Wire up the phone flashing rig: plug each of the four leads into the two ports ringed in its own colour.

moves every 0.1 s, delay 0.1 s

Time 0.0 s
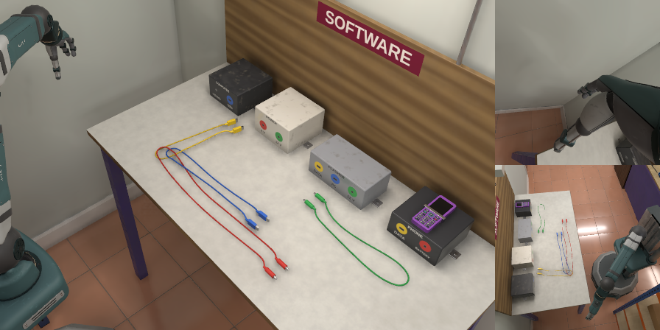C545 R363720571500600500504500600096t515488623i521606624m504606625e362657454

hold
Rm500498500
Ri498500500m500481499
Ri496500500m500456485
Ri495500500m501445462
Rm502460457
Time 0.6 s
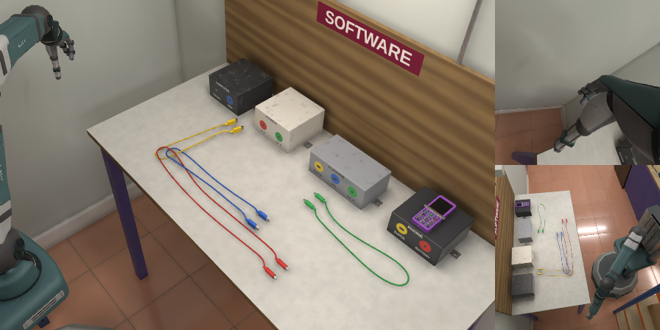C545 R363720571500600500504500600086t515488623i518605624m504571617e362657454

Ri498500500m502483469
Rm501496487
Rm500499494
Rm500500496
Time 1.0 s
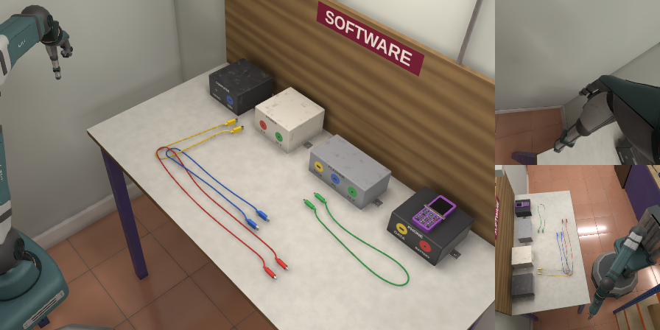C545 R363720571500600500504500600072t515488623i516605624m506544578e362657455

R500499500
R500495500e500496500
R500491500m500500499e500490500
R500486500e500485500
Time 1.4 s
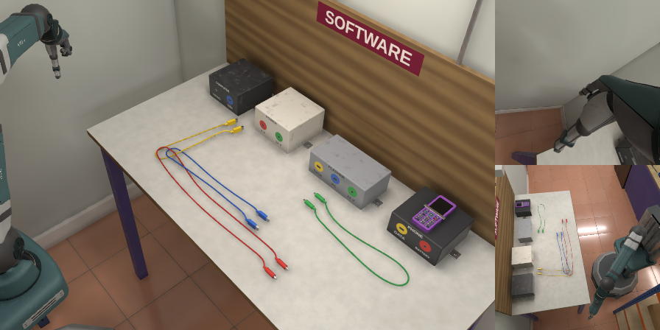C545 R363719571500600500504500600072t515488623i516605624m506544575e362657454

R500483500e500482500
R500479500e500480500
R500475500e500478499
R500473500e500478499
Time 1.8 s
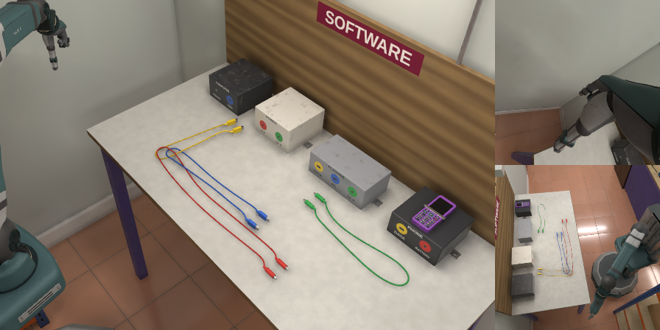C545 R363711571500600500504500600072t515488623i516605624m506544574e362650455

R500476499e500478499
R501479499e500479500
R501479500e500479500
R500478500e500479500
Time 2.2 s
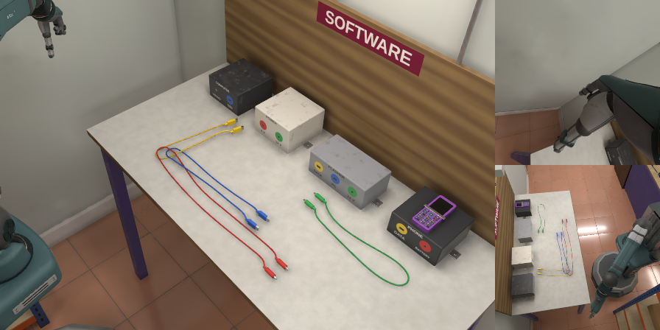C545 R363701571500600500504500600072t515488623i516605624m506544574e362641454

R500480500e500479500
R500480500e500479500
R500478500e500479500
R500478500e500479500
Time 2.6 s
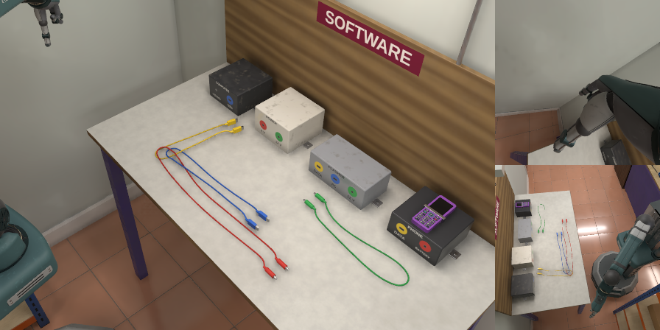C545 R363693571500600500504500600072t515488623i516605624m506544574e362632454

R500479500e500479500
R500479500e500479500
R500479500e500479500
R500480499e500479500
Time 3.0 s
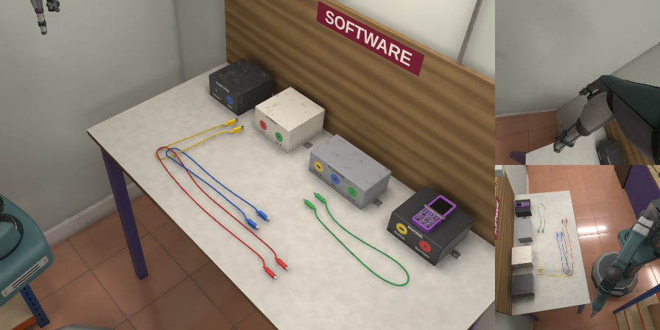C545 R363683572500600500504500600072t515488623i516605624m506544574e362623454

R500481499e500479500
R500480500e500479500
R500478500e500479500
R500479500e500479500
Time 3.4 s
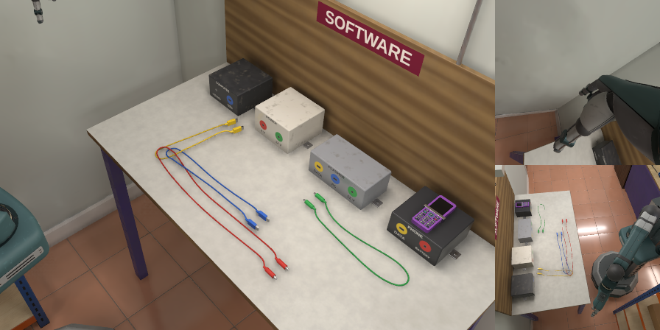C545 R363674571500600500504500600072t515488623i516605624m506544574e362614454

R501478500e500479500
R501479500e500479500
R500479500e500479500
R500479500e500479500
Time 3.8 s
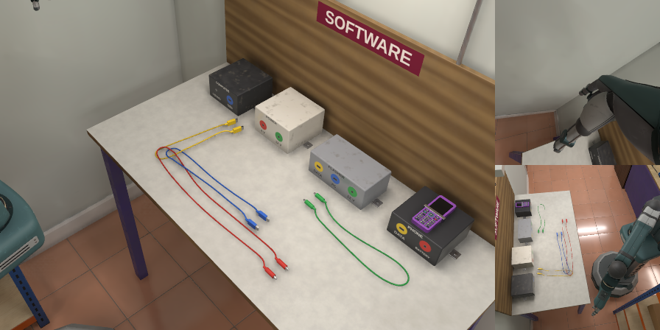C545 R363665571500600500504500600072t515488623i516605624m506544574e362605454

R500479500e500479500
R500480500e500479500
R500480500e500479500
R500482500e500479500
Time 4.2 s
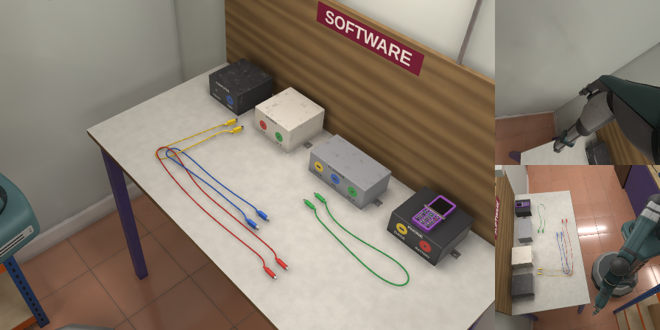C545 R363656571500600500504500600072t515488623i516605624m506544574e362596454

R500485500e500479500
R500490499e500485500
R500494500e500493500
hold
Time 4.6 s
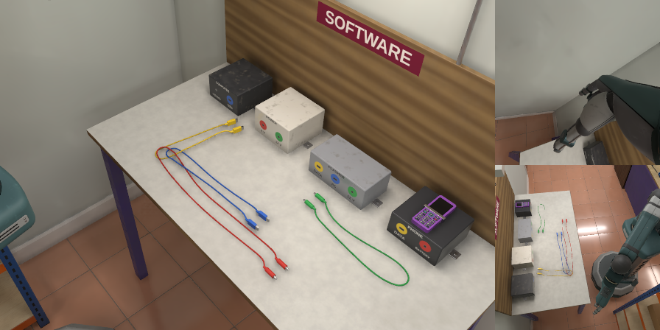C545 R363651571500600500504500600072t515488623i516605624m506544574e362588455

hold
hold
R498510491498500500500t500511501i500489501
R495524482497500501500
R491536474495500501500t500513500i500487499
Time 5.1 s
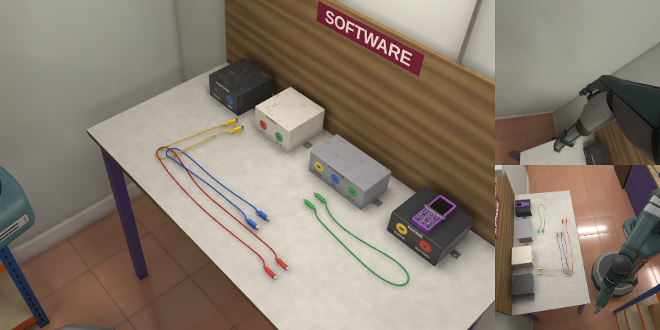C545 R362652570499600499504501600068t515491624i516602625m506544574e362587454

R489543470494500502500t500510497i499487489
R488547468493501502500t500511490i500485483
R488548467492500502500t501512483i501489485
R488547467492500501500t501509486i502490493
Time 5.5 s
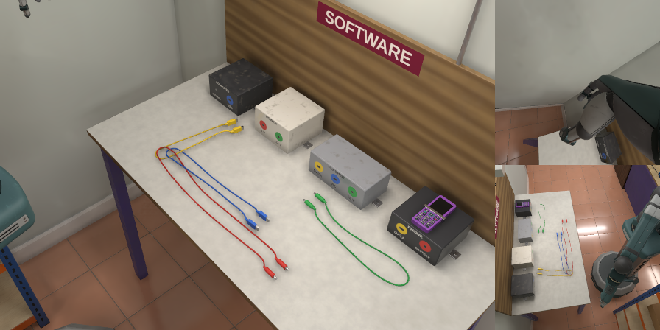C545 R358670558497600491505509599040t515507621i515581615m506544574e361586450

R488547467493500501500t501511491i502490498
R488547467493500501500t501511497i501495500
R488547467493500501500t500507499i500498500
R488548468493500501500t500505499i501494498m500500499
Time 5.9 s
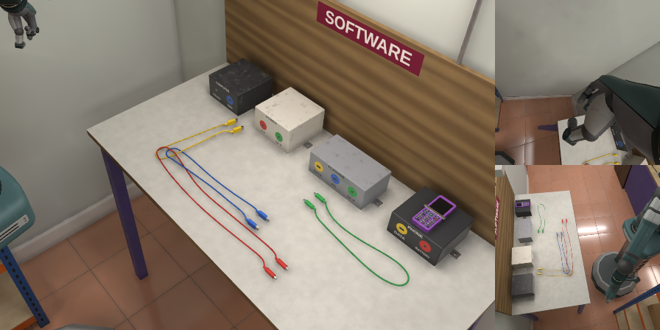C545 R354687545496598482504518598023t517519607i517570608m506544574e360586450

R488548468493499501500t500499500i500497500m500499500
R487548467492499501500t500501500m500500501
R487547467492499501500t500501500i500498500m500500501
R488547467493499500500t501511496i502489495m500500498
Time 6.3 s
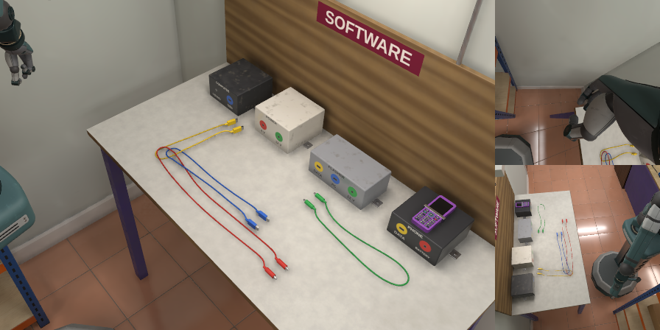C545 R348710529495595470503530595016t517524606i518566607m506543574e358588456

R488547468493499500500t501501500i500501500m500500499
R488545469494499500500t500499501m500500501
R489541471494498500500m500500501
R490537474495498500500
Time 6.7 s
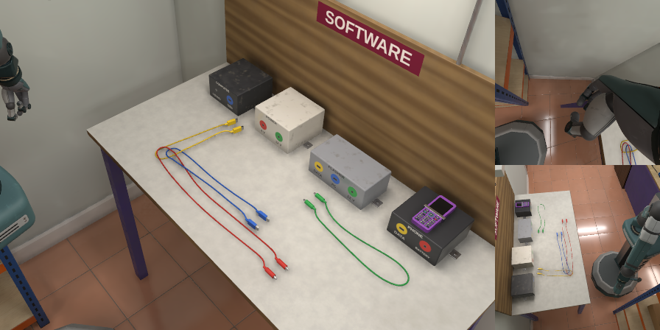C545 R343730515495592461502539592011t518528606i518565607m506543574e355594465

R491532478495499500500
R495520486
R498507495
hold
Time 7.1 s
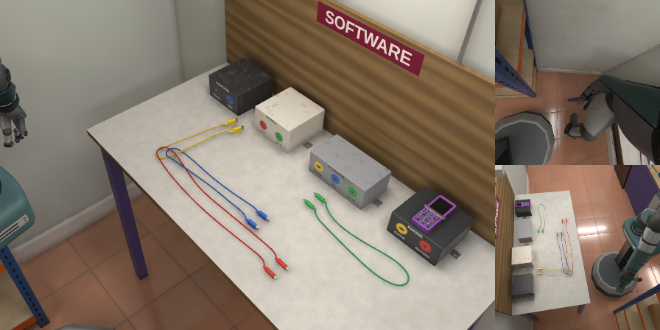C545 R340742506496589454500546589013t517527606i518567607m506543574e351601473

hold
hold
hold
B500500498
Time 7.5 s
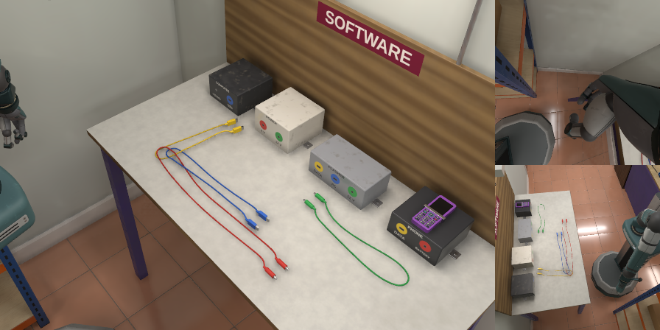C545 R340743506496589455500545589013t517527606i518567607m506543574e351601473

B500500491
B500500481
B500500471
R501500500 B500500462
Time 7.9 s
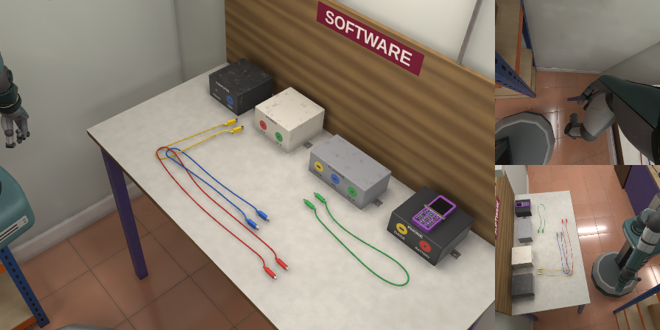C545 R341743506495589455502545589013t517527606i518567607m506543574e353601473

B500500453
R501500499 B500500444
B500500437
B500500431
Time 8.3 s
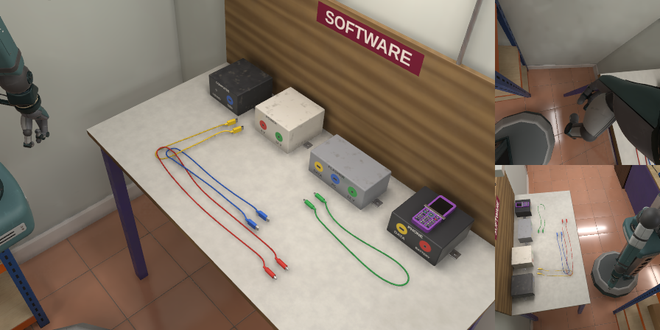C545 R356743506489589456514545588013t517527606i518567607m506543574e362601472

B500500426
B500500422
R501500500 B500500419
B500500417
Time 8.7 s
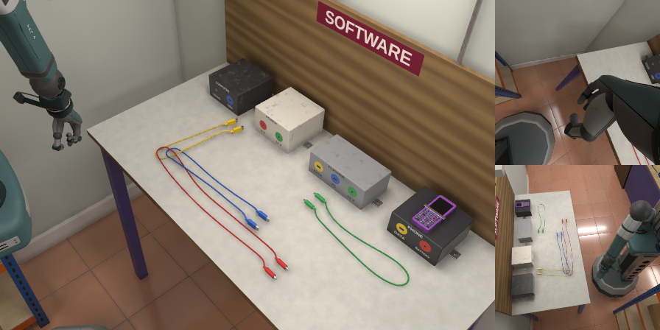C545 R378743503480589459533545583013t517527606i518567607m506543574e376601468

B500500416
B500500416
B500500418
B500500422
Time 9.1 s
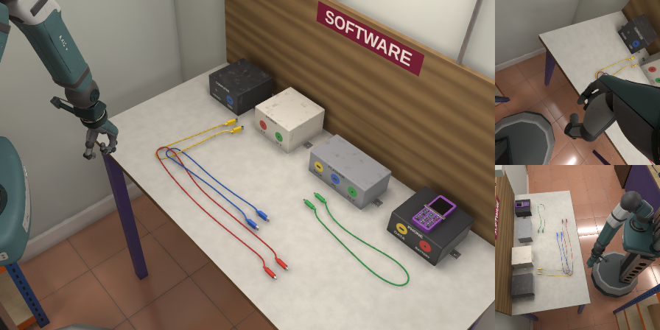C545 R402743494471589465552545573013t517527606i518567607m506543574e391601460

B500500427
B500500432
B500500437
B500500445
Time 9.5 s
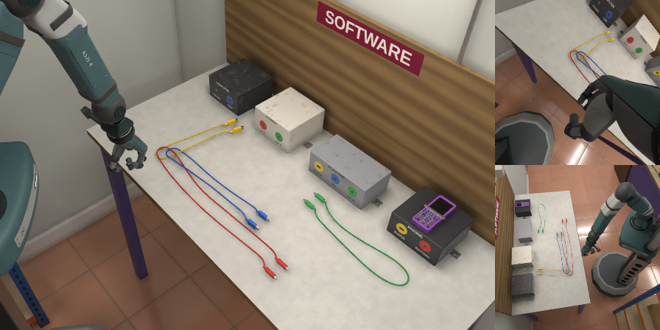C545 R420743481464589472566545559013t517527606i518567607m506543574e403601450

B500500453
B500500462
B500500472
R499499501 B500500482
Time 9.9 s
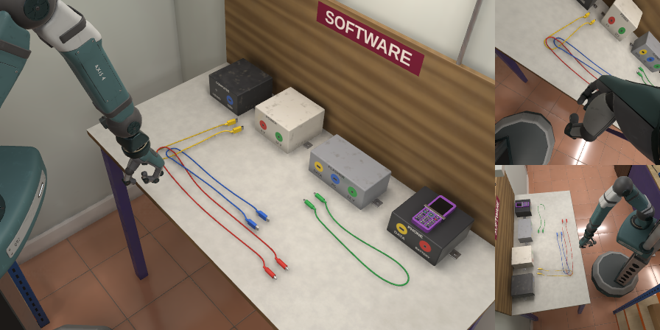C545 R430743470460589478574545549013t517527606i518567607m506543574e409601442

B500500491
B504500496
B512500494
B523500488
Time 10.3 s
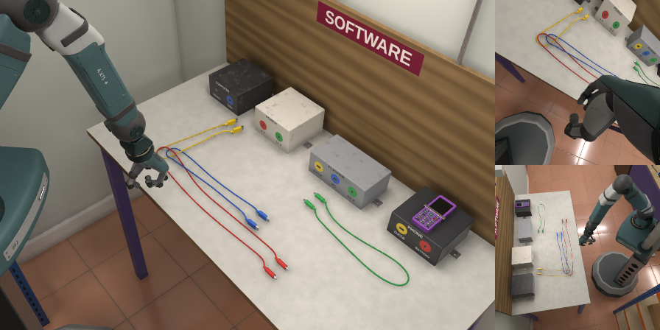C545 R433743467459589479576545547013t517527606i518567607m506543574e410601440

B533499482
B542499477
B550499474
B557499470
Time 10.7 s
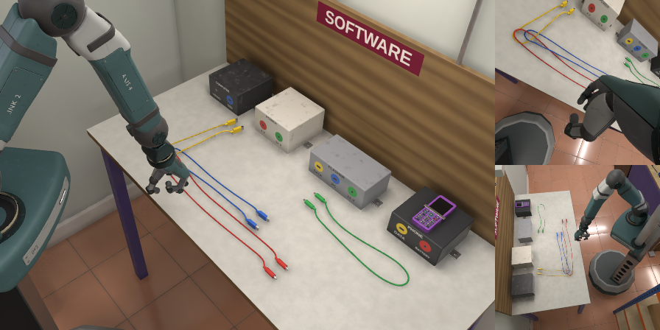C545 R449743462459589481578545543013t517527606i518567607m506543574e425601436

B563498466
R502501499 B567498463
B569498463
B570498463
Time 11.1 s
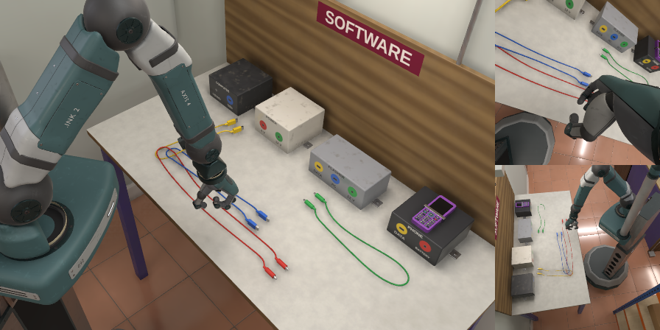C545 R475743451457589485581545536013t517527606i518567607m506543574e453601425

B570497463
B567498464
B563498467
B557498470
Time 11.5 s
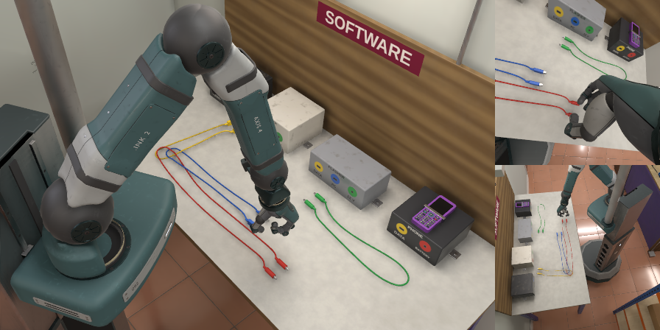C545 R513743430455589490585546526013t517527606i518567607m506543574e484601410

B551498472
B543499478
B534499483
R498499501 B523499488
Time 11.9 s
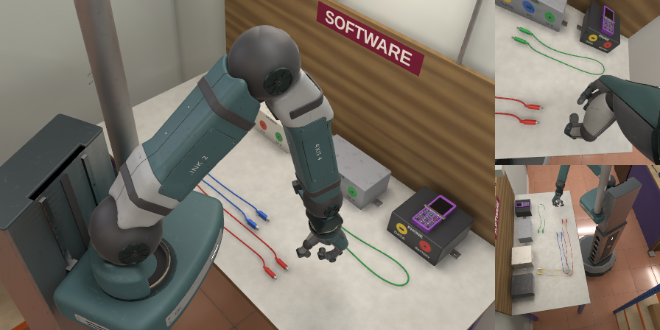C545 R536743414455589494587546519013t517527606i518567607m506543574e506601396

B513499493
hold
hold
hold
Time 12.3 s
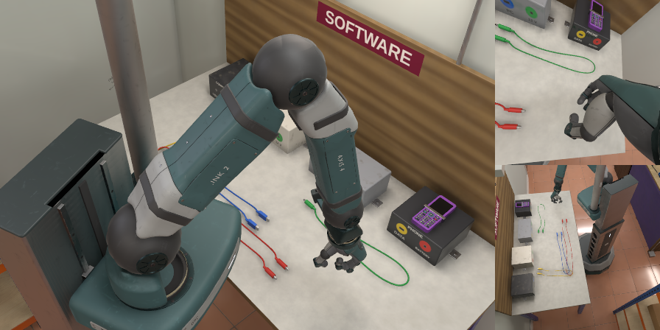C545 R543743409455589495587546517013t517527606i518567607m506543574e512601392

hold
hold
R502500514501498497500 B500500500
R505499529503495494500
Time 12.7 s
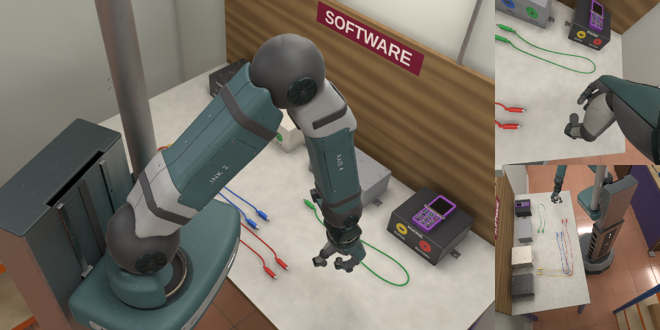C545 R543743409455589495587545517013t517527606i518567607m506543574e512601392

R508499543504493492500
R509500551506492490500
R509502555507493490500
R509505556508494490500
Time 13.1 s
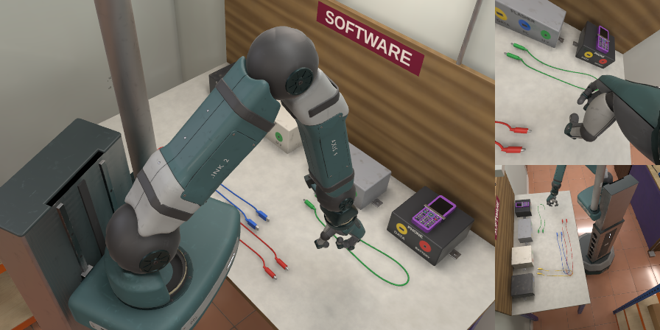C545 R546743425465594497590535528013t517527606i518567607m506543574e510602400

R509510556509494490500
R509515555509495490500
R508520553509496492500
R508523551509496492500
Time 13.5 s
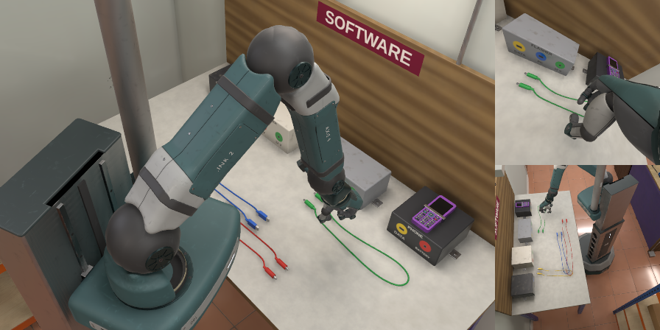C545 R551747448478597505590519539013t517527606i518567607m506543574e511609411

R507522545509497493500
R507520538508498494500
R505516531507498495500
R504513524505499496500
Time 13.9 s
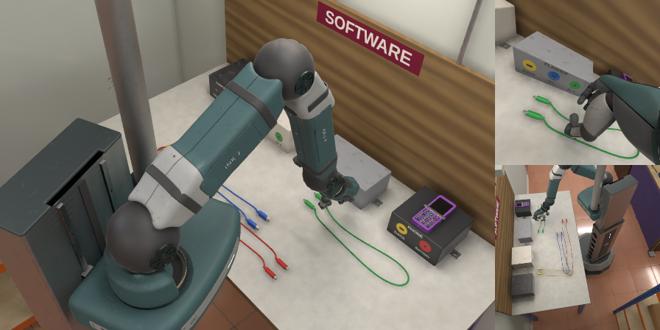C545 R554755466486598514590507544013t517527606i518567607m506543574e513622421

R502507514503499498500
hold
hold
hold
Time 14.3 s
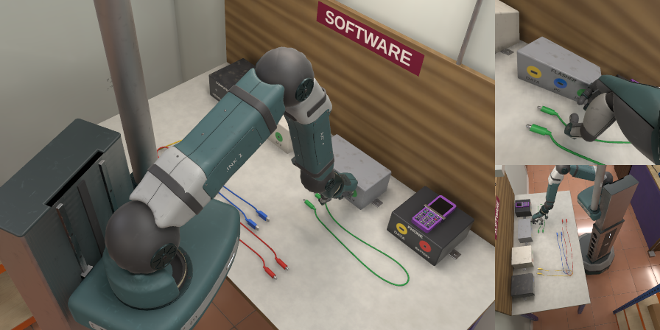C545 R555759474490597520589500546013t517527606i517566607m506543574e514627425

R494506511500498500500i500502501
R487513520500495500500
R486516522499495500500i500503501
R490515519499496501500
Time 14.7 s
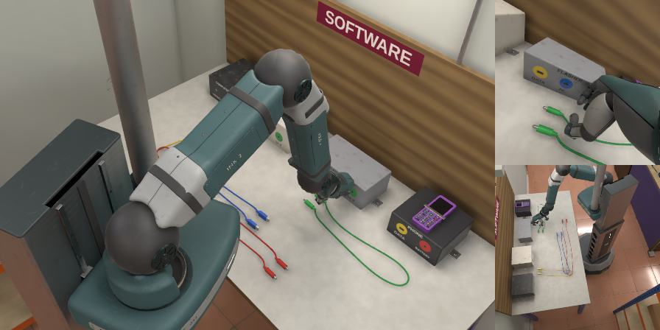C545 R553762477490597520588499548013t517527606i517566608m506543574e513630427

R493514515500497501500
R497513511i499504500
R502510510i499505500
R506507510
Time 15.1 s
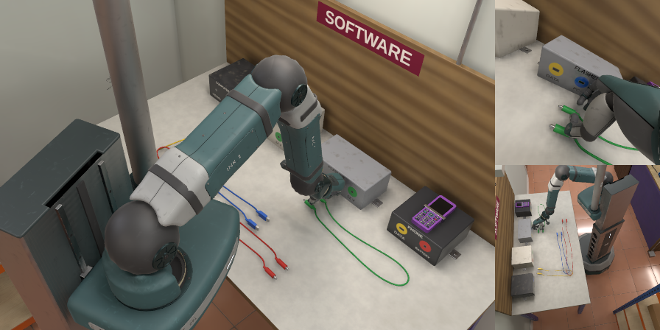C545 R549768481489597521586499551012t517527606i517565608m506543574e512635431

R510506511i499506500
R511508513498500502500i499508501
R512508515i498511501
R513509517i498514502
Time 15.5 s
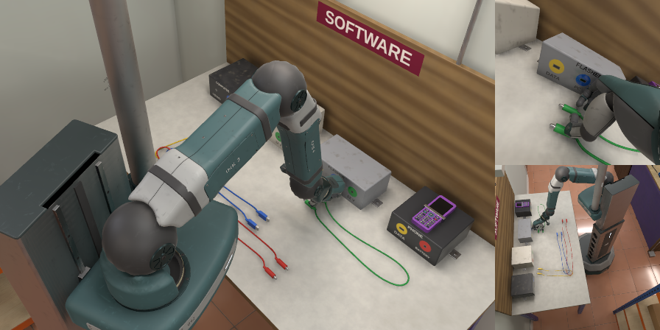C545 R550770482491597522586496551009t518527606i518559606m506543574e513638431

Ri498518502
R504504503500500501500t498504499i497517503 B500500500
R504504503t498505499i497519504
Ri497518503
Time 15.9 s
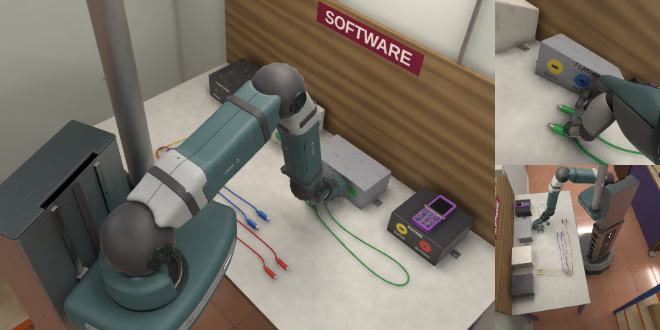C545 R551770481494597523585493552008t521528606i519558606m506543574e514638431

R503504508498500503500t496502501i497516502
Ri498515501
Rt497500502
R505503508t498499502i498513501
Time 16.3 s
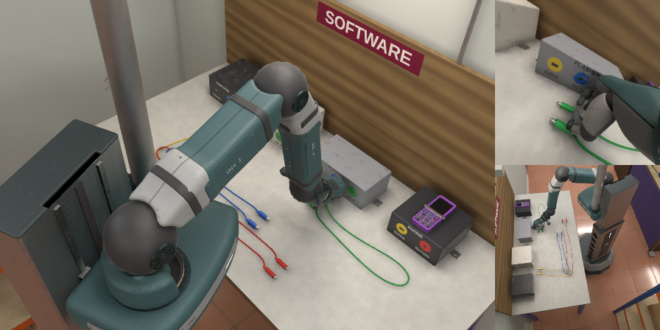C545 R551770480494597522585494552006t517533605i518564608m506543574e514638431

R504503508t499498502
R504502507i498512501
R503502506t500497501
R503501506
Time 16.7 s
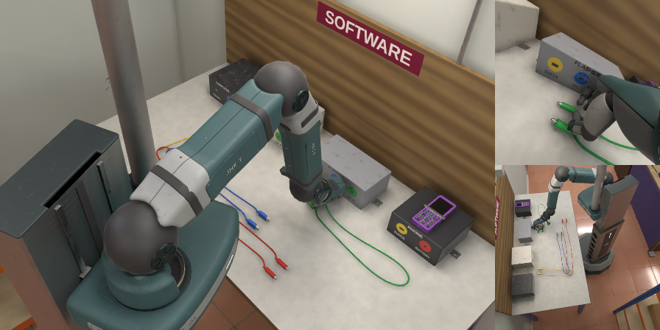C545 R551770480493597522585495552006t516533606i517565608m506543574e513638431

R503501505t501496501i499510500
R502501504i499509500
Rt501497501i499508500
R502500503i499506500
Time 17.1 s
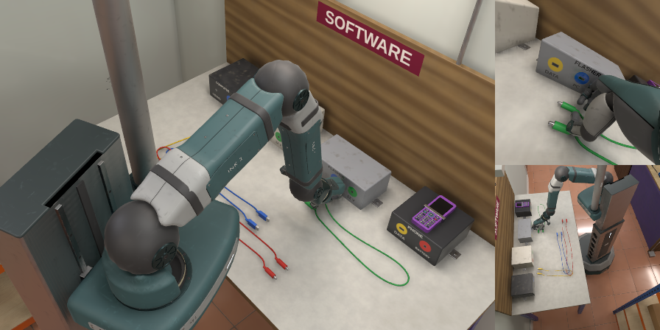C545 R550770480492597522586496551009t517531606i517567608m506543574e513637431

hold
Ri500504500
hold
Rt501499501i499503501
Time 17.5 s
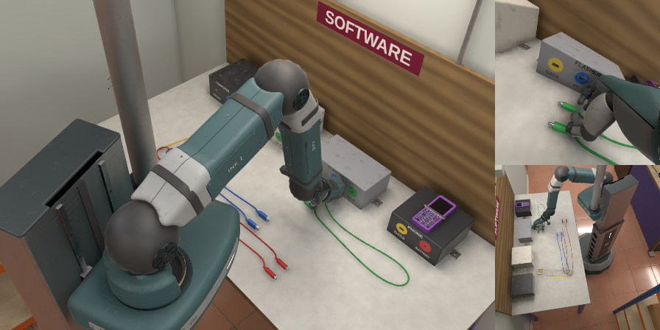C545 R550770480491597522586496551011t517530607i517567608m506543574e513637431

R502499502t501495501i499506500
R499495500
R497488495t501495500
R496480489499500500500t500499499
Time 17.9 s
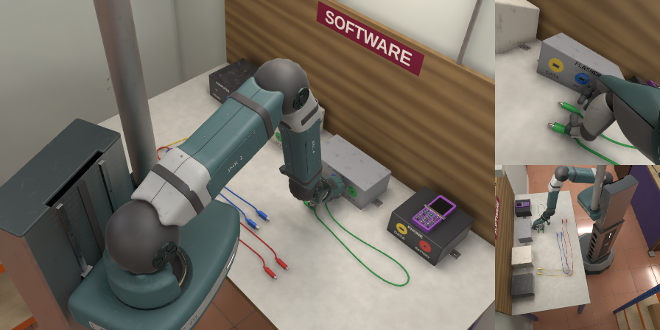C545 R550769480491597522586496551014t517527607i517568608m506543574e513636431

R495479484498501502500t500501499i500499500
R497484482498502502500i501495500
R499490482498503502500t500502500i501495500
R501494484499503502500
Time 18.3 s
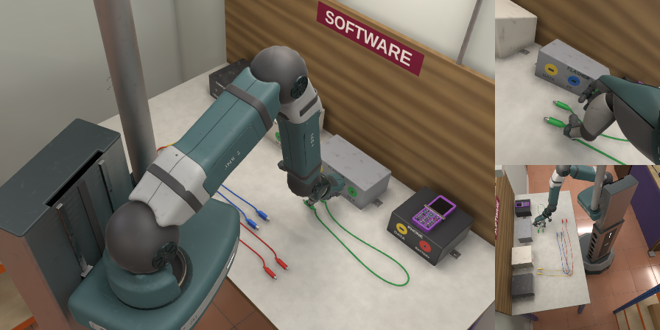C545 R548761475491597520587498550017t518525607i517571608m506543574e512627427

R501496488i500498500
R500498493500501500500
hold
hold
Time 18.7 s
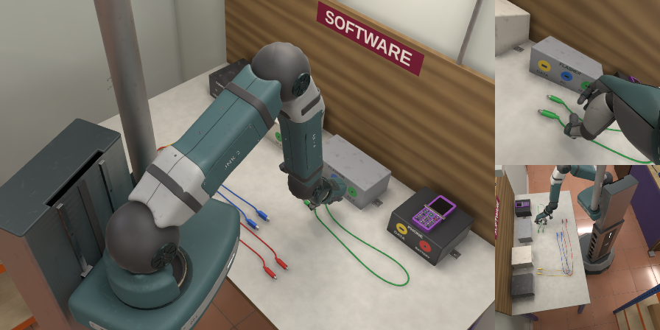C545 R548759470490597520588499547013t518527607i517567608m506543574e512625425

R493507509500497500500
R487514518500495500500
R485517518500495500500
R488516513500496500500
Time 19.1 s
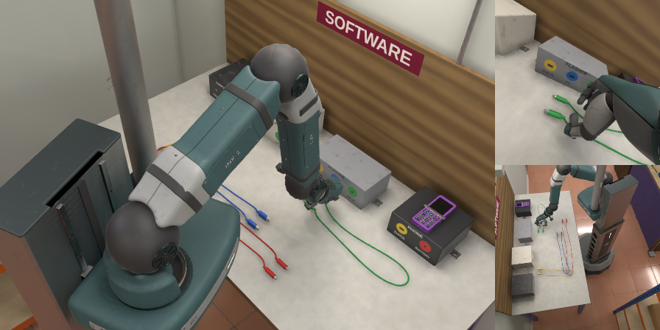C545 R545762473490598520586499550013t518527607i517567608m506543574e511627428

R492514507
R494512504500499500500
R494509501
R493506497500499500500
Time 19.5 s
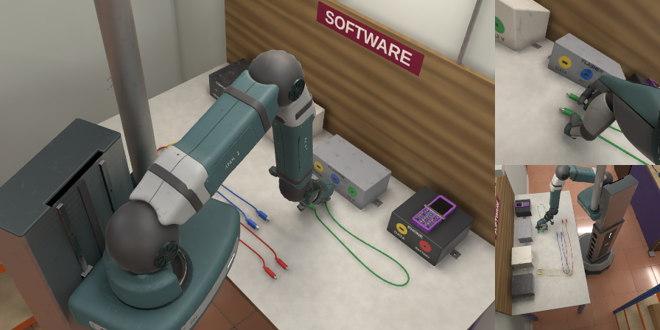C545 R542768476489598519584499554013t518527607i517567608m506543574e511633431

R492506495
R493507495
R493506496
R494503496
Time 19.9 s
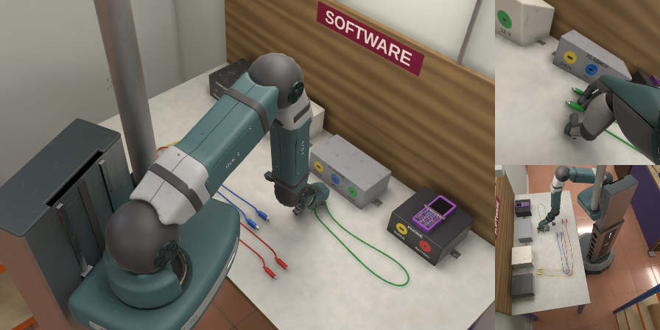C545 R539771475489598519584499554013t518527607i517567608m506543574e510635432

R495501497
Rt499499500
hold
hold
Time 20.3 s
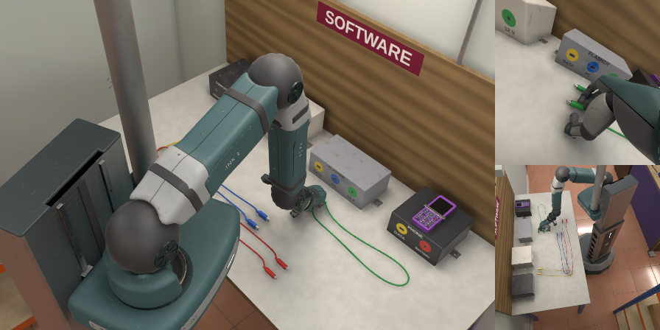C545 R537772474488597519584499555012t518528606i517567608m506543574e510635433

Rt500503501i501495500
Rt500504501
Ri500495500
Rt500503500i500495500
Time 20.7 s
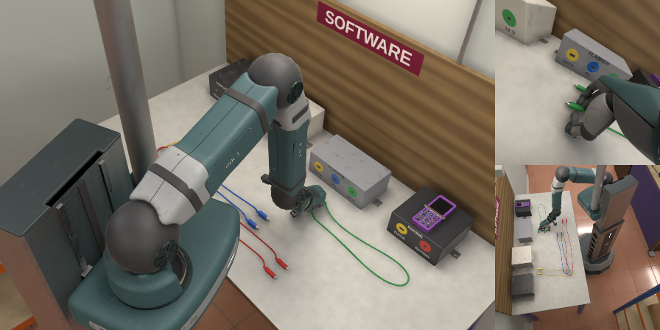C545 R537772474488597519584500555008t518530607i518563608m506543574e510635433

Ri500495500
Rt500498500i501495500
Rt500497500i501495500
Ri501495500
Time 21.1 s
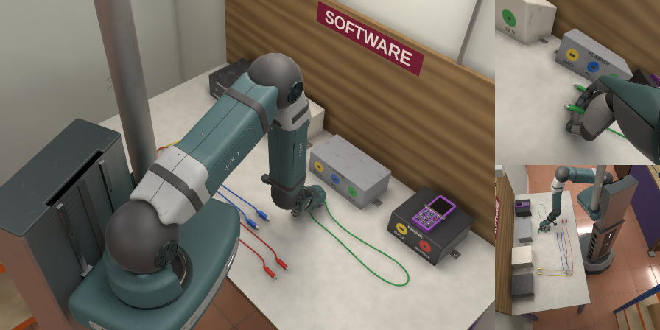C545 R537772474488597519584499555005t518531606i519558608m506543574e510635433

Ri501495500
Rt500501500i500499499
Rt500506498i500496497m500500498
Rt501510496i501493495m500500497
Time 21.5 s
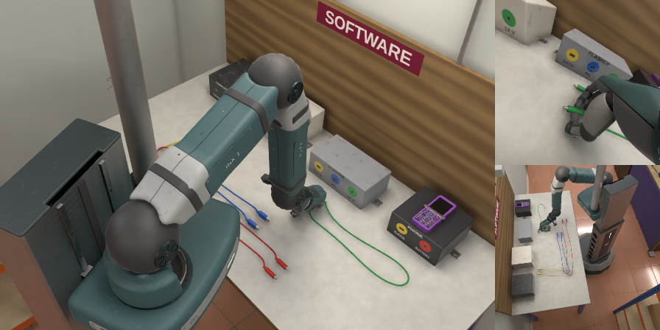C545 R537772474488597519584499555004t518530606i519554608m506543574e510635433

Rt501510496i502491495m500500497
Rt500504498i501494497m500500497
Rt499502498i500495497m500500497
Rt499503497i499494496m500500497
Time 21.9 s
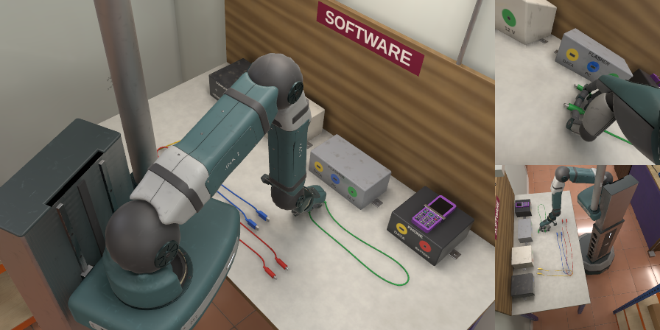C545 R537772474488597519584499555000t519534606i520555608m506543570e510635433

Rt499502498m500500497
R501494501t499500499i500496498m500500497
R502483502500499500500i501496498m500500497
R498471509501504505500m500500497
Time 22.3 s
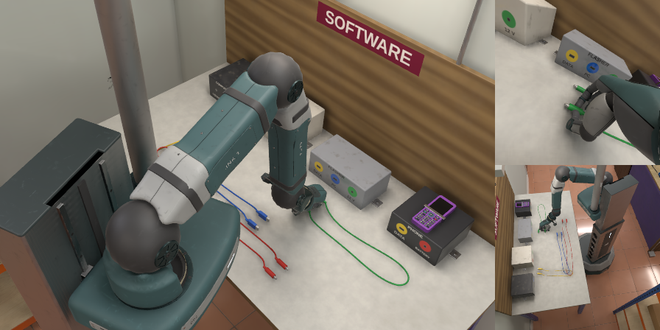C545 R537771474488597519584500555001t518533606i519555608m506543567e510634433

R491462519503513514500m500501498
R484462528504521522500t500504499i501494498m500501498
R480469534503526525500
R478476536502528526500t500504498i501494497m500501499
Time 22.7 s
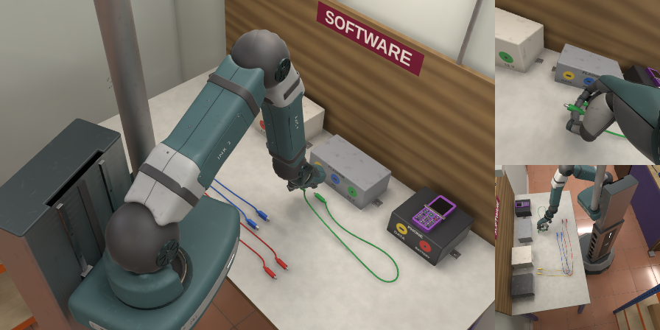C545 R532756483472592527592517536002t518533606i519555608m506544563e504622431

R478481537500530524500t500505497i501492496
R477486536498531523500i501491495
R476492536496532521500t500506496i501490494
R476500536495532519500t500508495i501489493
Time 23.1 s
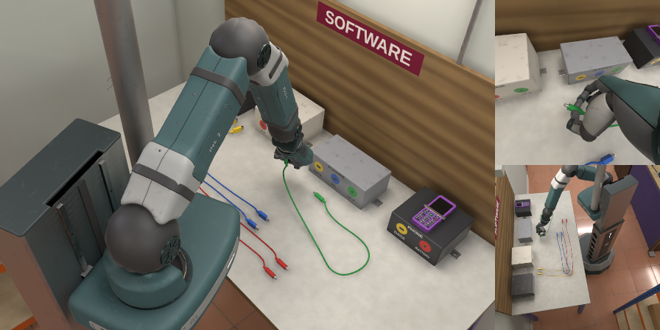C545 R524748497458581541589546501001t518534607i520555609m506545563e496618434

R475506536493532517500t500509495
R475511537492533515500
R476514538491534513500
R482517535491530509500
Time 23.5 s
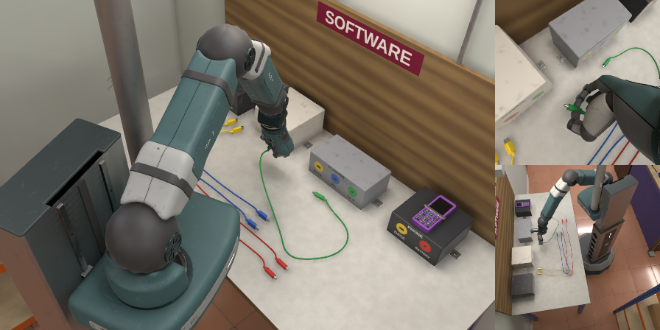C545 R512751515462575554561564453001t517534607i521554608m506545563e489626442

R493521531493522506500
R503522523496514503500
R509518515499507501500
R508511508
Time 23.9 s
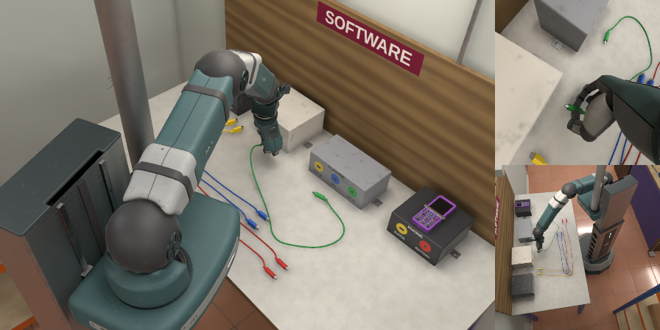C545 R510760527473578556539562432001t517534607i521554608m506545563e486644450

Rt502507495i500490494
R501501500t501503497i499493496
Rt501502498i500494497
hold
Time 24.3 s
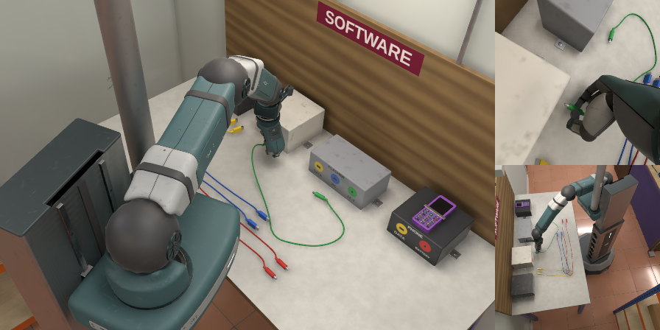C545 R512762528473578557538563432001t519534607i519555608m506545563e487649451

R503499502496498501500i501494497
R507500506490496504500
R509501507489495504500
R507500506t499503497i501493496
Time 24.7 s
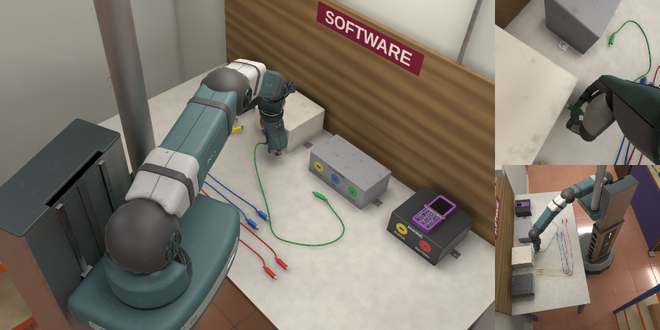C545 R514762530469582549539558428001t519534607i519555609m506545563e488655451

R505499504i501494496
R504499503500501500500t499502498
R505500504
R506500505t501503498i502492496
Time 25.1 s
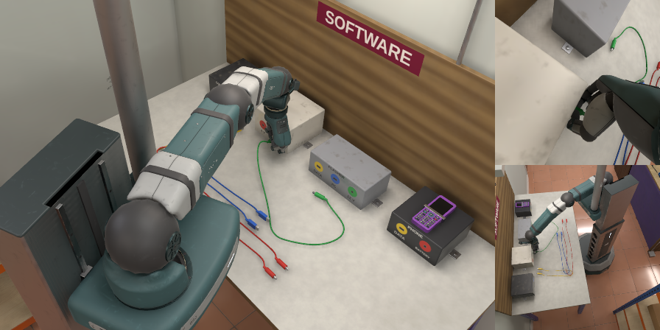C545 R515762531467583546539556427001t517534606i519555608m506545563e489665451

R506500505t501504497i502491495
Rt501505496i502490494
Rt500504497i501491495
Rt500502498i500493496
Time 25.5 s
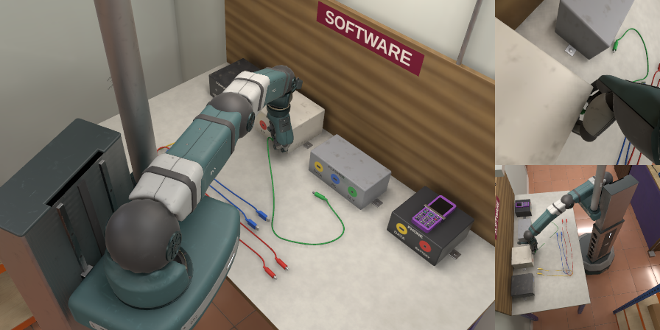C545 R517762533467583546539556427002t518534606i519555609m506545563e489670451

Ri501493496
hold
hold
hold
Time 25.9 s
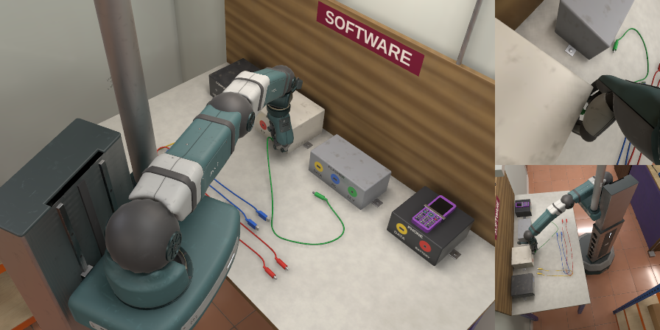C545 R517762533467582546539556427002t518534606i519555609m506545563e489670451

Rt500503497i501492495
Rt500505497i501490494
R502499501
R503498501500501500500
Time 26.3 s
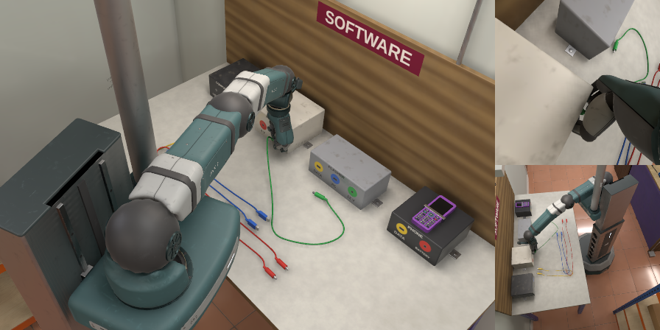C545 R517762533467582546539556427002t518534606i518555609m506545563e489669451

R504498502t501506496i503489493
R504498502i502490493
Rt501507495i503488492
Rt502512493i503485491
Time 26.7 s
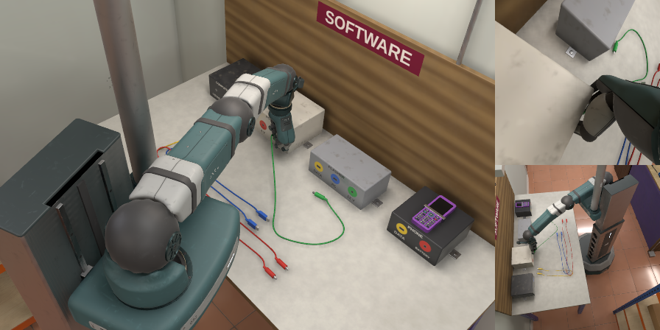C545 R518761533467583546539556427002t517534607i518555609m506545562e490672450

Rt502513492i504484490
Rt502515491i504482488
Rt503517489i505480486
Rt503518489i505480485
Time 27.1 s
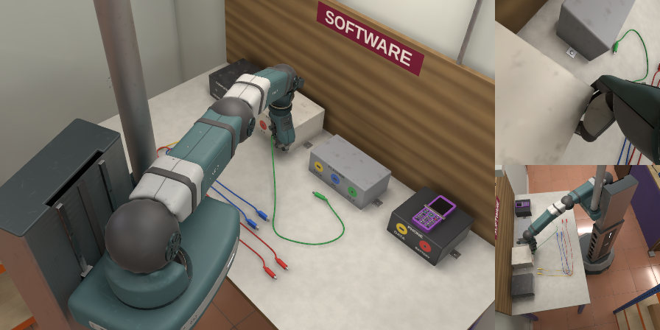C545 R518761533467582546539556427002t517534607i518555610m506545562e490672450

hold
hold
hold
hold
hold
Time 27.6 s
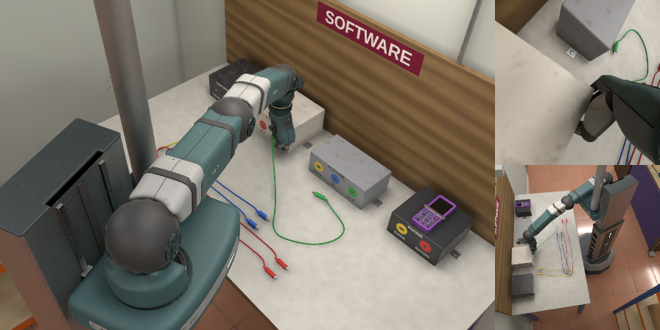C545 R518761533467582546539556427002t516534607i518555610m506545562e490672450

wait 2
R502500503
R502501504t503516490i504482487
Rt504515491i504482488
Ri504483489
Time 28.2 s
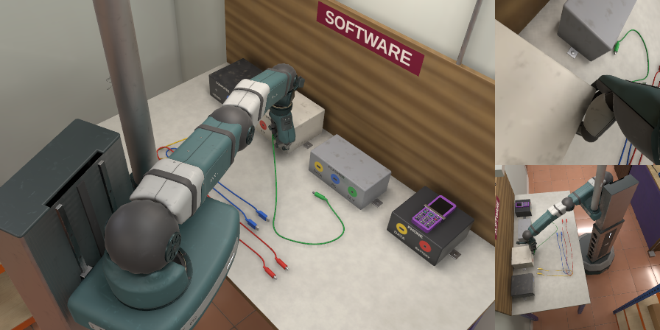C545 R519761534467582546539556427001t514534607i519555610m506545562e489677450

R500500501t505514492
hold
Rt506513493
Ri503485489
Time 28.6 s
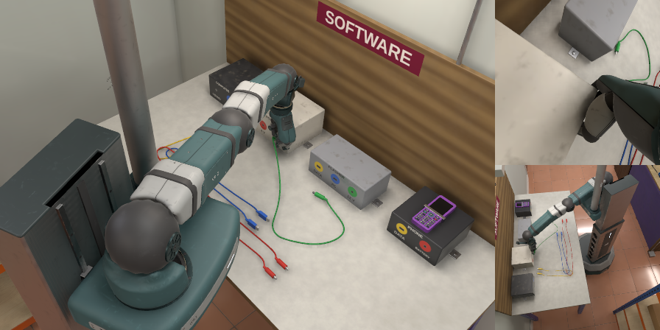C545 R519761534468582547539557427001t512534607i518555610m506545562e489679450

Rt506512493
R497500498
R495499495t504508497i502490494
R492498492500499500500t504507497i501493495
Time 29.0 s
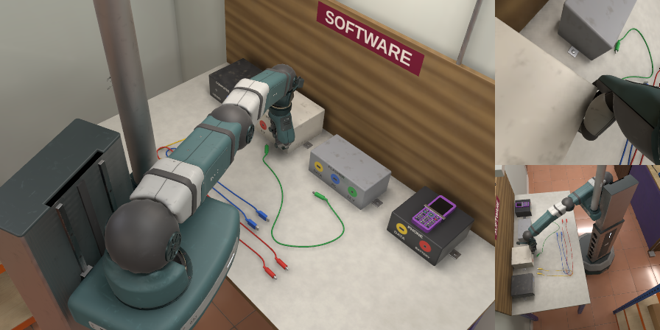C545 R518762534468582547539557427000t515539604i520549606m506545562e489677450

R490499490t504508496i502493495
R493499493499499500500t504509496
hold
hold
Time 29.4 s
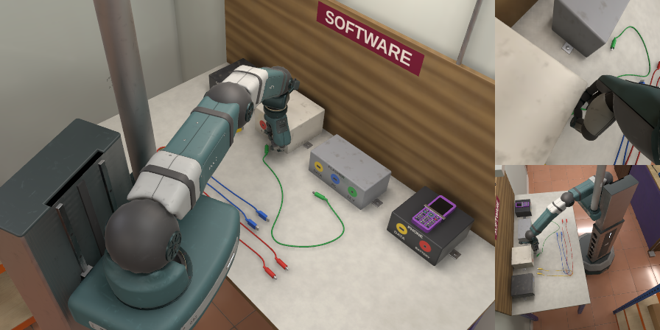C545 R515761531467582546539556427000t515540605i520549607m506545562e489664451

hold
R500499500500500500500
R500500500t503506497i501496496m500500502
Rt503497501i500507499m500498504
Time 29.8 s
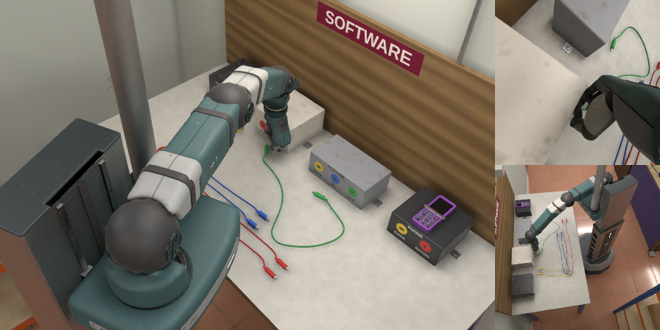C545 R515761531467582546539556427000t515540605i520549607m506545562e489664451

Rt502488502i498517501m500497508
Rt501487502i498517501m500499506
Rt500489502m500500506
Rt500495500m500501505
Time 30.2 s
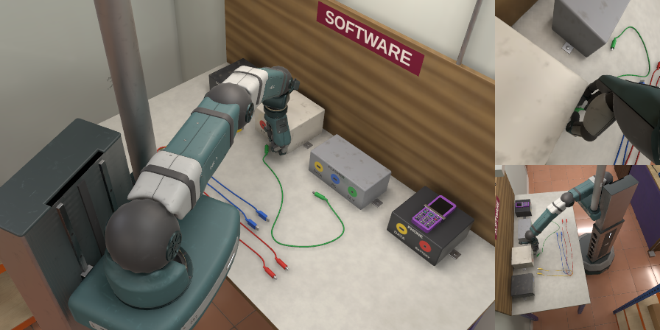C545 R515762531467582546539556427007t517531606i518563607m506543570e489664451

hold
Rt501500500
Rt500501500
Ri500499500
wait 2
R494496494500499500500
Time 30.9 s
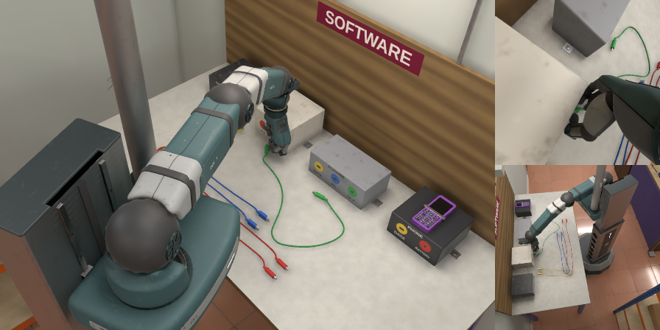C545 R515761531467582546539556427013t517527606i517567608m506544574e489664451

R487493489
R481487484500498500500
R477484481500497500500
R478480481500497500500
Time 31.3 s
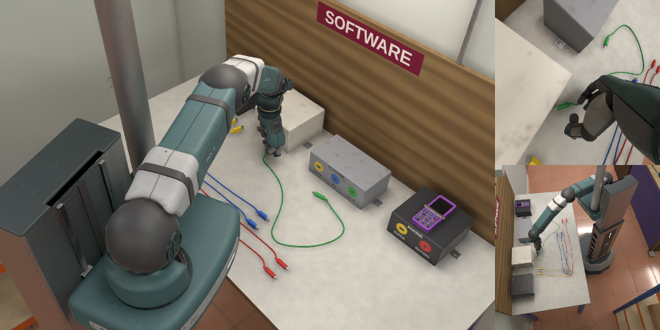C545 R509758526466582545541556428013t517527606i518567608m506544574e487653451

R480477482500498500500
R483477485499498500500
R485480487499498500500
R488485490499498500500
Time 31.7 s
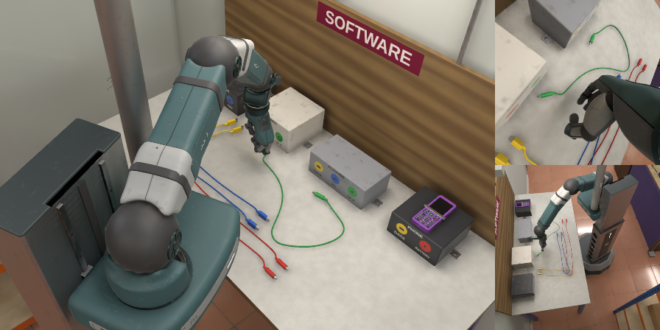C545 R501749519465582544543557430013t517527606i518567608m506544574e483636448

R491488492
R495493495
hold
hold
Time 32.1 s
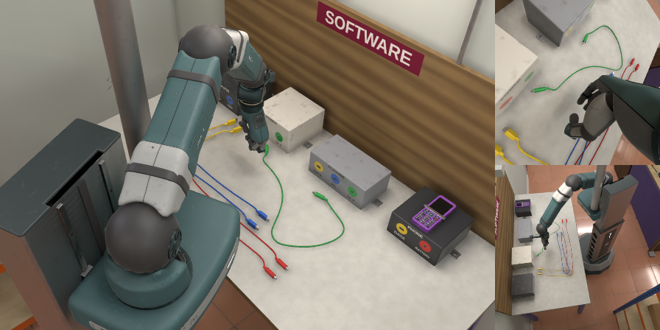C545 R498745516464582544544556430013t517527606i518567608m506544574e481629446

hold
R501501500503493500500t499489502i498512501
R502502499506487499500t498483510i497521514
R503503499509481498500t499478516i498524518
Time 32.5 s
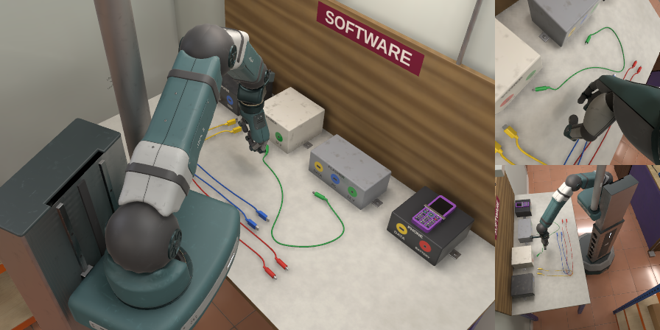C545 R498745516461581543549558435022t517521608i516573609m506544574e481629446

R503504499510477497500t501480514i500516512
R503504499510475495500t500488507i501508503
R503504499510475494500
R503504499510475493500t499498500i500502500
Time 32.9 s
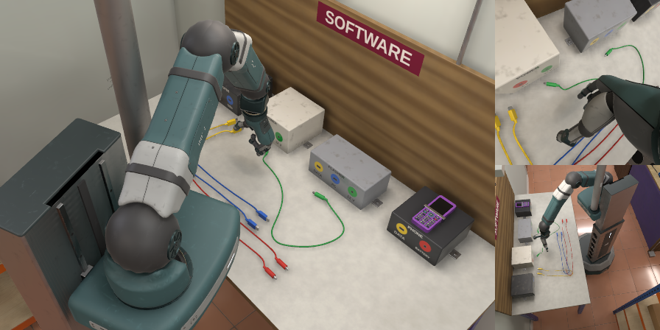C545 R499747516452578540569562463055t516499624i515595625m506544574e482626444

R503505499509475492500t499498500
R503505500508475491500
R504505501508476490500
R504506501508476489500
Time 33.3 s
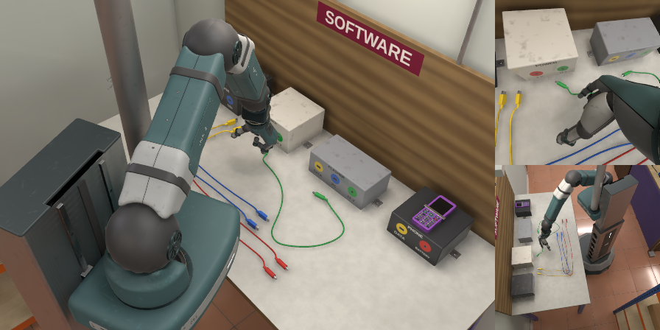C545 R500749516448580531584555499058t515497624i515597625m506544574e483624443

R504508501508476488500
R505508502507477487500
R505509503506477487500
R505509504506478486500
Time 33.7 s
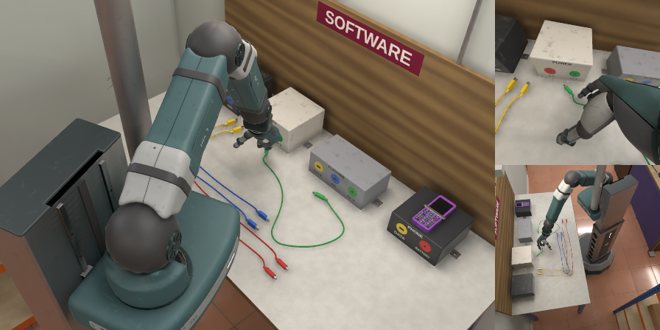C545 R502752516453585523586538534058t515497624i515597625m506544574e485625443

R505510504506478485500
R506510503506478484500
R505510503505479483500
R504509503504482485500
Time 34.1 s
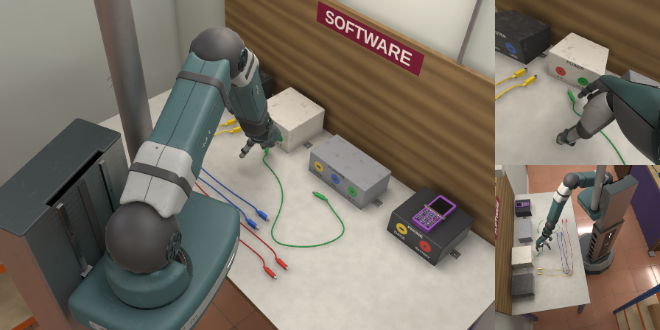C545 R505757518467593517576515563058t515497624i515597625m506544574e486629445

R503508502504485486500
R503506502503488488500
R502505501502491491500
R501503501501495495500
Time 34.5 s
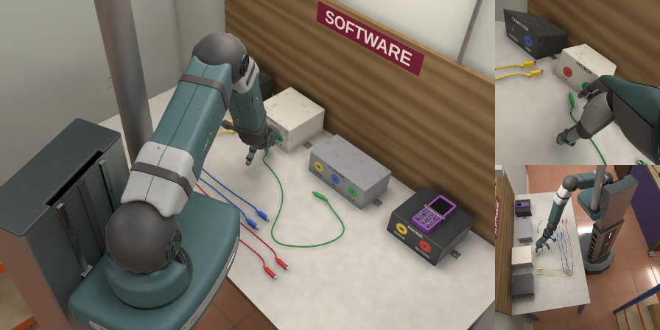C545 R507760519482597516562499578058t515497624i515596625m506544574e486633446

hold
hold
R500500499500500500500
R501501500
R503506505498501502500
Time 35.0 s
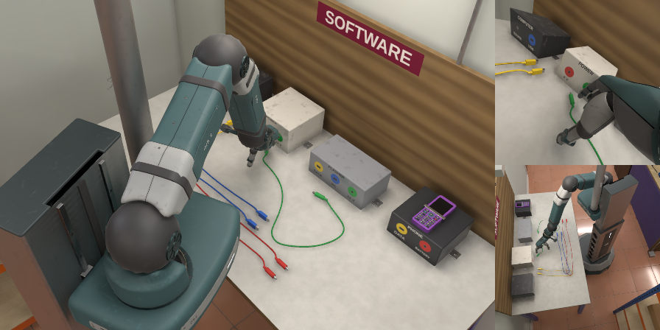C545 R508761519484597516560497580058t515497624i515596625m506544574e487634446

R505512509496502503500
R504515507497502503500
R501512503
R499506499
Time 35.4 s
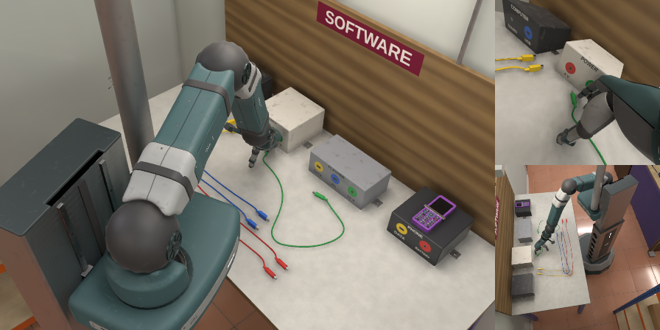C545 R509766522481597512562502579058t515497624i515596625m506544574e487638448

R499502498
R497500496
R495500494500499500500
R492500493
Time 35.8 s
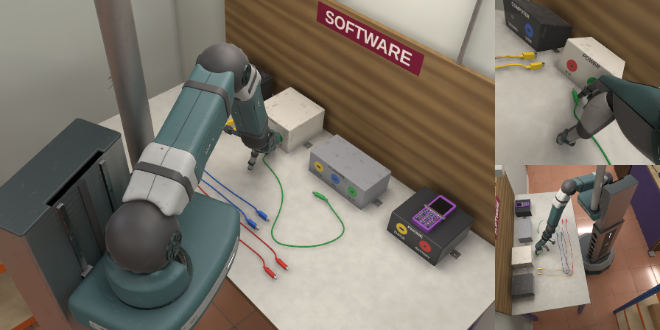C545 R508767520481597513562502579058t515497624i515597625m506544574e487639448

R491500493500499500500
R491499492500499500500
R492499492500499500500
R492500493500499500500
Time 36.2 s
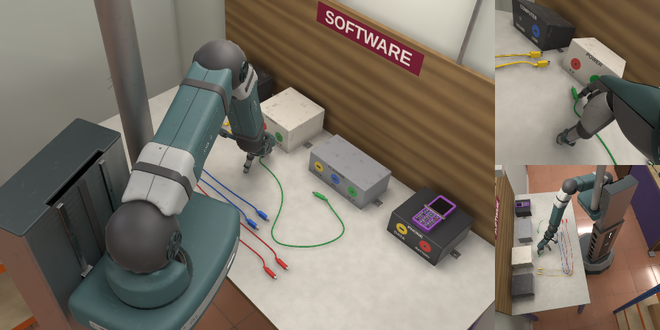C545 R505766517481597512560501580058t515497624i515597625m506544574e486637448

R493499495
R496490497
R502480497
R513476487499502499500
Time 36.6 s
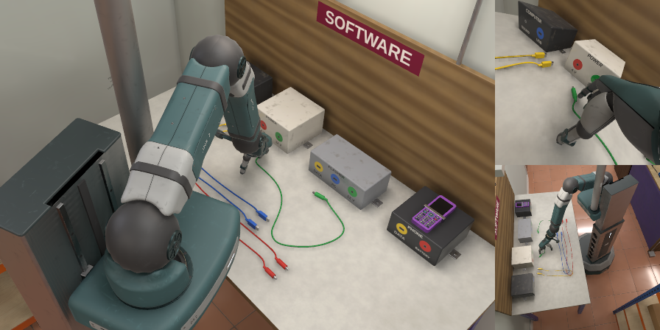C545 R502765516481597513560501580058t515497624i515597625m506544574e485635447

R523477474498503498500
R529484465498504498500
R532490461498505498500
R534496461498506498500
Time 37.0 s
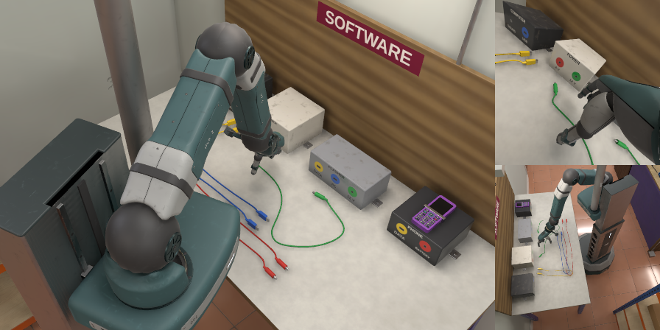C545 R512756504484598511564501577058t515497624i515597625m506544574e489625441

R536499463498506498500
R538504464498507498500
R538506465498507498500
R535507469498506498500
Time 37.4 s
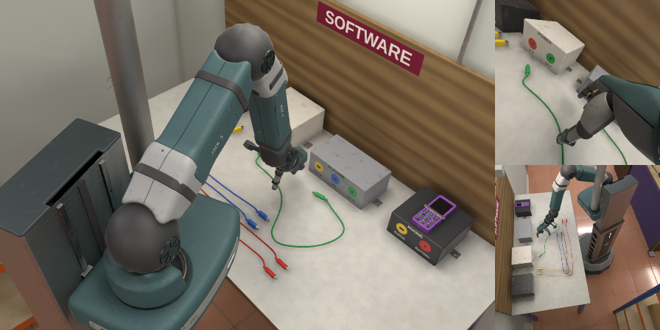C545 R527756489488599510571501571058t515497624i515597625m506544574e497622435

R530507474498505498500
R524506480498504499500
R518504485498503499500
R511501491
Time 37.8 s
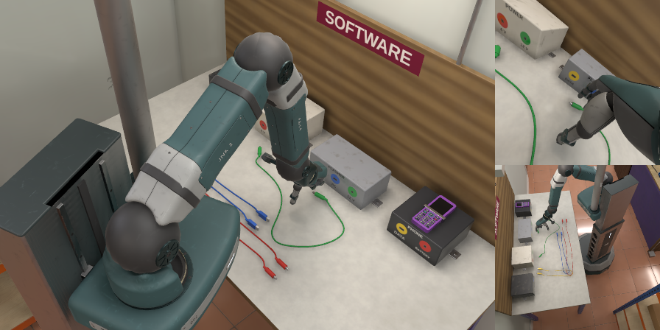C545 R539759479490599508575502566058t515497624i515597625m506544574e505623430

hold
R501500499
hold
R501501500
R502506502
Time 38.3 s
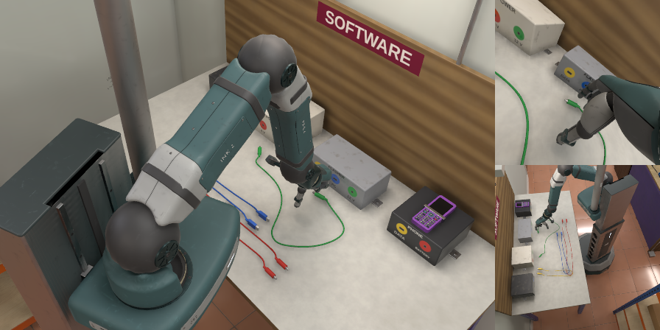C545 R540759478491599508576502565058t515497624i515597625m506544574e507624429

R503511504
R503514504
R502513503
R500511501
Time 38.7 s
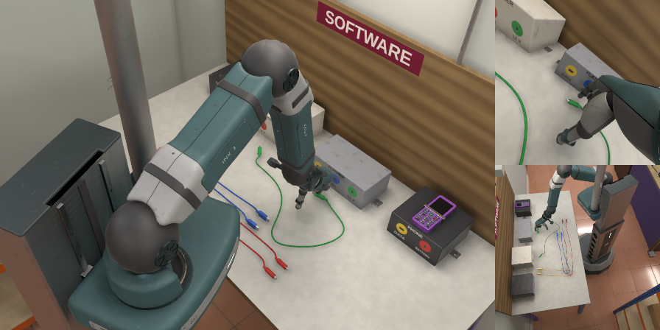C545 R542763479491599508576502565058t515497624i515597625m506544574e508628431

R500508500
R499505498
R498501497
R495499496
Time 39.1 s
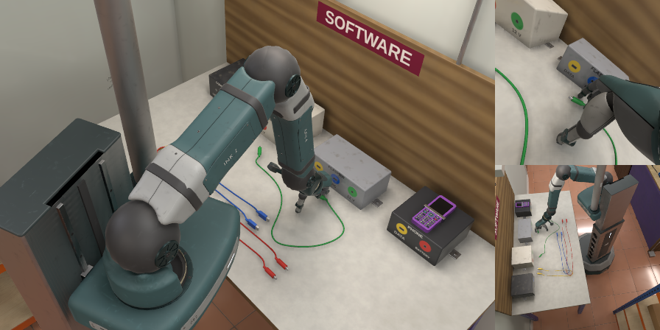C545 R542767479491599508576502565058t515497624i515597625m506544574e509631432

R493500495
R493500494
R492500493500500500500
R493500493
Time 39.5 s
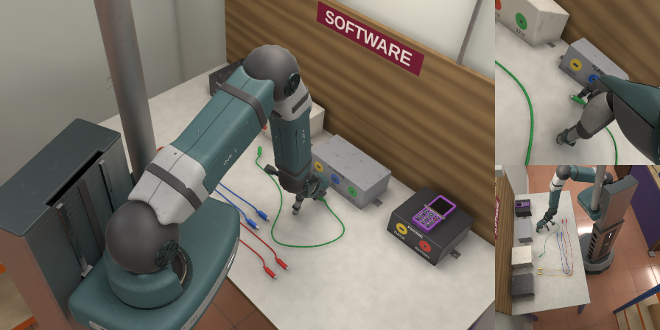C545 R539767477491599508576502565058t515497624i515597625m506544574e508630432

R494500495
hold
hold
hold
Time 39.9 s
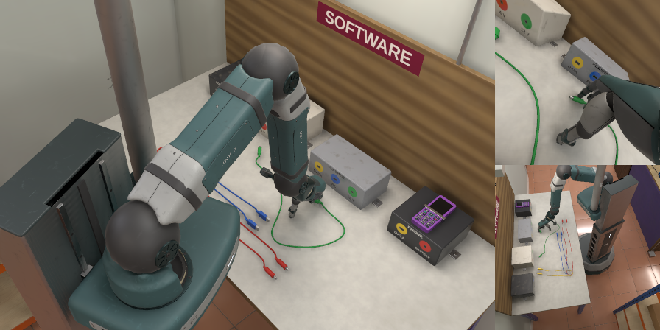C545 R537767475491599508576502565058t515497624i515597625m506544574e508629432

R502500501t501508498i500490495
R504500502t500512493i500487490
R505500503t500514487i501485483
R505500503500500499500t500511485i501489487
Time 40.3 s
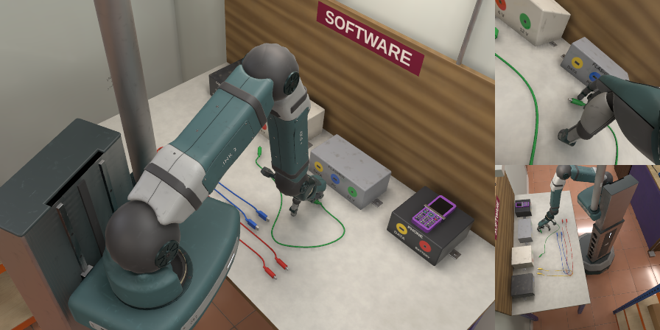C545 R538767476491599508576502565045t516505622i515586620m506544574e508629432

R506500504t501511489i501490493
R506499504t501512494i501490498
R506499504500499499500i501495500
R506500504t500503499i500495500
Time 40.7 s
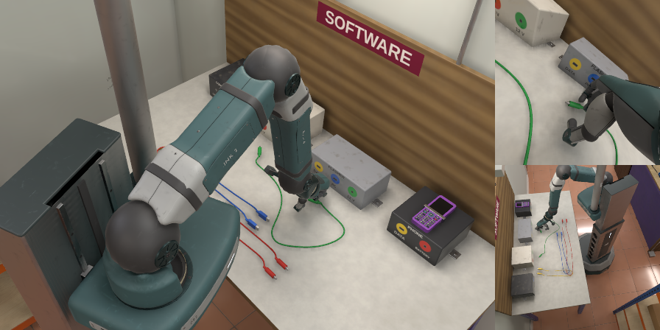C545 R540767477491599508576501565023t516520607i517572608m506544574e509630432

R506500504
R507500504t500499500i500498500
R506500503500500499500t501502500
R506500503t501503500
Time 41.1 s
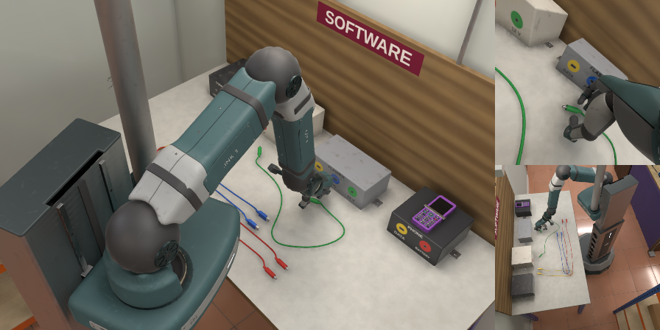C545 R543767479492599508575501566017t516523606i517567608m506544574e509631432

R505500503t500501500i500498500
R504502502t500503499i501495498m500500497
R502503501t500501500i500499500m500500499
R501504500i500502500m500500501
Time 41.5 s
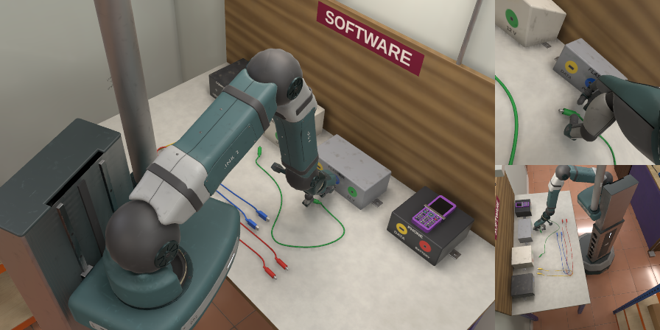C545 R545767480493599508575500566014t517526606i518565607m506544574e510632432

R500506500
R500507500
R500507500
R499506499
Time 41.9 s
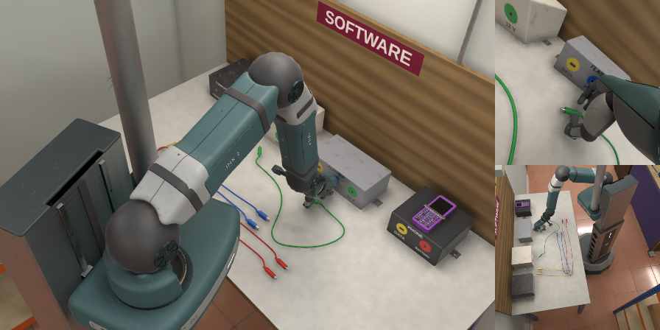C545 R545769481493599508575500566014t517527606i518567607m506544574e510634432

R500505499
R500503500
R500502500
hold
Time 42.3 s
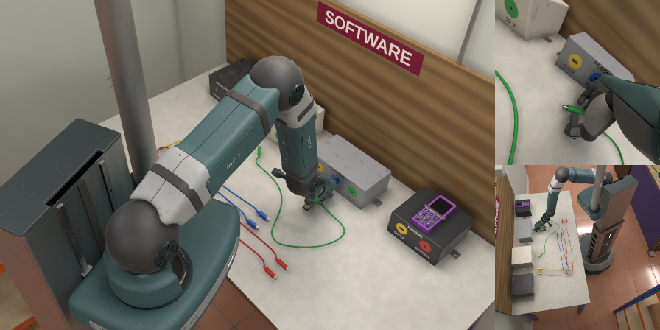C545 R545772480493599508575500566014t517527606i518567607m506544575e511636433

R500500500
hold
Rt500505500i500496500
hold
Ri500495500
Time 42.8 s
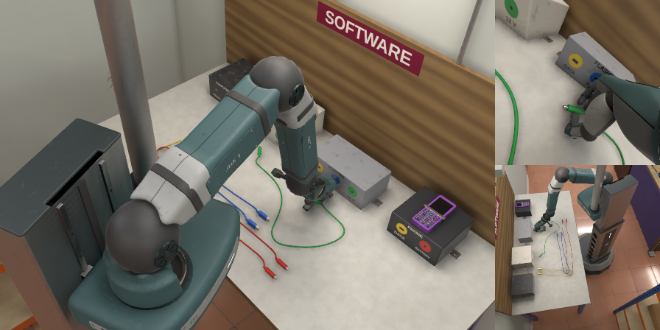C545 R545772480493599508575500566011t517529606i518565607m506544575e511637433

Ri500495500
hold
Rt501502500i501495500
Rt501503500i501495500
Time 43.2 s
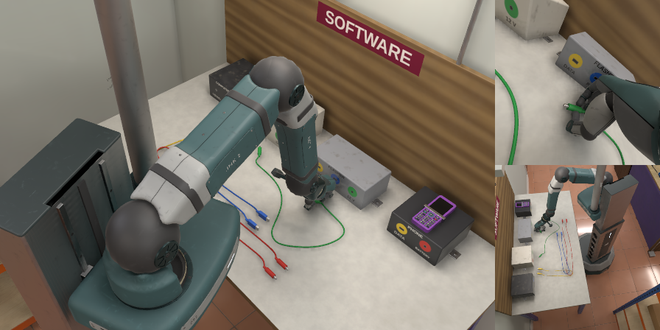C545 R545772480493599508575500566005t517532606i518560608m506544575e511637433

Rt500503500
Rt500500499i500499499m500500499
Rt500504497i500496497m500500497
Rt501508495i501492495
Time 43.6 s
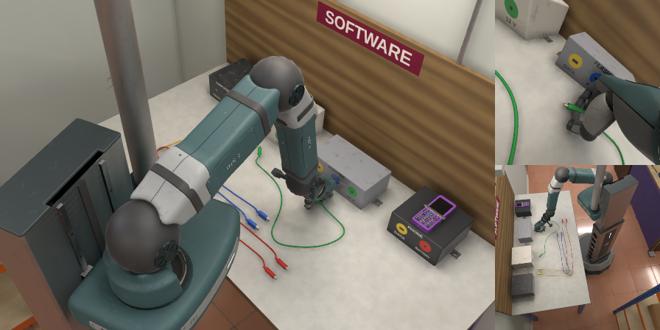C545 R545772480493599508575500566003t518533606i519557608m506544574e511637433

Rt501509495i502492495m500500497
Rt501510496i502491496m500500497
Rm500500497
Ri501491496m500500497
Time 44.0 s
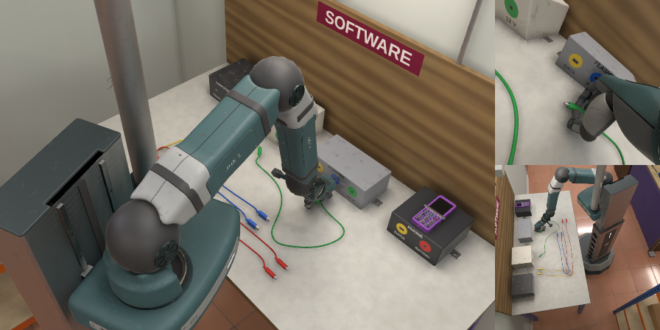C545 R545772480493599508575500566000t518535605i520556607m507544570e511637433

Ri501490495m500500497
Rm500500497
R500498500
R498489498m500500497
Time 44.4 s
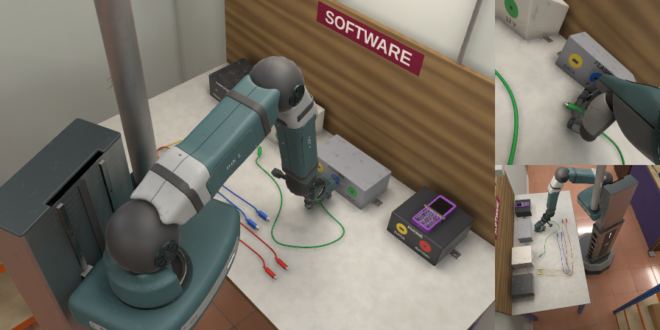C545 R545772480493599508575500566000t518535606i520556607m507544566e511637433

R497478496500501501500
R498468494501509507500
R501463491501518514500m500501499
R505467490501525519500
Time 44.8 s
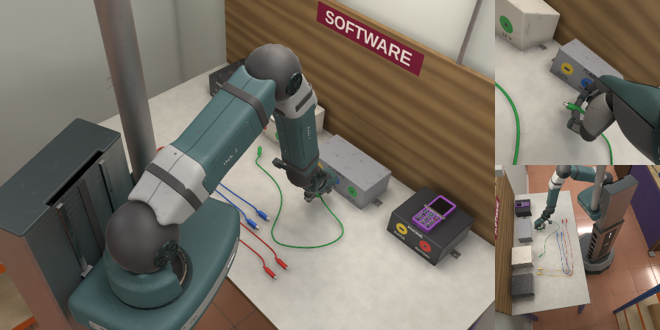C545 R544762479487599510580504559000t518535606i520556608m507544564e509629430

R507474491501529520500
R507479492501530520500
R507482491500530519500
R507486490499531518500
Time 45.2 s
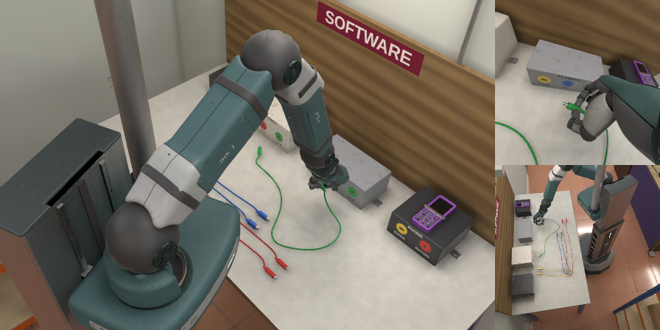C545 R546752476468593519593526528000t518535606i520556608m507545563e508619424

R507491491498532517500
R507497491497532516500
R507501491496532515500
R506506491495533514500
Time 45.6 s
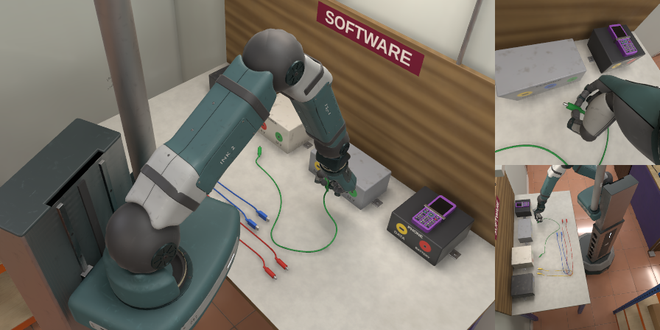C545 R548748472458583536583551479000t518535606i520556608m507545563e509617421

R506510491494533513500
R506513492493533512500
R508515494493532510500
R511519500494525508500
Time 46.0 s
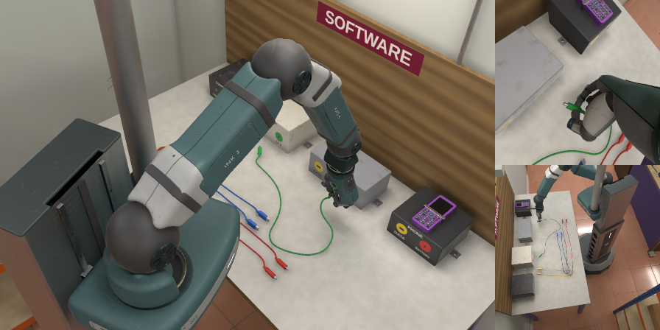C545 R551752470464580548553560440000t518535606i520556608m507545563e512621422

R513522506495516505500
R513520509
R510515508500502500500
R505507505
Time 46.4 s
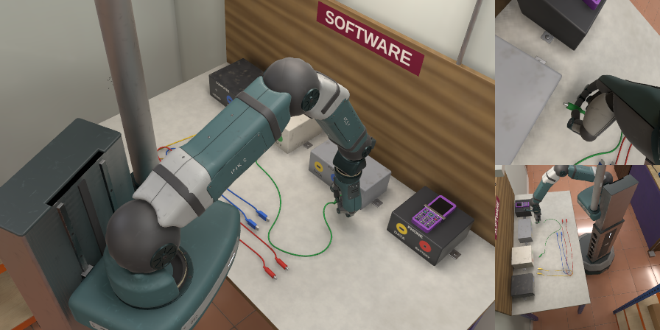C545 R557760472469580550536559428000t518535606i520556608m507545563e516632425

hold
R500500500
hold
R501500500
R503501502503503496500
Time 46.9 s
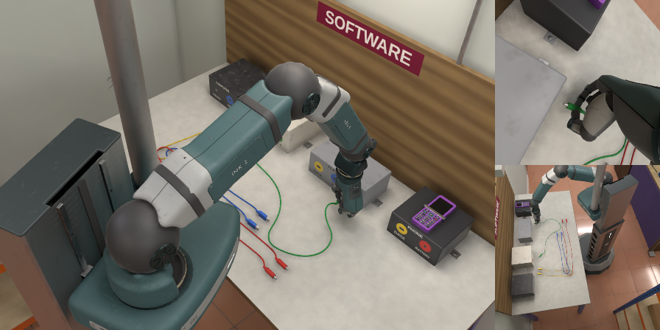C545 R557761473469580551536559428000t518535606i520556608m507545563e517635426

R506503504506505493500t502510495
R506502505505504495500
R506501505502501498500
R505500505
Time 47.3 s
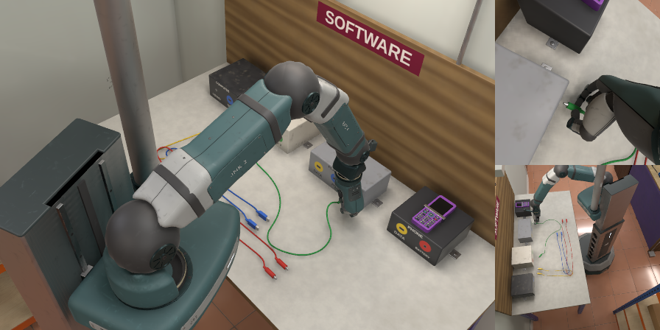C545 R560762475477579557536561430000t519535606i520556608m507545563e517634426

R504500503
R504499503
R505499503
R504499503
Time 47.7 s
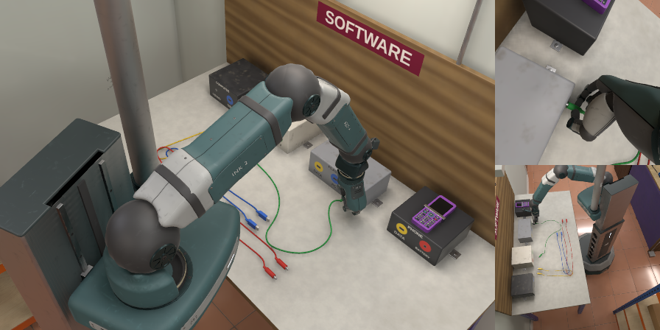C545 R562762476477579557536561430000t518535606i520556608m507545563e517636426

hold
hold
R501499501
Rt503512494i501489493
Rt503516491i502485490
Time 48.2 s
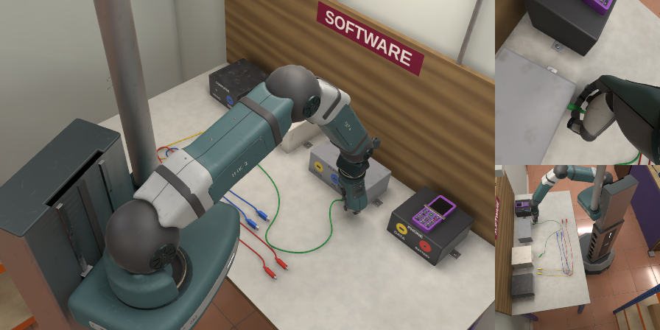C545 R562762477477579557536561430000t518535606i520556608m507545563e518637426

hold
R503499502t503518490i503484490
R504498503
R505498504
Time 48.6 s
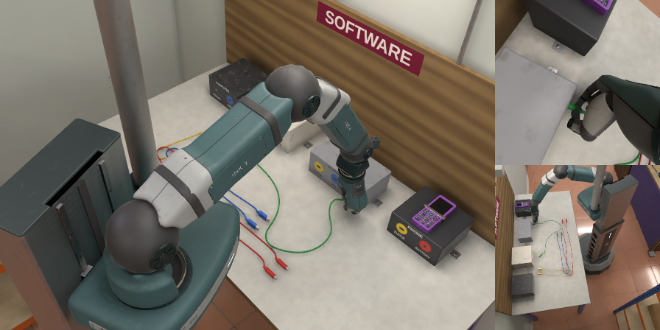C545 R562762477477579557536561430000t518535606i519556607m507545563e518637426

R505498505
R506498505
R505497504
hold
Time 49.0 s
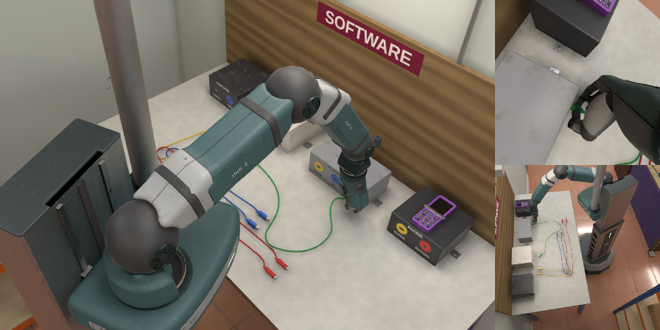C545 R563762478477579557536561430000t517536606i519556608m507545563e518637427

R504498503
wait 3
R504498504
hold
R505499504
hold
hold
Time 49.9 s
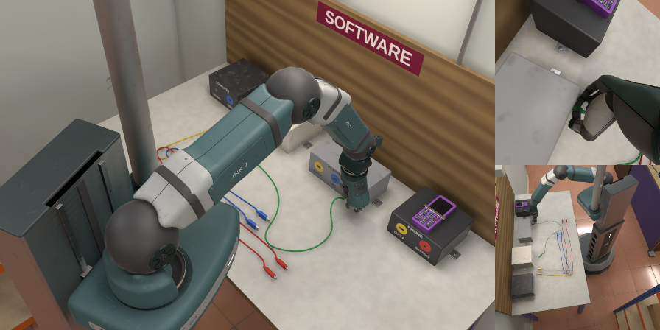C545 R564762478477579557536561430000t516536606i519556608m507545563e518638427

R502500502t506515492i503485491
R501501500t506512494i502487493
R500501500t505510495i502489494
Rt505509496i502491495
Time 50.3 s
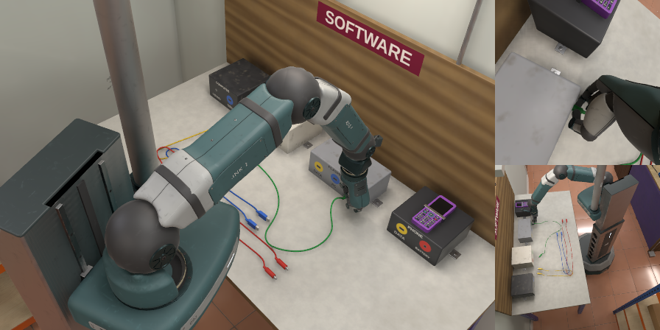C545 R564762478477579557536561430000t517536606i519556608m507545563e518638427

Rt504508496
Rt504507497i501492496
R500500500i501493496
Ri501493496
hold
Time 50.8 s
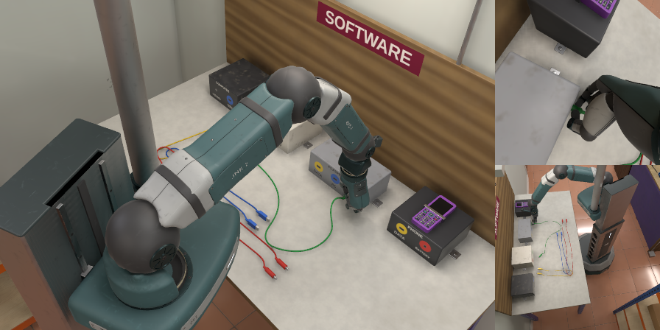C545 R564762478477579557537561430001t518535606i519556608m507545563e518637426

hold
R500500500
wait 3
Rt503507497
Rt501503499i500497499
Rt500499500i500501500
Rt500498500i500502500
Rt501496500i500504499
Rt500492501i499509499m500499503
Rm500499507
Rt499498499i499505500m500498507
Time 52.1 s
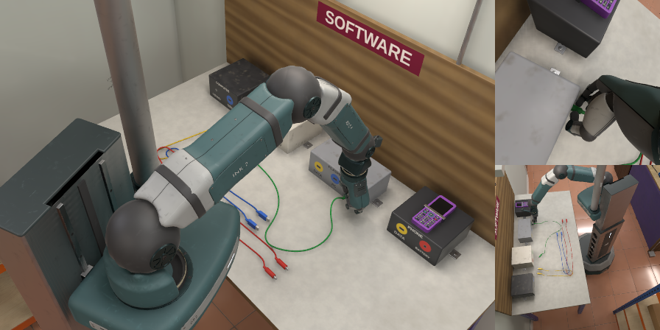C545 R564762478477579557536561430008t518530607i519561607m507544564e518637426

Rt499502499m500500506
Rm500500504
Rt500501500m500501503
hold
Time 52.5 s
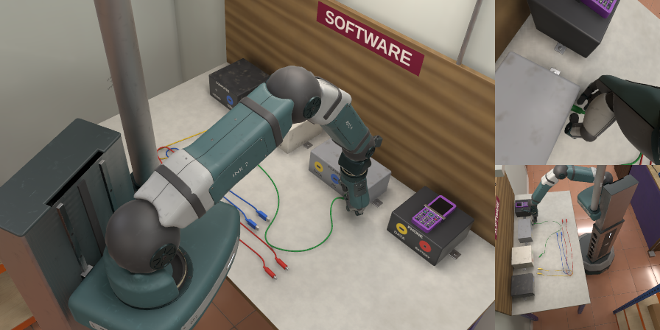C545 R563762478477579557536561430012t517528606i518566607m507543572e518637426

hold
R500489491500502500500t500499500i500501500
R498478482m500500501
R489466476501500499500
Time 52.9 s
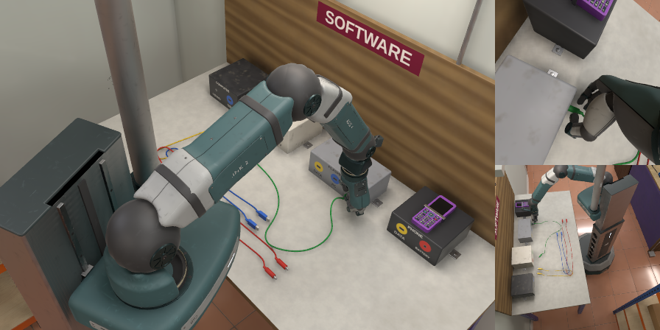C545 R564760477478579557536561429012t517528606i518566607m507544574e518635426

R479462477501496498500t500499500
R473469493503486495500
R472480511504477492500
R475489520504474491500
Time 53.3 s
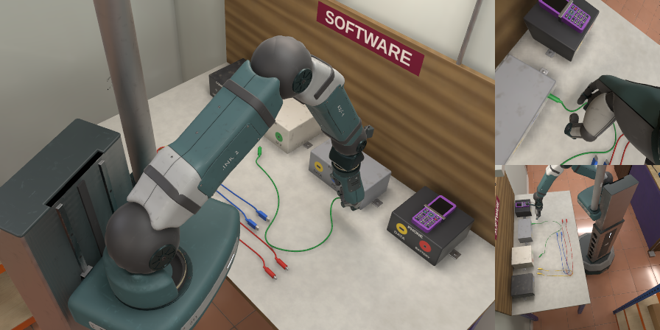C545 R555746470475578557548561437013t517527606i518567607m507544574e512619420

R480492520504477492500
R488495513502486495500
R495498505501495498500
hold
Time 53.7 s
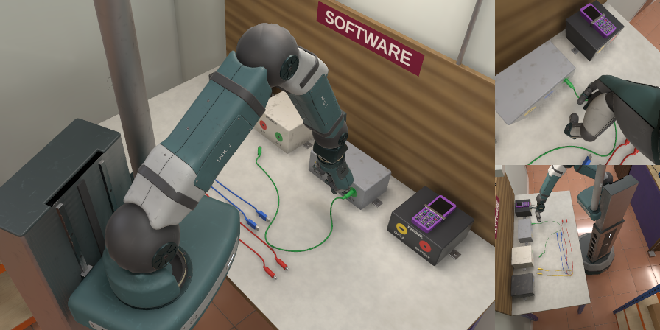C545 R548743476467578553568558455014t517527606i518567607m507544574e507614421

hold
hold
B495500496
B486500488
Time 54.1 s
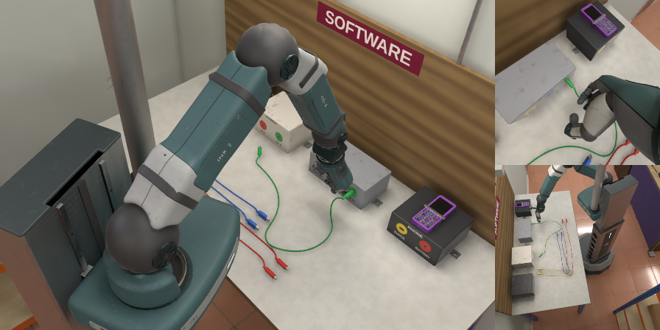C545 R547743476468578553568558455014t517527606i518567607m507544574e506614422

B475500478
B464501470
B455502462
R500499499 B448502456
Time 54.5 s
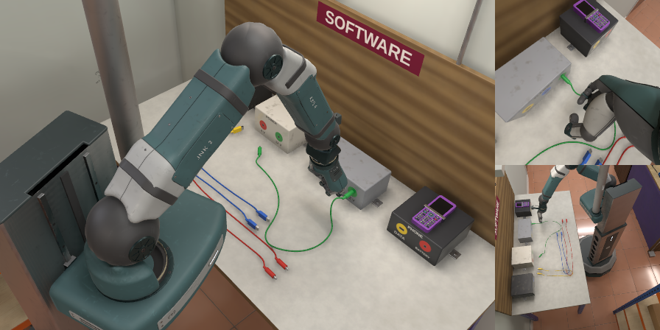C545 R544743474471578555565558451014t517527606i518567607m507544574e500614422

B442503452
B436503447
R500500500 B432504443
B430504442
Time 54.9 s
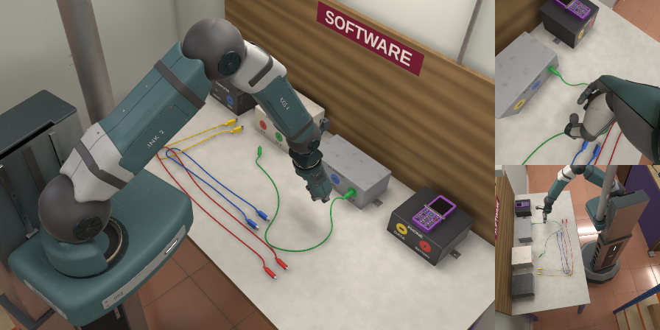C545 R535743471480578559557558442014t517527606i518567607m507544574e485614426

B430504442
B431504444
B434503445
B439503449
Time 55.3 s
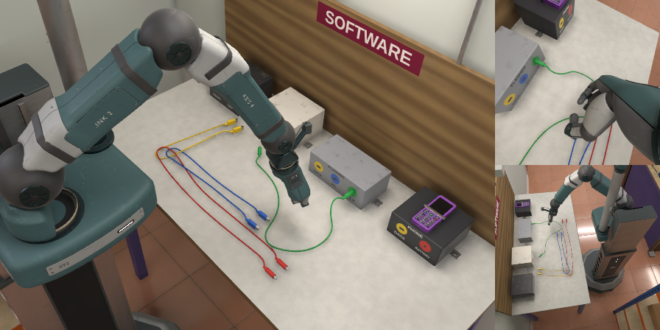C545 R524743469490578561546558433014t517527606i518567607m507544574e467614433

B445503454
B452502460
B460502469
B470501476
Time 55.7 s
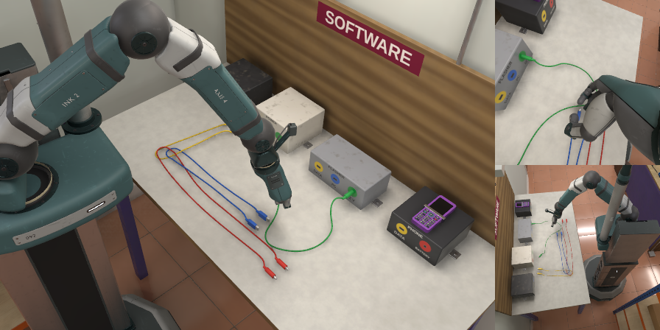C545 R517743468498578562537558428014t517527606i518567607m507544574e454614441

R500500500 B481501484
B491501493
hold
hold
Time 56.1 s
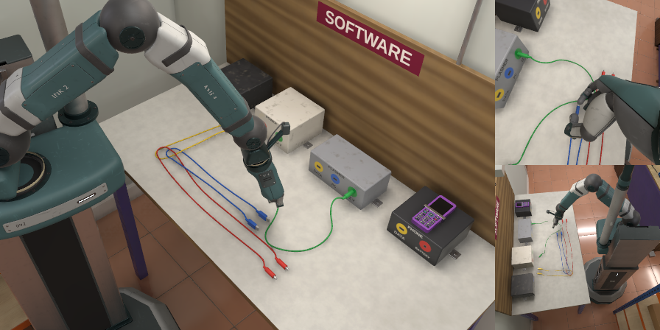C545 R513743470501578562534558426014t517527606i518567607m507544574e449614445

R500500500
hold
hold
R499500511499491496500 B500500500
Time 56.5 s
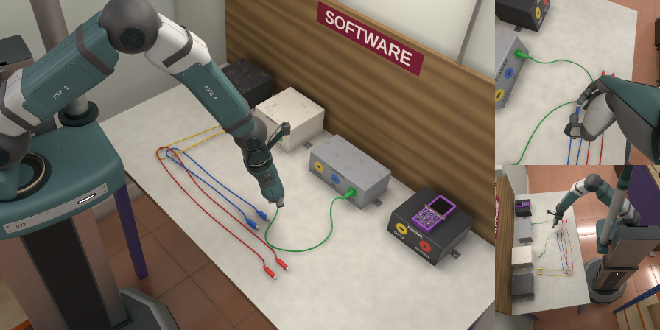C545 R513743469501578562534558426014t517527606i518567607m507544574e449614445

R498500524498481492500
R496499538497472488500
R495500545496467485500
R494504549495465483500
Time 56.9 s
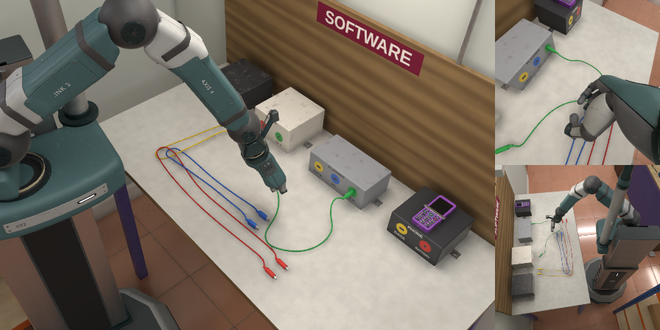C545 R512743481493581559562550439014t517527606i518567607m507544574e448614449

R494509550495465482500
R493517551494465481500
R493523551494467481500
R493526547494470482500
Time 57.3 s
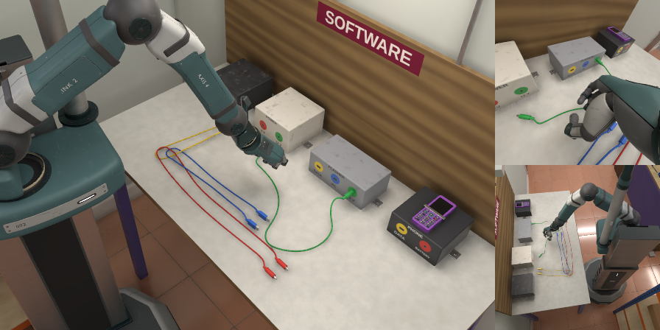C545 R509748500487588546594525477014t517527606i518567607m507544574e447619459

R493525540494475484500
R494521533496480486500
R495516526497485489500
R497509515498491494500
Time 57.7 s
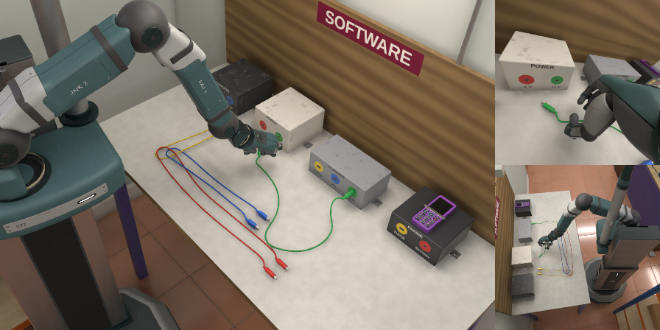C545 R507758516493593535599503510014t517527606i518567607m507544574e449629469

hold
hold
hold
R500507508501499500500
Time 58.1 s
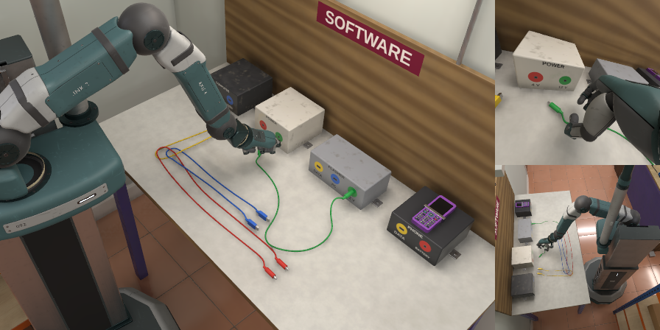C545 R507759518495594533599500515014t517527606i518567607m507544574e448632471

R500514516501498500500
R501518519501497500500
R501518518
R500517513500498500500
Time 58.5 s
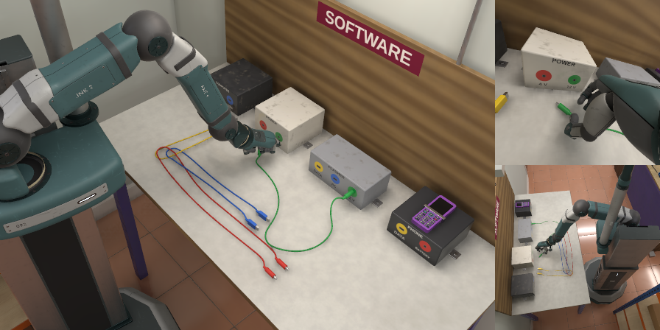C545 R507765524494594534598500517014t517527606i518567607m507544574e449638474

R500515508
R500511505
R500508503
R500504502501500499500
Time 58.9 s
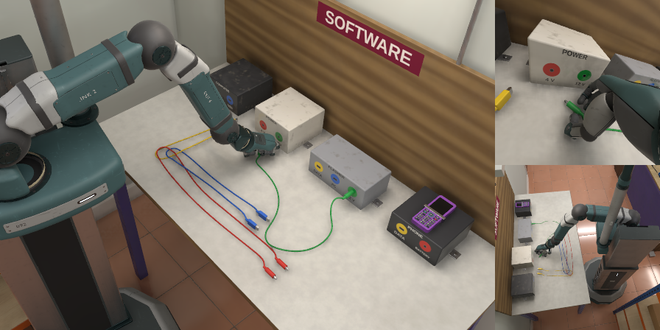C545 R507771527493594534598500519014t517527606i518567607m507544574e449645477

hold
R499500500500500500500
hold
hold
Rt500505500i500496500
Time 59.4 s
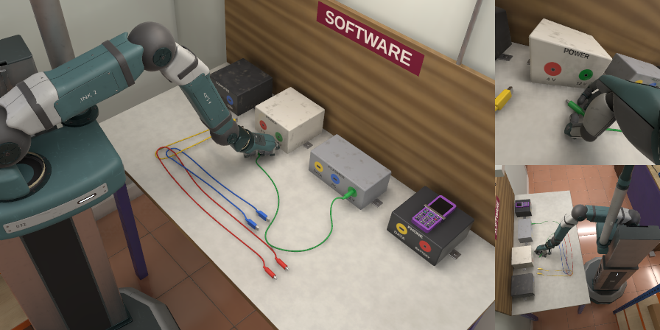C545 R507772528493594534598500519013t517527606i518567607m507544574e449646477

hold
Ri500496500
Ri500495500
Rt500501500
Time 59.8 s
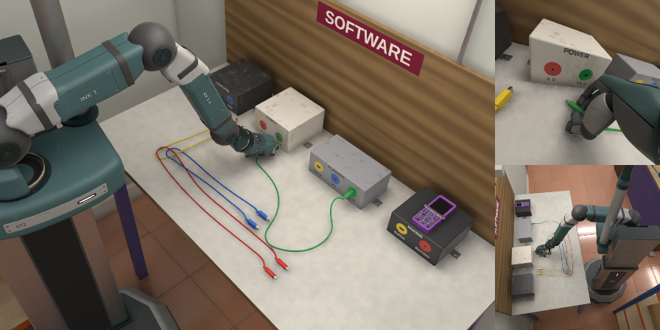C545 R507772528494594534598500519007t517532606i518563607m507544574e449646477

Rt500502500i500495500
Rt500503500i500495500
Rt500503500
Rt500501499i500498499
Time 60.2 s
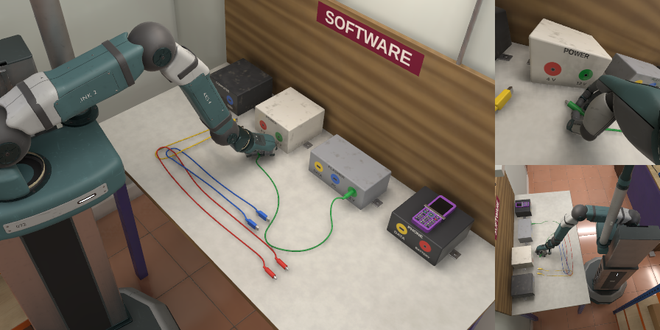C545 R507772528494594534598500519003t517533606i518558608m507544574e450646477

Rt501505497i501495496m500500497
Rt501509495i502492494
Ri502492495m500500497
Rt502510496i502491496m500500497
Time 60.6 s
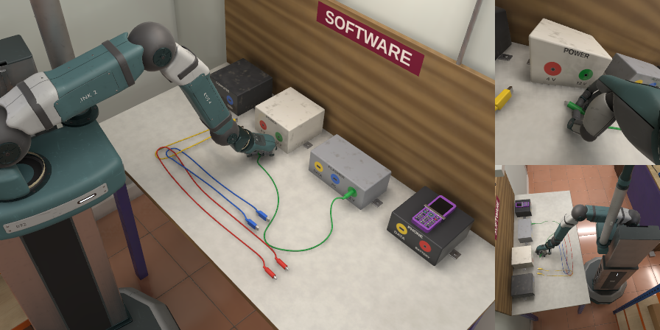C545 R507772528494594534598500519000t517535605i519557606m507544572e450646477

Rt502509496m500500497
Ri501491496m500500497
Rt502509496m500500497
hold
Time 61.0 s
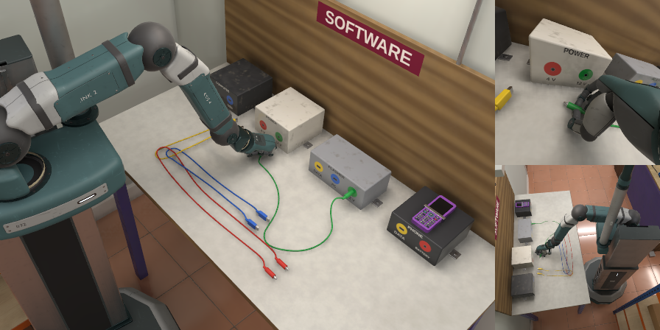C545 R507772528494594534598500519000t517535605i520556607m507544568e450646477

R500498499m500500497
R498488498
R496476496501502501500m500500497
R496463494504510509500
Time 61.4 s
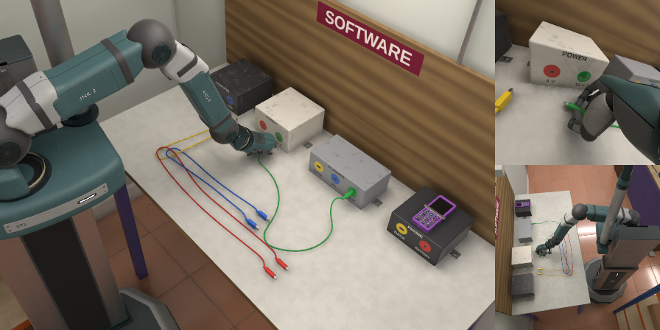C545 R507769527494594534598500519000t517535606i520556607m507544565e449644477

R497456492507520517500
R500458493508527522500m500501499
R501467494508531524500
R501481494507533524500
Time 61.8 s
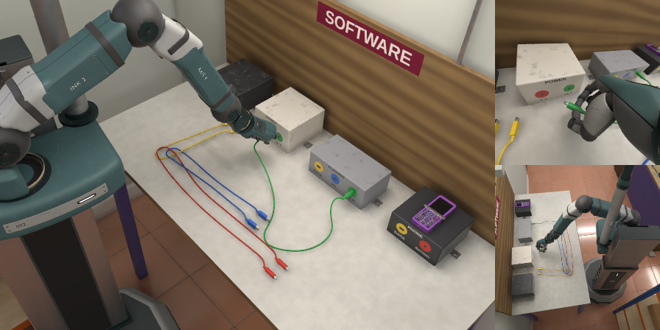C545 R505752525484587547597524490000t517535606i520556607m507545563e446629473

R500493494506534522500
R501506495505534521500
R502516496503533519500
R507524502501526515500
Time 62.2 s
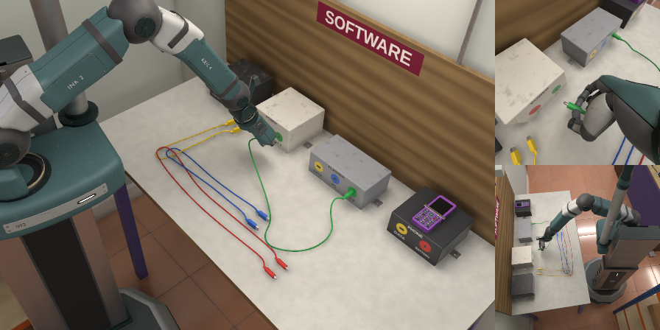C545 R506750524485577562569553451000t517535606i520556607m507545563e445626472

R512526507500517510500
R513523509500508505500
R511516508
R506508505
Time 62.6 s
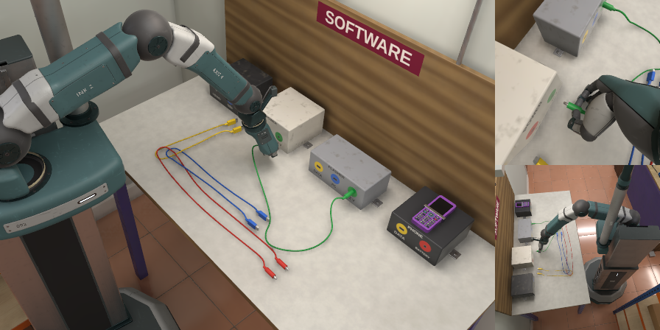C545 R510760527489575565549561438000t517535606i520556607m507545563e449638475

hold
R501500500
hold
R501500500
R504500503
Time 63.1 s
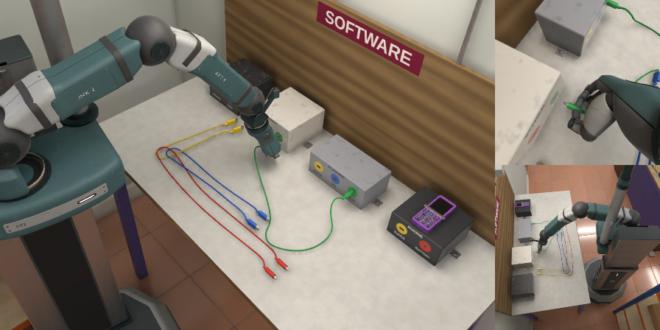C545 R511761528489575565550561438000t517535606i520556607m507545563e449641475

R507500506
R508500506
R506501505
R505500504
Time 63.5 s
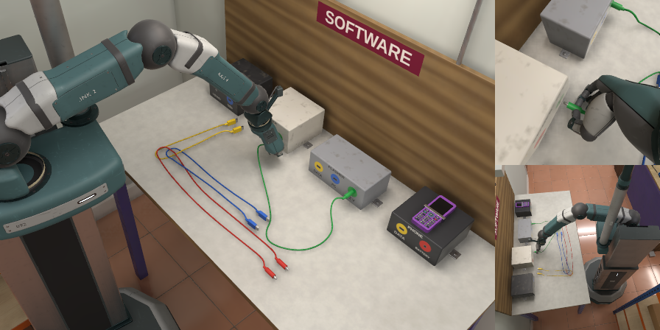C545 R514762530489575565550561438000t517535606i520556607m507545563e450644476

R504500503
R504500503t503509496
R505500504
hold
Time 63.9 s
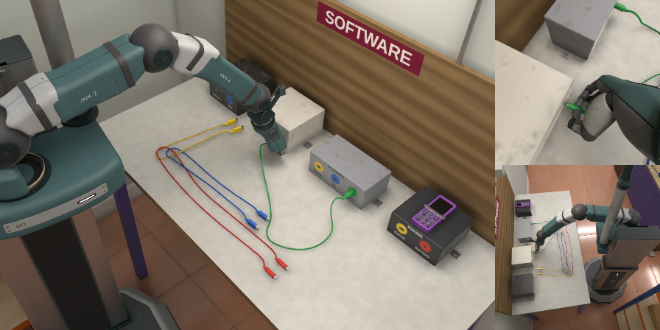C545 R516762531489575565550561438000t517535606i520556607m507545563e450646476

R502499502
hold
hold
Rt504514493i502487492
Rt504516491i502485490
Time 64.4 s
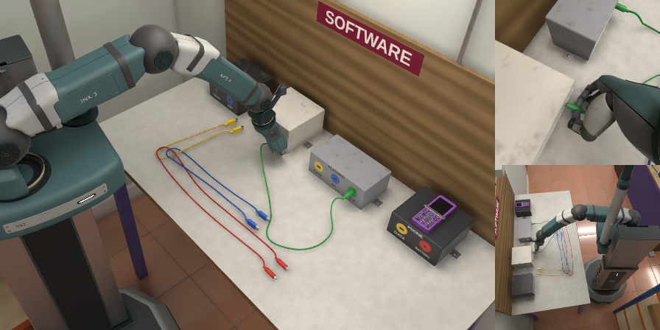C545 R516762531489575565550561438000t517535606i520556607m507545563e450647476

R503499503t505517491i503484490
R504499504
R505498505
R505498506
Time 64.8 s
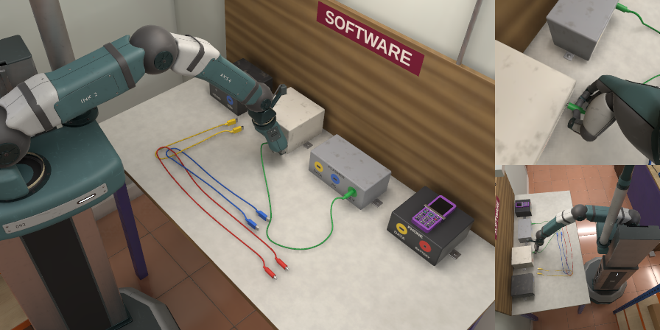C545 R517762532489575565550561438000t517536605i519556607m507545563e450647476

hold
hold
R503498503
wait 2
R504498503
R505498504
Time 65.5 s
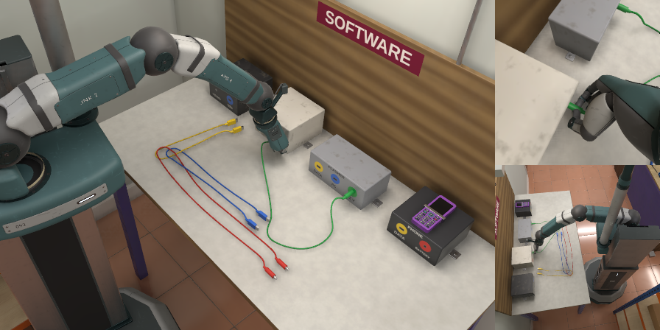C545 R517762533489575565549561438000t517536605i519556607m507545563e451648477

hold
R505497504
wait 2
R503499502t505513493i503487492
R501500500t504511495i502489494
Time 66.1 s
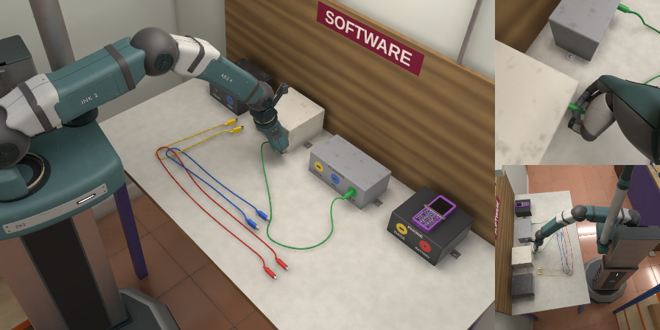C545 R517762533489575565549561438000t517536605i519556608m507545563e451648477

R501500500t504509496i502490495
R501500500t504508497i502492496
Rt504507497
Ri501493496
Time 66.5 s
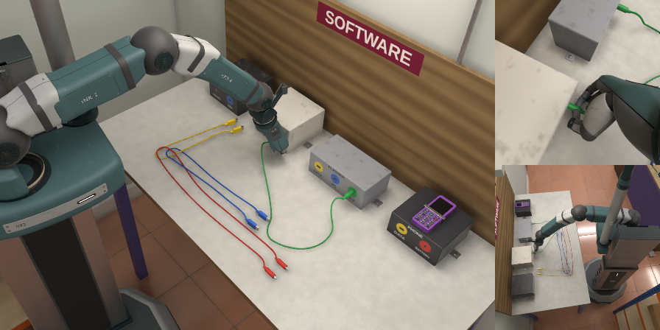C545 R517762532489575565550561438000t518535606i519556608m507545563e451648476

R500500500t503507497
hold
hold
hold
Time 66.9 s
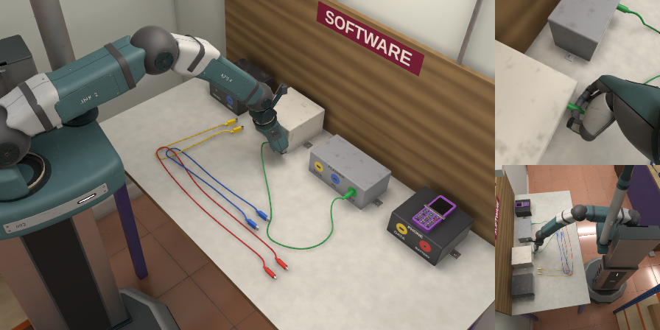C545 R517762532489575565550561438000t519535606i519556608m507545563e451647476

R500500500500500500500
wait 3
Rt502506498i501494497
Rt501503499i500497499
Rt500499500i500501500
Rt500498500i500502500
Rt500496501i500504500
Rt500492501i499509499m500499503
Rt499493501m500499506
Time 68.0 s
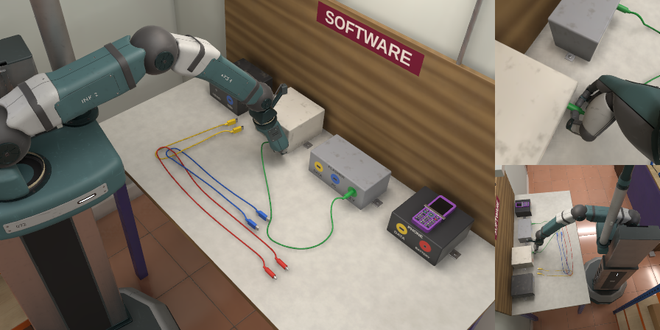C545 R517762532489575565550561438003t518533606i519558608m507545563e451647476

Rt499498499i499504500
Rm500500506
Rt500502499m500500506
hold
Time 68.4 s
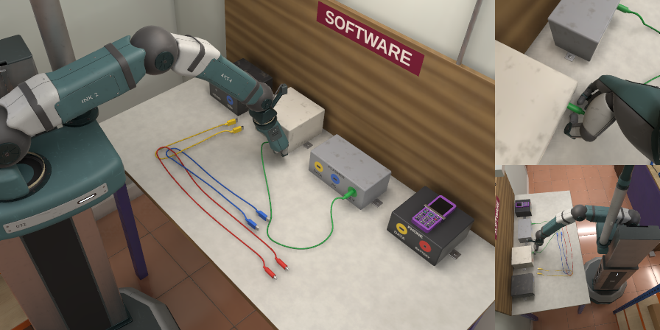C545 R517762532489575565550561438013t518527607i517565608m507544569e451647476

Rt500501500
hold
hold
R499493493500501500500
R497483484500502500500
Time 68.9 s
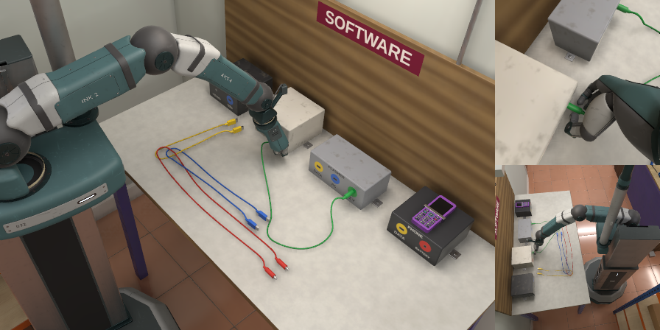C545 R517762532489575565550561438011t518528606i517565608m507544574e451647476

R489472475499499500500
R477466469498494499500
R468470469496484498500
R463480473493472497500
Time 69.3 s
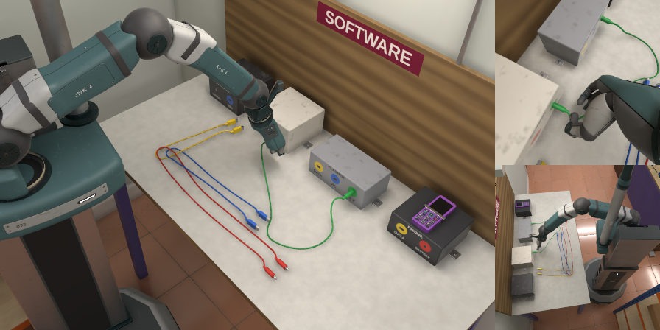C545 R512752523489576564552560439011t518528606i517565608m507544574e448632472

R462489478491464497500
R463493482490462497500
R463495484491462497500
R464496484491463497500
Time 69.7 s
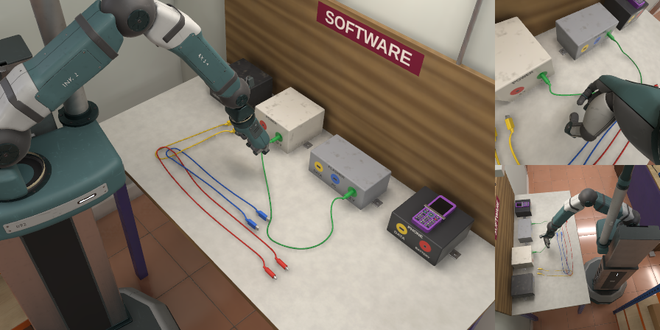C545 R498746513470582548575552458011t518528606i517565608m507544574e443619467

R465497485492462497500
R465497486492462497500
R465497487492462497500
R464497487493462497500
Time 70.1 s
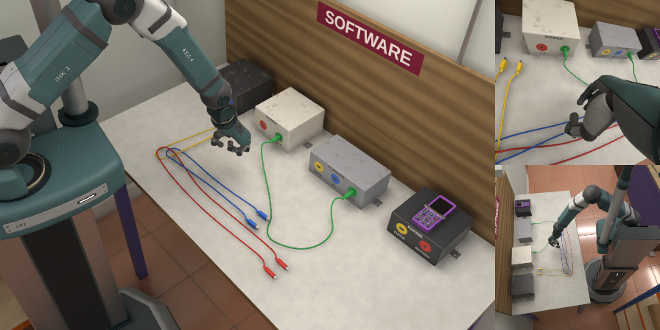C545 R481745504456589512590544504011t518528606i517565608m507544574e438612466

R464498487493462497500
R465498486493462497500
R465497487493462498500
R465497487493463498500
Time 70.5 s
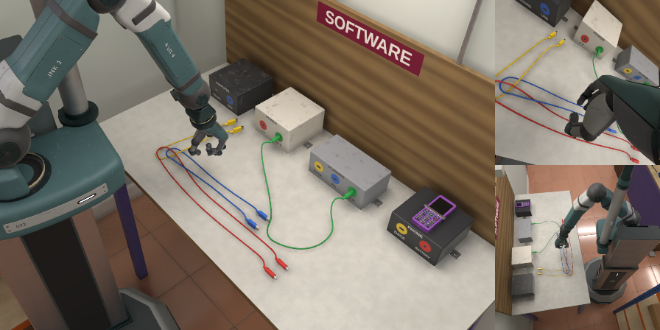C545 R467744497463591480577542548011t518528606i517565608m507544574e432606466

R465498487494464498500
R468499487495466497500
R471499489495469498500
R474499490496472498500
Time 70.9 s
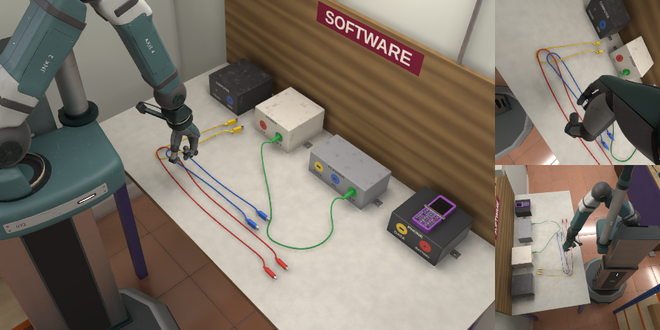C545 R453743490484589458546545577011t518528606i517565608m507544574e426601466

R481499493497480499500
R491499496498491500500
hold
R500500500500500500500
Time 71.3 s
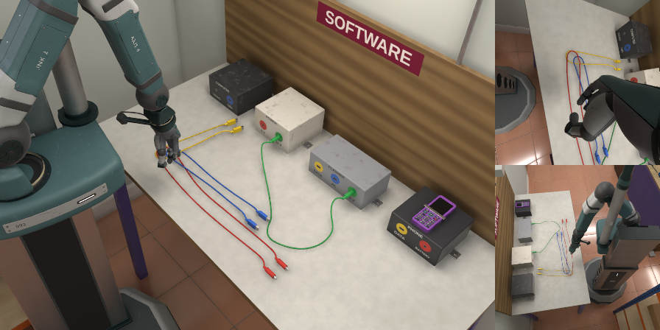C545 R446742487499587451523548585011t518528606i517565608m507544574e423599467

hold
hold
Rt500499502i500502503
Rt500492510i498510512
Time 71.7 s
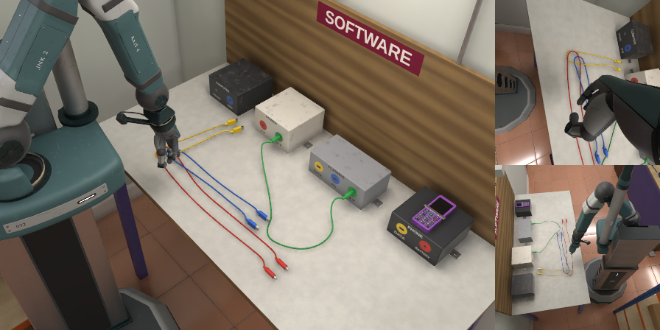C545 R446742486499587451522548585011t518528606i517565608m507544574e422599467

Rt500478517i497525517
R500500500t499469515i499533511
Rt500469506i500527503
Rt498481499
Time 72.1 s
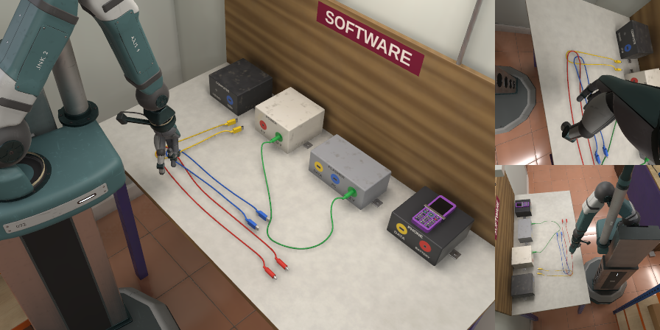C545 R446742487499587451523548585045t518508624i514591625m507544574e423599467

Rt498491498i500505499
hold
hold
hold
B502500503
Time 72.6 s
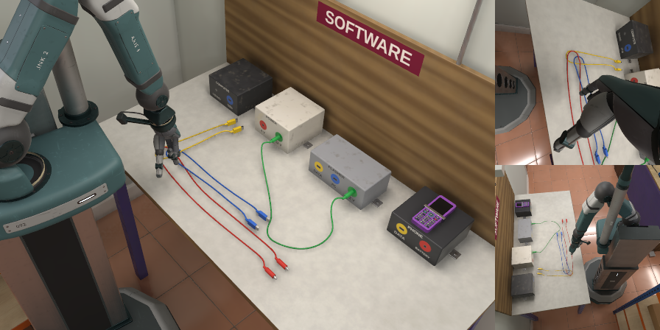C545 R446742487499587451523548585072t515488623i515606624m507544574e423599467

B507500512
B514500524
R500500500 B521501536
B527501546
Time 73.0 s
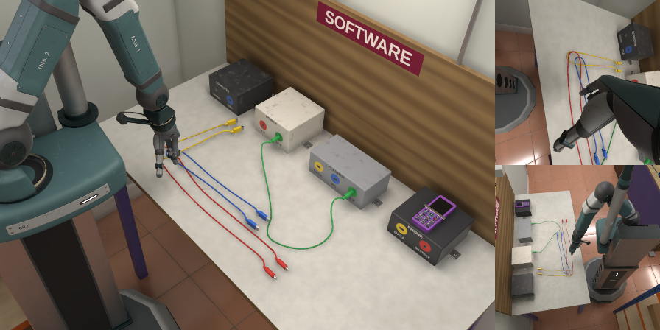C545 R446742487501587451520548586072t515488623i515606624m507544574e423599466

B533502556
B538502564
B542503571
R500500500 B544503575
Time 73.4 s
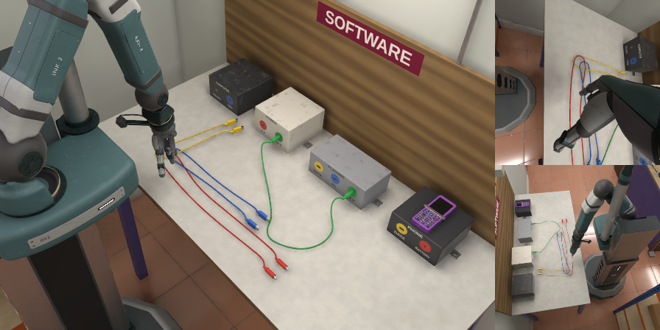C545 R446742487507587452508548587072t515488623i515606624m507544574e426599463

B546503578
B547504579
B547504580
B546503577
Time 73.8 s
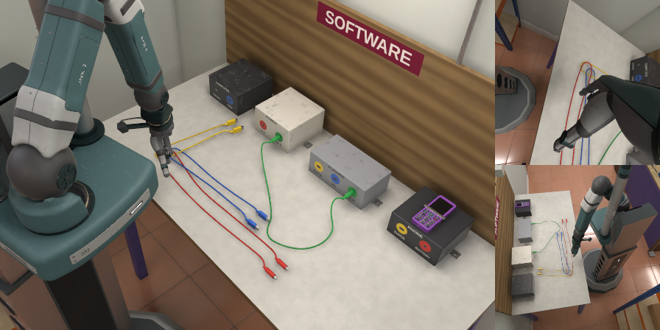C545 R445742487519587455486548587072t515488623i515605624m507544574e432599459

B543503571
B539503567
B535502560
B530502549
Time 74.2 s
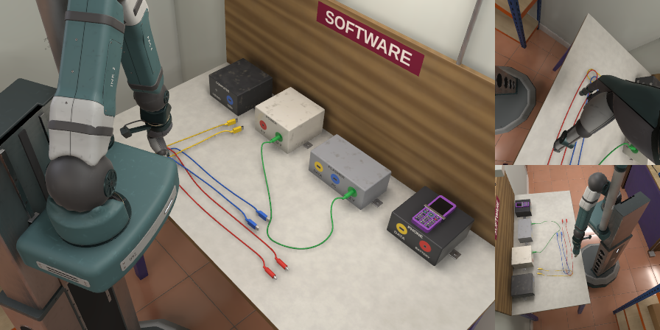C545 R445742487528587460467548582072t515488623i515605624m507544574e438599457

B524501539
R500500500 B517501529
R500500500 B510501517
hold
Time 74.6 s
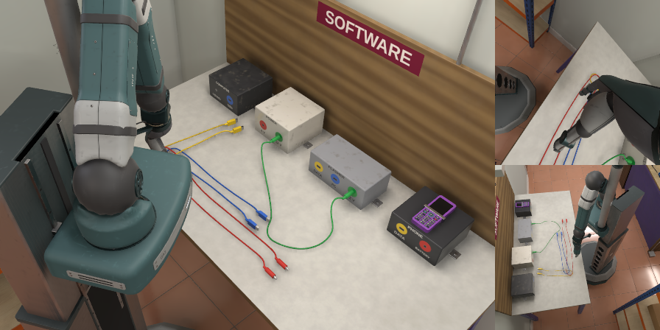C545 R446743487533587464458548577072t515488623i515605624m507544574e442599456

hold
hold
hold
hold
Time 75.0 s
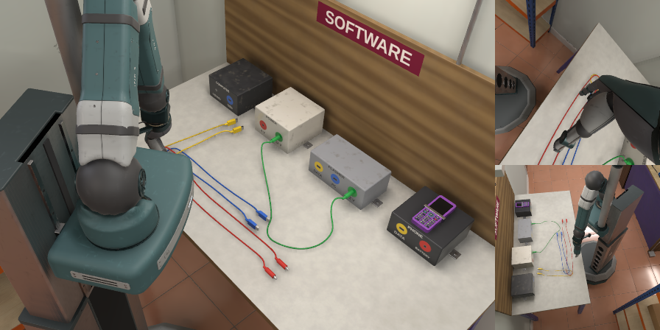C545 R446743487533587464457548577072t515488623i515605624m507544574e442599456

R506500497496492499500t500513502i500493502 B500500500
R513500494492483497500t500517502i500489502
R520501491489474497500i500487501
R525501489487469499500t500510500i500489500
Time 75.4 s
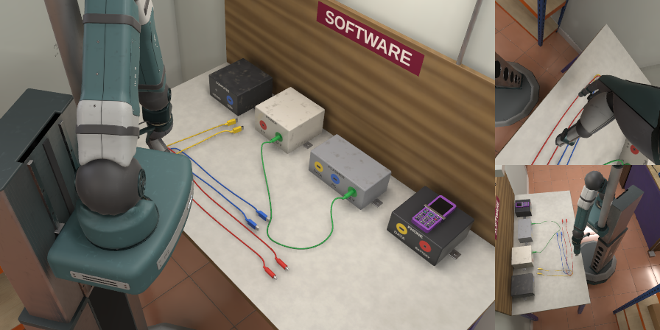C545 R448742486539585464449553568058t515498625i515599626m507544574e443600457

R528501487485466501500t500509499i500490499
R528501487485466503500t500511500i500489500
R528502487486467506500t500511500i500488500
R528503487487468509500t500510500i500488500
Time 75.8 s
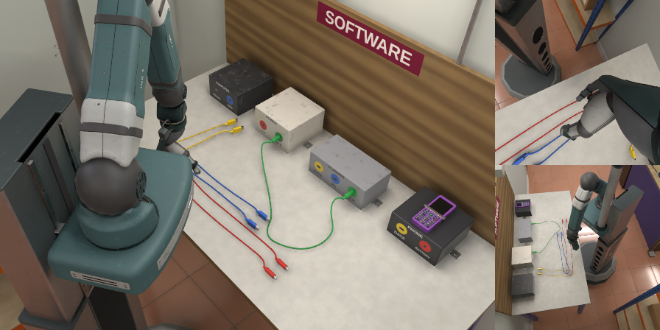C545 R460743481554578470426562526038t515511624i515584625m507544574e449603459

R528506487487469511500t500509500i500488500
R528509488488470514500t500508500i500495500
R528512488490472516500t500503500i500495500
R528514488491474518500t500499500i500498500
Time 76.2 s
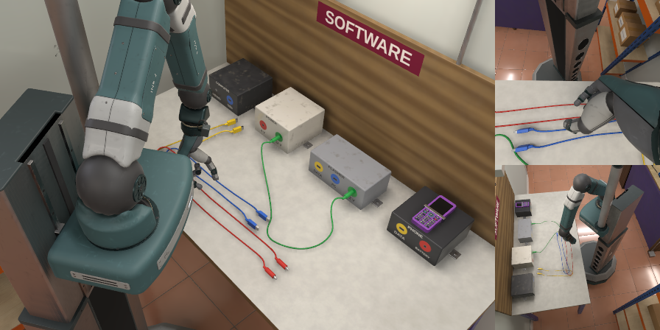C545 R471745476554582479416552485021t515522625i515571625m507544574e459608462

R529515488493475521500t500503499i500494499
R529516489495476522500t500501500i500499500
R526515490497480522500t500505499i500496499
R522514492498484520500t500501500i500501500
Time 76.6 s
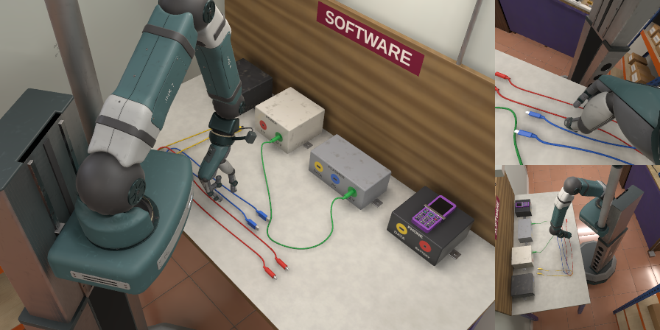C545 R484751471536592486418524448016t515525624i515567625m507544574e473617464

R518511494500487517500
R514508495501490513500
R507505497501495507500
hold
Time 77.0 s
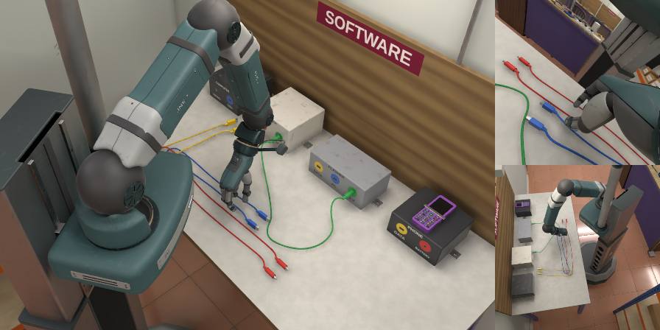C545 R493757468509599490430500429014t515526624i515567625m507544574e484626463

hold
hold
R500499500500500500500
R500499500
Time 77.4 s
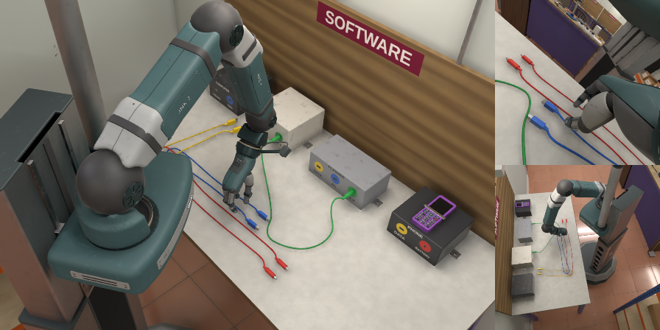C545 R494758468508599491431499428014t515526624i515567625m507544574e484627464

R505503495500502500500
R513508486499507500500
R517512482499508500500
R514515486500507500500
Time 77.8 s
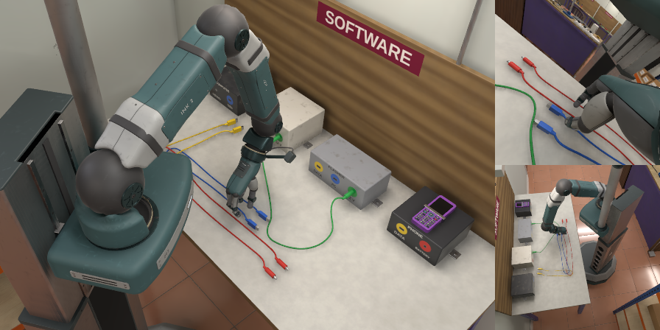C545 R497760464507599489426498432014t515526624i515567625m507544574e487628462

R508515491500504500500
R504513496500502500500
R501508498
R500504499
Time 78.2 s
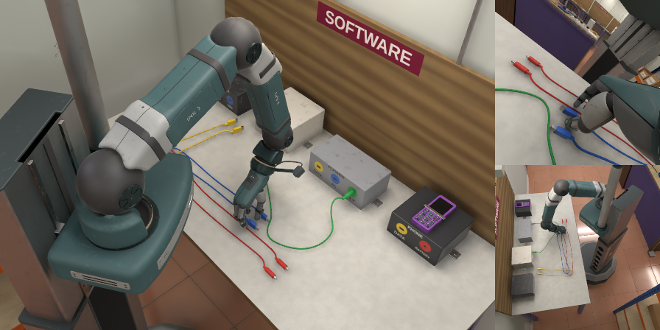C545 R500765461506599489423498436014t515526624i515567625m507544574e493633460

hold
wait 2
Rt500504500i500497500
hold
Rt500504500i500496500
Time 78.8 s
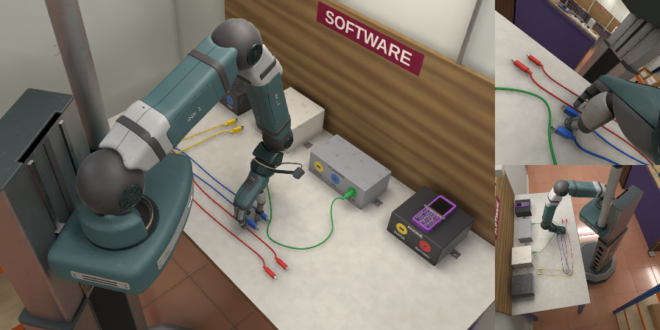C545 R500766460506599489423498436013t515527624i515567625m507544574e493634460

Rt500504500i500496500
Rt500504500i500496500
Rt500504500i500496500
Rt499504500i500496500
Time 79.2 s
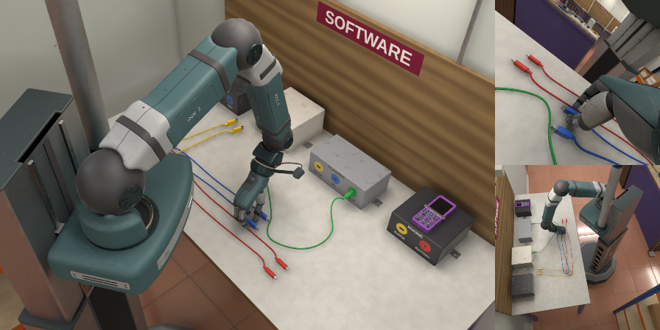C545 R500766460506599489423498436006t515532624i515562625m507544574e493634460

Rt500504500i501496500
Rt500504500i501496500
Rt500501500i500496500
Rt500503499i500497499
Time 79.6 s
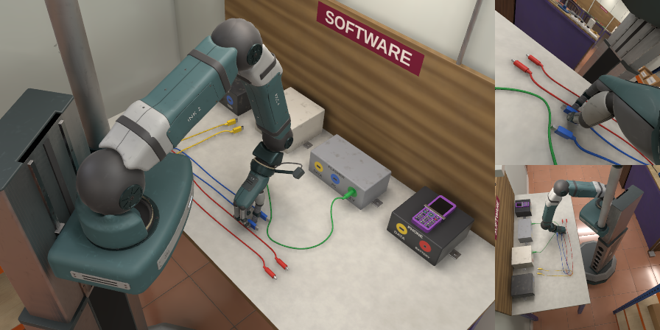C545 R500766460506599489423498436000t515536625i516558626m507544574e493634460

Rt501507497i501494497m500500498
Rt501509497i501492497m500500497
Rm500500497
Rm500500497
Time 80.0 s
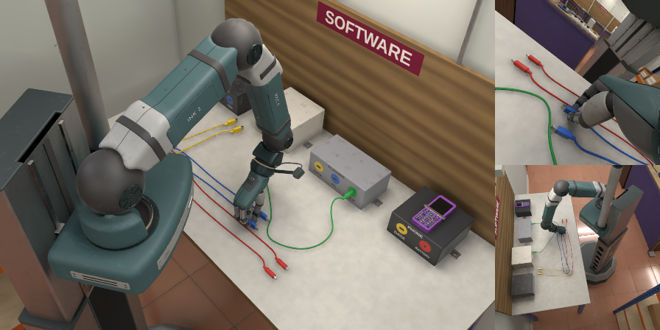C545 R500766460506599489423498436000t515537624i516557625m507544572e493634460

Rm500500497
Rm500500497
hold
Rm500500497
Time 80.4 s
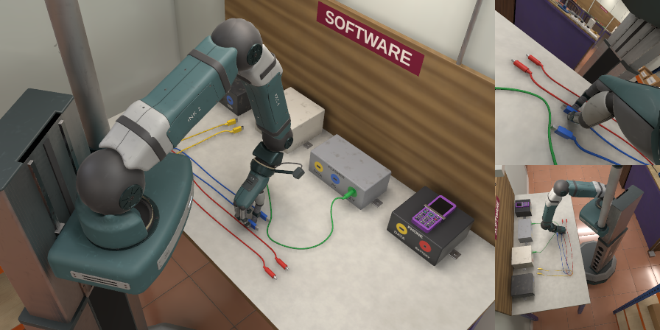C545 R500766460506599489423498436000t515537624i516556625m507544568e493634460

R500494500
R500485500
R499479500500504495500m500500497
R496478500499511487500
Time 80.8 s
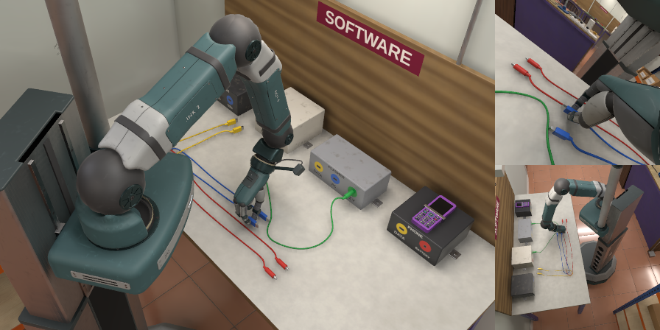C545 R500762461507599489423498437000t515537624i516556625m507544565e493632460

R493482501499518482500
R492488501499521481500
R493494501500522481500
R494497501501523482500
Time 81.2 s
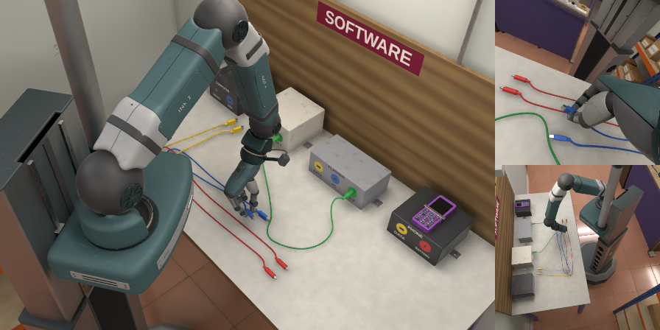C545 R499756461526595485412516455000t515537624i516556625m507544563e487621458

R495498501502524483500
R495498501503525484500
R495498501504525485500
R496498500505526486500
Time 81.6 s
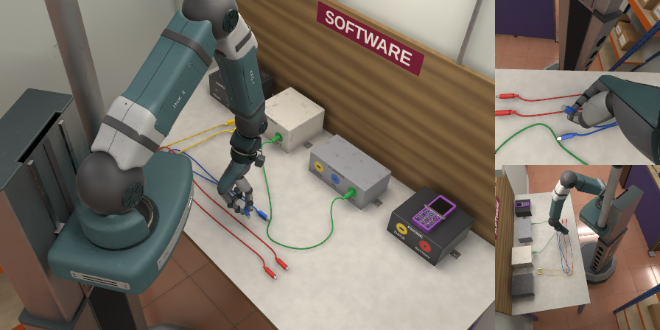C545 R496754461544586473410543492000t515537624i516556625m507544563e482615457

R497498500506527487500
R497499500506527488500
R497499501507526490500
R497498500507524491500
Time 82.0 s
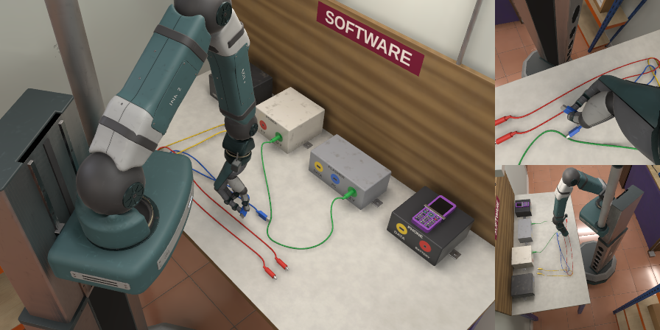C545 R495754461546580463424558529000t515537624i516556625m507544563e479611455

R497498500507522493500
R498498500506521494500
R498499500505515496500
R499499500503507498500
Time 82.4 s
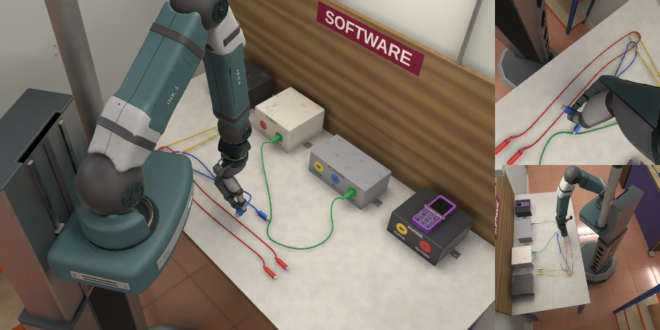C545 R493753461541580456443560556000t515537624i516556625m507544563e478608453

hold
hold
hold
B497500499
R500500500 B487500497
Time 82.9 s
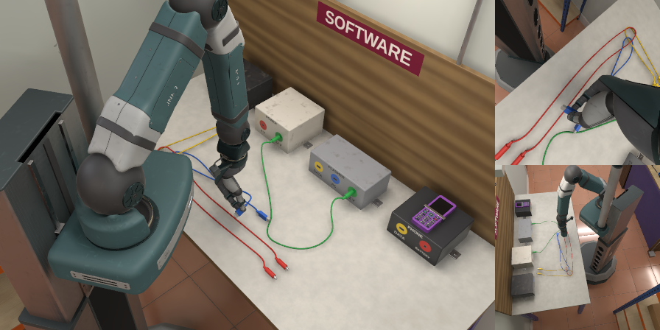C545 R493753461541580456446560559000t515537624i516556625m507544563e478608453

B473500495
B459500493
B449500491
B442501489
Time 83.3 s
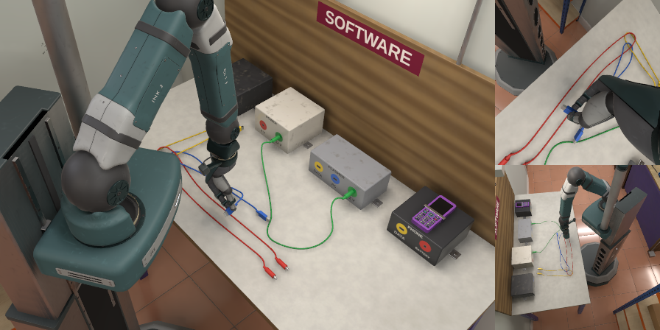C545 R485753463540580455447560559000t515537624i516556625m507544563e469608455

B438501488
B437501489
B441500490
B448500490
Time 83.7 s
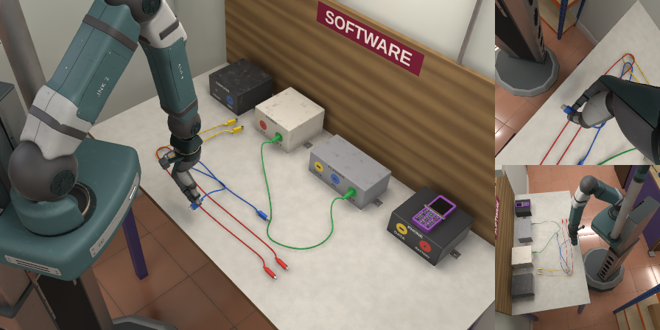C545 R462753467539580454449560561000t515537624i516556625m507544563e446608459

B459500491
B471500493
B486500497
hold
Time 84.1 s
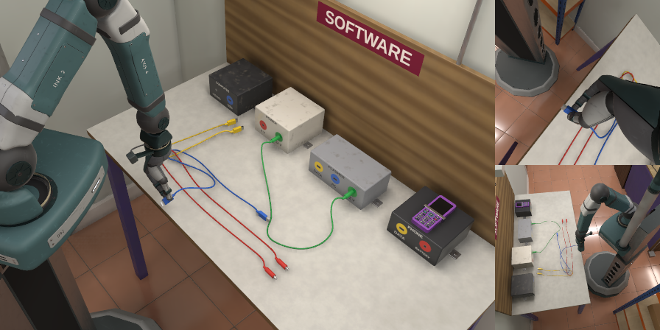C545 R445753471538580453450560562000t515537624i516556625m507544563e430608463

hold
hold
hold
hold
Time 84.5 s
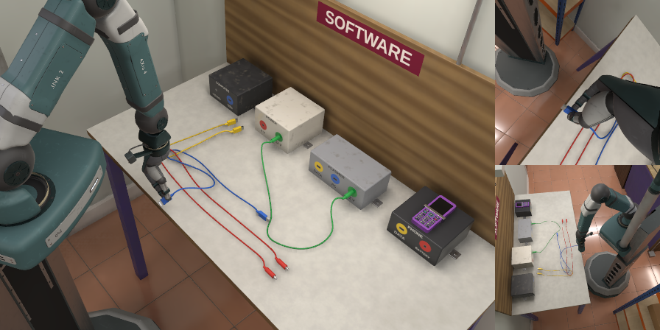C545 R445753471538580453450560563000t515537624i516556625m507544563e429608463

hold
R496500509502503499500
R490499519504507497500
R484499531508511495500
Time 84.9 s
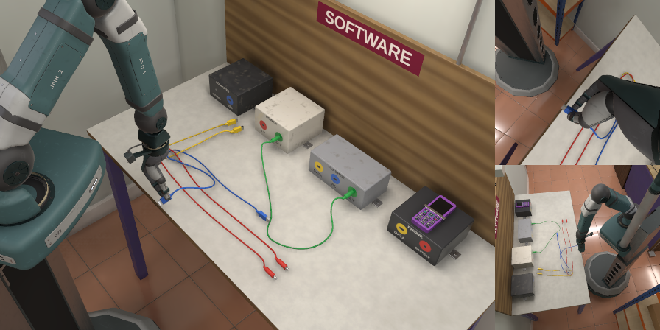C545 R444753472537580453452560564000t515537624i516556625m507544563e428608464

R481499539511514495500
R479499544512516496500
R478499545513518498500
R478499545514518500500
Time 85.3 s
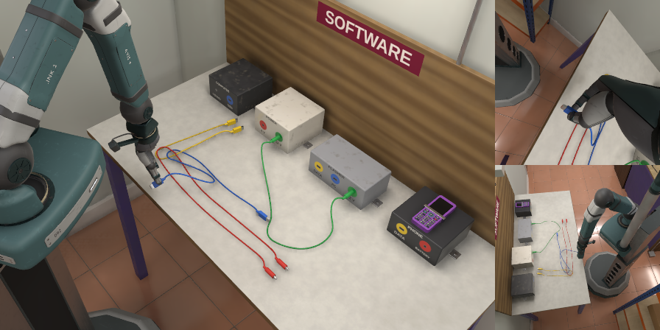C545 R437753487534584458469553579000t515537624i516556625m507544563e420607469

R478500544514518501500
R479500545515519503500
R481500546515519504500
R482501545515518505500
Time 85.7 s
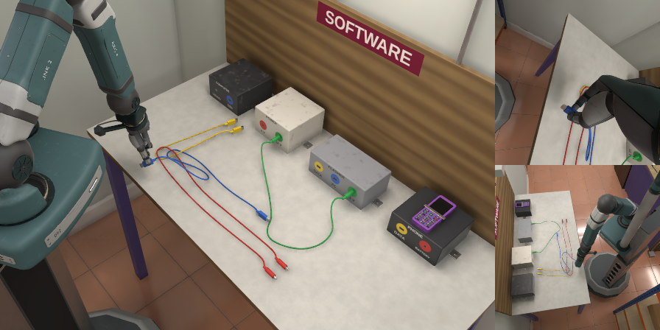C545 R428753506522592468492535593000t515537624i516556625m507544563e413609474

R483501545515518506500
R485501546515518507500
R488503546514517508500
R493504547513515508500
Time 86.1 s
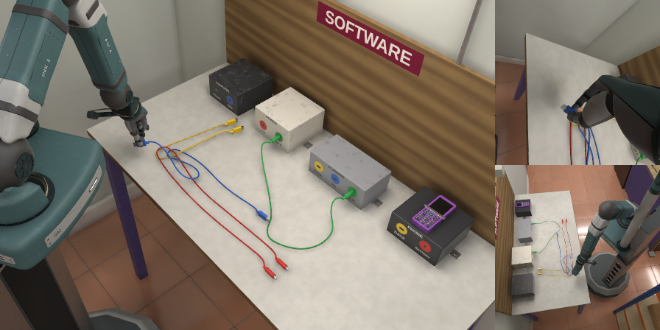C545 R421753526507598484515515598000t515537624i516556625m507544563e408613480

R498505547512514508500
R503507547510512507500
R506510544508510506500
R506517533506507504500
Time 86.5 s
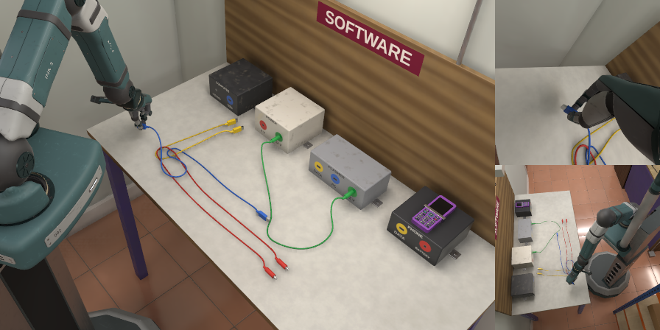C545 R419756547494600500534502594000t515537624i516556625m507544563e407621486

R504523519504504502500
R502523508502502501500
R501518502
R501510499
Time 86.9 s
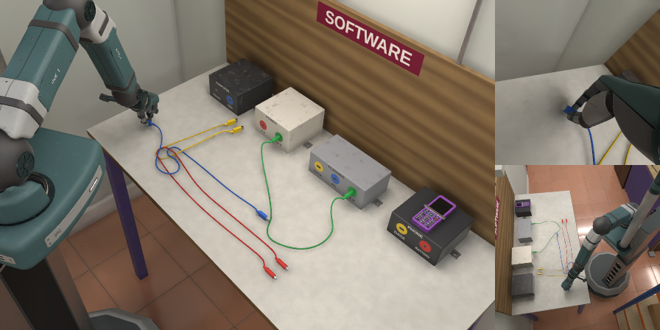C545 R421764557489599506541499591000t515537624i516556625m507544563e408632491

hold
hold
hold
hold
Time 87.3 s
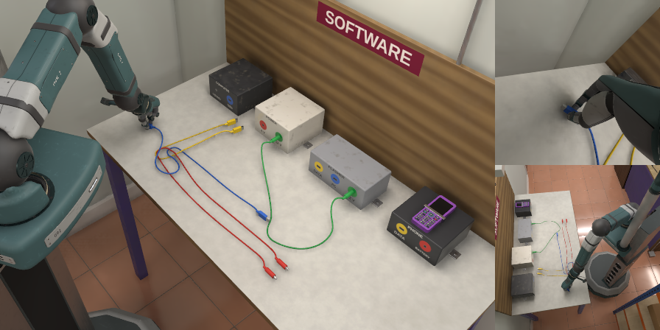C545 R421766557490599506541498591000t515537624i516556625m507544563e409634491

hold
R501501499504507505500
R502502498507515510500
R503502497509520514500
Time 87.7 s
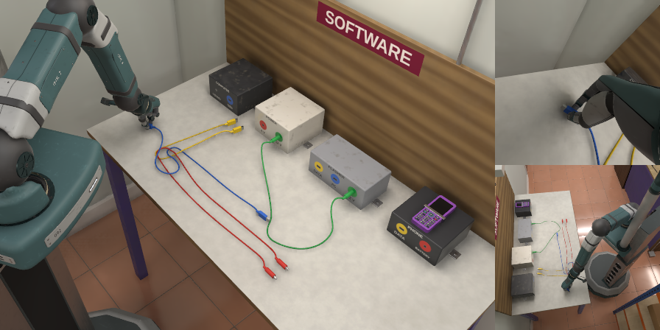C545 R421766557488599509544498590000t515537624i516556625m507544563e409635491

R503503497511521515500
R502503496513521516500t501507498m500501499
R501503495515520516500
R501504495517519515500
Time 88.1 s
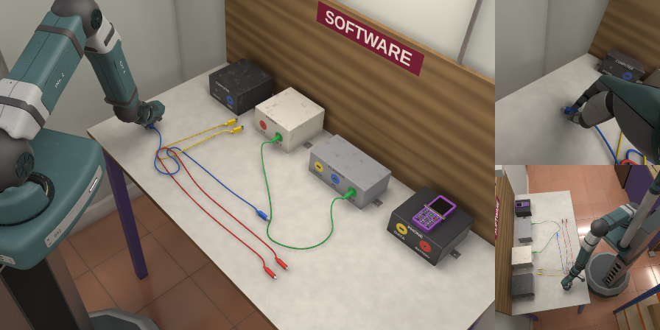C545 R422767557473592529569497572000t515537624i516556625m507544563e410637492

R501504495519517515500
R500505496521516514500
R500505496523514514500
R500505496523511512500
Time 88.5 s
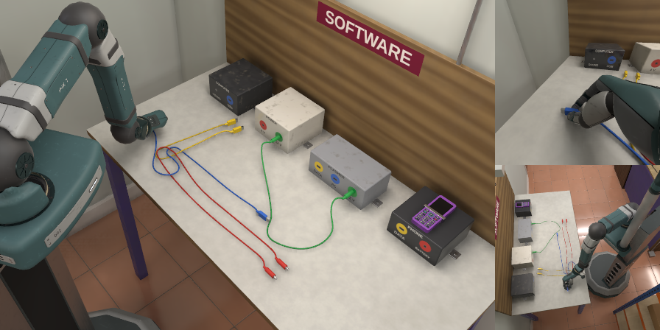C545 R422767556466573559585497552000t515537624i516556625m507545562e412645494

R500505496521508511500
R500504497519506509500
R501504498516505508500
R501503498510503505500
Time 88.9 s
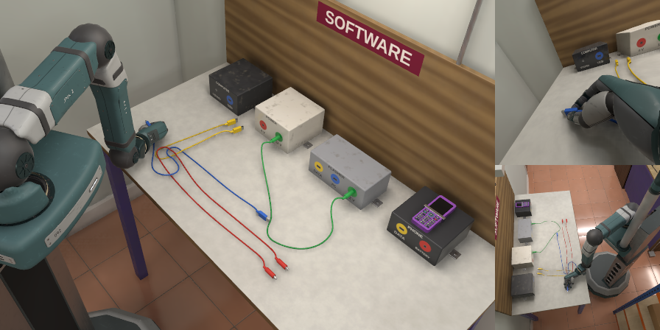C545 R422768556465549580591498541000t515537624i516556625m507545562e413659495

hold
R500501500501500500500
hold
R500498500t500509497i501492497m500500501
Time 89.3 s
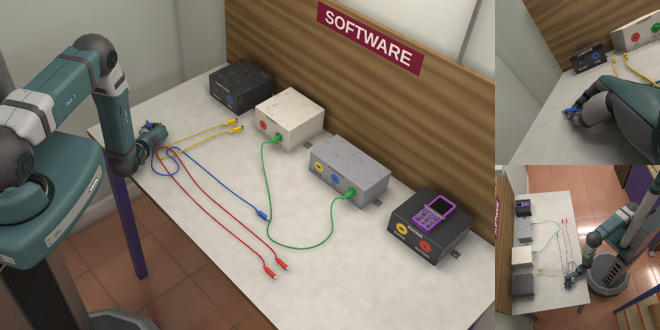C545 R422768556466538586593498538000t516537624i516556625m507545562e413663496

R500488499t501513495i502488495
R502477500501501502500t501514495i502487495
R513468502501506513500
R524466504502512525500
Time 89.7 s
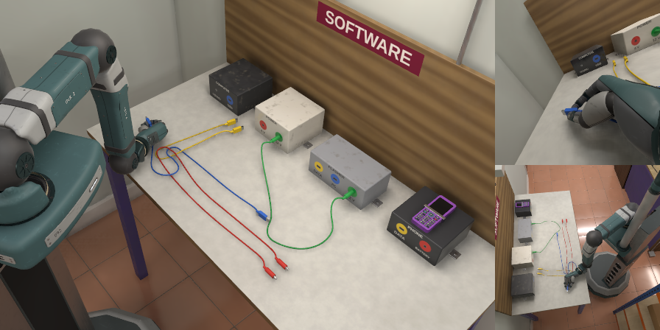C545 R422763556466537586593499537000t515538624i516556625m507545563e413659495

R531471505503516532500
R534480505503518534500
R535486505503519534500
R536489505504520534500
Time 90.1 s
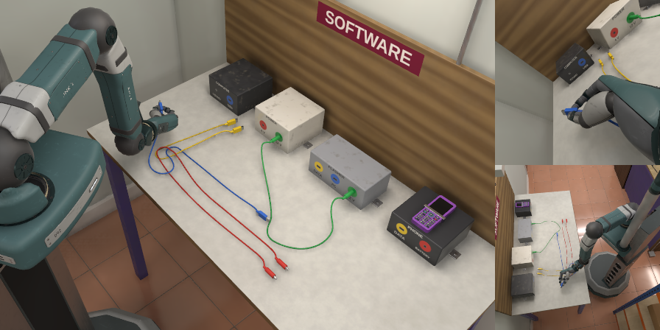C545 R434751558473521594591538518000t515538624i516556625m507545563e417645492

R535493505504521533500
R535497505504522533500
R535502506505523532500
R535506506505524532500
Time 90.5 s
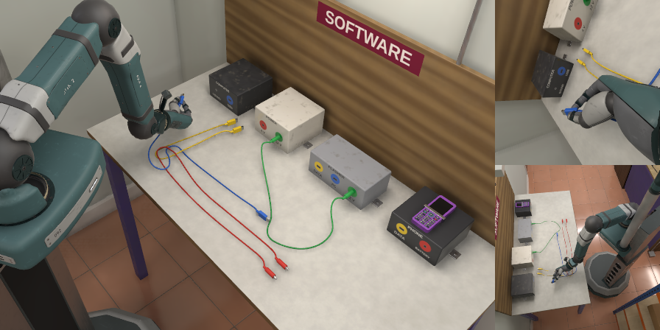C545 R449748561495507600565576498000t515538624i516556625m507545563e421639488

R535510507504524531500
R535512508504524529500
R533516510503520522500
R528520512502514515500
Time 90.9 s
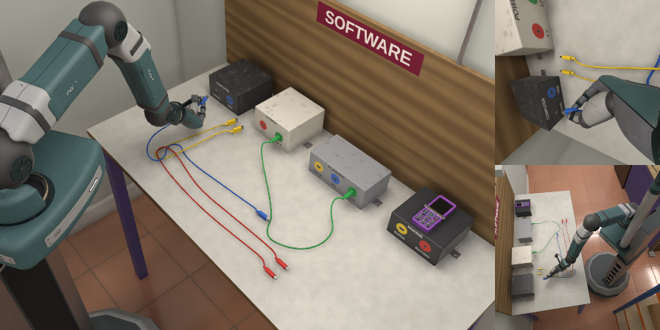C545 R465751564528505596522597489000t515538624i516556625m507545563e425640487

R521519511501508507500
R513515508
R506508504
hold
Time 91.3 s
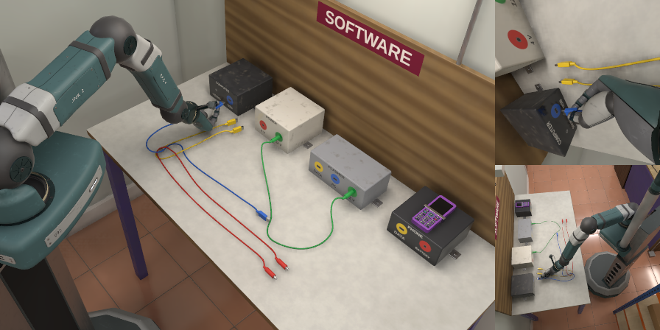C545 R474759568540508591507599489000t515538624i516556625m507545563e428649488

hold
hold
Rt505513496
Rt507512496
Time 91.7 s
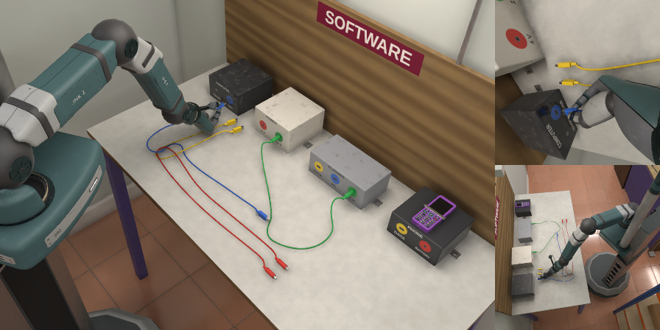C545 R475760569540508592508599489000t515538624i516556625m507545563e428650488

hold
hold
Rt500512496
Rt497512496i502488496
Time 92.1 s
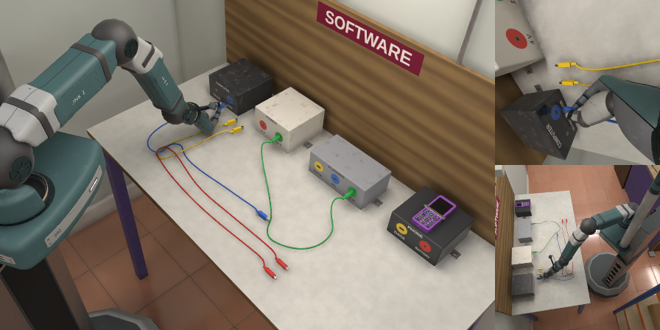C545 R475760569540508592508599489000t521537624i516556625m507545563e428650488

hold
hold
hold
hold
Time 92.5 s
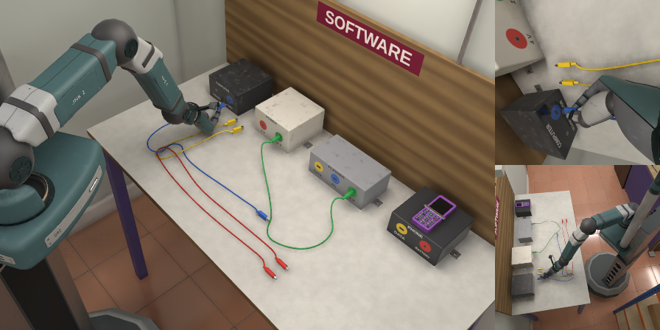C545 R475760569540508592508599489000t518538624i516556625m507545563e428650488

R502500505
R505500509
R505500509
R505499506
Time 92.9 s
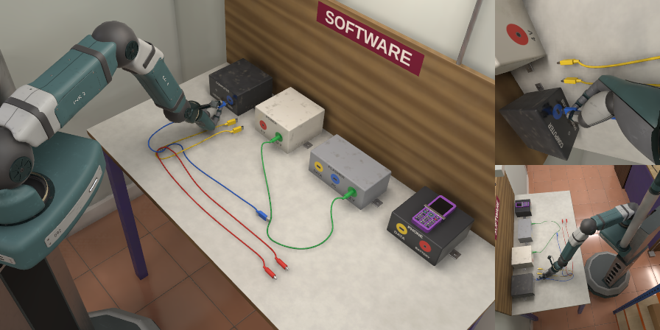C545 R476760571540508592508599489000t518538624i516556625m507545563e428651488

R505499504
R505500503
R504500503
R503500503
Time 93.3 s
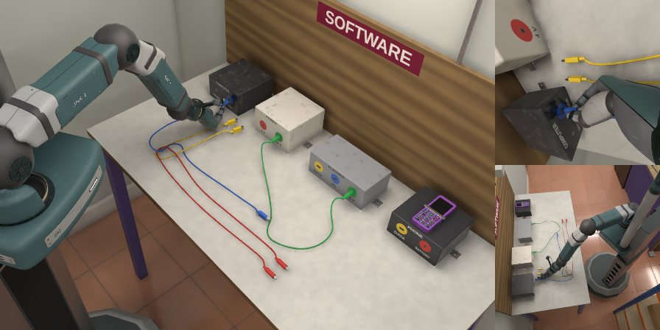C545 R478760573540508591508599488000t518538624i516556625m507545563e428653488

hold
hold
hold
hold
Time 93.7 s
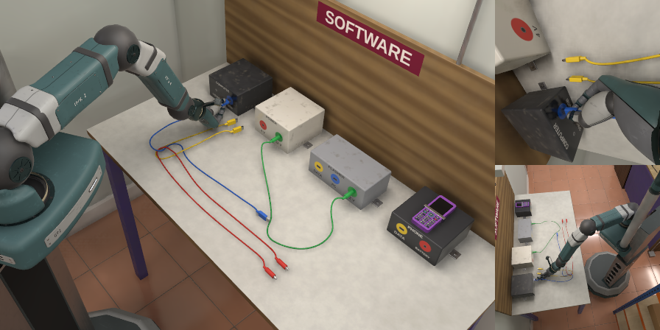C545 R478760573540508591508599488000t517538624i516556625m507545563e428654488

R502497502501501501500t499508498i502490497m499498510
R503496503t501519493i504480492m499498507
R504495503t502528487i506471485m500500502
R504495503m500500497
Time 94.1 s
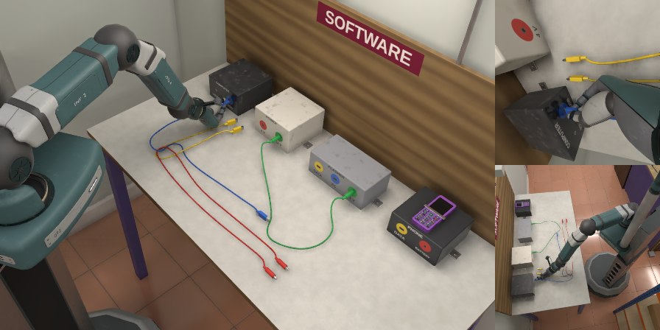C545 R478759574541508591507599489000t516539624i516557626m506543570e428653488

R505495502500501500500m500500497
R506496501m500500497
R507497501500499497500m500500497
R507497501499497496500
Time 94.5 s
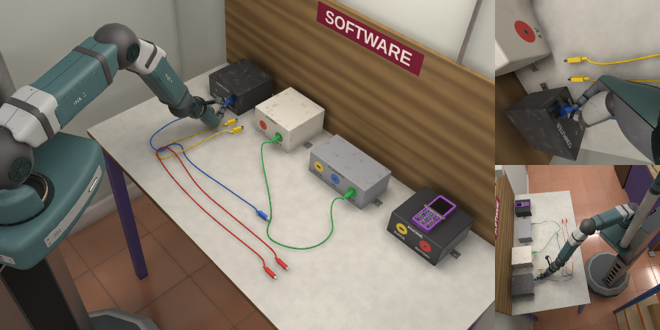C545 R479759573541509591506599488000t516539624i516557626m506544566e429653488

R506497503500499498500m500501498
R504497505502502502500
R505497505503503502500
R506498504502502501500
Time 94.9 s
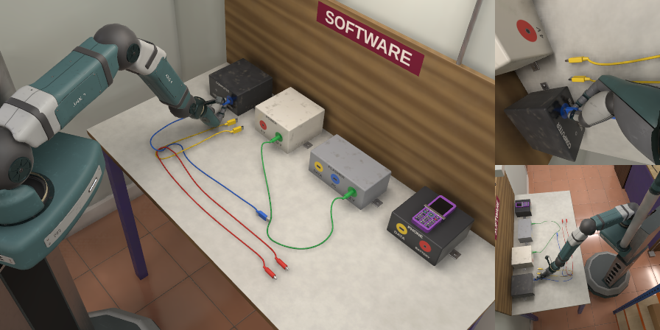C545 R479759574541509591507599488000t516539624i516557626m506545564e429653488

hold
hold
R505497502
hold
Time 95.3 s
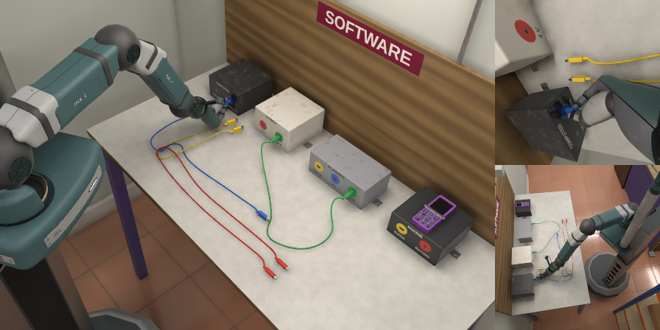C545 R480759574541508591506599488000t516539624i516557626m506545564e429653488

Rt503530485i507467482m500500499
Rt504532483i508465480
Rt504533482
R505497503
R506497505i508464479
R506497505
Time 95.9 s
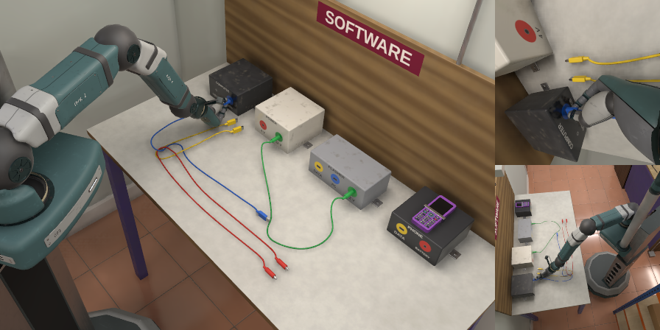C545 R480759574541508591506599488000t516540623i516557626m506545563e429653488

R506496505
R507496504
R509495503
R509496503
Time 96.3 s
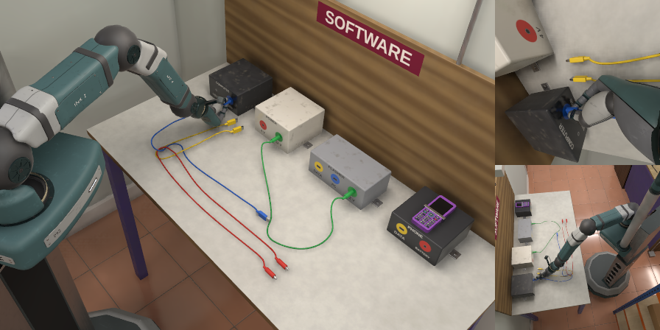C545 R480759574541509591506599488000t516540623i516557626m506545563e429654488

R509496503
R508496505
R507497506
R508497506
hold
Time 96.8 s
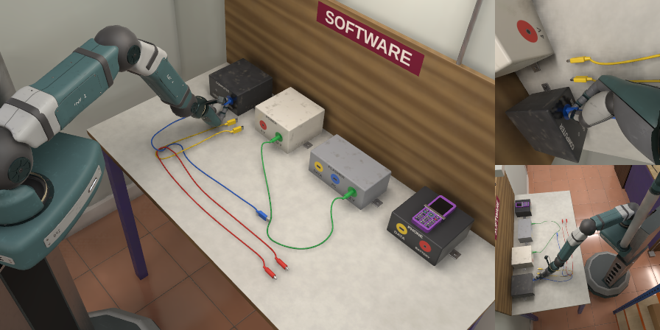C545 R480759574541509591506599488000t515540623i516557626m506545563e429654488

hold
R505499503t503527487i506469484
R501500501t503522491i505474489
R501500501t502518493i504478491
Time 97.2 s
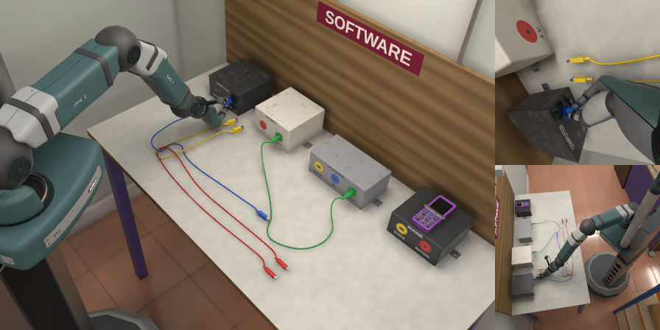C545 R480759574541508591506599488000t515540623i516557626m506545563e429654488

Rt502516494i504480492
Rt501516495i503482493
Rt501514495i500483493
Rt500513496i498485494
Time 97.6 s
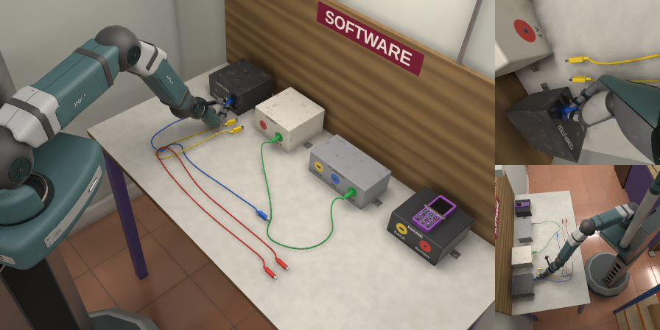C545 R480759574542508591506599489000t516539624i518557626m506545563e429654488

R500500500
Ri502485495
hold
hold
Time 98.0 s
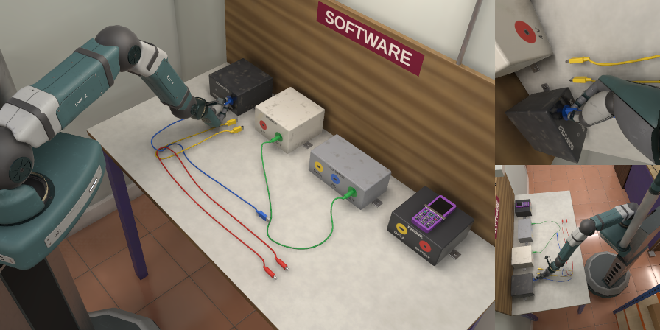C545 R480759574542508591506599489000t515538624i517557626m506545563e429654488

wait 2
Rt502512496i503486495
Rt501505498i501493497m500499503
Rt501495500i500504499m500500505
Rt500491500i498508499m500499510
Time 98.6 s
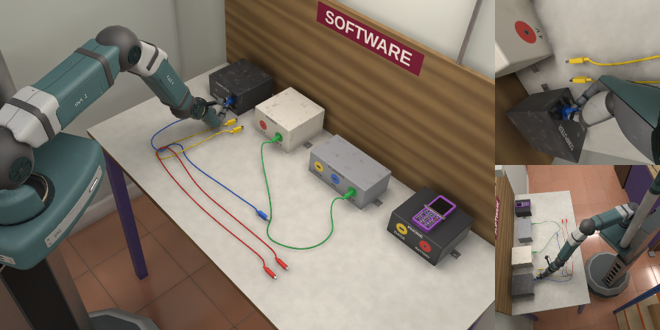C545 R480759574542508591506599489000t515537624i516557626m507544565e429654488

Rt500490500i499509499
Rt500494500i499506500m500500507
hold
R501500500m499500504
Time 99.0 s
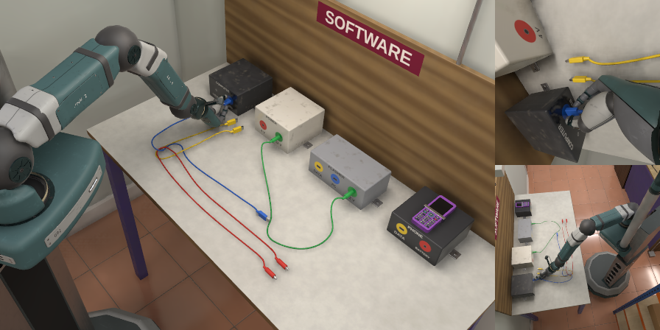C545 R480759574541508591506599489012t515528624i515565625m507544574e429654488

R500500499499499500500
R497499496497497498500i500499500
R495498494492494496500
R495498494485488493500
R497498495481483492500m500500499
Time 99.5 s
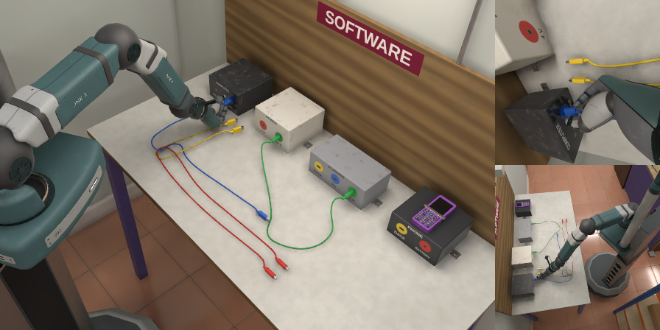C545 R479759573538511592510598484012t515528624i515565625m506543577e429652488

R498498496479481492500m500500498
R499498497479480493500
R500498498479479494500
R501498499480479496500
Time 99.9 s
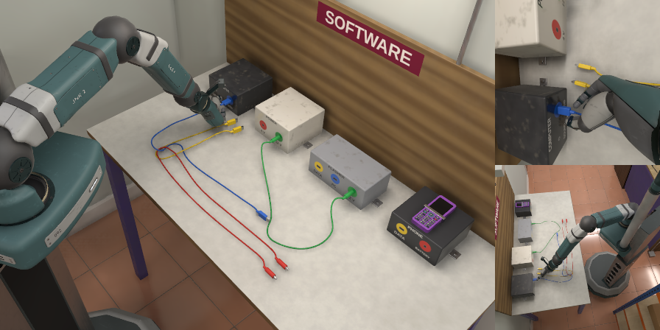C545 R477759571516535592528588462012t515528624i515565625m506543575e430647486

R501497500481481499500
R501497501483484501500
R501498501485486502500
R501499501488489503500
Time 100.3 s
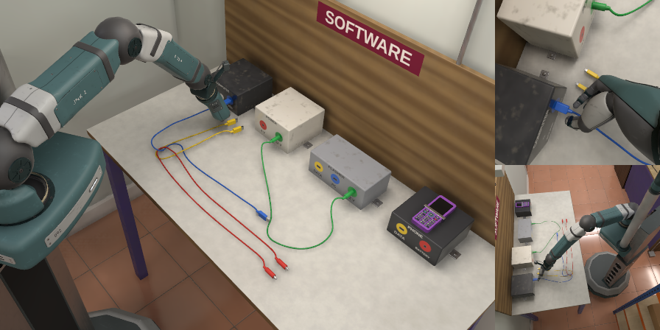C545 R477759570493559580543574449011t515528624i515565625m506543575e431648486

R501499500493494502500
hold
hold
R498490489501501500500t500498500i500503500
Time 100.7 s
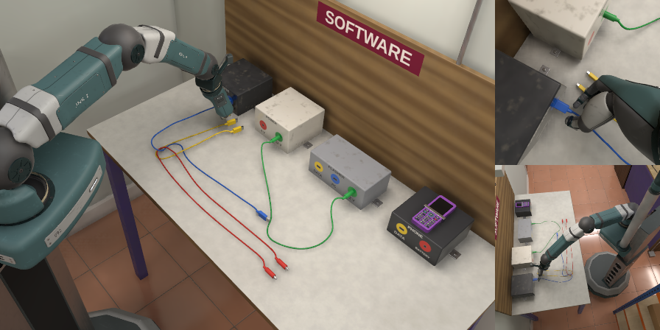C545 R476759570483568572547569445011t515528624i515565625m506543575e431652486

R496479476
R490470464500499499500
R484469457498496499500
R485477450497491498500
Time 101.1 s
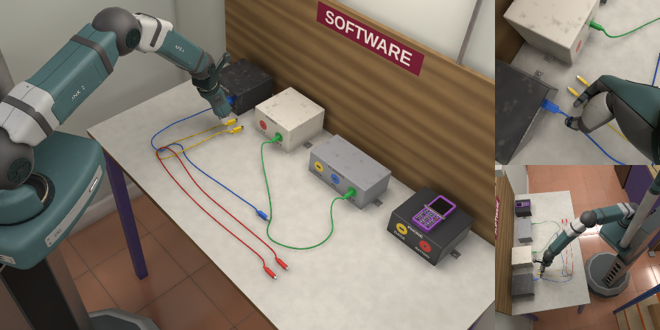C545 R475752561484567572547569446014t515526624i516567625m506543575e431638483

R489487443495486496500
R492493439494483496500
R493495439494483496500
R494496440494483496500
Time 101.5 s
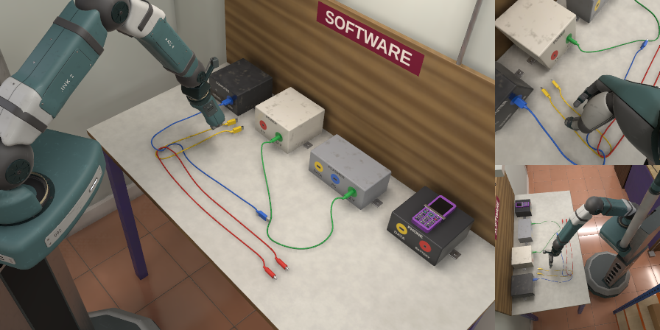C545 R469745538475572565560564451015t515526624i516568625m506543575e430620473

R495497440494484496500
R495497439494484497500
R495498439494484497500
R495498440494485497500
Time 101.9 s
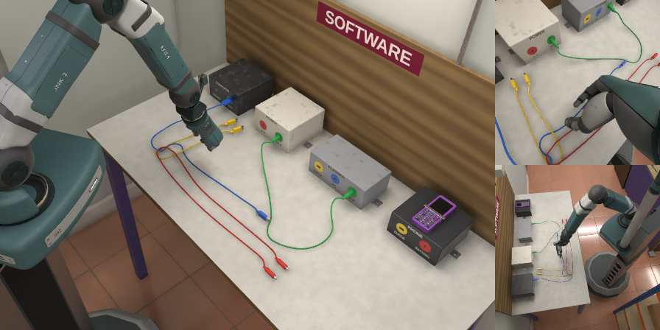C545 R467744515467578553572557461015t515526624i516568625m506543575e432610462

R495498440494486498500
R495498439494486498500
R495499439494487499500
R495499439494488499500
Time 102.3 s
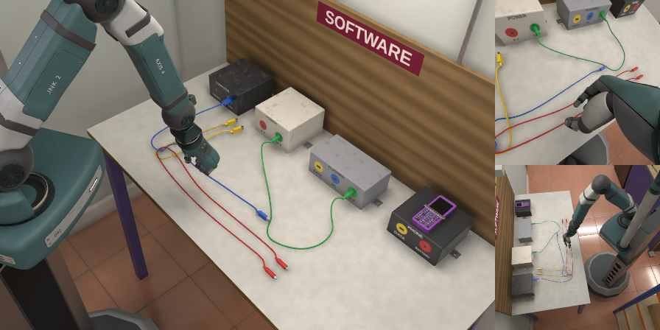C545 R464743486460584537583550475015t515526624i516568625m506543575e435603451

R496498439494489499500
R496499441494490500500
R496499446495492500500
R496499451496494500500
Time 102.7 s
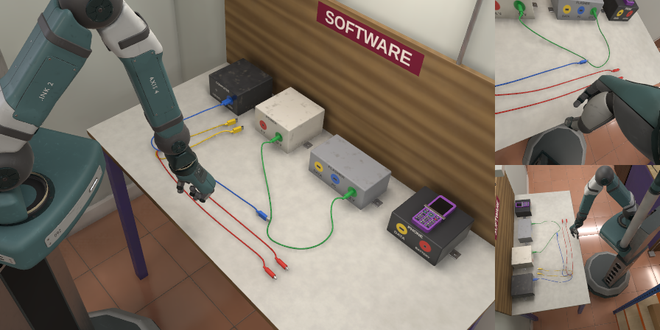C545 R462743461457587523587547484015t515526624i516568625m506543575e437599439

R497499456496495500500
R498500472
R500500489
hold
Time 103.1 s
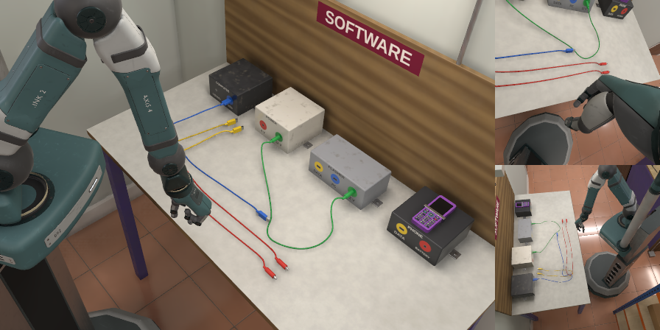C545 R460743444455588516588546488015t515526624i516568625m506543575e439597430

hold
hold
hold
R500500499
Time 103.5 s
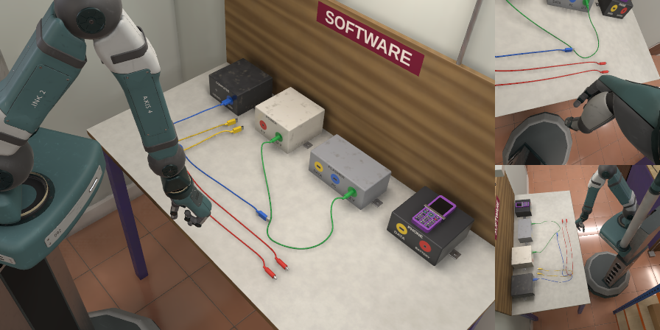C545 R460743444455588515588547488015t515526624i516568625m506543575e439597429

hold
R500499499
hold
hold
B499500501
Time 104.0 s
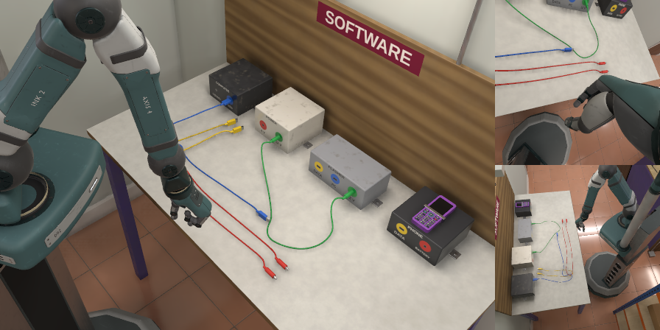C545 R460742443455588515588547488015t515526624i516568625m506543575e439597429

B495500510
R500500500 B486500527
R499500501 B476499545
R498499502500499500500 B468498558
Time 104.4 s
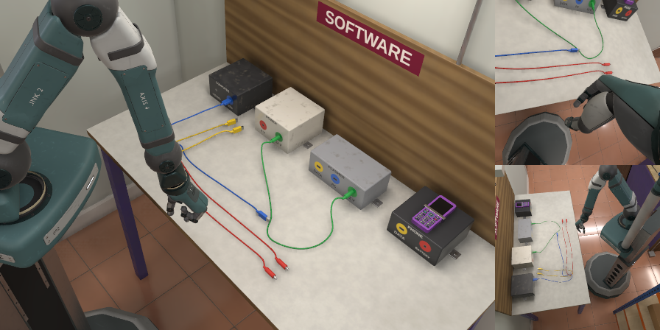C545 R458743446455588514588547491015t515526624i516568625m506543575e436597432

R498499501 B465498564
B467498561
B471499553
B479499538
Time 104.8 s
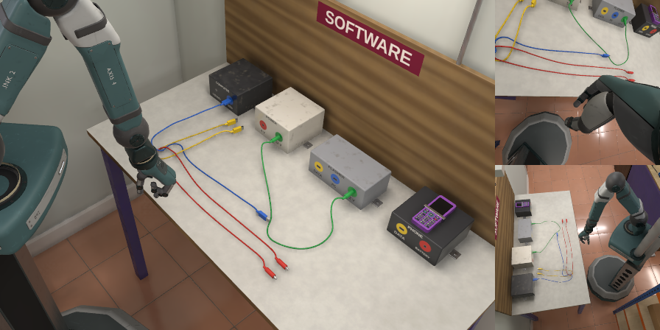C545 R435742466453588504588547509015t515526624i516568625m506543575e419597446

B489500520
R502501499
B500500501
B499500503
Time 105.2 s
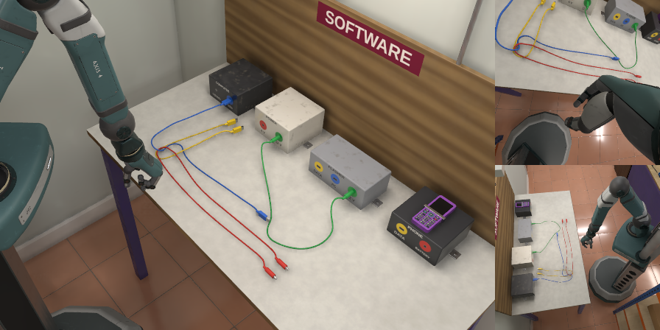C545 R429743470453588502587547514015t515526624i516568625m506543575e411597451

R498499500 B497500505
B496500507
B496500508
B495500510
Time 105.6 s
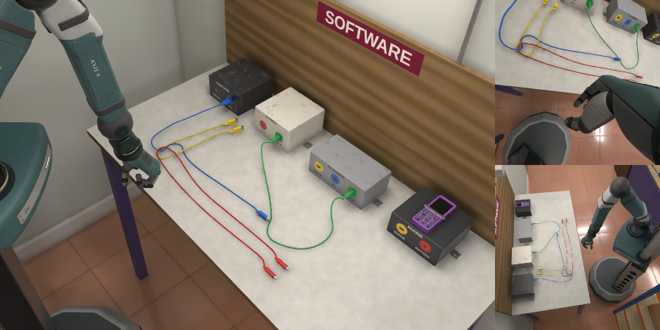C545 R426742471453588501587547515015t515526624i516568625m506543575e410597452

B494500511
B493500512
B493500513
B493500514
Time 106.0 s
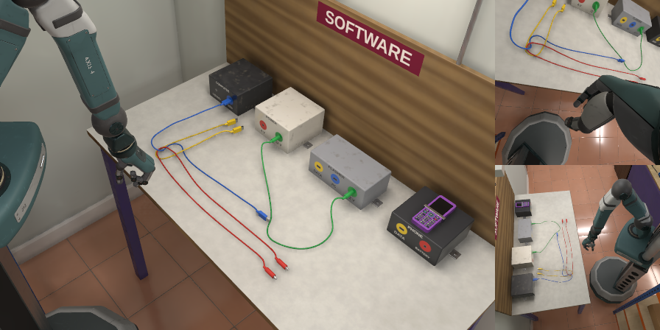C545 R422742474453588499587547518015t515526624i516568625m506543575e407597453

B492500515
B491500516
B491500517
B491500518
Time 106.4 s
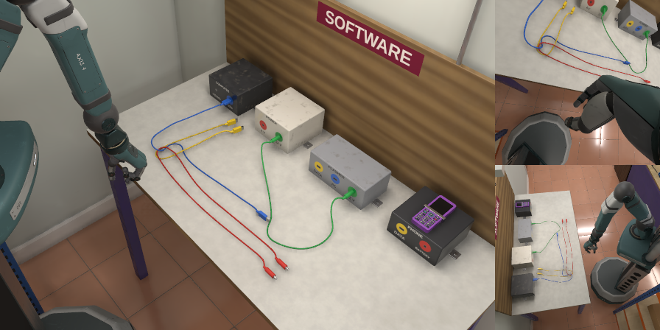C545 R416742477453588497586547522015t515526624i516568625m506543575e402597456

B491500518
B490500518
B490500518
B490500518
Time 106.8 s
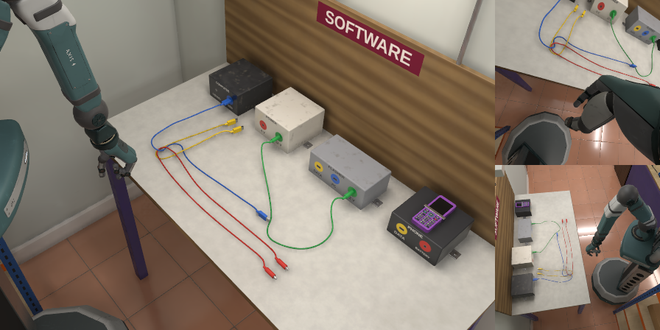C545 R409742480453588495584547526015t515526624i516568625m506543575e396597458

B490500518
B490500518
B491500518
B491500517
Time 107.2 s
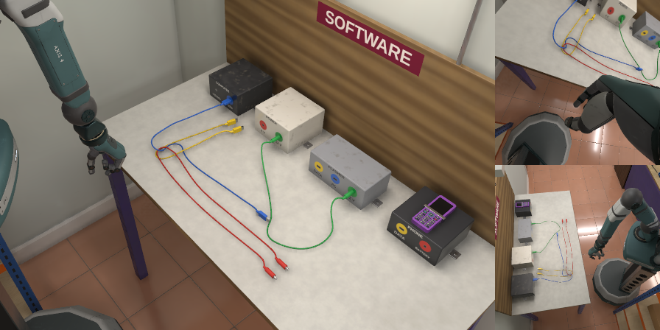C545 R402742483453588492583547530015t515526624i516568625m506543575e390597461

B491500517
B492500516
B492500515
B493500513
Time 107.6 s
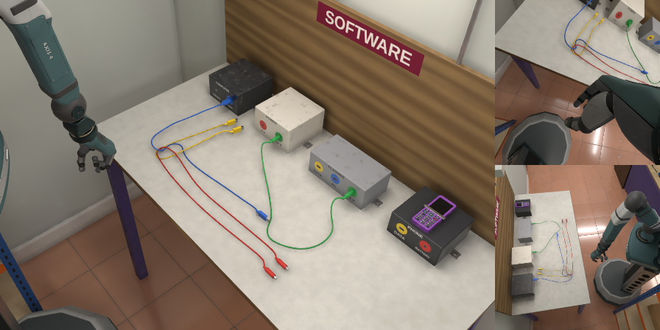C545 R395742486454588490581547534015t515526624i516568625m506543575e384597463

B493500512
B494500511
B494500510
B495500509
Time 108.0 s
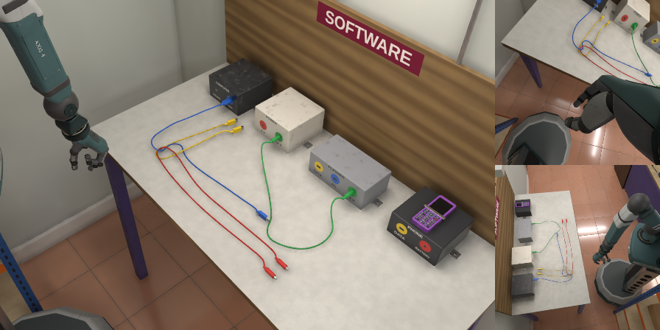C545 R391742487454588489580547537015t515526624i516568625m506543575e380597464

B496500507
B497500506
B498500504
hold
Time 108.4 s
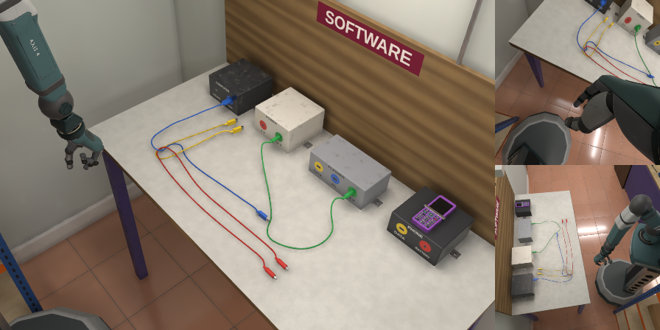C545 R387742488454588488579547539015t515526624i516568625m506543575e377597464

hold
hold
R500500500500500500500
hold
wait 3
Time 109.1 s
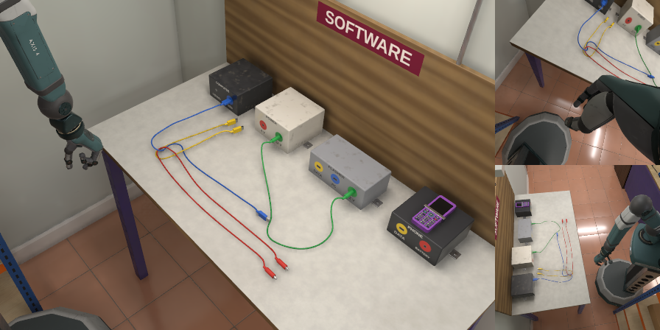C545 R387742488454588487579547539015t515526624i516568625m506543575e377597465

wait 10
R509500489499496499500
R519500476498492498500
R529500464497488497500
R534500457496486496500
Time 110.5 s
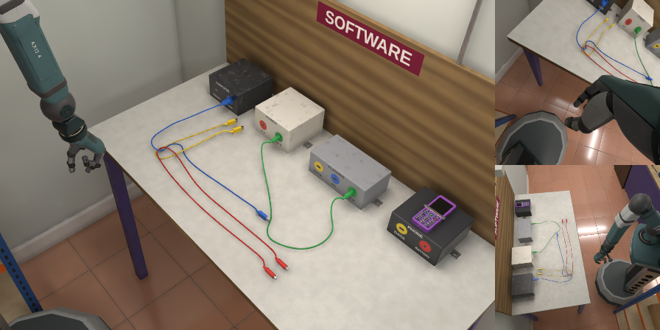C545 R391743484457589484578546543015t515526624i516568625m506543575e379597462

R535500456495486497500
R533500458495486497500
R530500461496487497500
R526500466496488498500
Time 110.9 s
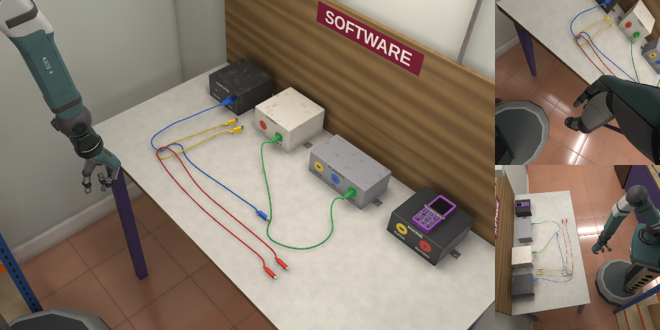C545 R405743466465589470570546555015t515526624i516568625m506543575e388597452

R517500478
R507500490499497499500
hold
hold
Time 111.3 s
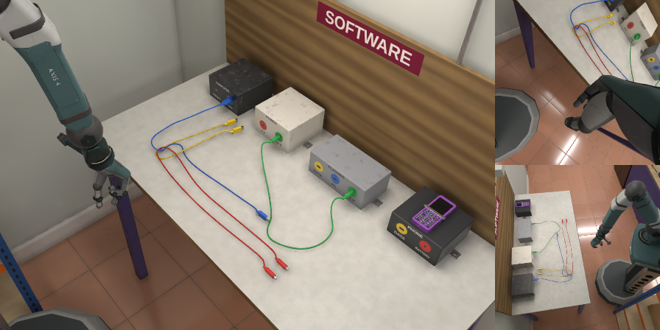C545 R412743457470588464565546560015t515526624i516568625m506543575e391597446

hold
hold
R500500501
hold
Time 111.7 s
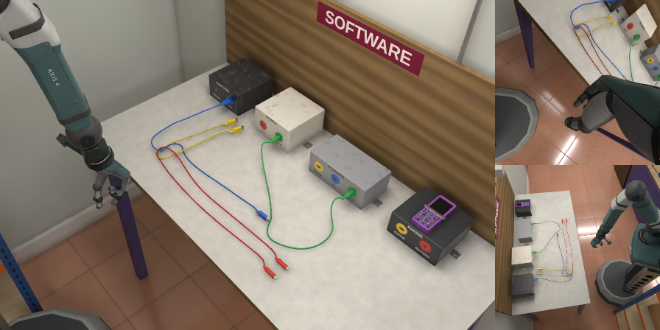C545 R412743457471589464565546561015t515526624i516568625m506543575e391597446

hold
hold
R499500500 B502500503
B506500511
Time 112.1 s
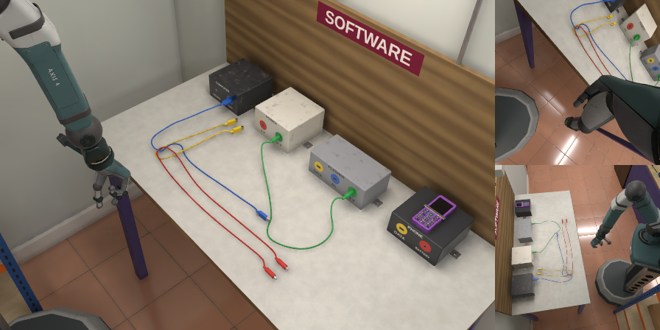C545 R412743457471589464565546561015t515526624i516568625m506543575e391597446

B513500524
B521501537
R501501501 B528501549
B533502558
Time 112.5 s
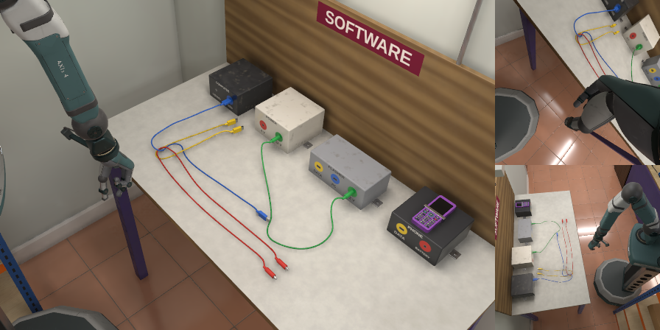C545 R415743466474589462560546566015t515526624i516568625m506543575e394597452

B537502566
B541503572
B543503576
R500500501 B545503578
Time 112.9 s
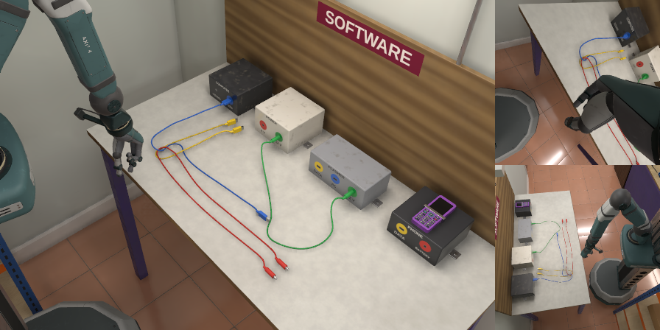C545 R419743488482589457545546576015t515526624i516568625m506543575e401597469

B545503578
B543503577
B540503573
B537503565
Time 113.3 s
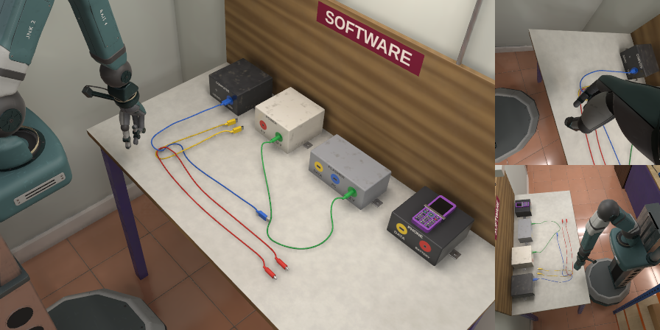C545 R418743514492589454527546585015t515526624i516568625m506543575e405597492

B533502557
B527502546
B521501535
R500499499500500500500 B514501523
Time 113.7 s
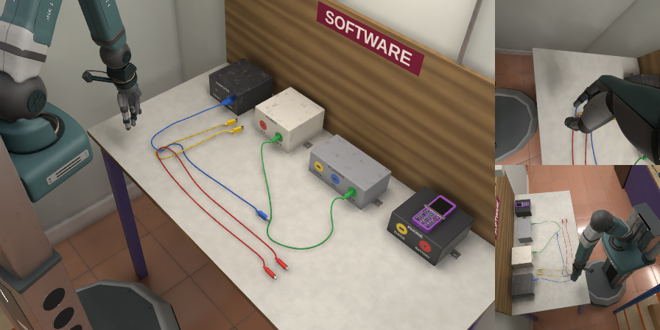C545 R415743530499589454514546588015t515526624i516568625m506543575e405597509

B506501511
R501500499
hold
hold
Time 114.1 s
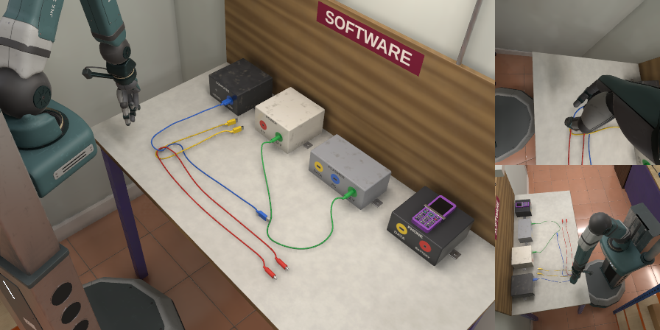C545 R414743535501588453511546588015t515526624i516568625m506543575e404597513

hold
hold
hold
R515500498503502498500 B500500500
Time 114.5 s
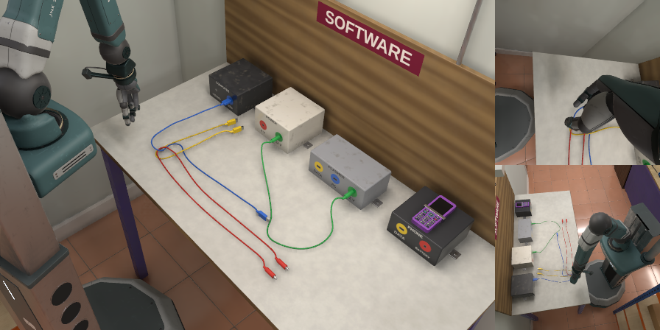C545 R414743535501589454510546588015t515526624i516568625m506543575e404597513

R531500497506503496500
R546499495508504493500
R555499493509504490500
R559500490509504488500
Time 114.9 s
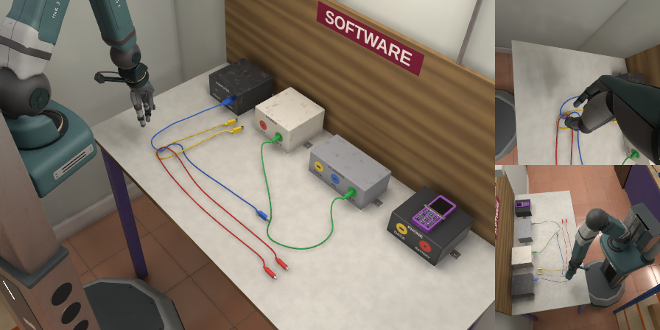C545 R428743534506592461518537591015t515526624i516568625m506543575e410598510

R559500487508503487500
R558500480506504486500
R556500473505504485500
R552500467504505485500
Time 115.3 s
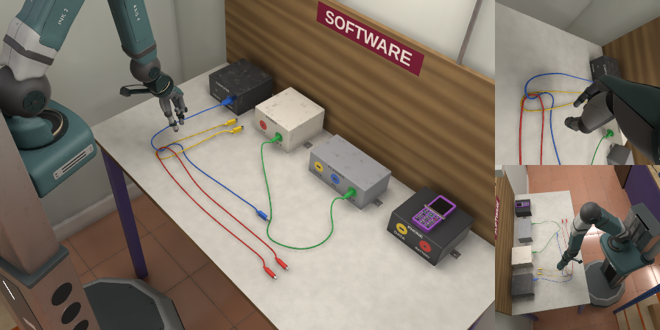C545 R452743529521593471529523593015t515526624i516568625m506543575e421600505

R549500462503505484500
R546502459501505484500
R544505456500506484500
R542508455499506485500
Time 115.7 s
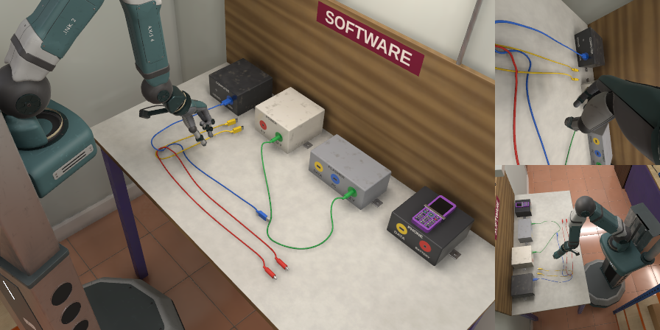C545 R472743514538588472539512591015t515526624i516568625m506543575e433603497

R540511453498507485500
R537515452497507485500
R535518451496507486500
R533519451495507487500
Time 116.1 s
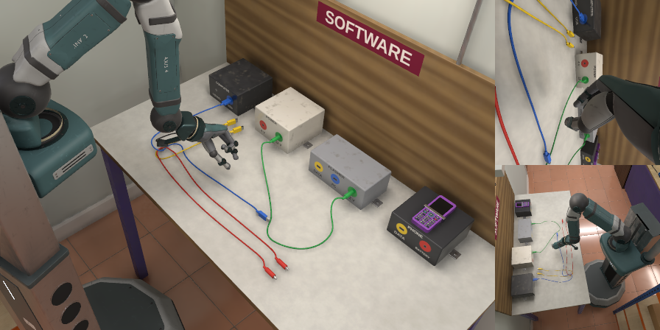C545 R489748495552578465550505587015t515526624i516568625m506543575e446613488

R531520452494507487500
R528519457494506489500
R524516462495505491500
R519513469495504492500
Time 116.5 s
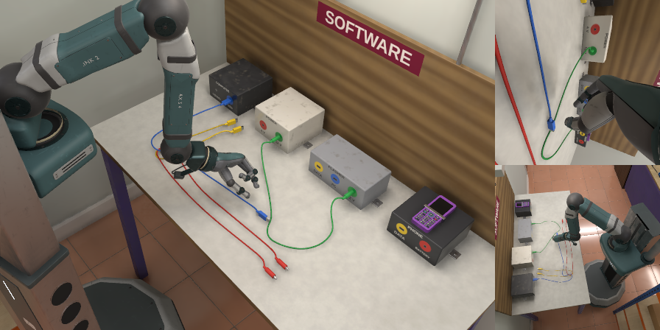C545 R502755477561565455558503581015t515526624i516568625m506543575e458627477

R514510476496503494500
R508506486498502496500
R503502495
hold
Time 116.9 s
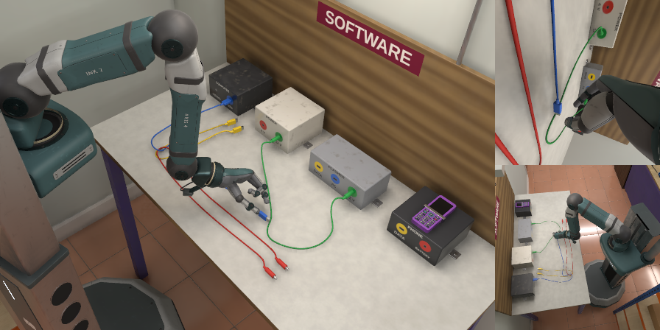C545 R507759469563559450561502579015t515526624i516568625m506543575e462636471

hold
R501513500
R501524500500500501500
R500523500
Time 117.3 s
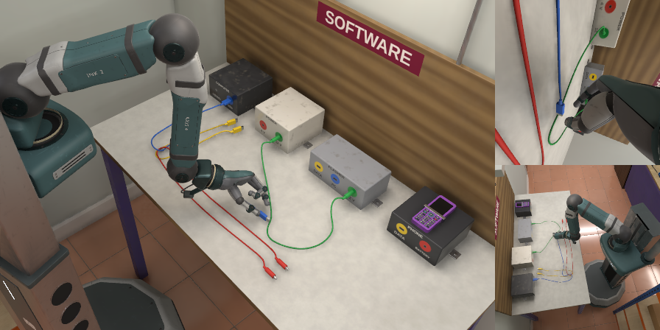C545 R507762468563559450561501579015t515526624i516568625m506543575e463638471

R500514501
hold
R500502501
R500500500
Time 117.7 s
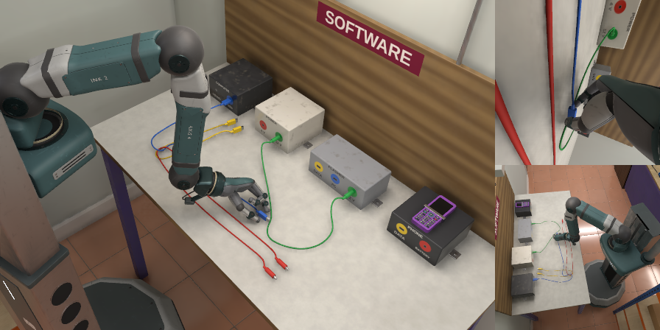C545 R507767468563559450561502579015t515526624i516568625m506543575e465644471

hold
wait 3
R499500501
hold
hold
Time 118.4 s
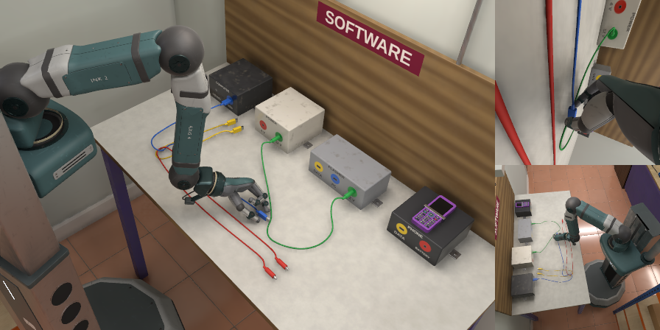C545 R507767469563559450561502579015t515526624i516568625m506543575e465644471

hold
Rt500506500i500496500
hold
Ri500496500
Rt500504500i500495500
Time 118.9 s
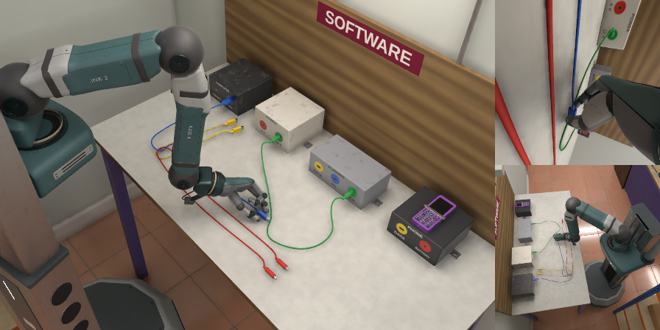C545 R507767469563559450561502579008t515531624i516564625m506543575e465644471

Rt500504500
Rt500504500i500495500
Rt500504500i500495500
Rt500504500i501495500
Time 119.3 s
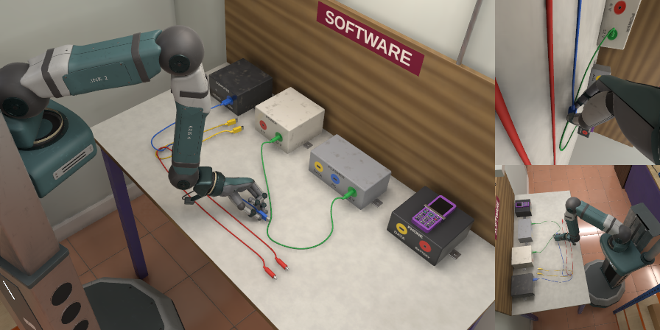C545 R507767469563559450561502579001t515535624i516559626m506543575e465644471

Rt500505500i501495500
Rt500504498i501495498m500500499
Rt501509496i501490496m500500497
Rt501514494i502486494
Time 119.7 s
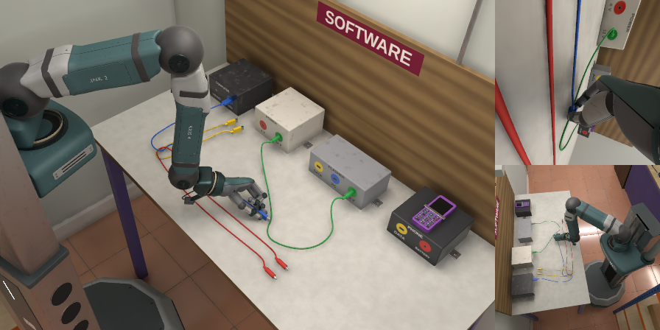C545 R507767469563559450561502579000t515536625i516557626m506543574e465644471

Rt502514495m500500497
Rm500500497
Rm500500497
Rm500500497
hold
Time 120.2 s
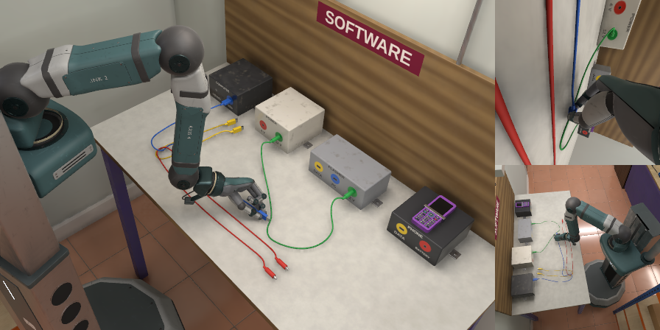C545 R507767469563559450561502579000t515537624i516556625m506544569e465644471

R500493500m500500497
R500482499
R505472501493495500500m500500497
R513467505481488500500
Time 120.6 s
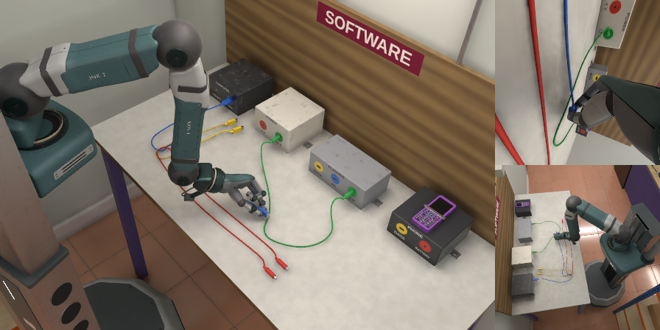C545 R507764469563559450561502579000t515537624i516556625m506544567e464641471

R520470508472482500500m500500497
R523478508468479500500
R524486507467478500500
R525489507466478500500m500501499
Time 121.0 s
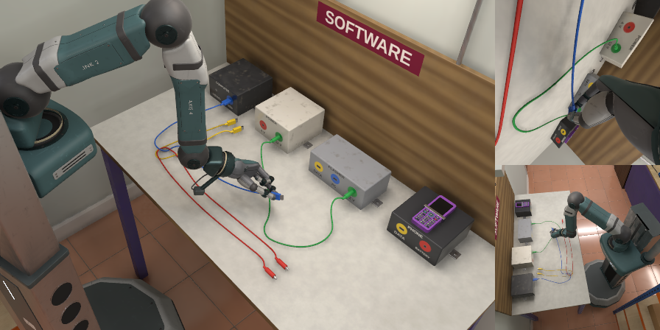C545 R516751472577537449539536585000t515537624i516556625m506544564e460630473

R525493508466477499500
R525497508467477499500
R525502507467477499500
R526505506467477499500
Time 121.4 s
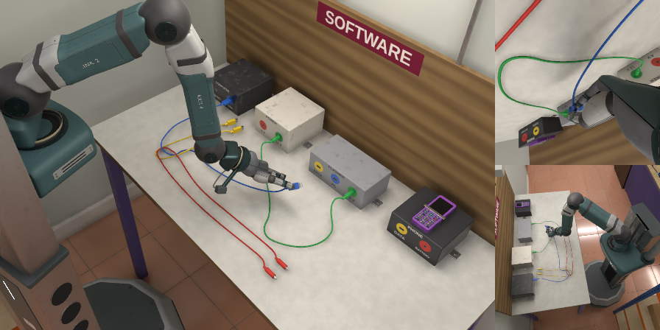C545 R526748475591517462516570570000t515537624i516556625m506545563e459629475

R526509506467477500500
R527511507467477500500
R527515509472479500500
R526519511480484499500
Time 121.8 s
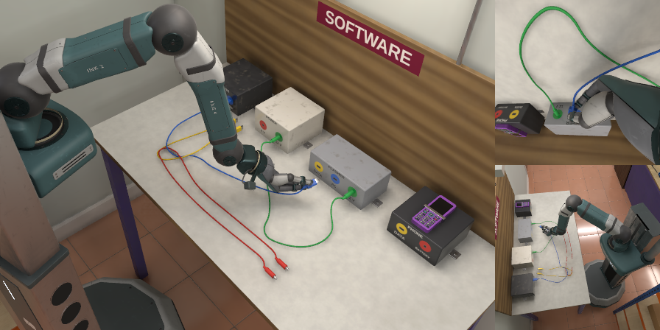C545 R539751479600503494499596526000t515537624i516556625m506545563e461635475

R522520512488490499500
R515518511495495500500
R508512508
R503505504500499500500
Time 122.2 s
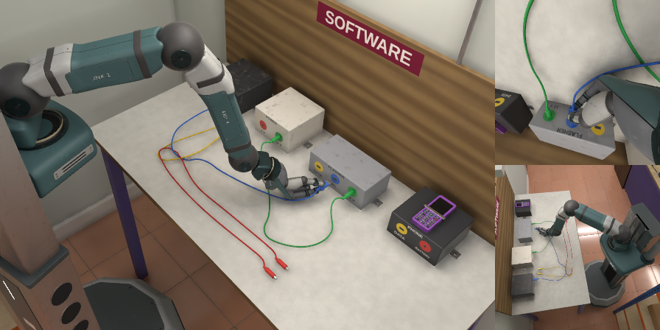C545 R547759484600502506497599511000t515537624i516556625m506545563e464645477

hold
hold
R504501503
R508501505
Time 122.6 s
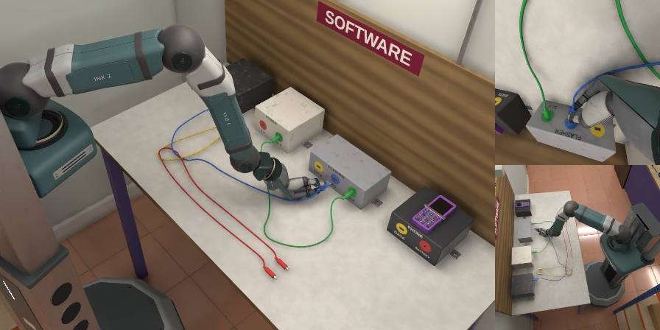C545 R547760485600502507497599511000t515537624i516556625m506545563e464647477

R508501506500499500500
R506500505
R505500504
R505500504
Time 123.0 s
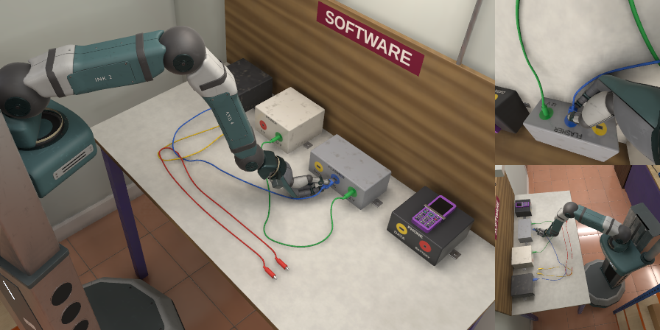C545 R551760487600502508497599511000t515537624i516556625m506545563e465648478

R504500503
R503499503500499500500
R503499502
hold
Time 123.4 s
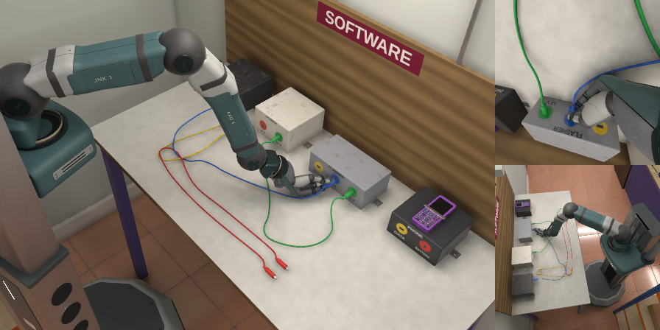C545 R551760488600503508496599511000t516537624i516555625m506545563e465649478

hold
R505497501500500500500t501517494i503484493
R507495500t503526489i505476488
R507494500t503528488i505474487
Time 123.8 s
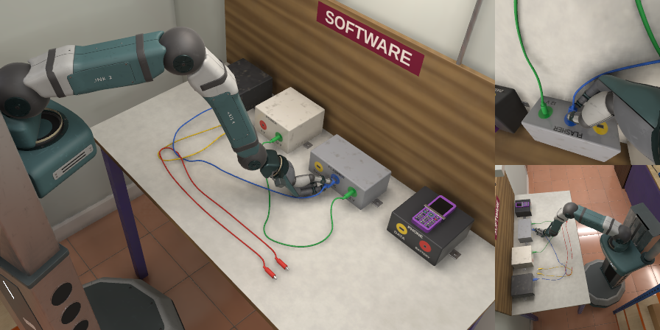C545 R552760488600503508496599511000t516537624i516555625m506545563e465649478

R507495501t503527487
R506495503t503527487i505473486
R505496505
R505496506502501499500
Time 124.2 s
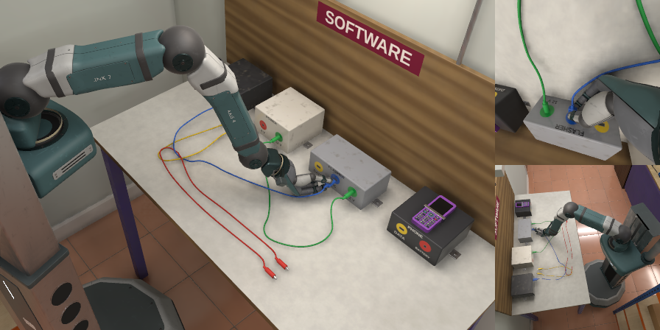C545 R552759488600504508496599511000t515538623i517556625m506545563e465648478

R505497506504502499500
R506498503501500499500
R508499501497498499500
R508498502
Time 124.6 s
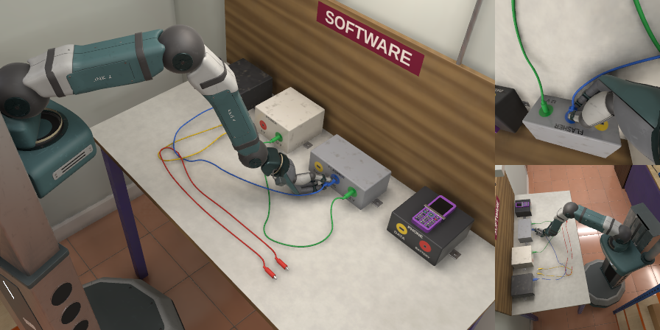C545 R552759489600504507496599513000t515538623i517555625m506545563e464648479

R507498504499499499500
hold
hold
hold
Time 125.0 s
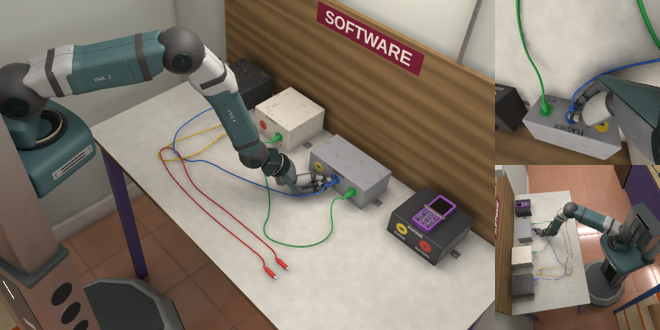C545 R552759489600504508496599511000t515538623i517555625m506545563e465649479

Rt504532484i505468482
Rt505534483i506467481
hold
R509497503t505534482
R510497503
R510496504
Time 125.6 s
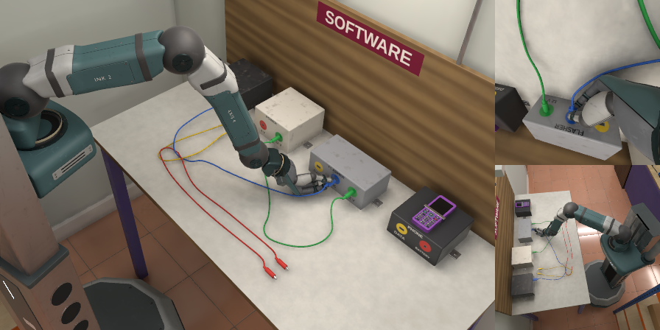C545 R553759488600504508495599511000t515538624i517555625m506545563e465649479

R509496505
R508496506
R508496507500499498500
R507497506
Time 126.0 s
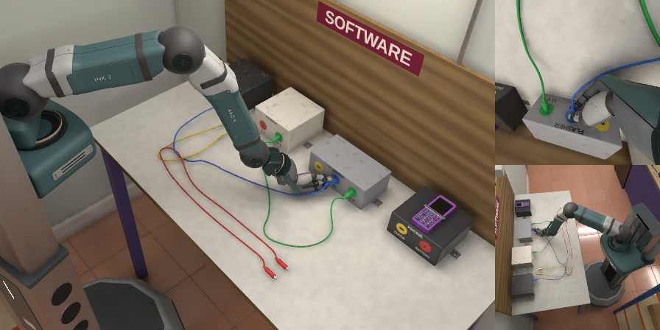C545 R553759489600504509495599511000t515538623i517555625m506545563e465648479

R506497504
R507498503
hold
R507497504
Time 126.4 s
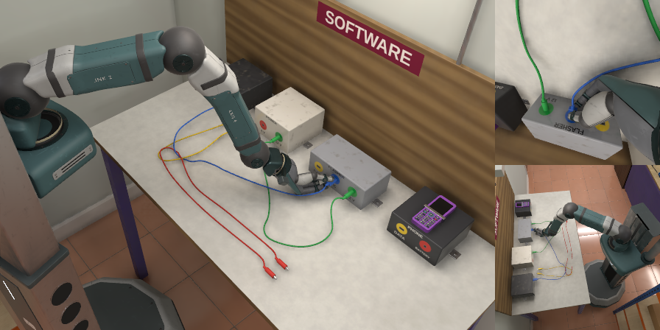C545 R553759489600503509496599511000t515538623i517555625m506545563e465649479

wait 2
R503499503t504528487i505473486
R501500501t503523491i504478490
R501500501500500500500t502519493i503481492
R501500501t503517494i503484494
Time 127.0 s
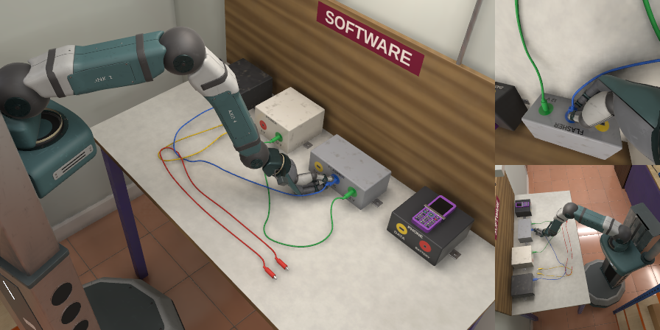C545 R553760489600502509497599511000t515538624i516555625m506545563e465649479

R501499501t502516494i502485494
Rt502515495i501486495
R500500500t501514495i501487495
R500500501
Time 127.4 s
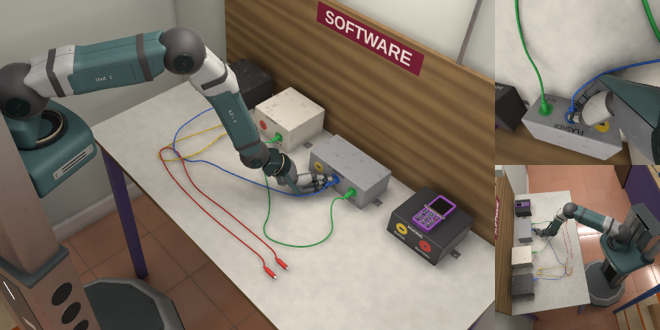C545 R553760489600503509496599511000t515537624i516555625m506545563e465649479

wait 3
Rt502510497i502491497m500500502
Rt501501499i500500499m500499505
Rt501493500i499508500m500500507
Rt500492500i498510500m500499508
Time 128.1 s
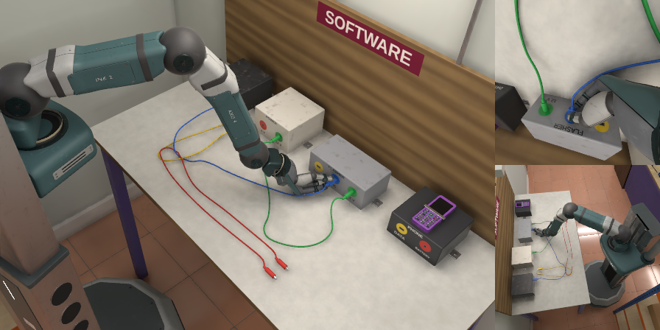C545 R553760489600503509496599511000t515536624i516557625m506544566e465649479

Rt500492500i499509500
Rt500496500i499504500m500499504
Rt500499500i500501500m500500502
hold
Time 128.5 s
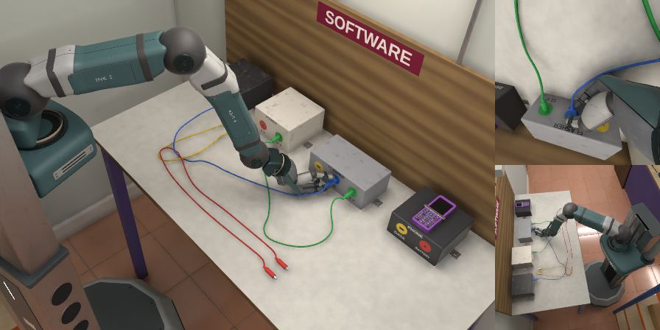C545 R553760489600503509496599511012t515528624i515565625m506543574e465649479

R497499497501502502500
R493499494503504504500
R493498493507508510500
R494498495511513517500
R496497497512516522500
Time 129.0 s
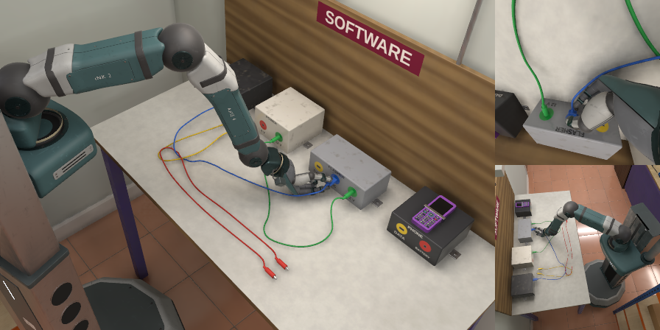C545 R551760487599510503490598516012t515528624i515565625m506544574e464646478

R498497499511517523500
R500497500510518523500
R501496501508519523500
R502497501506518522500
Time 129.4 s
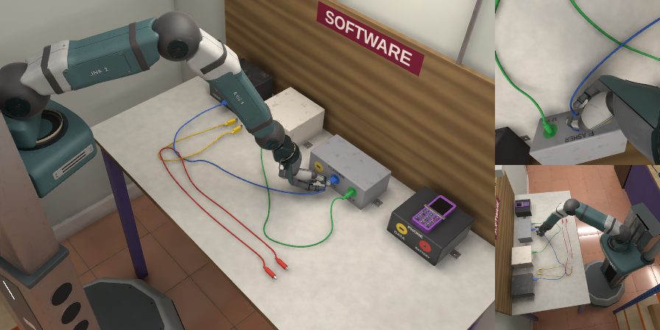C545 R550760486590541483467587537012t515528624i515565625m506544574e463640478

R502497501504516520500
R502498501502514517500
R502498502501512515500
R501499501500508510500
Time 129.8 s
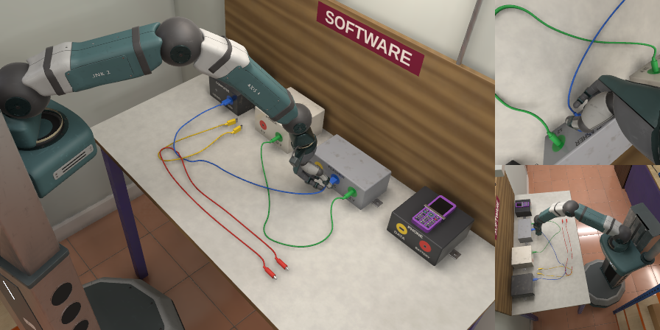C545 R550759485571564469455574550012t515528624i515565625m506544574e464645479

R500500500500504504500
hold
hold
R489489502500499500500t500498500i500502500
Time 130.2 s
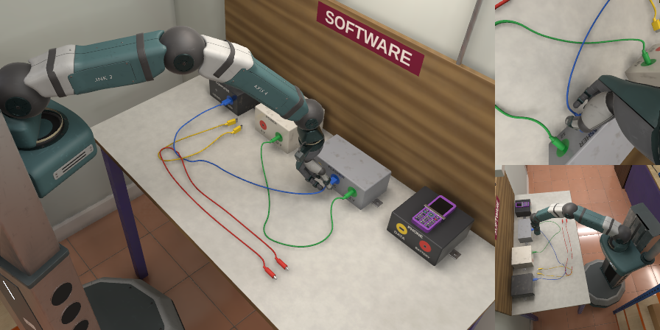C545 R549759485559571463452568555012t515528624i515565625m506544574e465649479

R477477503
R463469502
R453469501
R447477509501500500500
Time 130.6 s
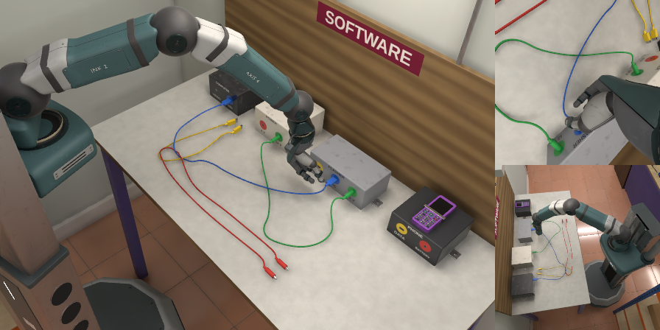C545 R541752486560571463452569555014t515527624i515567625m506544574e461635480

R443487519501500501500
R441494525
R441497527501499502500
R441498528501498501500
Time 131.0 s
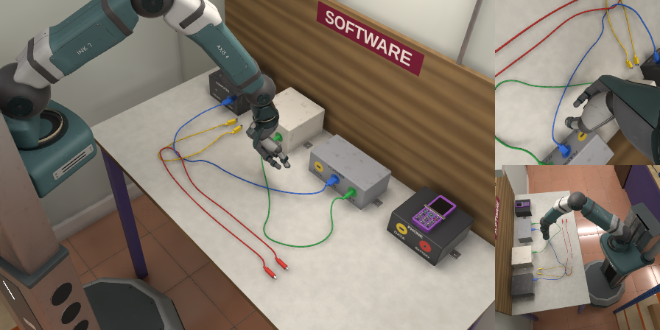C545 R517745493560572464452568556014t515526624i515567625m506544574e451617483

R441498529501497501500
R442498529501496501500
R442499530501495502500
R442499530501494502500
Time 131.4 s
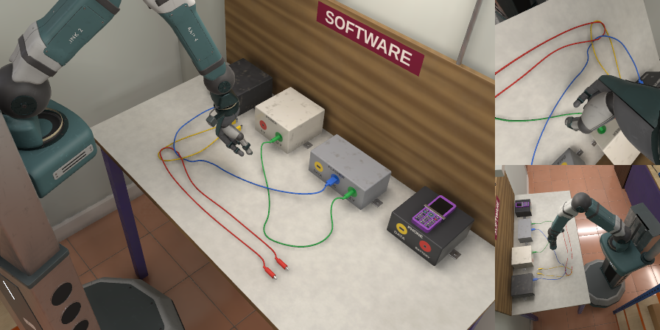C545 R493744504561573468449566555014t515526624i515567625m506544574e441608491

R442499530501493501500
R441499530501492501500
R441499530501491502500
R441499530501489502500
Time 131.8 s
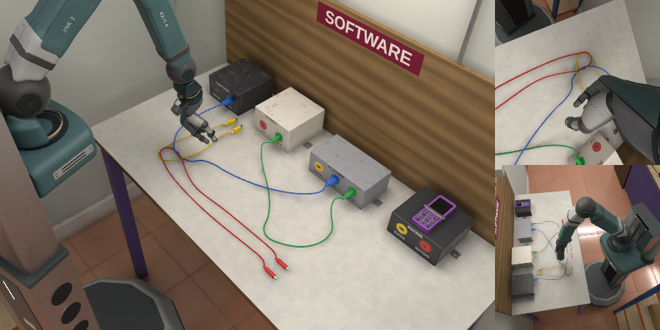C545 R472743514562574475444565551014t515526624i515567625m506544574e430602499

R442500530501489501500
R444499528501489501500
R448499526500489502500
R452500525500489501500
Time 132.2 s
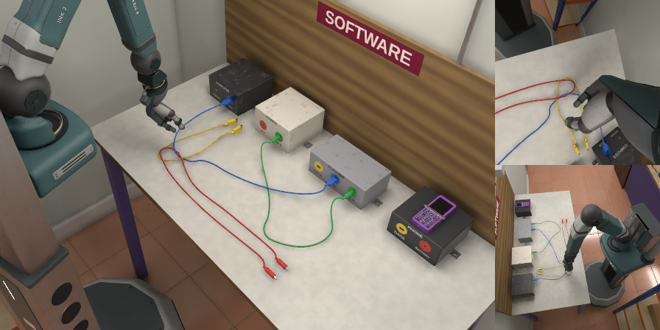C545 R445743527564576486435563542014t515526624i515567625m506544574e417599508

R458500522500490501500
R474500514500494501500
R490500507
R498500502
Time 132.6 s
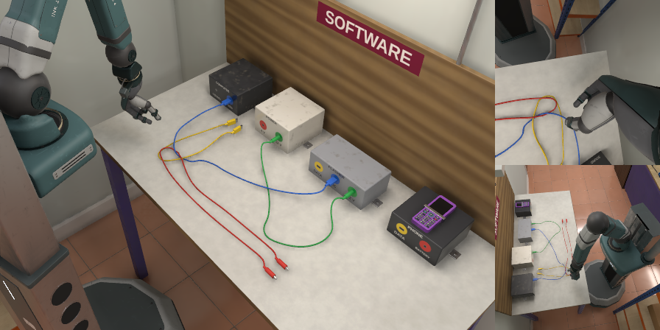C545 R429743535564577495429562533014t515526624i515567625m506544574e407598513

R499500501
hold
hold
B500500499
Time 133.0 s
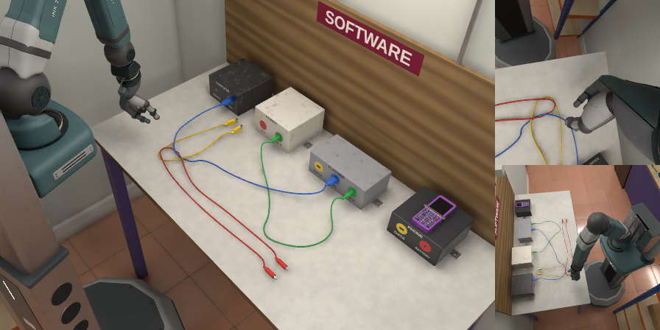C545 R428743536564577495429562533014t515526624i515567625m506544574e407598513

B500500494
B500500486
B500500476
R501500500 B500500469
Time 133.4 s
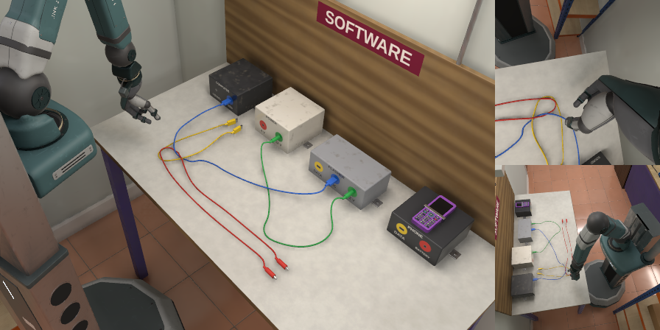C545 R430743535564577494429562534014t515526624i515567625m506544574e408598513

B500500462
B500500455
B500500448
B500500442
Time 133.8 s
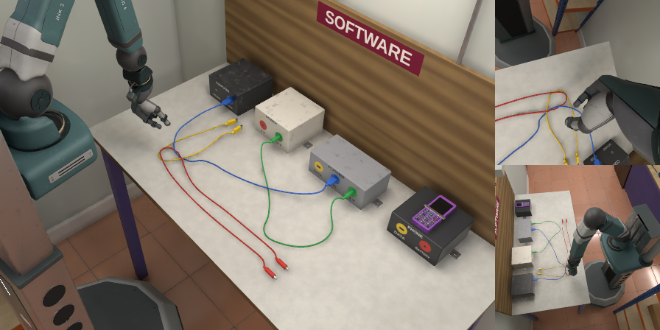C545 R438743529563577487433562542014t515526624i515567625m506544574e414598509

R501500499 B500500437
B500500432
B500500427
B500500423
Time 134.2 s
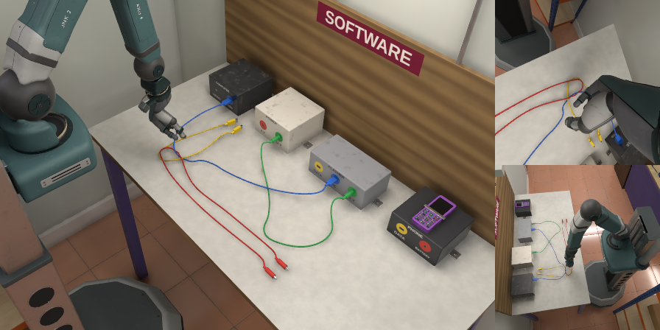C545 R451743515559577476442562553014t515526624i515567625m506544574e424598500

B500500420
B500500418
B500500415
B500500414
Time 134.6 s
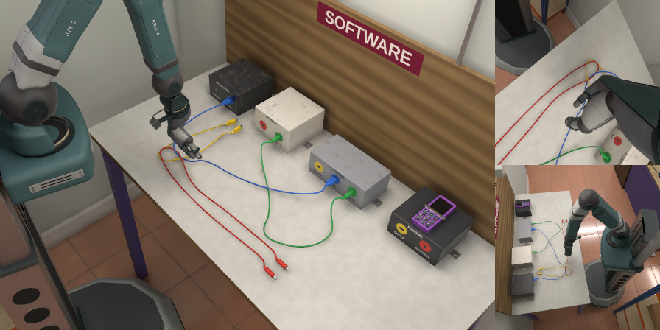C545 R464743496552577463456562565014t515526624i515567625m506544574e434598487

B500500413
B500500414
B500500415
B500500417
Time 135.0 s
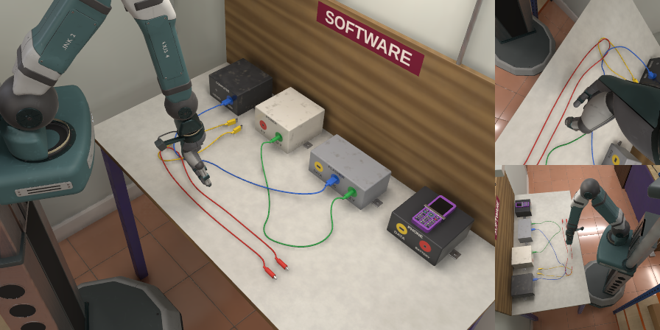C545 R472743471541577451473562574014t515526624i515567625m506544574e441598471

B500500418
B500500422
B500500426
B500500431
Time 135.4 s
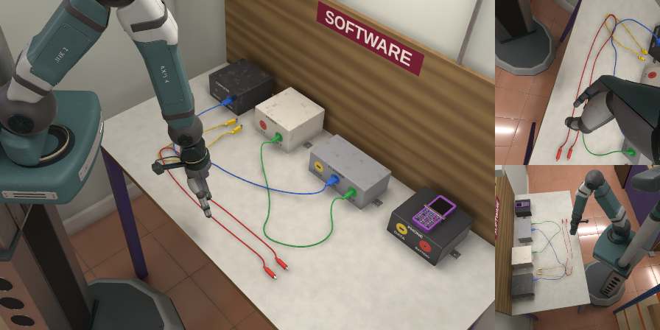C545 R474743447528577442492562578014t515526624i515567625m506544574e443598454

B500500435
B500500441
B500500447
B500500454
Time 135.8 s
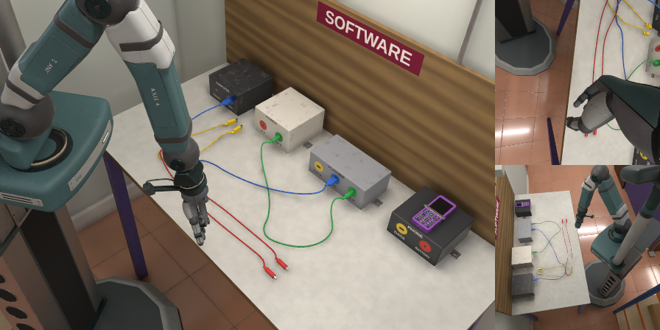C545 R471743428516577438507562578014t515526624i515567625m506544574e443598441

B500500460
R500500501 B500500468
B500500475
B500500483
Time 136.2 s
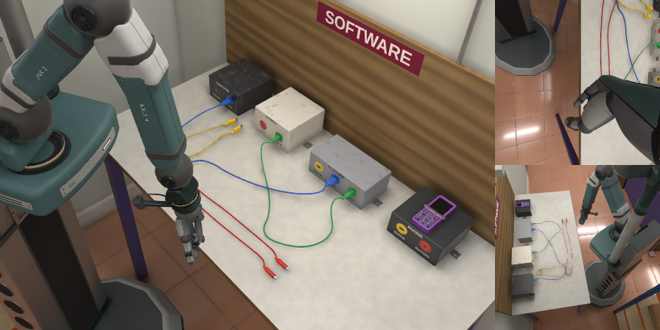C545 R467743417509577437516562577014t515526624i515567625m506544574e441598433

B500500491
B501500500
B503500509
B505500520
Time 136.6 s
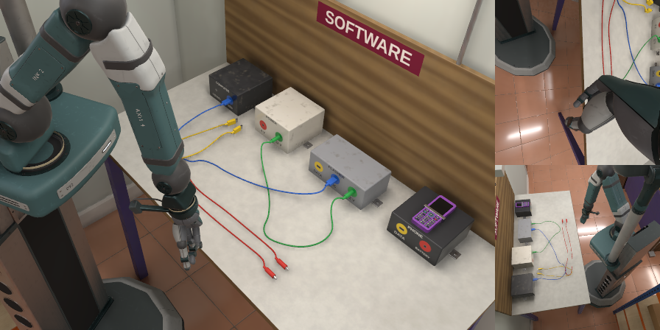C545 R466743414507577436519562576014t515526624i515567625m506544574e440598431

B508500531
R501500501500499500500 B511501541
B514501549
B516501556
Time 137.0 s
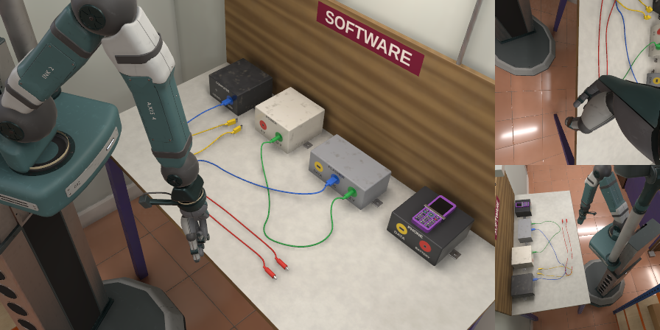C545 R472743421512577437512562578014t515526624i515567625m506544574e445598435

B518501563
B520501571
B521502576
R500500501 B522502579
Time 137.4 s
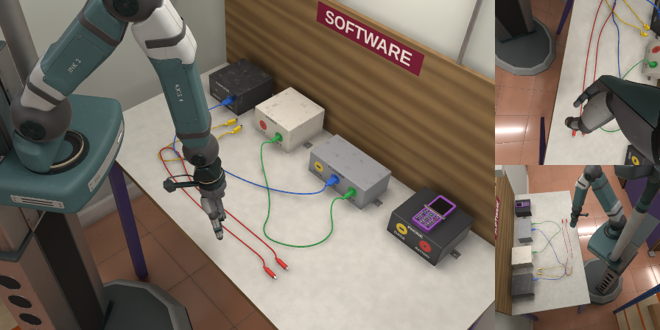C545 R483743437524577440498562579014t515526624i515567625m506544574e454599446

B523502580
B523502581
B523502583
B523502581
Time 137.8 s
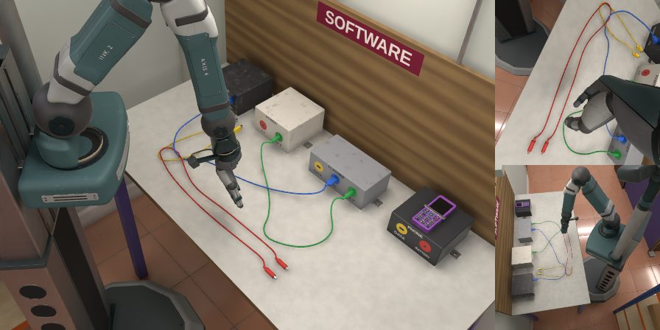C545 R492743458536577447481562576014t515526624i515567625m506544574e462598463

B522502578
B521502574
B519502569
B517502562
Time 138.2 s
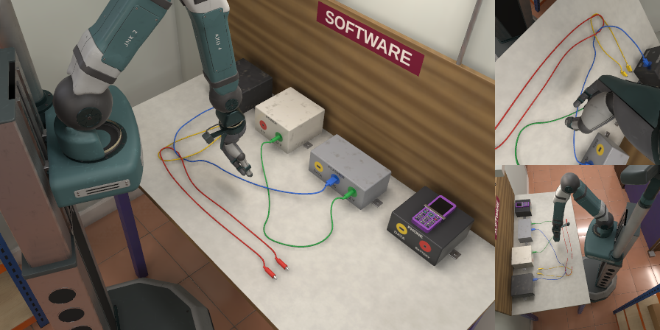C545 R497743486548577458462562569014t515526624i515567625m506544574e466598480

B515502555
B513501547
R500500499 B511501537
B508501528
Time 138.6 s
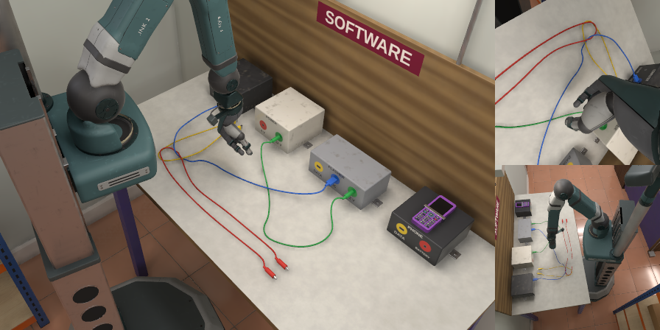C545 R496743504555577466451562562014t515526624i515567625m506544574e466598493

B505501519
hold
R500499499
hold
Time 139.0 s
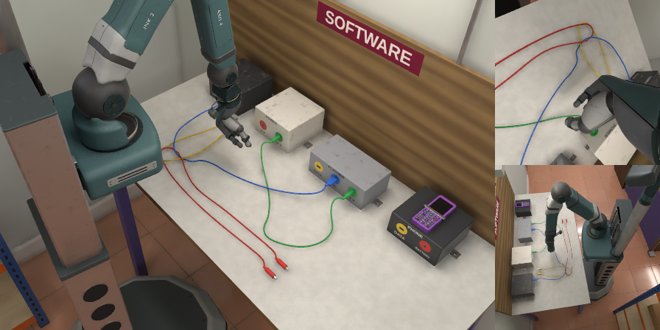C545 R495743510556577470448562559014t515526624i515567625m506544574e466598498

hold
hold
R500500514504500496500 B500500500
R499500529509499492500
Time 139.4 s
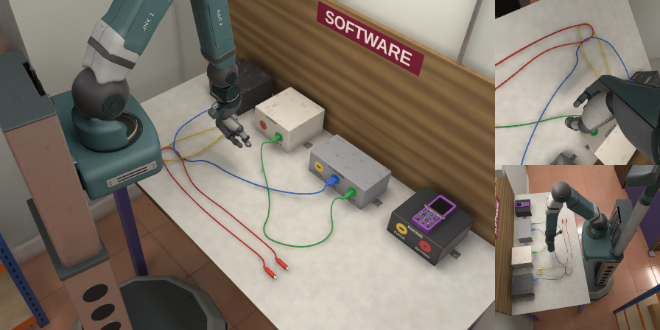C545 R495743509557577470448562559014t515526624i515567625m506544574e466598497

R498501543514499488500
R498502552519500487500
R495505556522501487500
R491509556525500488500
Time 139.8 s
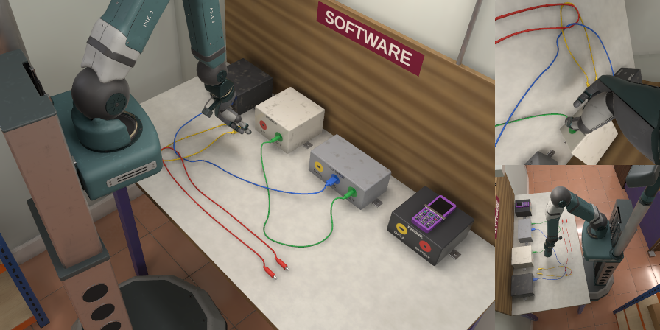C545 R495743526568572484456557570014t515526624i515567625m506544574e463601504

R485517553527500489500
R480524548529500491500
R478527540527500494500
R478526532524499496500
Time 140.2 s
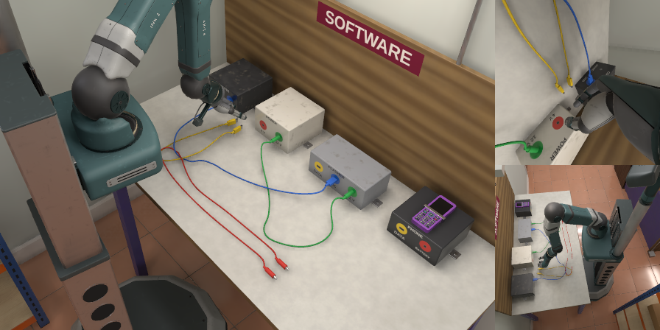C545 R491749548578562508464533587014t515526624i515567625m506544574e463615521

R481522524520498497500
R485517518516498498500
R491510511510499499500
hold
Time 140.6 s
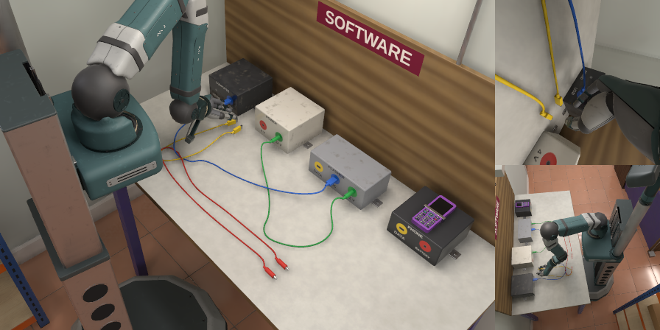C545 R484758559580554526464508593014t515526624i515567625m506544574e462636534

hold
R499500500
hold
hold
R499513500
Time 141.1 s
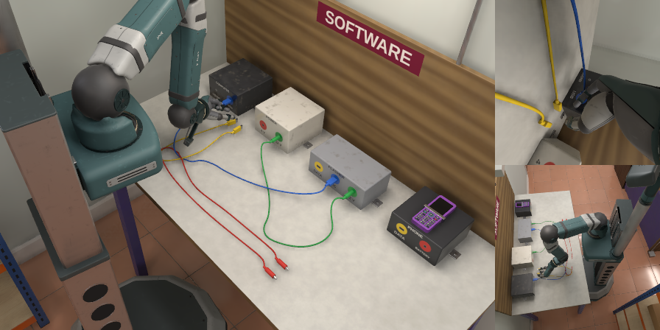C545 R483759561580553529463505593014t515526624i515567625m506544574e462639535

R499525500
R499524500
R500514500
R500506500
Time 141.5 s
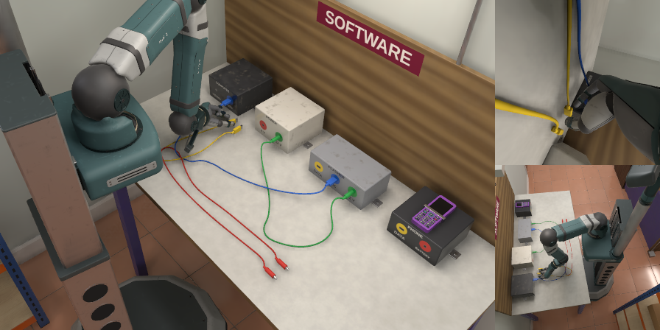C545 R483766561580553529463505593014t515526624i515567625m506544574e462647537

hold
hold
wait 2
Rt500505500i500496500
hold
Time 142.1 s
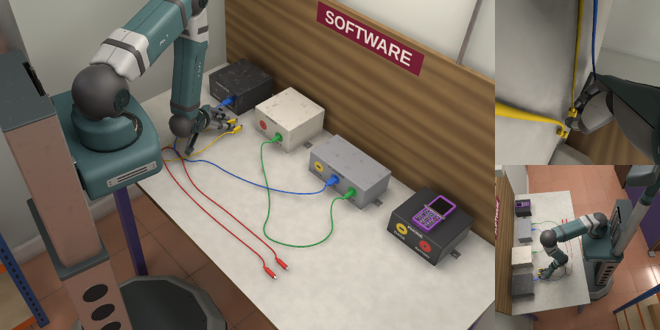C545 R483768561580553529463505593014t515526624i515567625m506544574e463648537

Ri500496500
Rt500504500i500496500
Ri500496500
Rt500503500i500495500
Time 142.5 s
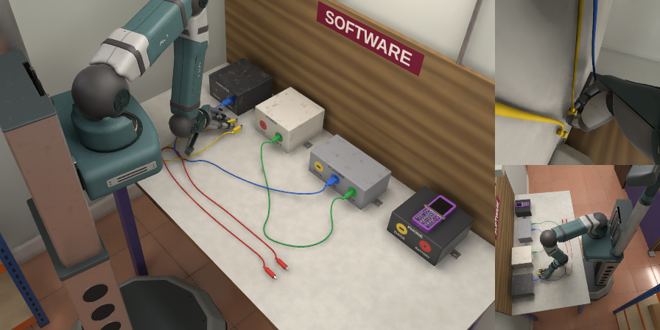C545 R483768561580553529463505593007t515531624i516563625m506544574e463648537

Rt500504500i500495500
Ri501495500
Rt500504500i501495500
Rt500502499i500497499
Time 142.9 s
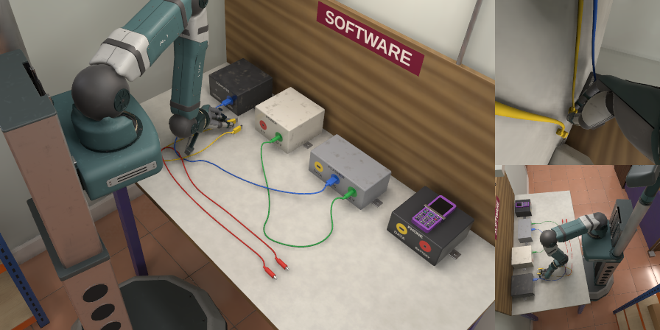C545 R483768561580553529463505593000t515535624i516557626m506544574e463648537

Rt501509498i501491497m500500498
Rt501514495i502485494m500500497
Rt502516495i503484494m500500497
Rm500500497
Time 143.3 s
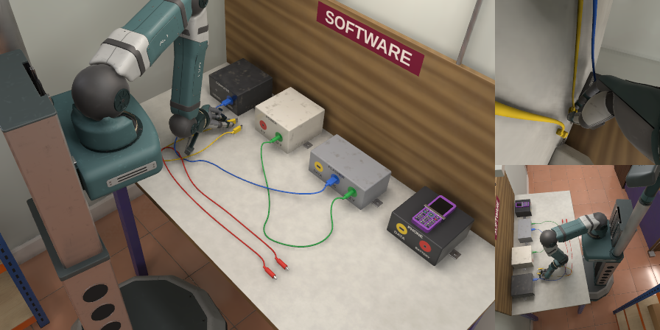C545 R483768561580553529463505593000t515536624i516556625m506544572e463648537

Rm500500497
Rm500500497
Rm500500497
hold
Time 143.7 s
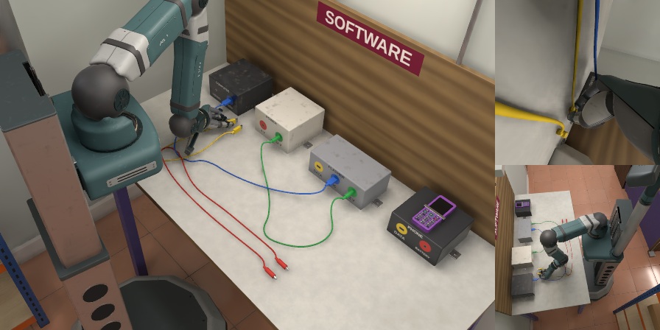C545 R483767561580553529463505593000t515537624i517555626m506544569e463648537

R500498499m500500497
R500490497
R501479494499500499500m500500497
R510470485495500494500
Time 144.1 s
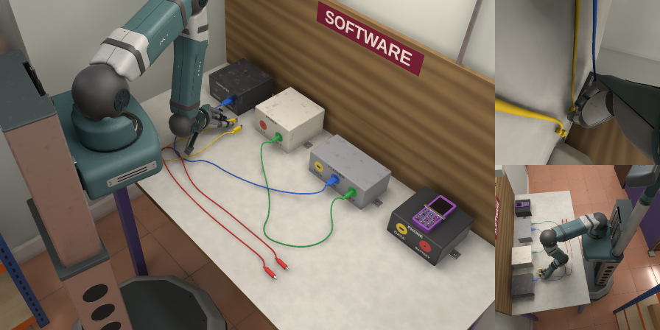C545 R483766560580553529463505593000t515537624i517555626m506544565e463647537

R520467475491499489500
R531473467486499483500m500501499
R538482463482498480500
R542488461480498479500
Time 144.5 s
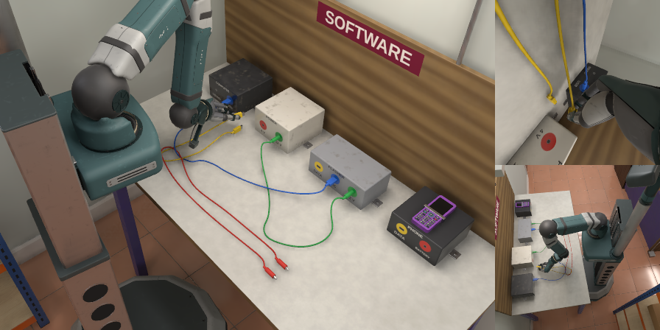C545 R490753551587544524464522591000t515537624i517555626m506544563e467634530

R543490460479497480500
R542492457477497481500
R540495454476497482500
R536499450475497483500
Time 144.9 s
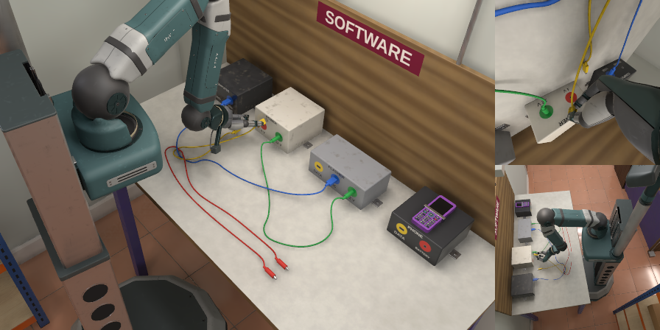C545 R507748535596523518472558577000t515537624i517555626m506545563e478629518

R533502447474497485500
R529505445474497487500
R527507444474497489500
R527510445473497490500
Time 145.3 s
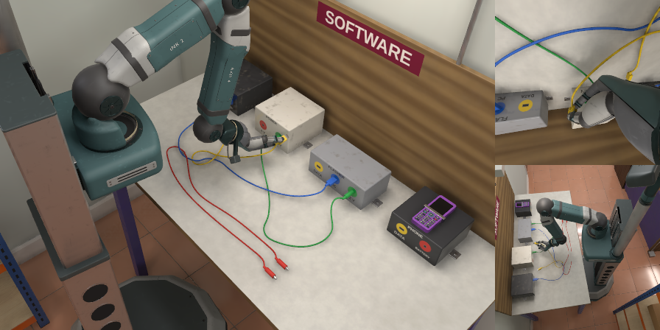C545 R521748514598507518485586549000t515537624i517555626m506545563e490630505

R528512448474497492500
R526517464480497495500
R524520482488498497500
R518519496494499499500
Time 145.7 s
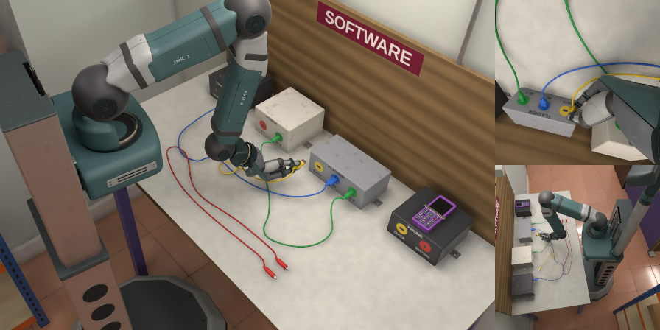C545 R532752495598502522494599516000t515537624i517555626m506545563e499635490

R512515502498499500500
R506508503
R502503501
hold
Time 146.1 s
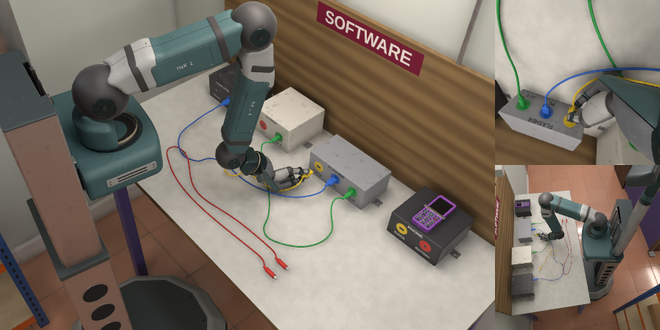C545 R537759495597503523495599510000t515537624i517555626m506545563e501641489

hold
R505502503
R509504506500499500500
R509503507
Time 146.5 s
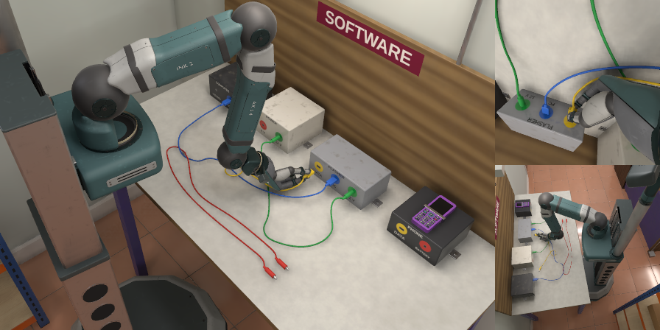C545 R539759496597503523495599511000t515537624i517555626m506545563e501641489

R506501506
R504500504
R504500504500499500500
R504500504
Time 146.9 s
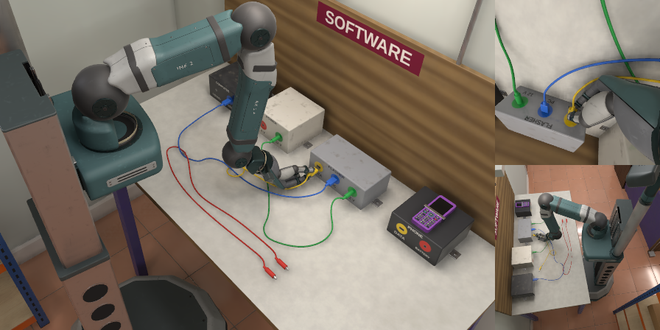C545 R541760498597503524495599511000t515537624i517555626m506545563e501641490

R504500503
hold
hold
R500499500500500500500
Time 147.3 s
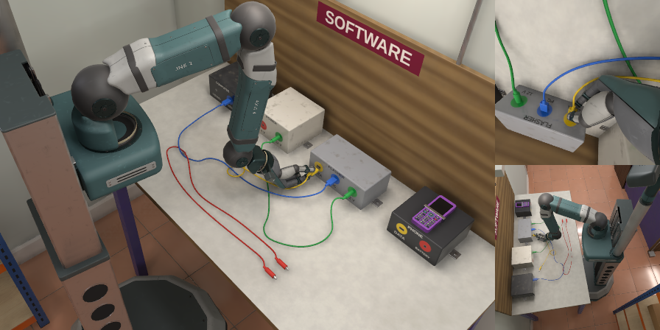C545 R541760499597503525494599511000t516537624i517555626m506545563e501642490

R497499497
R497499498
hold
R501499502
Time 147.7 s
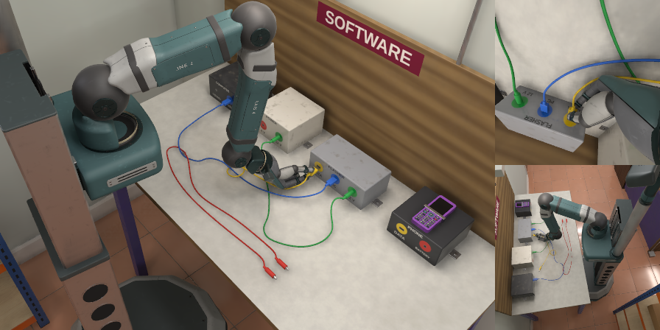C545 R541760498597503524494599510000t515537624i517555626m506545563e501641490

R503500504
R503500503
R502500502
hold
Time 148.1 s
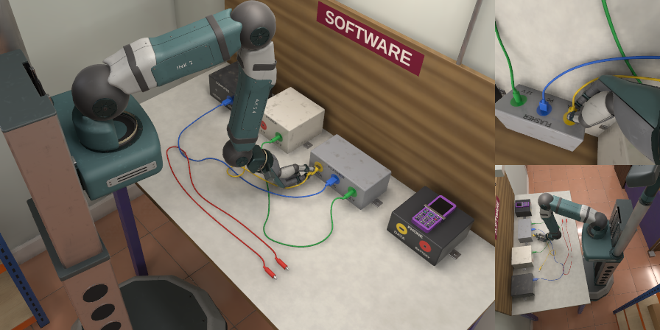C545 R541760499597503525494599511000t515537624i517555626m506545563e501641490

hold
R500500499
R498500497
R498499497
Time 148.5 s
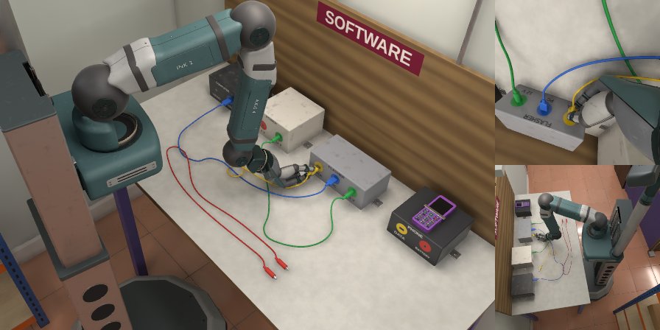C545 R541760499597503525494599511000t515537624i517555626m506545563e501641490

hold
R501499500
R503500502
R504500503
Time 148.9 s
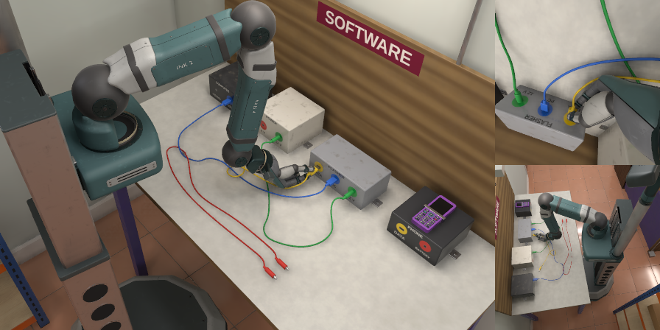C545 R541759498597503524494599510000t515537624i517555626m506545563e501641490

R503500503
R503499502
hold
hold
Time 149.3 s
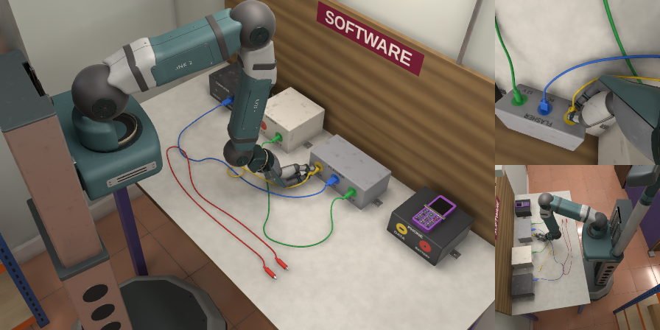C545 R542759499597503525494599511000t515537624i517555626m506545563e501641490

R502500501
Rt502518493i503482492
R503500502t503527488i504473487
R504500502t503528487i502471485
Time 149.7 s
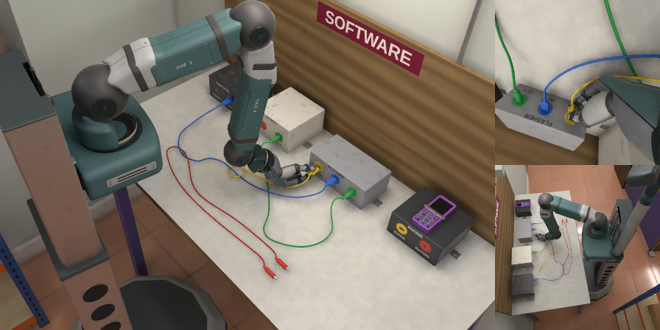C545 R542759499597503525494599511000t516538624i523554626m506545563e501641490

R505500501i498473485
R506499503i503472485
R505498505499499499500t507528487
R504498507500499499500
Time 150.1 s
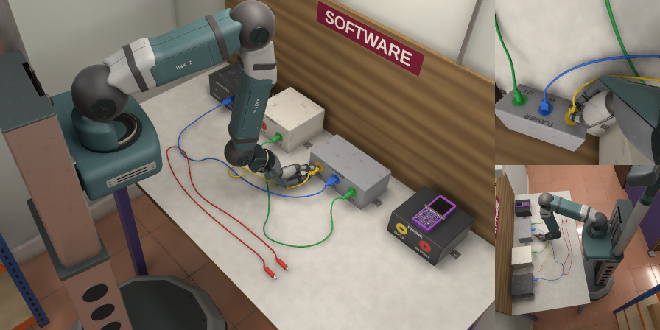C545 R542760499597503524494599511000t511538623i518554625m506545563e501641490

R504499507502500500500
R504499507504502501500
R506499505501500500500
R508500503497498498500
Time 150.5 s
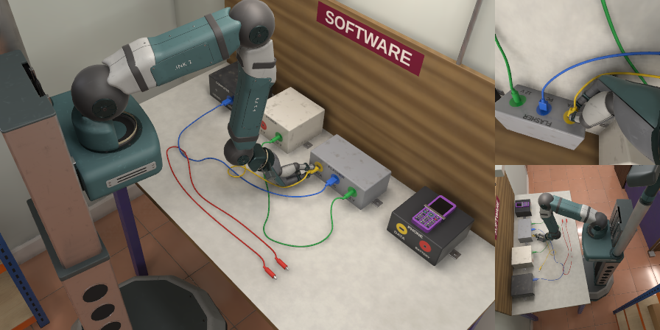C545 R542759500597504523493599514000t512538624i517554625m506545563e501640491

R507500504497497498500
R506500506
hold
hold
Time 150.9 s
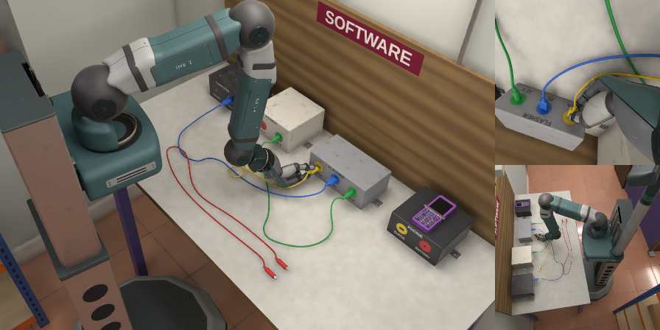C545 R542760500597503525494599510000t512537624i517554625m506545563e501641490

Rt507533484i506469482
R507499505t507535482i507467480
R508499504i507466480
R510500503t507536482
R510499503500500499500
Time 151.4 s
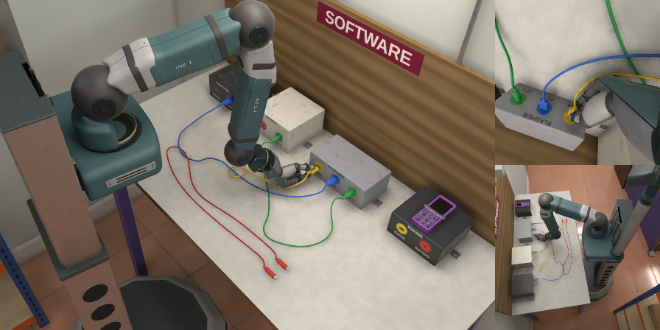C545 R542760500597503525494599510000t512537624i517554625m506545563e501641490

R510498504
R510498506
R508498507
R508498509504502501500
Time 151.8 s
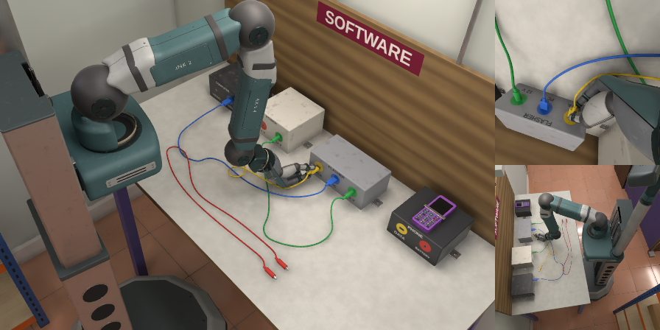C545 R542760500597503525494599510000t512537624i517554625m506545563e501641490

R508499509507504502500
R509499506502501500500
R510500502495496497500
R510500503494495497500
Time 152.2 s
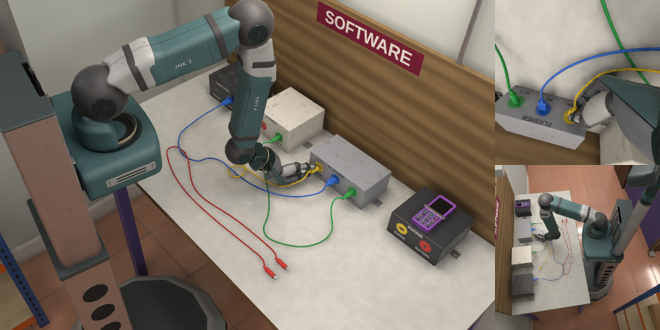C545 R542760500597504523493599514000t512537624i517553625m506545563e500640491

R508500505
hold
hold
hold
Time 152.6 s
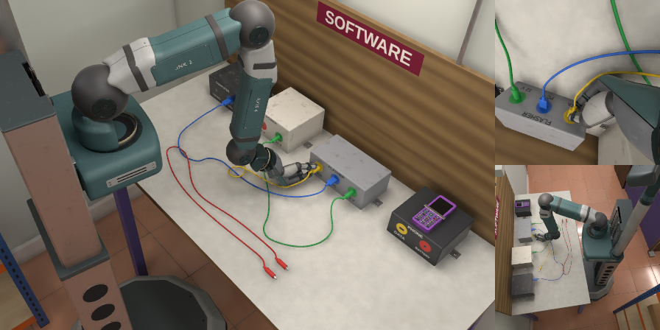C545 R543760501597503526494599510000t513537624i517553625m506545563e501641491

hold
R503500502t506531486i505471485
R501501500t505525490i504476489
R501501500t505522492i504480491
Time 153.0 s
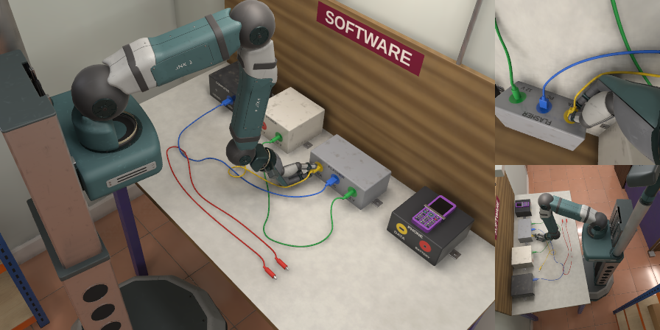C545 R543760501597503526494599510000t513537624i517554625m506545563e501641491

R501500501500500500500t505520493i503482492
R501500501t504518494i503484494
Rt504517494i503485494
R500500500t504516495i503486495
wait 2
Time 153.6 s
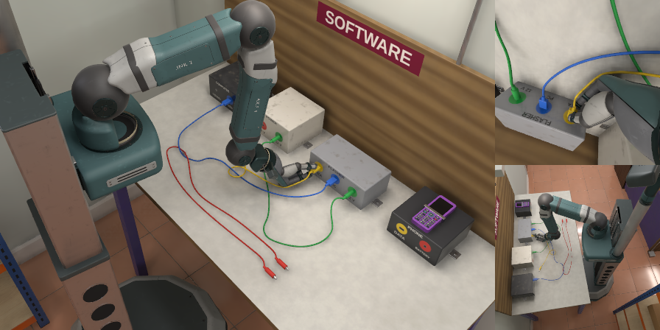C545 R543760501597503526494599510000t513536625i518554626m506545563e501641491

hold
R500500500
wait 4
Rt503514496i500488495m500500501
Rt503504498i499497498m500499505
Rt502495499i498508499m500501507
Rt502493500i498511500m500499509
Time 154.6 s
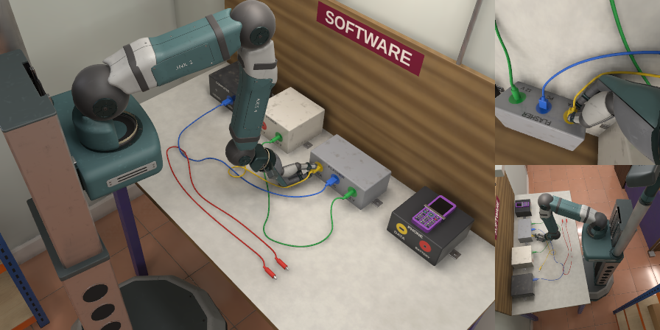C545 R543760500597503526494599510000t513535624i517555626m506544566e501641491

Rt502493500i498511500m500499507
Ri499506500
Rt500498500
hold
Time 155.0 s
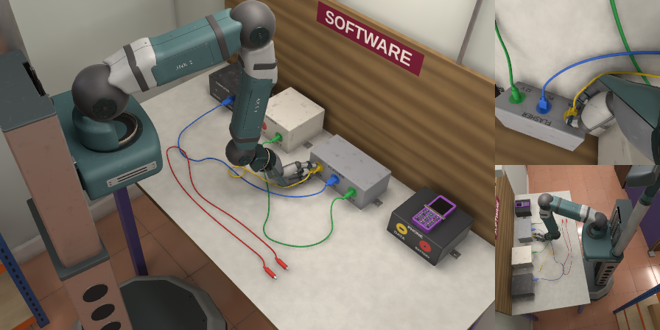C545 R543760500597503526494599510012t515528624i515566625m506543574e501641491

R498500498501501501500
R495499495502503503500t500501500
R494499495505507509500
R495498497509512516500i500499500
R496497499511516519500
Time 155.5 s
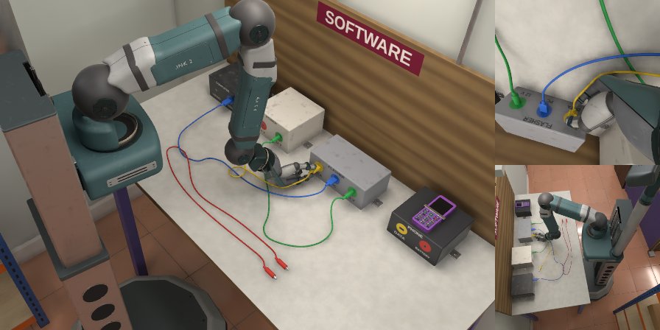C545 R542760499597506523491599512012t515528624i515566625m506543574e500639490

R497497500511517520500
R499497500509518520500
R500496501508519521500
R500496501506519521500
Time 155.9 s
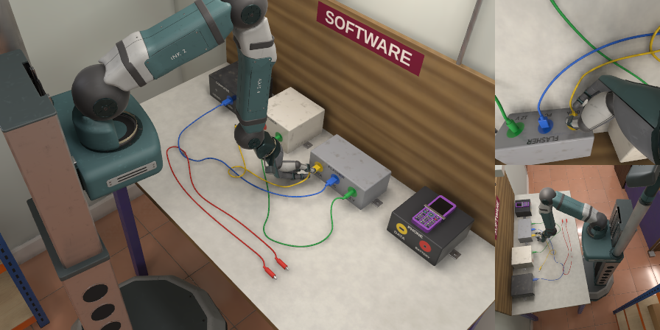C545 R540760498594533501468589534011t515529624i516565625m506543574e496627489

R501497502504519521500
R501498502502518520500
R502497502500517519500
R502497502499515517500
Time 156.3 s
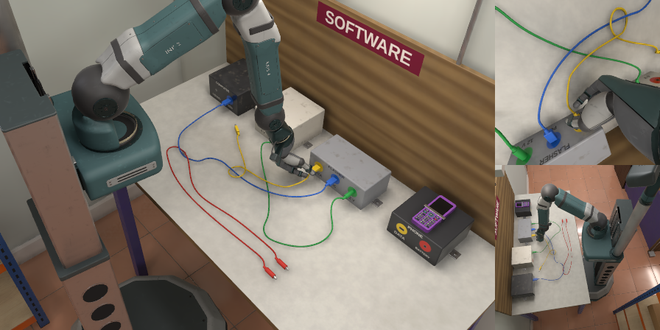C545 R539760497577560479456575550011t515529624i516565625m506543574e492620489

R502498502498513515500
R501500502498509510500
R500500501499504505500
R500500500
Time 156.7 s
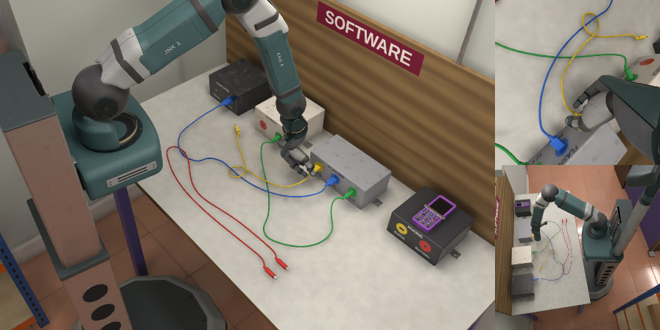C545 R540759498558573465451566557011t515529624i516565625m506543574e492620489

hold
Rt500498500i500502500
R493494501500499500500t500497500i500503500
R482483502500498500500
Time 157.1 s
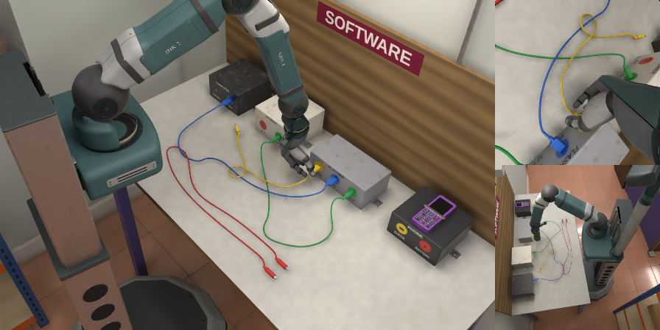C545 R540759497557574464451565557011t515528624i516565625m506543574e492621489

R470472501501500500500
R461466498501504500500
R453472504502510501500
R448483516504516502500
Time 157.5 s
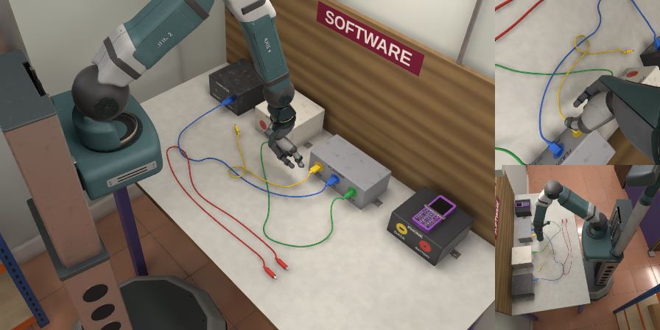C545 R528749498557574465451565558015t515526624i516568625m506543574e484609489

R446491525505519503500
R446495530505521504500
R445497531505521504500
R445498532505520504500
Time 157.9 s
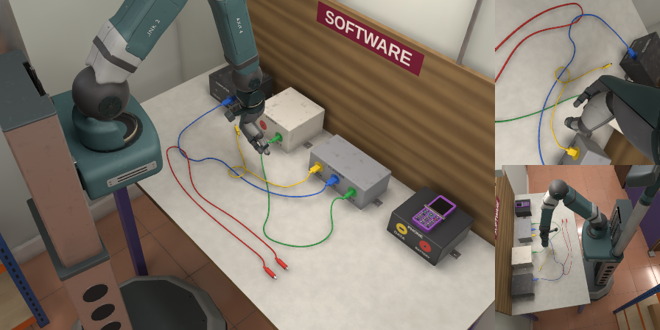C545 R508744504546578458464560571015t515526624i516568625m506543574e472601494

R446498533505520504500
R445499533505519505500
R446499532504518505500
R449499530503517505500
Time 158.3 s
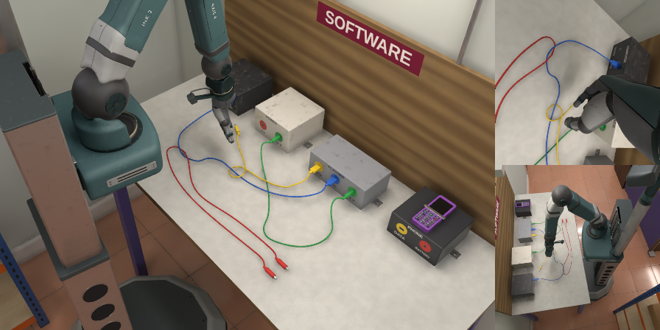C545 R485743516528583453483553583015t515526624i516568625m506543574e461598503

R454499528503515505500
R458500525503513504500
R469500518502510503500
R484500509
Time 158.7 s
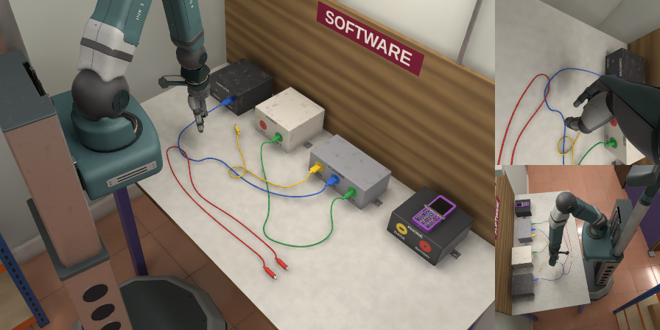C545 R463743529510587452501548588015t515526624i516568625m506543574e450597509

hold
hold
hold
hold
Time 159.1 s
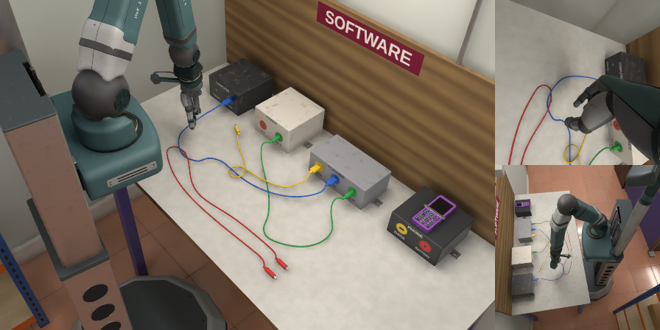C545 R459743531507588452504547588015t515526624i516568625m506543574e448597510

B499500500
B492500499
B480500497
B466500494
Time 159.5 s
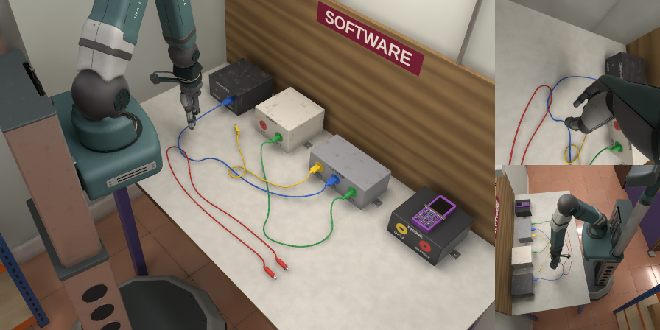C545 R458743531507588452504547588015t515526624i516568625m506543574e447597510

B454500492
B445500491
B439501490
B435501488
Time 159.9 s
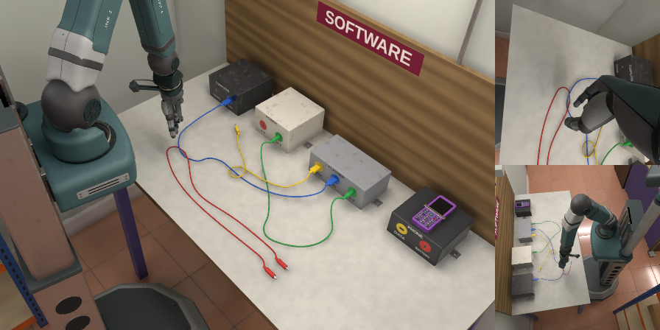C545 R444743520506588452505547588015t515526624i516568625m506543574e433597500

B435501490
B439500491
B446500492
B456500492
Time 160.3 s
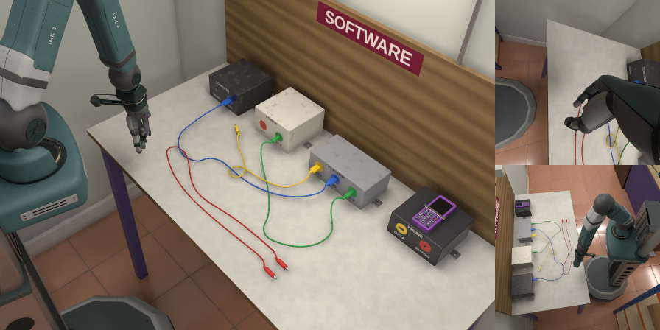C545 R423743505505588452508547588015t515526624i516568625m506543574e411597485

B468500494
B481500496
B494500497
B502500492
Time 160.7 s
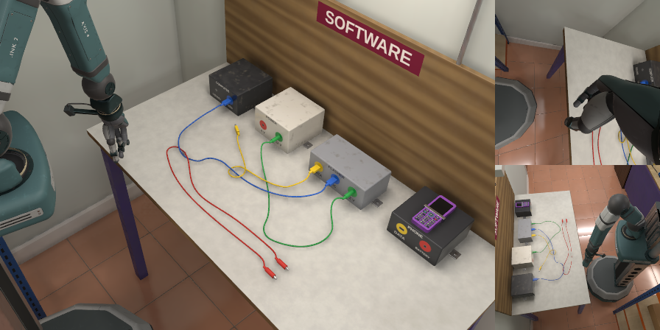C545 R412743497504588452510547588015t515526624i516568625m506543574e399597478

B508500484
B512500473
B516500463
B519499453
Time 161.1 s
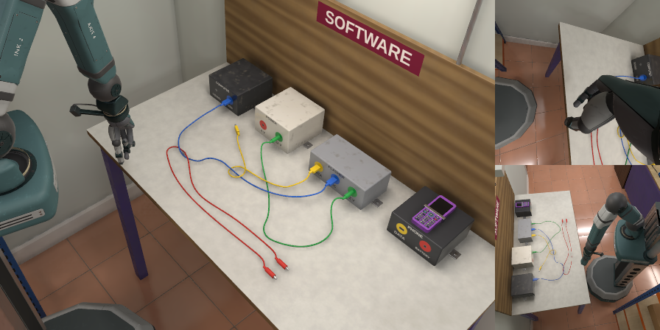C545 R417743496502588452514547587015t515526624i516568625m506543574e404597477

R501500500 B523499444
B526499437
R501500499 B528498431
B530498424
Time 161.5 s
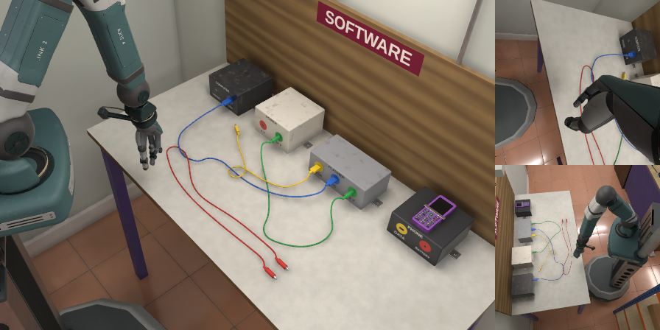C545 R436743490494588452527547584015t515526624i516568625m506543574e420597473

B532498422
B534498420
B534497417
B534497416
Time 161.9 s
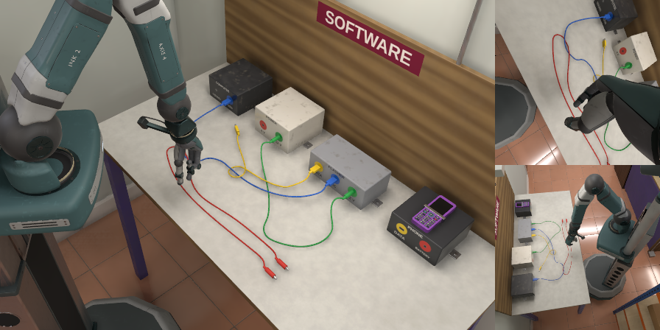C545 R461743475483588455545547576015t515526624i516568625m506543574e442597463

B534497419
B533498423
B531498426
B528498431
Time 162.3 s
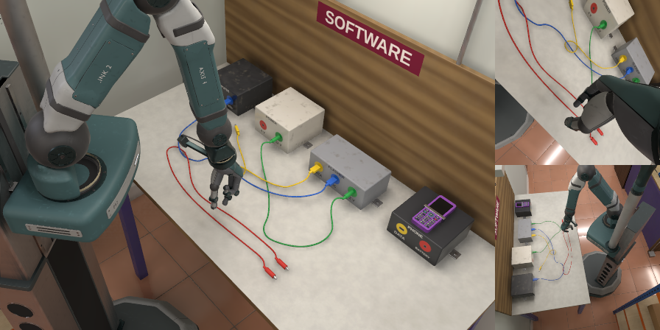C545 R482743457474588459560547564015t515526624i516568625m506543574e462597447

B526498437
B523498445
B520499453
B516499462
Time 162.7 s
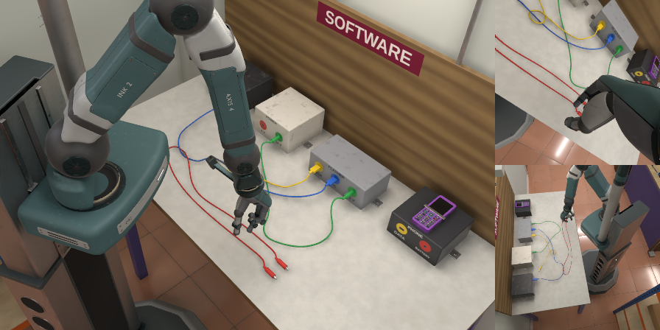C545 R498743434466588466573547550015t515526624i516568625m506543574e475597431

B512499472
B507499481
R500500501
hold
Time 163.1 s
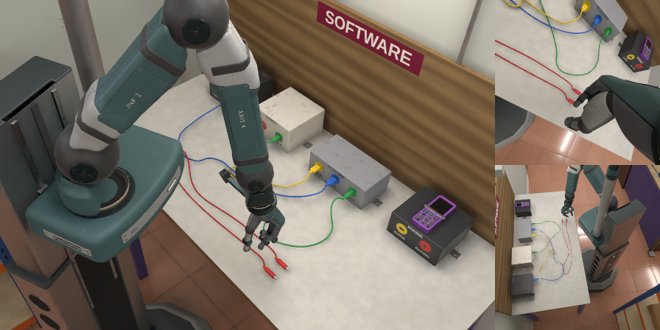C545 R503743424463588469577547543015t515526624i516568625m506543574e480597423

hold
hold
hold
R502500515501500497500 B500500500
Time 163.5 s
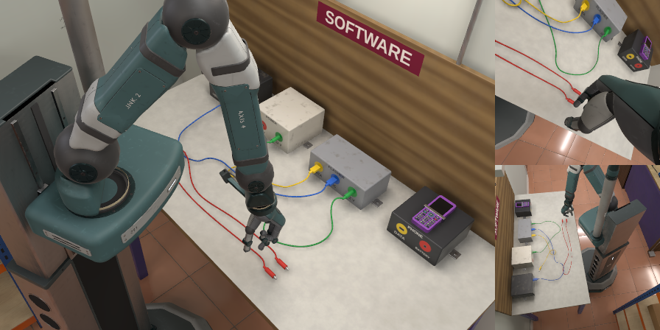C545 R503743424463588469577547543015t515526624i516568625m506543574e480597423

R505499533503500495500
R508499549505500492500
R510499558507501491500
R510500562509502491500
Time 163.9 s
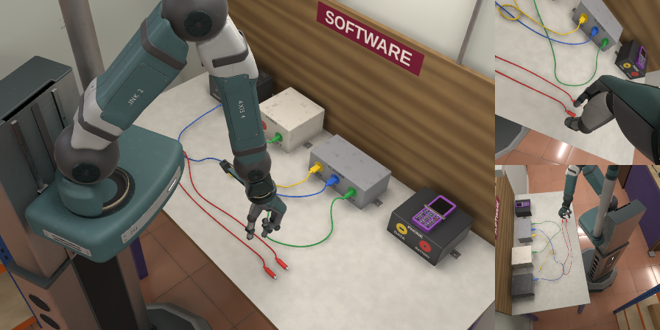C545 R505743436469591473580540544015t515526624i516568625m506543574e479598430

R510500564510503492500
R510500565512504492500
R509500565513505493500
R507501565515506494500
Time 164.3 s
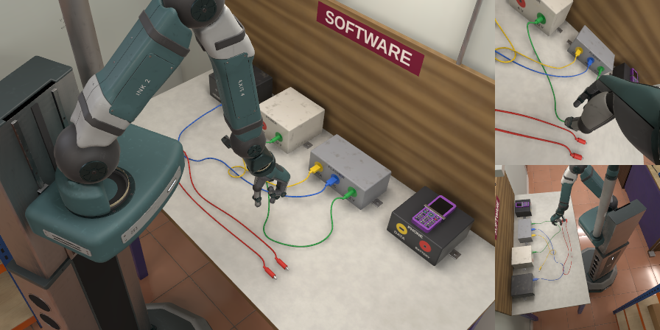C545 R510743462480597486586524546015t515526624i516568625m506543574e477600443

R504503565517507494500
R499506564519508495500
R494509563521509497500
R488513561523510499500
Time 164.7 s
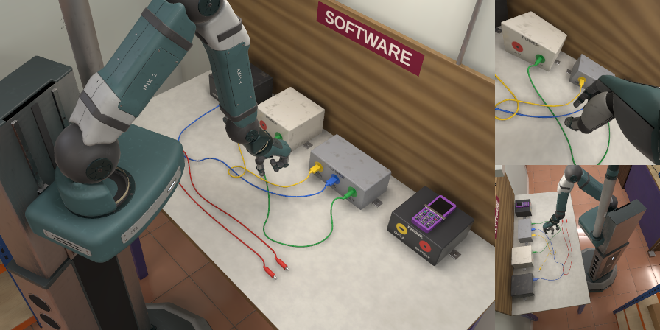C545 R513744489487599510591508540015t515526624i516568625m506543574e477605455

R482516558525510500500
R476520555527509502500
R473522552527508504500
R473521546525506506500
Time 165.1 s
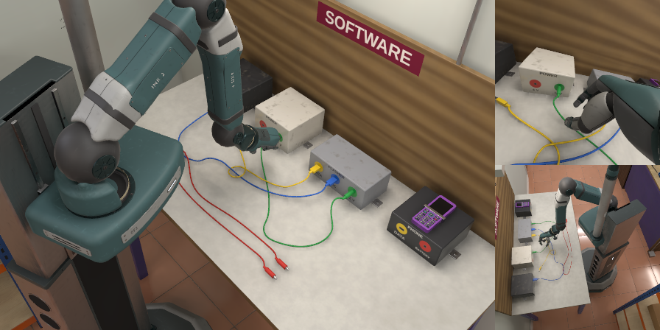C545 R506750514490589544596496528015t515526624i516568625m506543574e476619471

R477518540523505506500
R481515532519503506500
R485512525514502505500
R491506514508501503500
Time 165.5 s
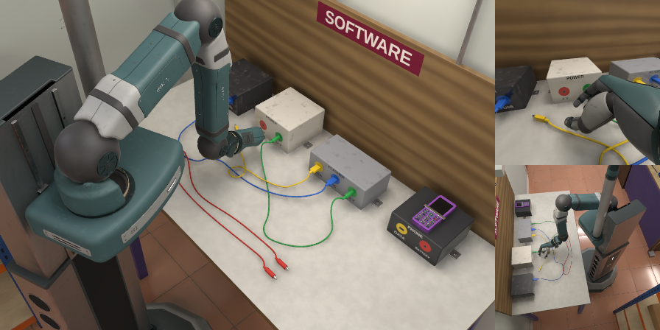C545 R497757532488570570598497520015t515526624i516568625m506543574e473636484

hold
R500500500501500500500
hold
R500501502
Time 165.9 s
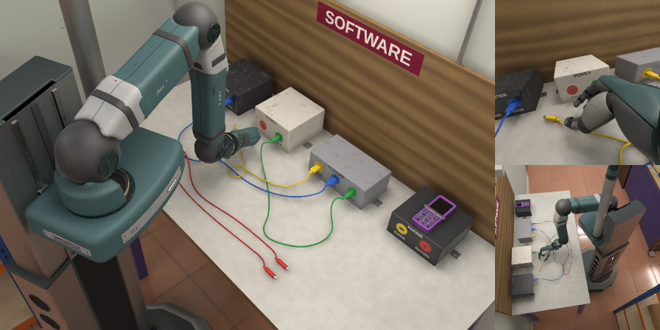C545 R494759536487564575598498519015t515526624i516568625m506543574e472640486

R497503512500498500500
R494506522500496500500
R493508527500496500500
R493509526500496500500
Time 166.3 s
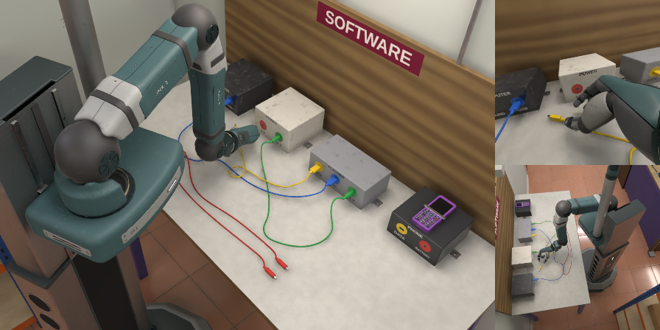C545 R493760541485564575598498521015t515526624i516568625m506543574e470641488

R494511520500497500500
R496513513500498500500
R498513507
R499510503
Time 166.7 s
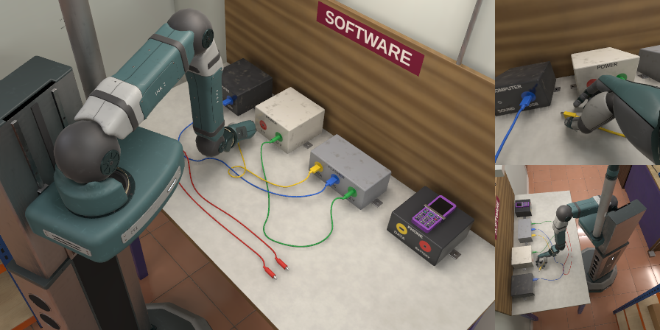C545 R491765549481564574597498526015t515526624i516568625m506543574e468647491

R500505501
hold
R500500500
Rt499500500
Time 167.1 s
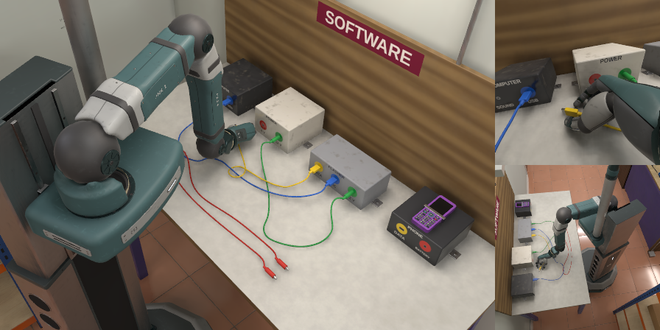C545 R490767550481564574597498526015t516526624i516568625m506543574e468649492

Rt499505500i499496500
hold
Rt499505500i500496500
Rt499504500i500495500
Rt499504500i500495500
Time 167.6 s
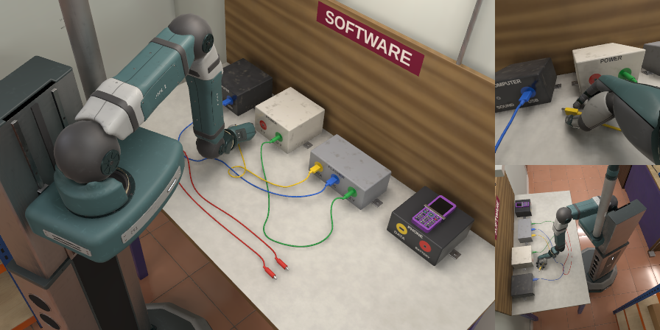C545 R490767550481564574597499526008t516530624i515564625m506543574e468649492

Rt499505500i500495500
Rt500505500i501495500
Rt499505500i500495500
Rt499505500i501495500
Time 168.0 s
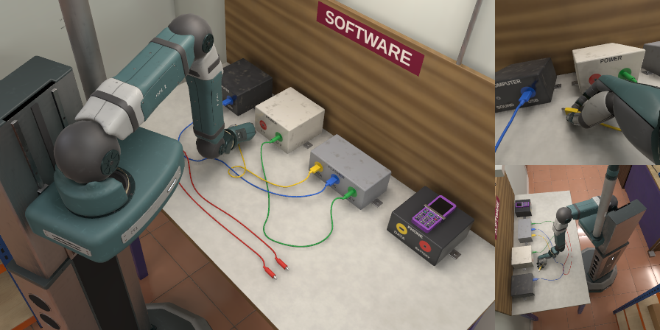C545 R490767550481564574597499526000t516535625i516558626m506543574e468649492

Rt499503499i500497499
Rt500506497i501494497m500500498
Rt500507497i501493497m500500497
Rt500504499i501496499m500500497
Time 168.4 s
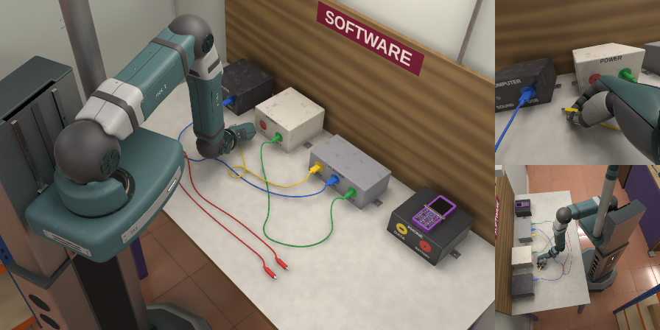C545 R490767550481564574597499526000t516536624i516556625m506544573e468649492

Ri501497499m500500497
Rm500500497
Rm500500497
hold
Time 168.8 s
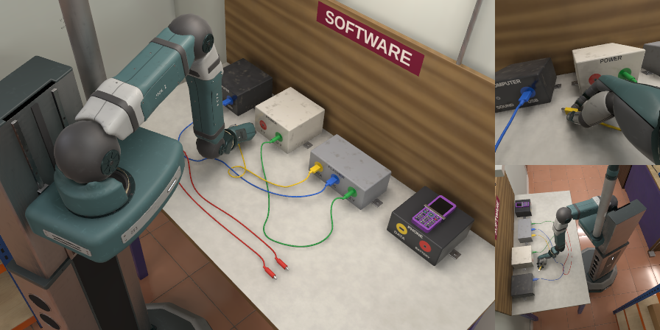C545 R491767550481564574597498526000t516536625i516557625m506544570e468649492

R500500500499499499500
R498499500492496497500
R497497500485491494500
R496497500480487492500
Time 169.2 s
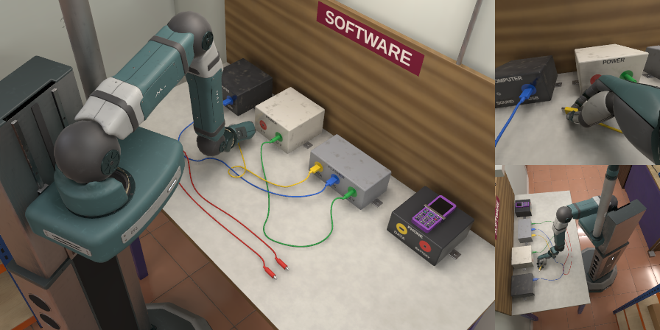C545 R490767550480570569595498530000t516537625i517557625m507544568e467648492

R496497500479485491500
R495497500479483490500
R495498500481481489500
R495499500483481489500
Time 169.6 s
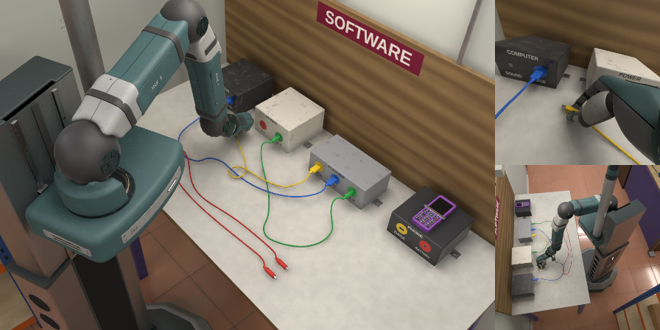C545 R488767549479589540585497552000t517537625i517557625m507544568e465638490

R495499500486481489500
R495499500488483490500
R496498500490485492500
R496490499494491495500
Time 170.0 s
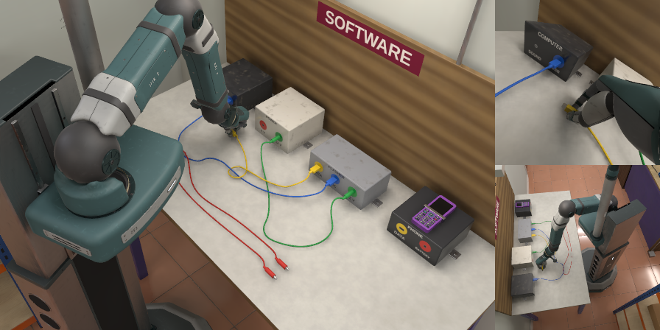C545 R487767548486598517569497573000t517537625i517557625m507544568e463634490

R495481497497495497500
R492473492494491496500
R490471487488485494500
R489477485484479493500
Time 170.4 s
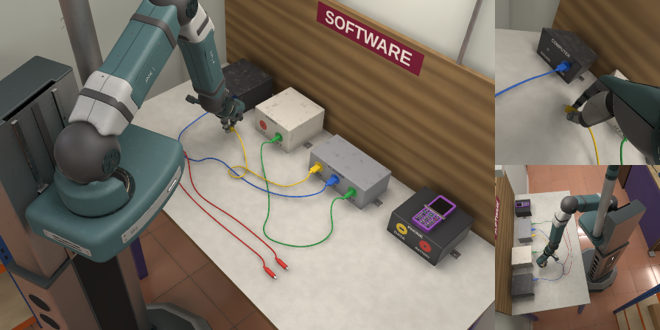C545 R485760546490599509560499580000t516537625i517557625m507544568e461627487

R488486485482475492500
R488492484482473493500i500496499m500500499
R489494484482473494500i500495499
R491495483483472495500t500505498i500494498
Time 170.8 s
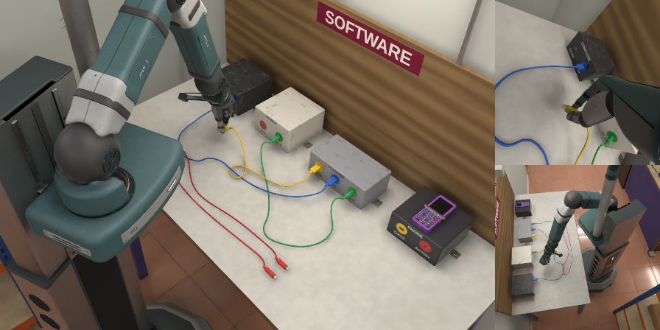C545 R480753537505598480526518595000t516537625i516557626m507544568e457618484

R492495483484472495500t500506498m500500499
R494496482484471496500t500507498i501493498m500501498
R495498481484471498500t500508498i501493498m500500497
R497498480484471499500t500506498i501494498m500501497
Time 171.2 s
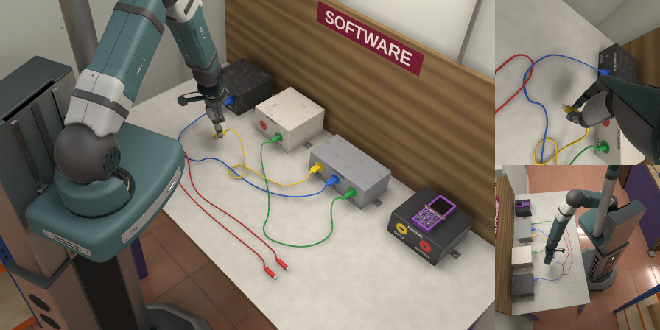C545 R478751529523590464488539591000t516537624i516556625m507544566e455615483

R499498479485470500500t500504499i500496499m500500499
R500499478486470501500i500497499m500500502
R501500476486470503500
R502500476486470504500i501496498
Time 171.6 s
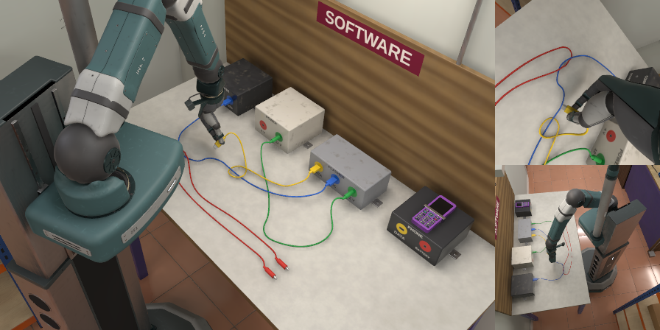C545 R478750520540582460453556568000t516536625i516557626m507544565e455615482

R503500476487470506500t501505498i501495498
R504500475488471508500t501506498i501494498
R505500474488471509500t501507498i501493498m500500499
R507500472489471511500m500500498
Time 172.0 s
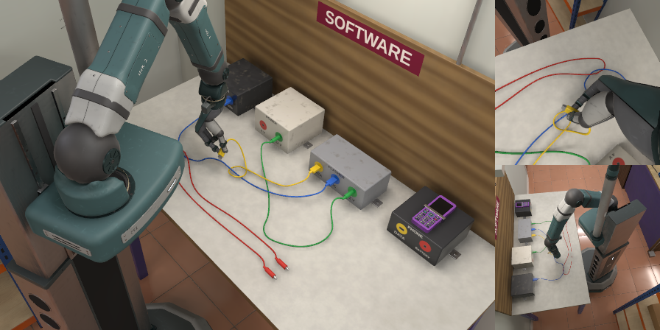C545 R480750510550579465426560530000t516537624i516557625m507544566e457616482

R510501469490472513500t501507498m500500497
R516502466491474516500
R521502463492477518500
R528504462495483518500
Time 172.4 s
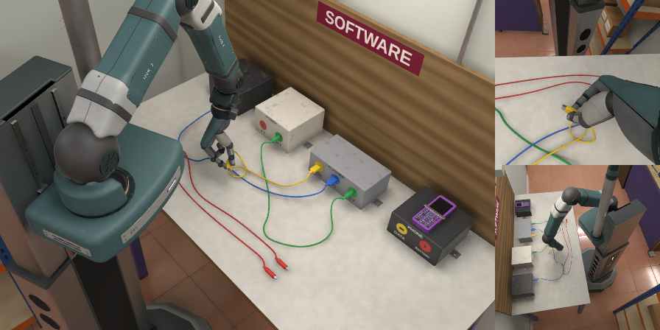C545 R486751496545585473411544489000t516537624i516556625m507544564e463617480

R533505461497488517500
R536506462499494516500
R538507464500499514500
R539508466501501512500
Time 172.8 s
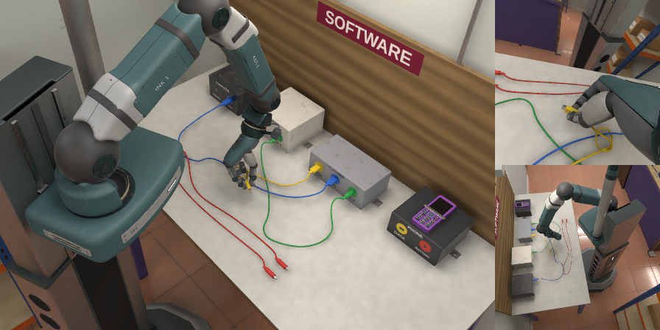C545 R500753479526593476405520475000t516537624i516556625m507544564e478623473

R539508467502502511500
R540510467504502511500
R538512468504501510500
R531516474504501508500
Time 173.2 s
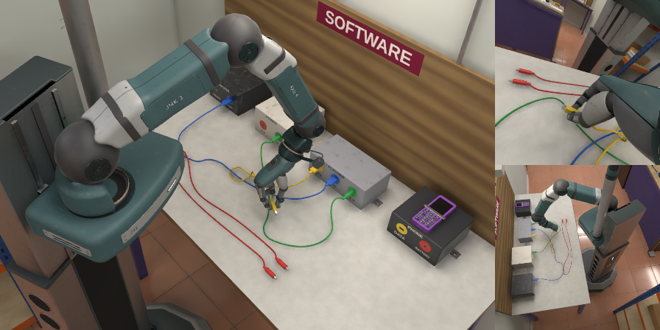C545 R517757465509597479403504477000t516537624i516556625m507544564e493632461

R521519482503501506500
R510520492
R503518499t502506498i501494498m500501499
R499511502t501504499i500497499m500500501
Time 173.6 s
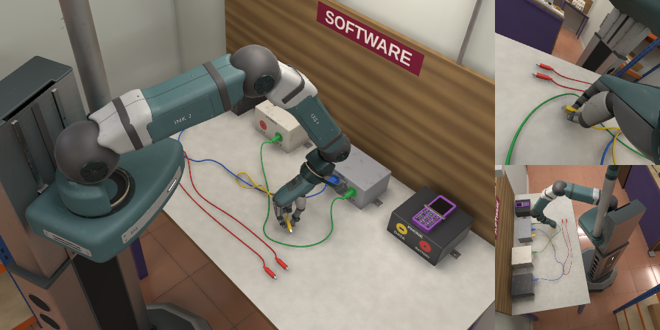C545 R524764458501598483402497478000t516537624i516556625m507544564e501644453

Rt501503499m500500502
Rm500499503
Rm500499503
Rt500503499i500498499
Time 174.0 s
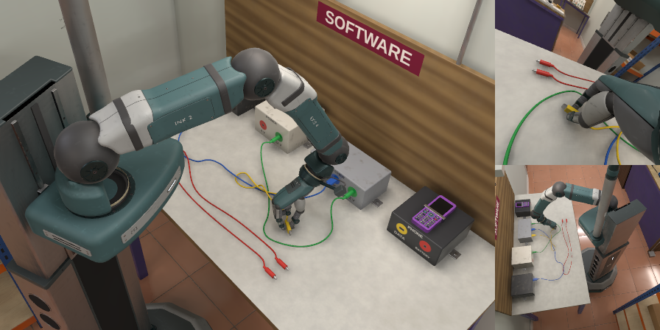C545 R524767458502598483402498478000t516536624i516557625m507544565e502646454

Rt500501500i500499500m500500499
Rt500499500i500501500
Rt500497500i500503500
Rt500495500i499505500m500501499
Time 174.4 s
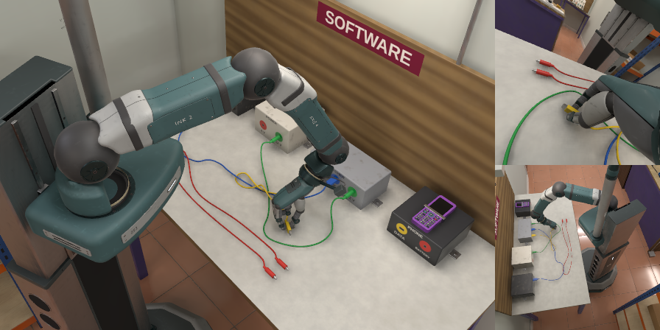C545 R524767458502598483402498478001t516535624i516558625m507544566e502646454

Rt500489500i499510500m500500502
Rt499489500m500500504
Rt499490500m499500504
Rm499501504
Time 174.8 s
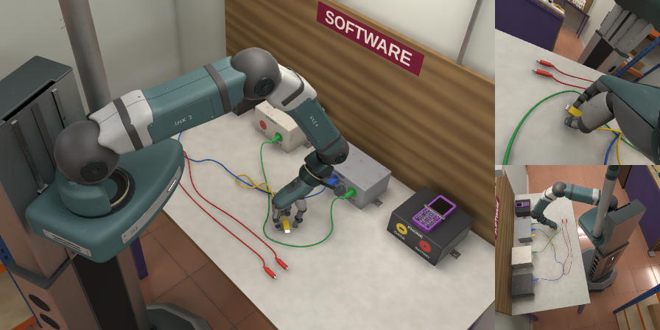C545 R524767458502598483402498478014t516527624i515566625m507544567e502646454

Rt499496500m500500502
Rm500500502
Rt500499500m500500502
Rt500501500m500500502
Rm500500502
Rt500502500
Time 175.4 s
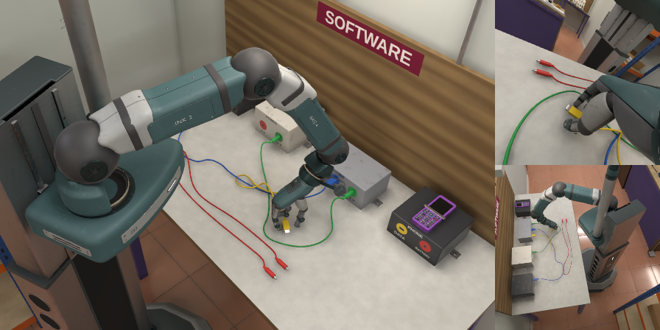C545 R524767458502598483402498478020t515522624i515568625m506544573e502646454

Rt500503500m500500502
Rt500503500
Rt500503500
hold
Rt500502500
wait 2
R500486499
R500473499499502498500
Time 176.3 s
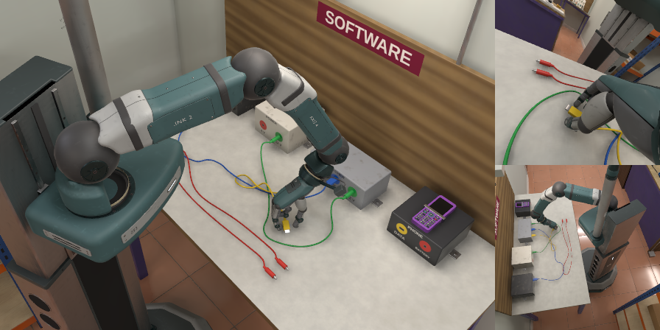C545 R524767458502598483402498478015t515526624i515568625m506544574e502646454

R500471500494511490500
R499478501490522482500
R500486501489528479500
R501491501490530479500
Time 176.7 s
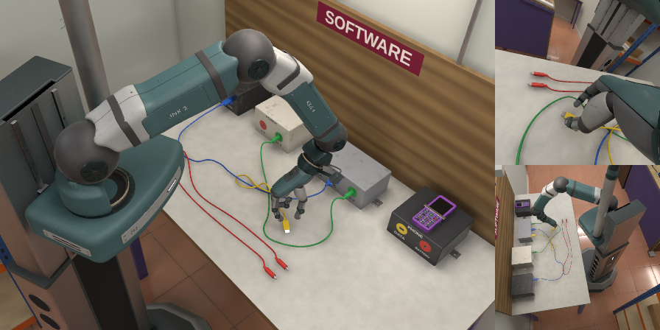C545 R525757458512596474401511494015t515526624i515568625m506544574e498634453

R502494500492531480500
R502496500494532481500
R502497499495533481500
R502497499497533482500
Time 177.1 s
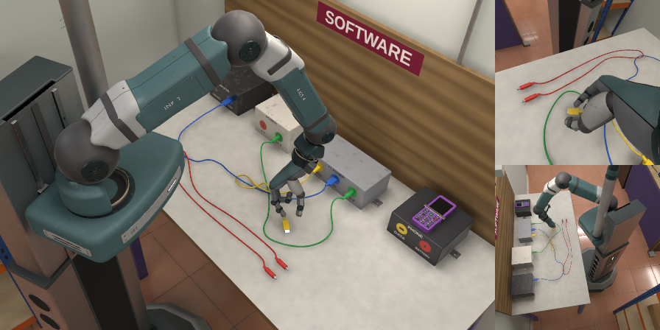C545 R525753458523586455415541533015t515526624i515568625m506544574e494625452

R503496499499534483500
R503497499500534484500
R504497499502535485500
R504498499503535486500
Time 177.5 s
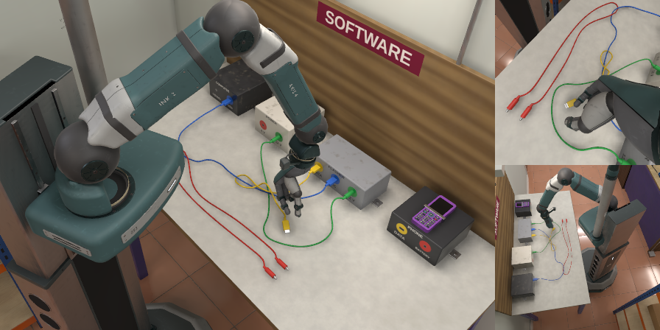C545 R526752457518579442453559566015t515526624i515568625m506544574e491619450

R504498498504535487500
R504498498506535487500
R503499498507535488500
R503499498509535489500
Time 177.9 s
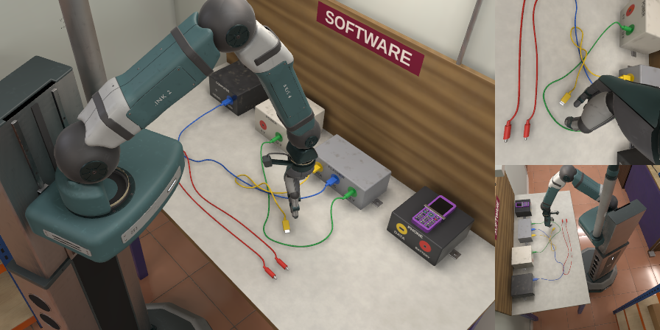C545 R528751457503581441503559581015t515526624i515568625m506544574e490614447

R503500497510535489500
R503500497512535489500
R502500497513534490500t500499500
R502501496514533491500
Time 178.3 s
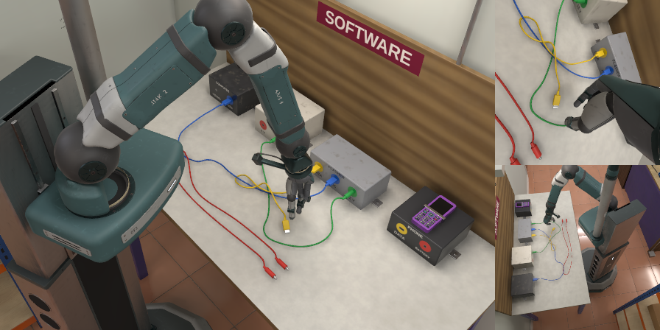C545 R528751456490589456553542574015t515526624i515568625m506544574e488611443

R502501495515533491500
R502501495517533491500
R502501495518532491500
R501502495519531492500
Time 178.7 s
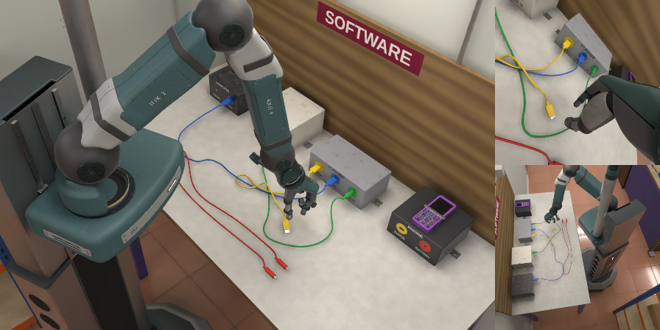C545 R529752456487598483587520546016t515525624i515568625m506544574e489610440

R500502496519528493500
R500502496517523493500
R500502496514518494500
R500501497511514496500
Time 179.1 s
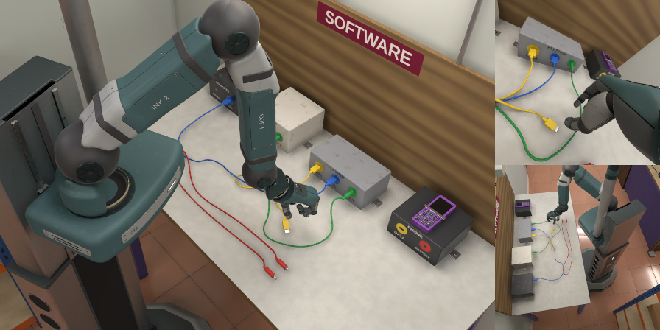C545 R530753455495599511599504514016t515525624i515568625m506544574e492613438

R500501499506508498500
hold
R500500500500500500500
R500500499
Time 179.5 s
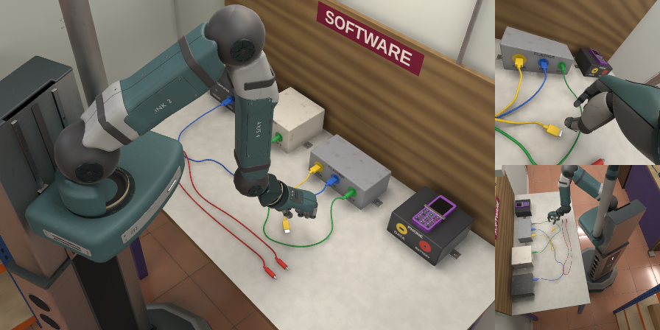C545 R530753455502597524600498497016t515525624i515568625m506544574e494615438

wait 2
R493506504499497500500t500504500i500495500
R486512508498495500500
R483515510498494500500t500504500i500494500
R484515509498494500500t500501500i500499500
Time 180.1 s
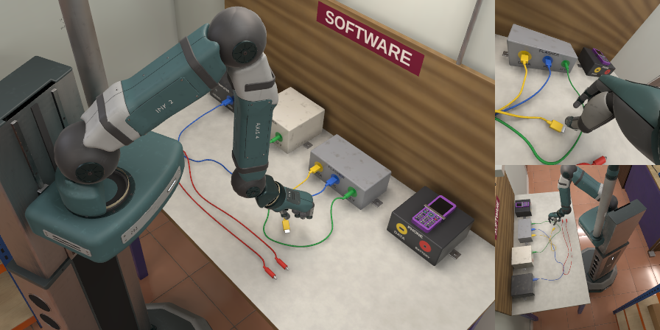C545 R527755456502597523600498501012t515528624i515565626m506544574e495617440

R488515506499496500500t500503499i501495499m500500499
R493514504499498500500t500502500i500499500m500499500
R498511502500499500500t500502500i500496499
R499509501t500505499i501494498m500500497
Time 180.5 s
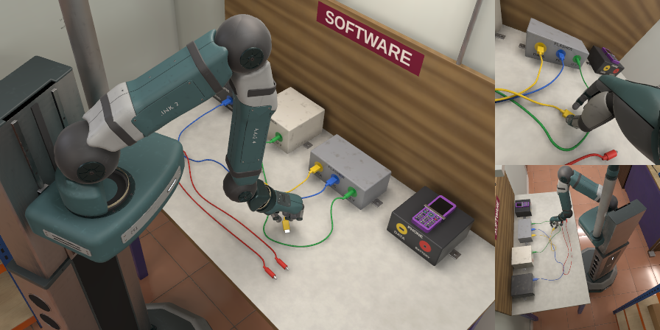C545 R522762459500598521600498507006t515531624i516561625m506544574e497623443

Rt499500500i500499500m499500500
Ri499504501m500500501
Rt500498501m500500502
hold
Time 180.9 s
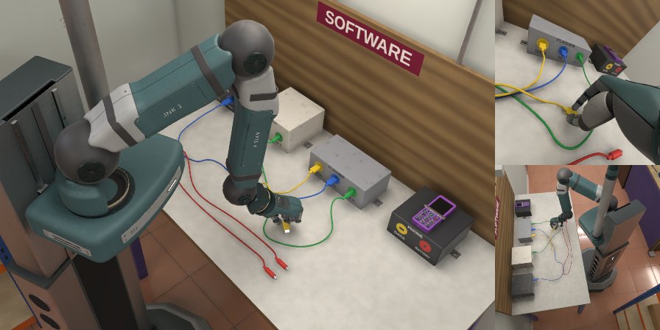C545 R522764459500598521600498507004t515532624i516559625m506543574e498626444

R500500500i500501500
R501501500
R501503500
R501503500
R501502500
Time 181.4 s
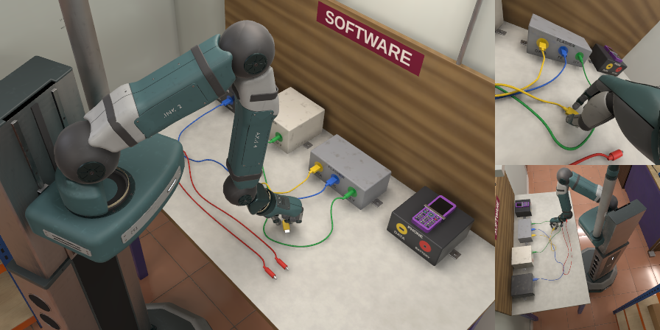C545 R522765459500598521600498507006t515531624i516562625m506544574e498626444

R500502500
hold
hold
hold
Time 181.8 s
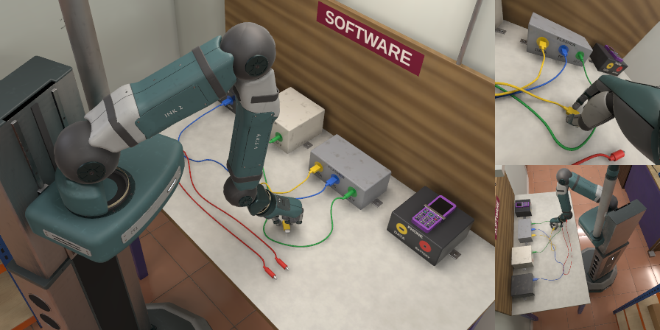C545 R522765459500598521600498507006t515531624i516561625m506544574e499627444

hold
R501501500
R502501500
R502501500
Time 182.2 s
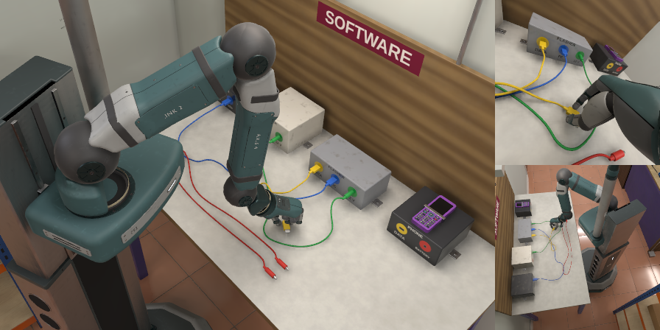C545 R522765459500598521600498507006t515531624i516561625m506544574e499627444

R502501500i499501501
R503501500
R503501500
R503501500i500499500
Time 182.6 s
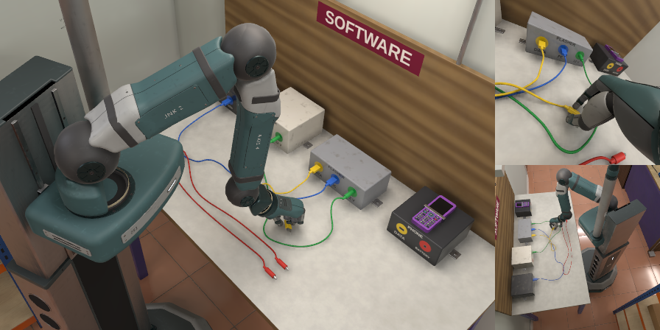C545 R524766460500598521600498507007t515531624i515563626m506544574e499627444

R502501500
R502501500i500499499
R503501500500500500500
R503501500
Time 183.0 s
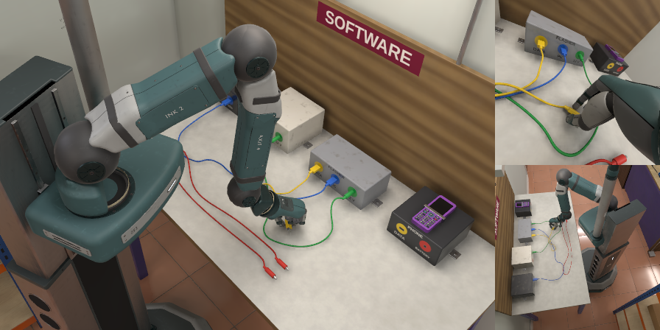C545 R524766460500598521600498507007t515531624i515562626m506544574e499628444

R502500500
R501500500
hold
hold
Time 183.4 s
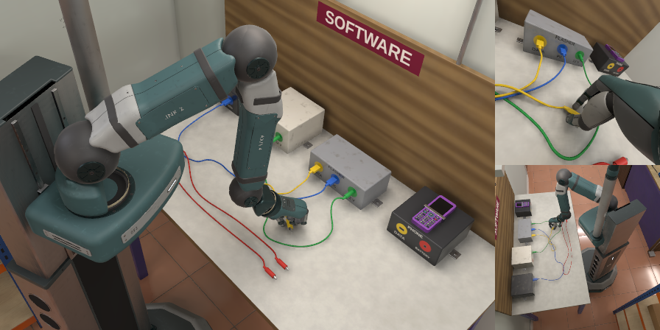C545 R526767460500598521600498507006t515531624i515561625m506544574e499628444

hold
hold
R499500500500499497500
R499499500500498493500
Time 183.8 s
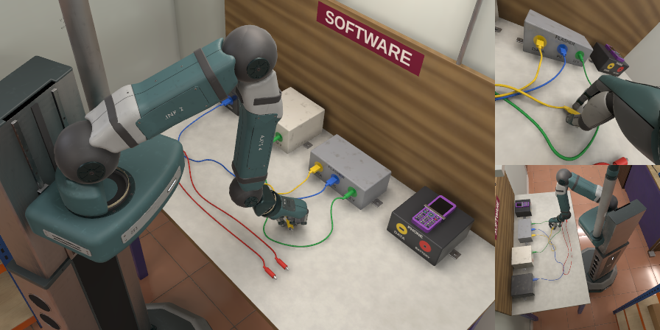C545 R526767460500598521600498507006t515531624i515561625m506544574e499628444

R498499500501497489500
R497499500501496487500
R497499500501496488500
R497499500500497490500
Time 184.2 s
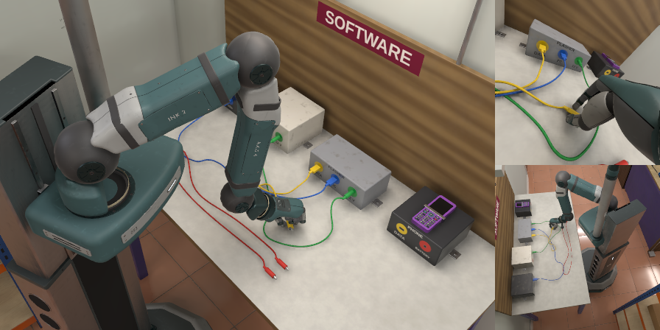C545 R525766460513597522598484511006t515531624i515561625m506544574e501633445

R498500501500498491500
R499500501501498493500
R499500500
hold
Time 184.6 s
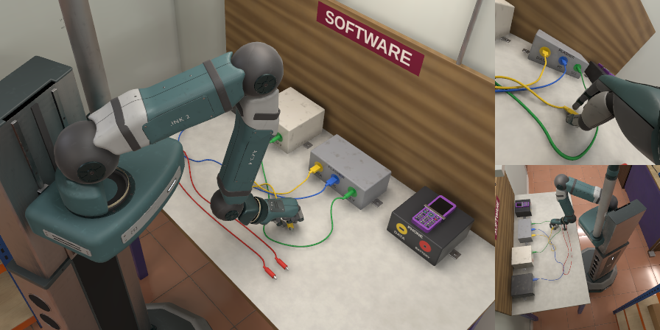C545 R525766460523594523595473515006t515531624i515561625m506544574e503638446

R500500500500500499500
hold
R500500500500500500500
hold
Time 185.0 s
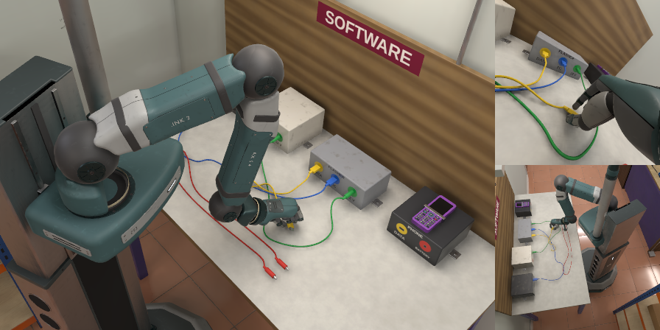C545 R525766460526594523594470515006t515531624i515561625m506544574e503639446

Rt500505500i501496500
hold
Rt500505500i501496500
Rt500501500i500499500
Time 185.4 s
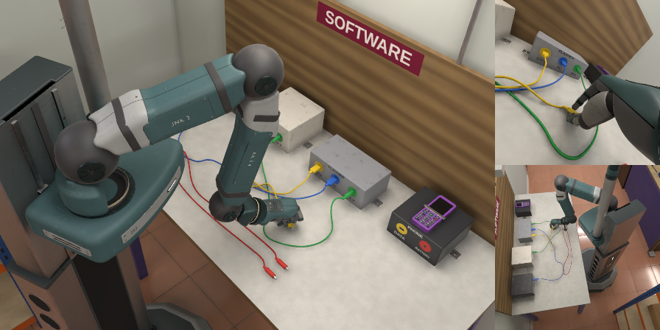C545 R525766460525594523594471515002t515534625i516559625m506544574e503639446

Rt500504498i500496498m500500498
Rt500505498i500495498m500500497
Rt500506498i500494498m500500497
Rt500505499i501495499m500500497
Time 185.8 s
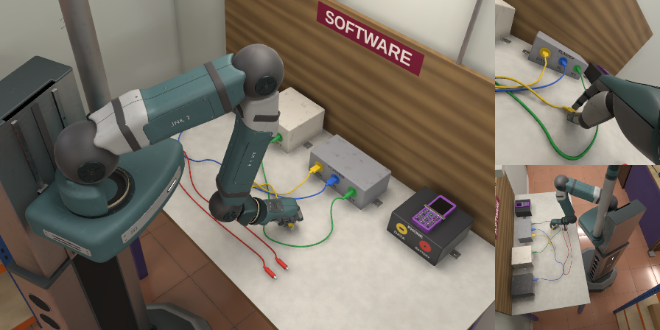C545 R525766460525594523594471515000t515536624i516558625m506544573e503639446

Rm500500497
Rm500500497
Rt500504499m500500497
R500500500499499500500
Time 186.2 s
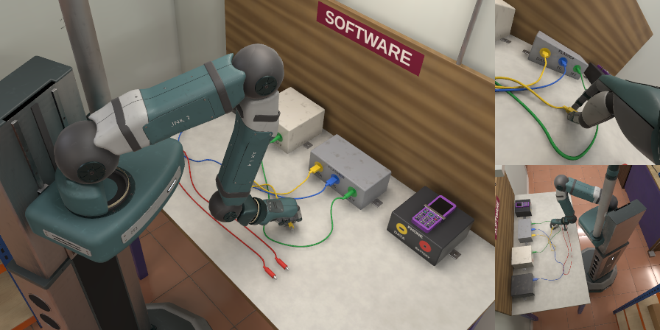C545 R525766460525594523594471515000t515537624i516558625m506544569e503639446

R500500501493494500500
R500500503486489500500
R500500503480484500500
R499501503478481499500
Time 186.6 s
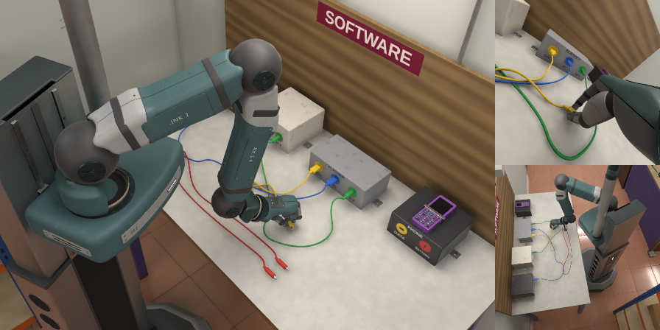C545 R525766460524596513592473529000t515537624i516558625m506544567e502637447

R499501503478479497500
R498501503479479495500
R497502503480479493500
R497503503480479491500
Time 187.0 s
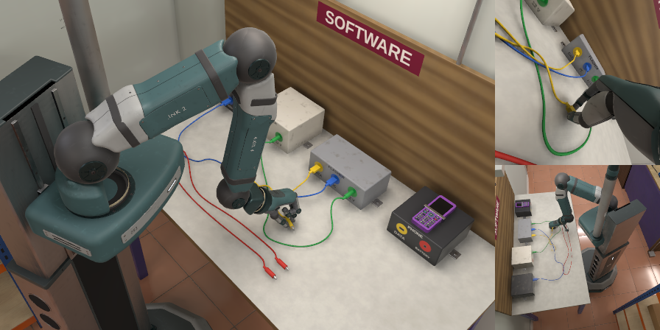C545 R525766461529595490577483562000t516537624i516558625m506544567e499632449

R497503502481479489500
R497503501482479487500
R496503501482480485500
R496504501483481483500
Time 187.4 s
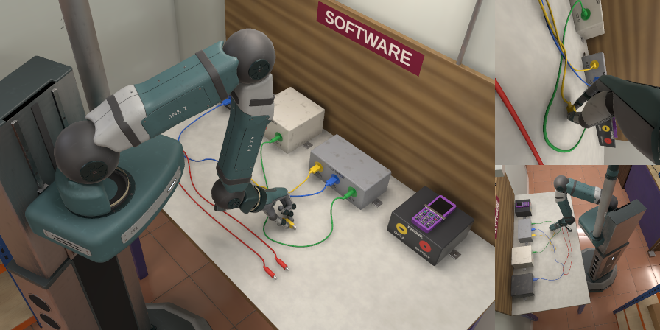C545 R524767461550583477552492585000t515537624i516558625m506544567e499635452

R497504500485483483500
R497504500487486483500
R497503500489488484500
R498503500491491486500
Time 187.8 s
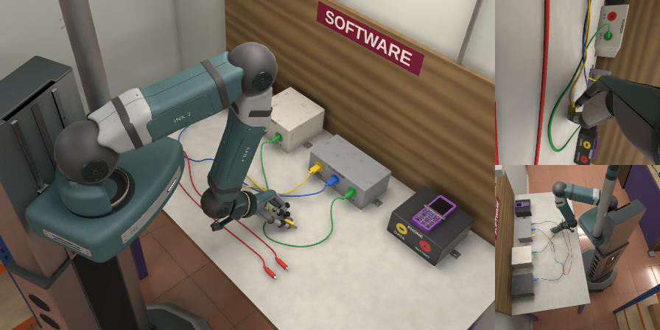C545 R524767461574563476530501595000t515537624i516558625m506544567e500644455

R499502499494495491500
hold
hold
R500500500500500500500
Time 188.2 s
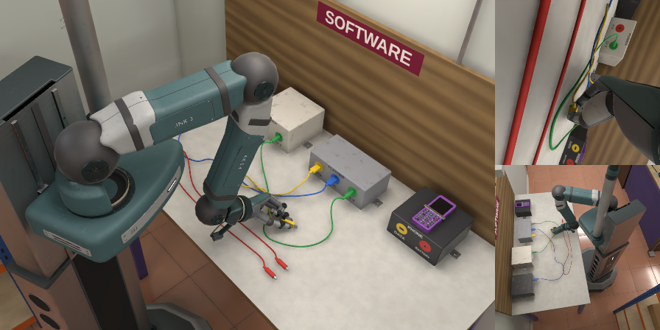C545 R524767461582553477524505597000t515537624i516558625m506544567e501650457

Ri501493498m500500499
Rt501508497i501489496m500500498
Rt501510497i502488496m500500497
hold
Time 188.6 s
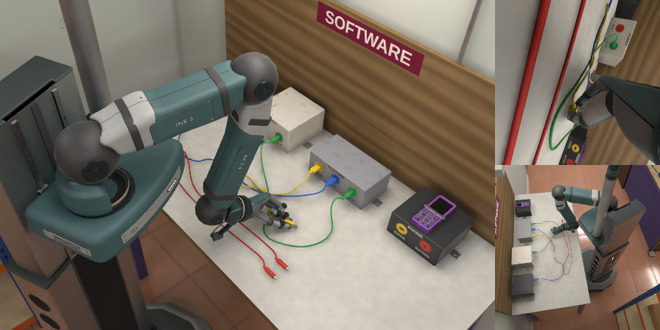C545 R524767461582553477523505597000t515537624i516557625m506544566e501650457

Rm500501498
hold
Rm500501499
R500499500t502512496i502488495
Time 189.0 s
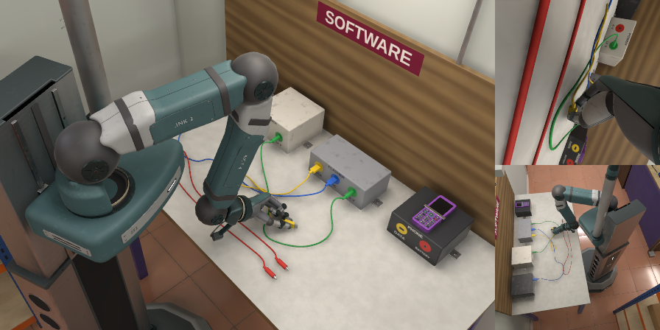C545 R524767461582553477524505597000t515537624i516557625m507545564e501650457

R502491501t502513496i502487495m500500499
R505480501499500500500
R516471497491497498500
R528467492481494495500
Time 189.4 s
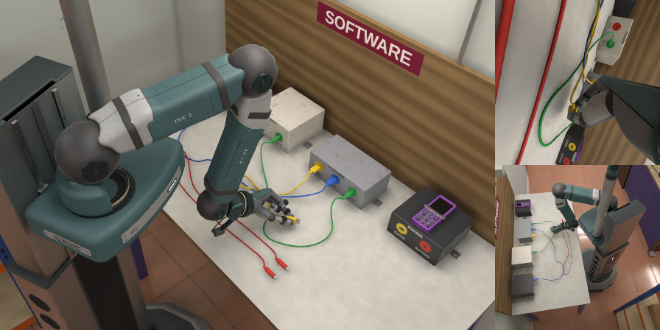C545 R526762461582552477523507597000t515537624i517556625m507545563e500646456

R535471487473490493500
R538479483469488493500
R540486481467487494500t502513495
R541489480467486495500
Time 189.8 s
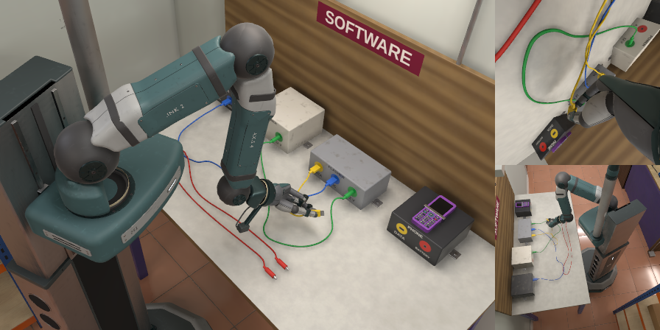C545 R541750455590533472511543589000t515537624i517556625m507545563e498630449

R540493479467485496500
R540498479467484497500
R541503479468483498500
R541507478469483498500
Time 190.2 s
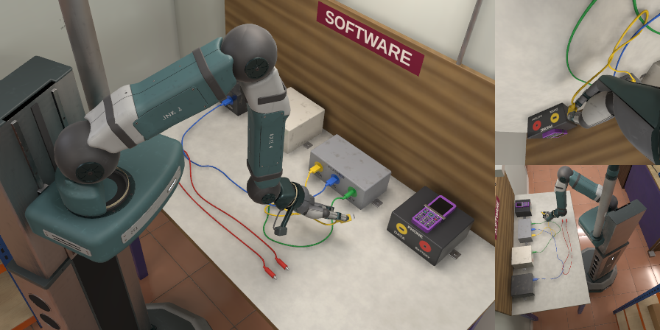C545 R558748448597516482498580560000t515537624i517556625m507545563e499626441

R541510478469482499500
R542513480470481500500
R538516489477484501500
R530520499486489501500
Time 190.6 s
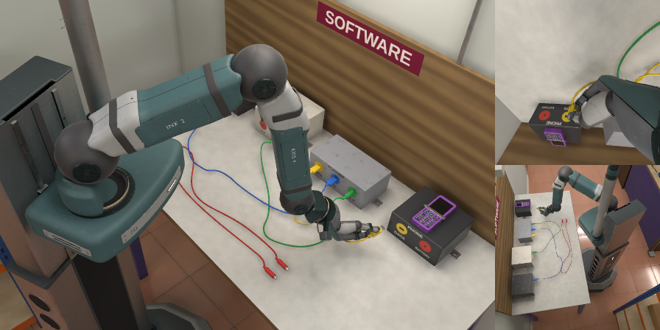C545 R576752441599511502488597519000t515537624i517556625m507545563e503631434

R520519505494494501500
R513515506
R506508504500499500500
R501503502
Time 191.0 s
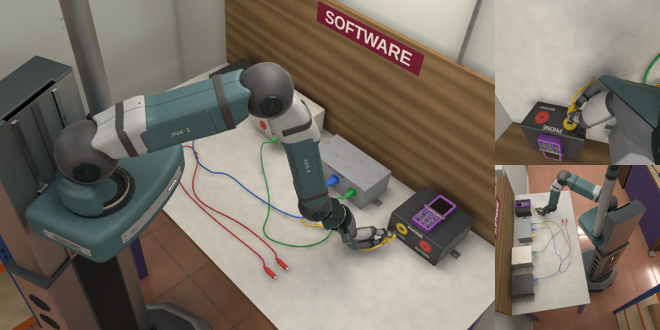C545 R584760443599513509486599510000t515537624i517556625m507545563e507640433

hold
hold
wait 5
R505500503501500496500
R509501505501499493500
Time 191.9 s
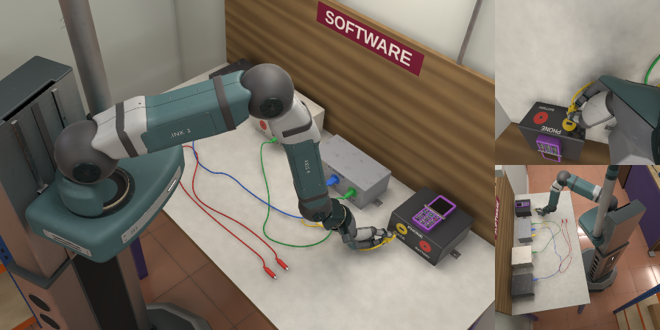C545 R584760443599513509486599510000t515537624i517556625m507545563e507641434

R509501505501499494500
R507500505
R505500504
R504500504500499500500
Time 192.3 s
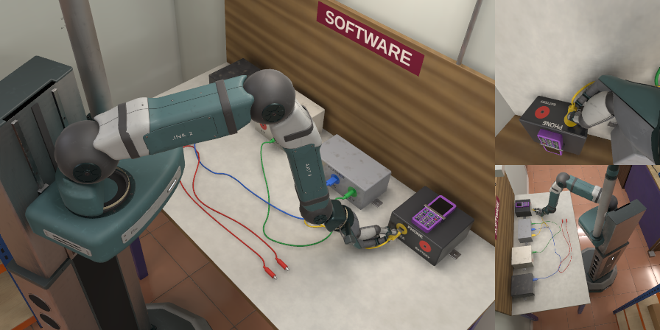C545 R588760445599505510494599511000t515537624i517556625m507545563e508645435

R503500503
R503499503
R503499502
hold
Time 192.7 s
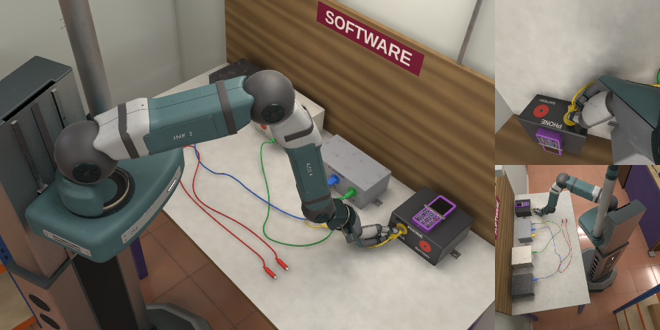C545 R588760446599506511493599511000t515538624i517556625m507545563e508645435

hold
R500499499
R497499497
R497500498500500500500
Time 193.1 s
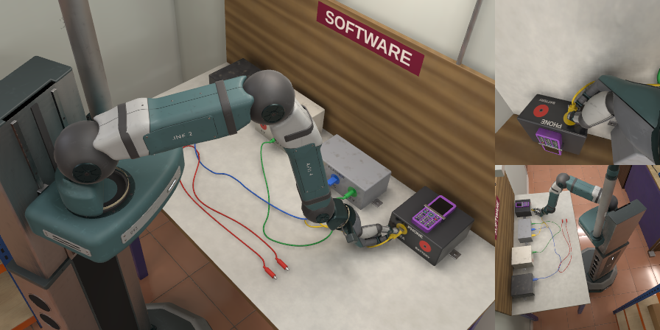C545 R588760446599506511493599511000t515538624i517556625m507545563e508645435

R498501500
R500501502
R502500503
R503500503
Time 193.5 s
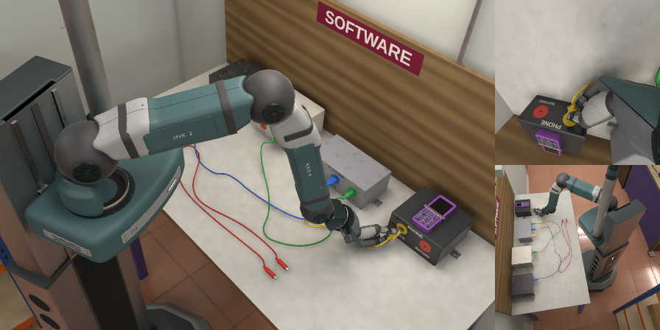C545 R588760446599506511493599511000t515537624i517556625m507545563e508645435

R503500503
hold
R503499502
hold
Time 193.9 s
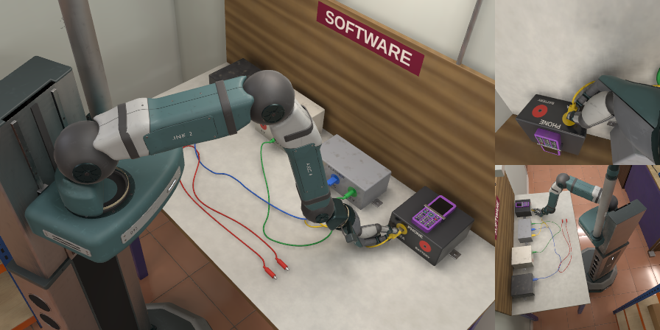C545 R588760447599506511493599511000t516538624i517556625m507545563e508645435

hold
R499499499
R497499497
R498500497
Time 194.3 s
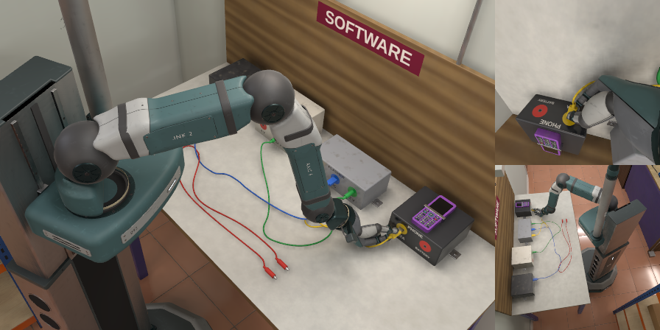C545 R588760447599506511493599511000t516538624i517556625m507545563e508645435

R500500498
R502500500
R503500502
R503500503
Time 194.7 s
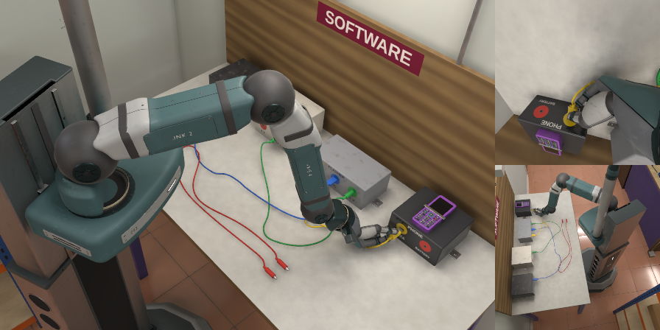C545 R588760446599506511493599511000t515538624i517556625m507545563e508645435

R503500502
R503500502
hold
hold
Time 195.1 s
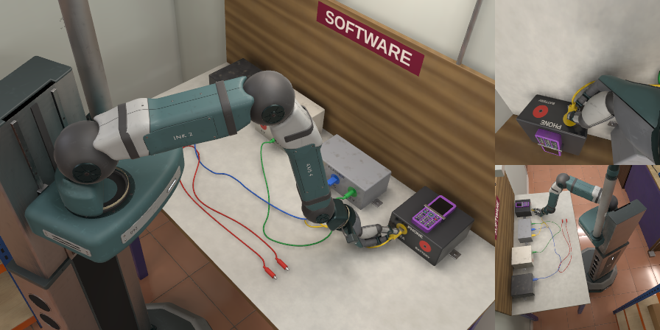C545 R589760446599506511493599511000t516538624i517556625m507545563e508646435

hold
R500499499
R498499497
R497499498
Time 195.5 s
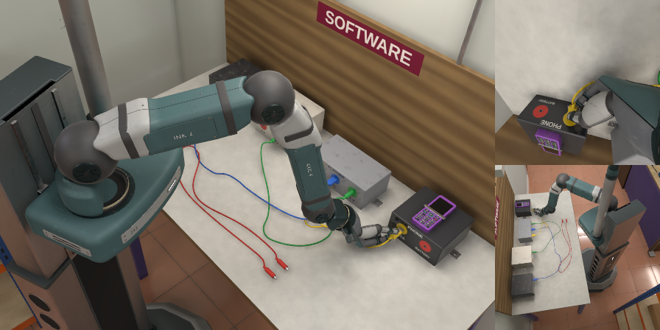C545 R588760446599506511493599511000t516538624i517556625m507545563e508646435

R497498501
R500498503
R503499503
R504500503
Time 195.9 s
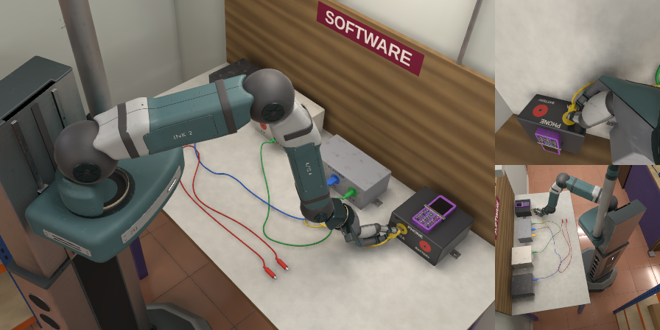C545 R588760446599506511493599511000t516538624i517556625m507545563e508645435

R504500503500499500500
R504499503
hold
hold
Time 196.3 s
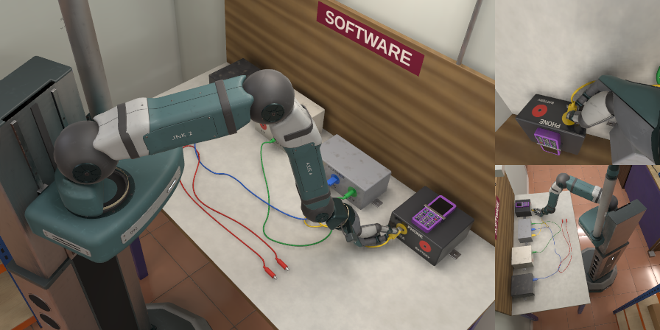C545 R588760447599506511493599511000t517538624i517557625m507545563e508645435

hold
R500499499500500499500
R498499497
R498501497
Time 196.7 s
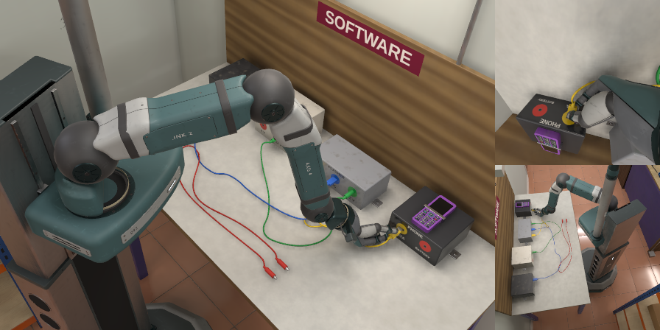C545 R588760446599505511494599511000t517538624i517557625m507545563e508645435

hold
R501501501
R503501503
R503501503
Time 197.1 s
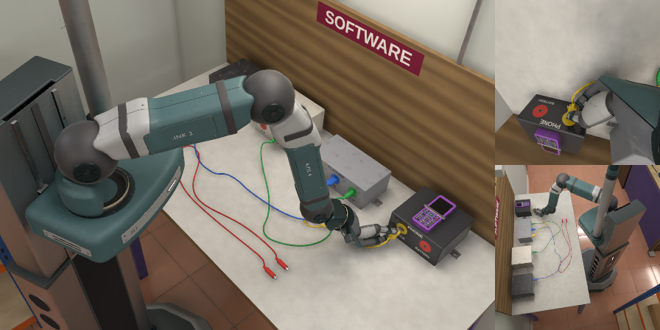C545 R588760446599505511494599511000t517538624i517557625m507545563e508645435

R503500502
R503499502
hold
hold
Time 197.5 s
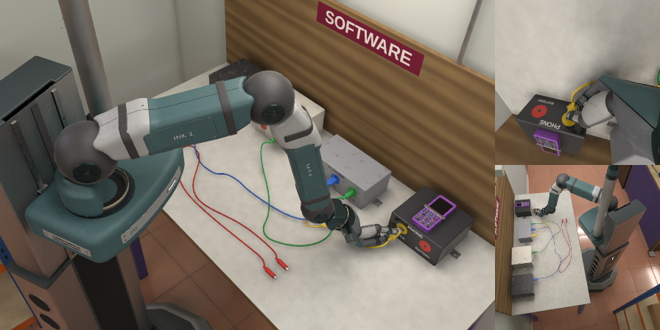C545 R588761447599505511493599511000t518538624i517557625m507545563e508646435

R501499500
R500500499
R497500497
R494500495500501500500
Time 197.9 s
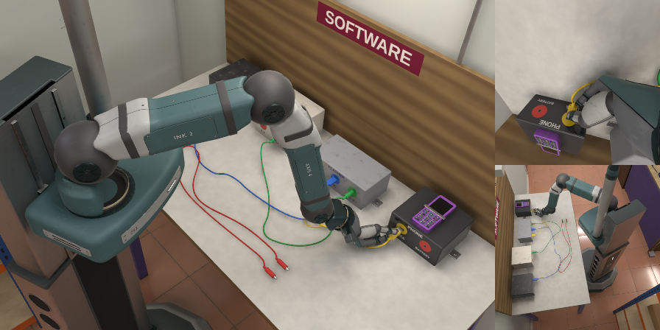C545 R588761446599505511494599511000t517538624i517557625m507545563e508646435

R492499492
R491499492500501500500
R494500495
hold
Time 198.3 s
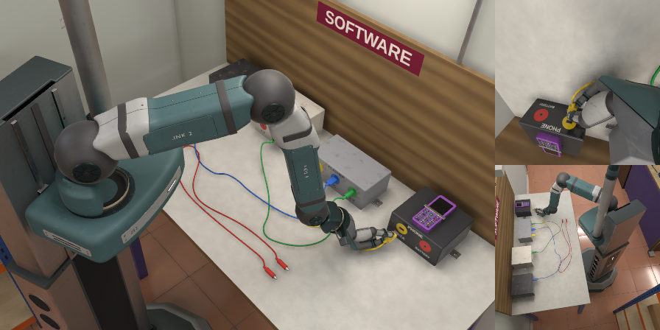C545 R585760444599505510494599511000t516538624i517557625m507545563e508644434

hold
hold
hold
hold
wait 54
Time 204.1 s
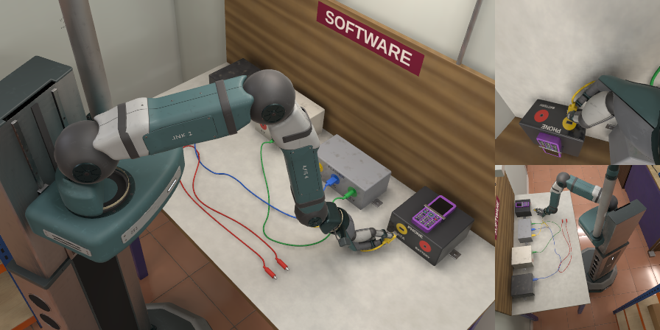C545 R584761443599505510494599511000t516538624i517557625m507545563e508644434

hold
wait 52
R503499501
R507498503
R508498505
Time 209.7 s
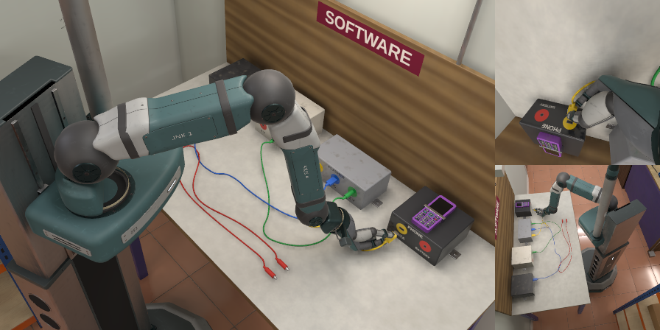C545 R585760444599505510494599511000t516538624i517557625m507545563e508644434

R507499505500499500500
R505499504
R504500503
R504500503
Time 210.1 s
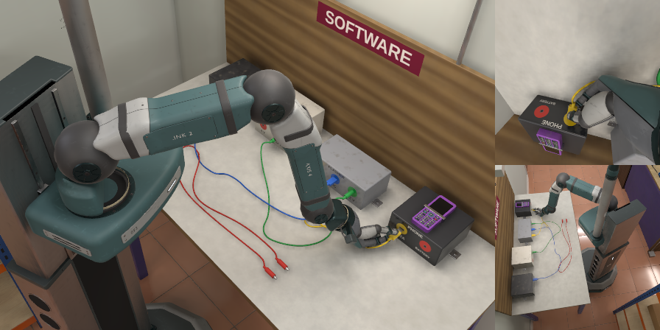C545 R588760446599505511493599511000t516538624i517557625m507545563e508645435

R503500503
hold
hold
hold
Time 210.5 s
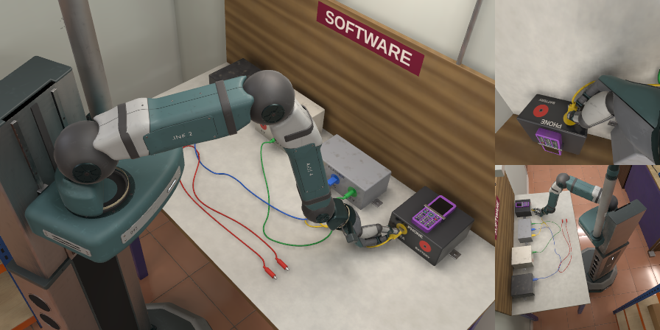C545 R589760446599506511493599511000t516538623i517557625m507545563e508645435

R499499499
R496499497
R496500497
R497500500
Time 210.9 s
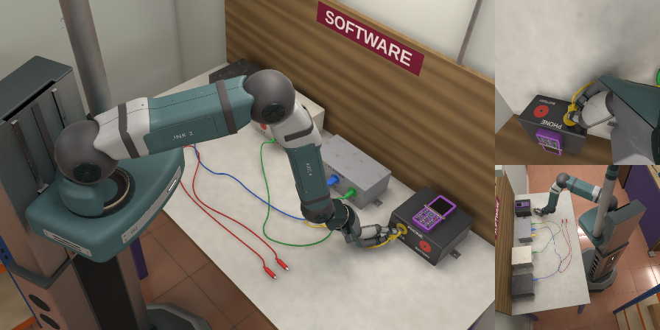C545 R588760446599505511493599511000t516538624i517557625m507545563e508645435

R500500502
R503500503
R504500503
R503500502
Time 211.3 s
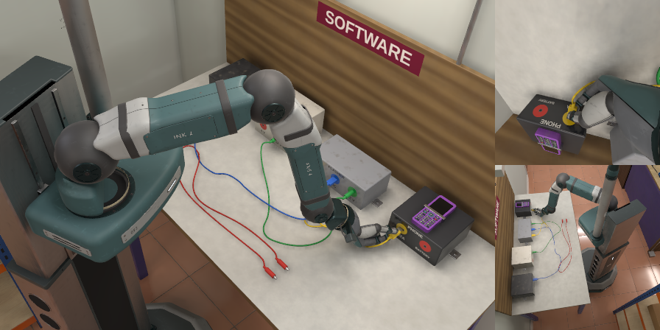C545 R588760446599506511493599511000t516538624i517557625m507545563e508645435

hold
hold
R499499499
R497499497
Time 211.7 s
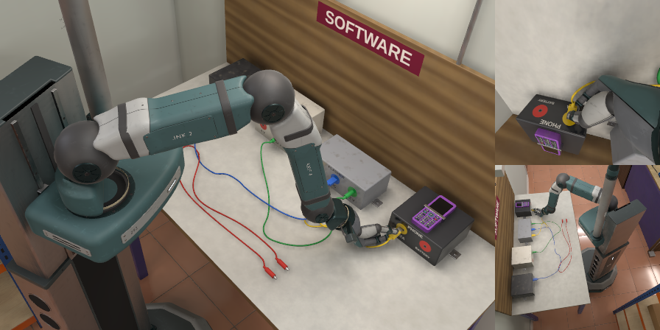C545 R588760446599506511493599511000t517538624i517557625m507545563e508645435

R497499498
hold
R501499501
R503500502
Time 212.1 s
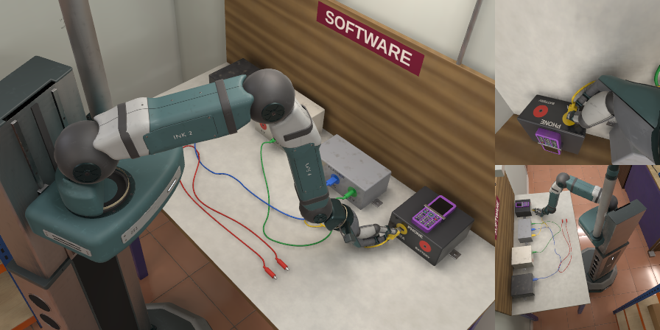C545 R587760446599505511493599511000t516538624i517557625m507545563e508645435

R503500503
R503500503
hold
hold
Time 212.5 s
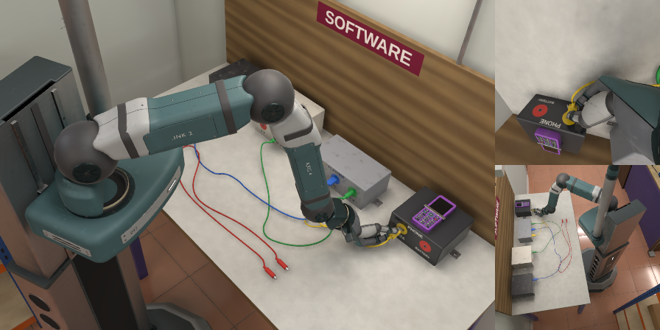C545 R588760447599506511493599511000t517538624i517557625m507545563e508645435

R499499499
R496499496
R497501495
R499502497
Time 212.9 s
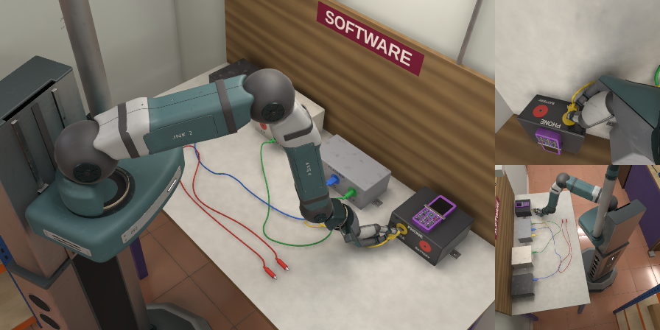C545 R587760446599505511493599511000t516538624i517557625m507545563e508645435

R502501500
R504500503
R504500503
R502500502
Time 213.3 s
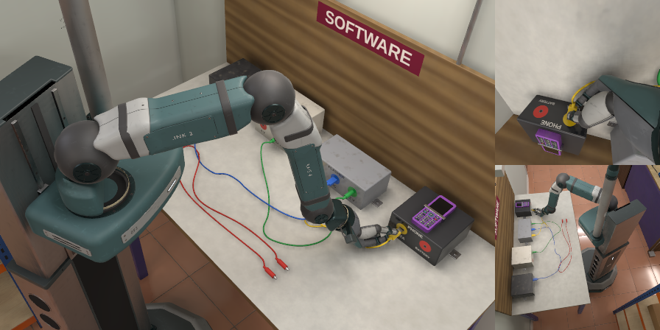C545 R588760446599505511493599511000t516538624i517557625m507545563e508645435

R501500501
hold
hold
R498500498
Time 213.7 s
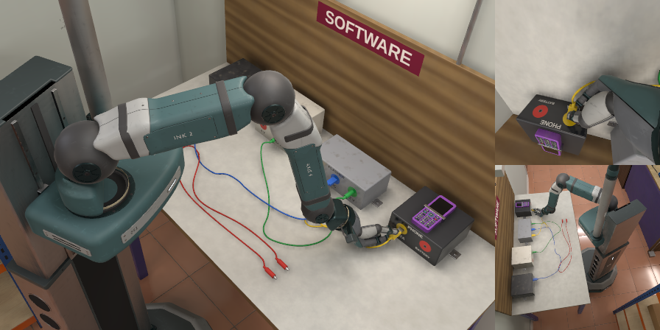C545 R588760446599505511493599511000t516538624i517557625m507545563e508646435

R496500497
R496500498
R498499500
R500499502
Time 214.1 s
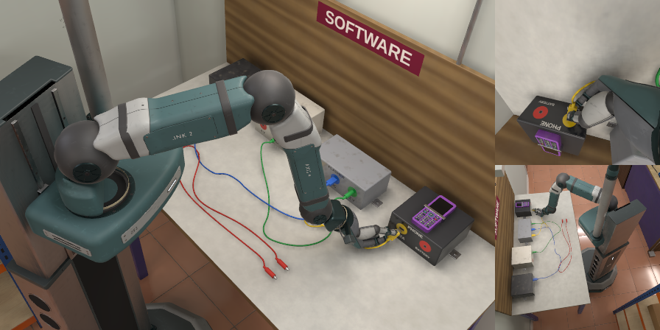C545 R587760446599505511494599511000t516538624i517557625m507545563e508645435

R502500503
R503500503
R503500502
hold
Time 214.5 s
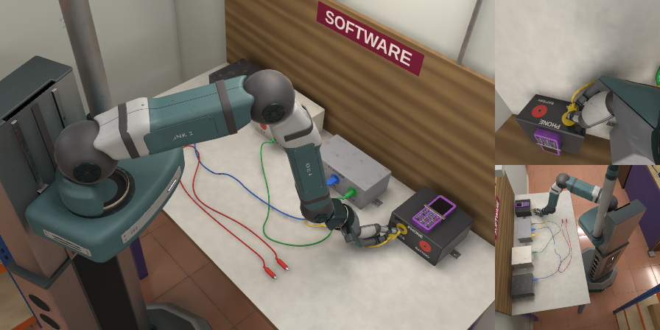C545 R588760447599506511493599511000t516538624i517557625m507545563e508645435

hold
R500500500
R499500498
R496500496
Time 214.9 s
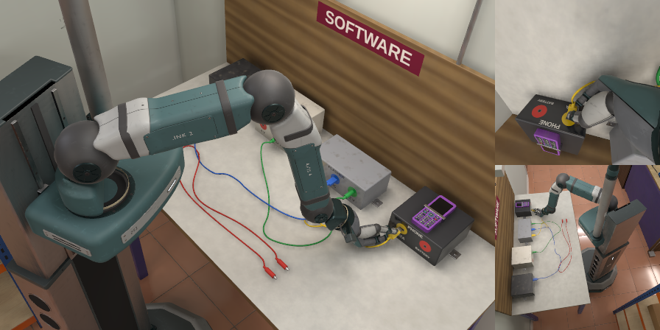C545 R588760446599505511493599511000t516538624i517557625m507545563e508645435

R493500494
R491500493500501500500
R491500492
R494499495
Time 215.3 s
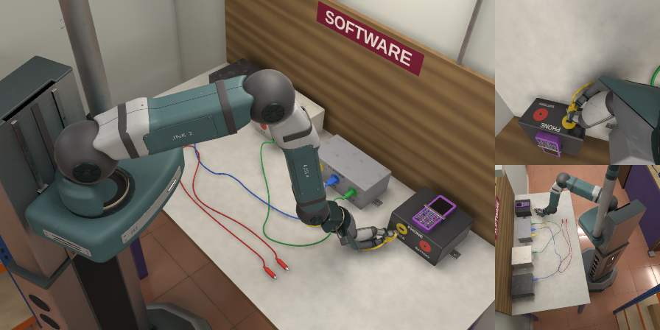C545 R585760444599505510493599511000t516538624i517557625m507545563e508645434

hold
hold
R500500499
hold
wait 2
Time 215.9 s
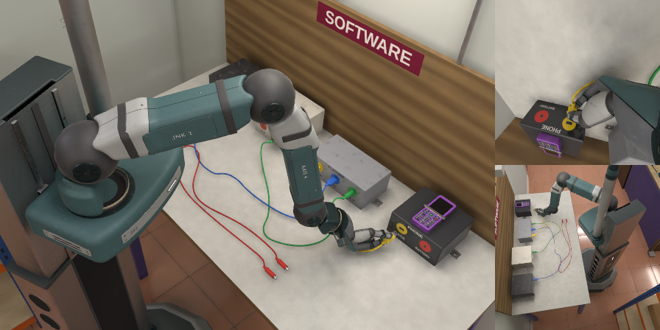C545 R584760443599505510494599511000t516538624i517557625m507545563e508644434

R506498503499500504500
R511496506499500507500
R511497506499499506500
R507499505
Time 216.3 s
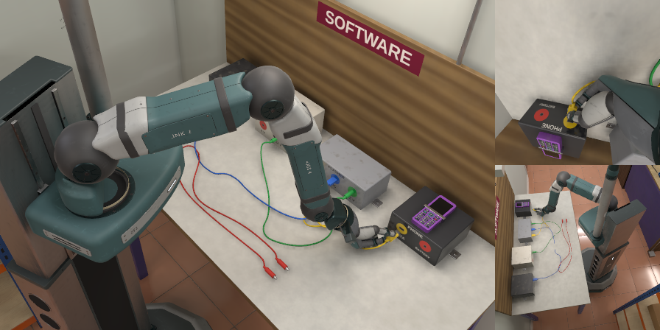C545 R586760444599510510489599510000t516538624i517557625m507545563e507642434

R505500504
R504500504
R503500503
R503500503
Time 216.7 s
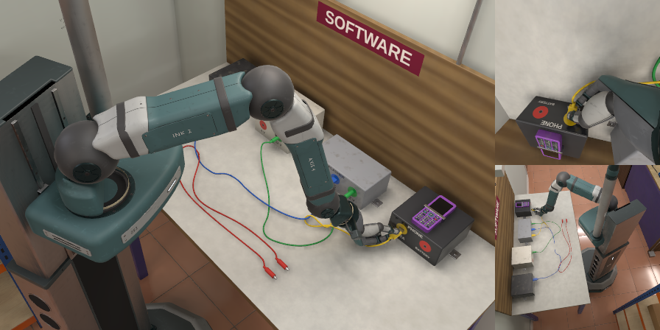C545 R588760446599513511486599509000t516538624i517557625m507545563e507643435

hold
hold
hold
R500499499
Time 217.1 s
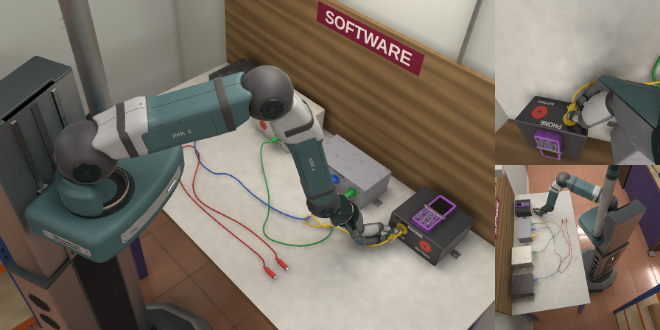C545 R589760446599513511486599510000t517538624i517557625m507545563e507643435

R498499498
R498499498
R498499499
R500499501
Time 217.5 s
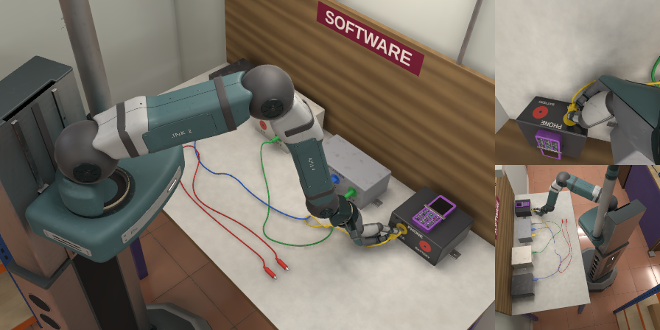C545 R588760446599513511486599509000t516538624i517557625m507545563e507642435

R502500503
R503500503
R503500502
R503500502
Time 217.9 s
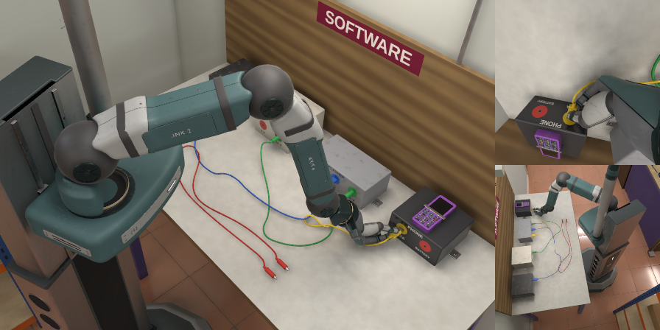C545 R588760446599513511486599510000t516538623i517557625m507545563e507642435

hold
hold
R505497500t500516494i502484493
R507496499t502524489i504475488m500500501
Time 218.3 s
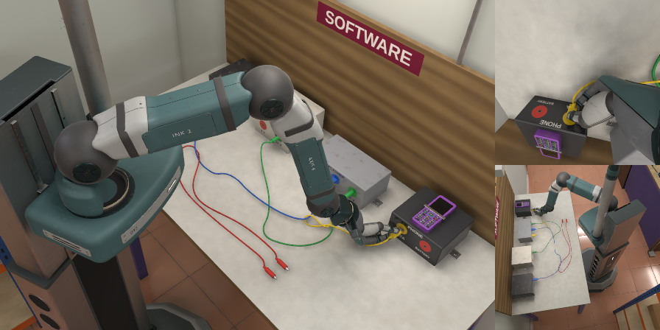C545 R589760447599513511486599510000t517538624i517557625m507545563e507643435

R507496499t502527488i505473487
R507495501
R506496502500499499500i505473486m500500499
R505496504i505472486
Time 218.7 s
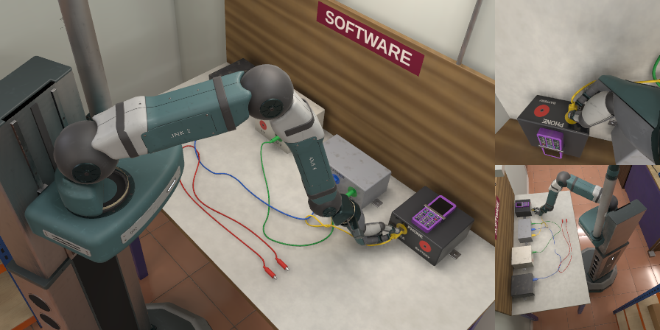C545 R589759446599514510485599509000t515540623i517557625m507545563e507642435

R504497505502501499500
R505497506504503500500
R506498504501501499500
R508498502498498498500
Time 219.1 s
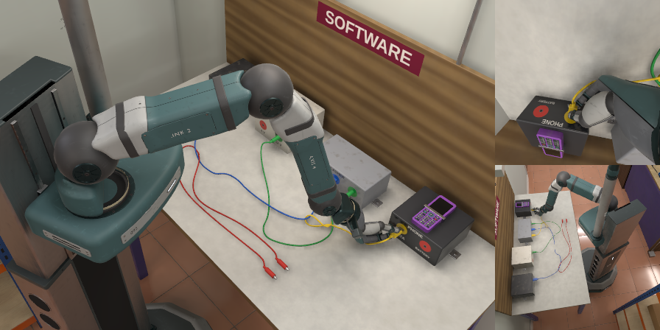C545 R589759447599514509485598512000t515540623i516557625m507545562e507642435

R508498502497497498500
R506498503
hold
hold
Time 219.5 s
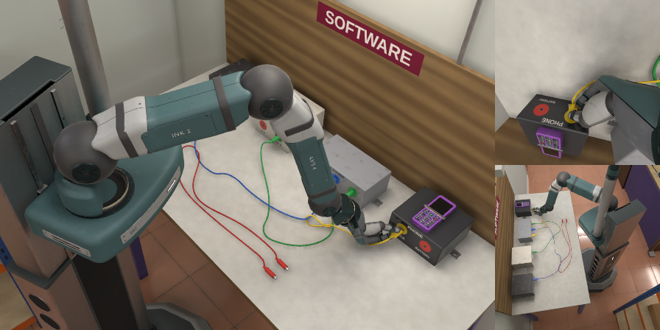C545 R589759446598513511486599509000t515540623i516557625m507545562e507642435

Rt504531484i506467482
Rt505532483i507466481
R508498503
R509497502
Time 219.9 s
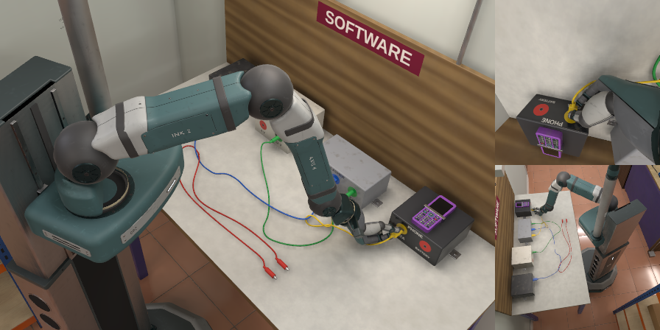C545 R589759446598513511486599509000t515540623i517557625m507545562e507642435

R510496502
R510496503
R510496505
R509496506
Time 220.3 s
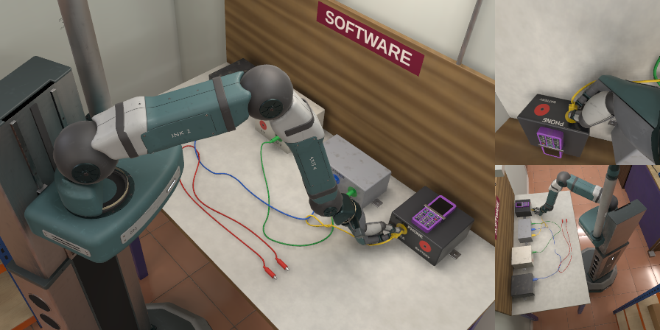C545 R590759446598514511485599508000t515541623i516557625m507545562e507642435

R508496507
hold
R510497505
R511498504
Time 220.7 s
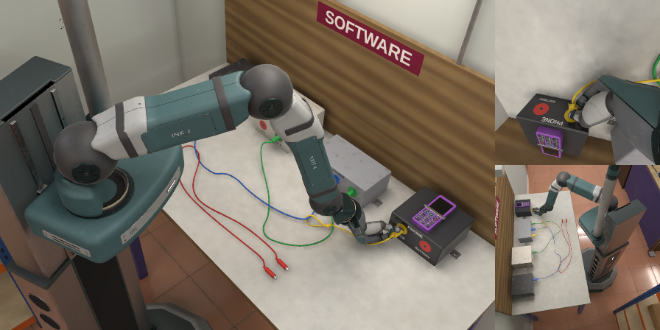C545 R590759447598514511485599509000t516541623i516557625m507545562e507642435

hold
R510498505
hold
hold
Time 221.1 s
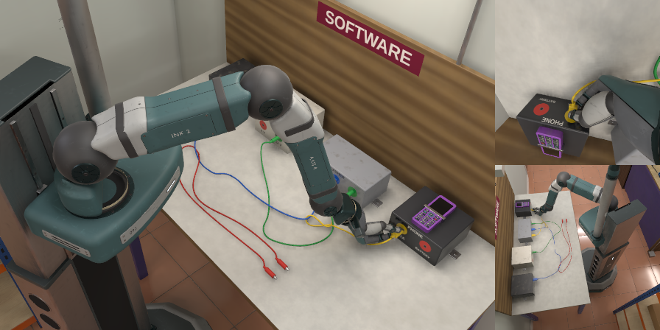C545 R590759447598514511485599509000t516540623i516557625m507545562e507643435

R505499503t503526488i505471486
R501499501t502521491i504476489
R501500501t502517493i504479491
Rt501515495i502482493
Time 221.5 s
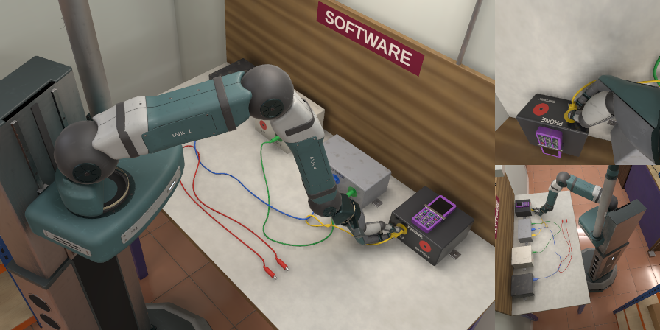C545 R590759447599513511486599509000t516540623i517557625m507545562e507642435

R502499501t502514495i503484494
Rt502512496i503485495
R500500500500500500500i502486495
Ri502486495
hold
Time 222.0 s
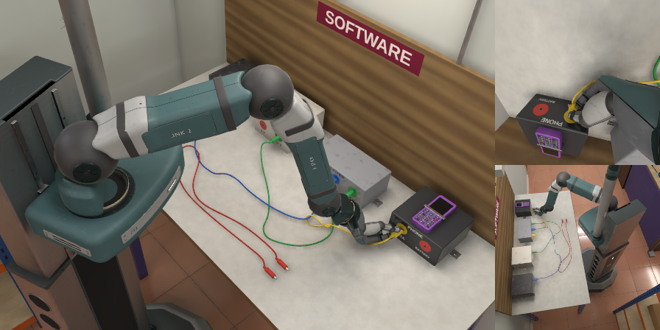C545 R589759447599513511486599509000t515539624i516557626m507545562e507642435

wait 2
Rt501508497i502490496m500500502
Rt500498499i500500498m500497504
Rt500490501i499508500m500499509
Rt500488501i499509500m500499506
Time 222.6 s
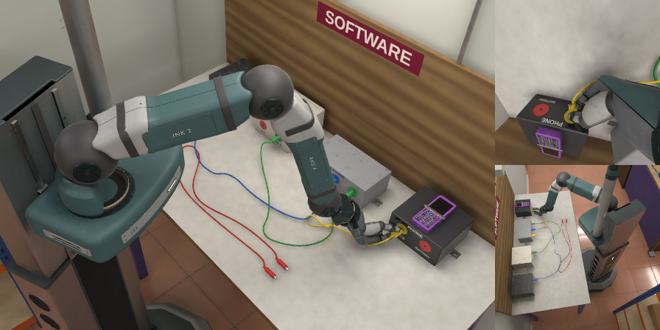C545 R589759447599513511486599509000t515538624i516558625m507544564e507642435

R500500500i499509501
Ri499504500m500500502
Rt501499500i500501500
Rm500500502
Rm499500502
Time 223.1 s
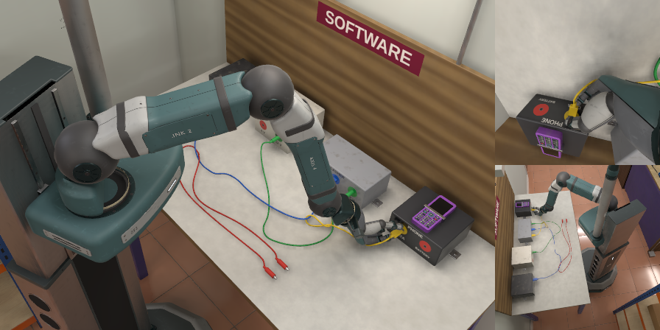C545 R589759447599513511486599509014t515527624i515567625m507543572e507642435

Rm499500502
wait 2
R497499497
R494499494500501500500
R492499492502504502500
R490500492505507505500i500499500
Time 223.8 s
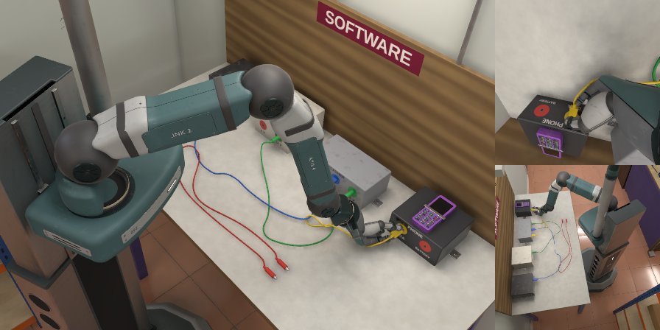C545 R589759446599513511486599509014t515527625i515567625m506543574e507642434

R492500494508511510500
R495500496511515514500
R498499498512518516500
R499498499511519518500i499499500
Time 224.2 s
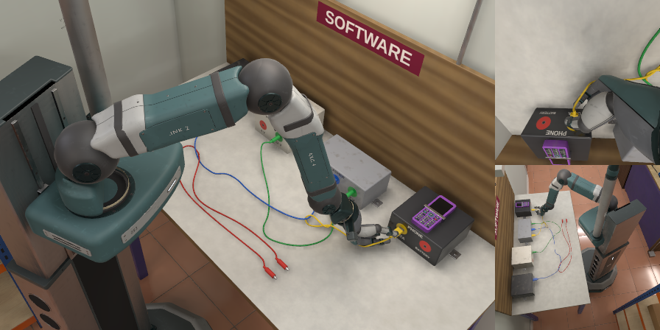C545 R585759442597525498476594522013t515527625i515567625m506543574e506638434

R500498501509519519500i499500500
R501497502507518520500
R502497502505517520500
R502497501503516519500
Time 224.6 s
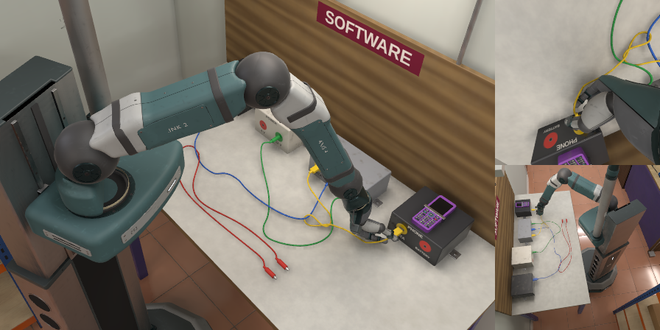C545 R584760442583551478461581543013t516527625i515567625m506543574e505635434

R502497501501514516500
R502498501501511514500
R501499501500507509500
hold
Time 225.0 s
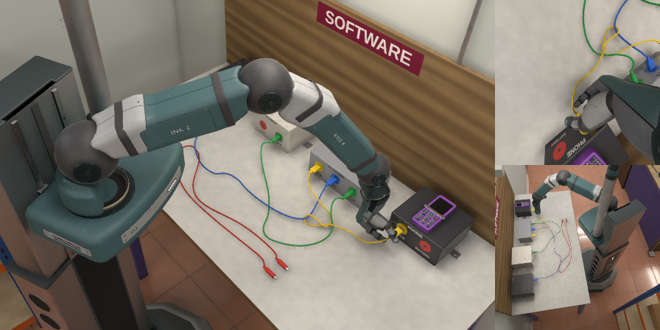C545 R585759442562570465453570554013t516527625i515567625m506543574e506640435

hold
R502499503
R504498506
R504498505500499500500
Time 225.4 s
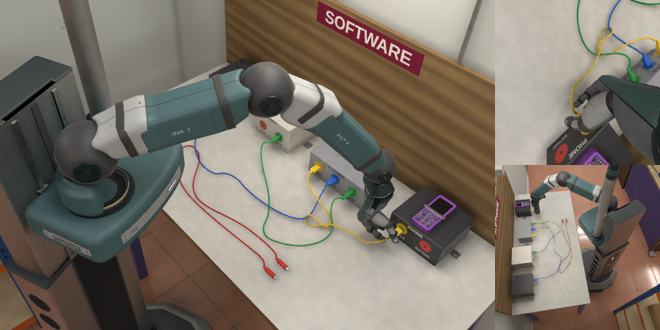C545 R585759442559572463452568555013t516527625i515567625m506543574e507641435

R501499502
hold
R500500500
Rt500505500i501494500
hold
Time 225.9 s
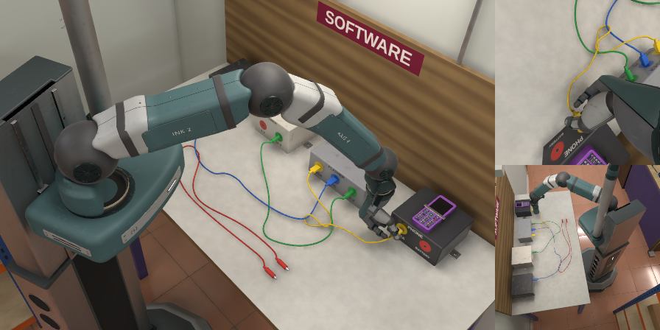C545 R586759444560572464452568555013t516527625i515567625m506543574e507642436

Rt500505500i501494500
Rt499505500i500494500
Rt499505500i500495500
Rt499505500i500496500
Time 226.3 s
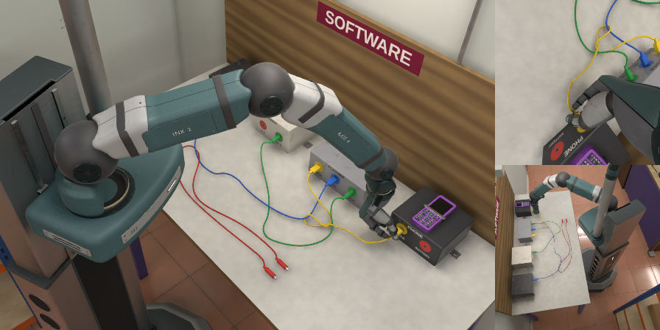C545 R586759444560572464452568555004t515533625i516560626m506543574e507642436

Rt501504499i501495499
Rt501511496i502487495m500500498
Rt501512496i502486495m501500497
Rt500507498i501491497
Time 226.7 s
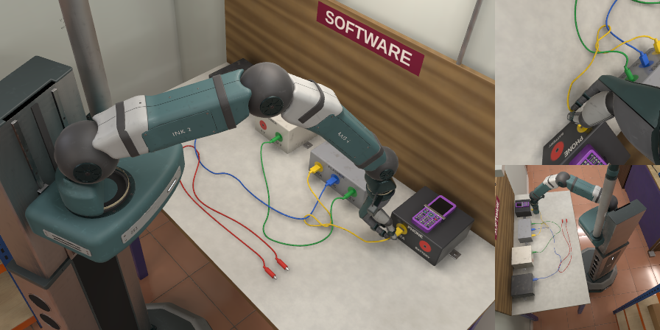C545 R586759444560572464452568555000t516538624i516555625m506543573e507642436

Rm500500497
Rm500500497
Rt500506498i501493498m500500497
Rm500500497
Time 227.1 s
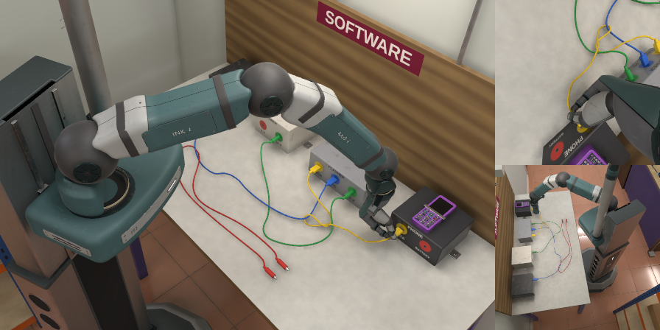C545 R586759444560572464452568555000t516538624i516555625m506543569e507642436

R501500500t500505498m500500497
R502499499t500505499i501494498m500500497
R503499500t500505499i501495498m500501498
R504499501
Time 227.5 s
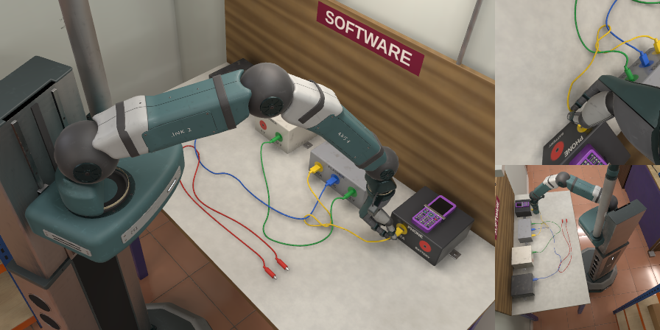C545 R586759443559572464452568555000t516537624i516554625m507543566e507642436

R505499503i501494498
R506499504
R507498506t499506498i501493498
R508497507
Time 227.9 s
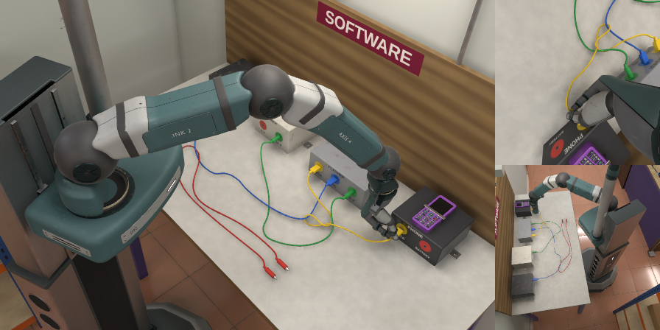C545 R587759444559572463451568555000t518537624i517555625m507544565e507643436

R509497507500499499500i500494498
R509497507t497505499
Rt496504499i500494498m500500501
hold
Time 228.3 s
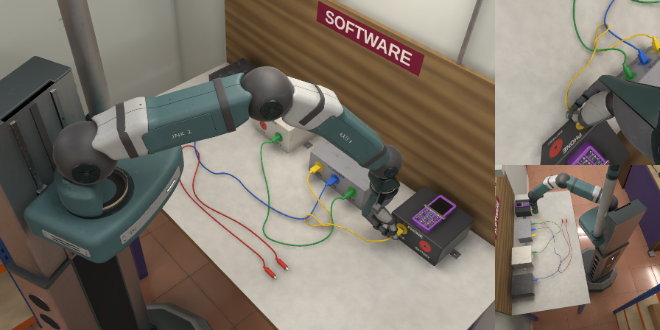C545 R588758445559572464451568555000t519538624i517556626m507544565e507644436

Ri500494498m500500502
Rt496502499i500495499
R505498504t496501499i500496499m500499502
R501499501m500499503
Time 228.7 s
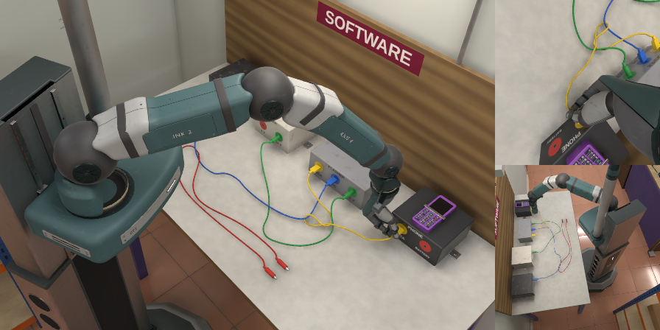C545 R588758445559572464451568555000t519538624i517556626m507544567e507644436

R497500498
Rt497502500m500500503
R498499499500501500500t498504499i500495498m500500501
R499499499
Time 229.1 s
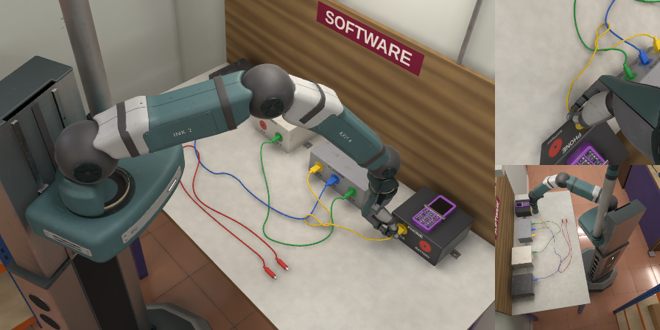C545 R587758444560572464451568555000t516537624i516555626m507543570e507643436

R499500499500500500500m500500499
R499500500t500503499i501497499
hold
Rt500501500i500500499m500500501
Rt500496500i499506500m500500503
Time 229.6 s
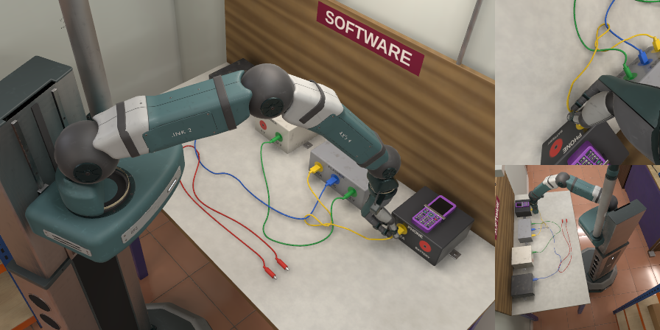C545 R587758444560572464451568555000t515537624i516555626m507543570e507643436

Rt500492500i499510500m500500502
Rt500492500m500500502
Rm500500502
Rt500498500
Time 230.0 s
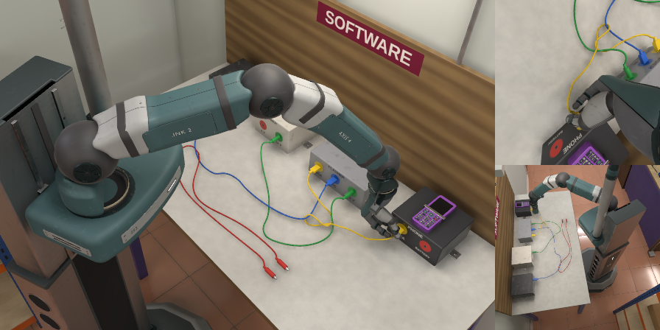C545 R587758444559572464451568555008t515530624i516563625m507543572e507643436

hold
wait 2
R491491501
R481481501500499500500
R473469496500500500500
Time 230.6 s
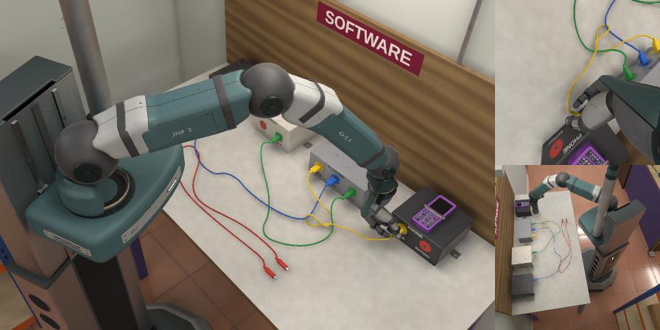C545 R586757444559572464451568555011t515528624i516565625m507543574e506641436

R470462488500501500500
R472461484500502500500
R474463483500502501500
R476467484500502501500
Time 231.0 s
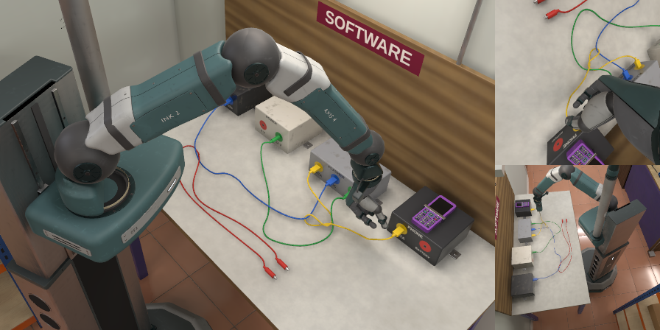C545 R574743441560571463452568555011t515528624i516565625m507543574e499622434

R480472485500502501500
R488483491
R496494496
R500500499500501500500
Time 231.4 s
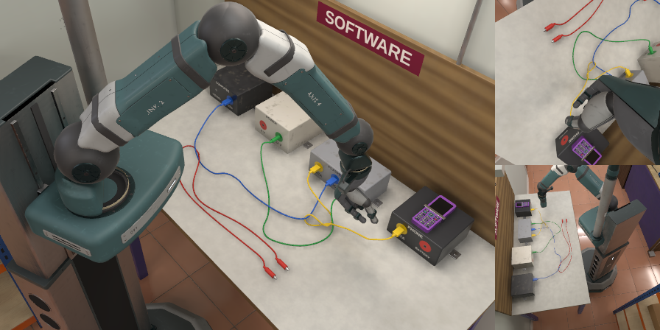C545 R566731435559572462453568556011t515528624i516565625m507543574e491610431

hold
hold
hold
Rt500496501i499506501
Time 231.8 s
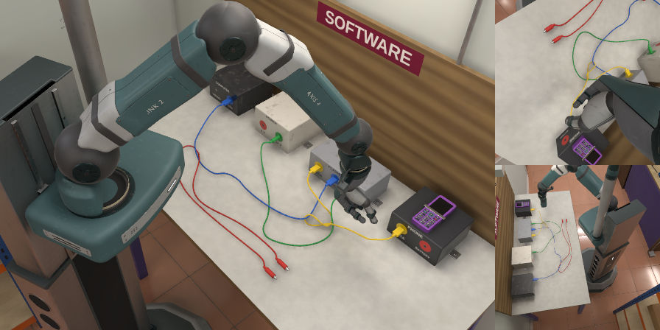C545 R566731435558572462454568557011t515528624i516565625m507543574e491610430

Rt500484502i499519502
Rt500470501i499532500
Rt500466498i500532497
Rt500475496i501521496
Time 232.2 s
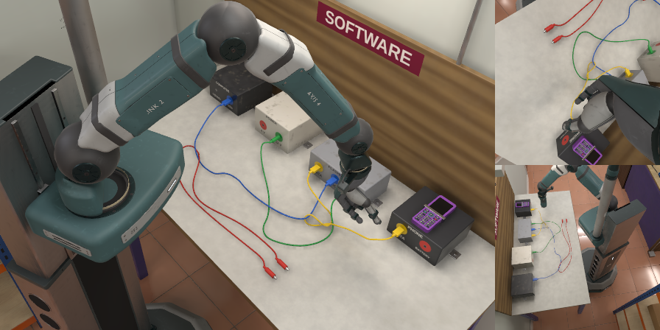C545 R566731435558572462454568557037t515513627i514584627m507543574e491610430

hold
hold
hold
hold
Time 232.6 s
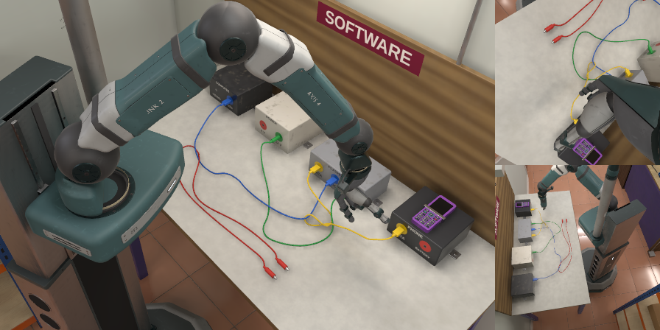C545 R566731435558572462454568557071t515488623i515605624m507543574e491610430

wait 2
R492500499502508498500t500506502i500495502
R484500497505517495500t500516501i500482497
R477501496508526493500t500516499i500483498
R472501495510531492500t500512496i500488493
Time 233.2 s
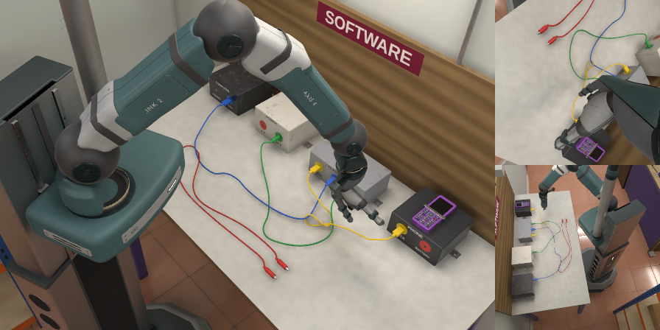C545 R563732434556571457463568564061t515494624i515597625m507543574e489608430

R470503495512533491500t500508492i501488485
R470505494513533491500t501511484i501489486
R471509494515533492500t501510486i501491491
R472514494516533492500t501511491i501491498
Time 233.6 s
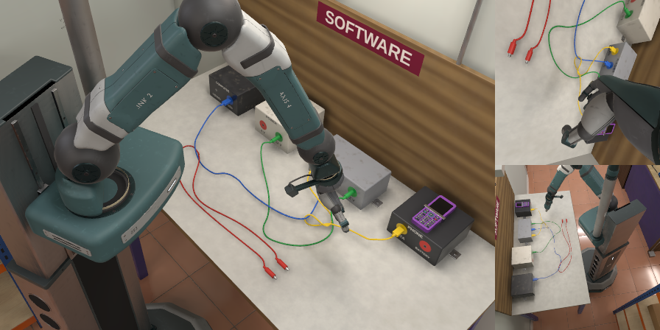C545 R550733431542573446506557582034t516511616i516577610m507543574e484602429

R471521494517532492500t501510497i501495500
R471526493517531492500t500505499i500495500
R472530492518531492500i500497500
R473532492519530492500
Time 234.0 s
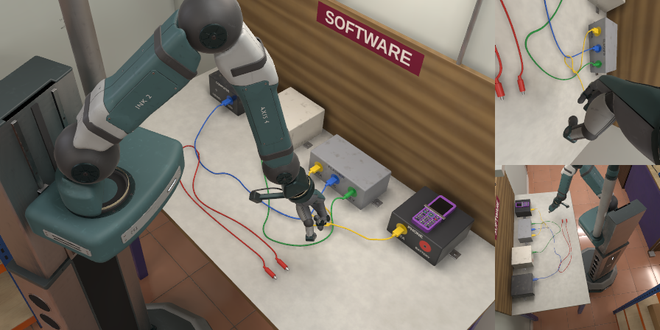C545 R537741429526582449550534580019t517523607i517569608m507543574e485603427

R475530493518526493500t500502500
R478526494516522494500t501504500
R482521495513518494500t501503499i501496498
R486517496510514495500t501502500i500500499
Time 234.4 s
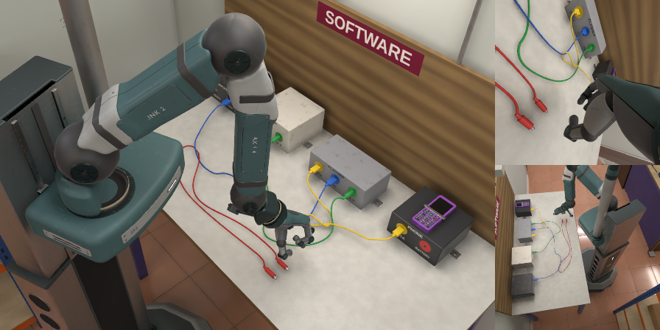C545 R527754426517591463580509559016t517525606i517567608m507543574e495614425

R492510497506508498500t500503499i500497499m500500499
Rt500500501i500502501m500500501
hold
hold
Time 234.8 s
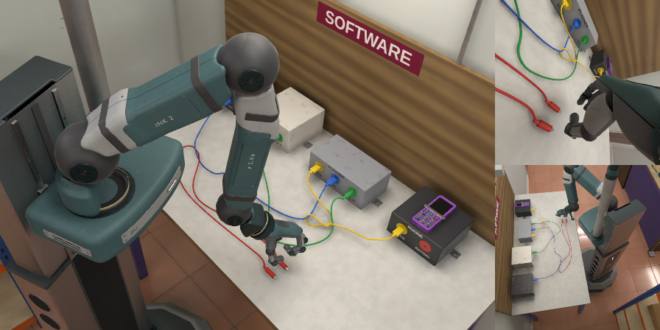C545 R523759425516594470588500548012t517528606i518565607m507543573e499620424

R497509504500498499500
R493517508500497499500
R493520509500497500500
R495517507500498500500
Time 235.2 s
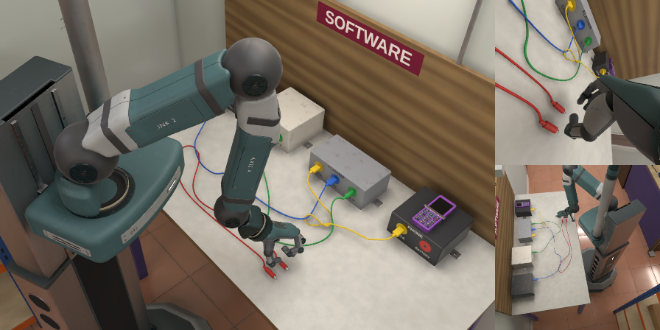C545 R521762427517594470587500550014t517527607i518567608m507543575e501624426

R496513505500498500500
R498510504
R501508504500499500500
R505506504500499500500
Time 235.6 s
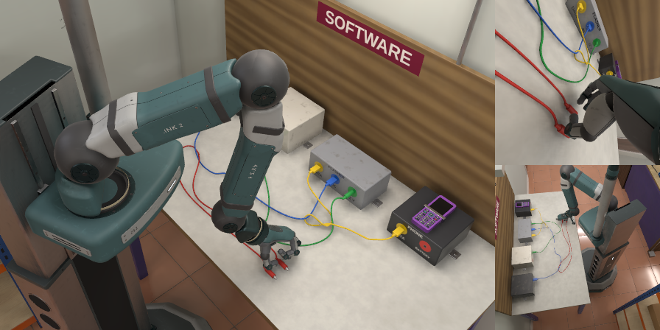C545 R520768429518594471585500552014t517527607i518567608m507543575e504631428

R507505505500499500500
R507506505500499500500
R507505505500499500500
R506504504
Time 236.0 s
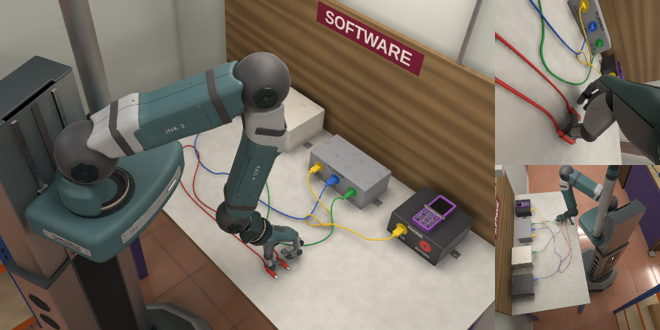C545 R522770431518594471585500553014t517527607i518567608m507543575e505633430

R504501503
Ri499501501
hold
hold
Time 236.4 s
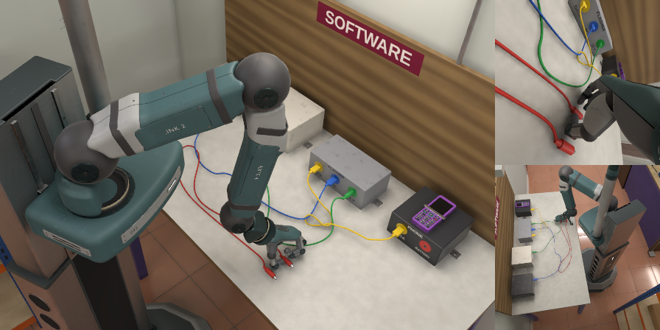C545 R524771432518594471584500554013t517527607i518566607m507543575e505633430

Rt501505500i500496501
hold
Ri501495501
Rt500503500i501495500
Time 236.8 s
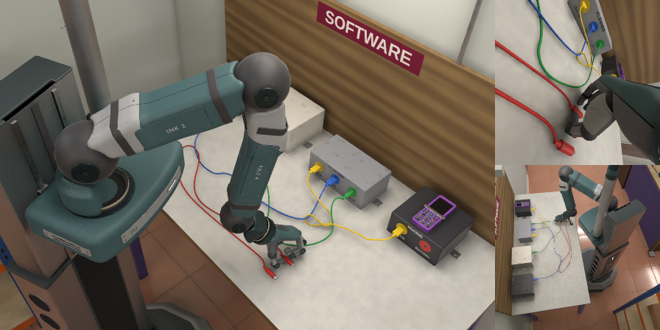C545 R524771432519594471584500554009t518530607i518564608m507543575e505633430

Ri501495500
Rt500502500i500495500
Rt500502500i500495501
Rt500499499i499500500
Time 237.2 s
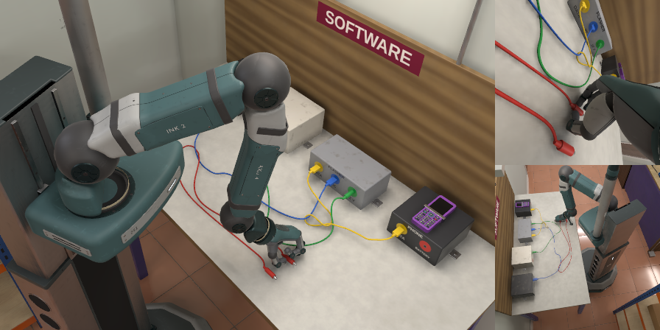C545 R524771432519594471584500554003t518533607i518559607m507543575e505633430

Rt501502498i501497498m500500498
Rt501507496i501494496m500500497
Rt501510495i502491495m500500497
Rt500508496m500500497
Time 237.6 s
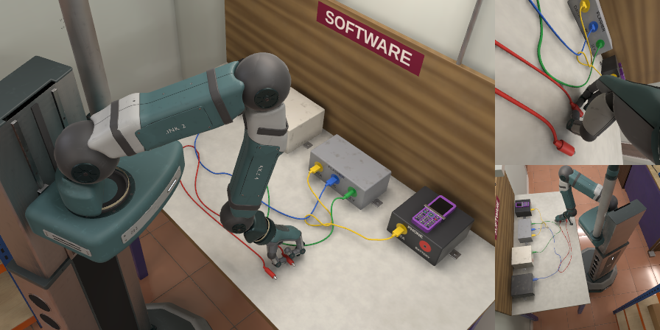C545 R524771432519594471584500554001t518534605i519557607m507544573e505633430

Rt500507497i501492496m500500497
Rt500508497i501491496m500500497
Rt500509496i502490495m500500497
R500499499m500500497
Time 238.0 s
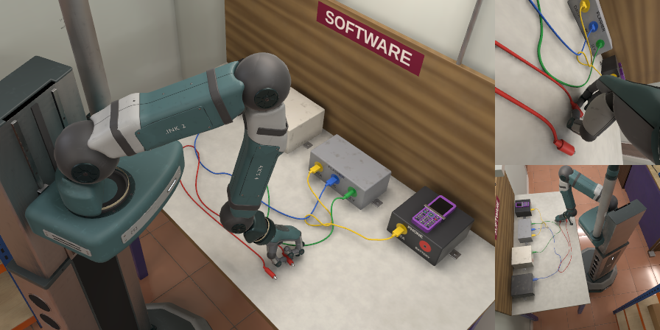C545 R524771432519594471584500554001t518535605i519557607m507544569e505633430

R500489499t500510496i502489495m500500497
R499478503499498500500t500508497i501491495m500500497
R496469520497490501500t500505498i501494496m500500497
R493467539494481503500t500504499i501495497m500501498
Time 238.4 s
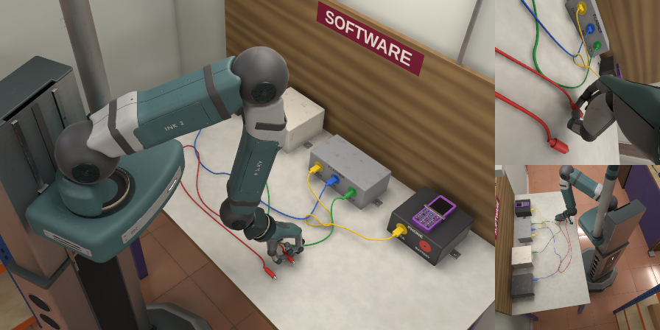C545 R524767432519594471584500555000t518535606i518556608m507544565e503628430

R491471554491475503500m500501498
R489478560490472503500t500505498i501494496
R488482562490471503500t501506497i502493496
R488484564490471503500t501507497i502492495
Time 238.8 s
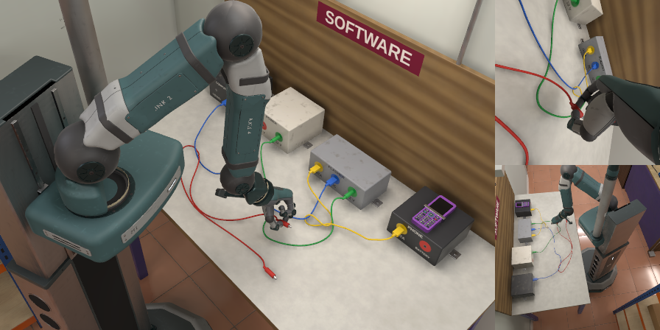C545 R521755452526591468561511579001t518534606i518556608m507545563e491614443

R486486566490470502500t501508496i502491494
R485489566490470502500t500509496i501490494
R483493565490471501500i501490493
R481496565490471501500t501510495
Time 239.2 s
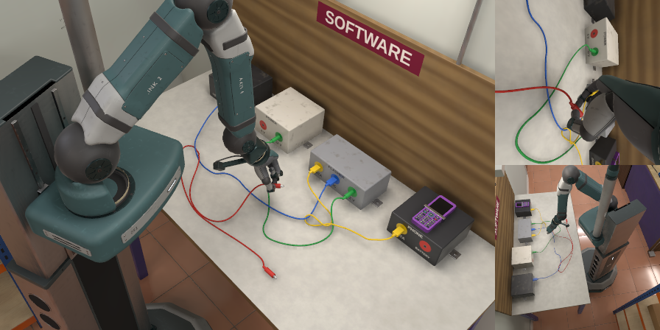C545 R516749477537587468523525594001t518535606i519556608m507545562e479608456

R479500565490471500500
R477504564491472500500
R476508563491473500500
R476510562491473500500
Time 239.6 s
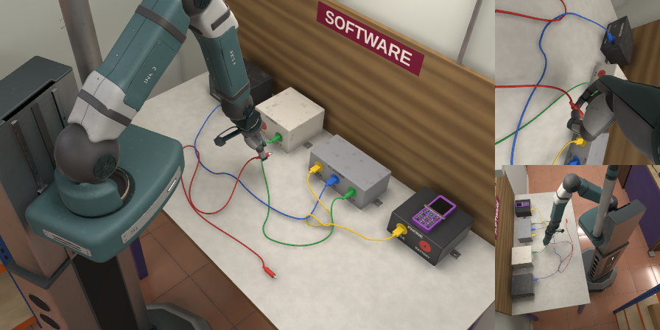C545 R509748503549583473483539591001t518535606i519556608m507545562e470610468

R477512562491474499500
R480514559492476499500
R489517549495483499500
R499520536497490499500
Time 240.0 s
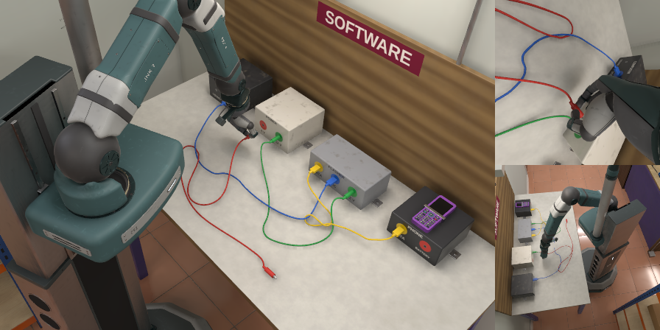C545 R501753529558579483452550572001t518535606i519556608m507545562e464619481

R506519523
R508515513
R505508506
Rt500506498i502492495
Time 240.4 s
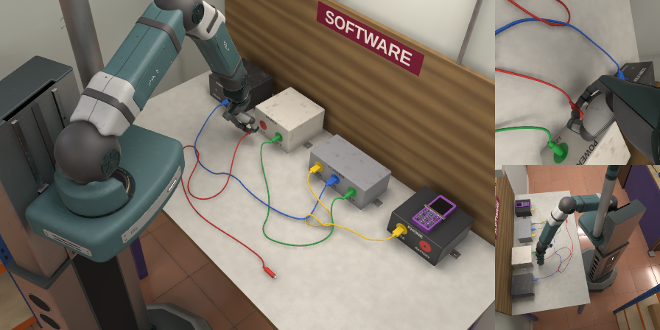C545 R503761540560579486446553566001t518535606i519556608m507545562e464630487

Rt499503499i501495497
hold
hold
R503500503501504501500
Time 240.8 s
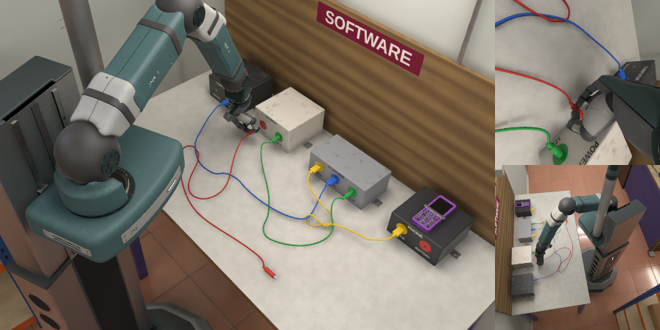C545 R503761541560579486447553566001t518534606i519556608m507545562e464631488

R506500505502507502500
R507500506501505501500
R506500504
R505499504
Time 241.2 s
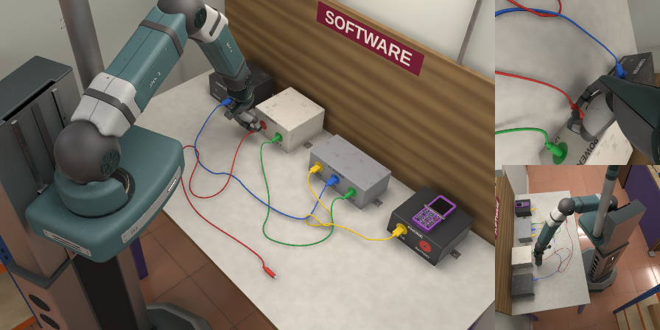C545 R505761542558580483450551570001t517534606i519556608m507545562e465633488

R504499504
R504500504500501500500
R504500504
Rt500505498i501493495
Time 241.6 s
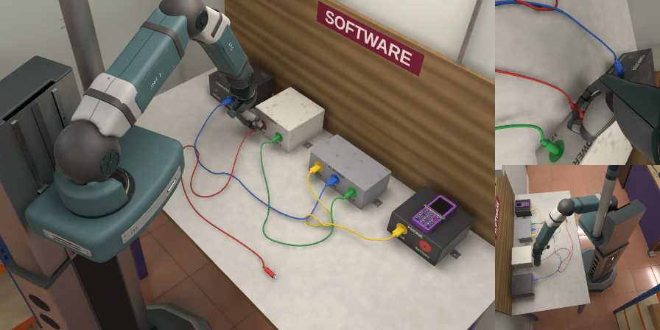C545 R507761544558580483451551570001t517534606i519556608m507545562e466634488

Rt501506498i502492495
Rt501507497i502491494
Rt501508496
Rt500505498i501494496
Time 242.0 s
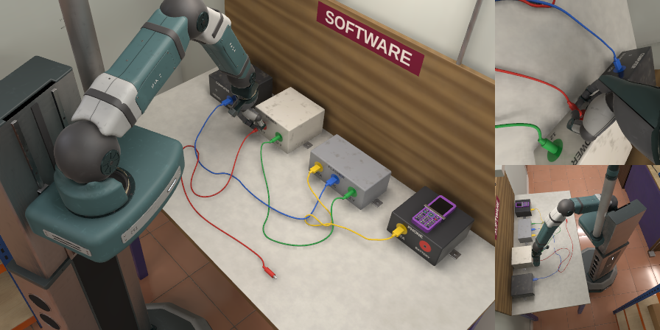C545 R507761545558580483451551571002t518534607i519556608m507545562e466635488

Rt500504498
hold
Rt500506497i501492495
Rt500507497
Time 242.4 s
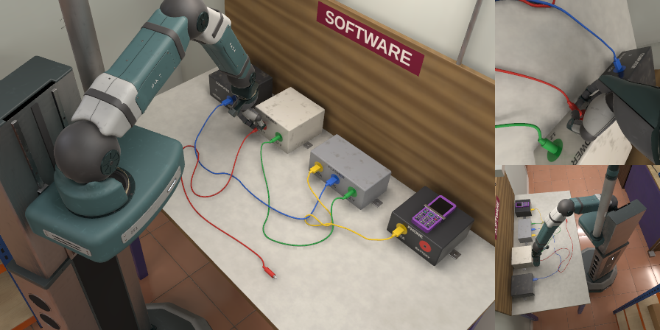C545 R507761545558580483451551571002t518534606i519556608m507545562e466635488

R502499501t501508497i502491494
R504498502t501510496i503489493
R505497504t501512495i503488492
R505497504t500513493i503486490
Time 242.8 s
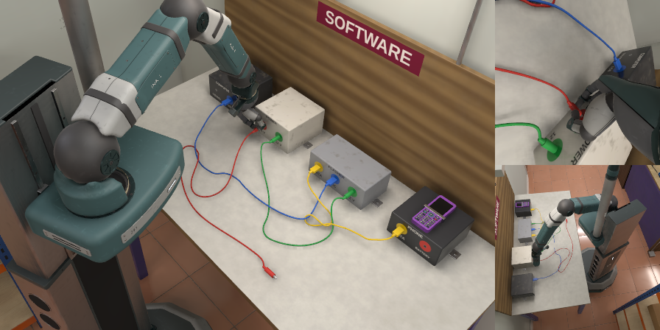C545 R508761545558580483451551570001t518534606i518556608m507545562e466635488

R505497504t501515492i504484488
R505496504501501500500t501516491i504483487
R505496504
hold
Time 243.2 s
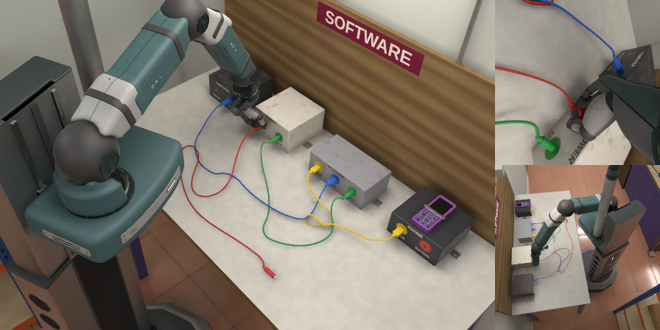C545 R508761546558580482451551570001t519535606i519557608m507545562e466635488

hold
R503498502t500514493i503484488
R500500500t500511494i503486490
Rt499509496i502488492
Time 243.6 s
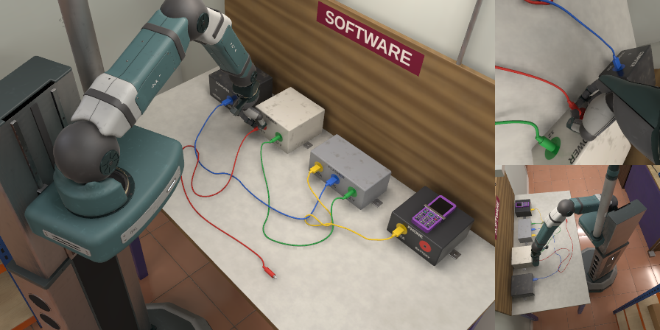C545 R508761546558580483451551570001t519535606i519557608m506545562e466635488

Rt499508497i502489493
Rt499507497i502490493
R500499500500500500500t499506498i501491494
Rt500505498i501492494
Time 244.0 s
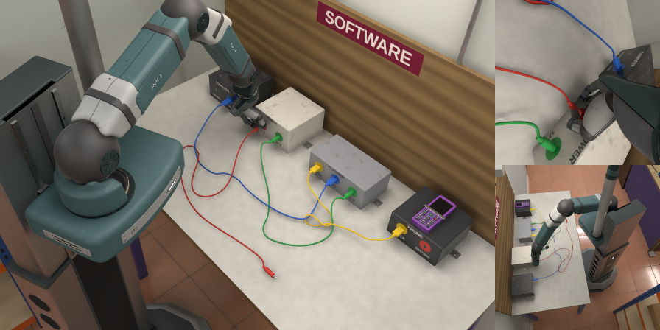C545 R508761545558580483451551571001t518535607i520556608m507545562e466635488

hold
Rt499503499i500494496
Rt500501500i500498499
Rt500499500i500501500
Rt500497500i500503500
Rt500495501i500505500
Rt500492501i499509500m500499505
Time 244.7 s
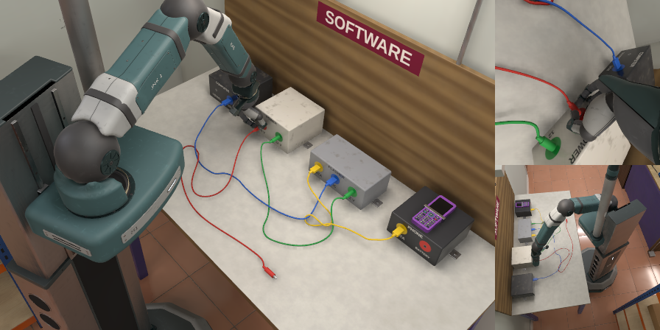C545 R508761545558580483451551571003t518533607i520558608m507545562e466635488

R501500500t500497500i499506500
Ri498503500m499499510
Rm499500509
Ri499500499m500501508
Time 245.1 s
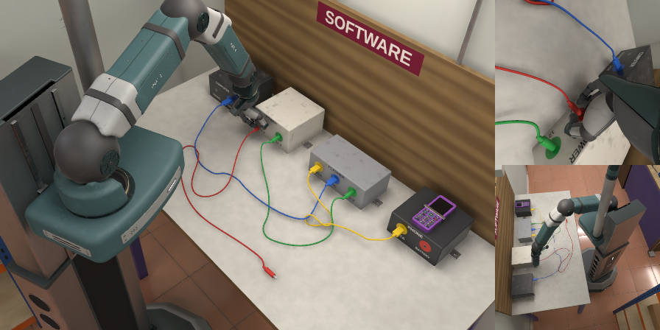C545 R508761545558580483451551571012t518527607i519565608m507543566e466635488

Rm500502508
Rm500503507
hold
R501501500m500501503
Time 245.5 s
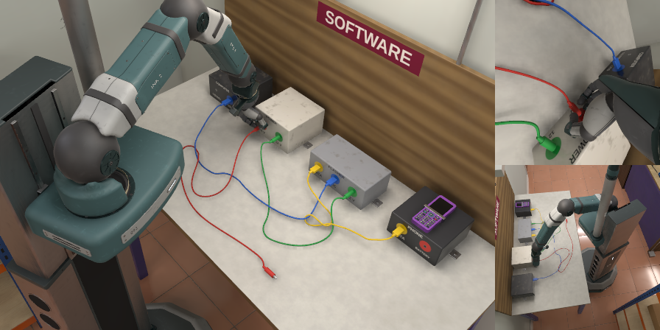C545 R508761545558580483451551571011t518528607i517566608m506543578e466635488

R498502497m500501503
R495504494m500501502
R493505491m500499499
R492504491m500498496
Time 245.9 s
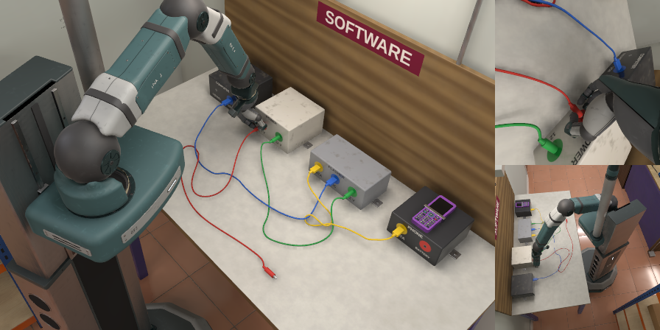C545 R507762544558580483451551571012t518528607i517566608m506545581e466634488

R495502494
hold
R500500500m500500498
hold
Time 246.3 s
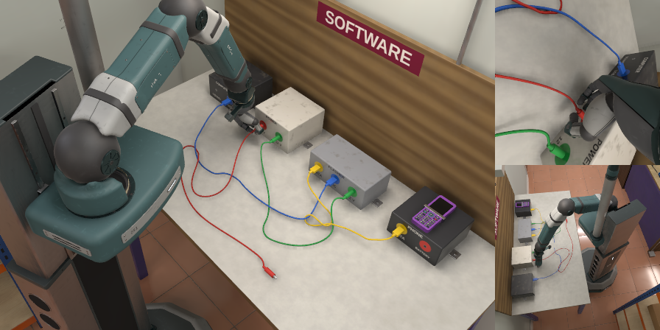C545 R505763542558580483451551571011t518528607i517565607m506543577e466634488

Rt500505499i501495500m500501498
Rm500501498
hold
Ri500495500
Rt499502500
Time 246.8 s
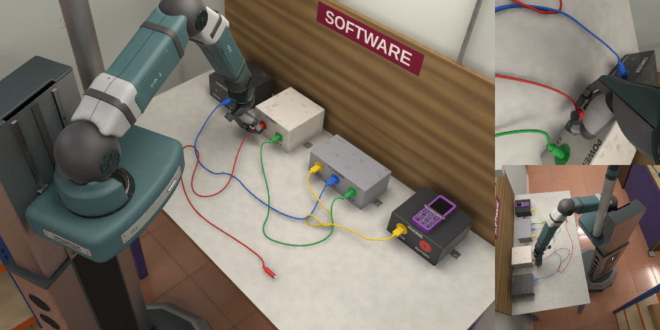C545 R505763542558580483451551571005t518532606i518561608m506544574e466634488

Rt499497500i500495500
Ri501495500
Ri501495500
Rt500498500i500495500
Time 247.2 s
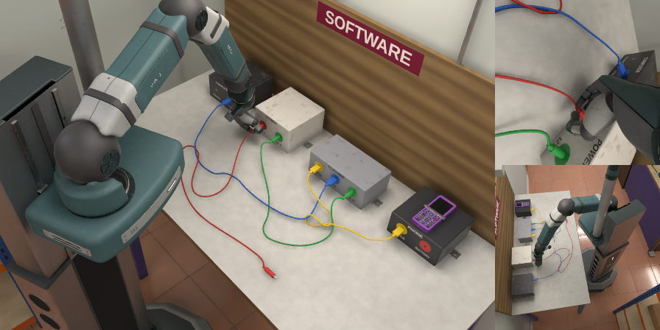C545 R505763542558580483451551571004t517531606i519556608m506544574e466634488

Rt501504499i500497498m500500499
Rt501510496i501494495m500500497
Rt502515494i503490492m500500497
Rt501511495i502491495m500500497
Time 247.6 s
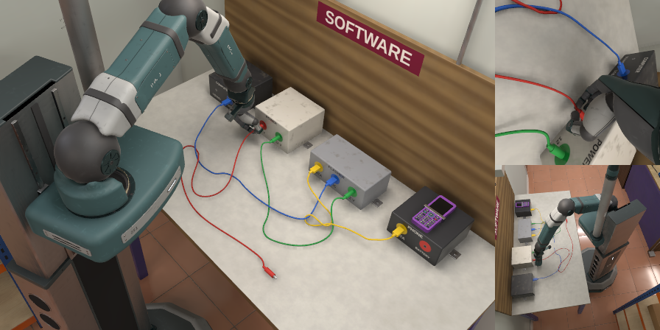C545 R505763542558580483451551571000t518533605i519551606m506544573e466634488

Rt501506498i501495498m500500497
Rm500500497
Ri501494498m500500497
Rt500507497m500500497
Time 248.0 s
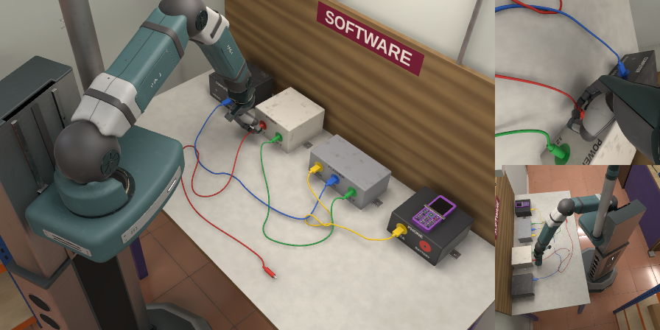C545 R505763542558580483451551571000t518535605i520551607m506544569e466634488

Rt500508497i501493496m500500497
R501499500i502492496m500500497
Rt501509496m500500497
R502498501i502492495m500501498
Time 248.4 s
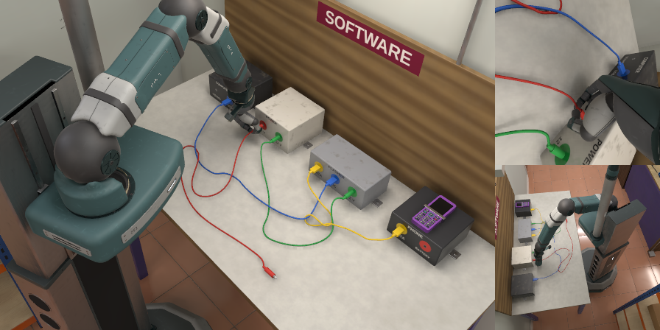C545 R505763542558580483451551571000t518536606i519551607m506544565e466634488

R503498502t501511495i502490494
R504498504t501512494i502489493
R506498505t501513493i502488492
R506498506t501513493i502489492
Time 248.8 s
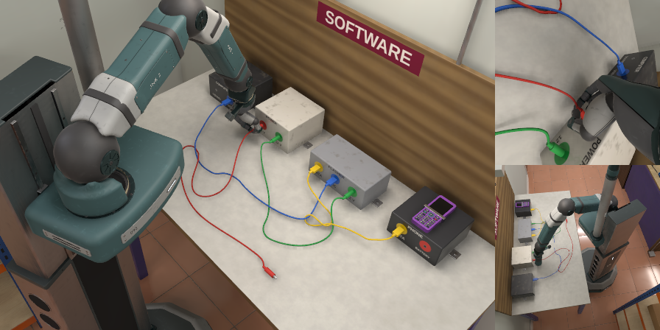C545 R505762542558580483451551571000t518536605i520550607m506545563e466634488

R507497507t501514492
R508497508t501515493i502488492
R508497509
Rt501515492
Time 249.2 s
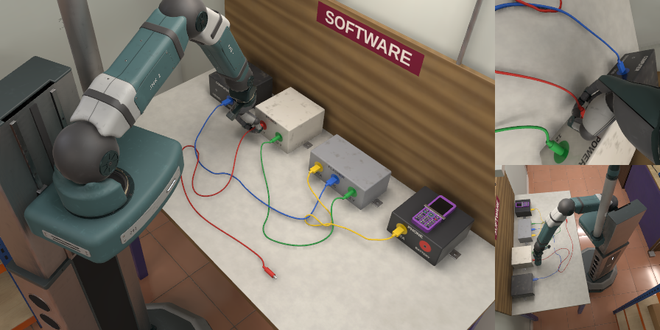C545 R506762542558580483450551570000t519538605i520548606m506545563e466634488

Rt501516491i503487490
Ri503486489
R498497502
hold
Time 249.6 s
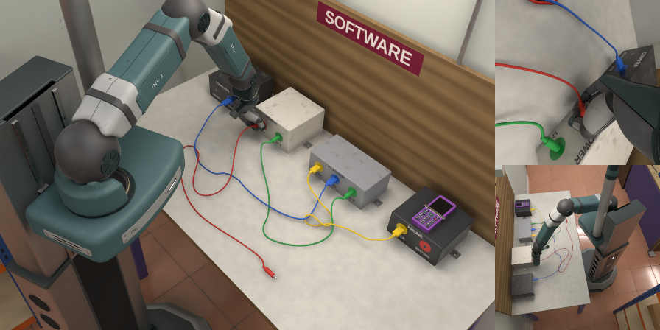C545 R508762544558579483451551571000t518539606i520548607m506545563e467635488

hold
hold
R500500501
R500501500500501500500
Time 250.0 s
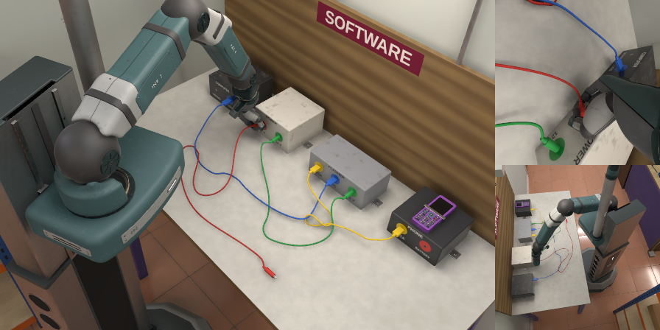C545 R508762544558580483451551571000t518539606i520548607m506545563e467635488

hold
hold
R500500499
hold
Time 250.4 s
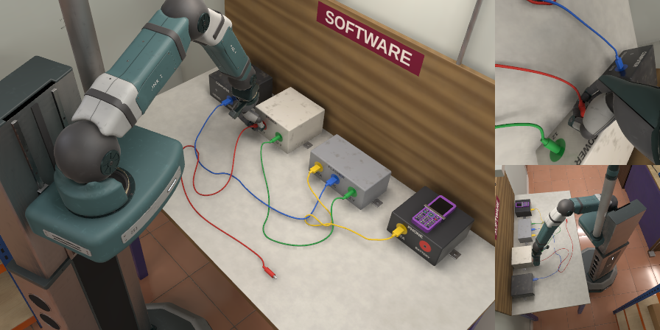C545 R508762544558580483451551571000t518539606i520548607m506545563e467635488

hold
Rt501510494i502493493m500500502
Rt500499498i499506498m500500504
Rt499491501i498516500m500498508
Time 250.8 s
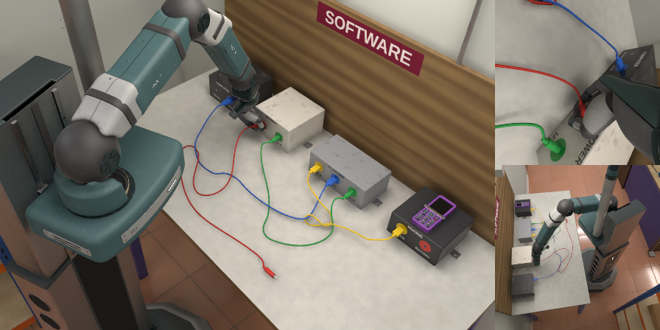C545 R508762544558580483451551571000t518539606i520549607m506545564e467635488

Rt499489502i498516501m500499509
Rt499490503i498512502
R500500500t500496500i499504501m500500502
Rm500500501
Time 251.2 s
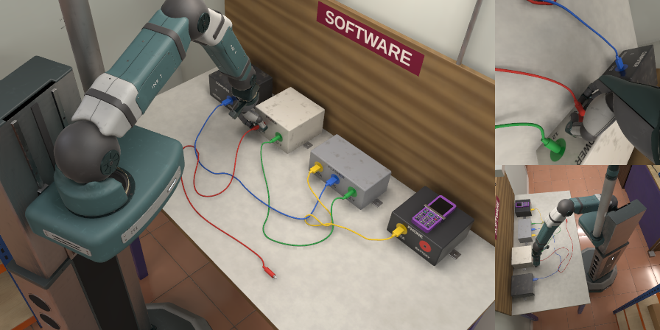C545 R508762544558580483451551571011t517528608i517566608m506543573e467635488

Rm500500501
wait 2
R495498498
R491496496500499500500
R489495495500498500500
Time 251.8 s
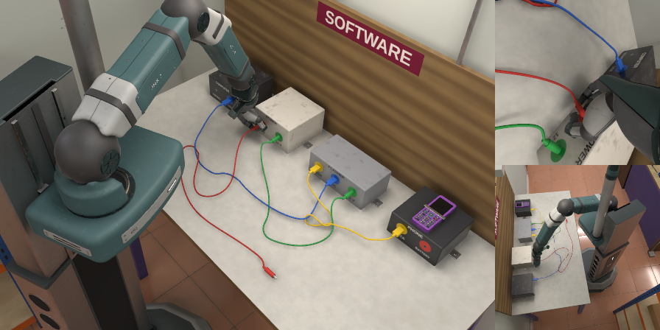C545 R507762544558580483451551571012t518528607i517566608m506543574e466635488

R489496496
R493498497
hold
hold
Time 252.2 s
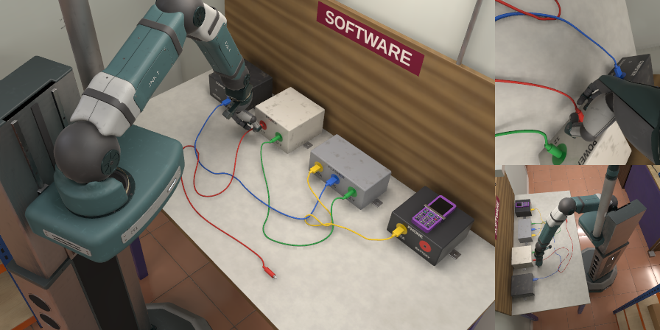C545 R503761542558580484450551570012t518528607i517566608m506543574e465632488

hold
Rt500505500i501495500
hold
Ri501495500
Ri500495500
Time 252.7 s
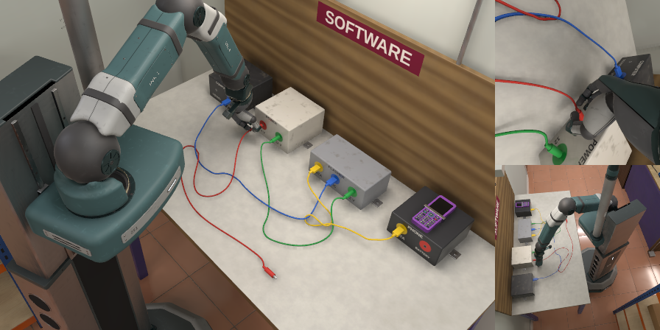C545 R503761542558580484450551570005t518532607i518562608m506543574e465632488

Rt500501500i500495500
Rt500502500i500495500
Rt500503500i501495500
Rt500503500i501495500
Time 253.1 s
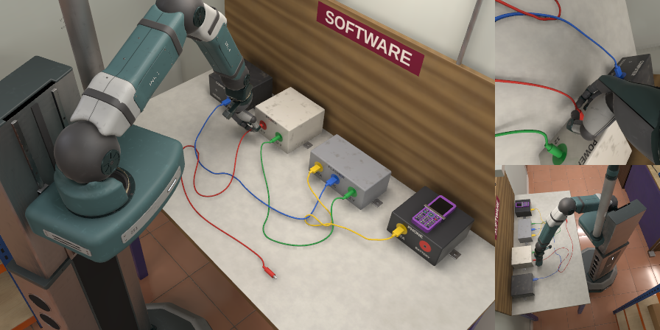C545 R503761542558580484450551570000t518534607i518556608m506543574e465632488

Rt500499500i501495499
Ri501494498
Rt500499499
Rt500502499i500499499
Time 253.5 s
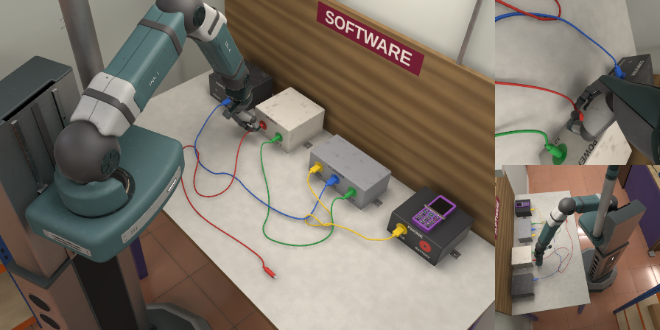C545 R503761542558580484450551570000t517533607i519552609m506543574e465632488

Rt501508496i501494496m500500499
Rt501514493i502489492m500500497
Rt502517490i503485489
Rm500500497
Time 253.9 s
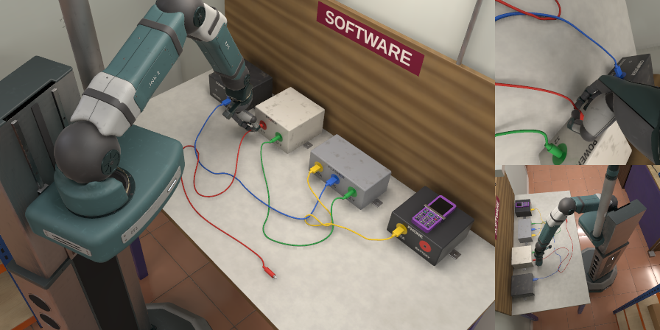C545 R503761542558580484450551570000t517535606i520551607m506543572e465632488

Rm500500497
Rt502516492m500500497
Rm500500497
Rm500500497
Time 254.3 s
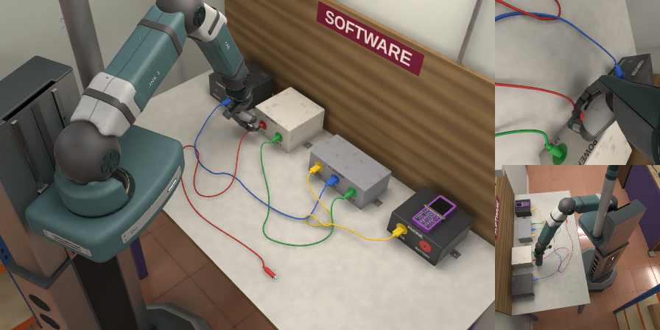C545 R503761542558580484450551570000t517536606i519551607m507544569e465632488

Rm500500497
R500501500m500500497
R501502500m500500497
R502503501m500501498
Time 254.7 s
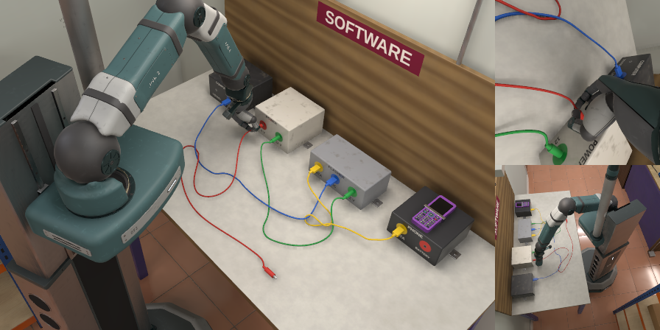C545 R503761542558580484450551570000t517536606i519551607m507544565e465632488

R503503501
R504502503
R506500505
R507499506500501500500
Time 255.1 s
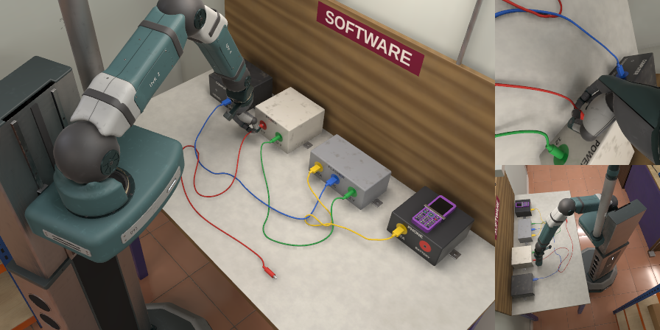C545 R504762542558580483450551570000t518536605i519551607m507544563e465633488

R508498507
R507499506
R507498507
hold
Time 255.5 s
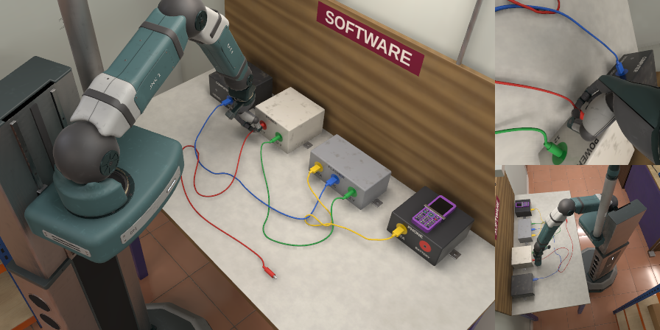C545 R505762543558580483450551570000t519536605i519551607m507544563e466634488

R506498507
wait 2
R501499502
R497500497
R497500497
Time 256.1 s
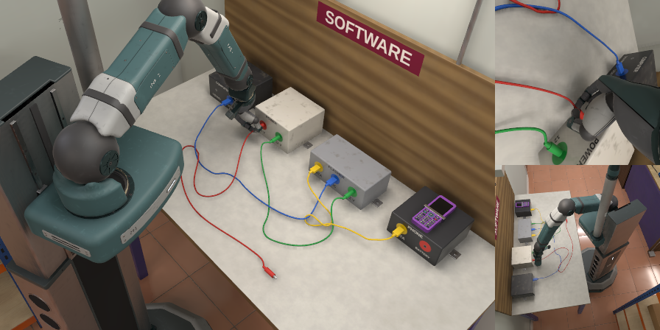C545 R505762543558580483450551570000t519536605i519551607m507544563e466634488

hold
Rm500501499
R498500499
R500500500500500500500
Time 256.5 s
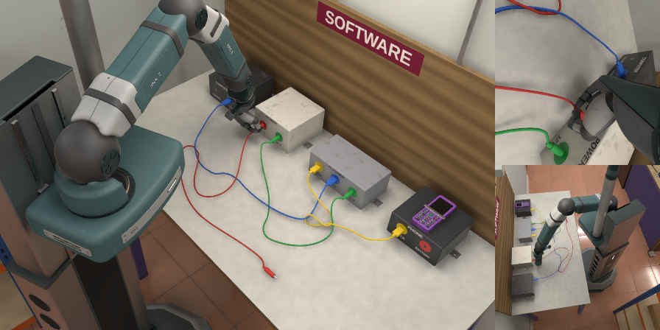C545 R505762542558580483451551571000t517536606i519551608m507545563e466633488

hold
Rt502516491
hold
hold
Rt502512493i502490492m500500502
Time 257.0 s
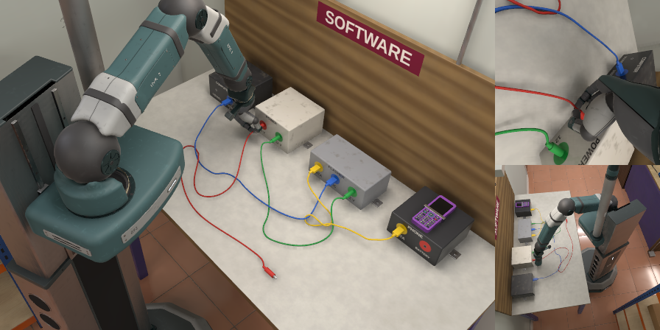C545 R505762542558580483451551571000t517536606i519551608m507545562e465633488

Rt501503498i500502497m500500504
Rt500494501i498512500m500499508
Rt500491502i498513500
Rt499490503i498512501m500500504
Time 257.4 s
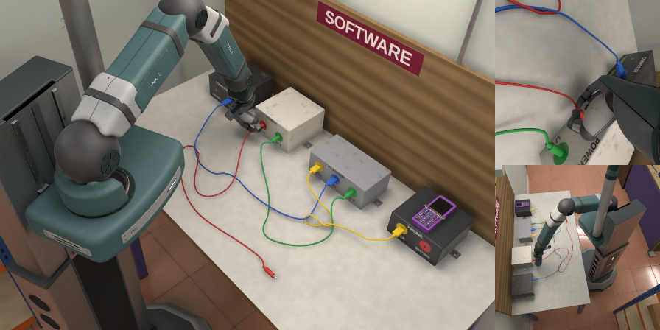C545 R505762542558580483451551571000t518536605i519556607m507545567e465633488

Rt500496500i500505500m500500502
Rt500500499i500501500m500499504
Ri500499500
Ri500499500
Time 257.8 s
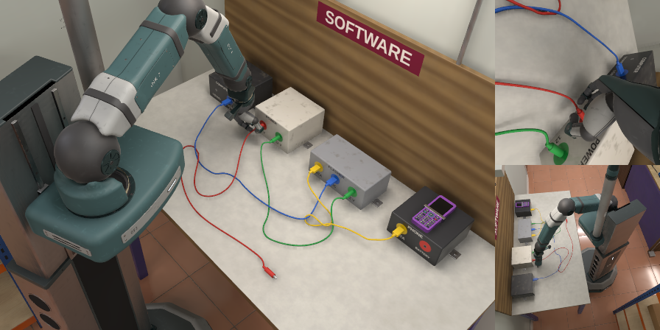C545 R505762542558580483451551571012t517528607i518567608m507544573e465633488

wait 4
R500500499
hold
hold
hold
R488488498500498500500t500498500i500501500
R476476495500496500500
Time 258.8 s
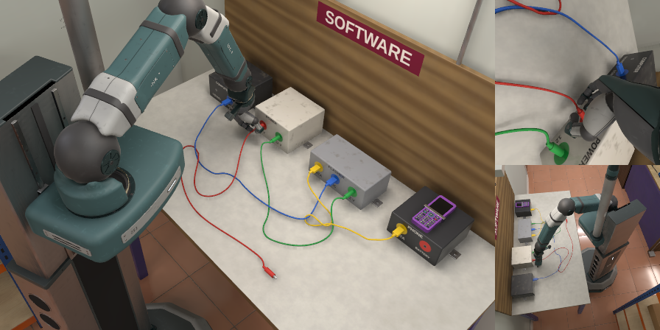C545 R505762542558580483451551571012t517528606i518566608m507543574e466633488

R472467483500498500500t500499500
R477465468501502501500
R494474453503510501500
R511486442505517501500
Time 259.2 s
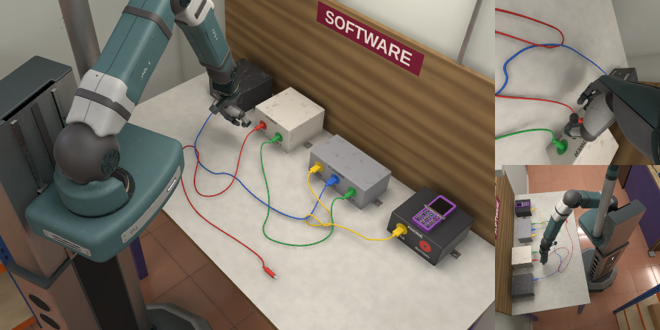C545 R495748533558580485450549571013t517527606i518567608m507543574e459618483

R521494438506521501500
R525496438506523501500
R527497439506524501500
R529498439506525500500
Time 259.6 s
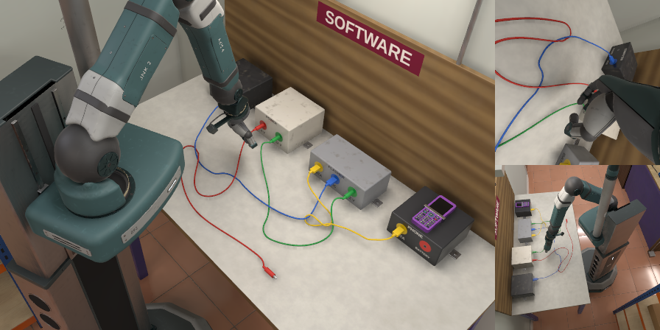C545 R502746507551583475475542587013t517527606i518567608m507543574e464608471

R533498440507526500500
R536498441507527500500
R539499442507528499500
R540500442508529498500
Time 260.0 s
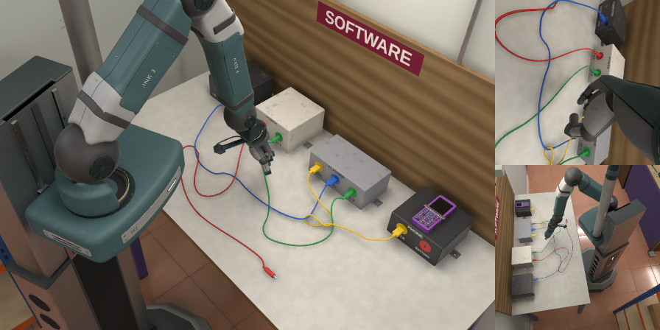C545 R515745483539586466510532594013t517527606i518567608m507543574e473605459

R536502440509530498500
R528505437509529497500
R513510435509528497500
R500515434508527497500
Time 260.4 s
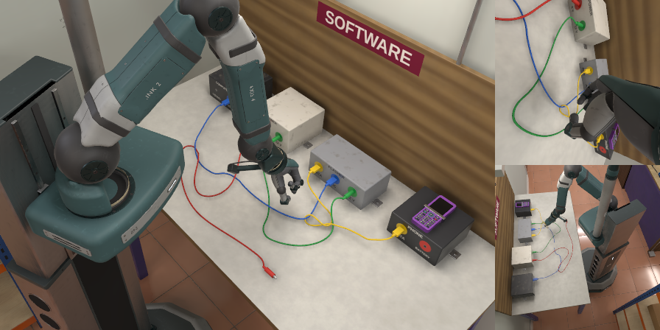C545 R527747459527590464550519585013t517527606i518567608m507543574e483606446

R487518435508526496500
R480519438507524496500
R478518445506522496500
R481516453505520496500
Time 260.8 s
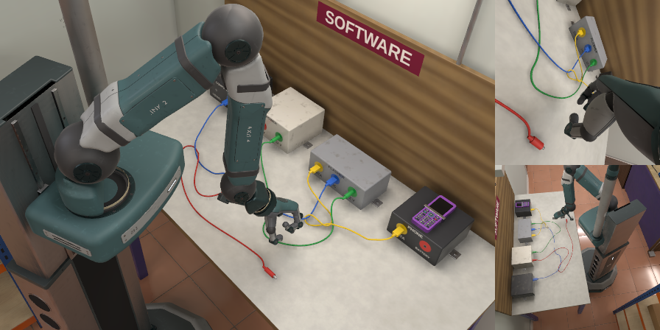C545 R521754434518593467578507563013t517527606i518567608m507543574e493612433

R484513461504516497500
R488510470503513498500
R493506482
hold
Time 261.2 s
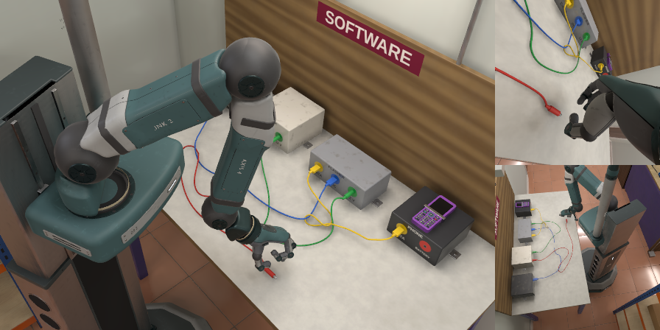C545 R515759420514594469590501544013t517527606i518567608m507543574e500621422

R500500498500500500500
R500500499
R499502499
R497512503500499500500
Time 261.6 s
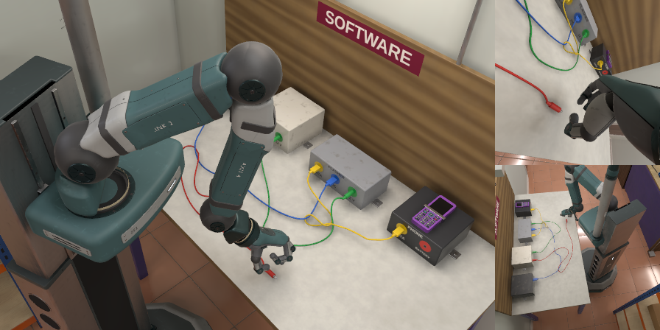C545 R514759419514594469590501544013t517527606i518567608m507543574e500622420

R495523507500498499500
R494525508500498499500
R495521507500498500500
R496516505
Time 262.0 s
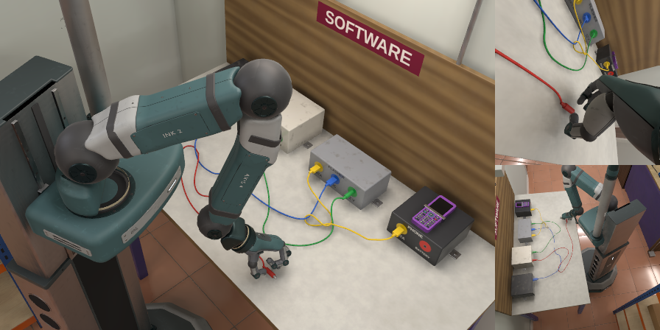C545 R513768422516594470589500546013t517527606i518567608m507543574e505631422

R498511503500499500500
R499506502
hold
hold
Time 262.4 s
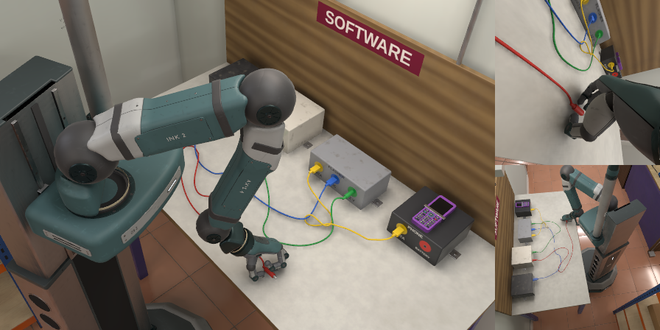C545 R512771423516594470588500547013t517527606i518566607m507543574e507636424

hold
Rt500505500i500496501
hold
Ri500496501
R499501499i500496501
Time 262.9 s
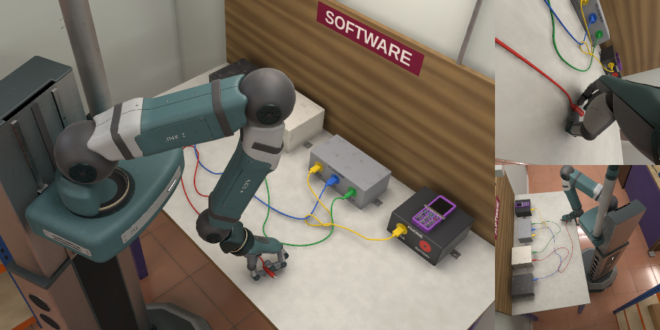C545 R512771423516594470588500547009t517530606i518564607m507543574e507636424

Rt500501500i500496501
Rt500502500i500496500
Rt500503500i500495500
Rt500503500
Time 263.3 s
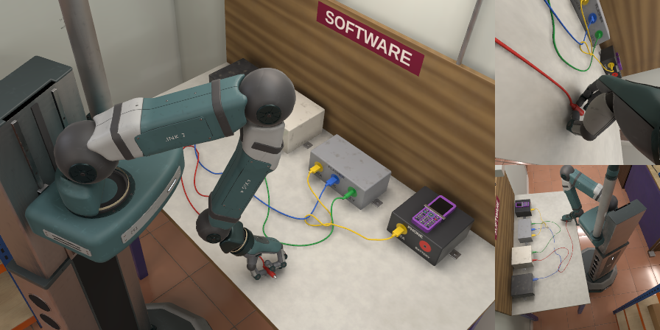C545 R512771423516594470588500547003t517533606i518560607m507543574e507636424

Rt501499500i500500501
Rt501502498i501497498m500500499
Rt501507496i501494496m500500497
Rt501509495i502491495
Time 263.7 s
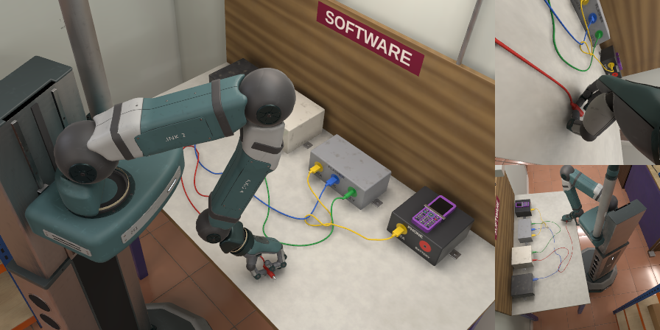C545 R512771423516594470588500547002t518534606i519558607m507544574e507636424

Rm500500497
Rt501508497i502491496m500500497
Rm500500497
Rt500509497m500500497
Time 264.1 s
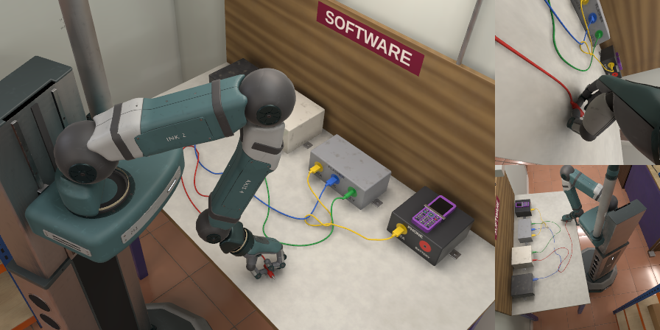C545 R512771423516594470588500547000t518536605i519558607m507544570e507636424

Rt500509496i501490495m500500497
R500499500
R504486500i501490495m500500497
R510471503499498500500t500507497i501491496m500500497
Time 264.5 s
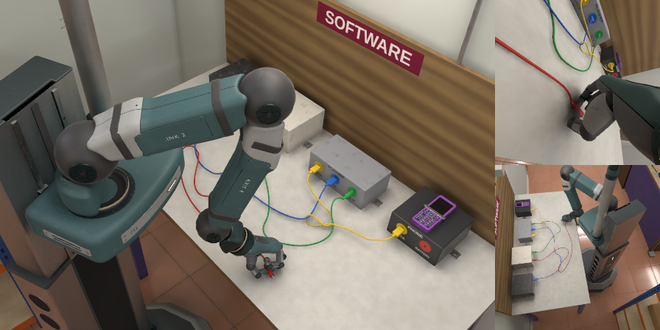C545 R512771423516594470588500547000t518536605i519557607m507544567e507636424

R519463517496490501500t500504498i501495497
R529463533493482503500t500503499i501496498m500501498
R535468545491477503500
R535473550489475503500i501495497
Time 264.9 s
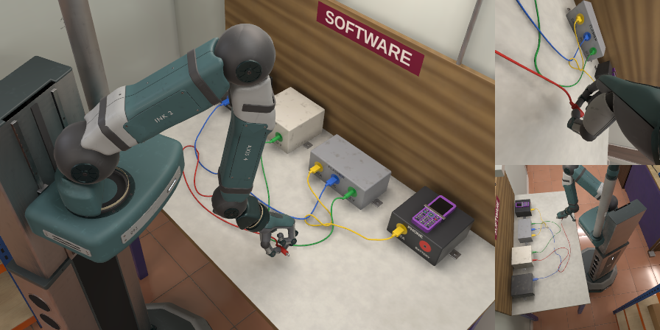C545 R522756432520592466579506562000t518535606i519557608m507544563e498619429

R527477554488472503500t500505498i501494496
R516481558487469503500t500506497i501493496
R496490554486468503500t500507496i501492495
R479498547487468502500t500508496i501491495
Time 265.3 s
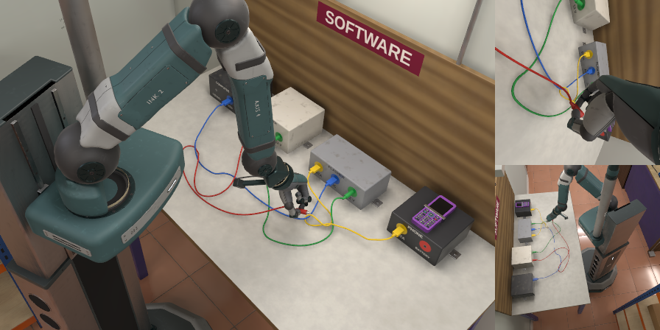C545 R532747454532586460546522586000t518535606i519557608m507545563e487608440

R469503540489471501500t501509496i502490494
R469505533491475501500
R480504520494484501500t501510496i502489494
R492502509t501508497i501491495
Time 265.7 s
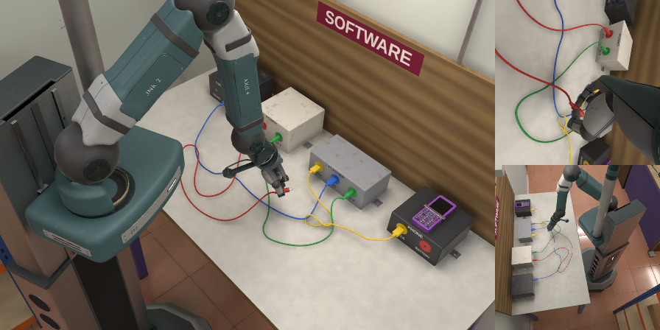C545 R521748469546581463509538592000t518536606i520557608m507545563e481607451

Rt500507497i500492495
Rt500503499i500495497
hold
hold
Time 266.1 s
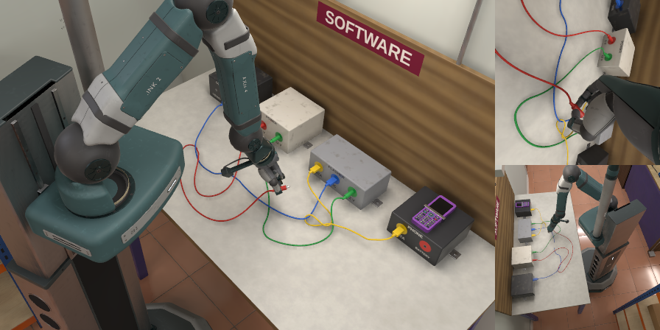C545 R520748470546580463507538592000t518535606i518557608m507545563e480607453

hold
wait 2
B499500496
B497500484
B494500468
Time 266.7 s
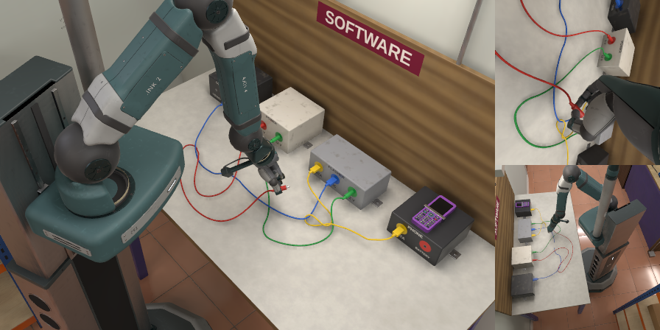C545 R520748470546581463508538592001t518535606i518557608m507545563e480607453

B492500452
B489501440
R500500499 B487501431
B487501429
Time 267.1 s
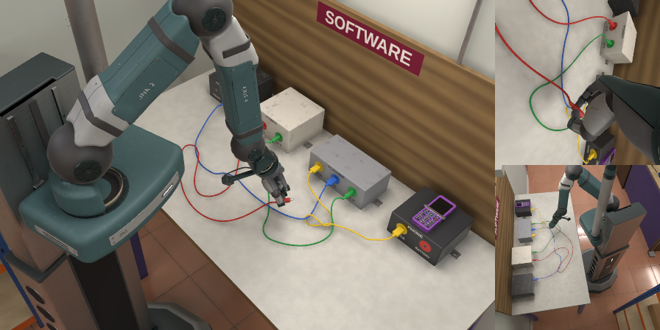C545 R522748457541581457519538590001t518535606i518557608m507545563e480607445

B487501431
B488501436
B490501446
B493500460
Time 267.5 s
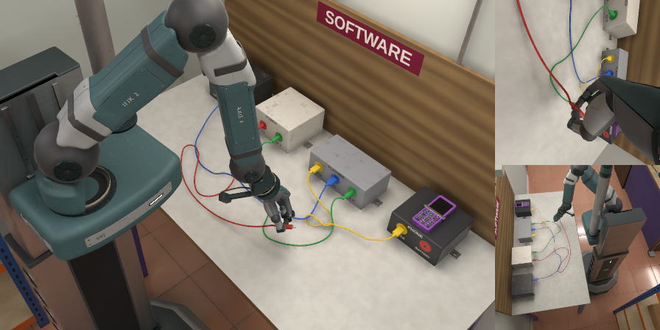C545 R522748437532581450537538585001t518535606i518557608m507545563e478607434

B496500477
R500500500 B501500491
R500499501 B510500500
B524500503
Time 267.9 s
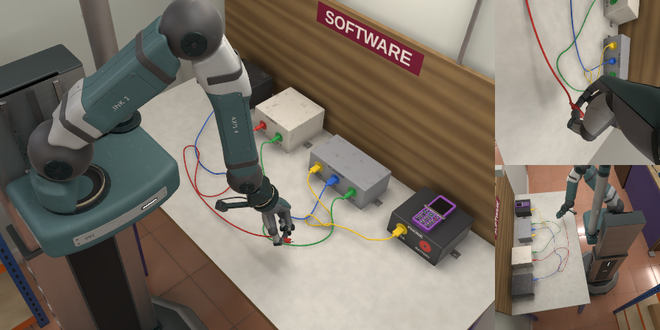C545 R520748430528581447544538581001t518535606i518557608m507545563e477607430

B538500503
B550500503
R501501499 B557500503
B562500504
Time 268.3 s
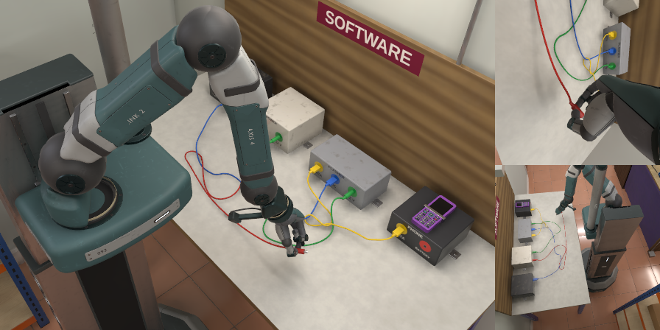C545 R530748420528581448543538582001t518535606i518557608m507545563e486607419

B563500504
B561500505
B554500504
B545500504
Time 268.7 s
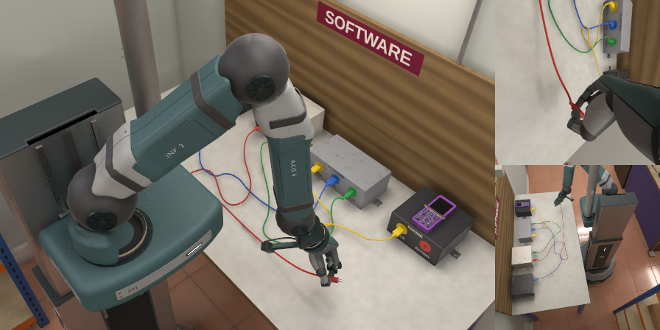C545 R547748401529581448542538582001t518535606i518557608m507545563e503607400

Ri501494496 B533500503
B519500502
hold
hold
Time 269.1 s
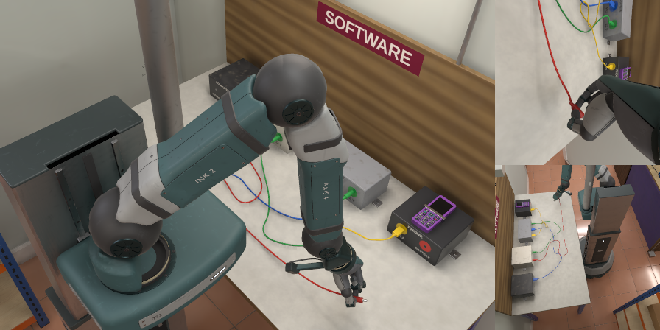C545 R557748391529581449541538583001t518535606i518557608m507545563e513607390

hold
hold
hold
hold
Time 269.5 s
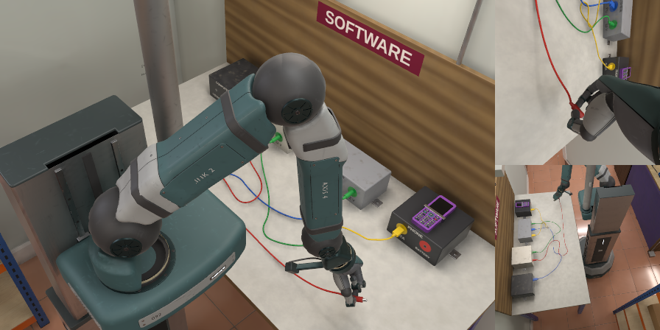C545 R556748391529581448541538583001t518535606i518557608m507545563e513607390

hold
R508501507497493501500
R518503516494485502500
R529505527490476503500
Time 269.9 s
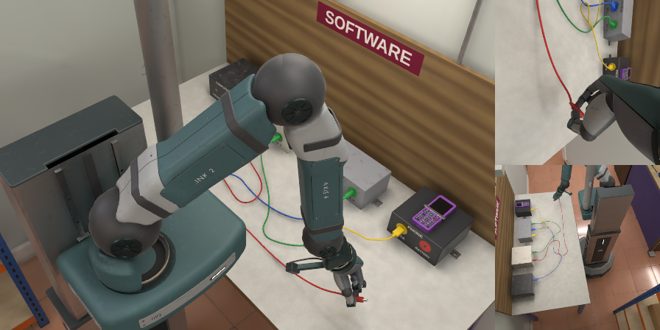C545 R557748391529580448541538583001t518535606i518557608m507545563e513607391

R539505536487468503500t500505498i502493495
R544506541485464504500t500506498i502492495
R546507542486464504500t500507497
R546509542487465503500t500508497i501491494
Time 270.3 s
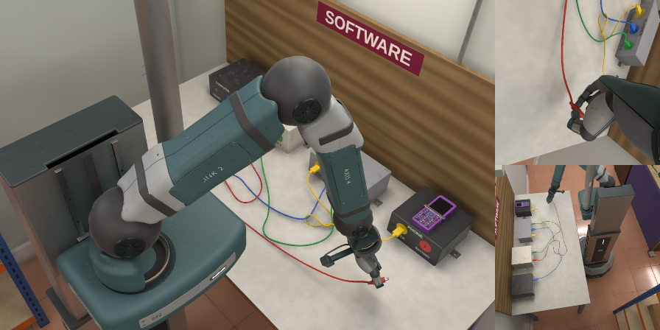C545 R574750406548573451500556583001t518535606i519557608m507545563e517614398

R545510540488467503500t500509496i501490493
R538514534492475502500t500510496i502489493
R529517527495484501500
R520517518498492500500
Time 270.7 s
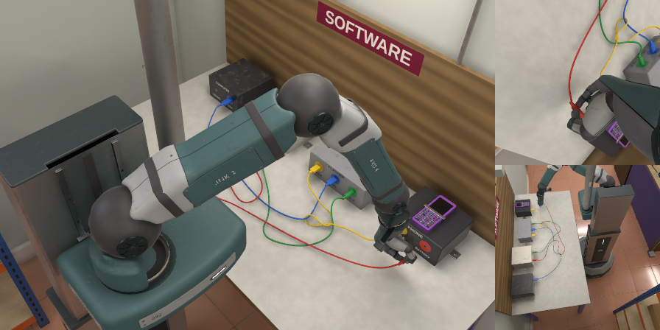C545 R592755422564568465462567564000t518535606i518557607m507545563e523628406

R513514512
R506508506
Rt500506498i502492495
Rt500503499i501494496
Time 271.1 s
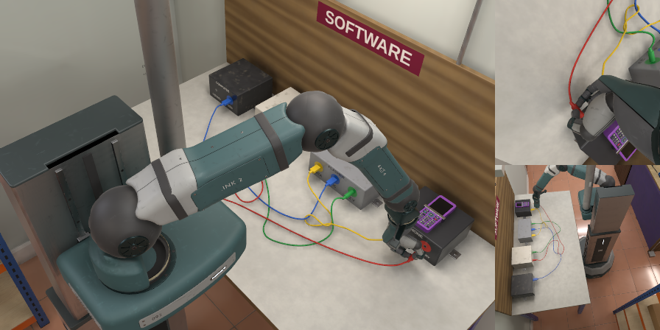C545 R599761428566568469458568560000t518535606i519557608m507545563e525637409

hold
R500500501
R504501503500499500500
R507501505
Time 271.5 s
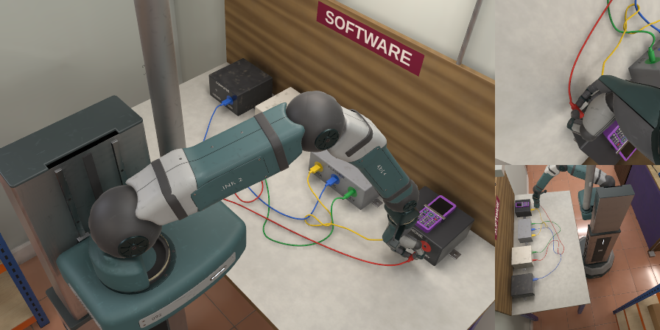C545 R599761428566568469458568560001t518535607i519557607m507545563e525637409

R507501505
R506500505
R504500504
R504500504t500506497i501495498
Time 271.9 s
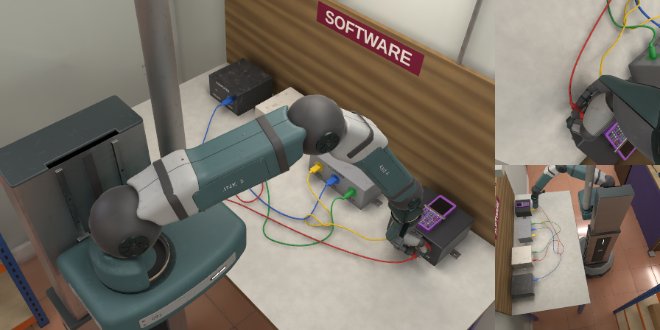C545 R602761430567568469457568559001t518535607i519557607m507545563e526640410

R504500504500499500500
R505499503
R504499502t500507497i501494497
Rt500508496i501492496
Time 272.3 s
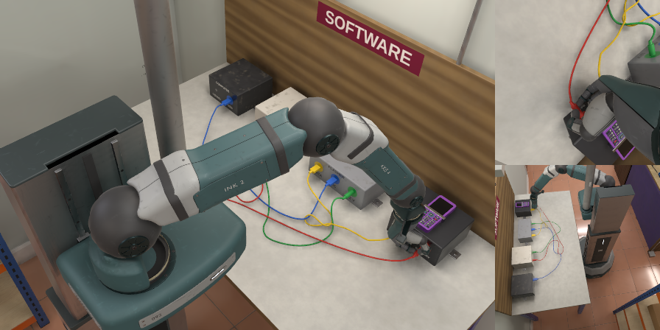C545 R603761432567568470457568559001t518535606i519557608m507545563e526641410

Rt500509495
Rt500510495i502490495
Rt501513493i503488493
Rt501517490i503484490
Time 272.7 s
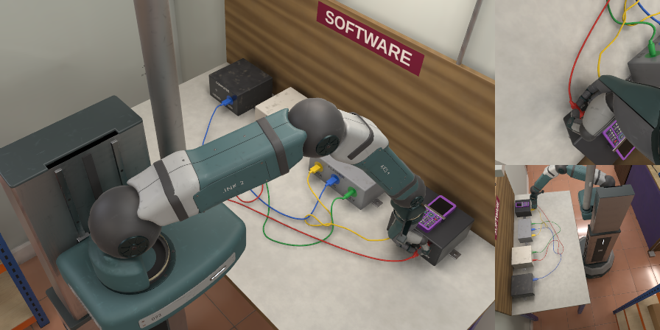C545 R603761432567568470457568559000t519536606i518557608m507545563e526642410

Ri504484489
R504497502t501517489i504483489
R506496503
R508495504
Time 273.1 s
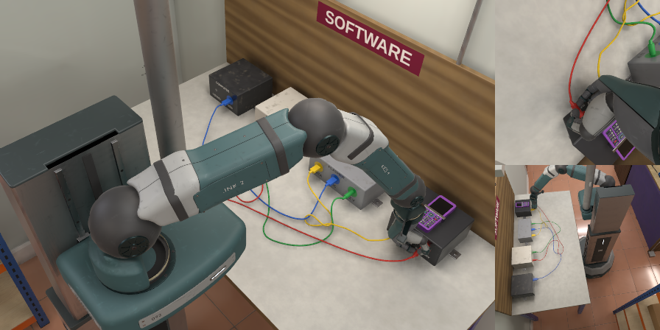C545 R603762432567568470457568559000t519536606i518557608m507545563e526642410

R508495505t500517490
R506496504
hold
hold
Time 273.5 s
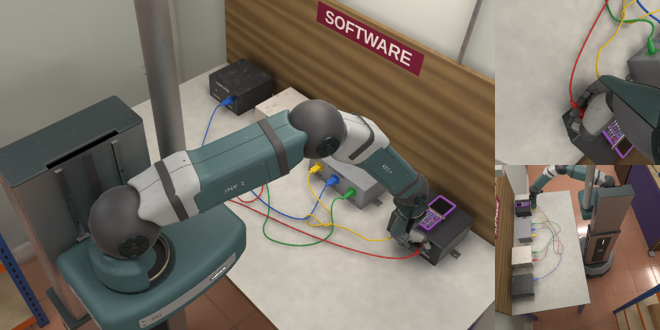C545 R604761433566568470456568559000t519537606i518557608m507545563e526643410

hold
R505495503
R506495504
R506495504
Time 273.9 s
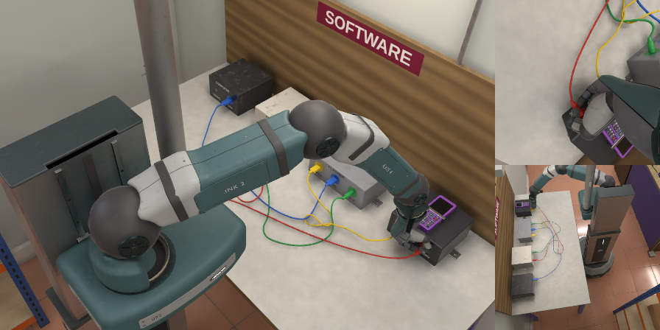C545 R605761433567568470456568558000t519537606i518557609m507545563e526643410

R506494504
hold
hold
R503497502t500513493i503485491
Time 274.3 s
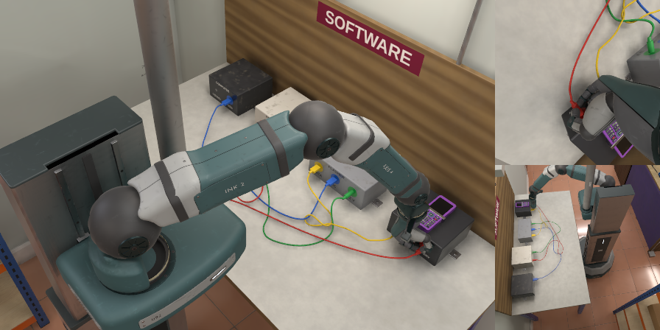C545 R605761433567568470456568558000t519537606i518558609m507545563e527643411

R500500500t500511494i503487492
Rt500509495i502489493
R500500500t500508496i502490494
Ri502491495
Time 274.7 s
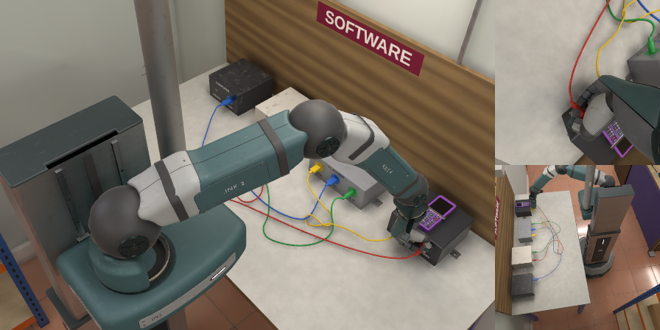C545 R605761433567568470456568558000t518536606i518557609m507545563e526643410

Rt501507496i502492495
R500500500500500500500t501507497
R500500500i501493496
Rt500507497
hold
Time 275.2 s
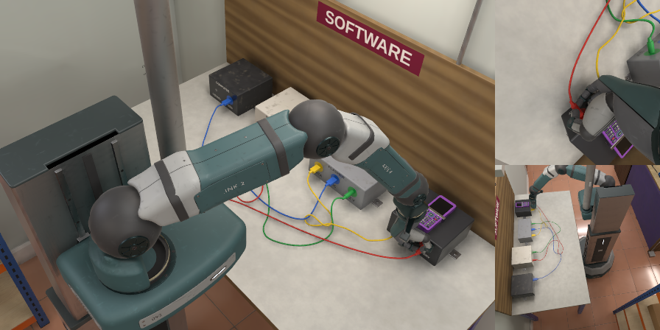C545 R605761433567568470456568558000t518536606i519557609m507545563e526643411

Rt500506497i501494497
Rt500503499i500497499
Rt500499500i500501500
Rt500497500i500503500
Rt500495502i500505500
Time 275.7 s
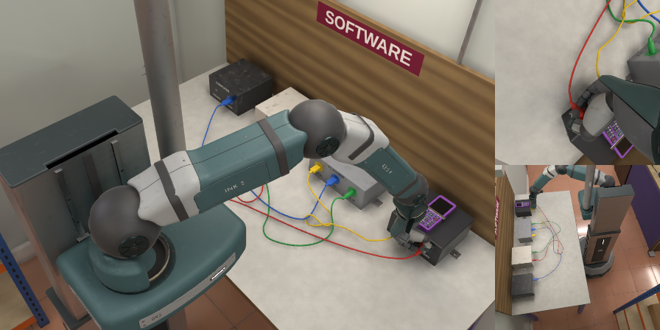C545 R605761433567568470456569558002t518534606i518558609m507545563e526643411

Rt500492502i499509499m500499505
Rt500495500i499509499m500499506
Rt499498499i498508499m499500510
Ri498506500m499500509
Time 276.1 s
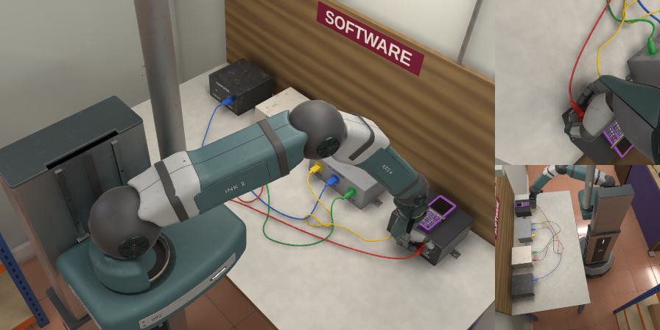C545 R605761433567568470456569558011t518528607i518564607m507543568e526643410

Ri498505500m499501509
R499500501m500501506
Rm500500501
R499500502m500500498
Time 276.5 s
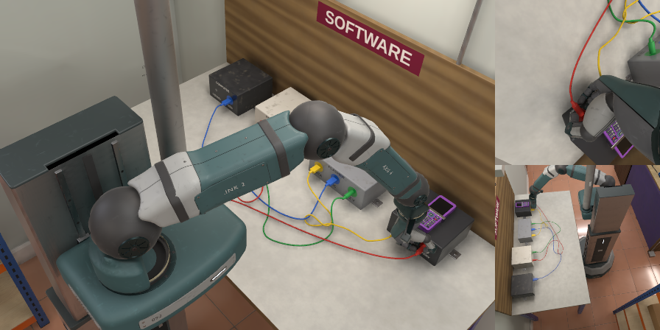C545 R605761433567568471456569558012t517528607i517566607m506544577e526643410

hold
Rm500500498
hold
Ri498505501
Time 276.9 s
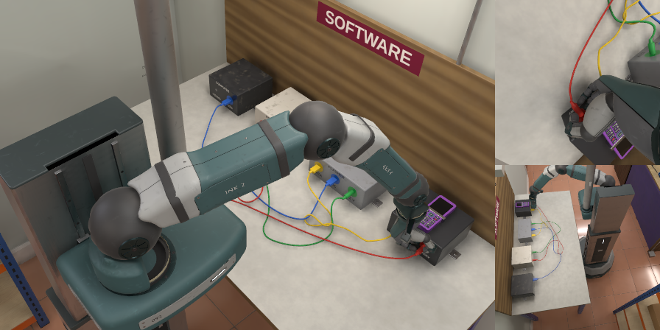C545 R605761433567568471455569557012t517528607i518565607m506544575e526643411

hold
hold
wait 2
Ri498506501
hold
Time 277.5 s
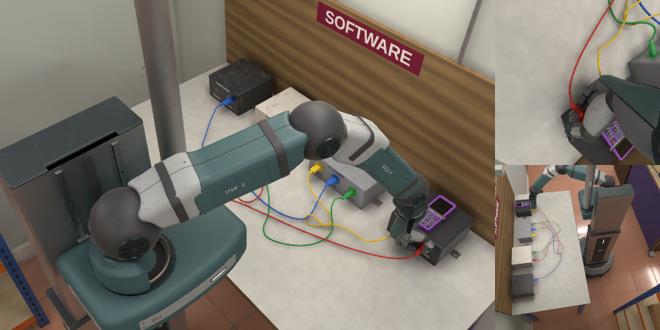C545 R605761433568568472455569557011t517528607i518565607m506543574e526643411

hold
R501499499
hold
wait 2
R500496498i498507501
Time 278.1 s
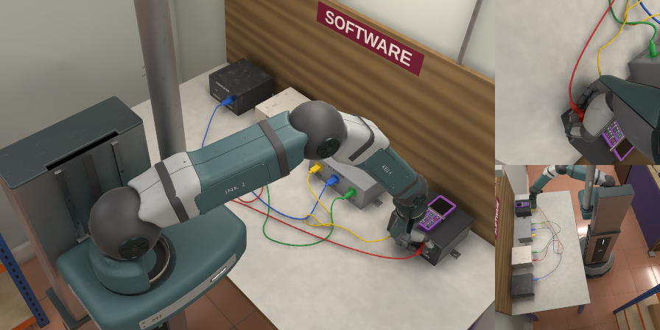C545 R605761433568568472455569556011t517528607i518565608m506543574e526643411

R500493497501505500500i498507500
R498490496i498506500
R494487496
R491483495501503500500i498503500
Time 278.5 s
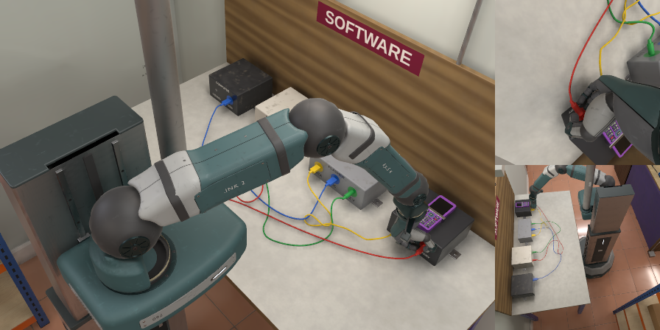C545 R605760433568568471456569557013t517528607i517568608m506543574e526641410

R490480493
R488477491i499501500
R486475488500502501500i499499500
R485475485500503501500i500496500
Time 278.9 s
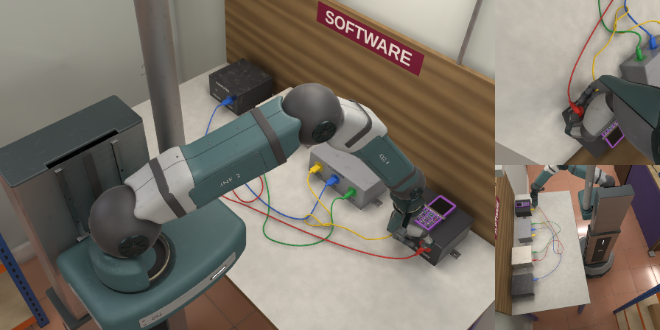C545 R601753431568567470457569559014t517528607i517570608m506543574e523632409

R485476484
R487482487500502500500i500497499
R490488491i500498499
R494494496
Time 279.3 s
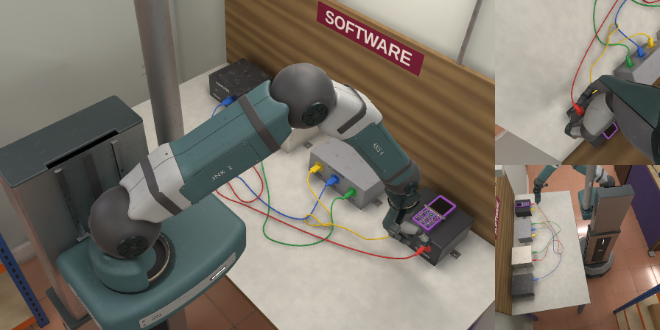C545 R595743424566568468459569560012t517528607i517567608m506543574e519621405

Ri500499500
hold
hold
R488495502502502499500t499489501i498512500
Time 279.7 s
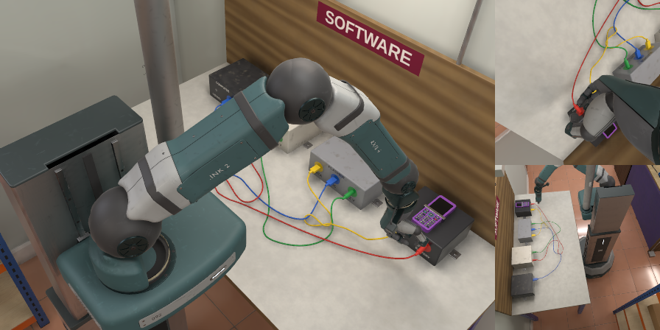C545 R593741423566568468459568560012t517528607i517566608m506543574e518619404

R474488505503504498500t498485503i498514502
R460482508505506497500
R453478509507507496500
R450477509508508496500
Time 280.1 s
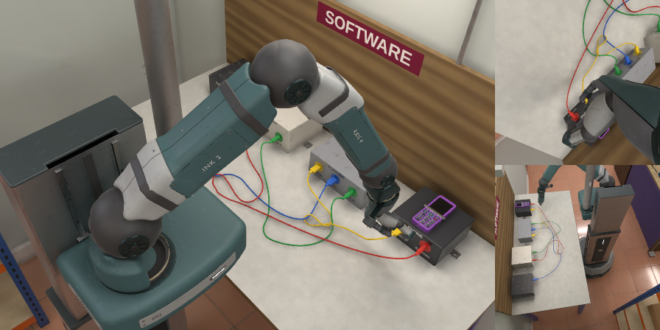C545 R581736425566567467466566567032t515514609i515579610m506543574e512611405

R450478510508507497500
R455480509507506498500
R461482508506505498500
R469486506505504499500
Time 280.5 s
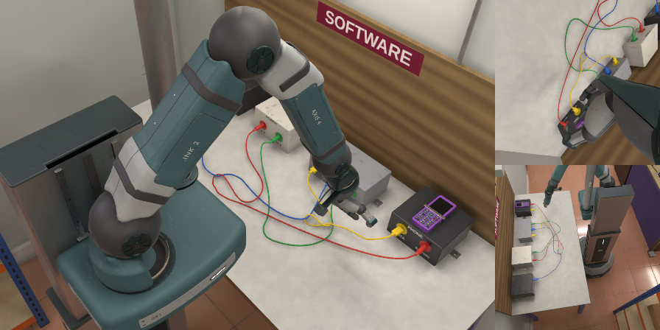C545 R561727429567568468476560576033t515513610i515580610m506543574e498598404

R475489505504502499500
R486494503502501500500
hold
hold
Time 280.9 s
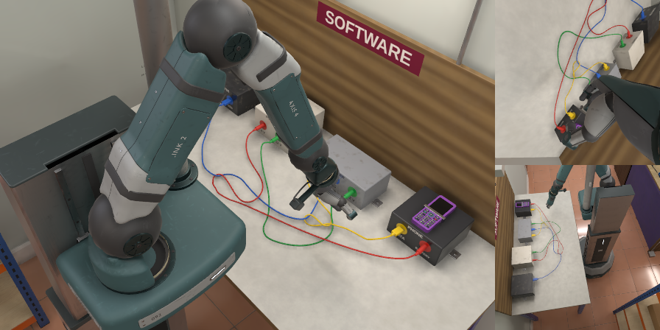C545 R553723430566568470479556580033t515513610i515580610m506543574e490592403

hold
R509509506498498501500t501505497i501494498
R520519511495495503500t502512497i502488498
R531529516492491505500
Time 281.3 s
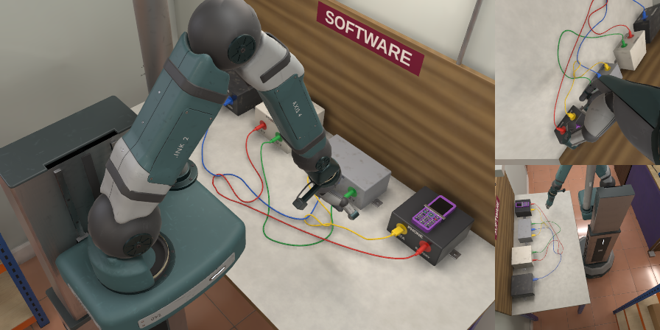C545 R555725432566569470476557578029t516516608i516576609m506543574e491593404

R536535519491489506500t501510499
R537537521491489506500t500502500i500499500
R537537521492489506500t499497499i500498499m500500499
R538538519493489506500t500497500i500497500m501500500
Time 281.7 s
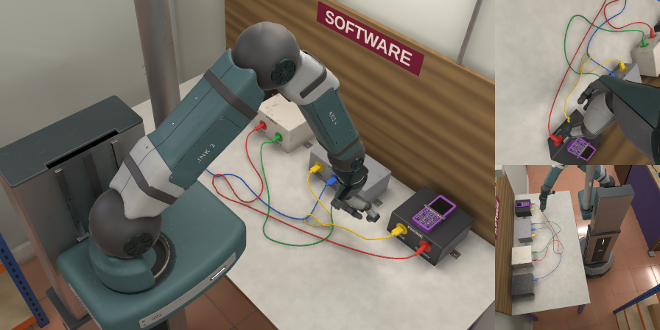C545 R570740440564571471460564566015t517526607i517568608m506543574e506608412

R537539516494491505500t500502500
R531535509497496503500t501504500m500500501
R524530501t500502500
R517522496500501499500t500501499i500497499m500500499
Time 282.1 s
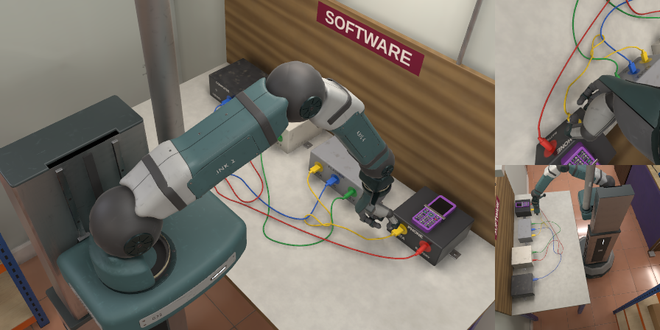C545 R584756445562573471449565556013t517526607i517566608m506543574e518629418

R513514496500502499500t500502500i500500499m500501500
R507507498t500501499i500498499
R502502499t501501500i500501500m500500501
hold
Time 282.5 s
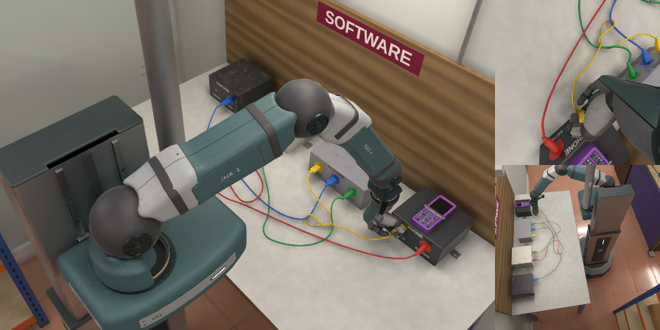C545 R589761444562573470451565557011t517528606i518564607m506544574e521637418

hold
Rt500504500i500496500
R500500500500500500500t500505500
Ri501496500
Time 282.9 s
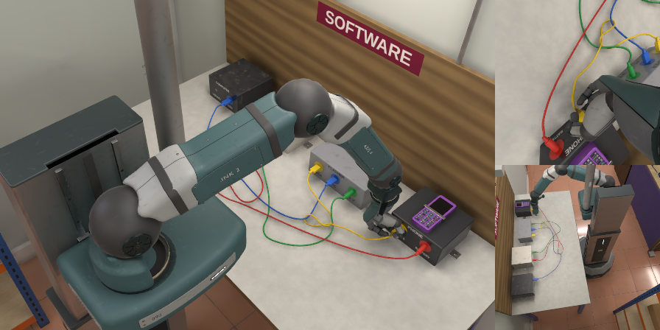C545 R589761444562573470451565557008t518530606i518563607m506543575e521637418

Ri500496500
Rt500502500i500496500
Ri500496500
Rt500503500i501495500
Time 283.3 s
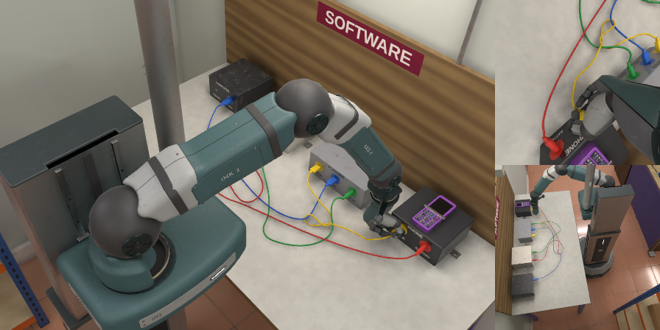C545 R589761444562573470451565557002t518534606i518559608m506543575e521637418

Rt500503500i501495500
Rt500503500i501495500
Rt500503500i499500500
Rt500500499i500499499
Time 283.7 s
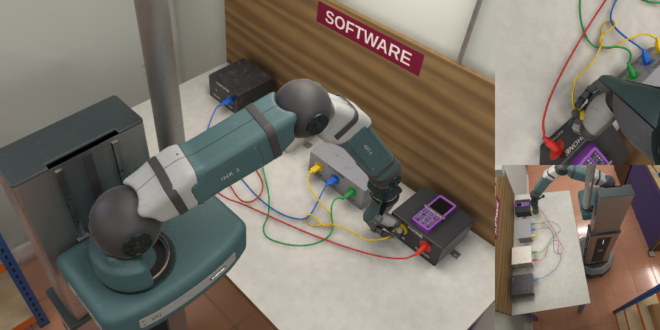C545 R589761444562573470451565557000t518535607i519554608m506543575e521637418

Rt500506496i501493496m500500498
Rt501512493i502488493m500500497
Rt502515491i503485490m500500497
Rm500500497
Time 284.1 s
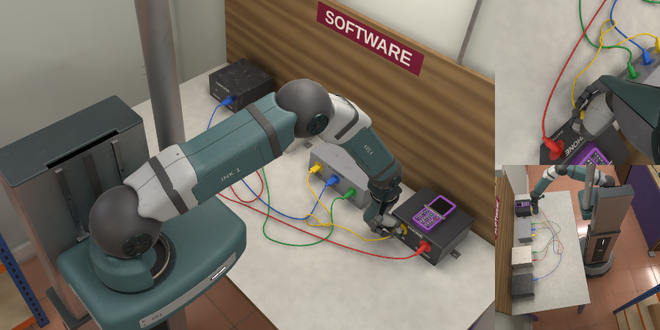C545 R589761444562573470451565557000t518537606i520553607m507544572e521637418

R499499500t502514492i502486491m500500497
Rm500500497
Rm500500497
Rt501515492m500500497
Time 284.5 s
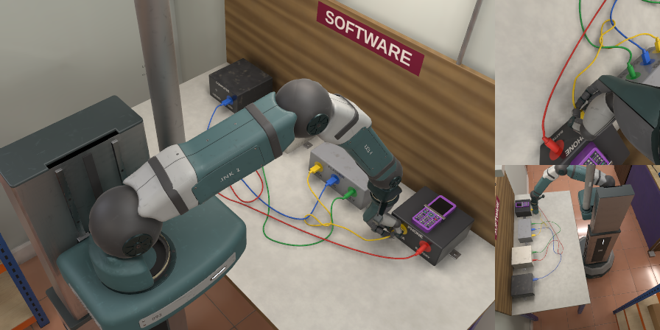C545 R589761444562573470451565557000t518537606i519552607m507544569e521637418

hold
Rm500500497
R501500500
R502500499
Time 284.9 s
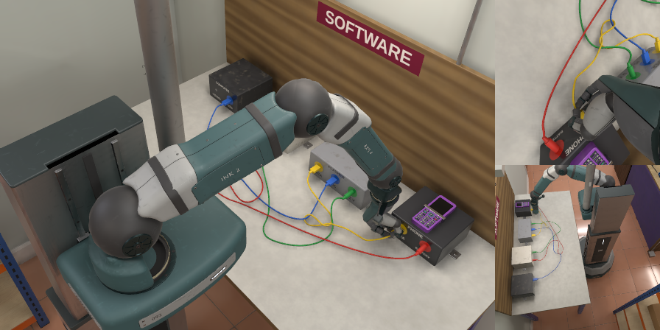C545 R589761444562573470451565557000t518538606i519552608m507544565e521637418

R504501499t502515491i503485490m500501498
R505501500500501500500
R506499502
R507498504
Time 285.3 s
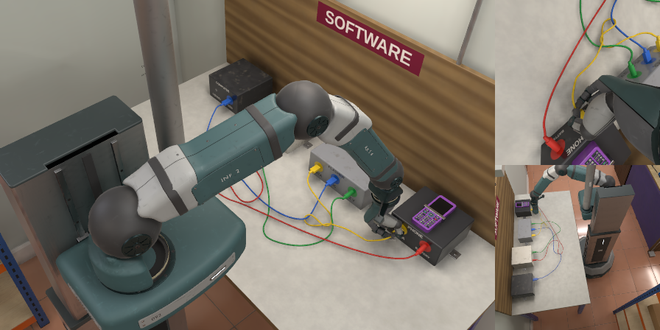C545 R590762443562573470451565558000t518538606i519552607m507545563e522638417

R508498505
R509498506
R509498506
hold
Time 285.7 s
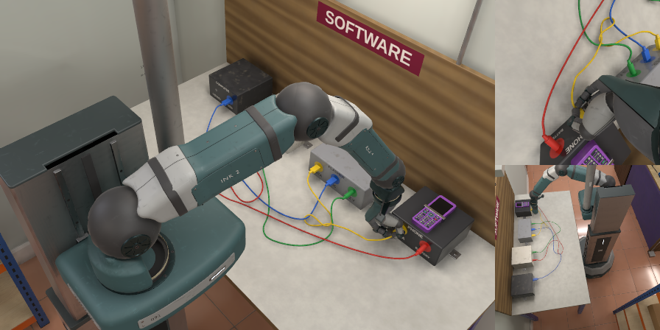C545 R590761444561573470451565558000t520538605i520552607m507545563e522639418

hold
R503499502
R499500499
R498500499
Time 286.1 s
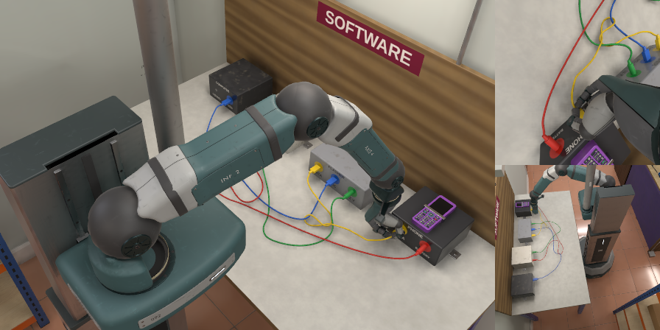C545 R590762444562573470451565558000t519538605i520552608m507545563e522639418

R499500499500500500500
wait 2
Rt501513493i502488491m500500501
Rt500505498i500498496m500499505
Rt500495501i499509499m500501507
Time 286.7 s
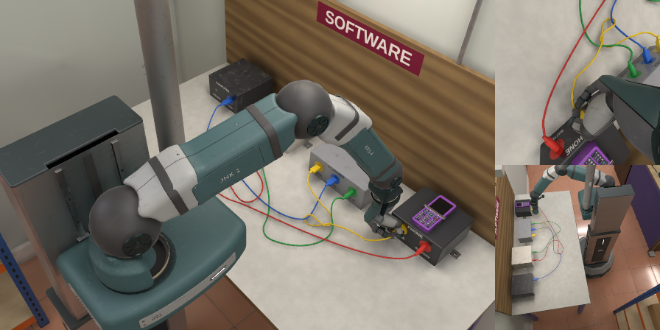C545 R590762444562573470451565558000t518537606i520552608m507545563e522638417

Rt499491501i498513500m499499509
Rt499490501i498513501
Ri499506501m500499504
Rt500498500
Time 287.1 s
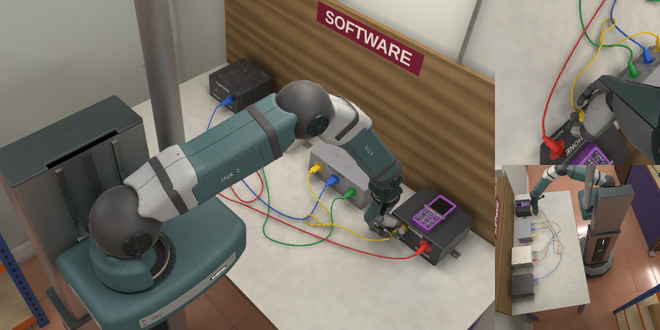C545 R590762444562573470451565558011t517528607i517566608m506543573e522638417

hold
hold
Rt500501500
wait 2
R490490501500499500500t499489500i499512499
R480480501500498500500t498485503i498514502
R471470495
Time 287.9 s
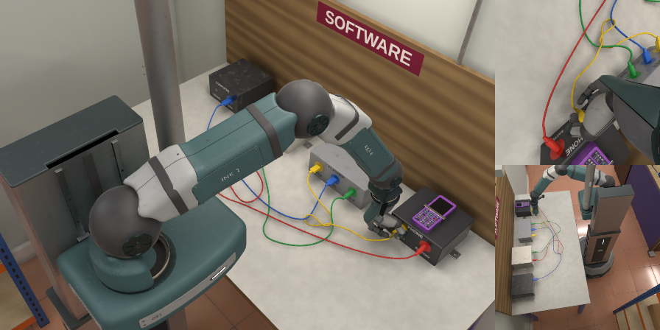C545 R589761444562573470451565558012t517528607i517566608m506543574e521636417

R466464488501501499500i499505502
R464461484503504497500
R464461484505508495500
R464461485508511494500
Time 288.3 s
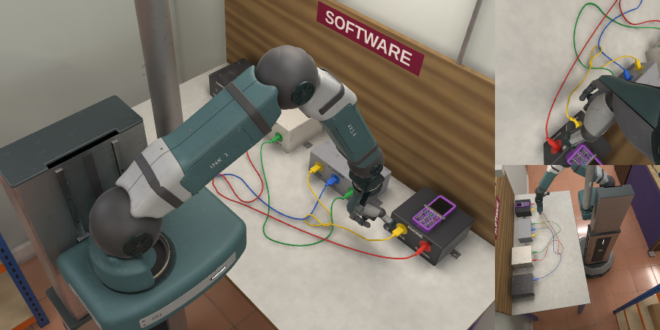C545 R575746440564572472453565559033t516514610i515580610m506543574e512617415

R464462485509512494500
R467466486509511494500
R472471488508509495500
R478477490507507496500
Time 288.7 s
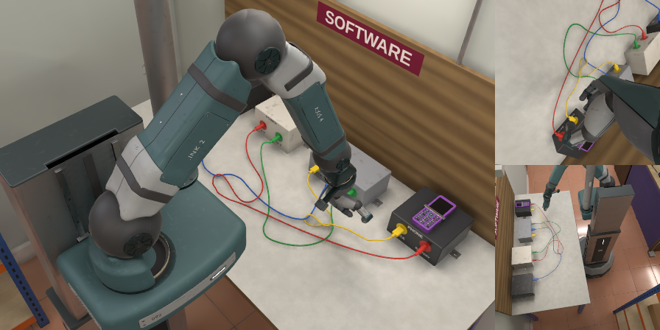C545 R560730434566569470470561574033t516514610i515580610m506543574e498599407

R483482492505506497500
R491490495503504499500
R497497498
hold
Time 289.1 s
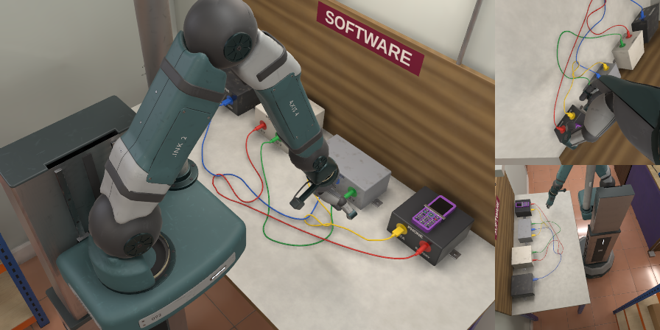C545 R553722431566569470479556580033t516514610i515580610m506543574e490592403

hold
hold
hold
hold
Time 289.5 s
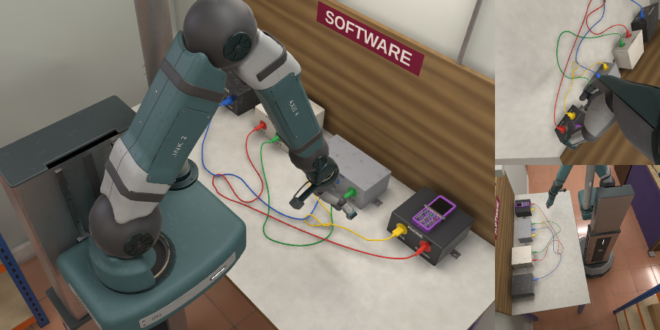C545 R553723431566569470479556580033t516514610i515580610m506543574e490592403

hold
hold
hold
hold
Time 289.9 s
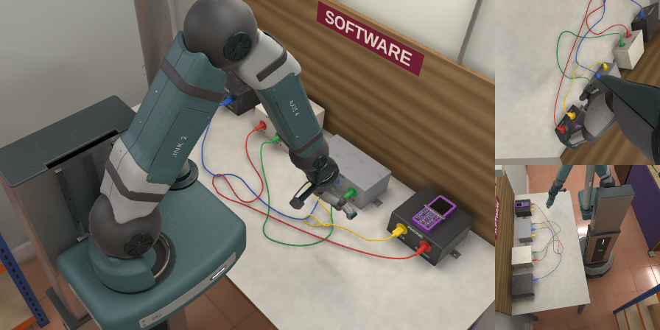C545 R553723431566569470479556580033t516514610i515580610m506543574e490592403

hold
hold
hold
hold
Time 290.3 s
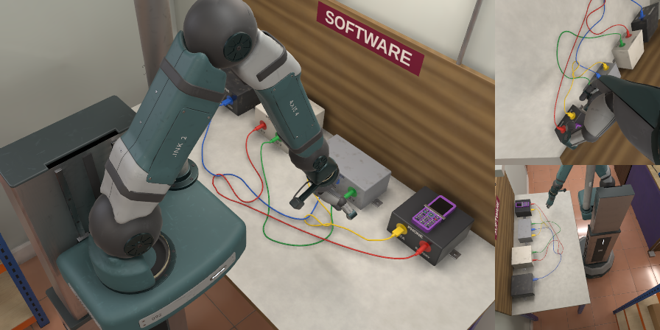C545 R553723431566569470479556580033t516514610i515580610m506543574e490592403

done
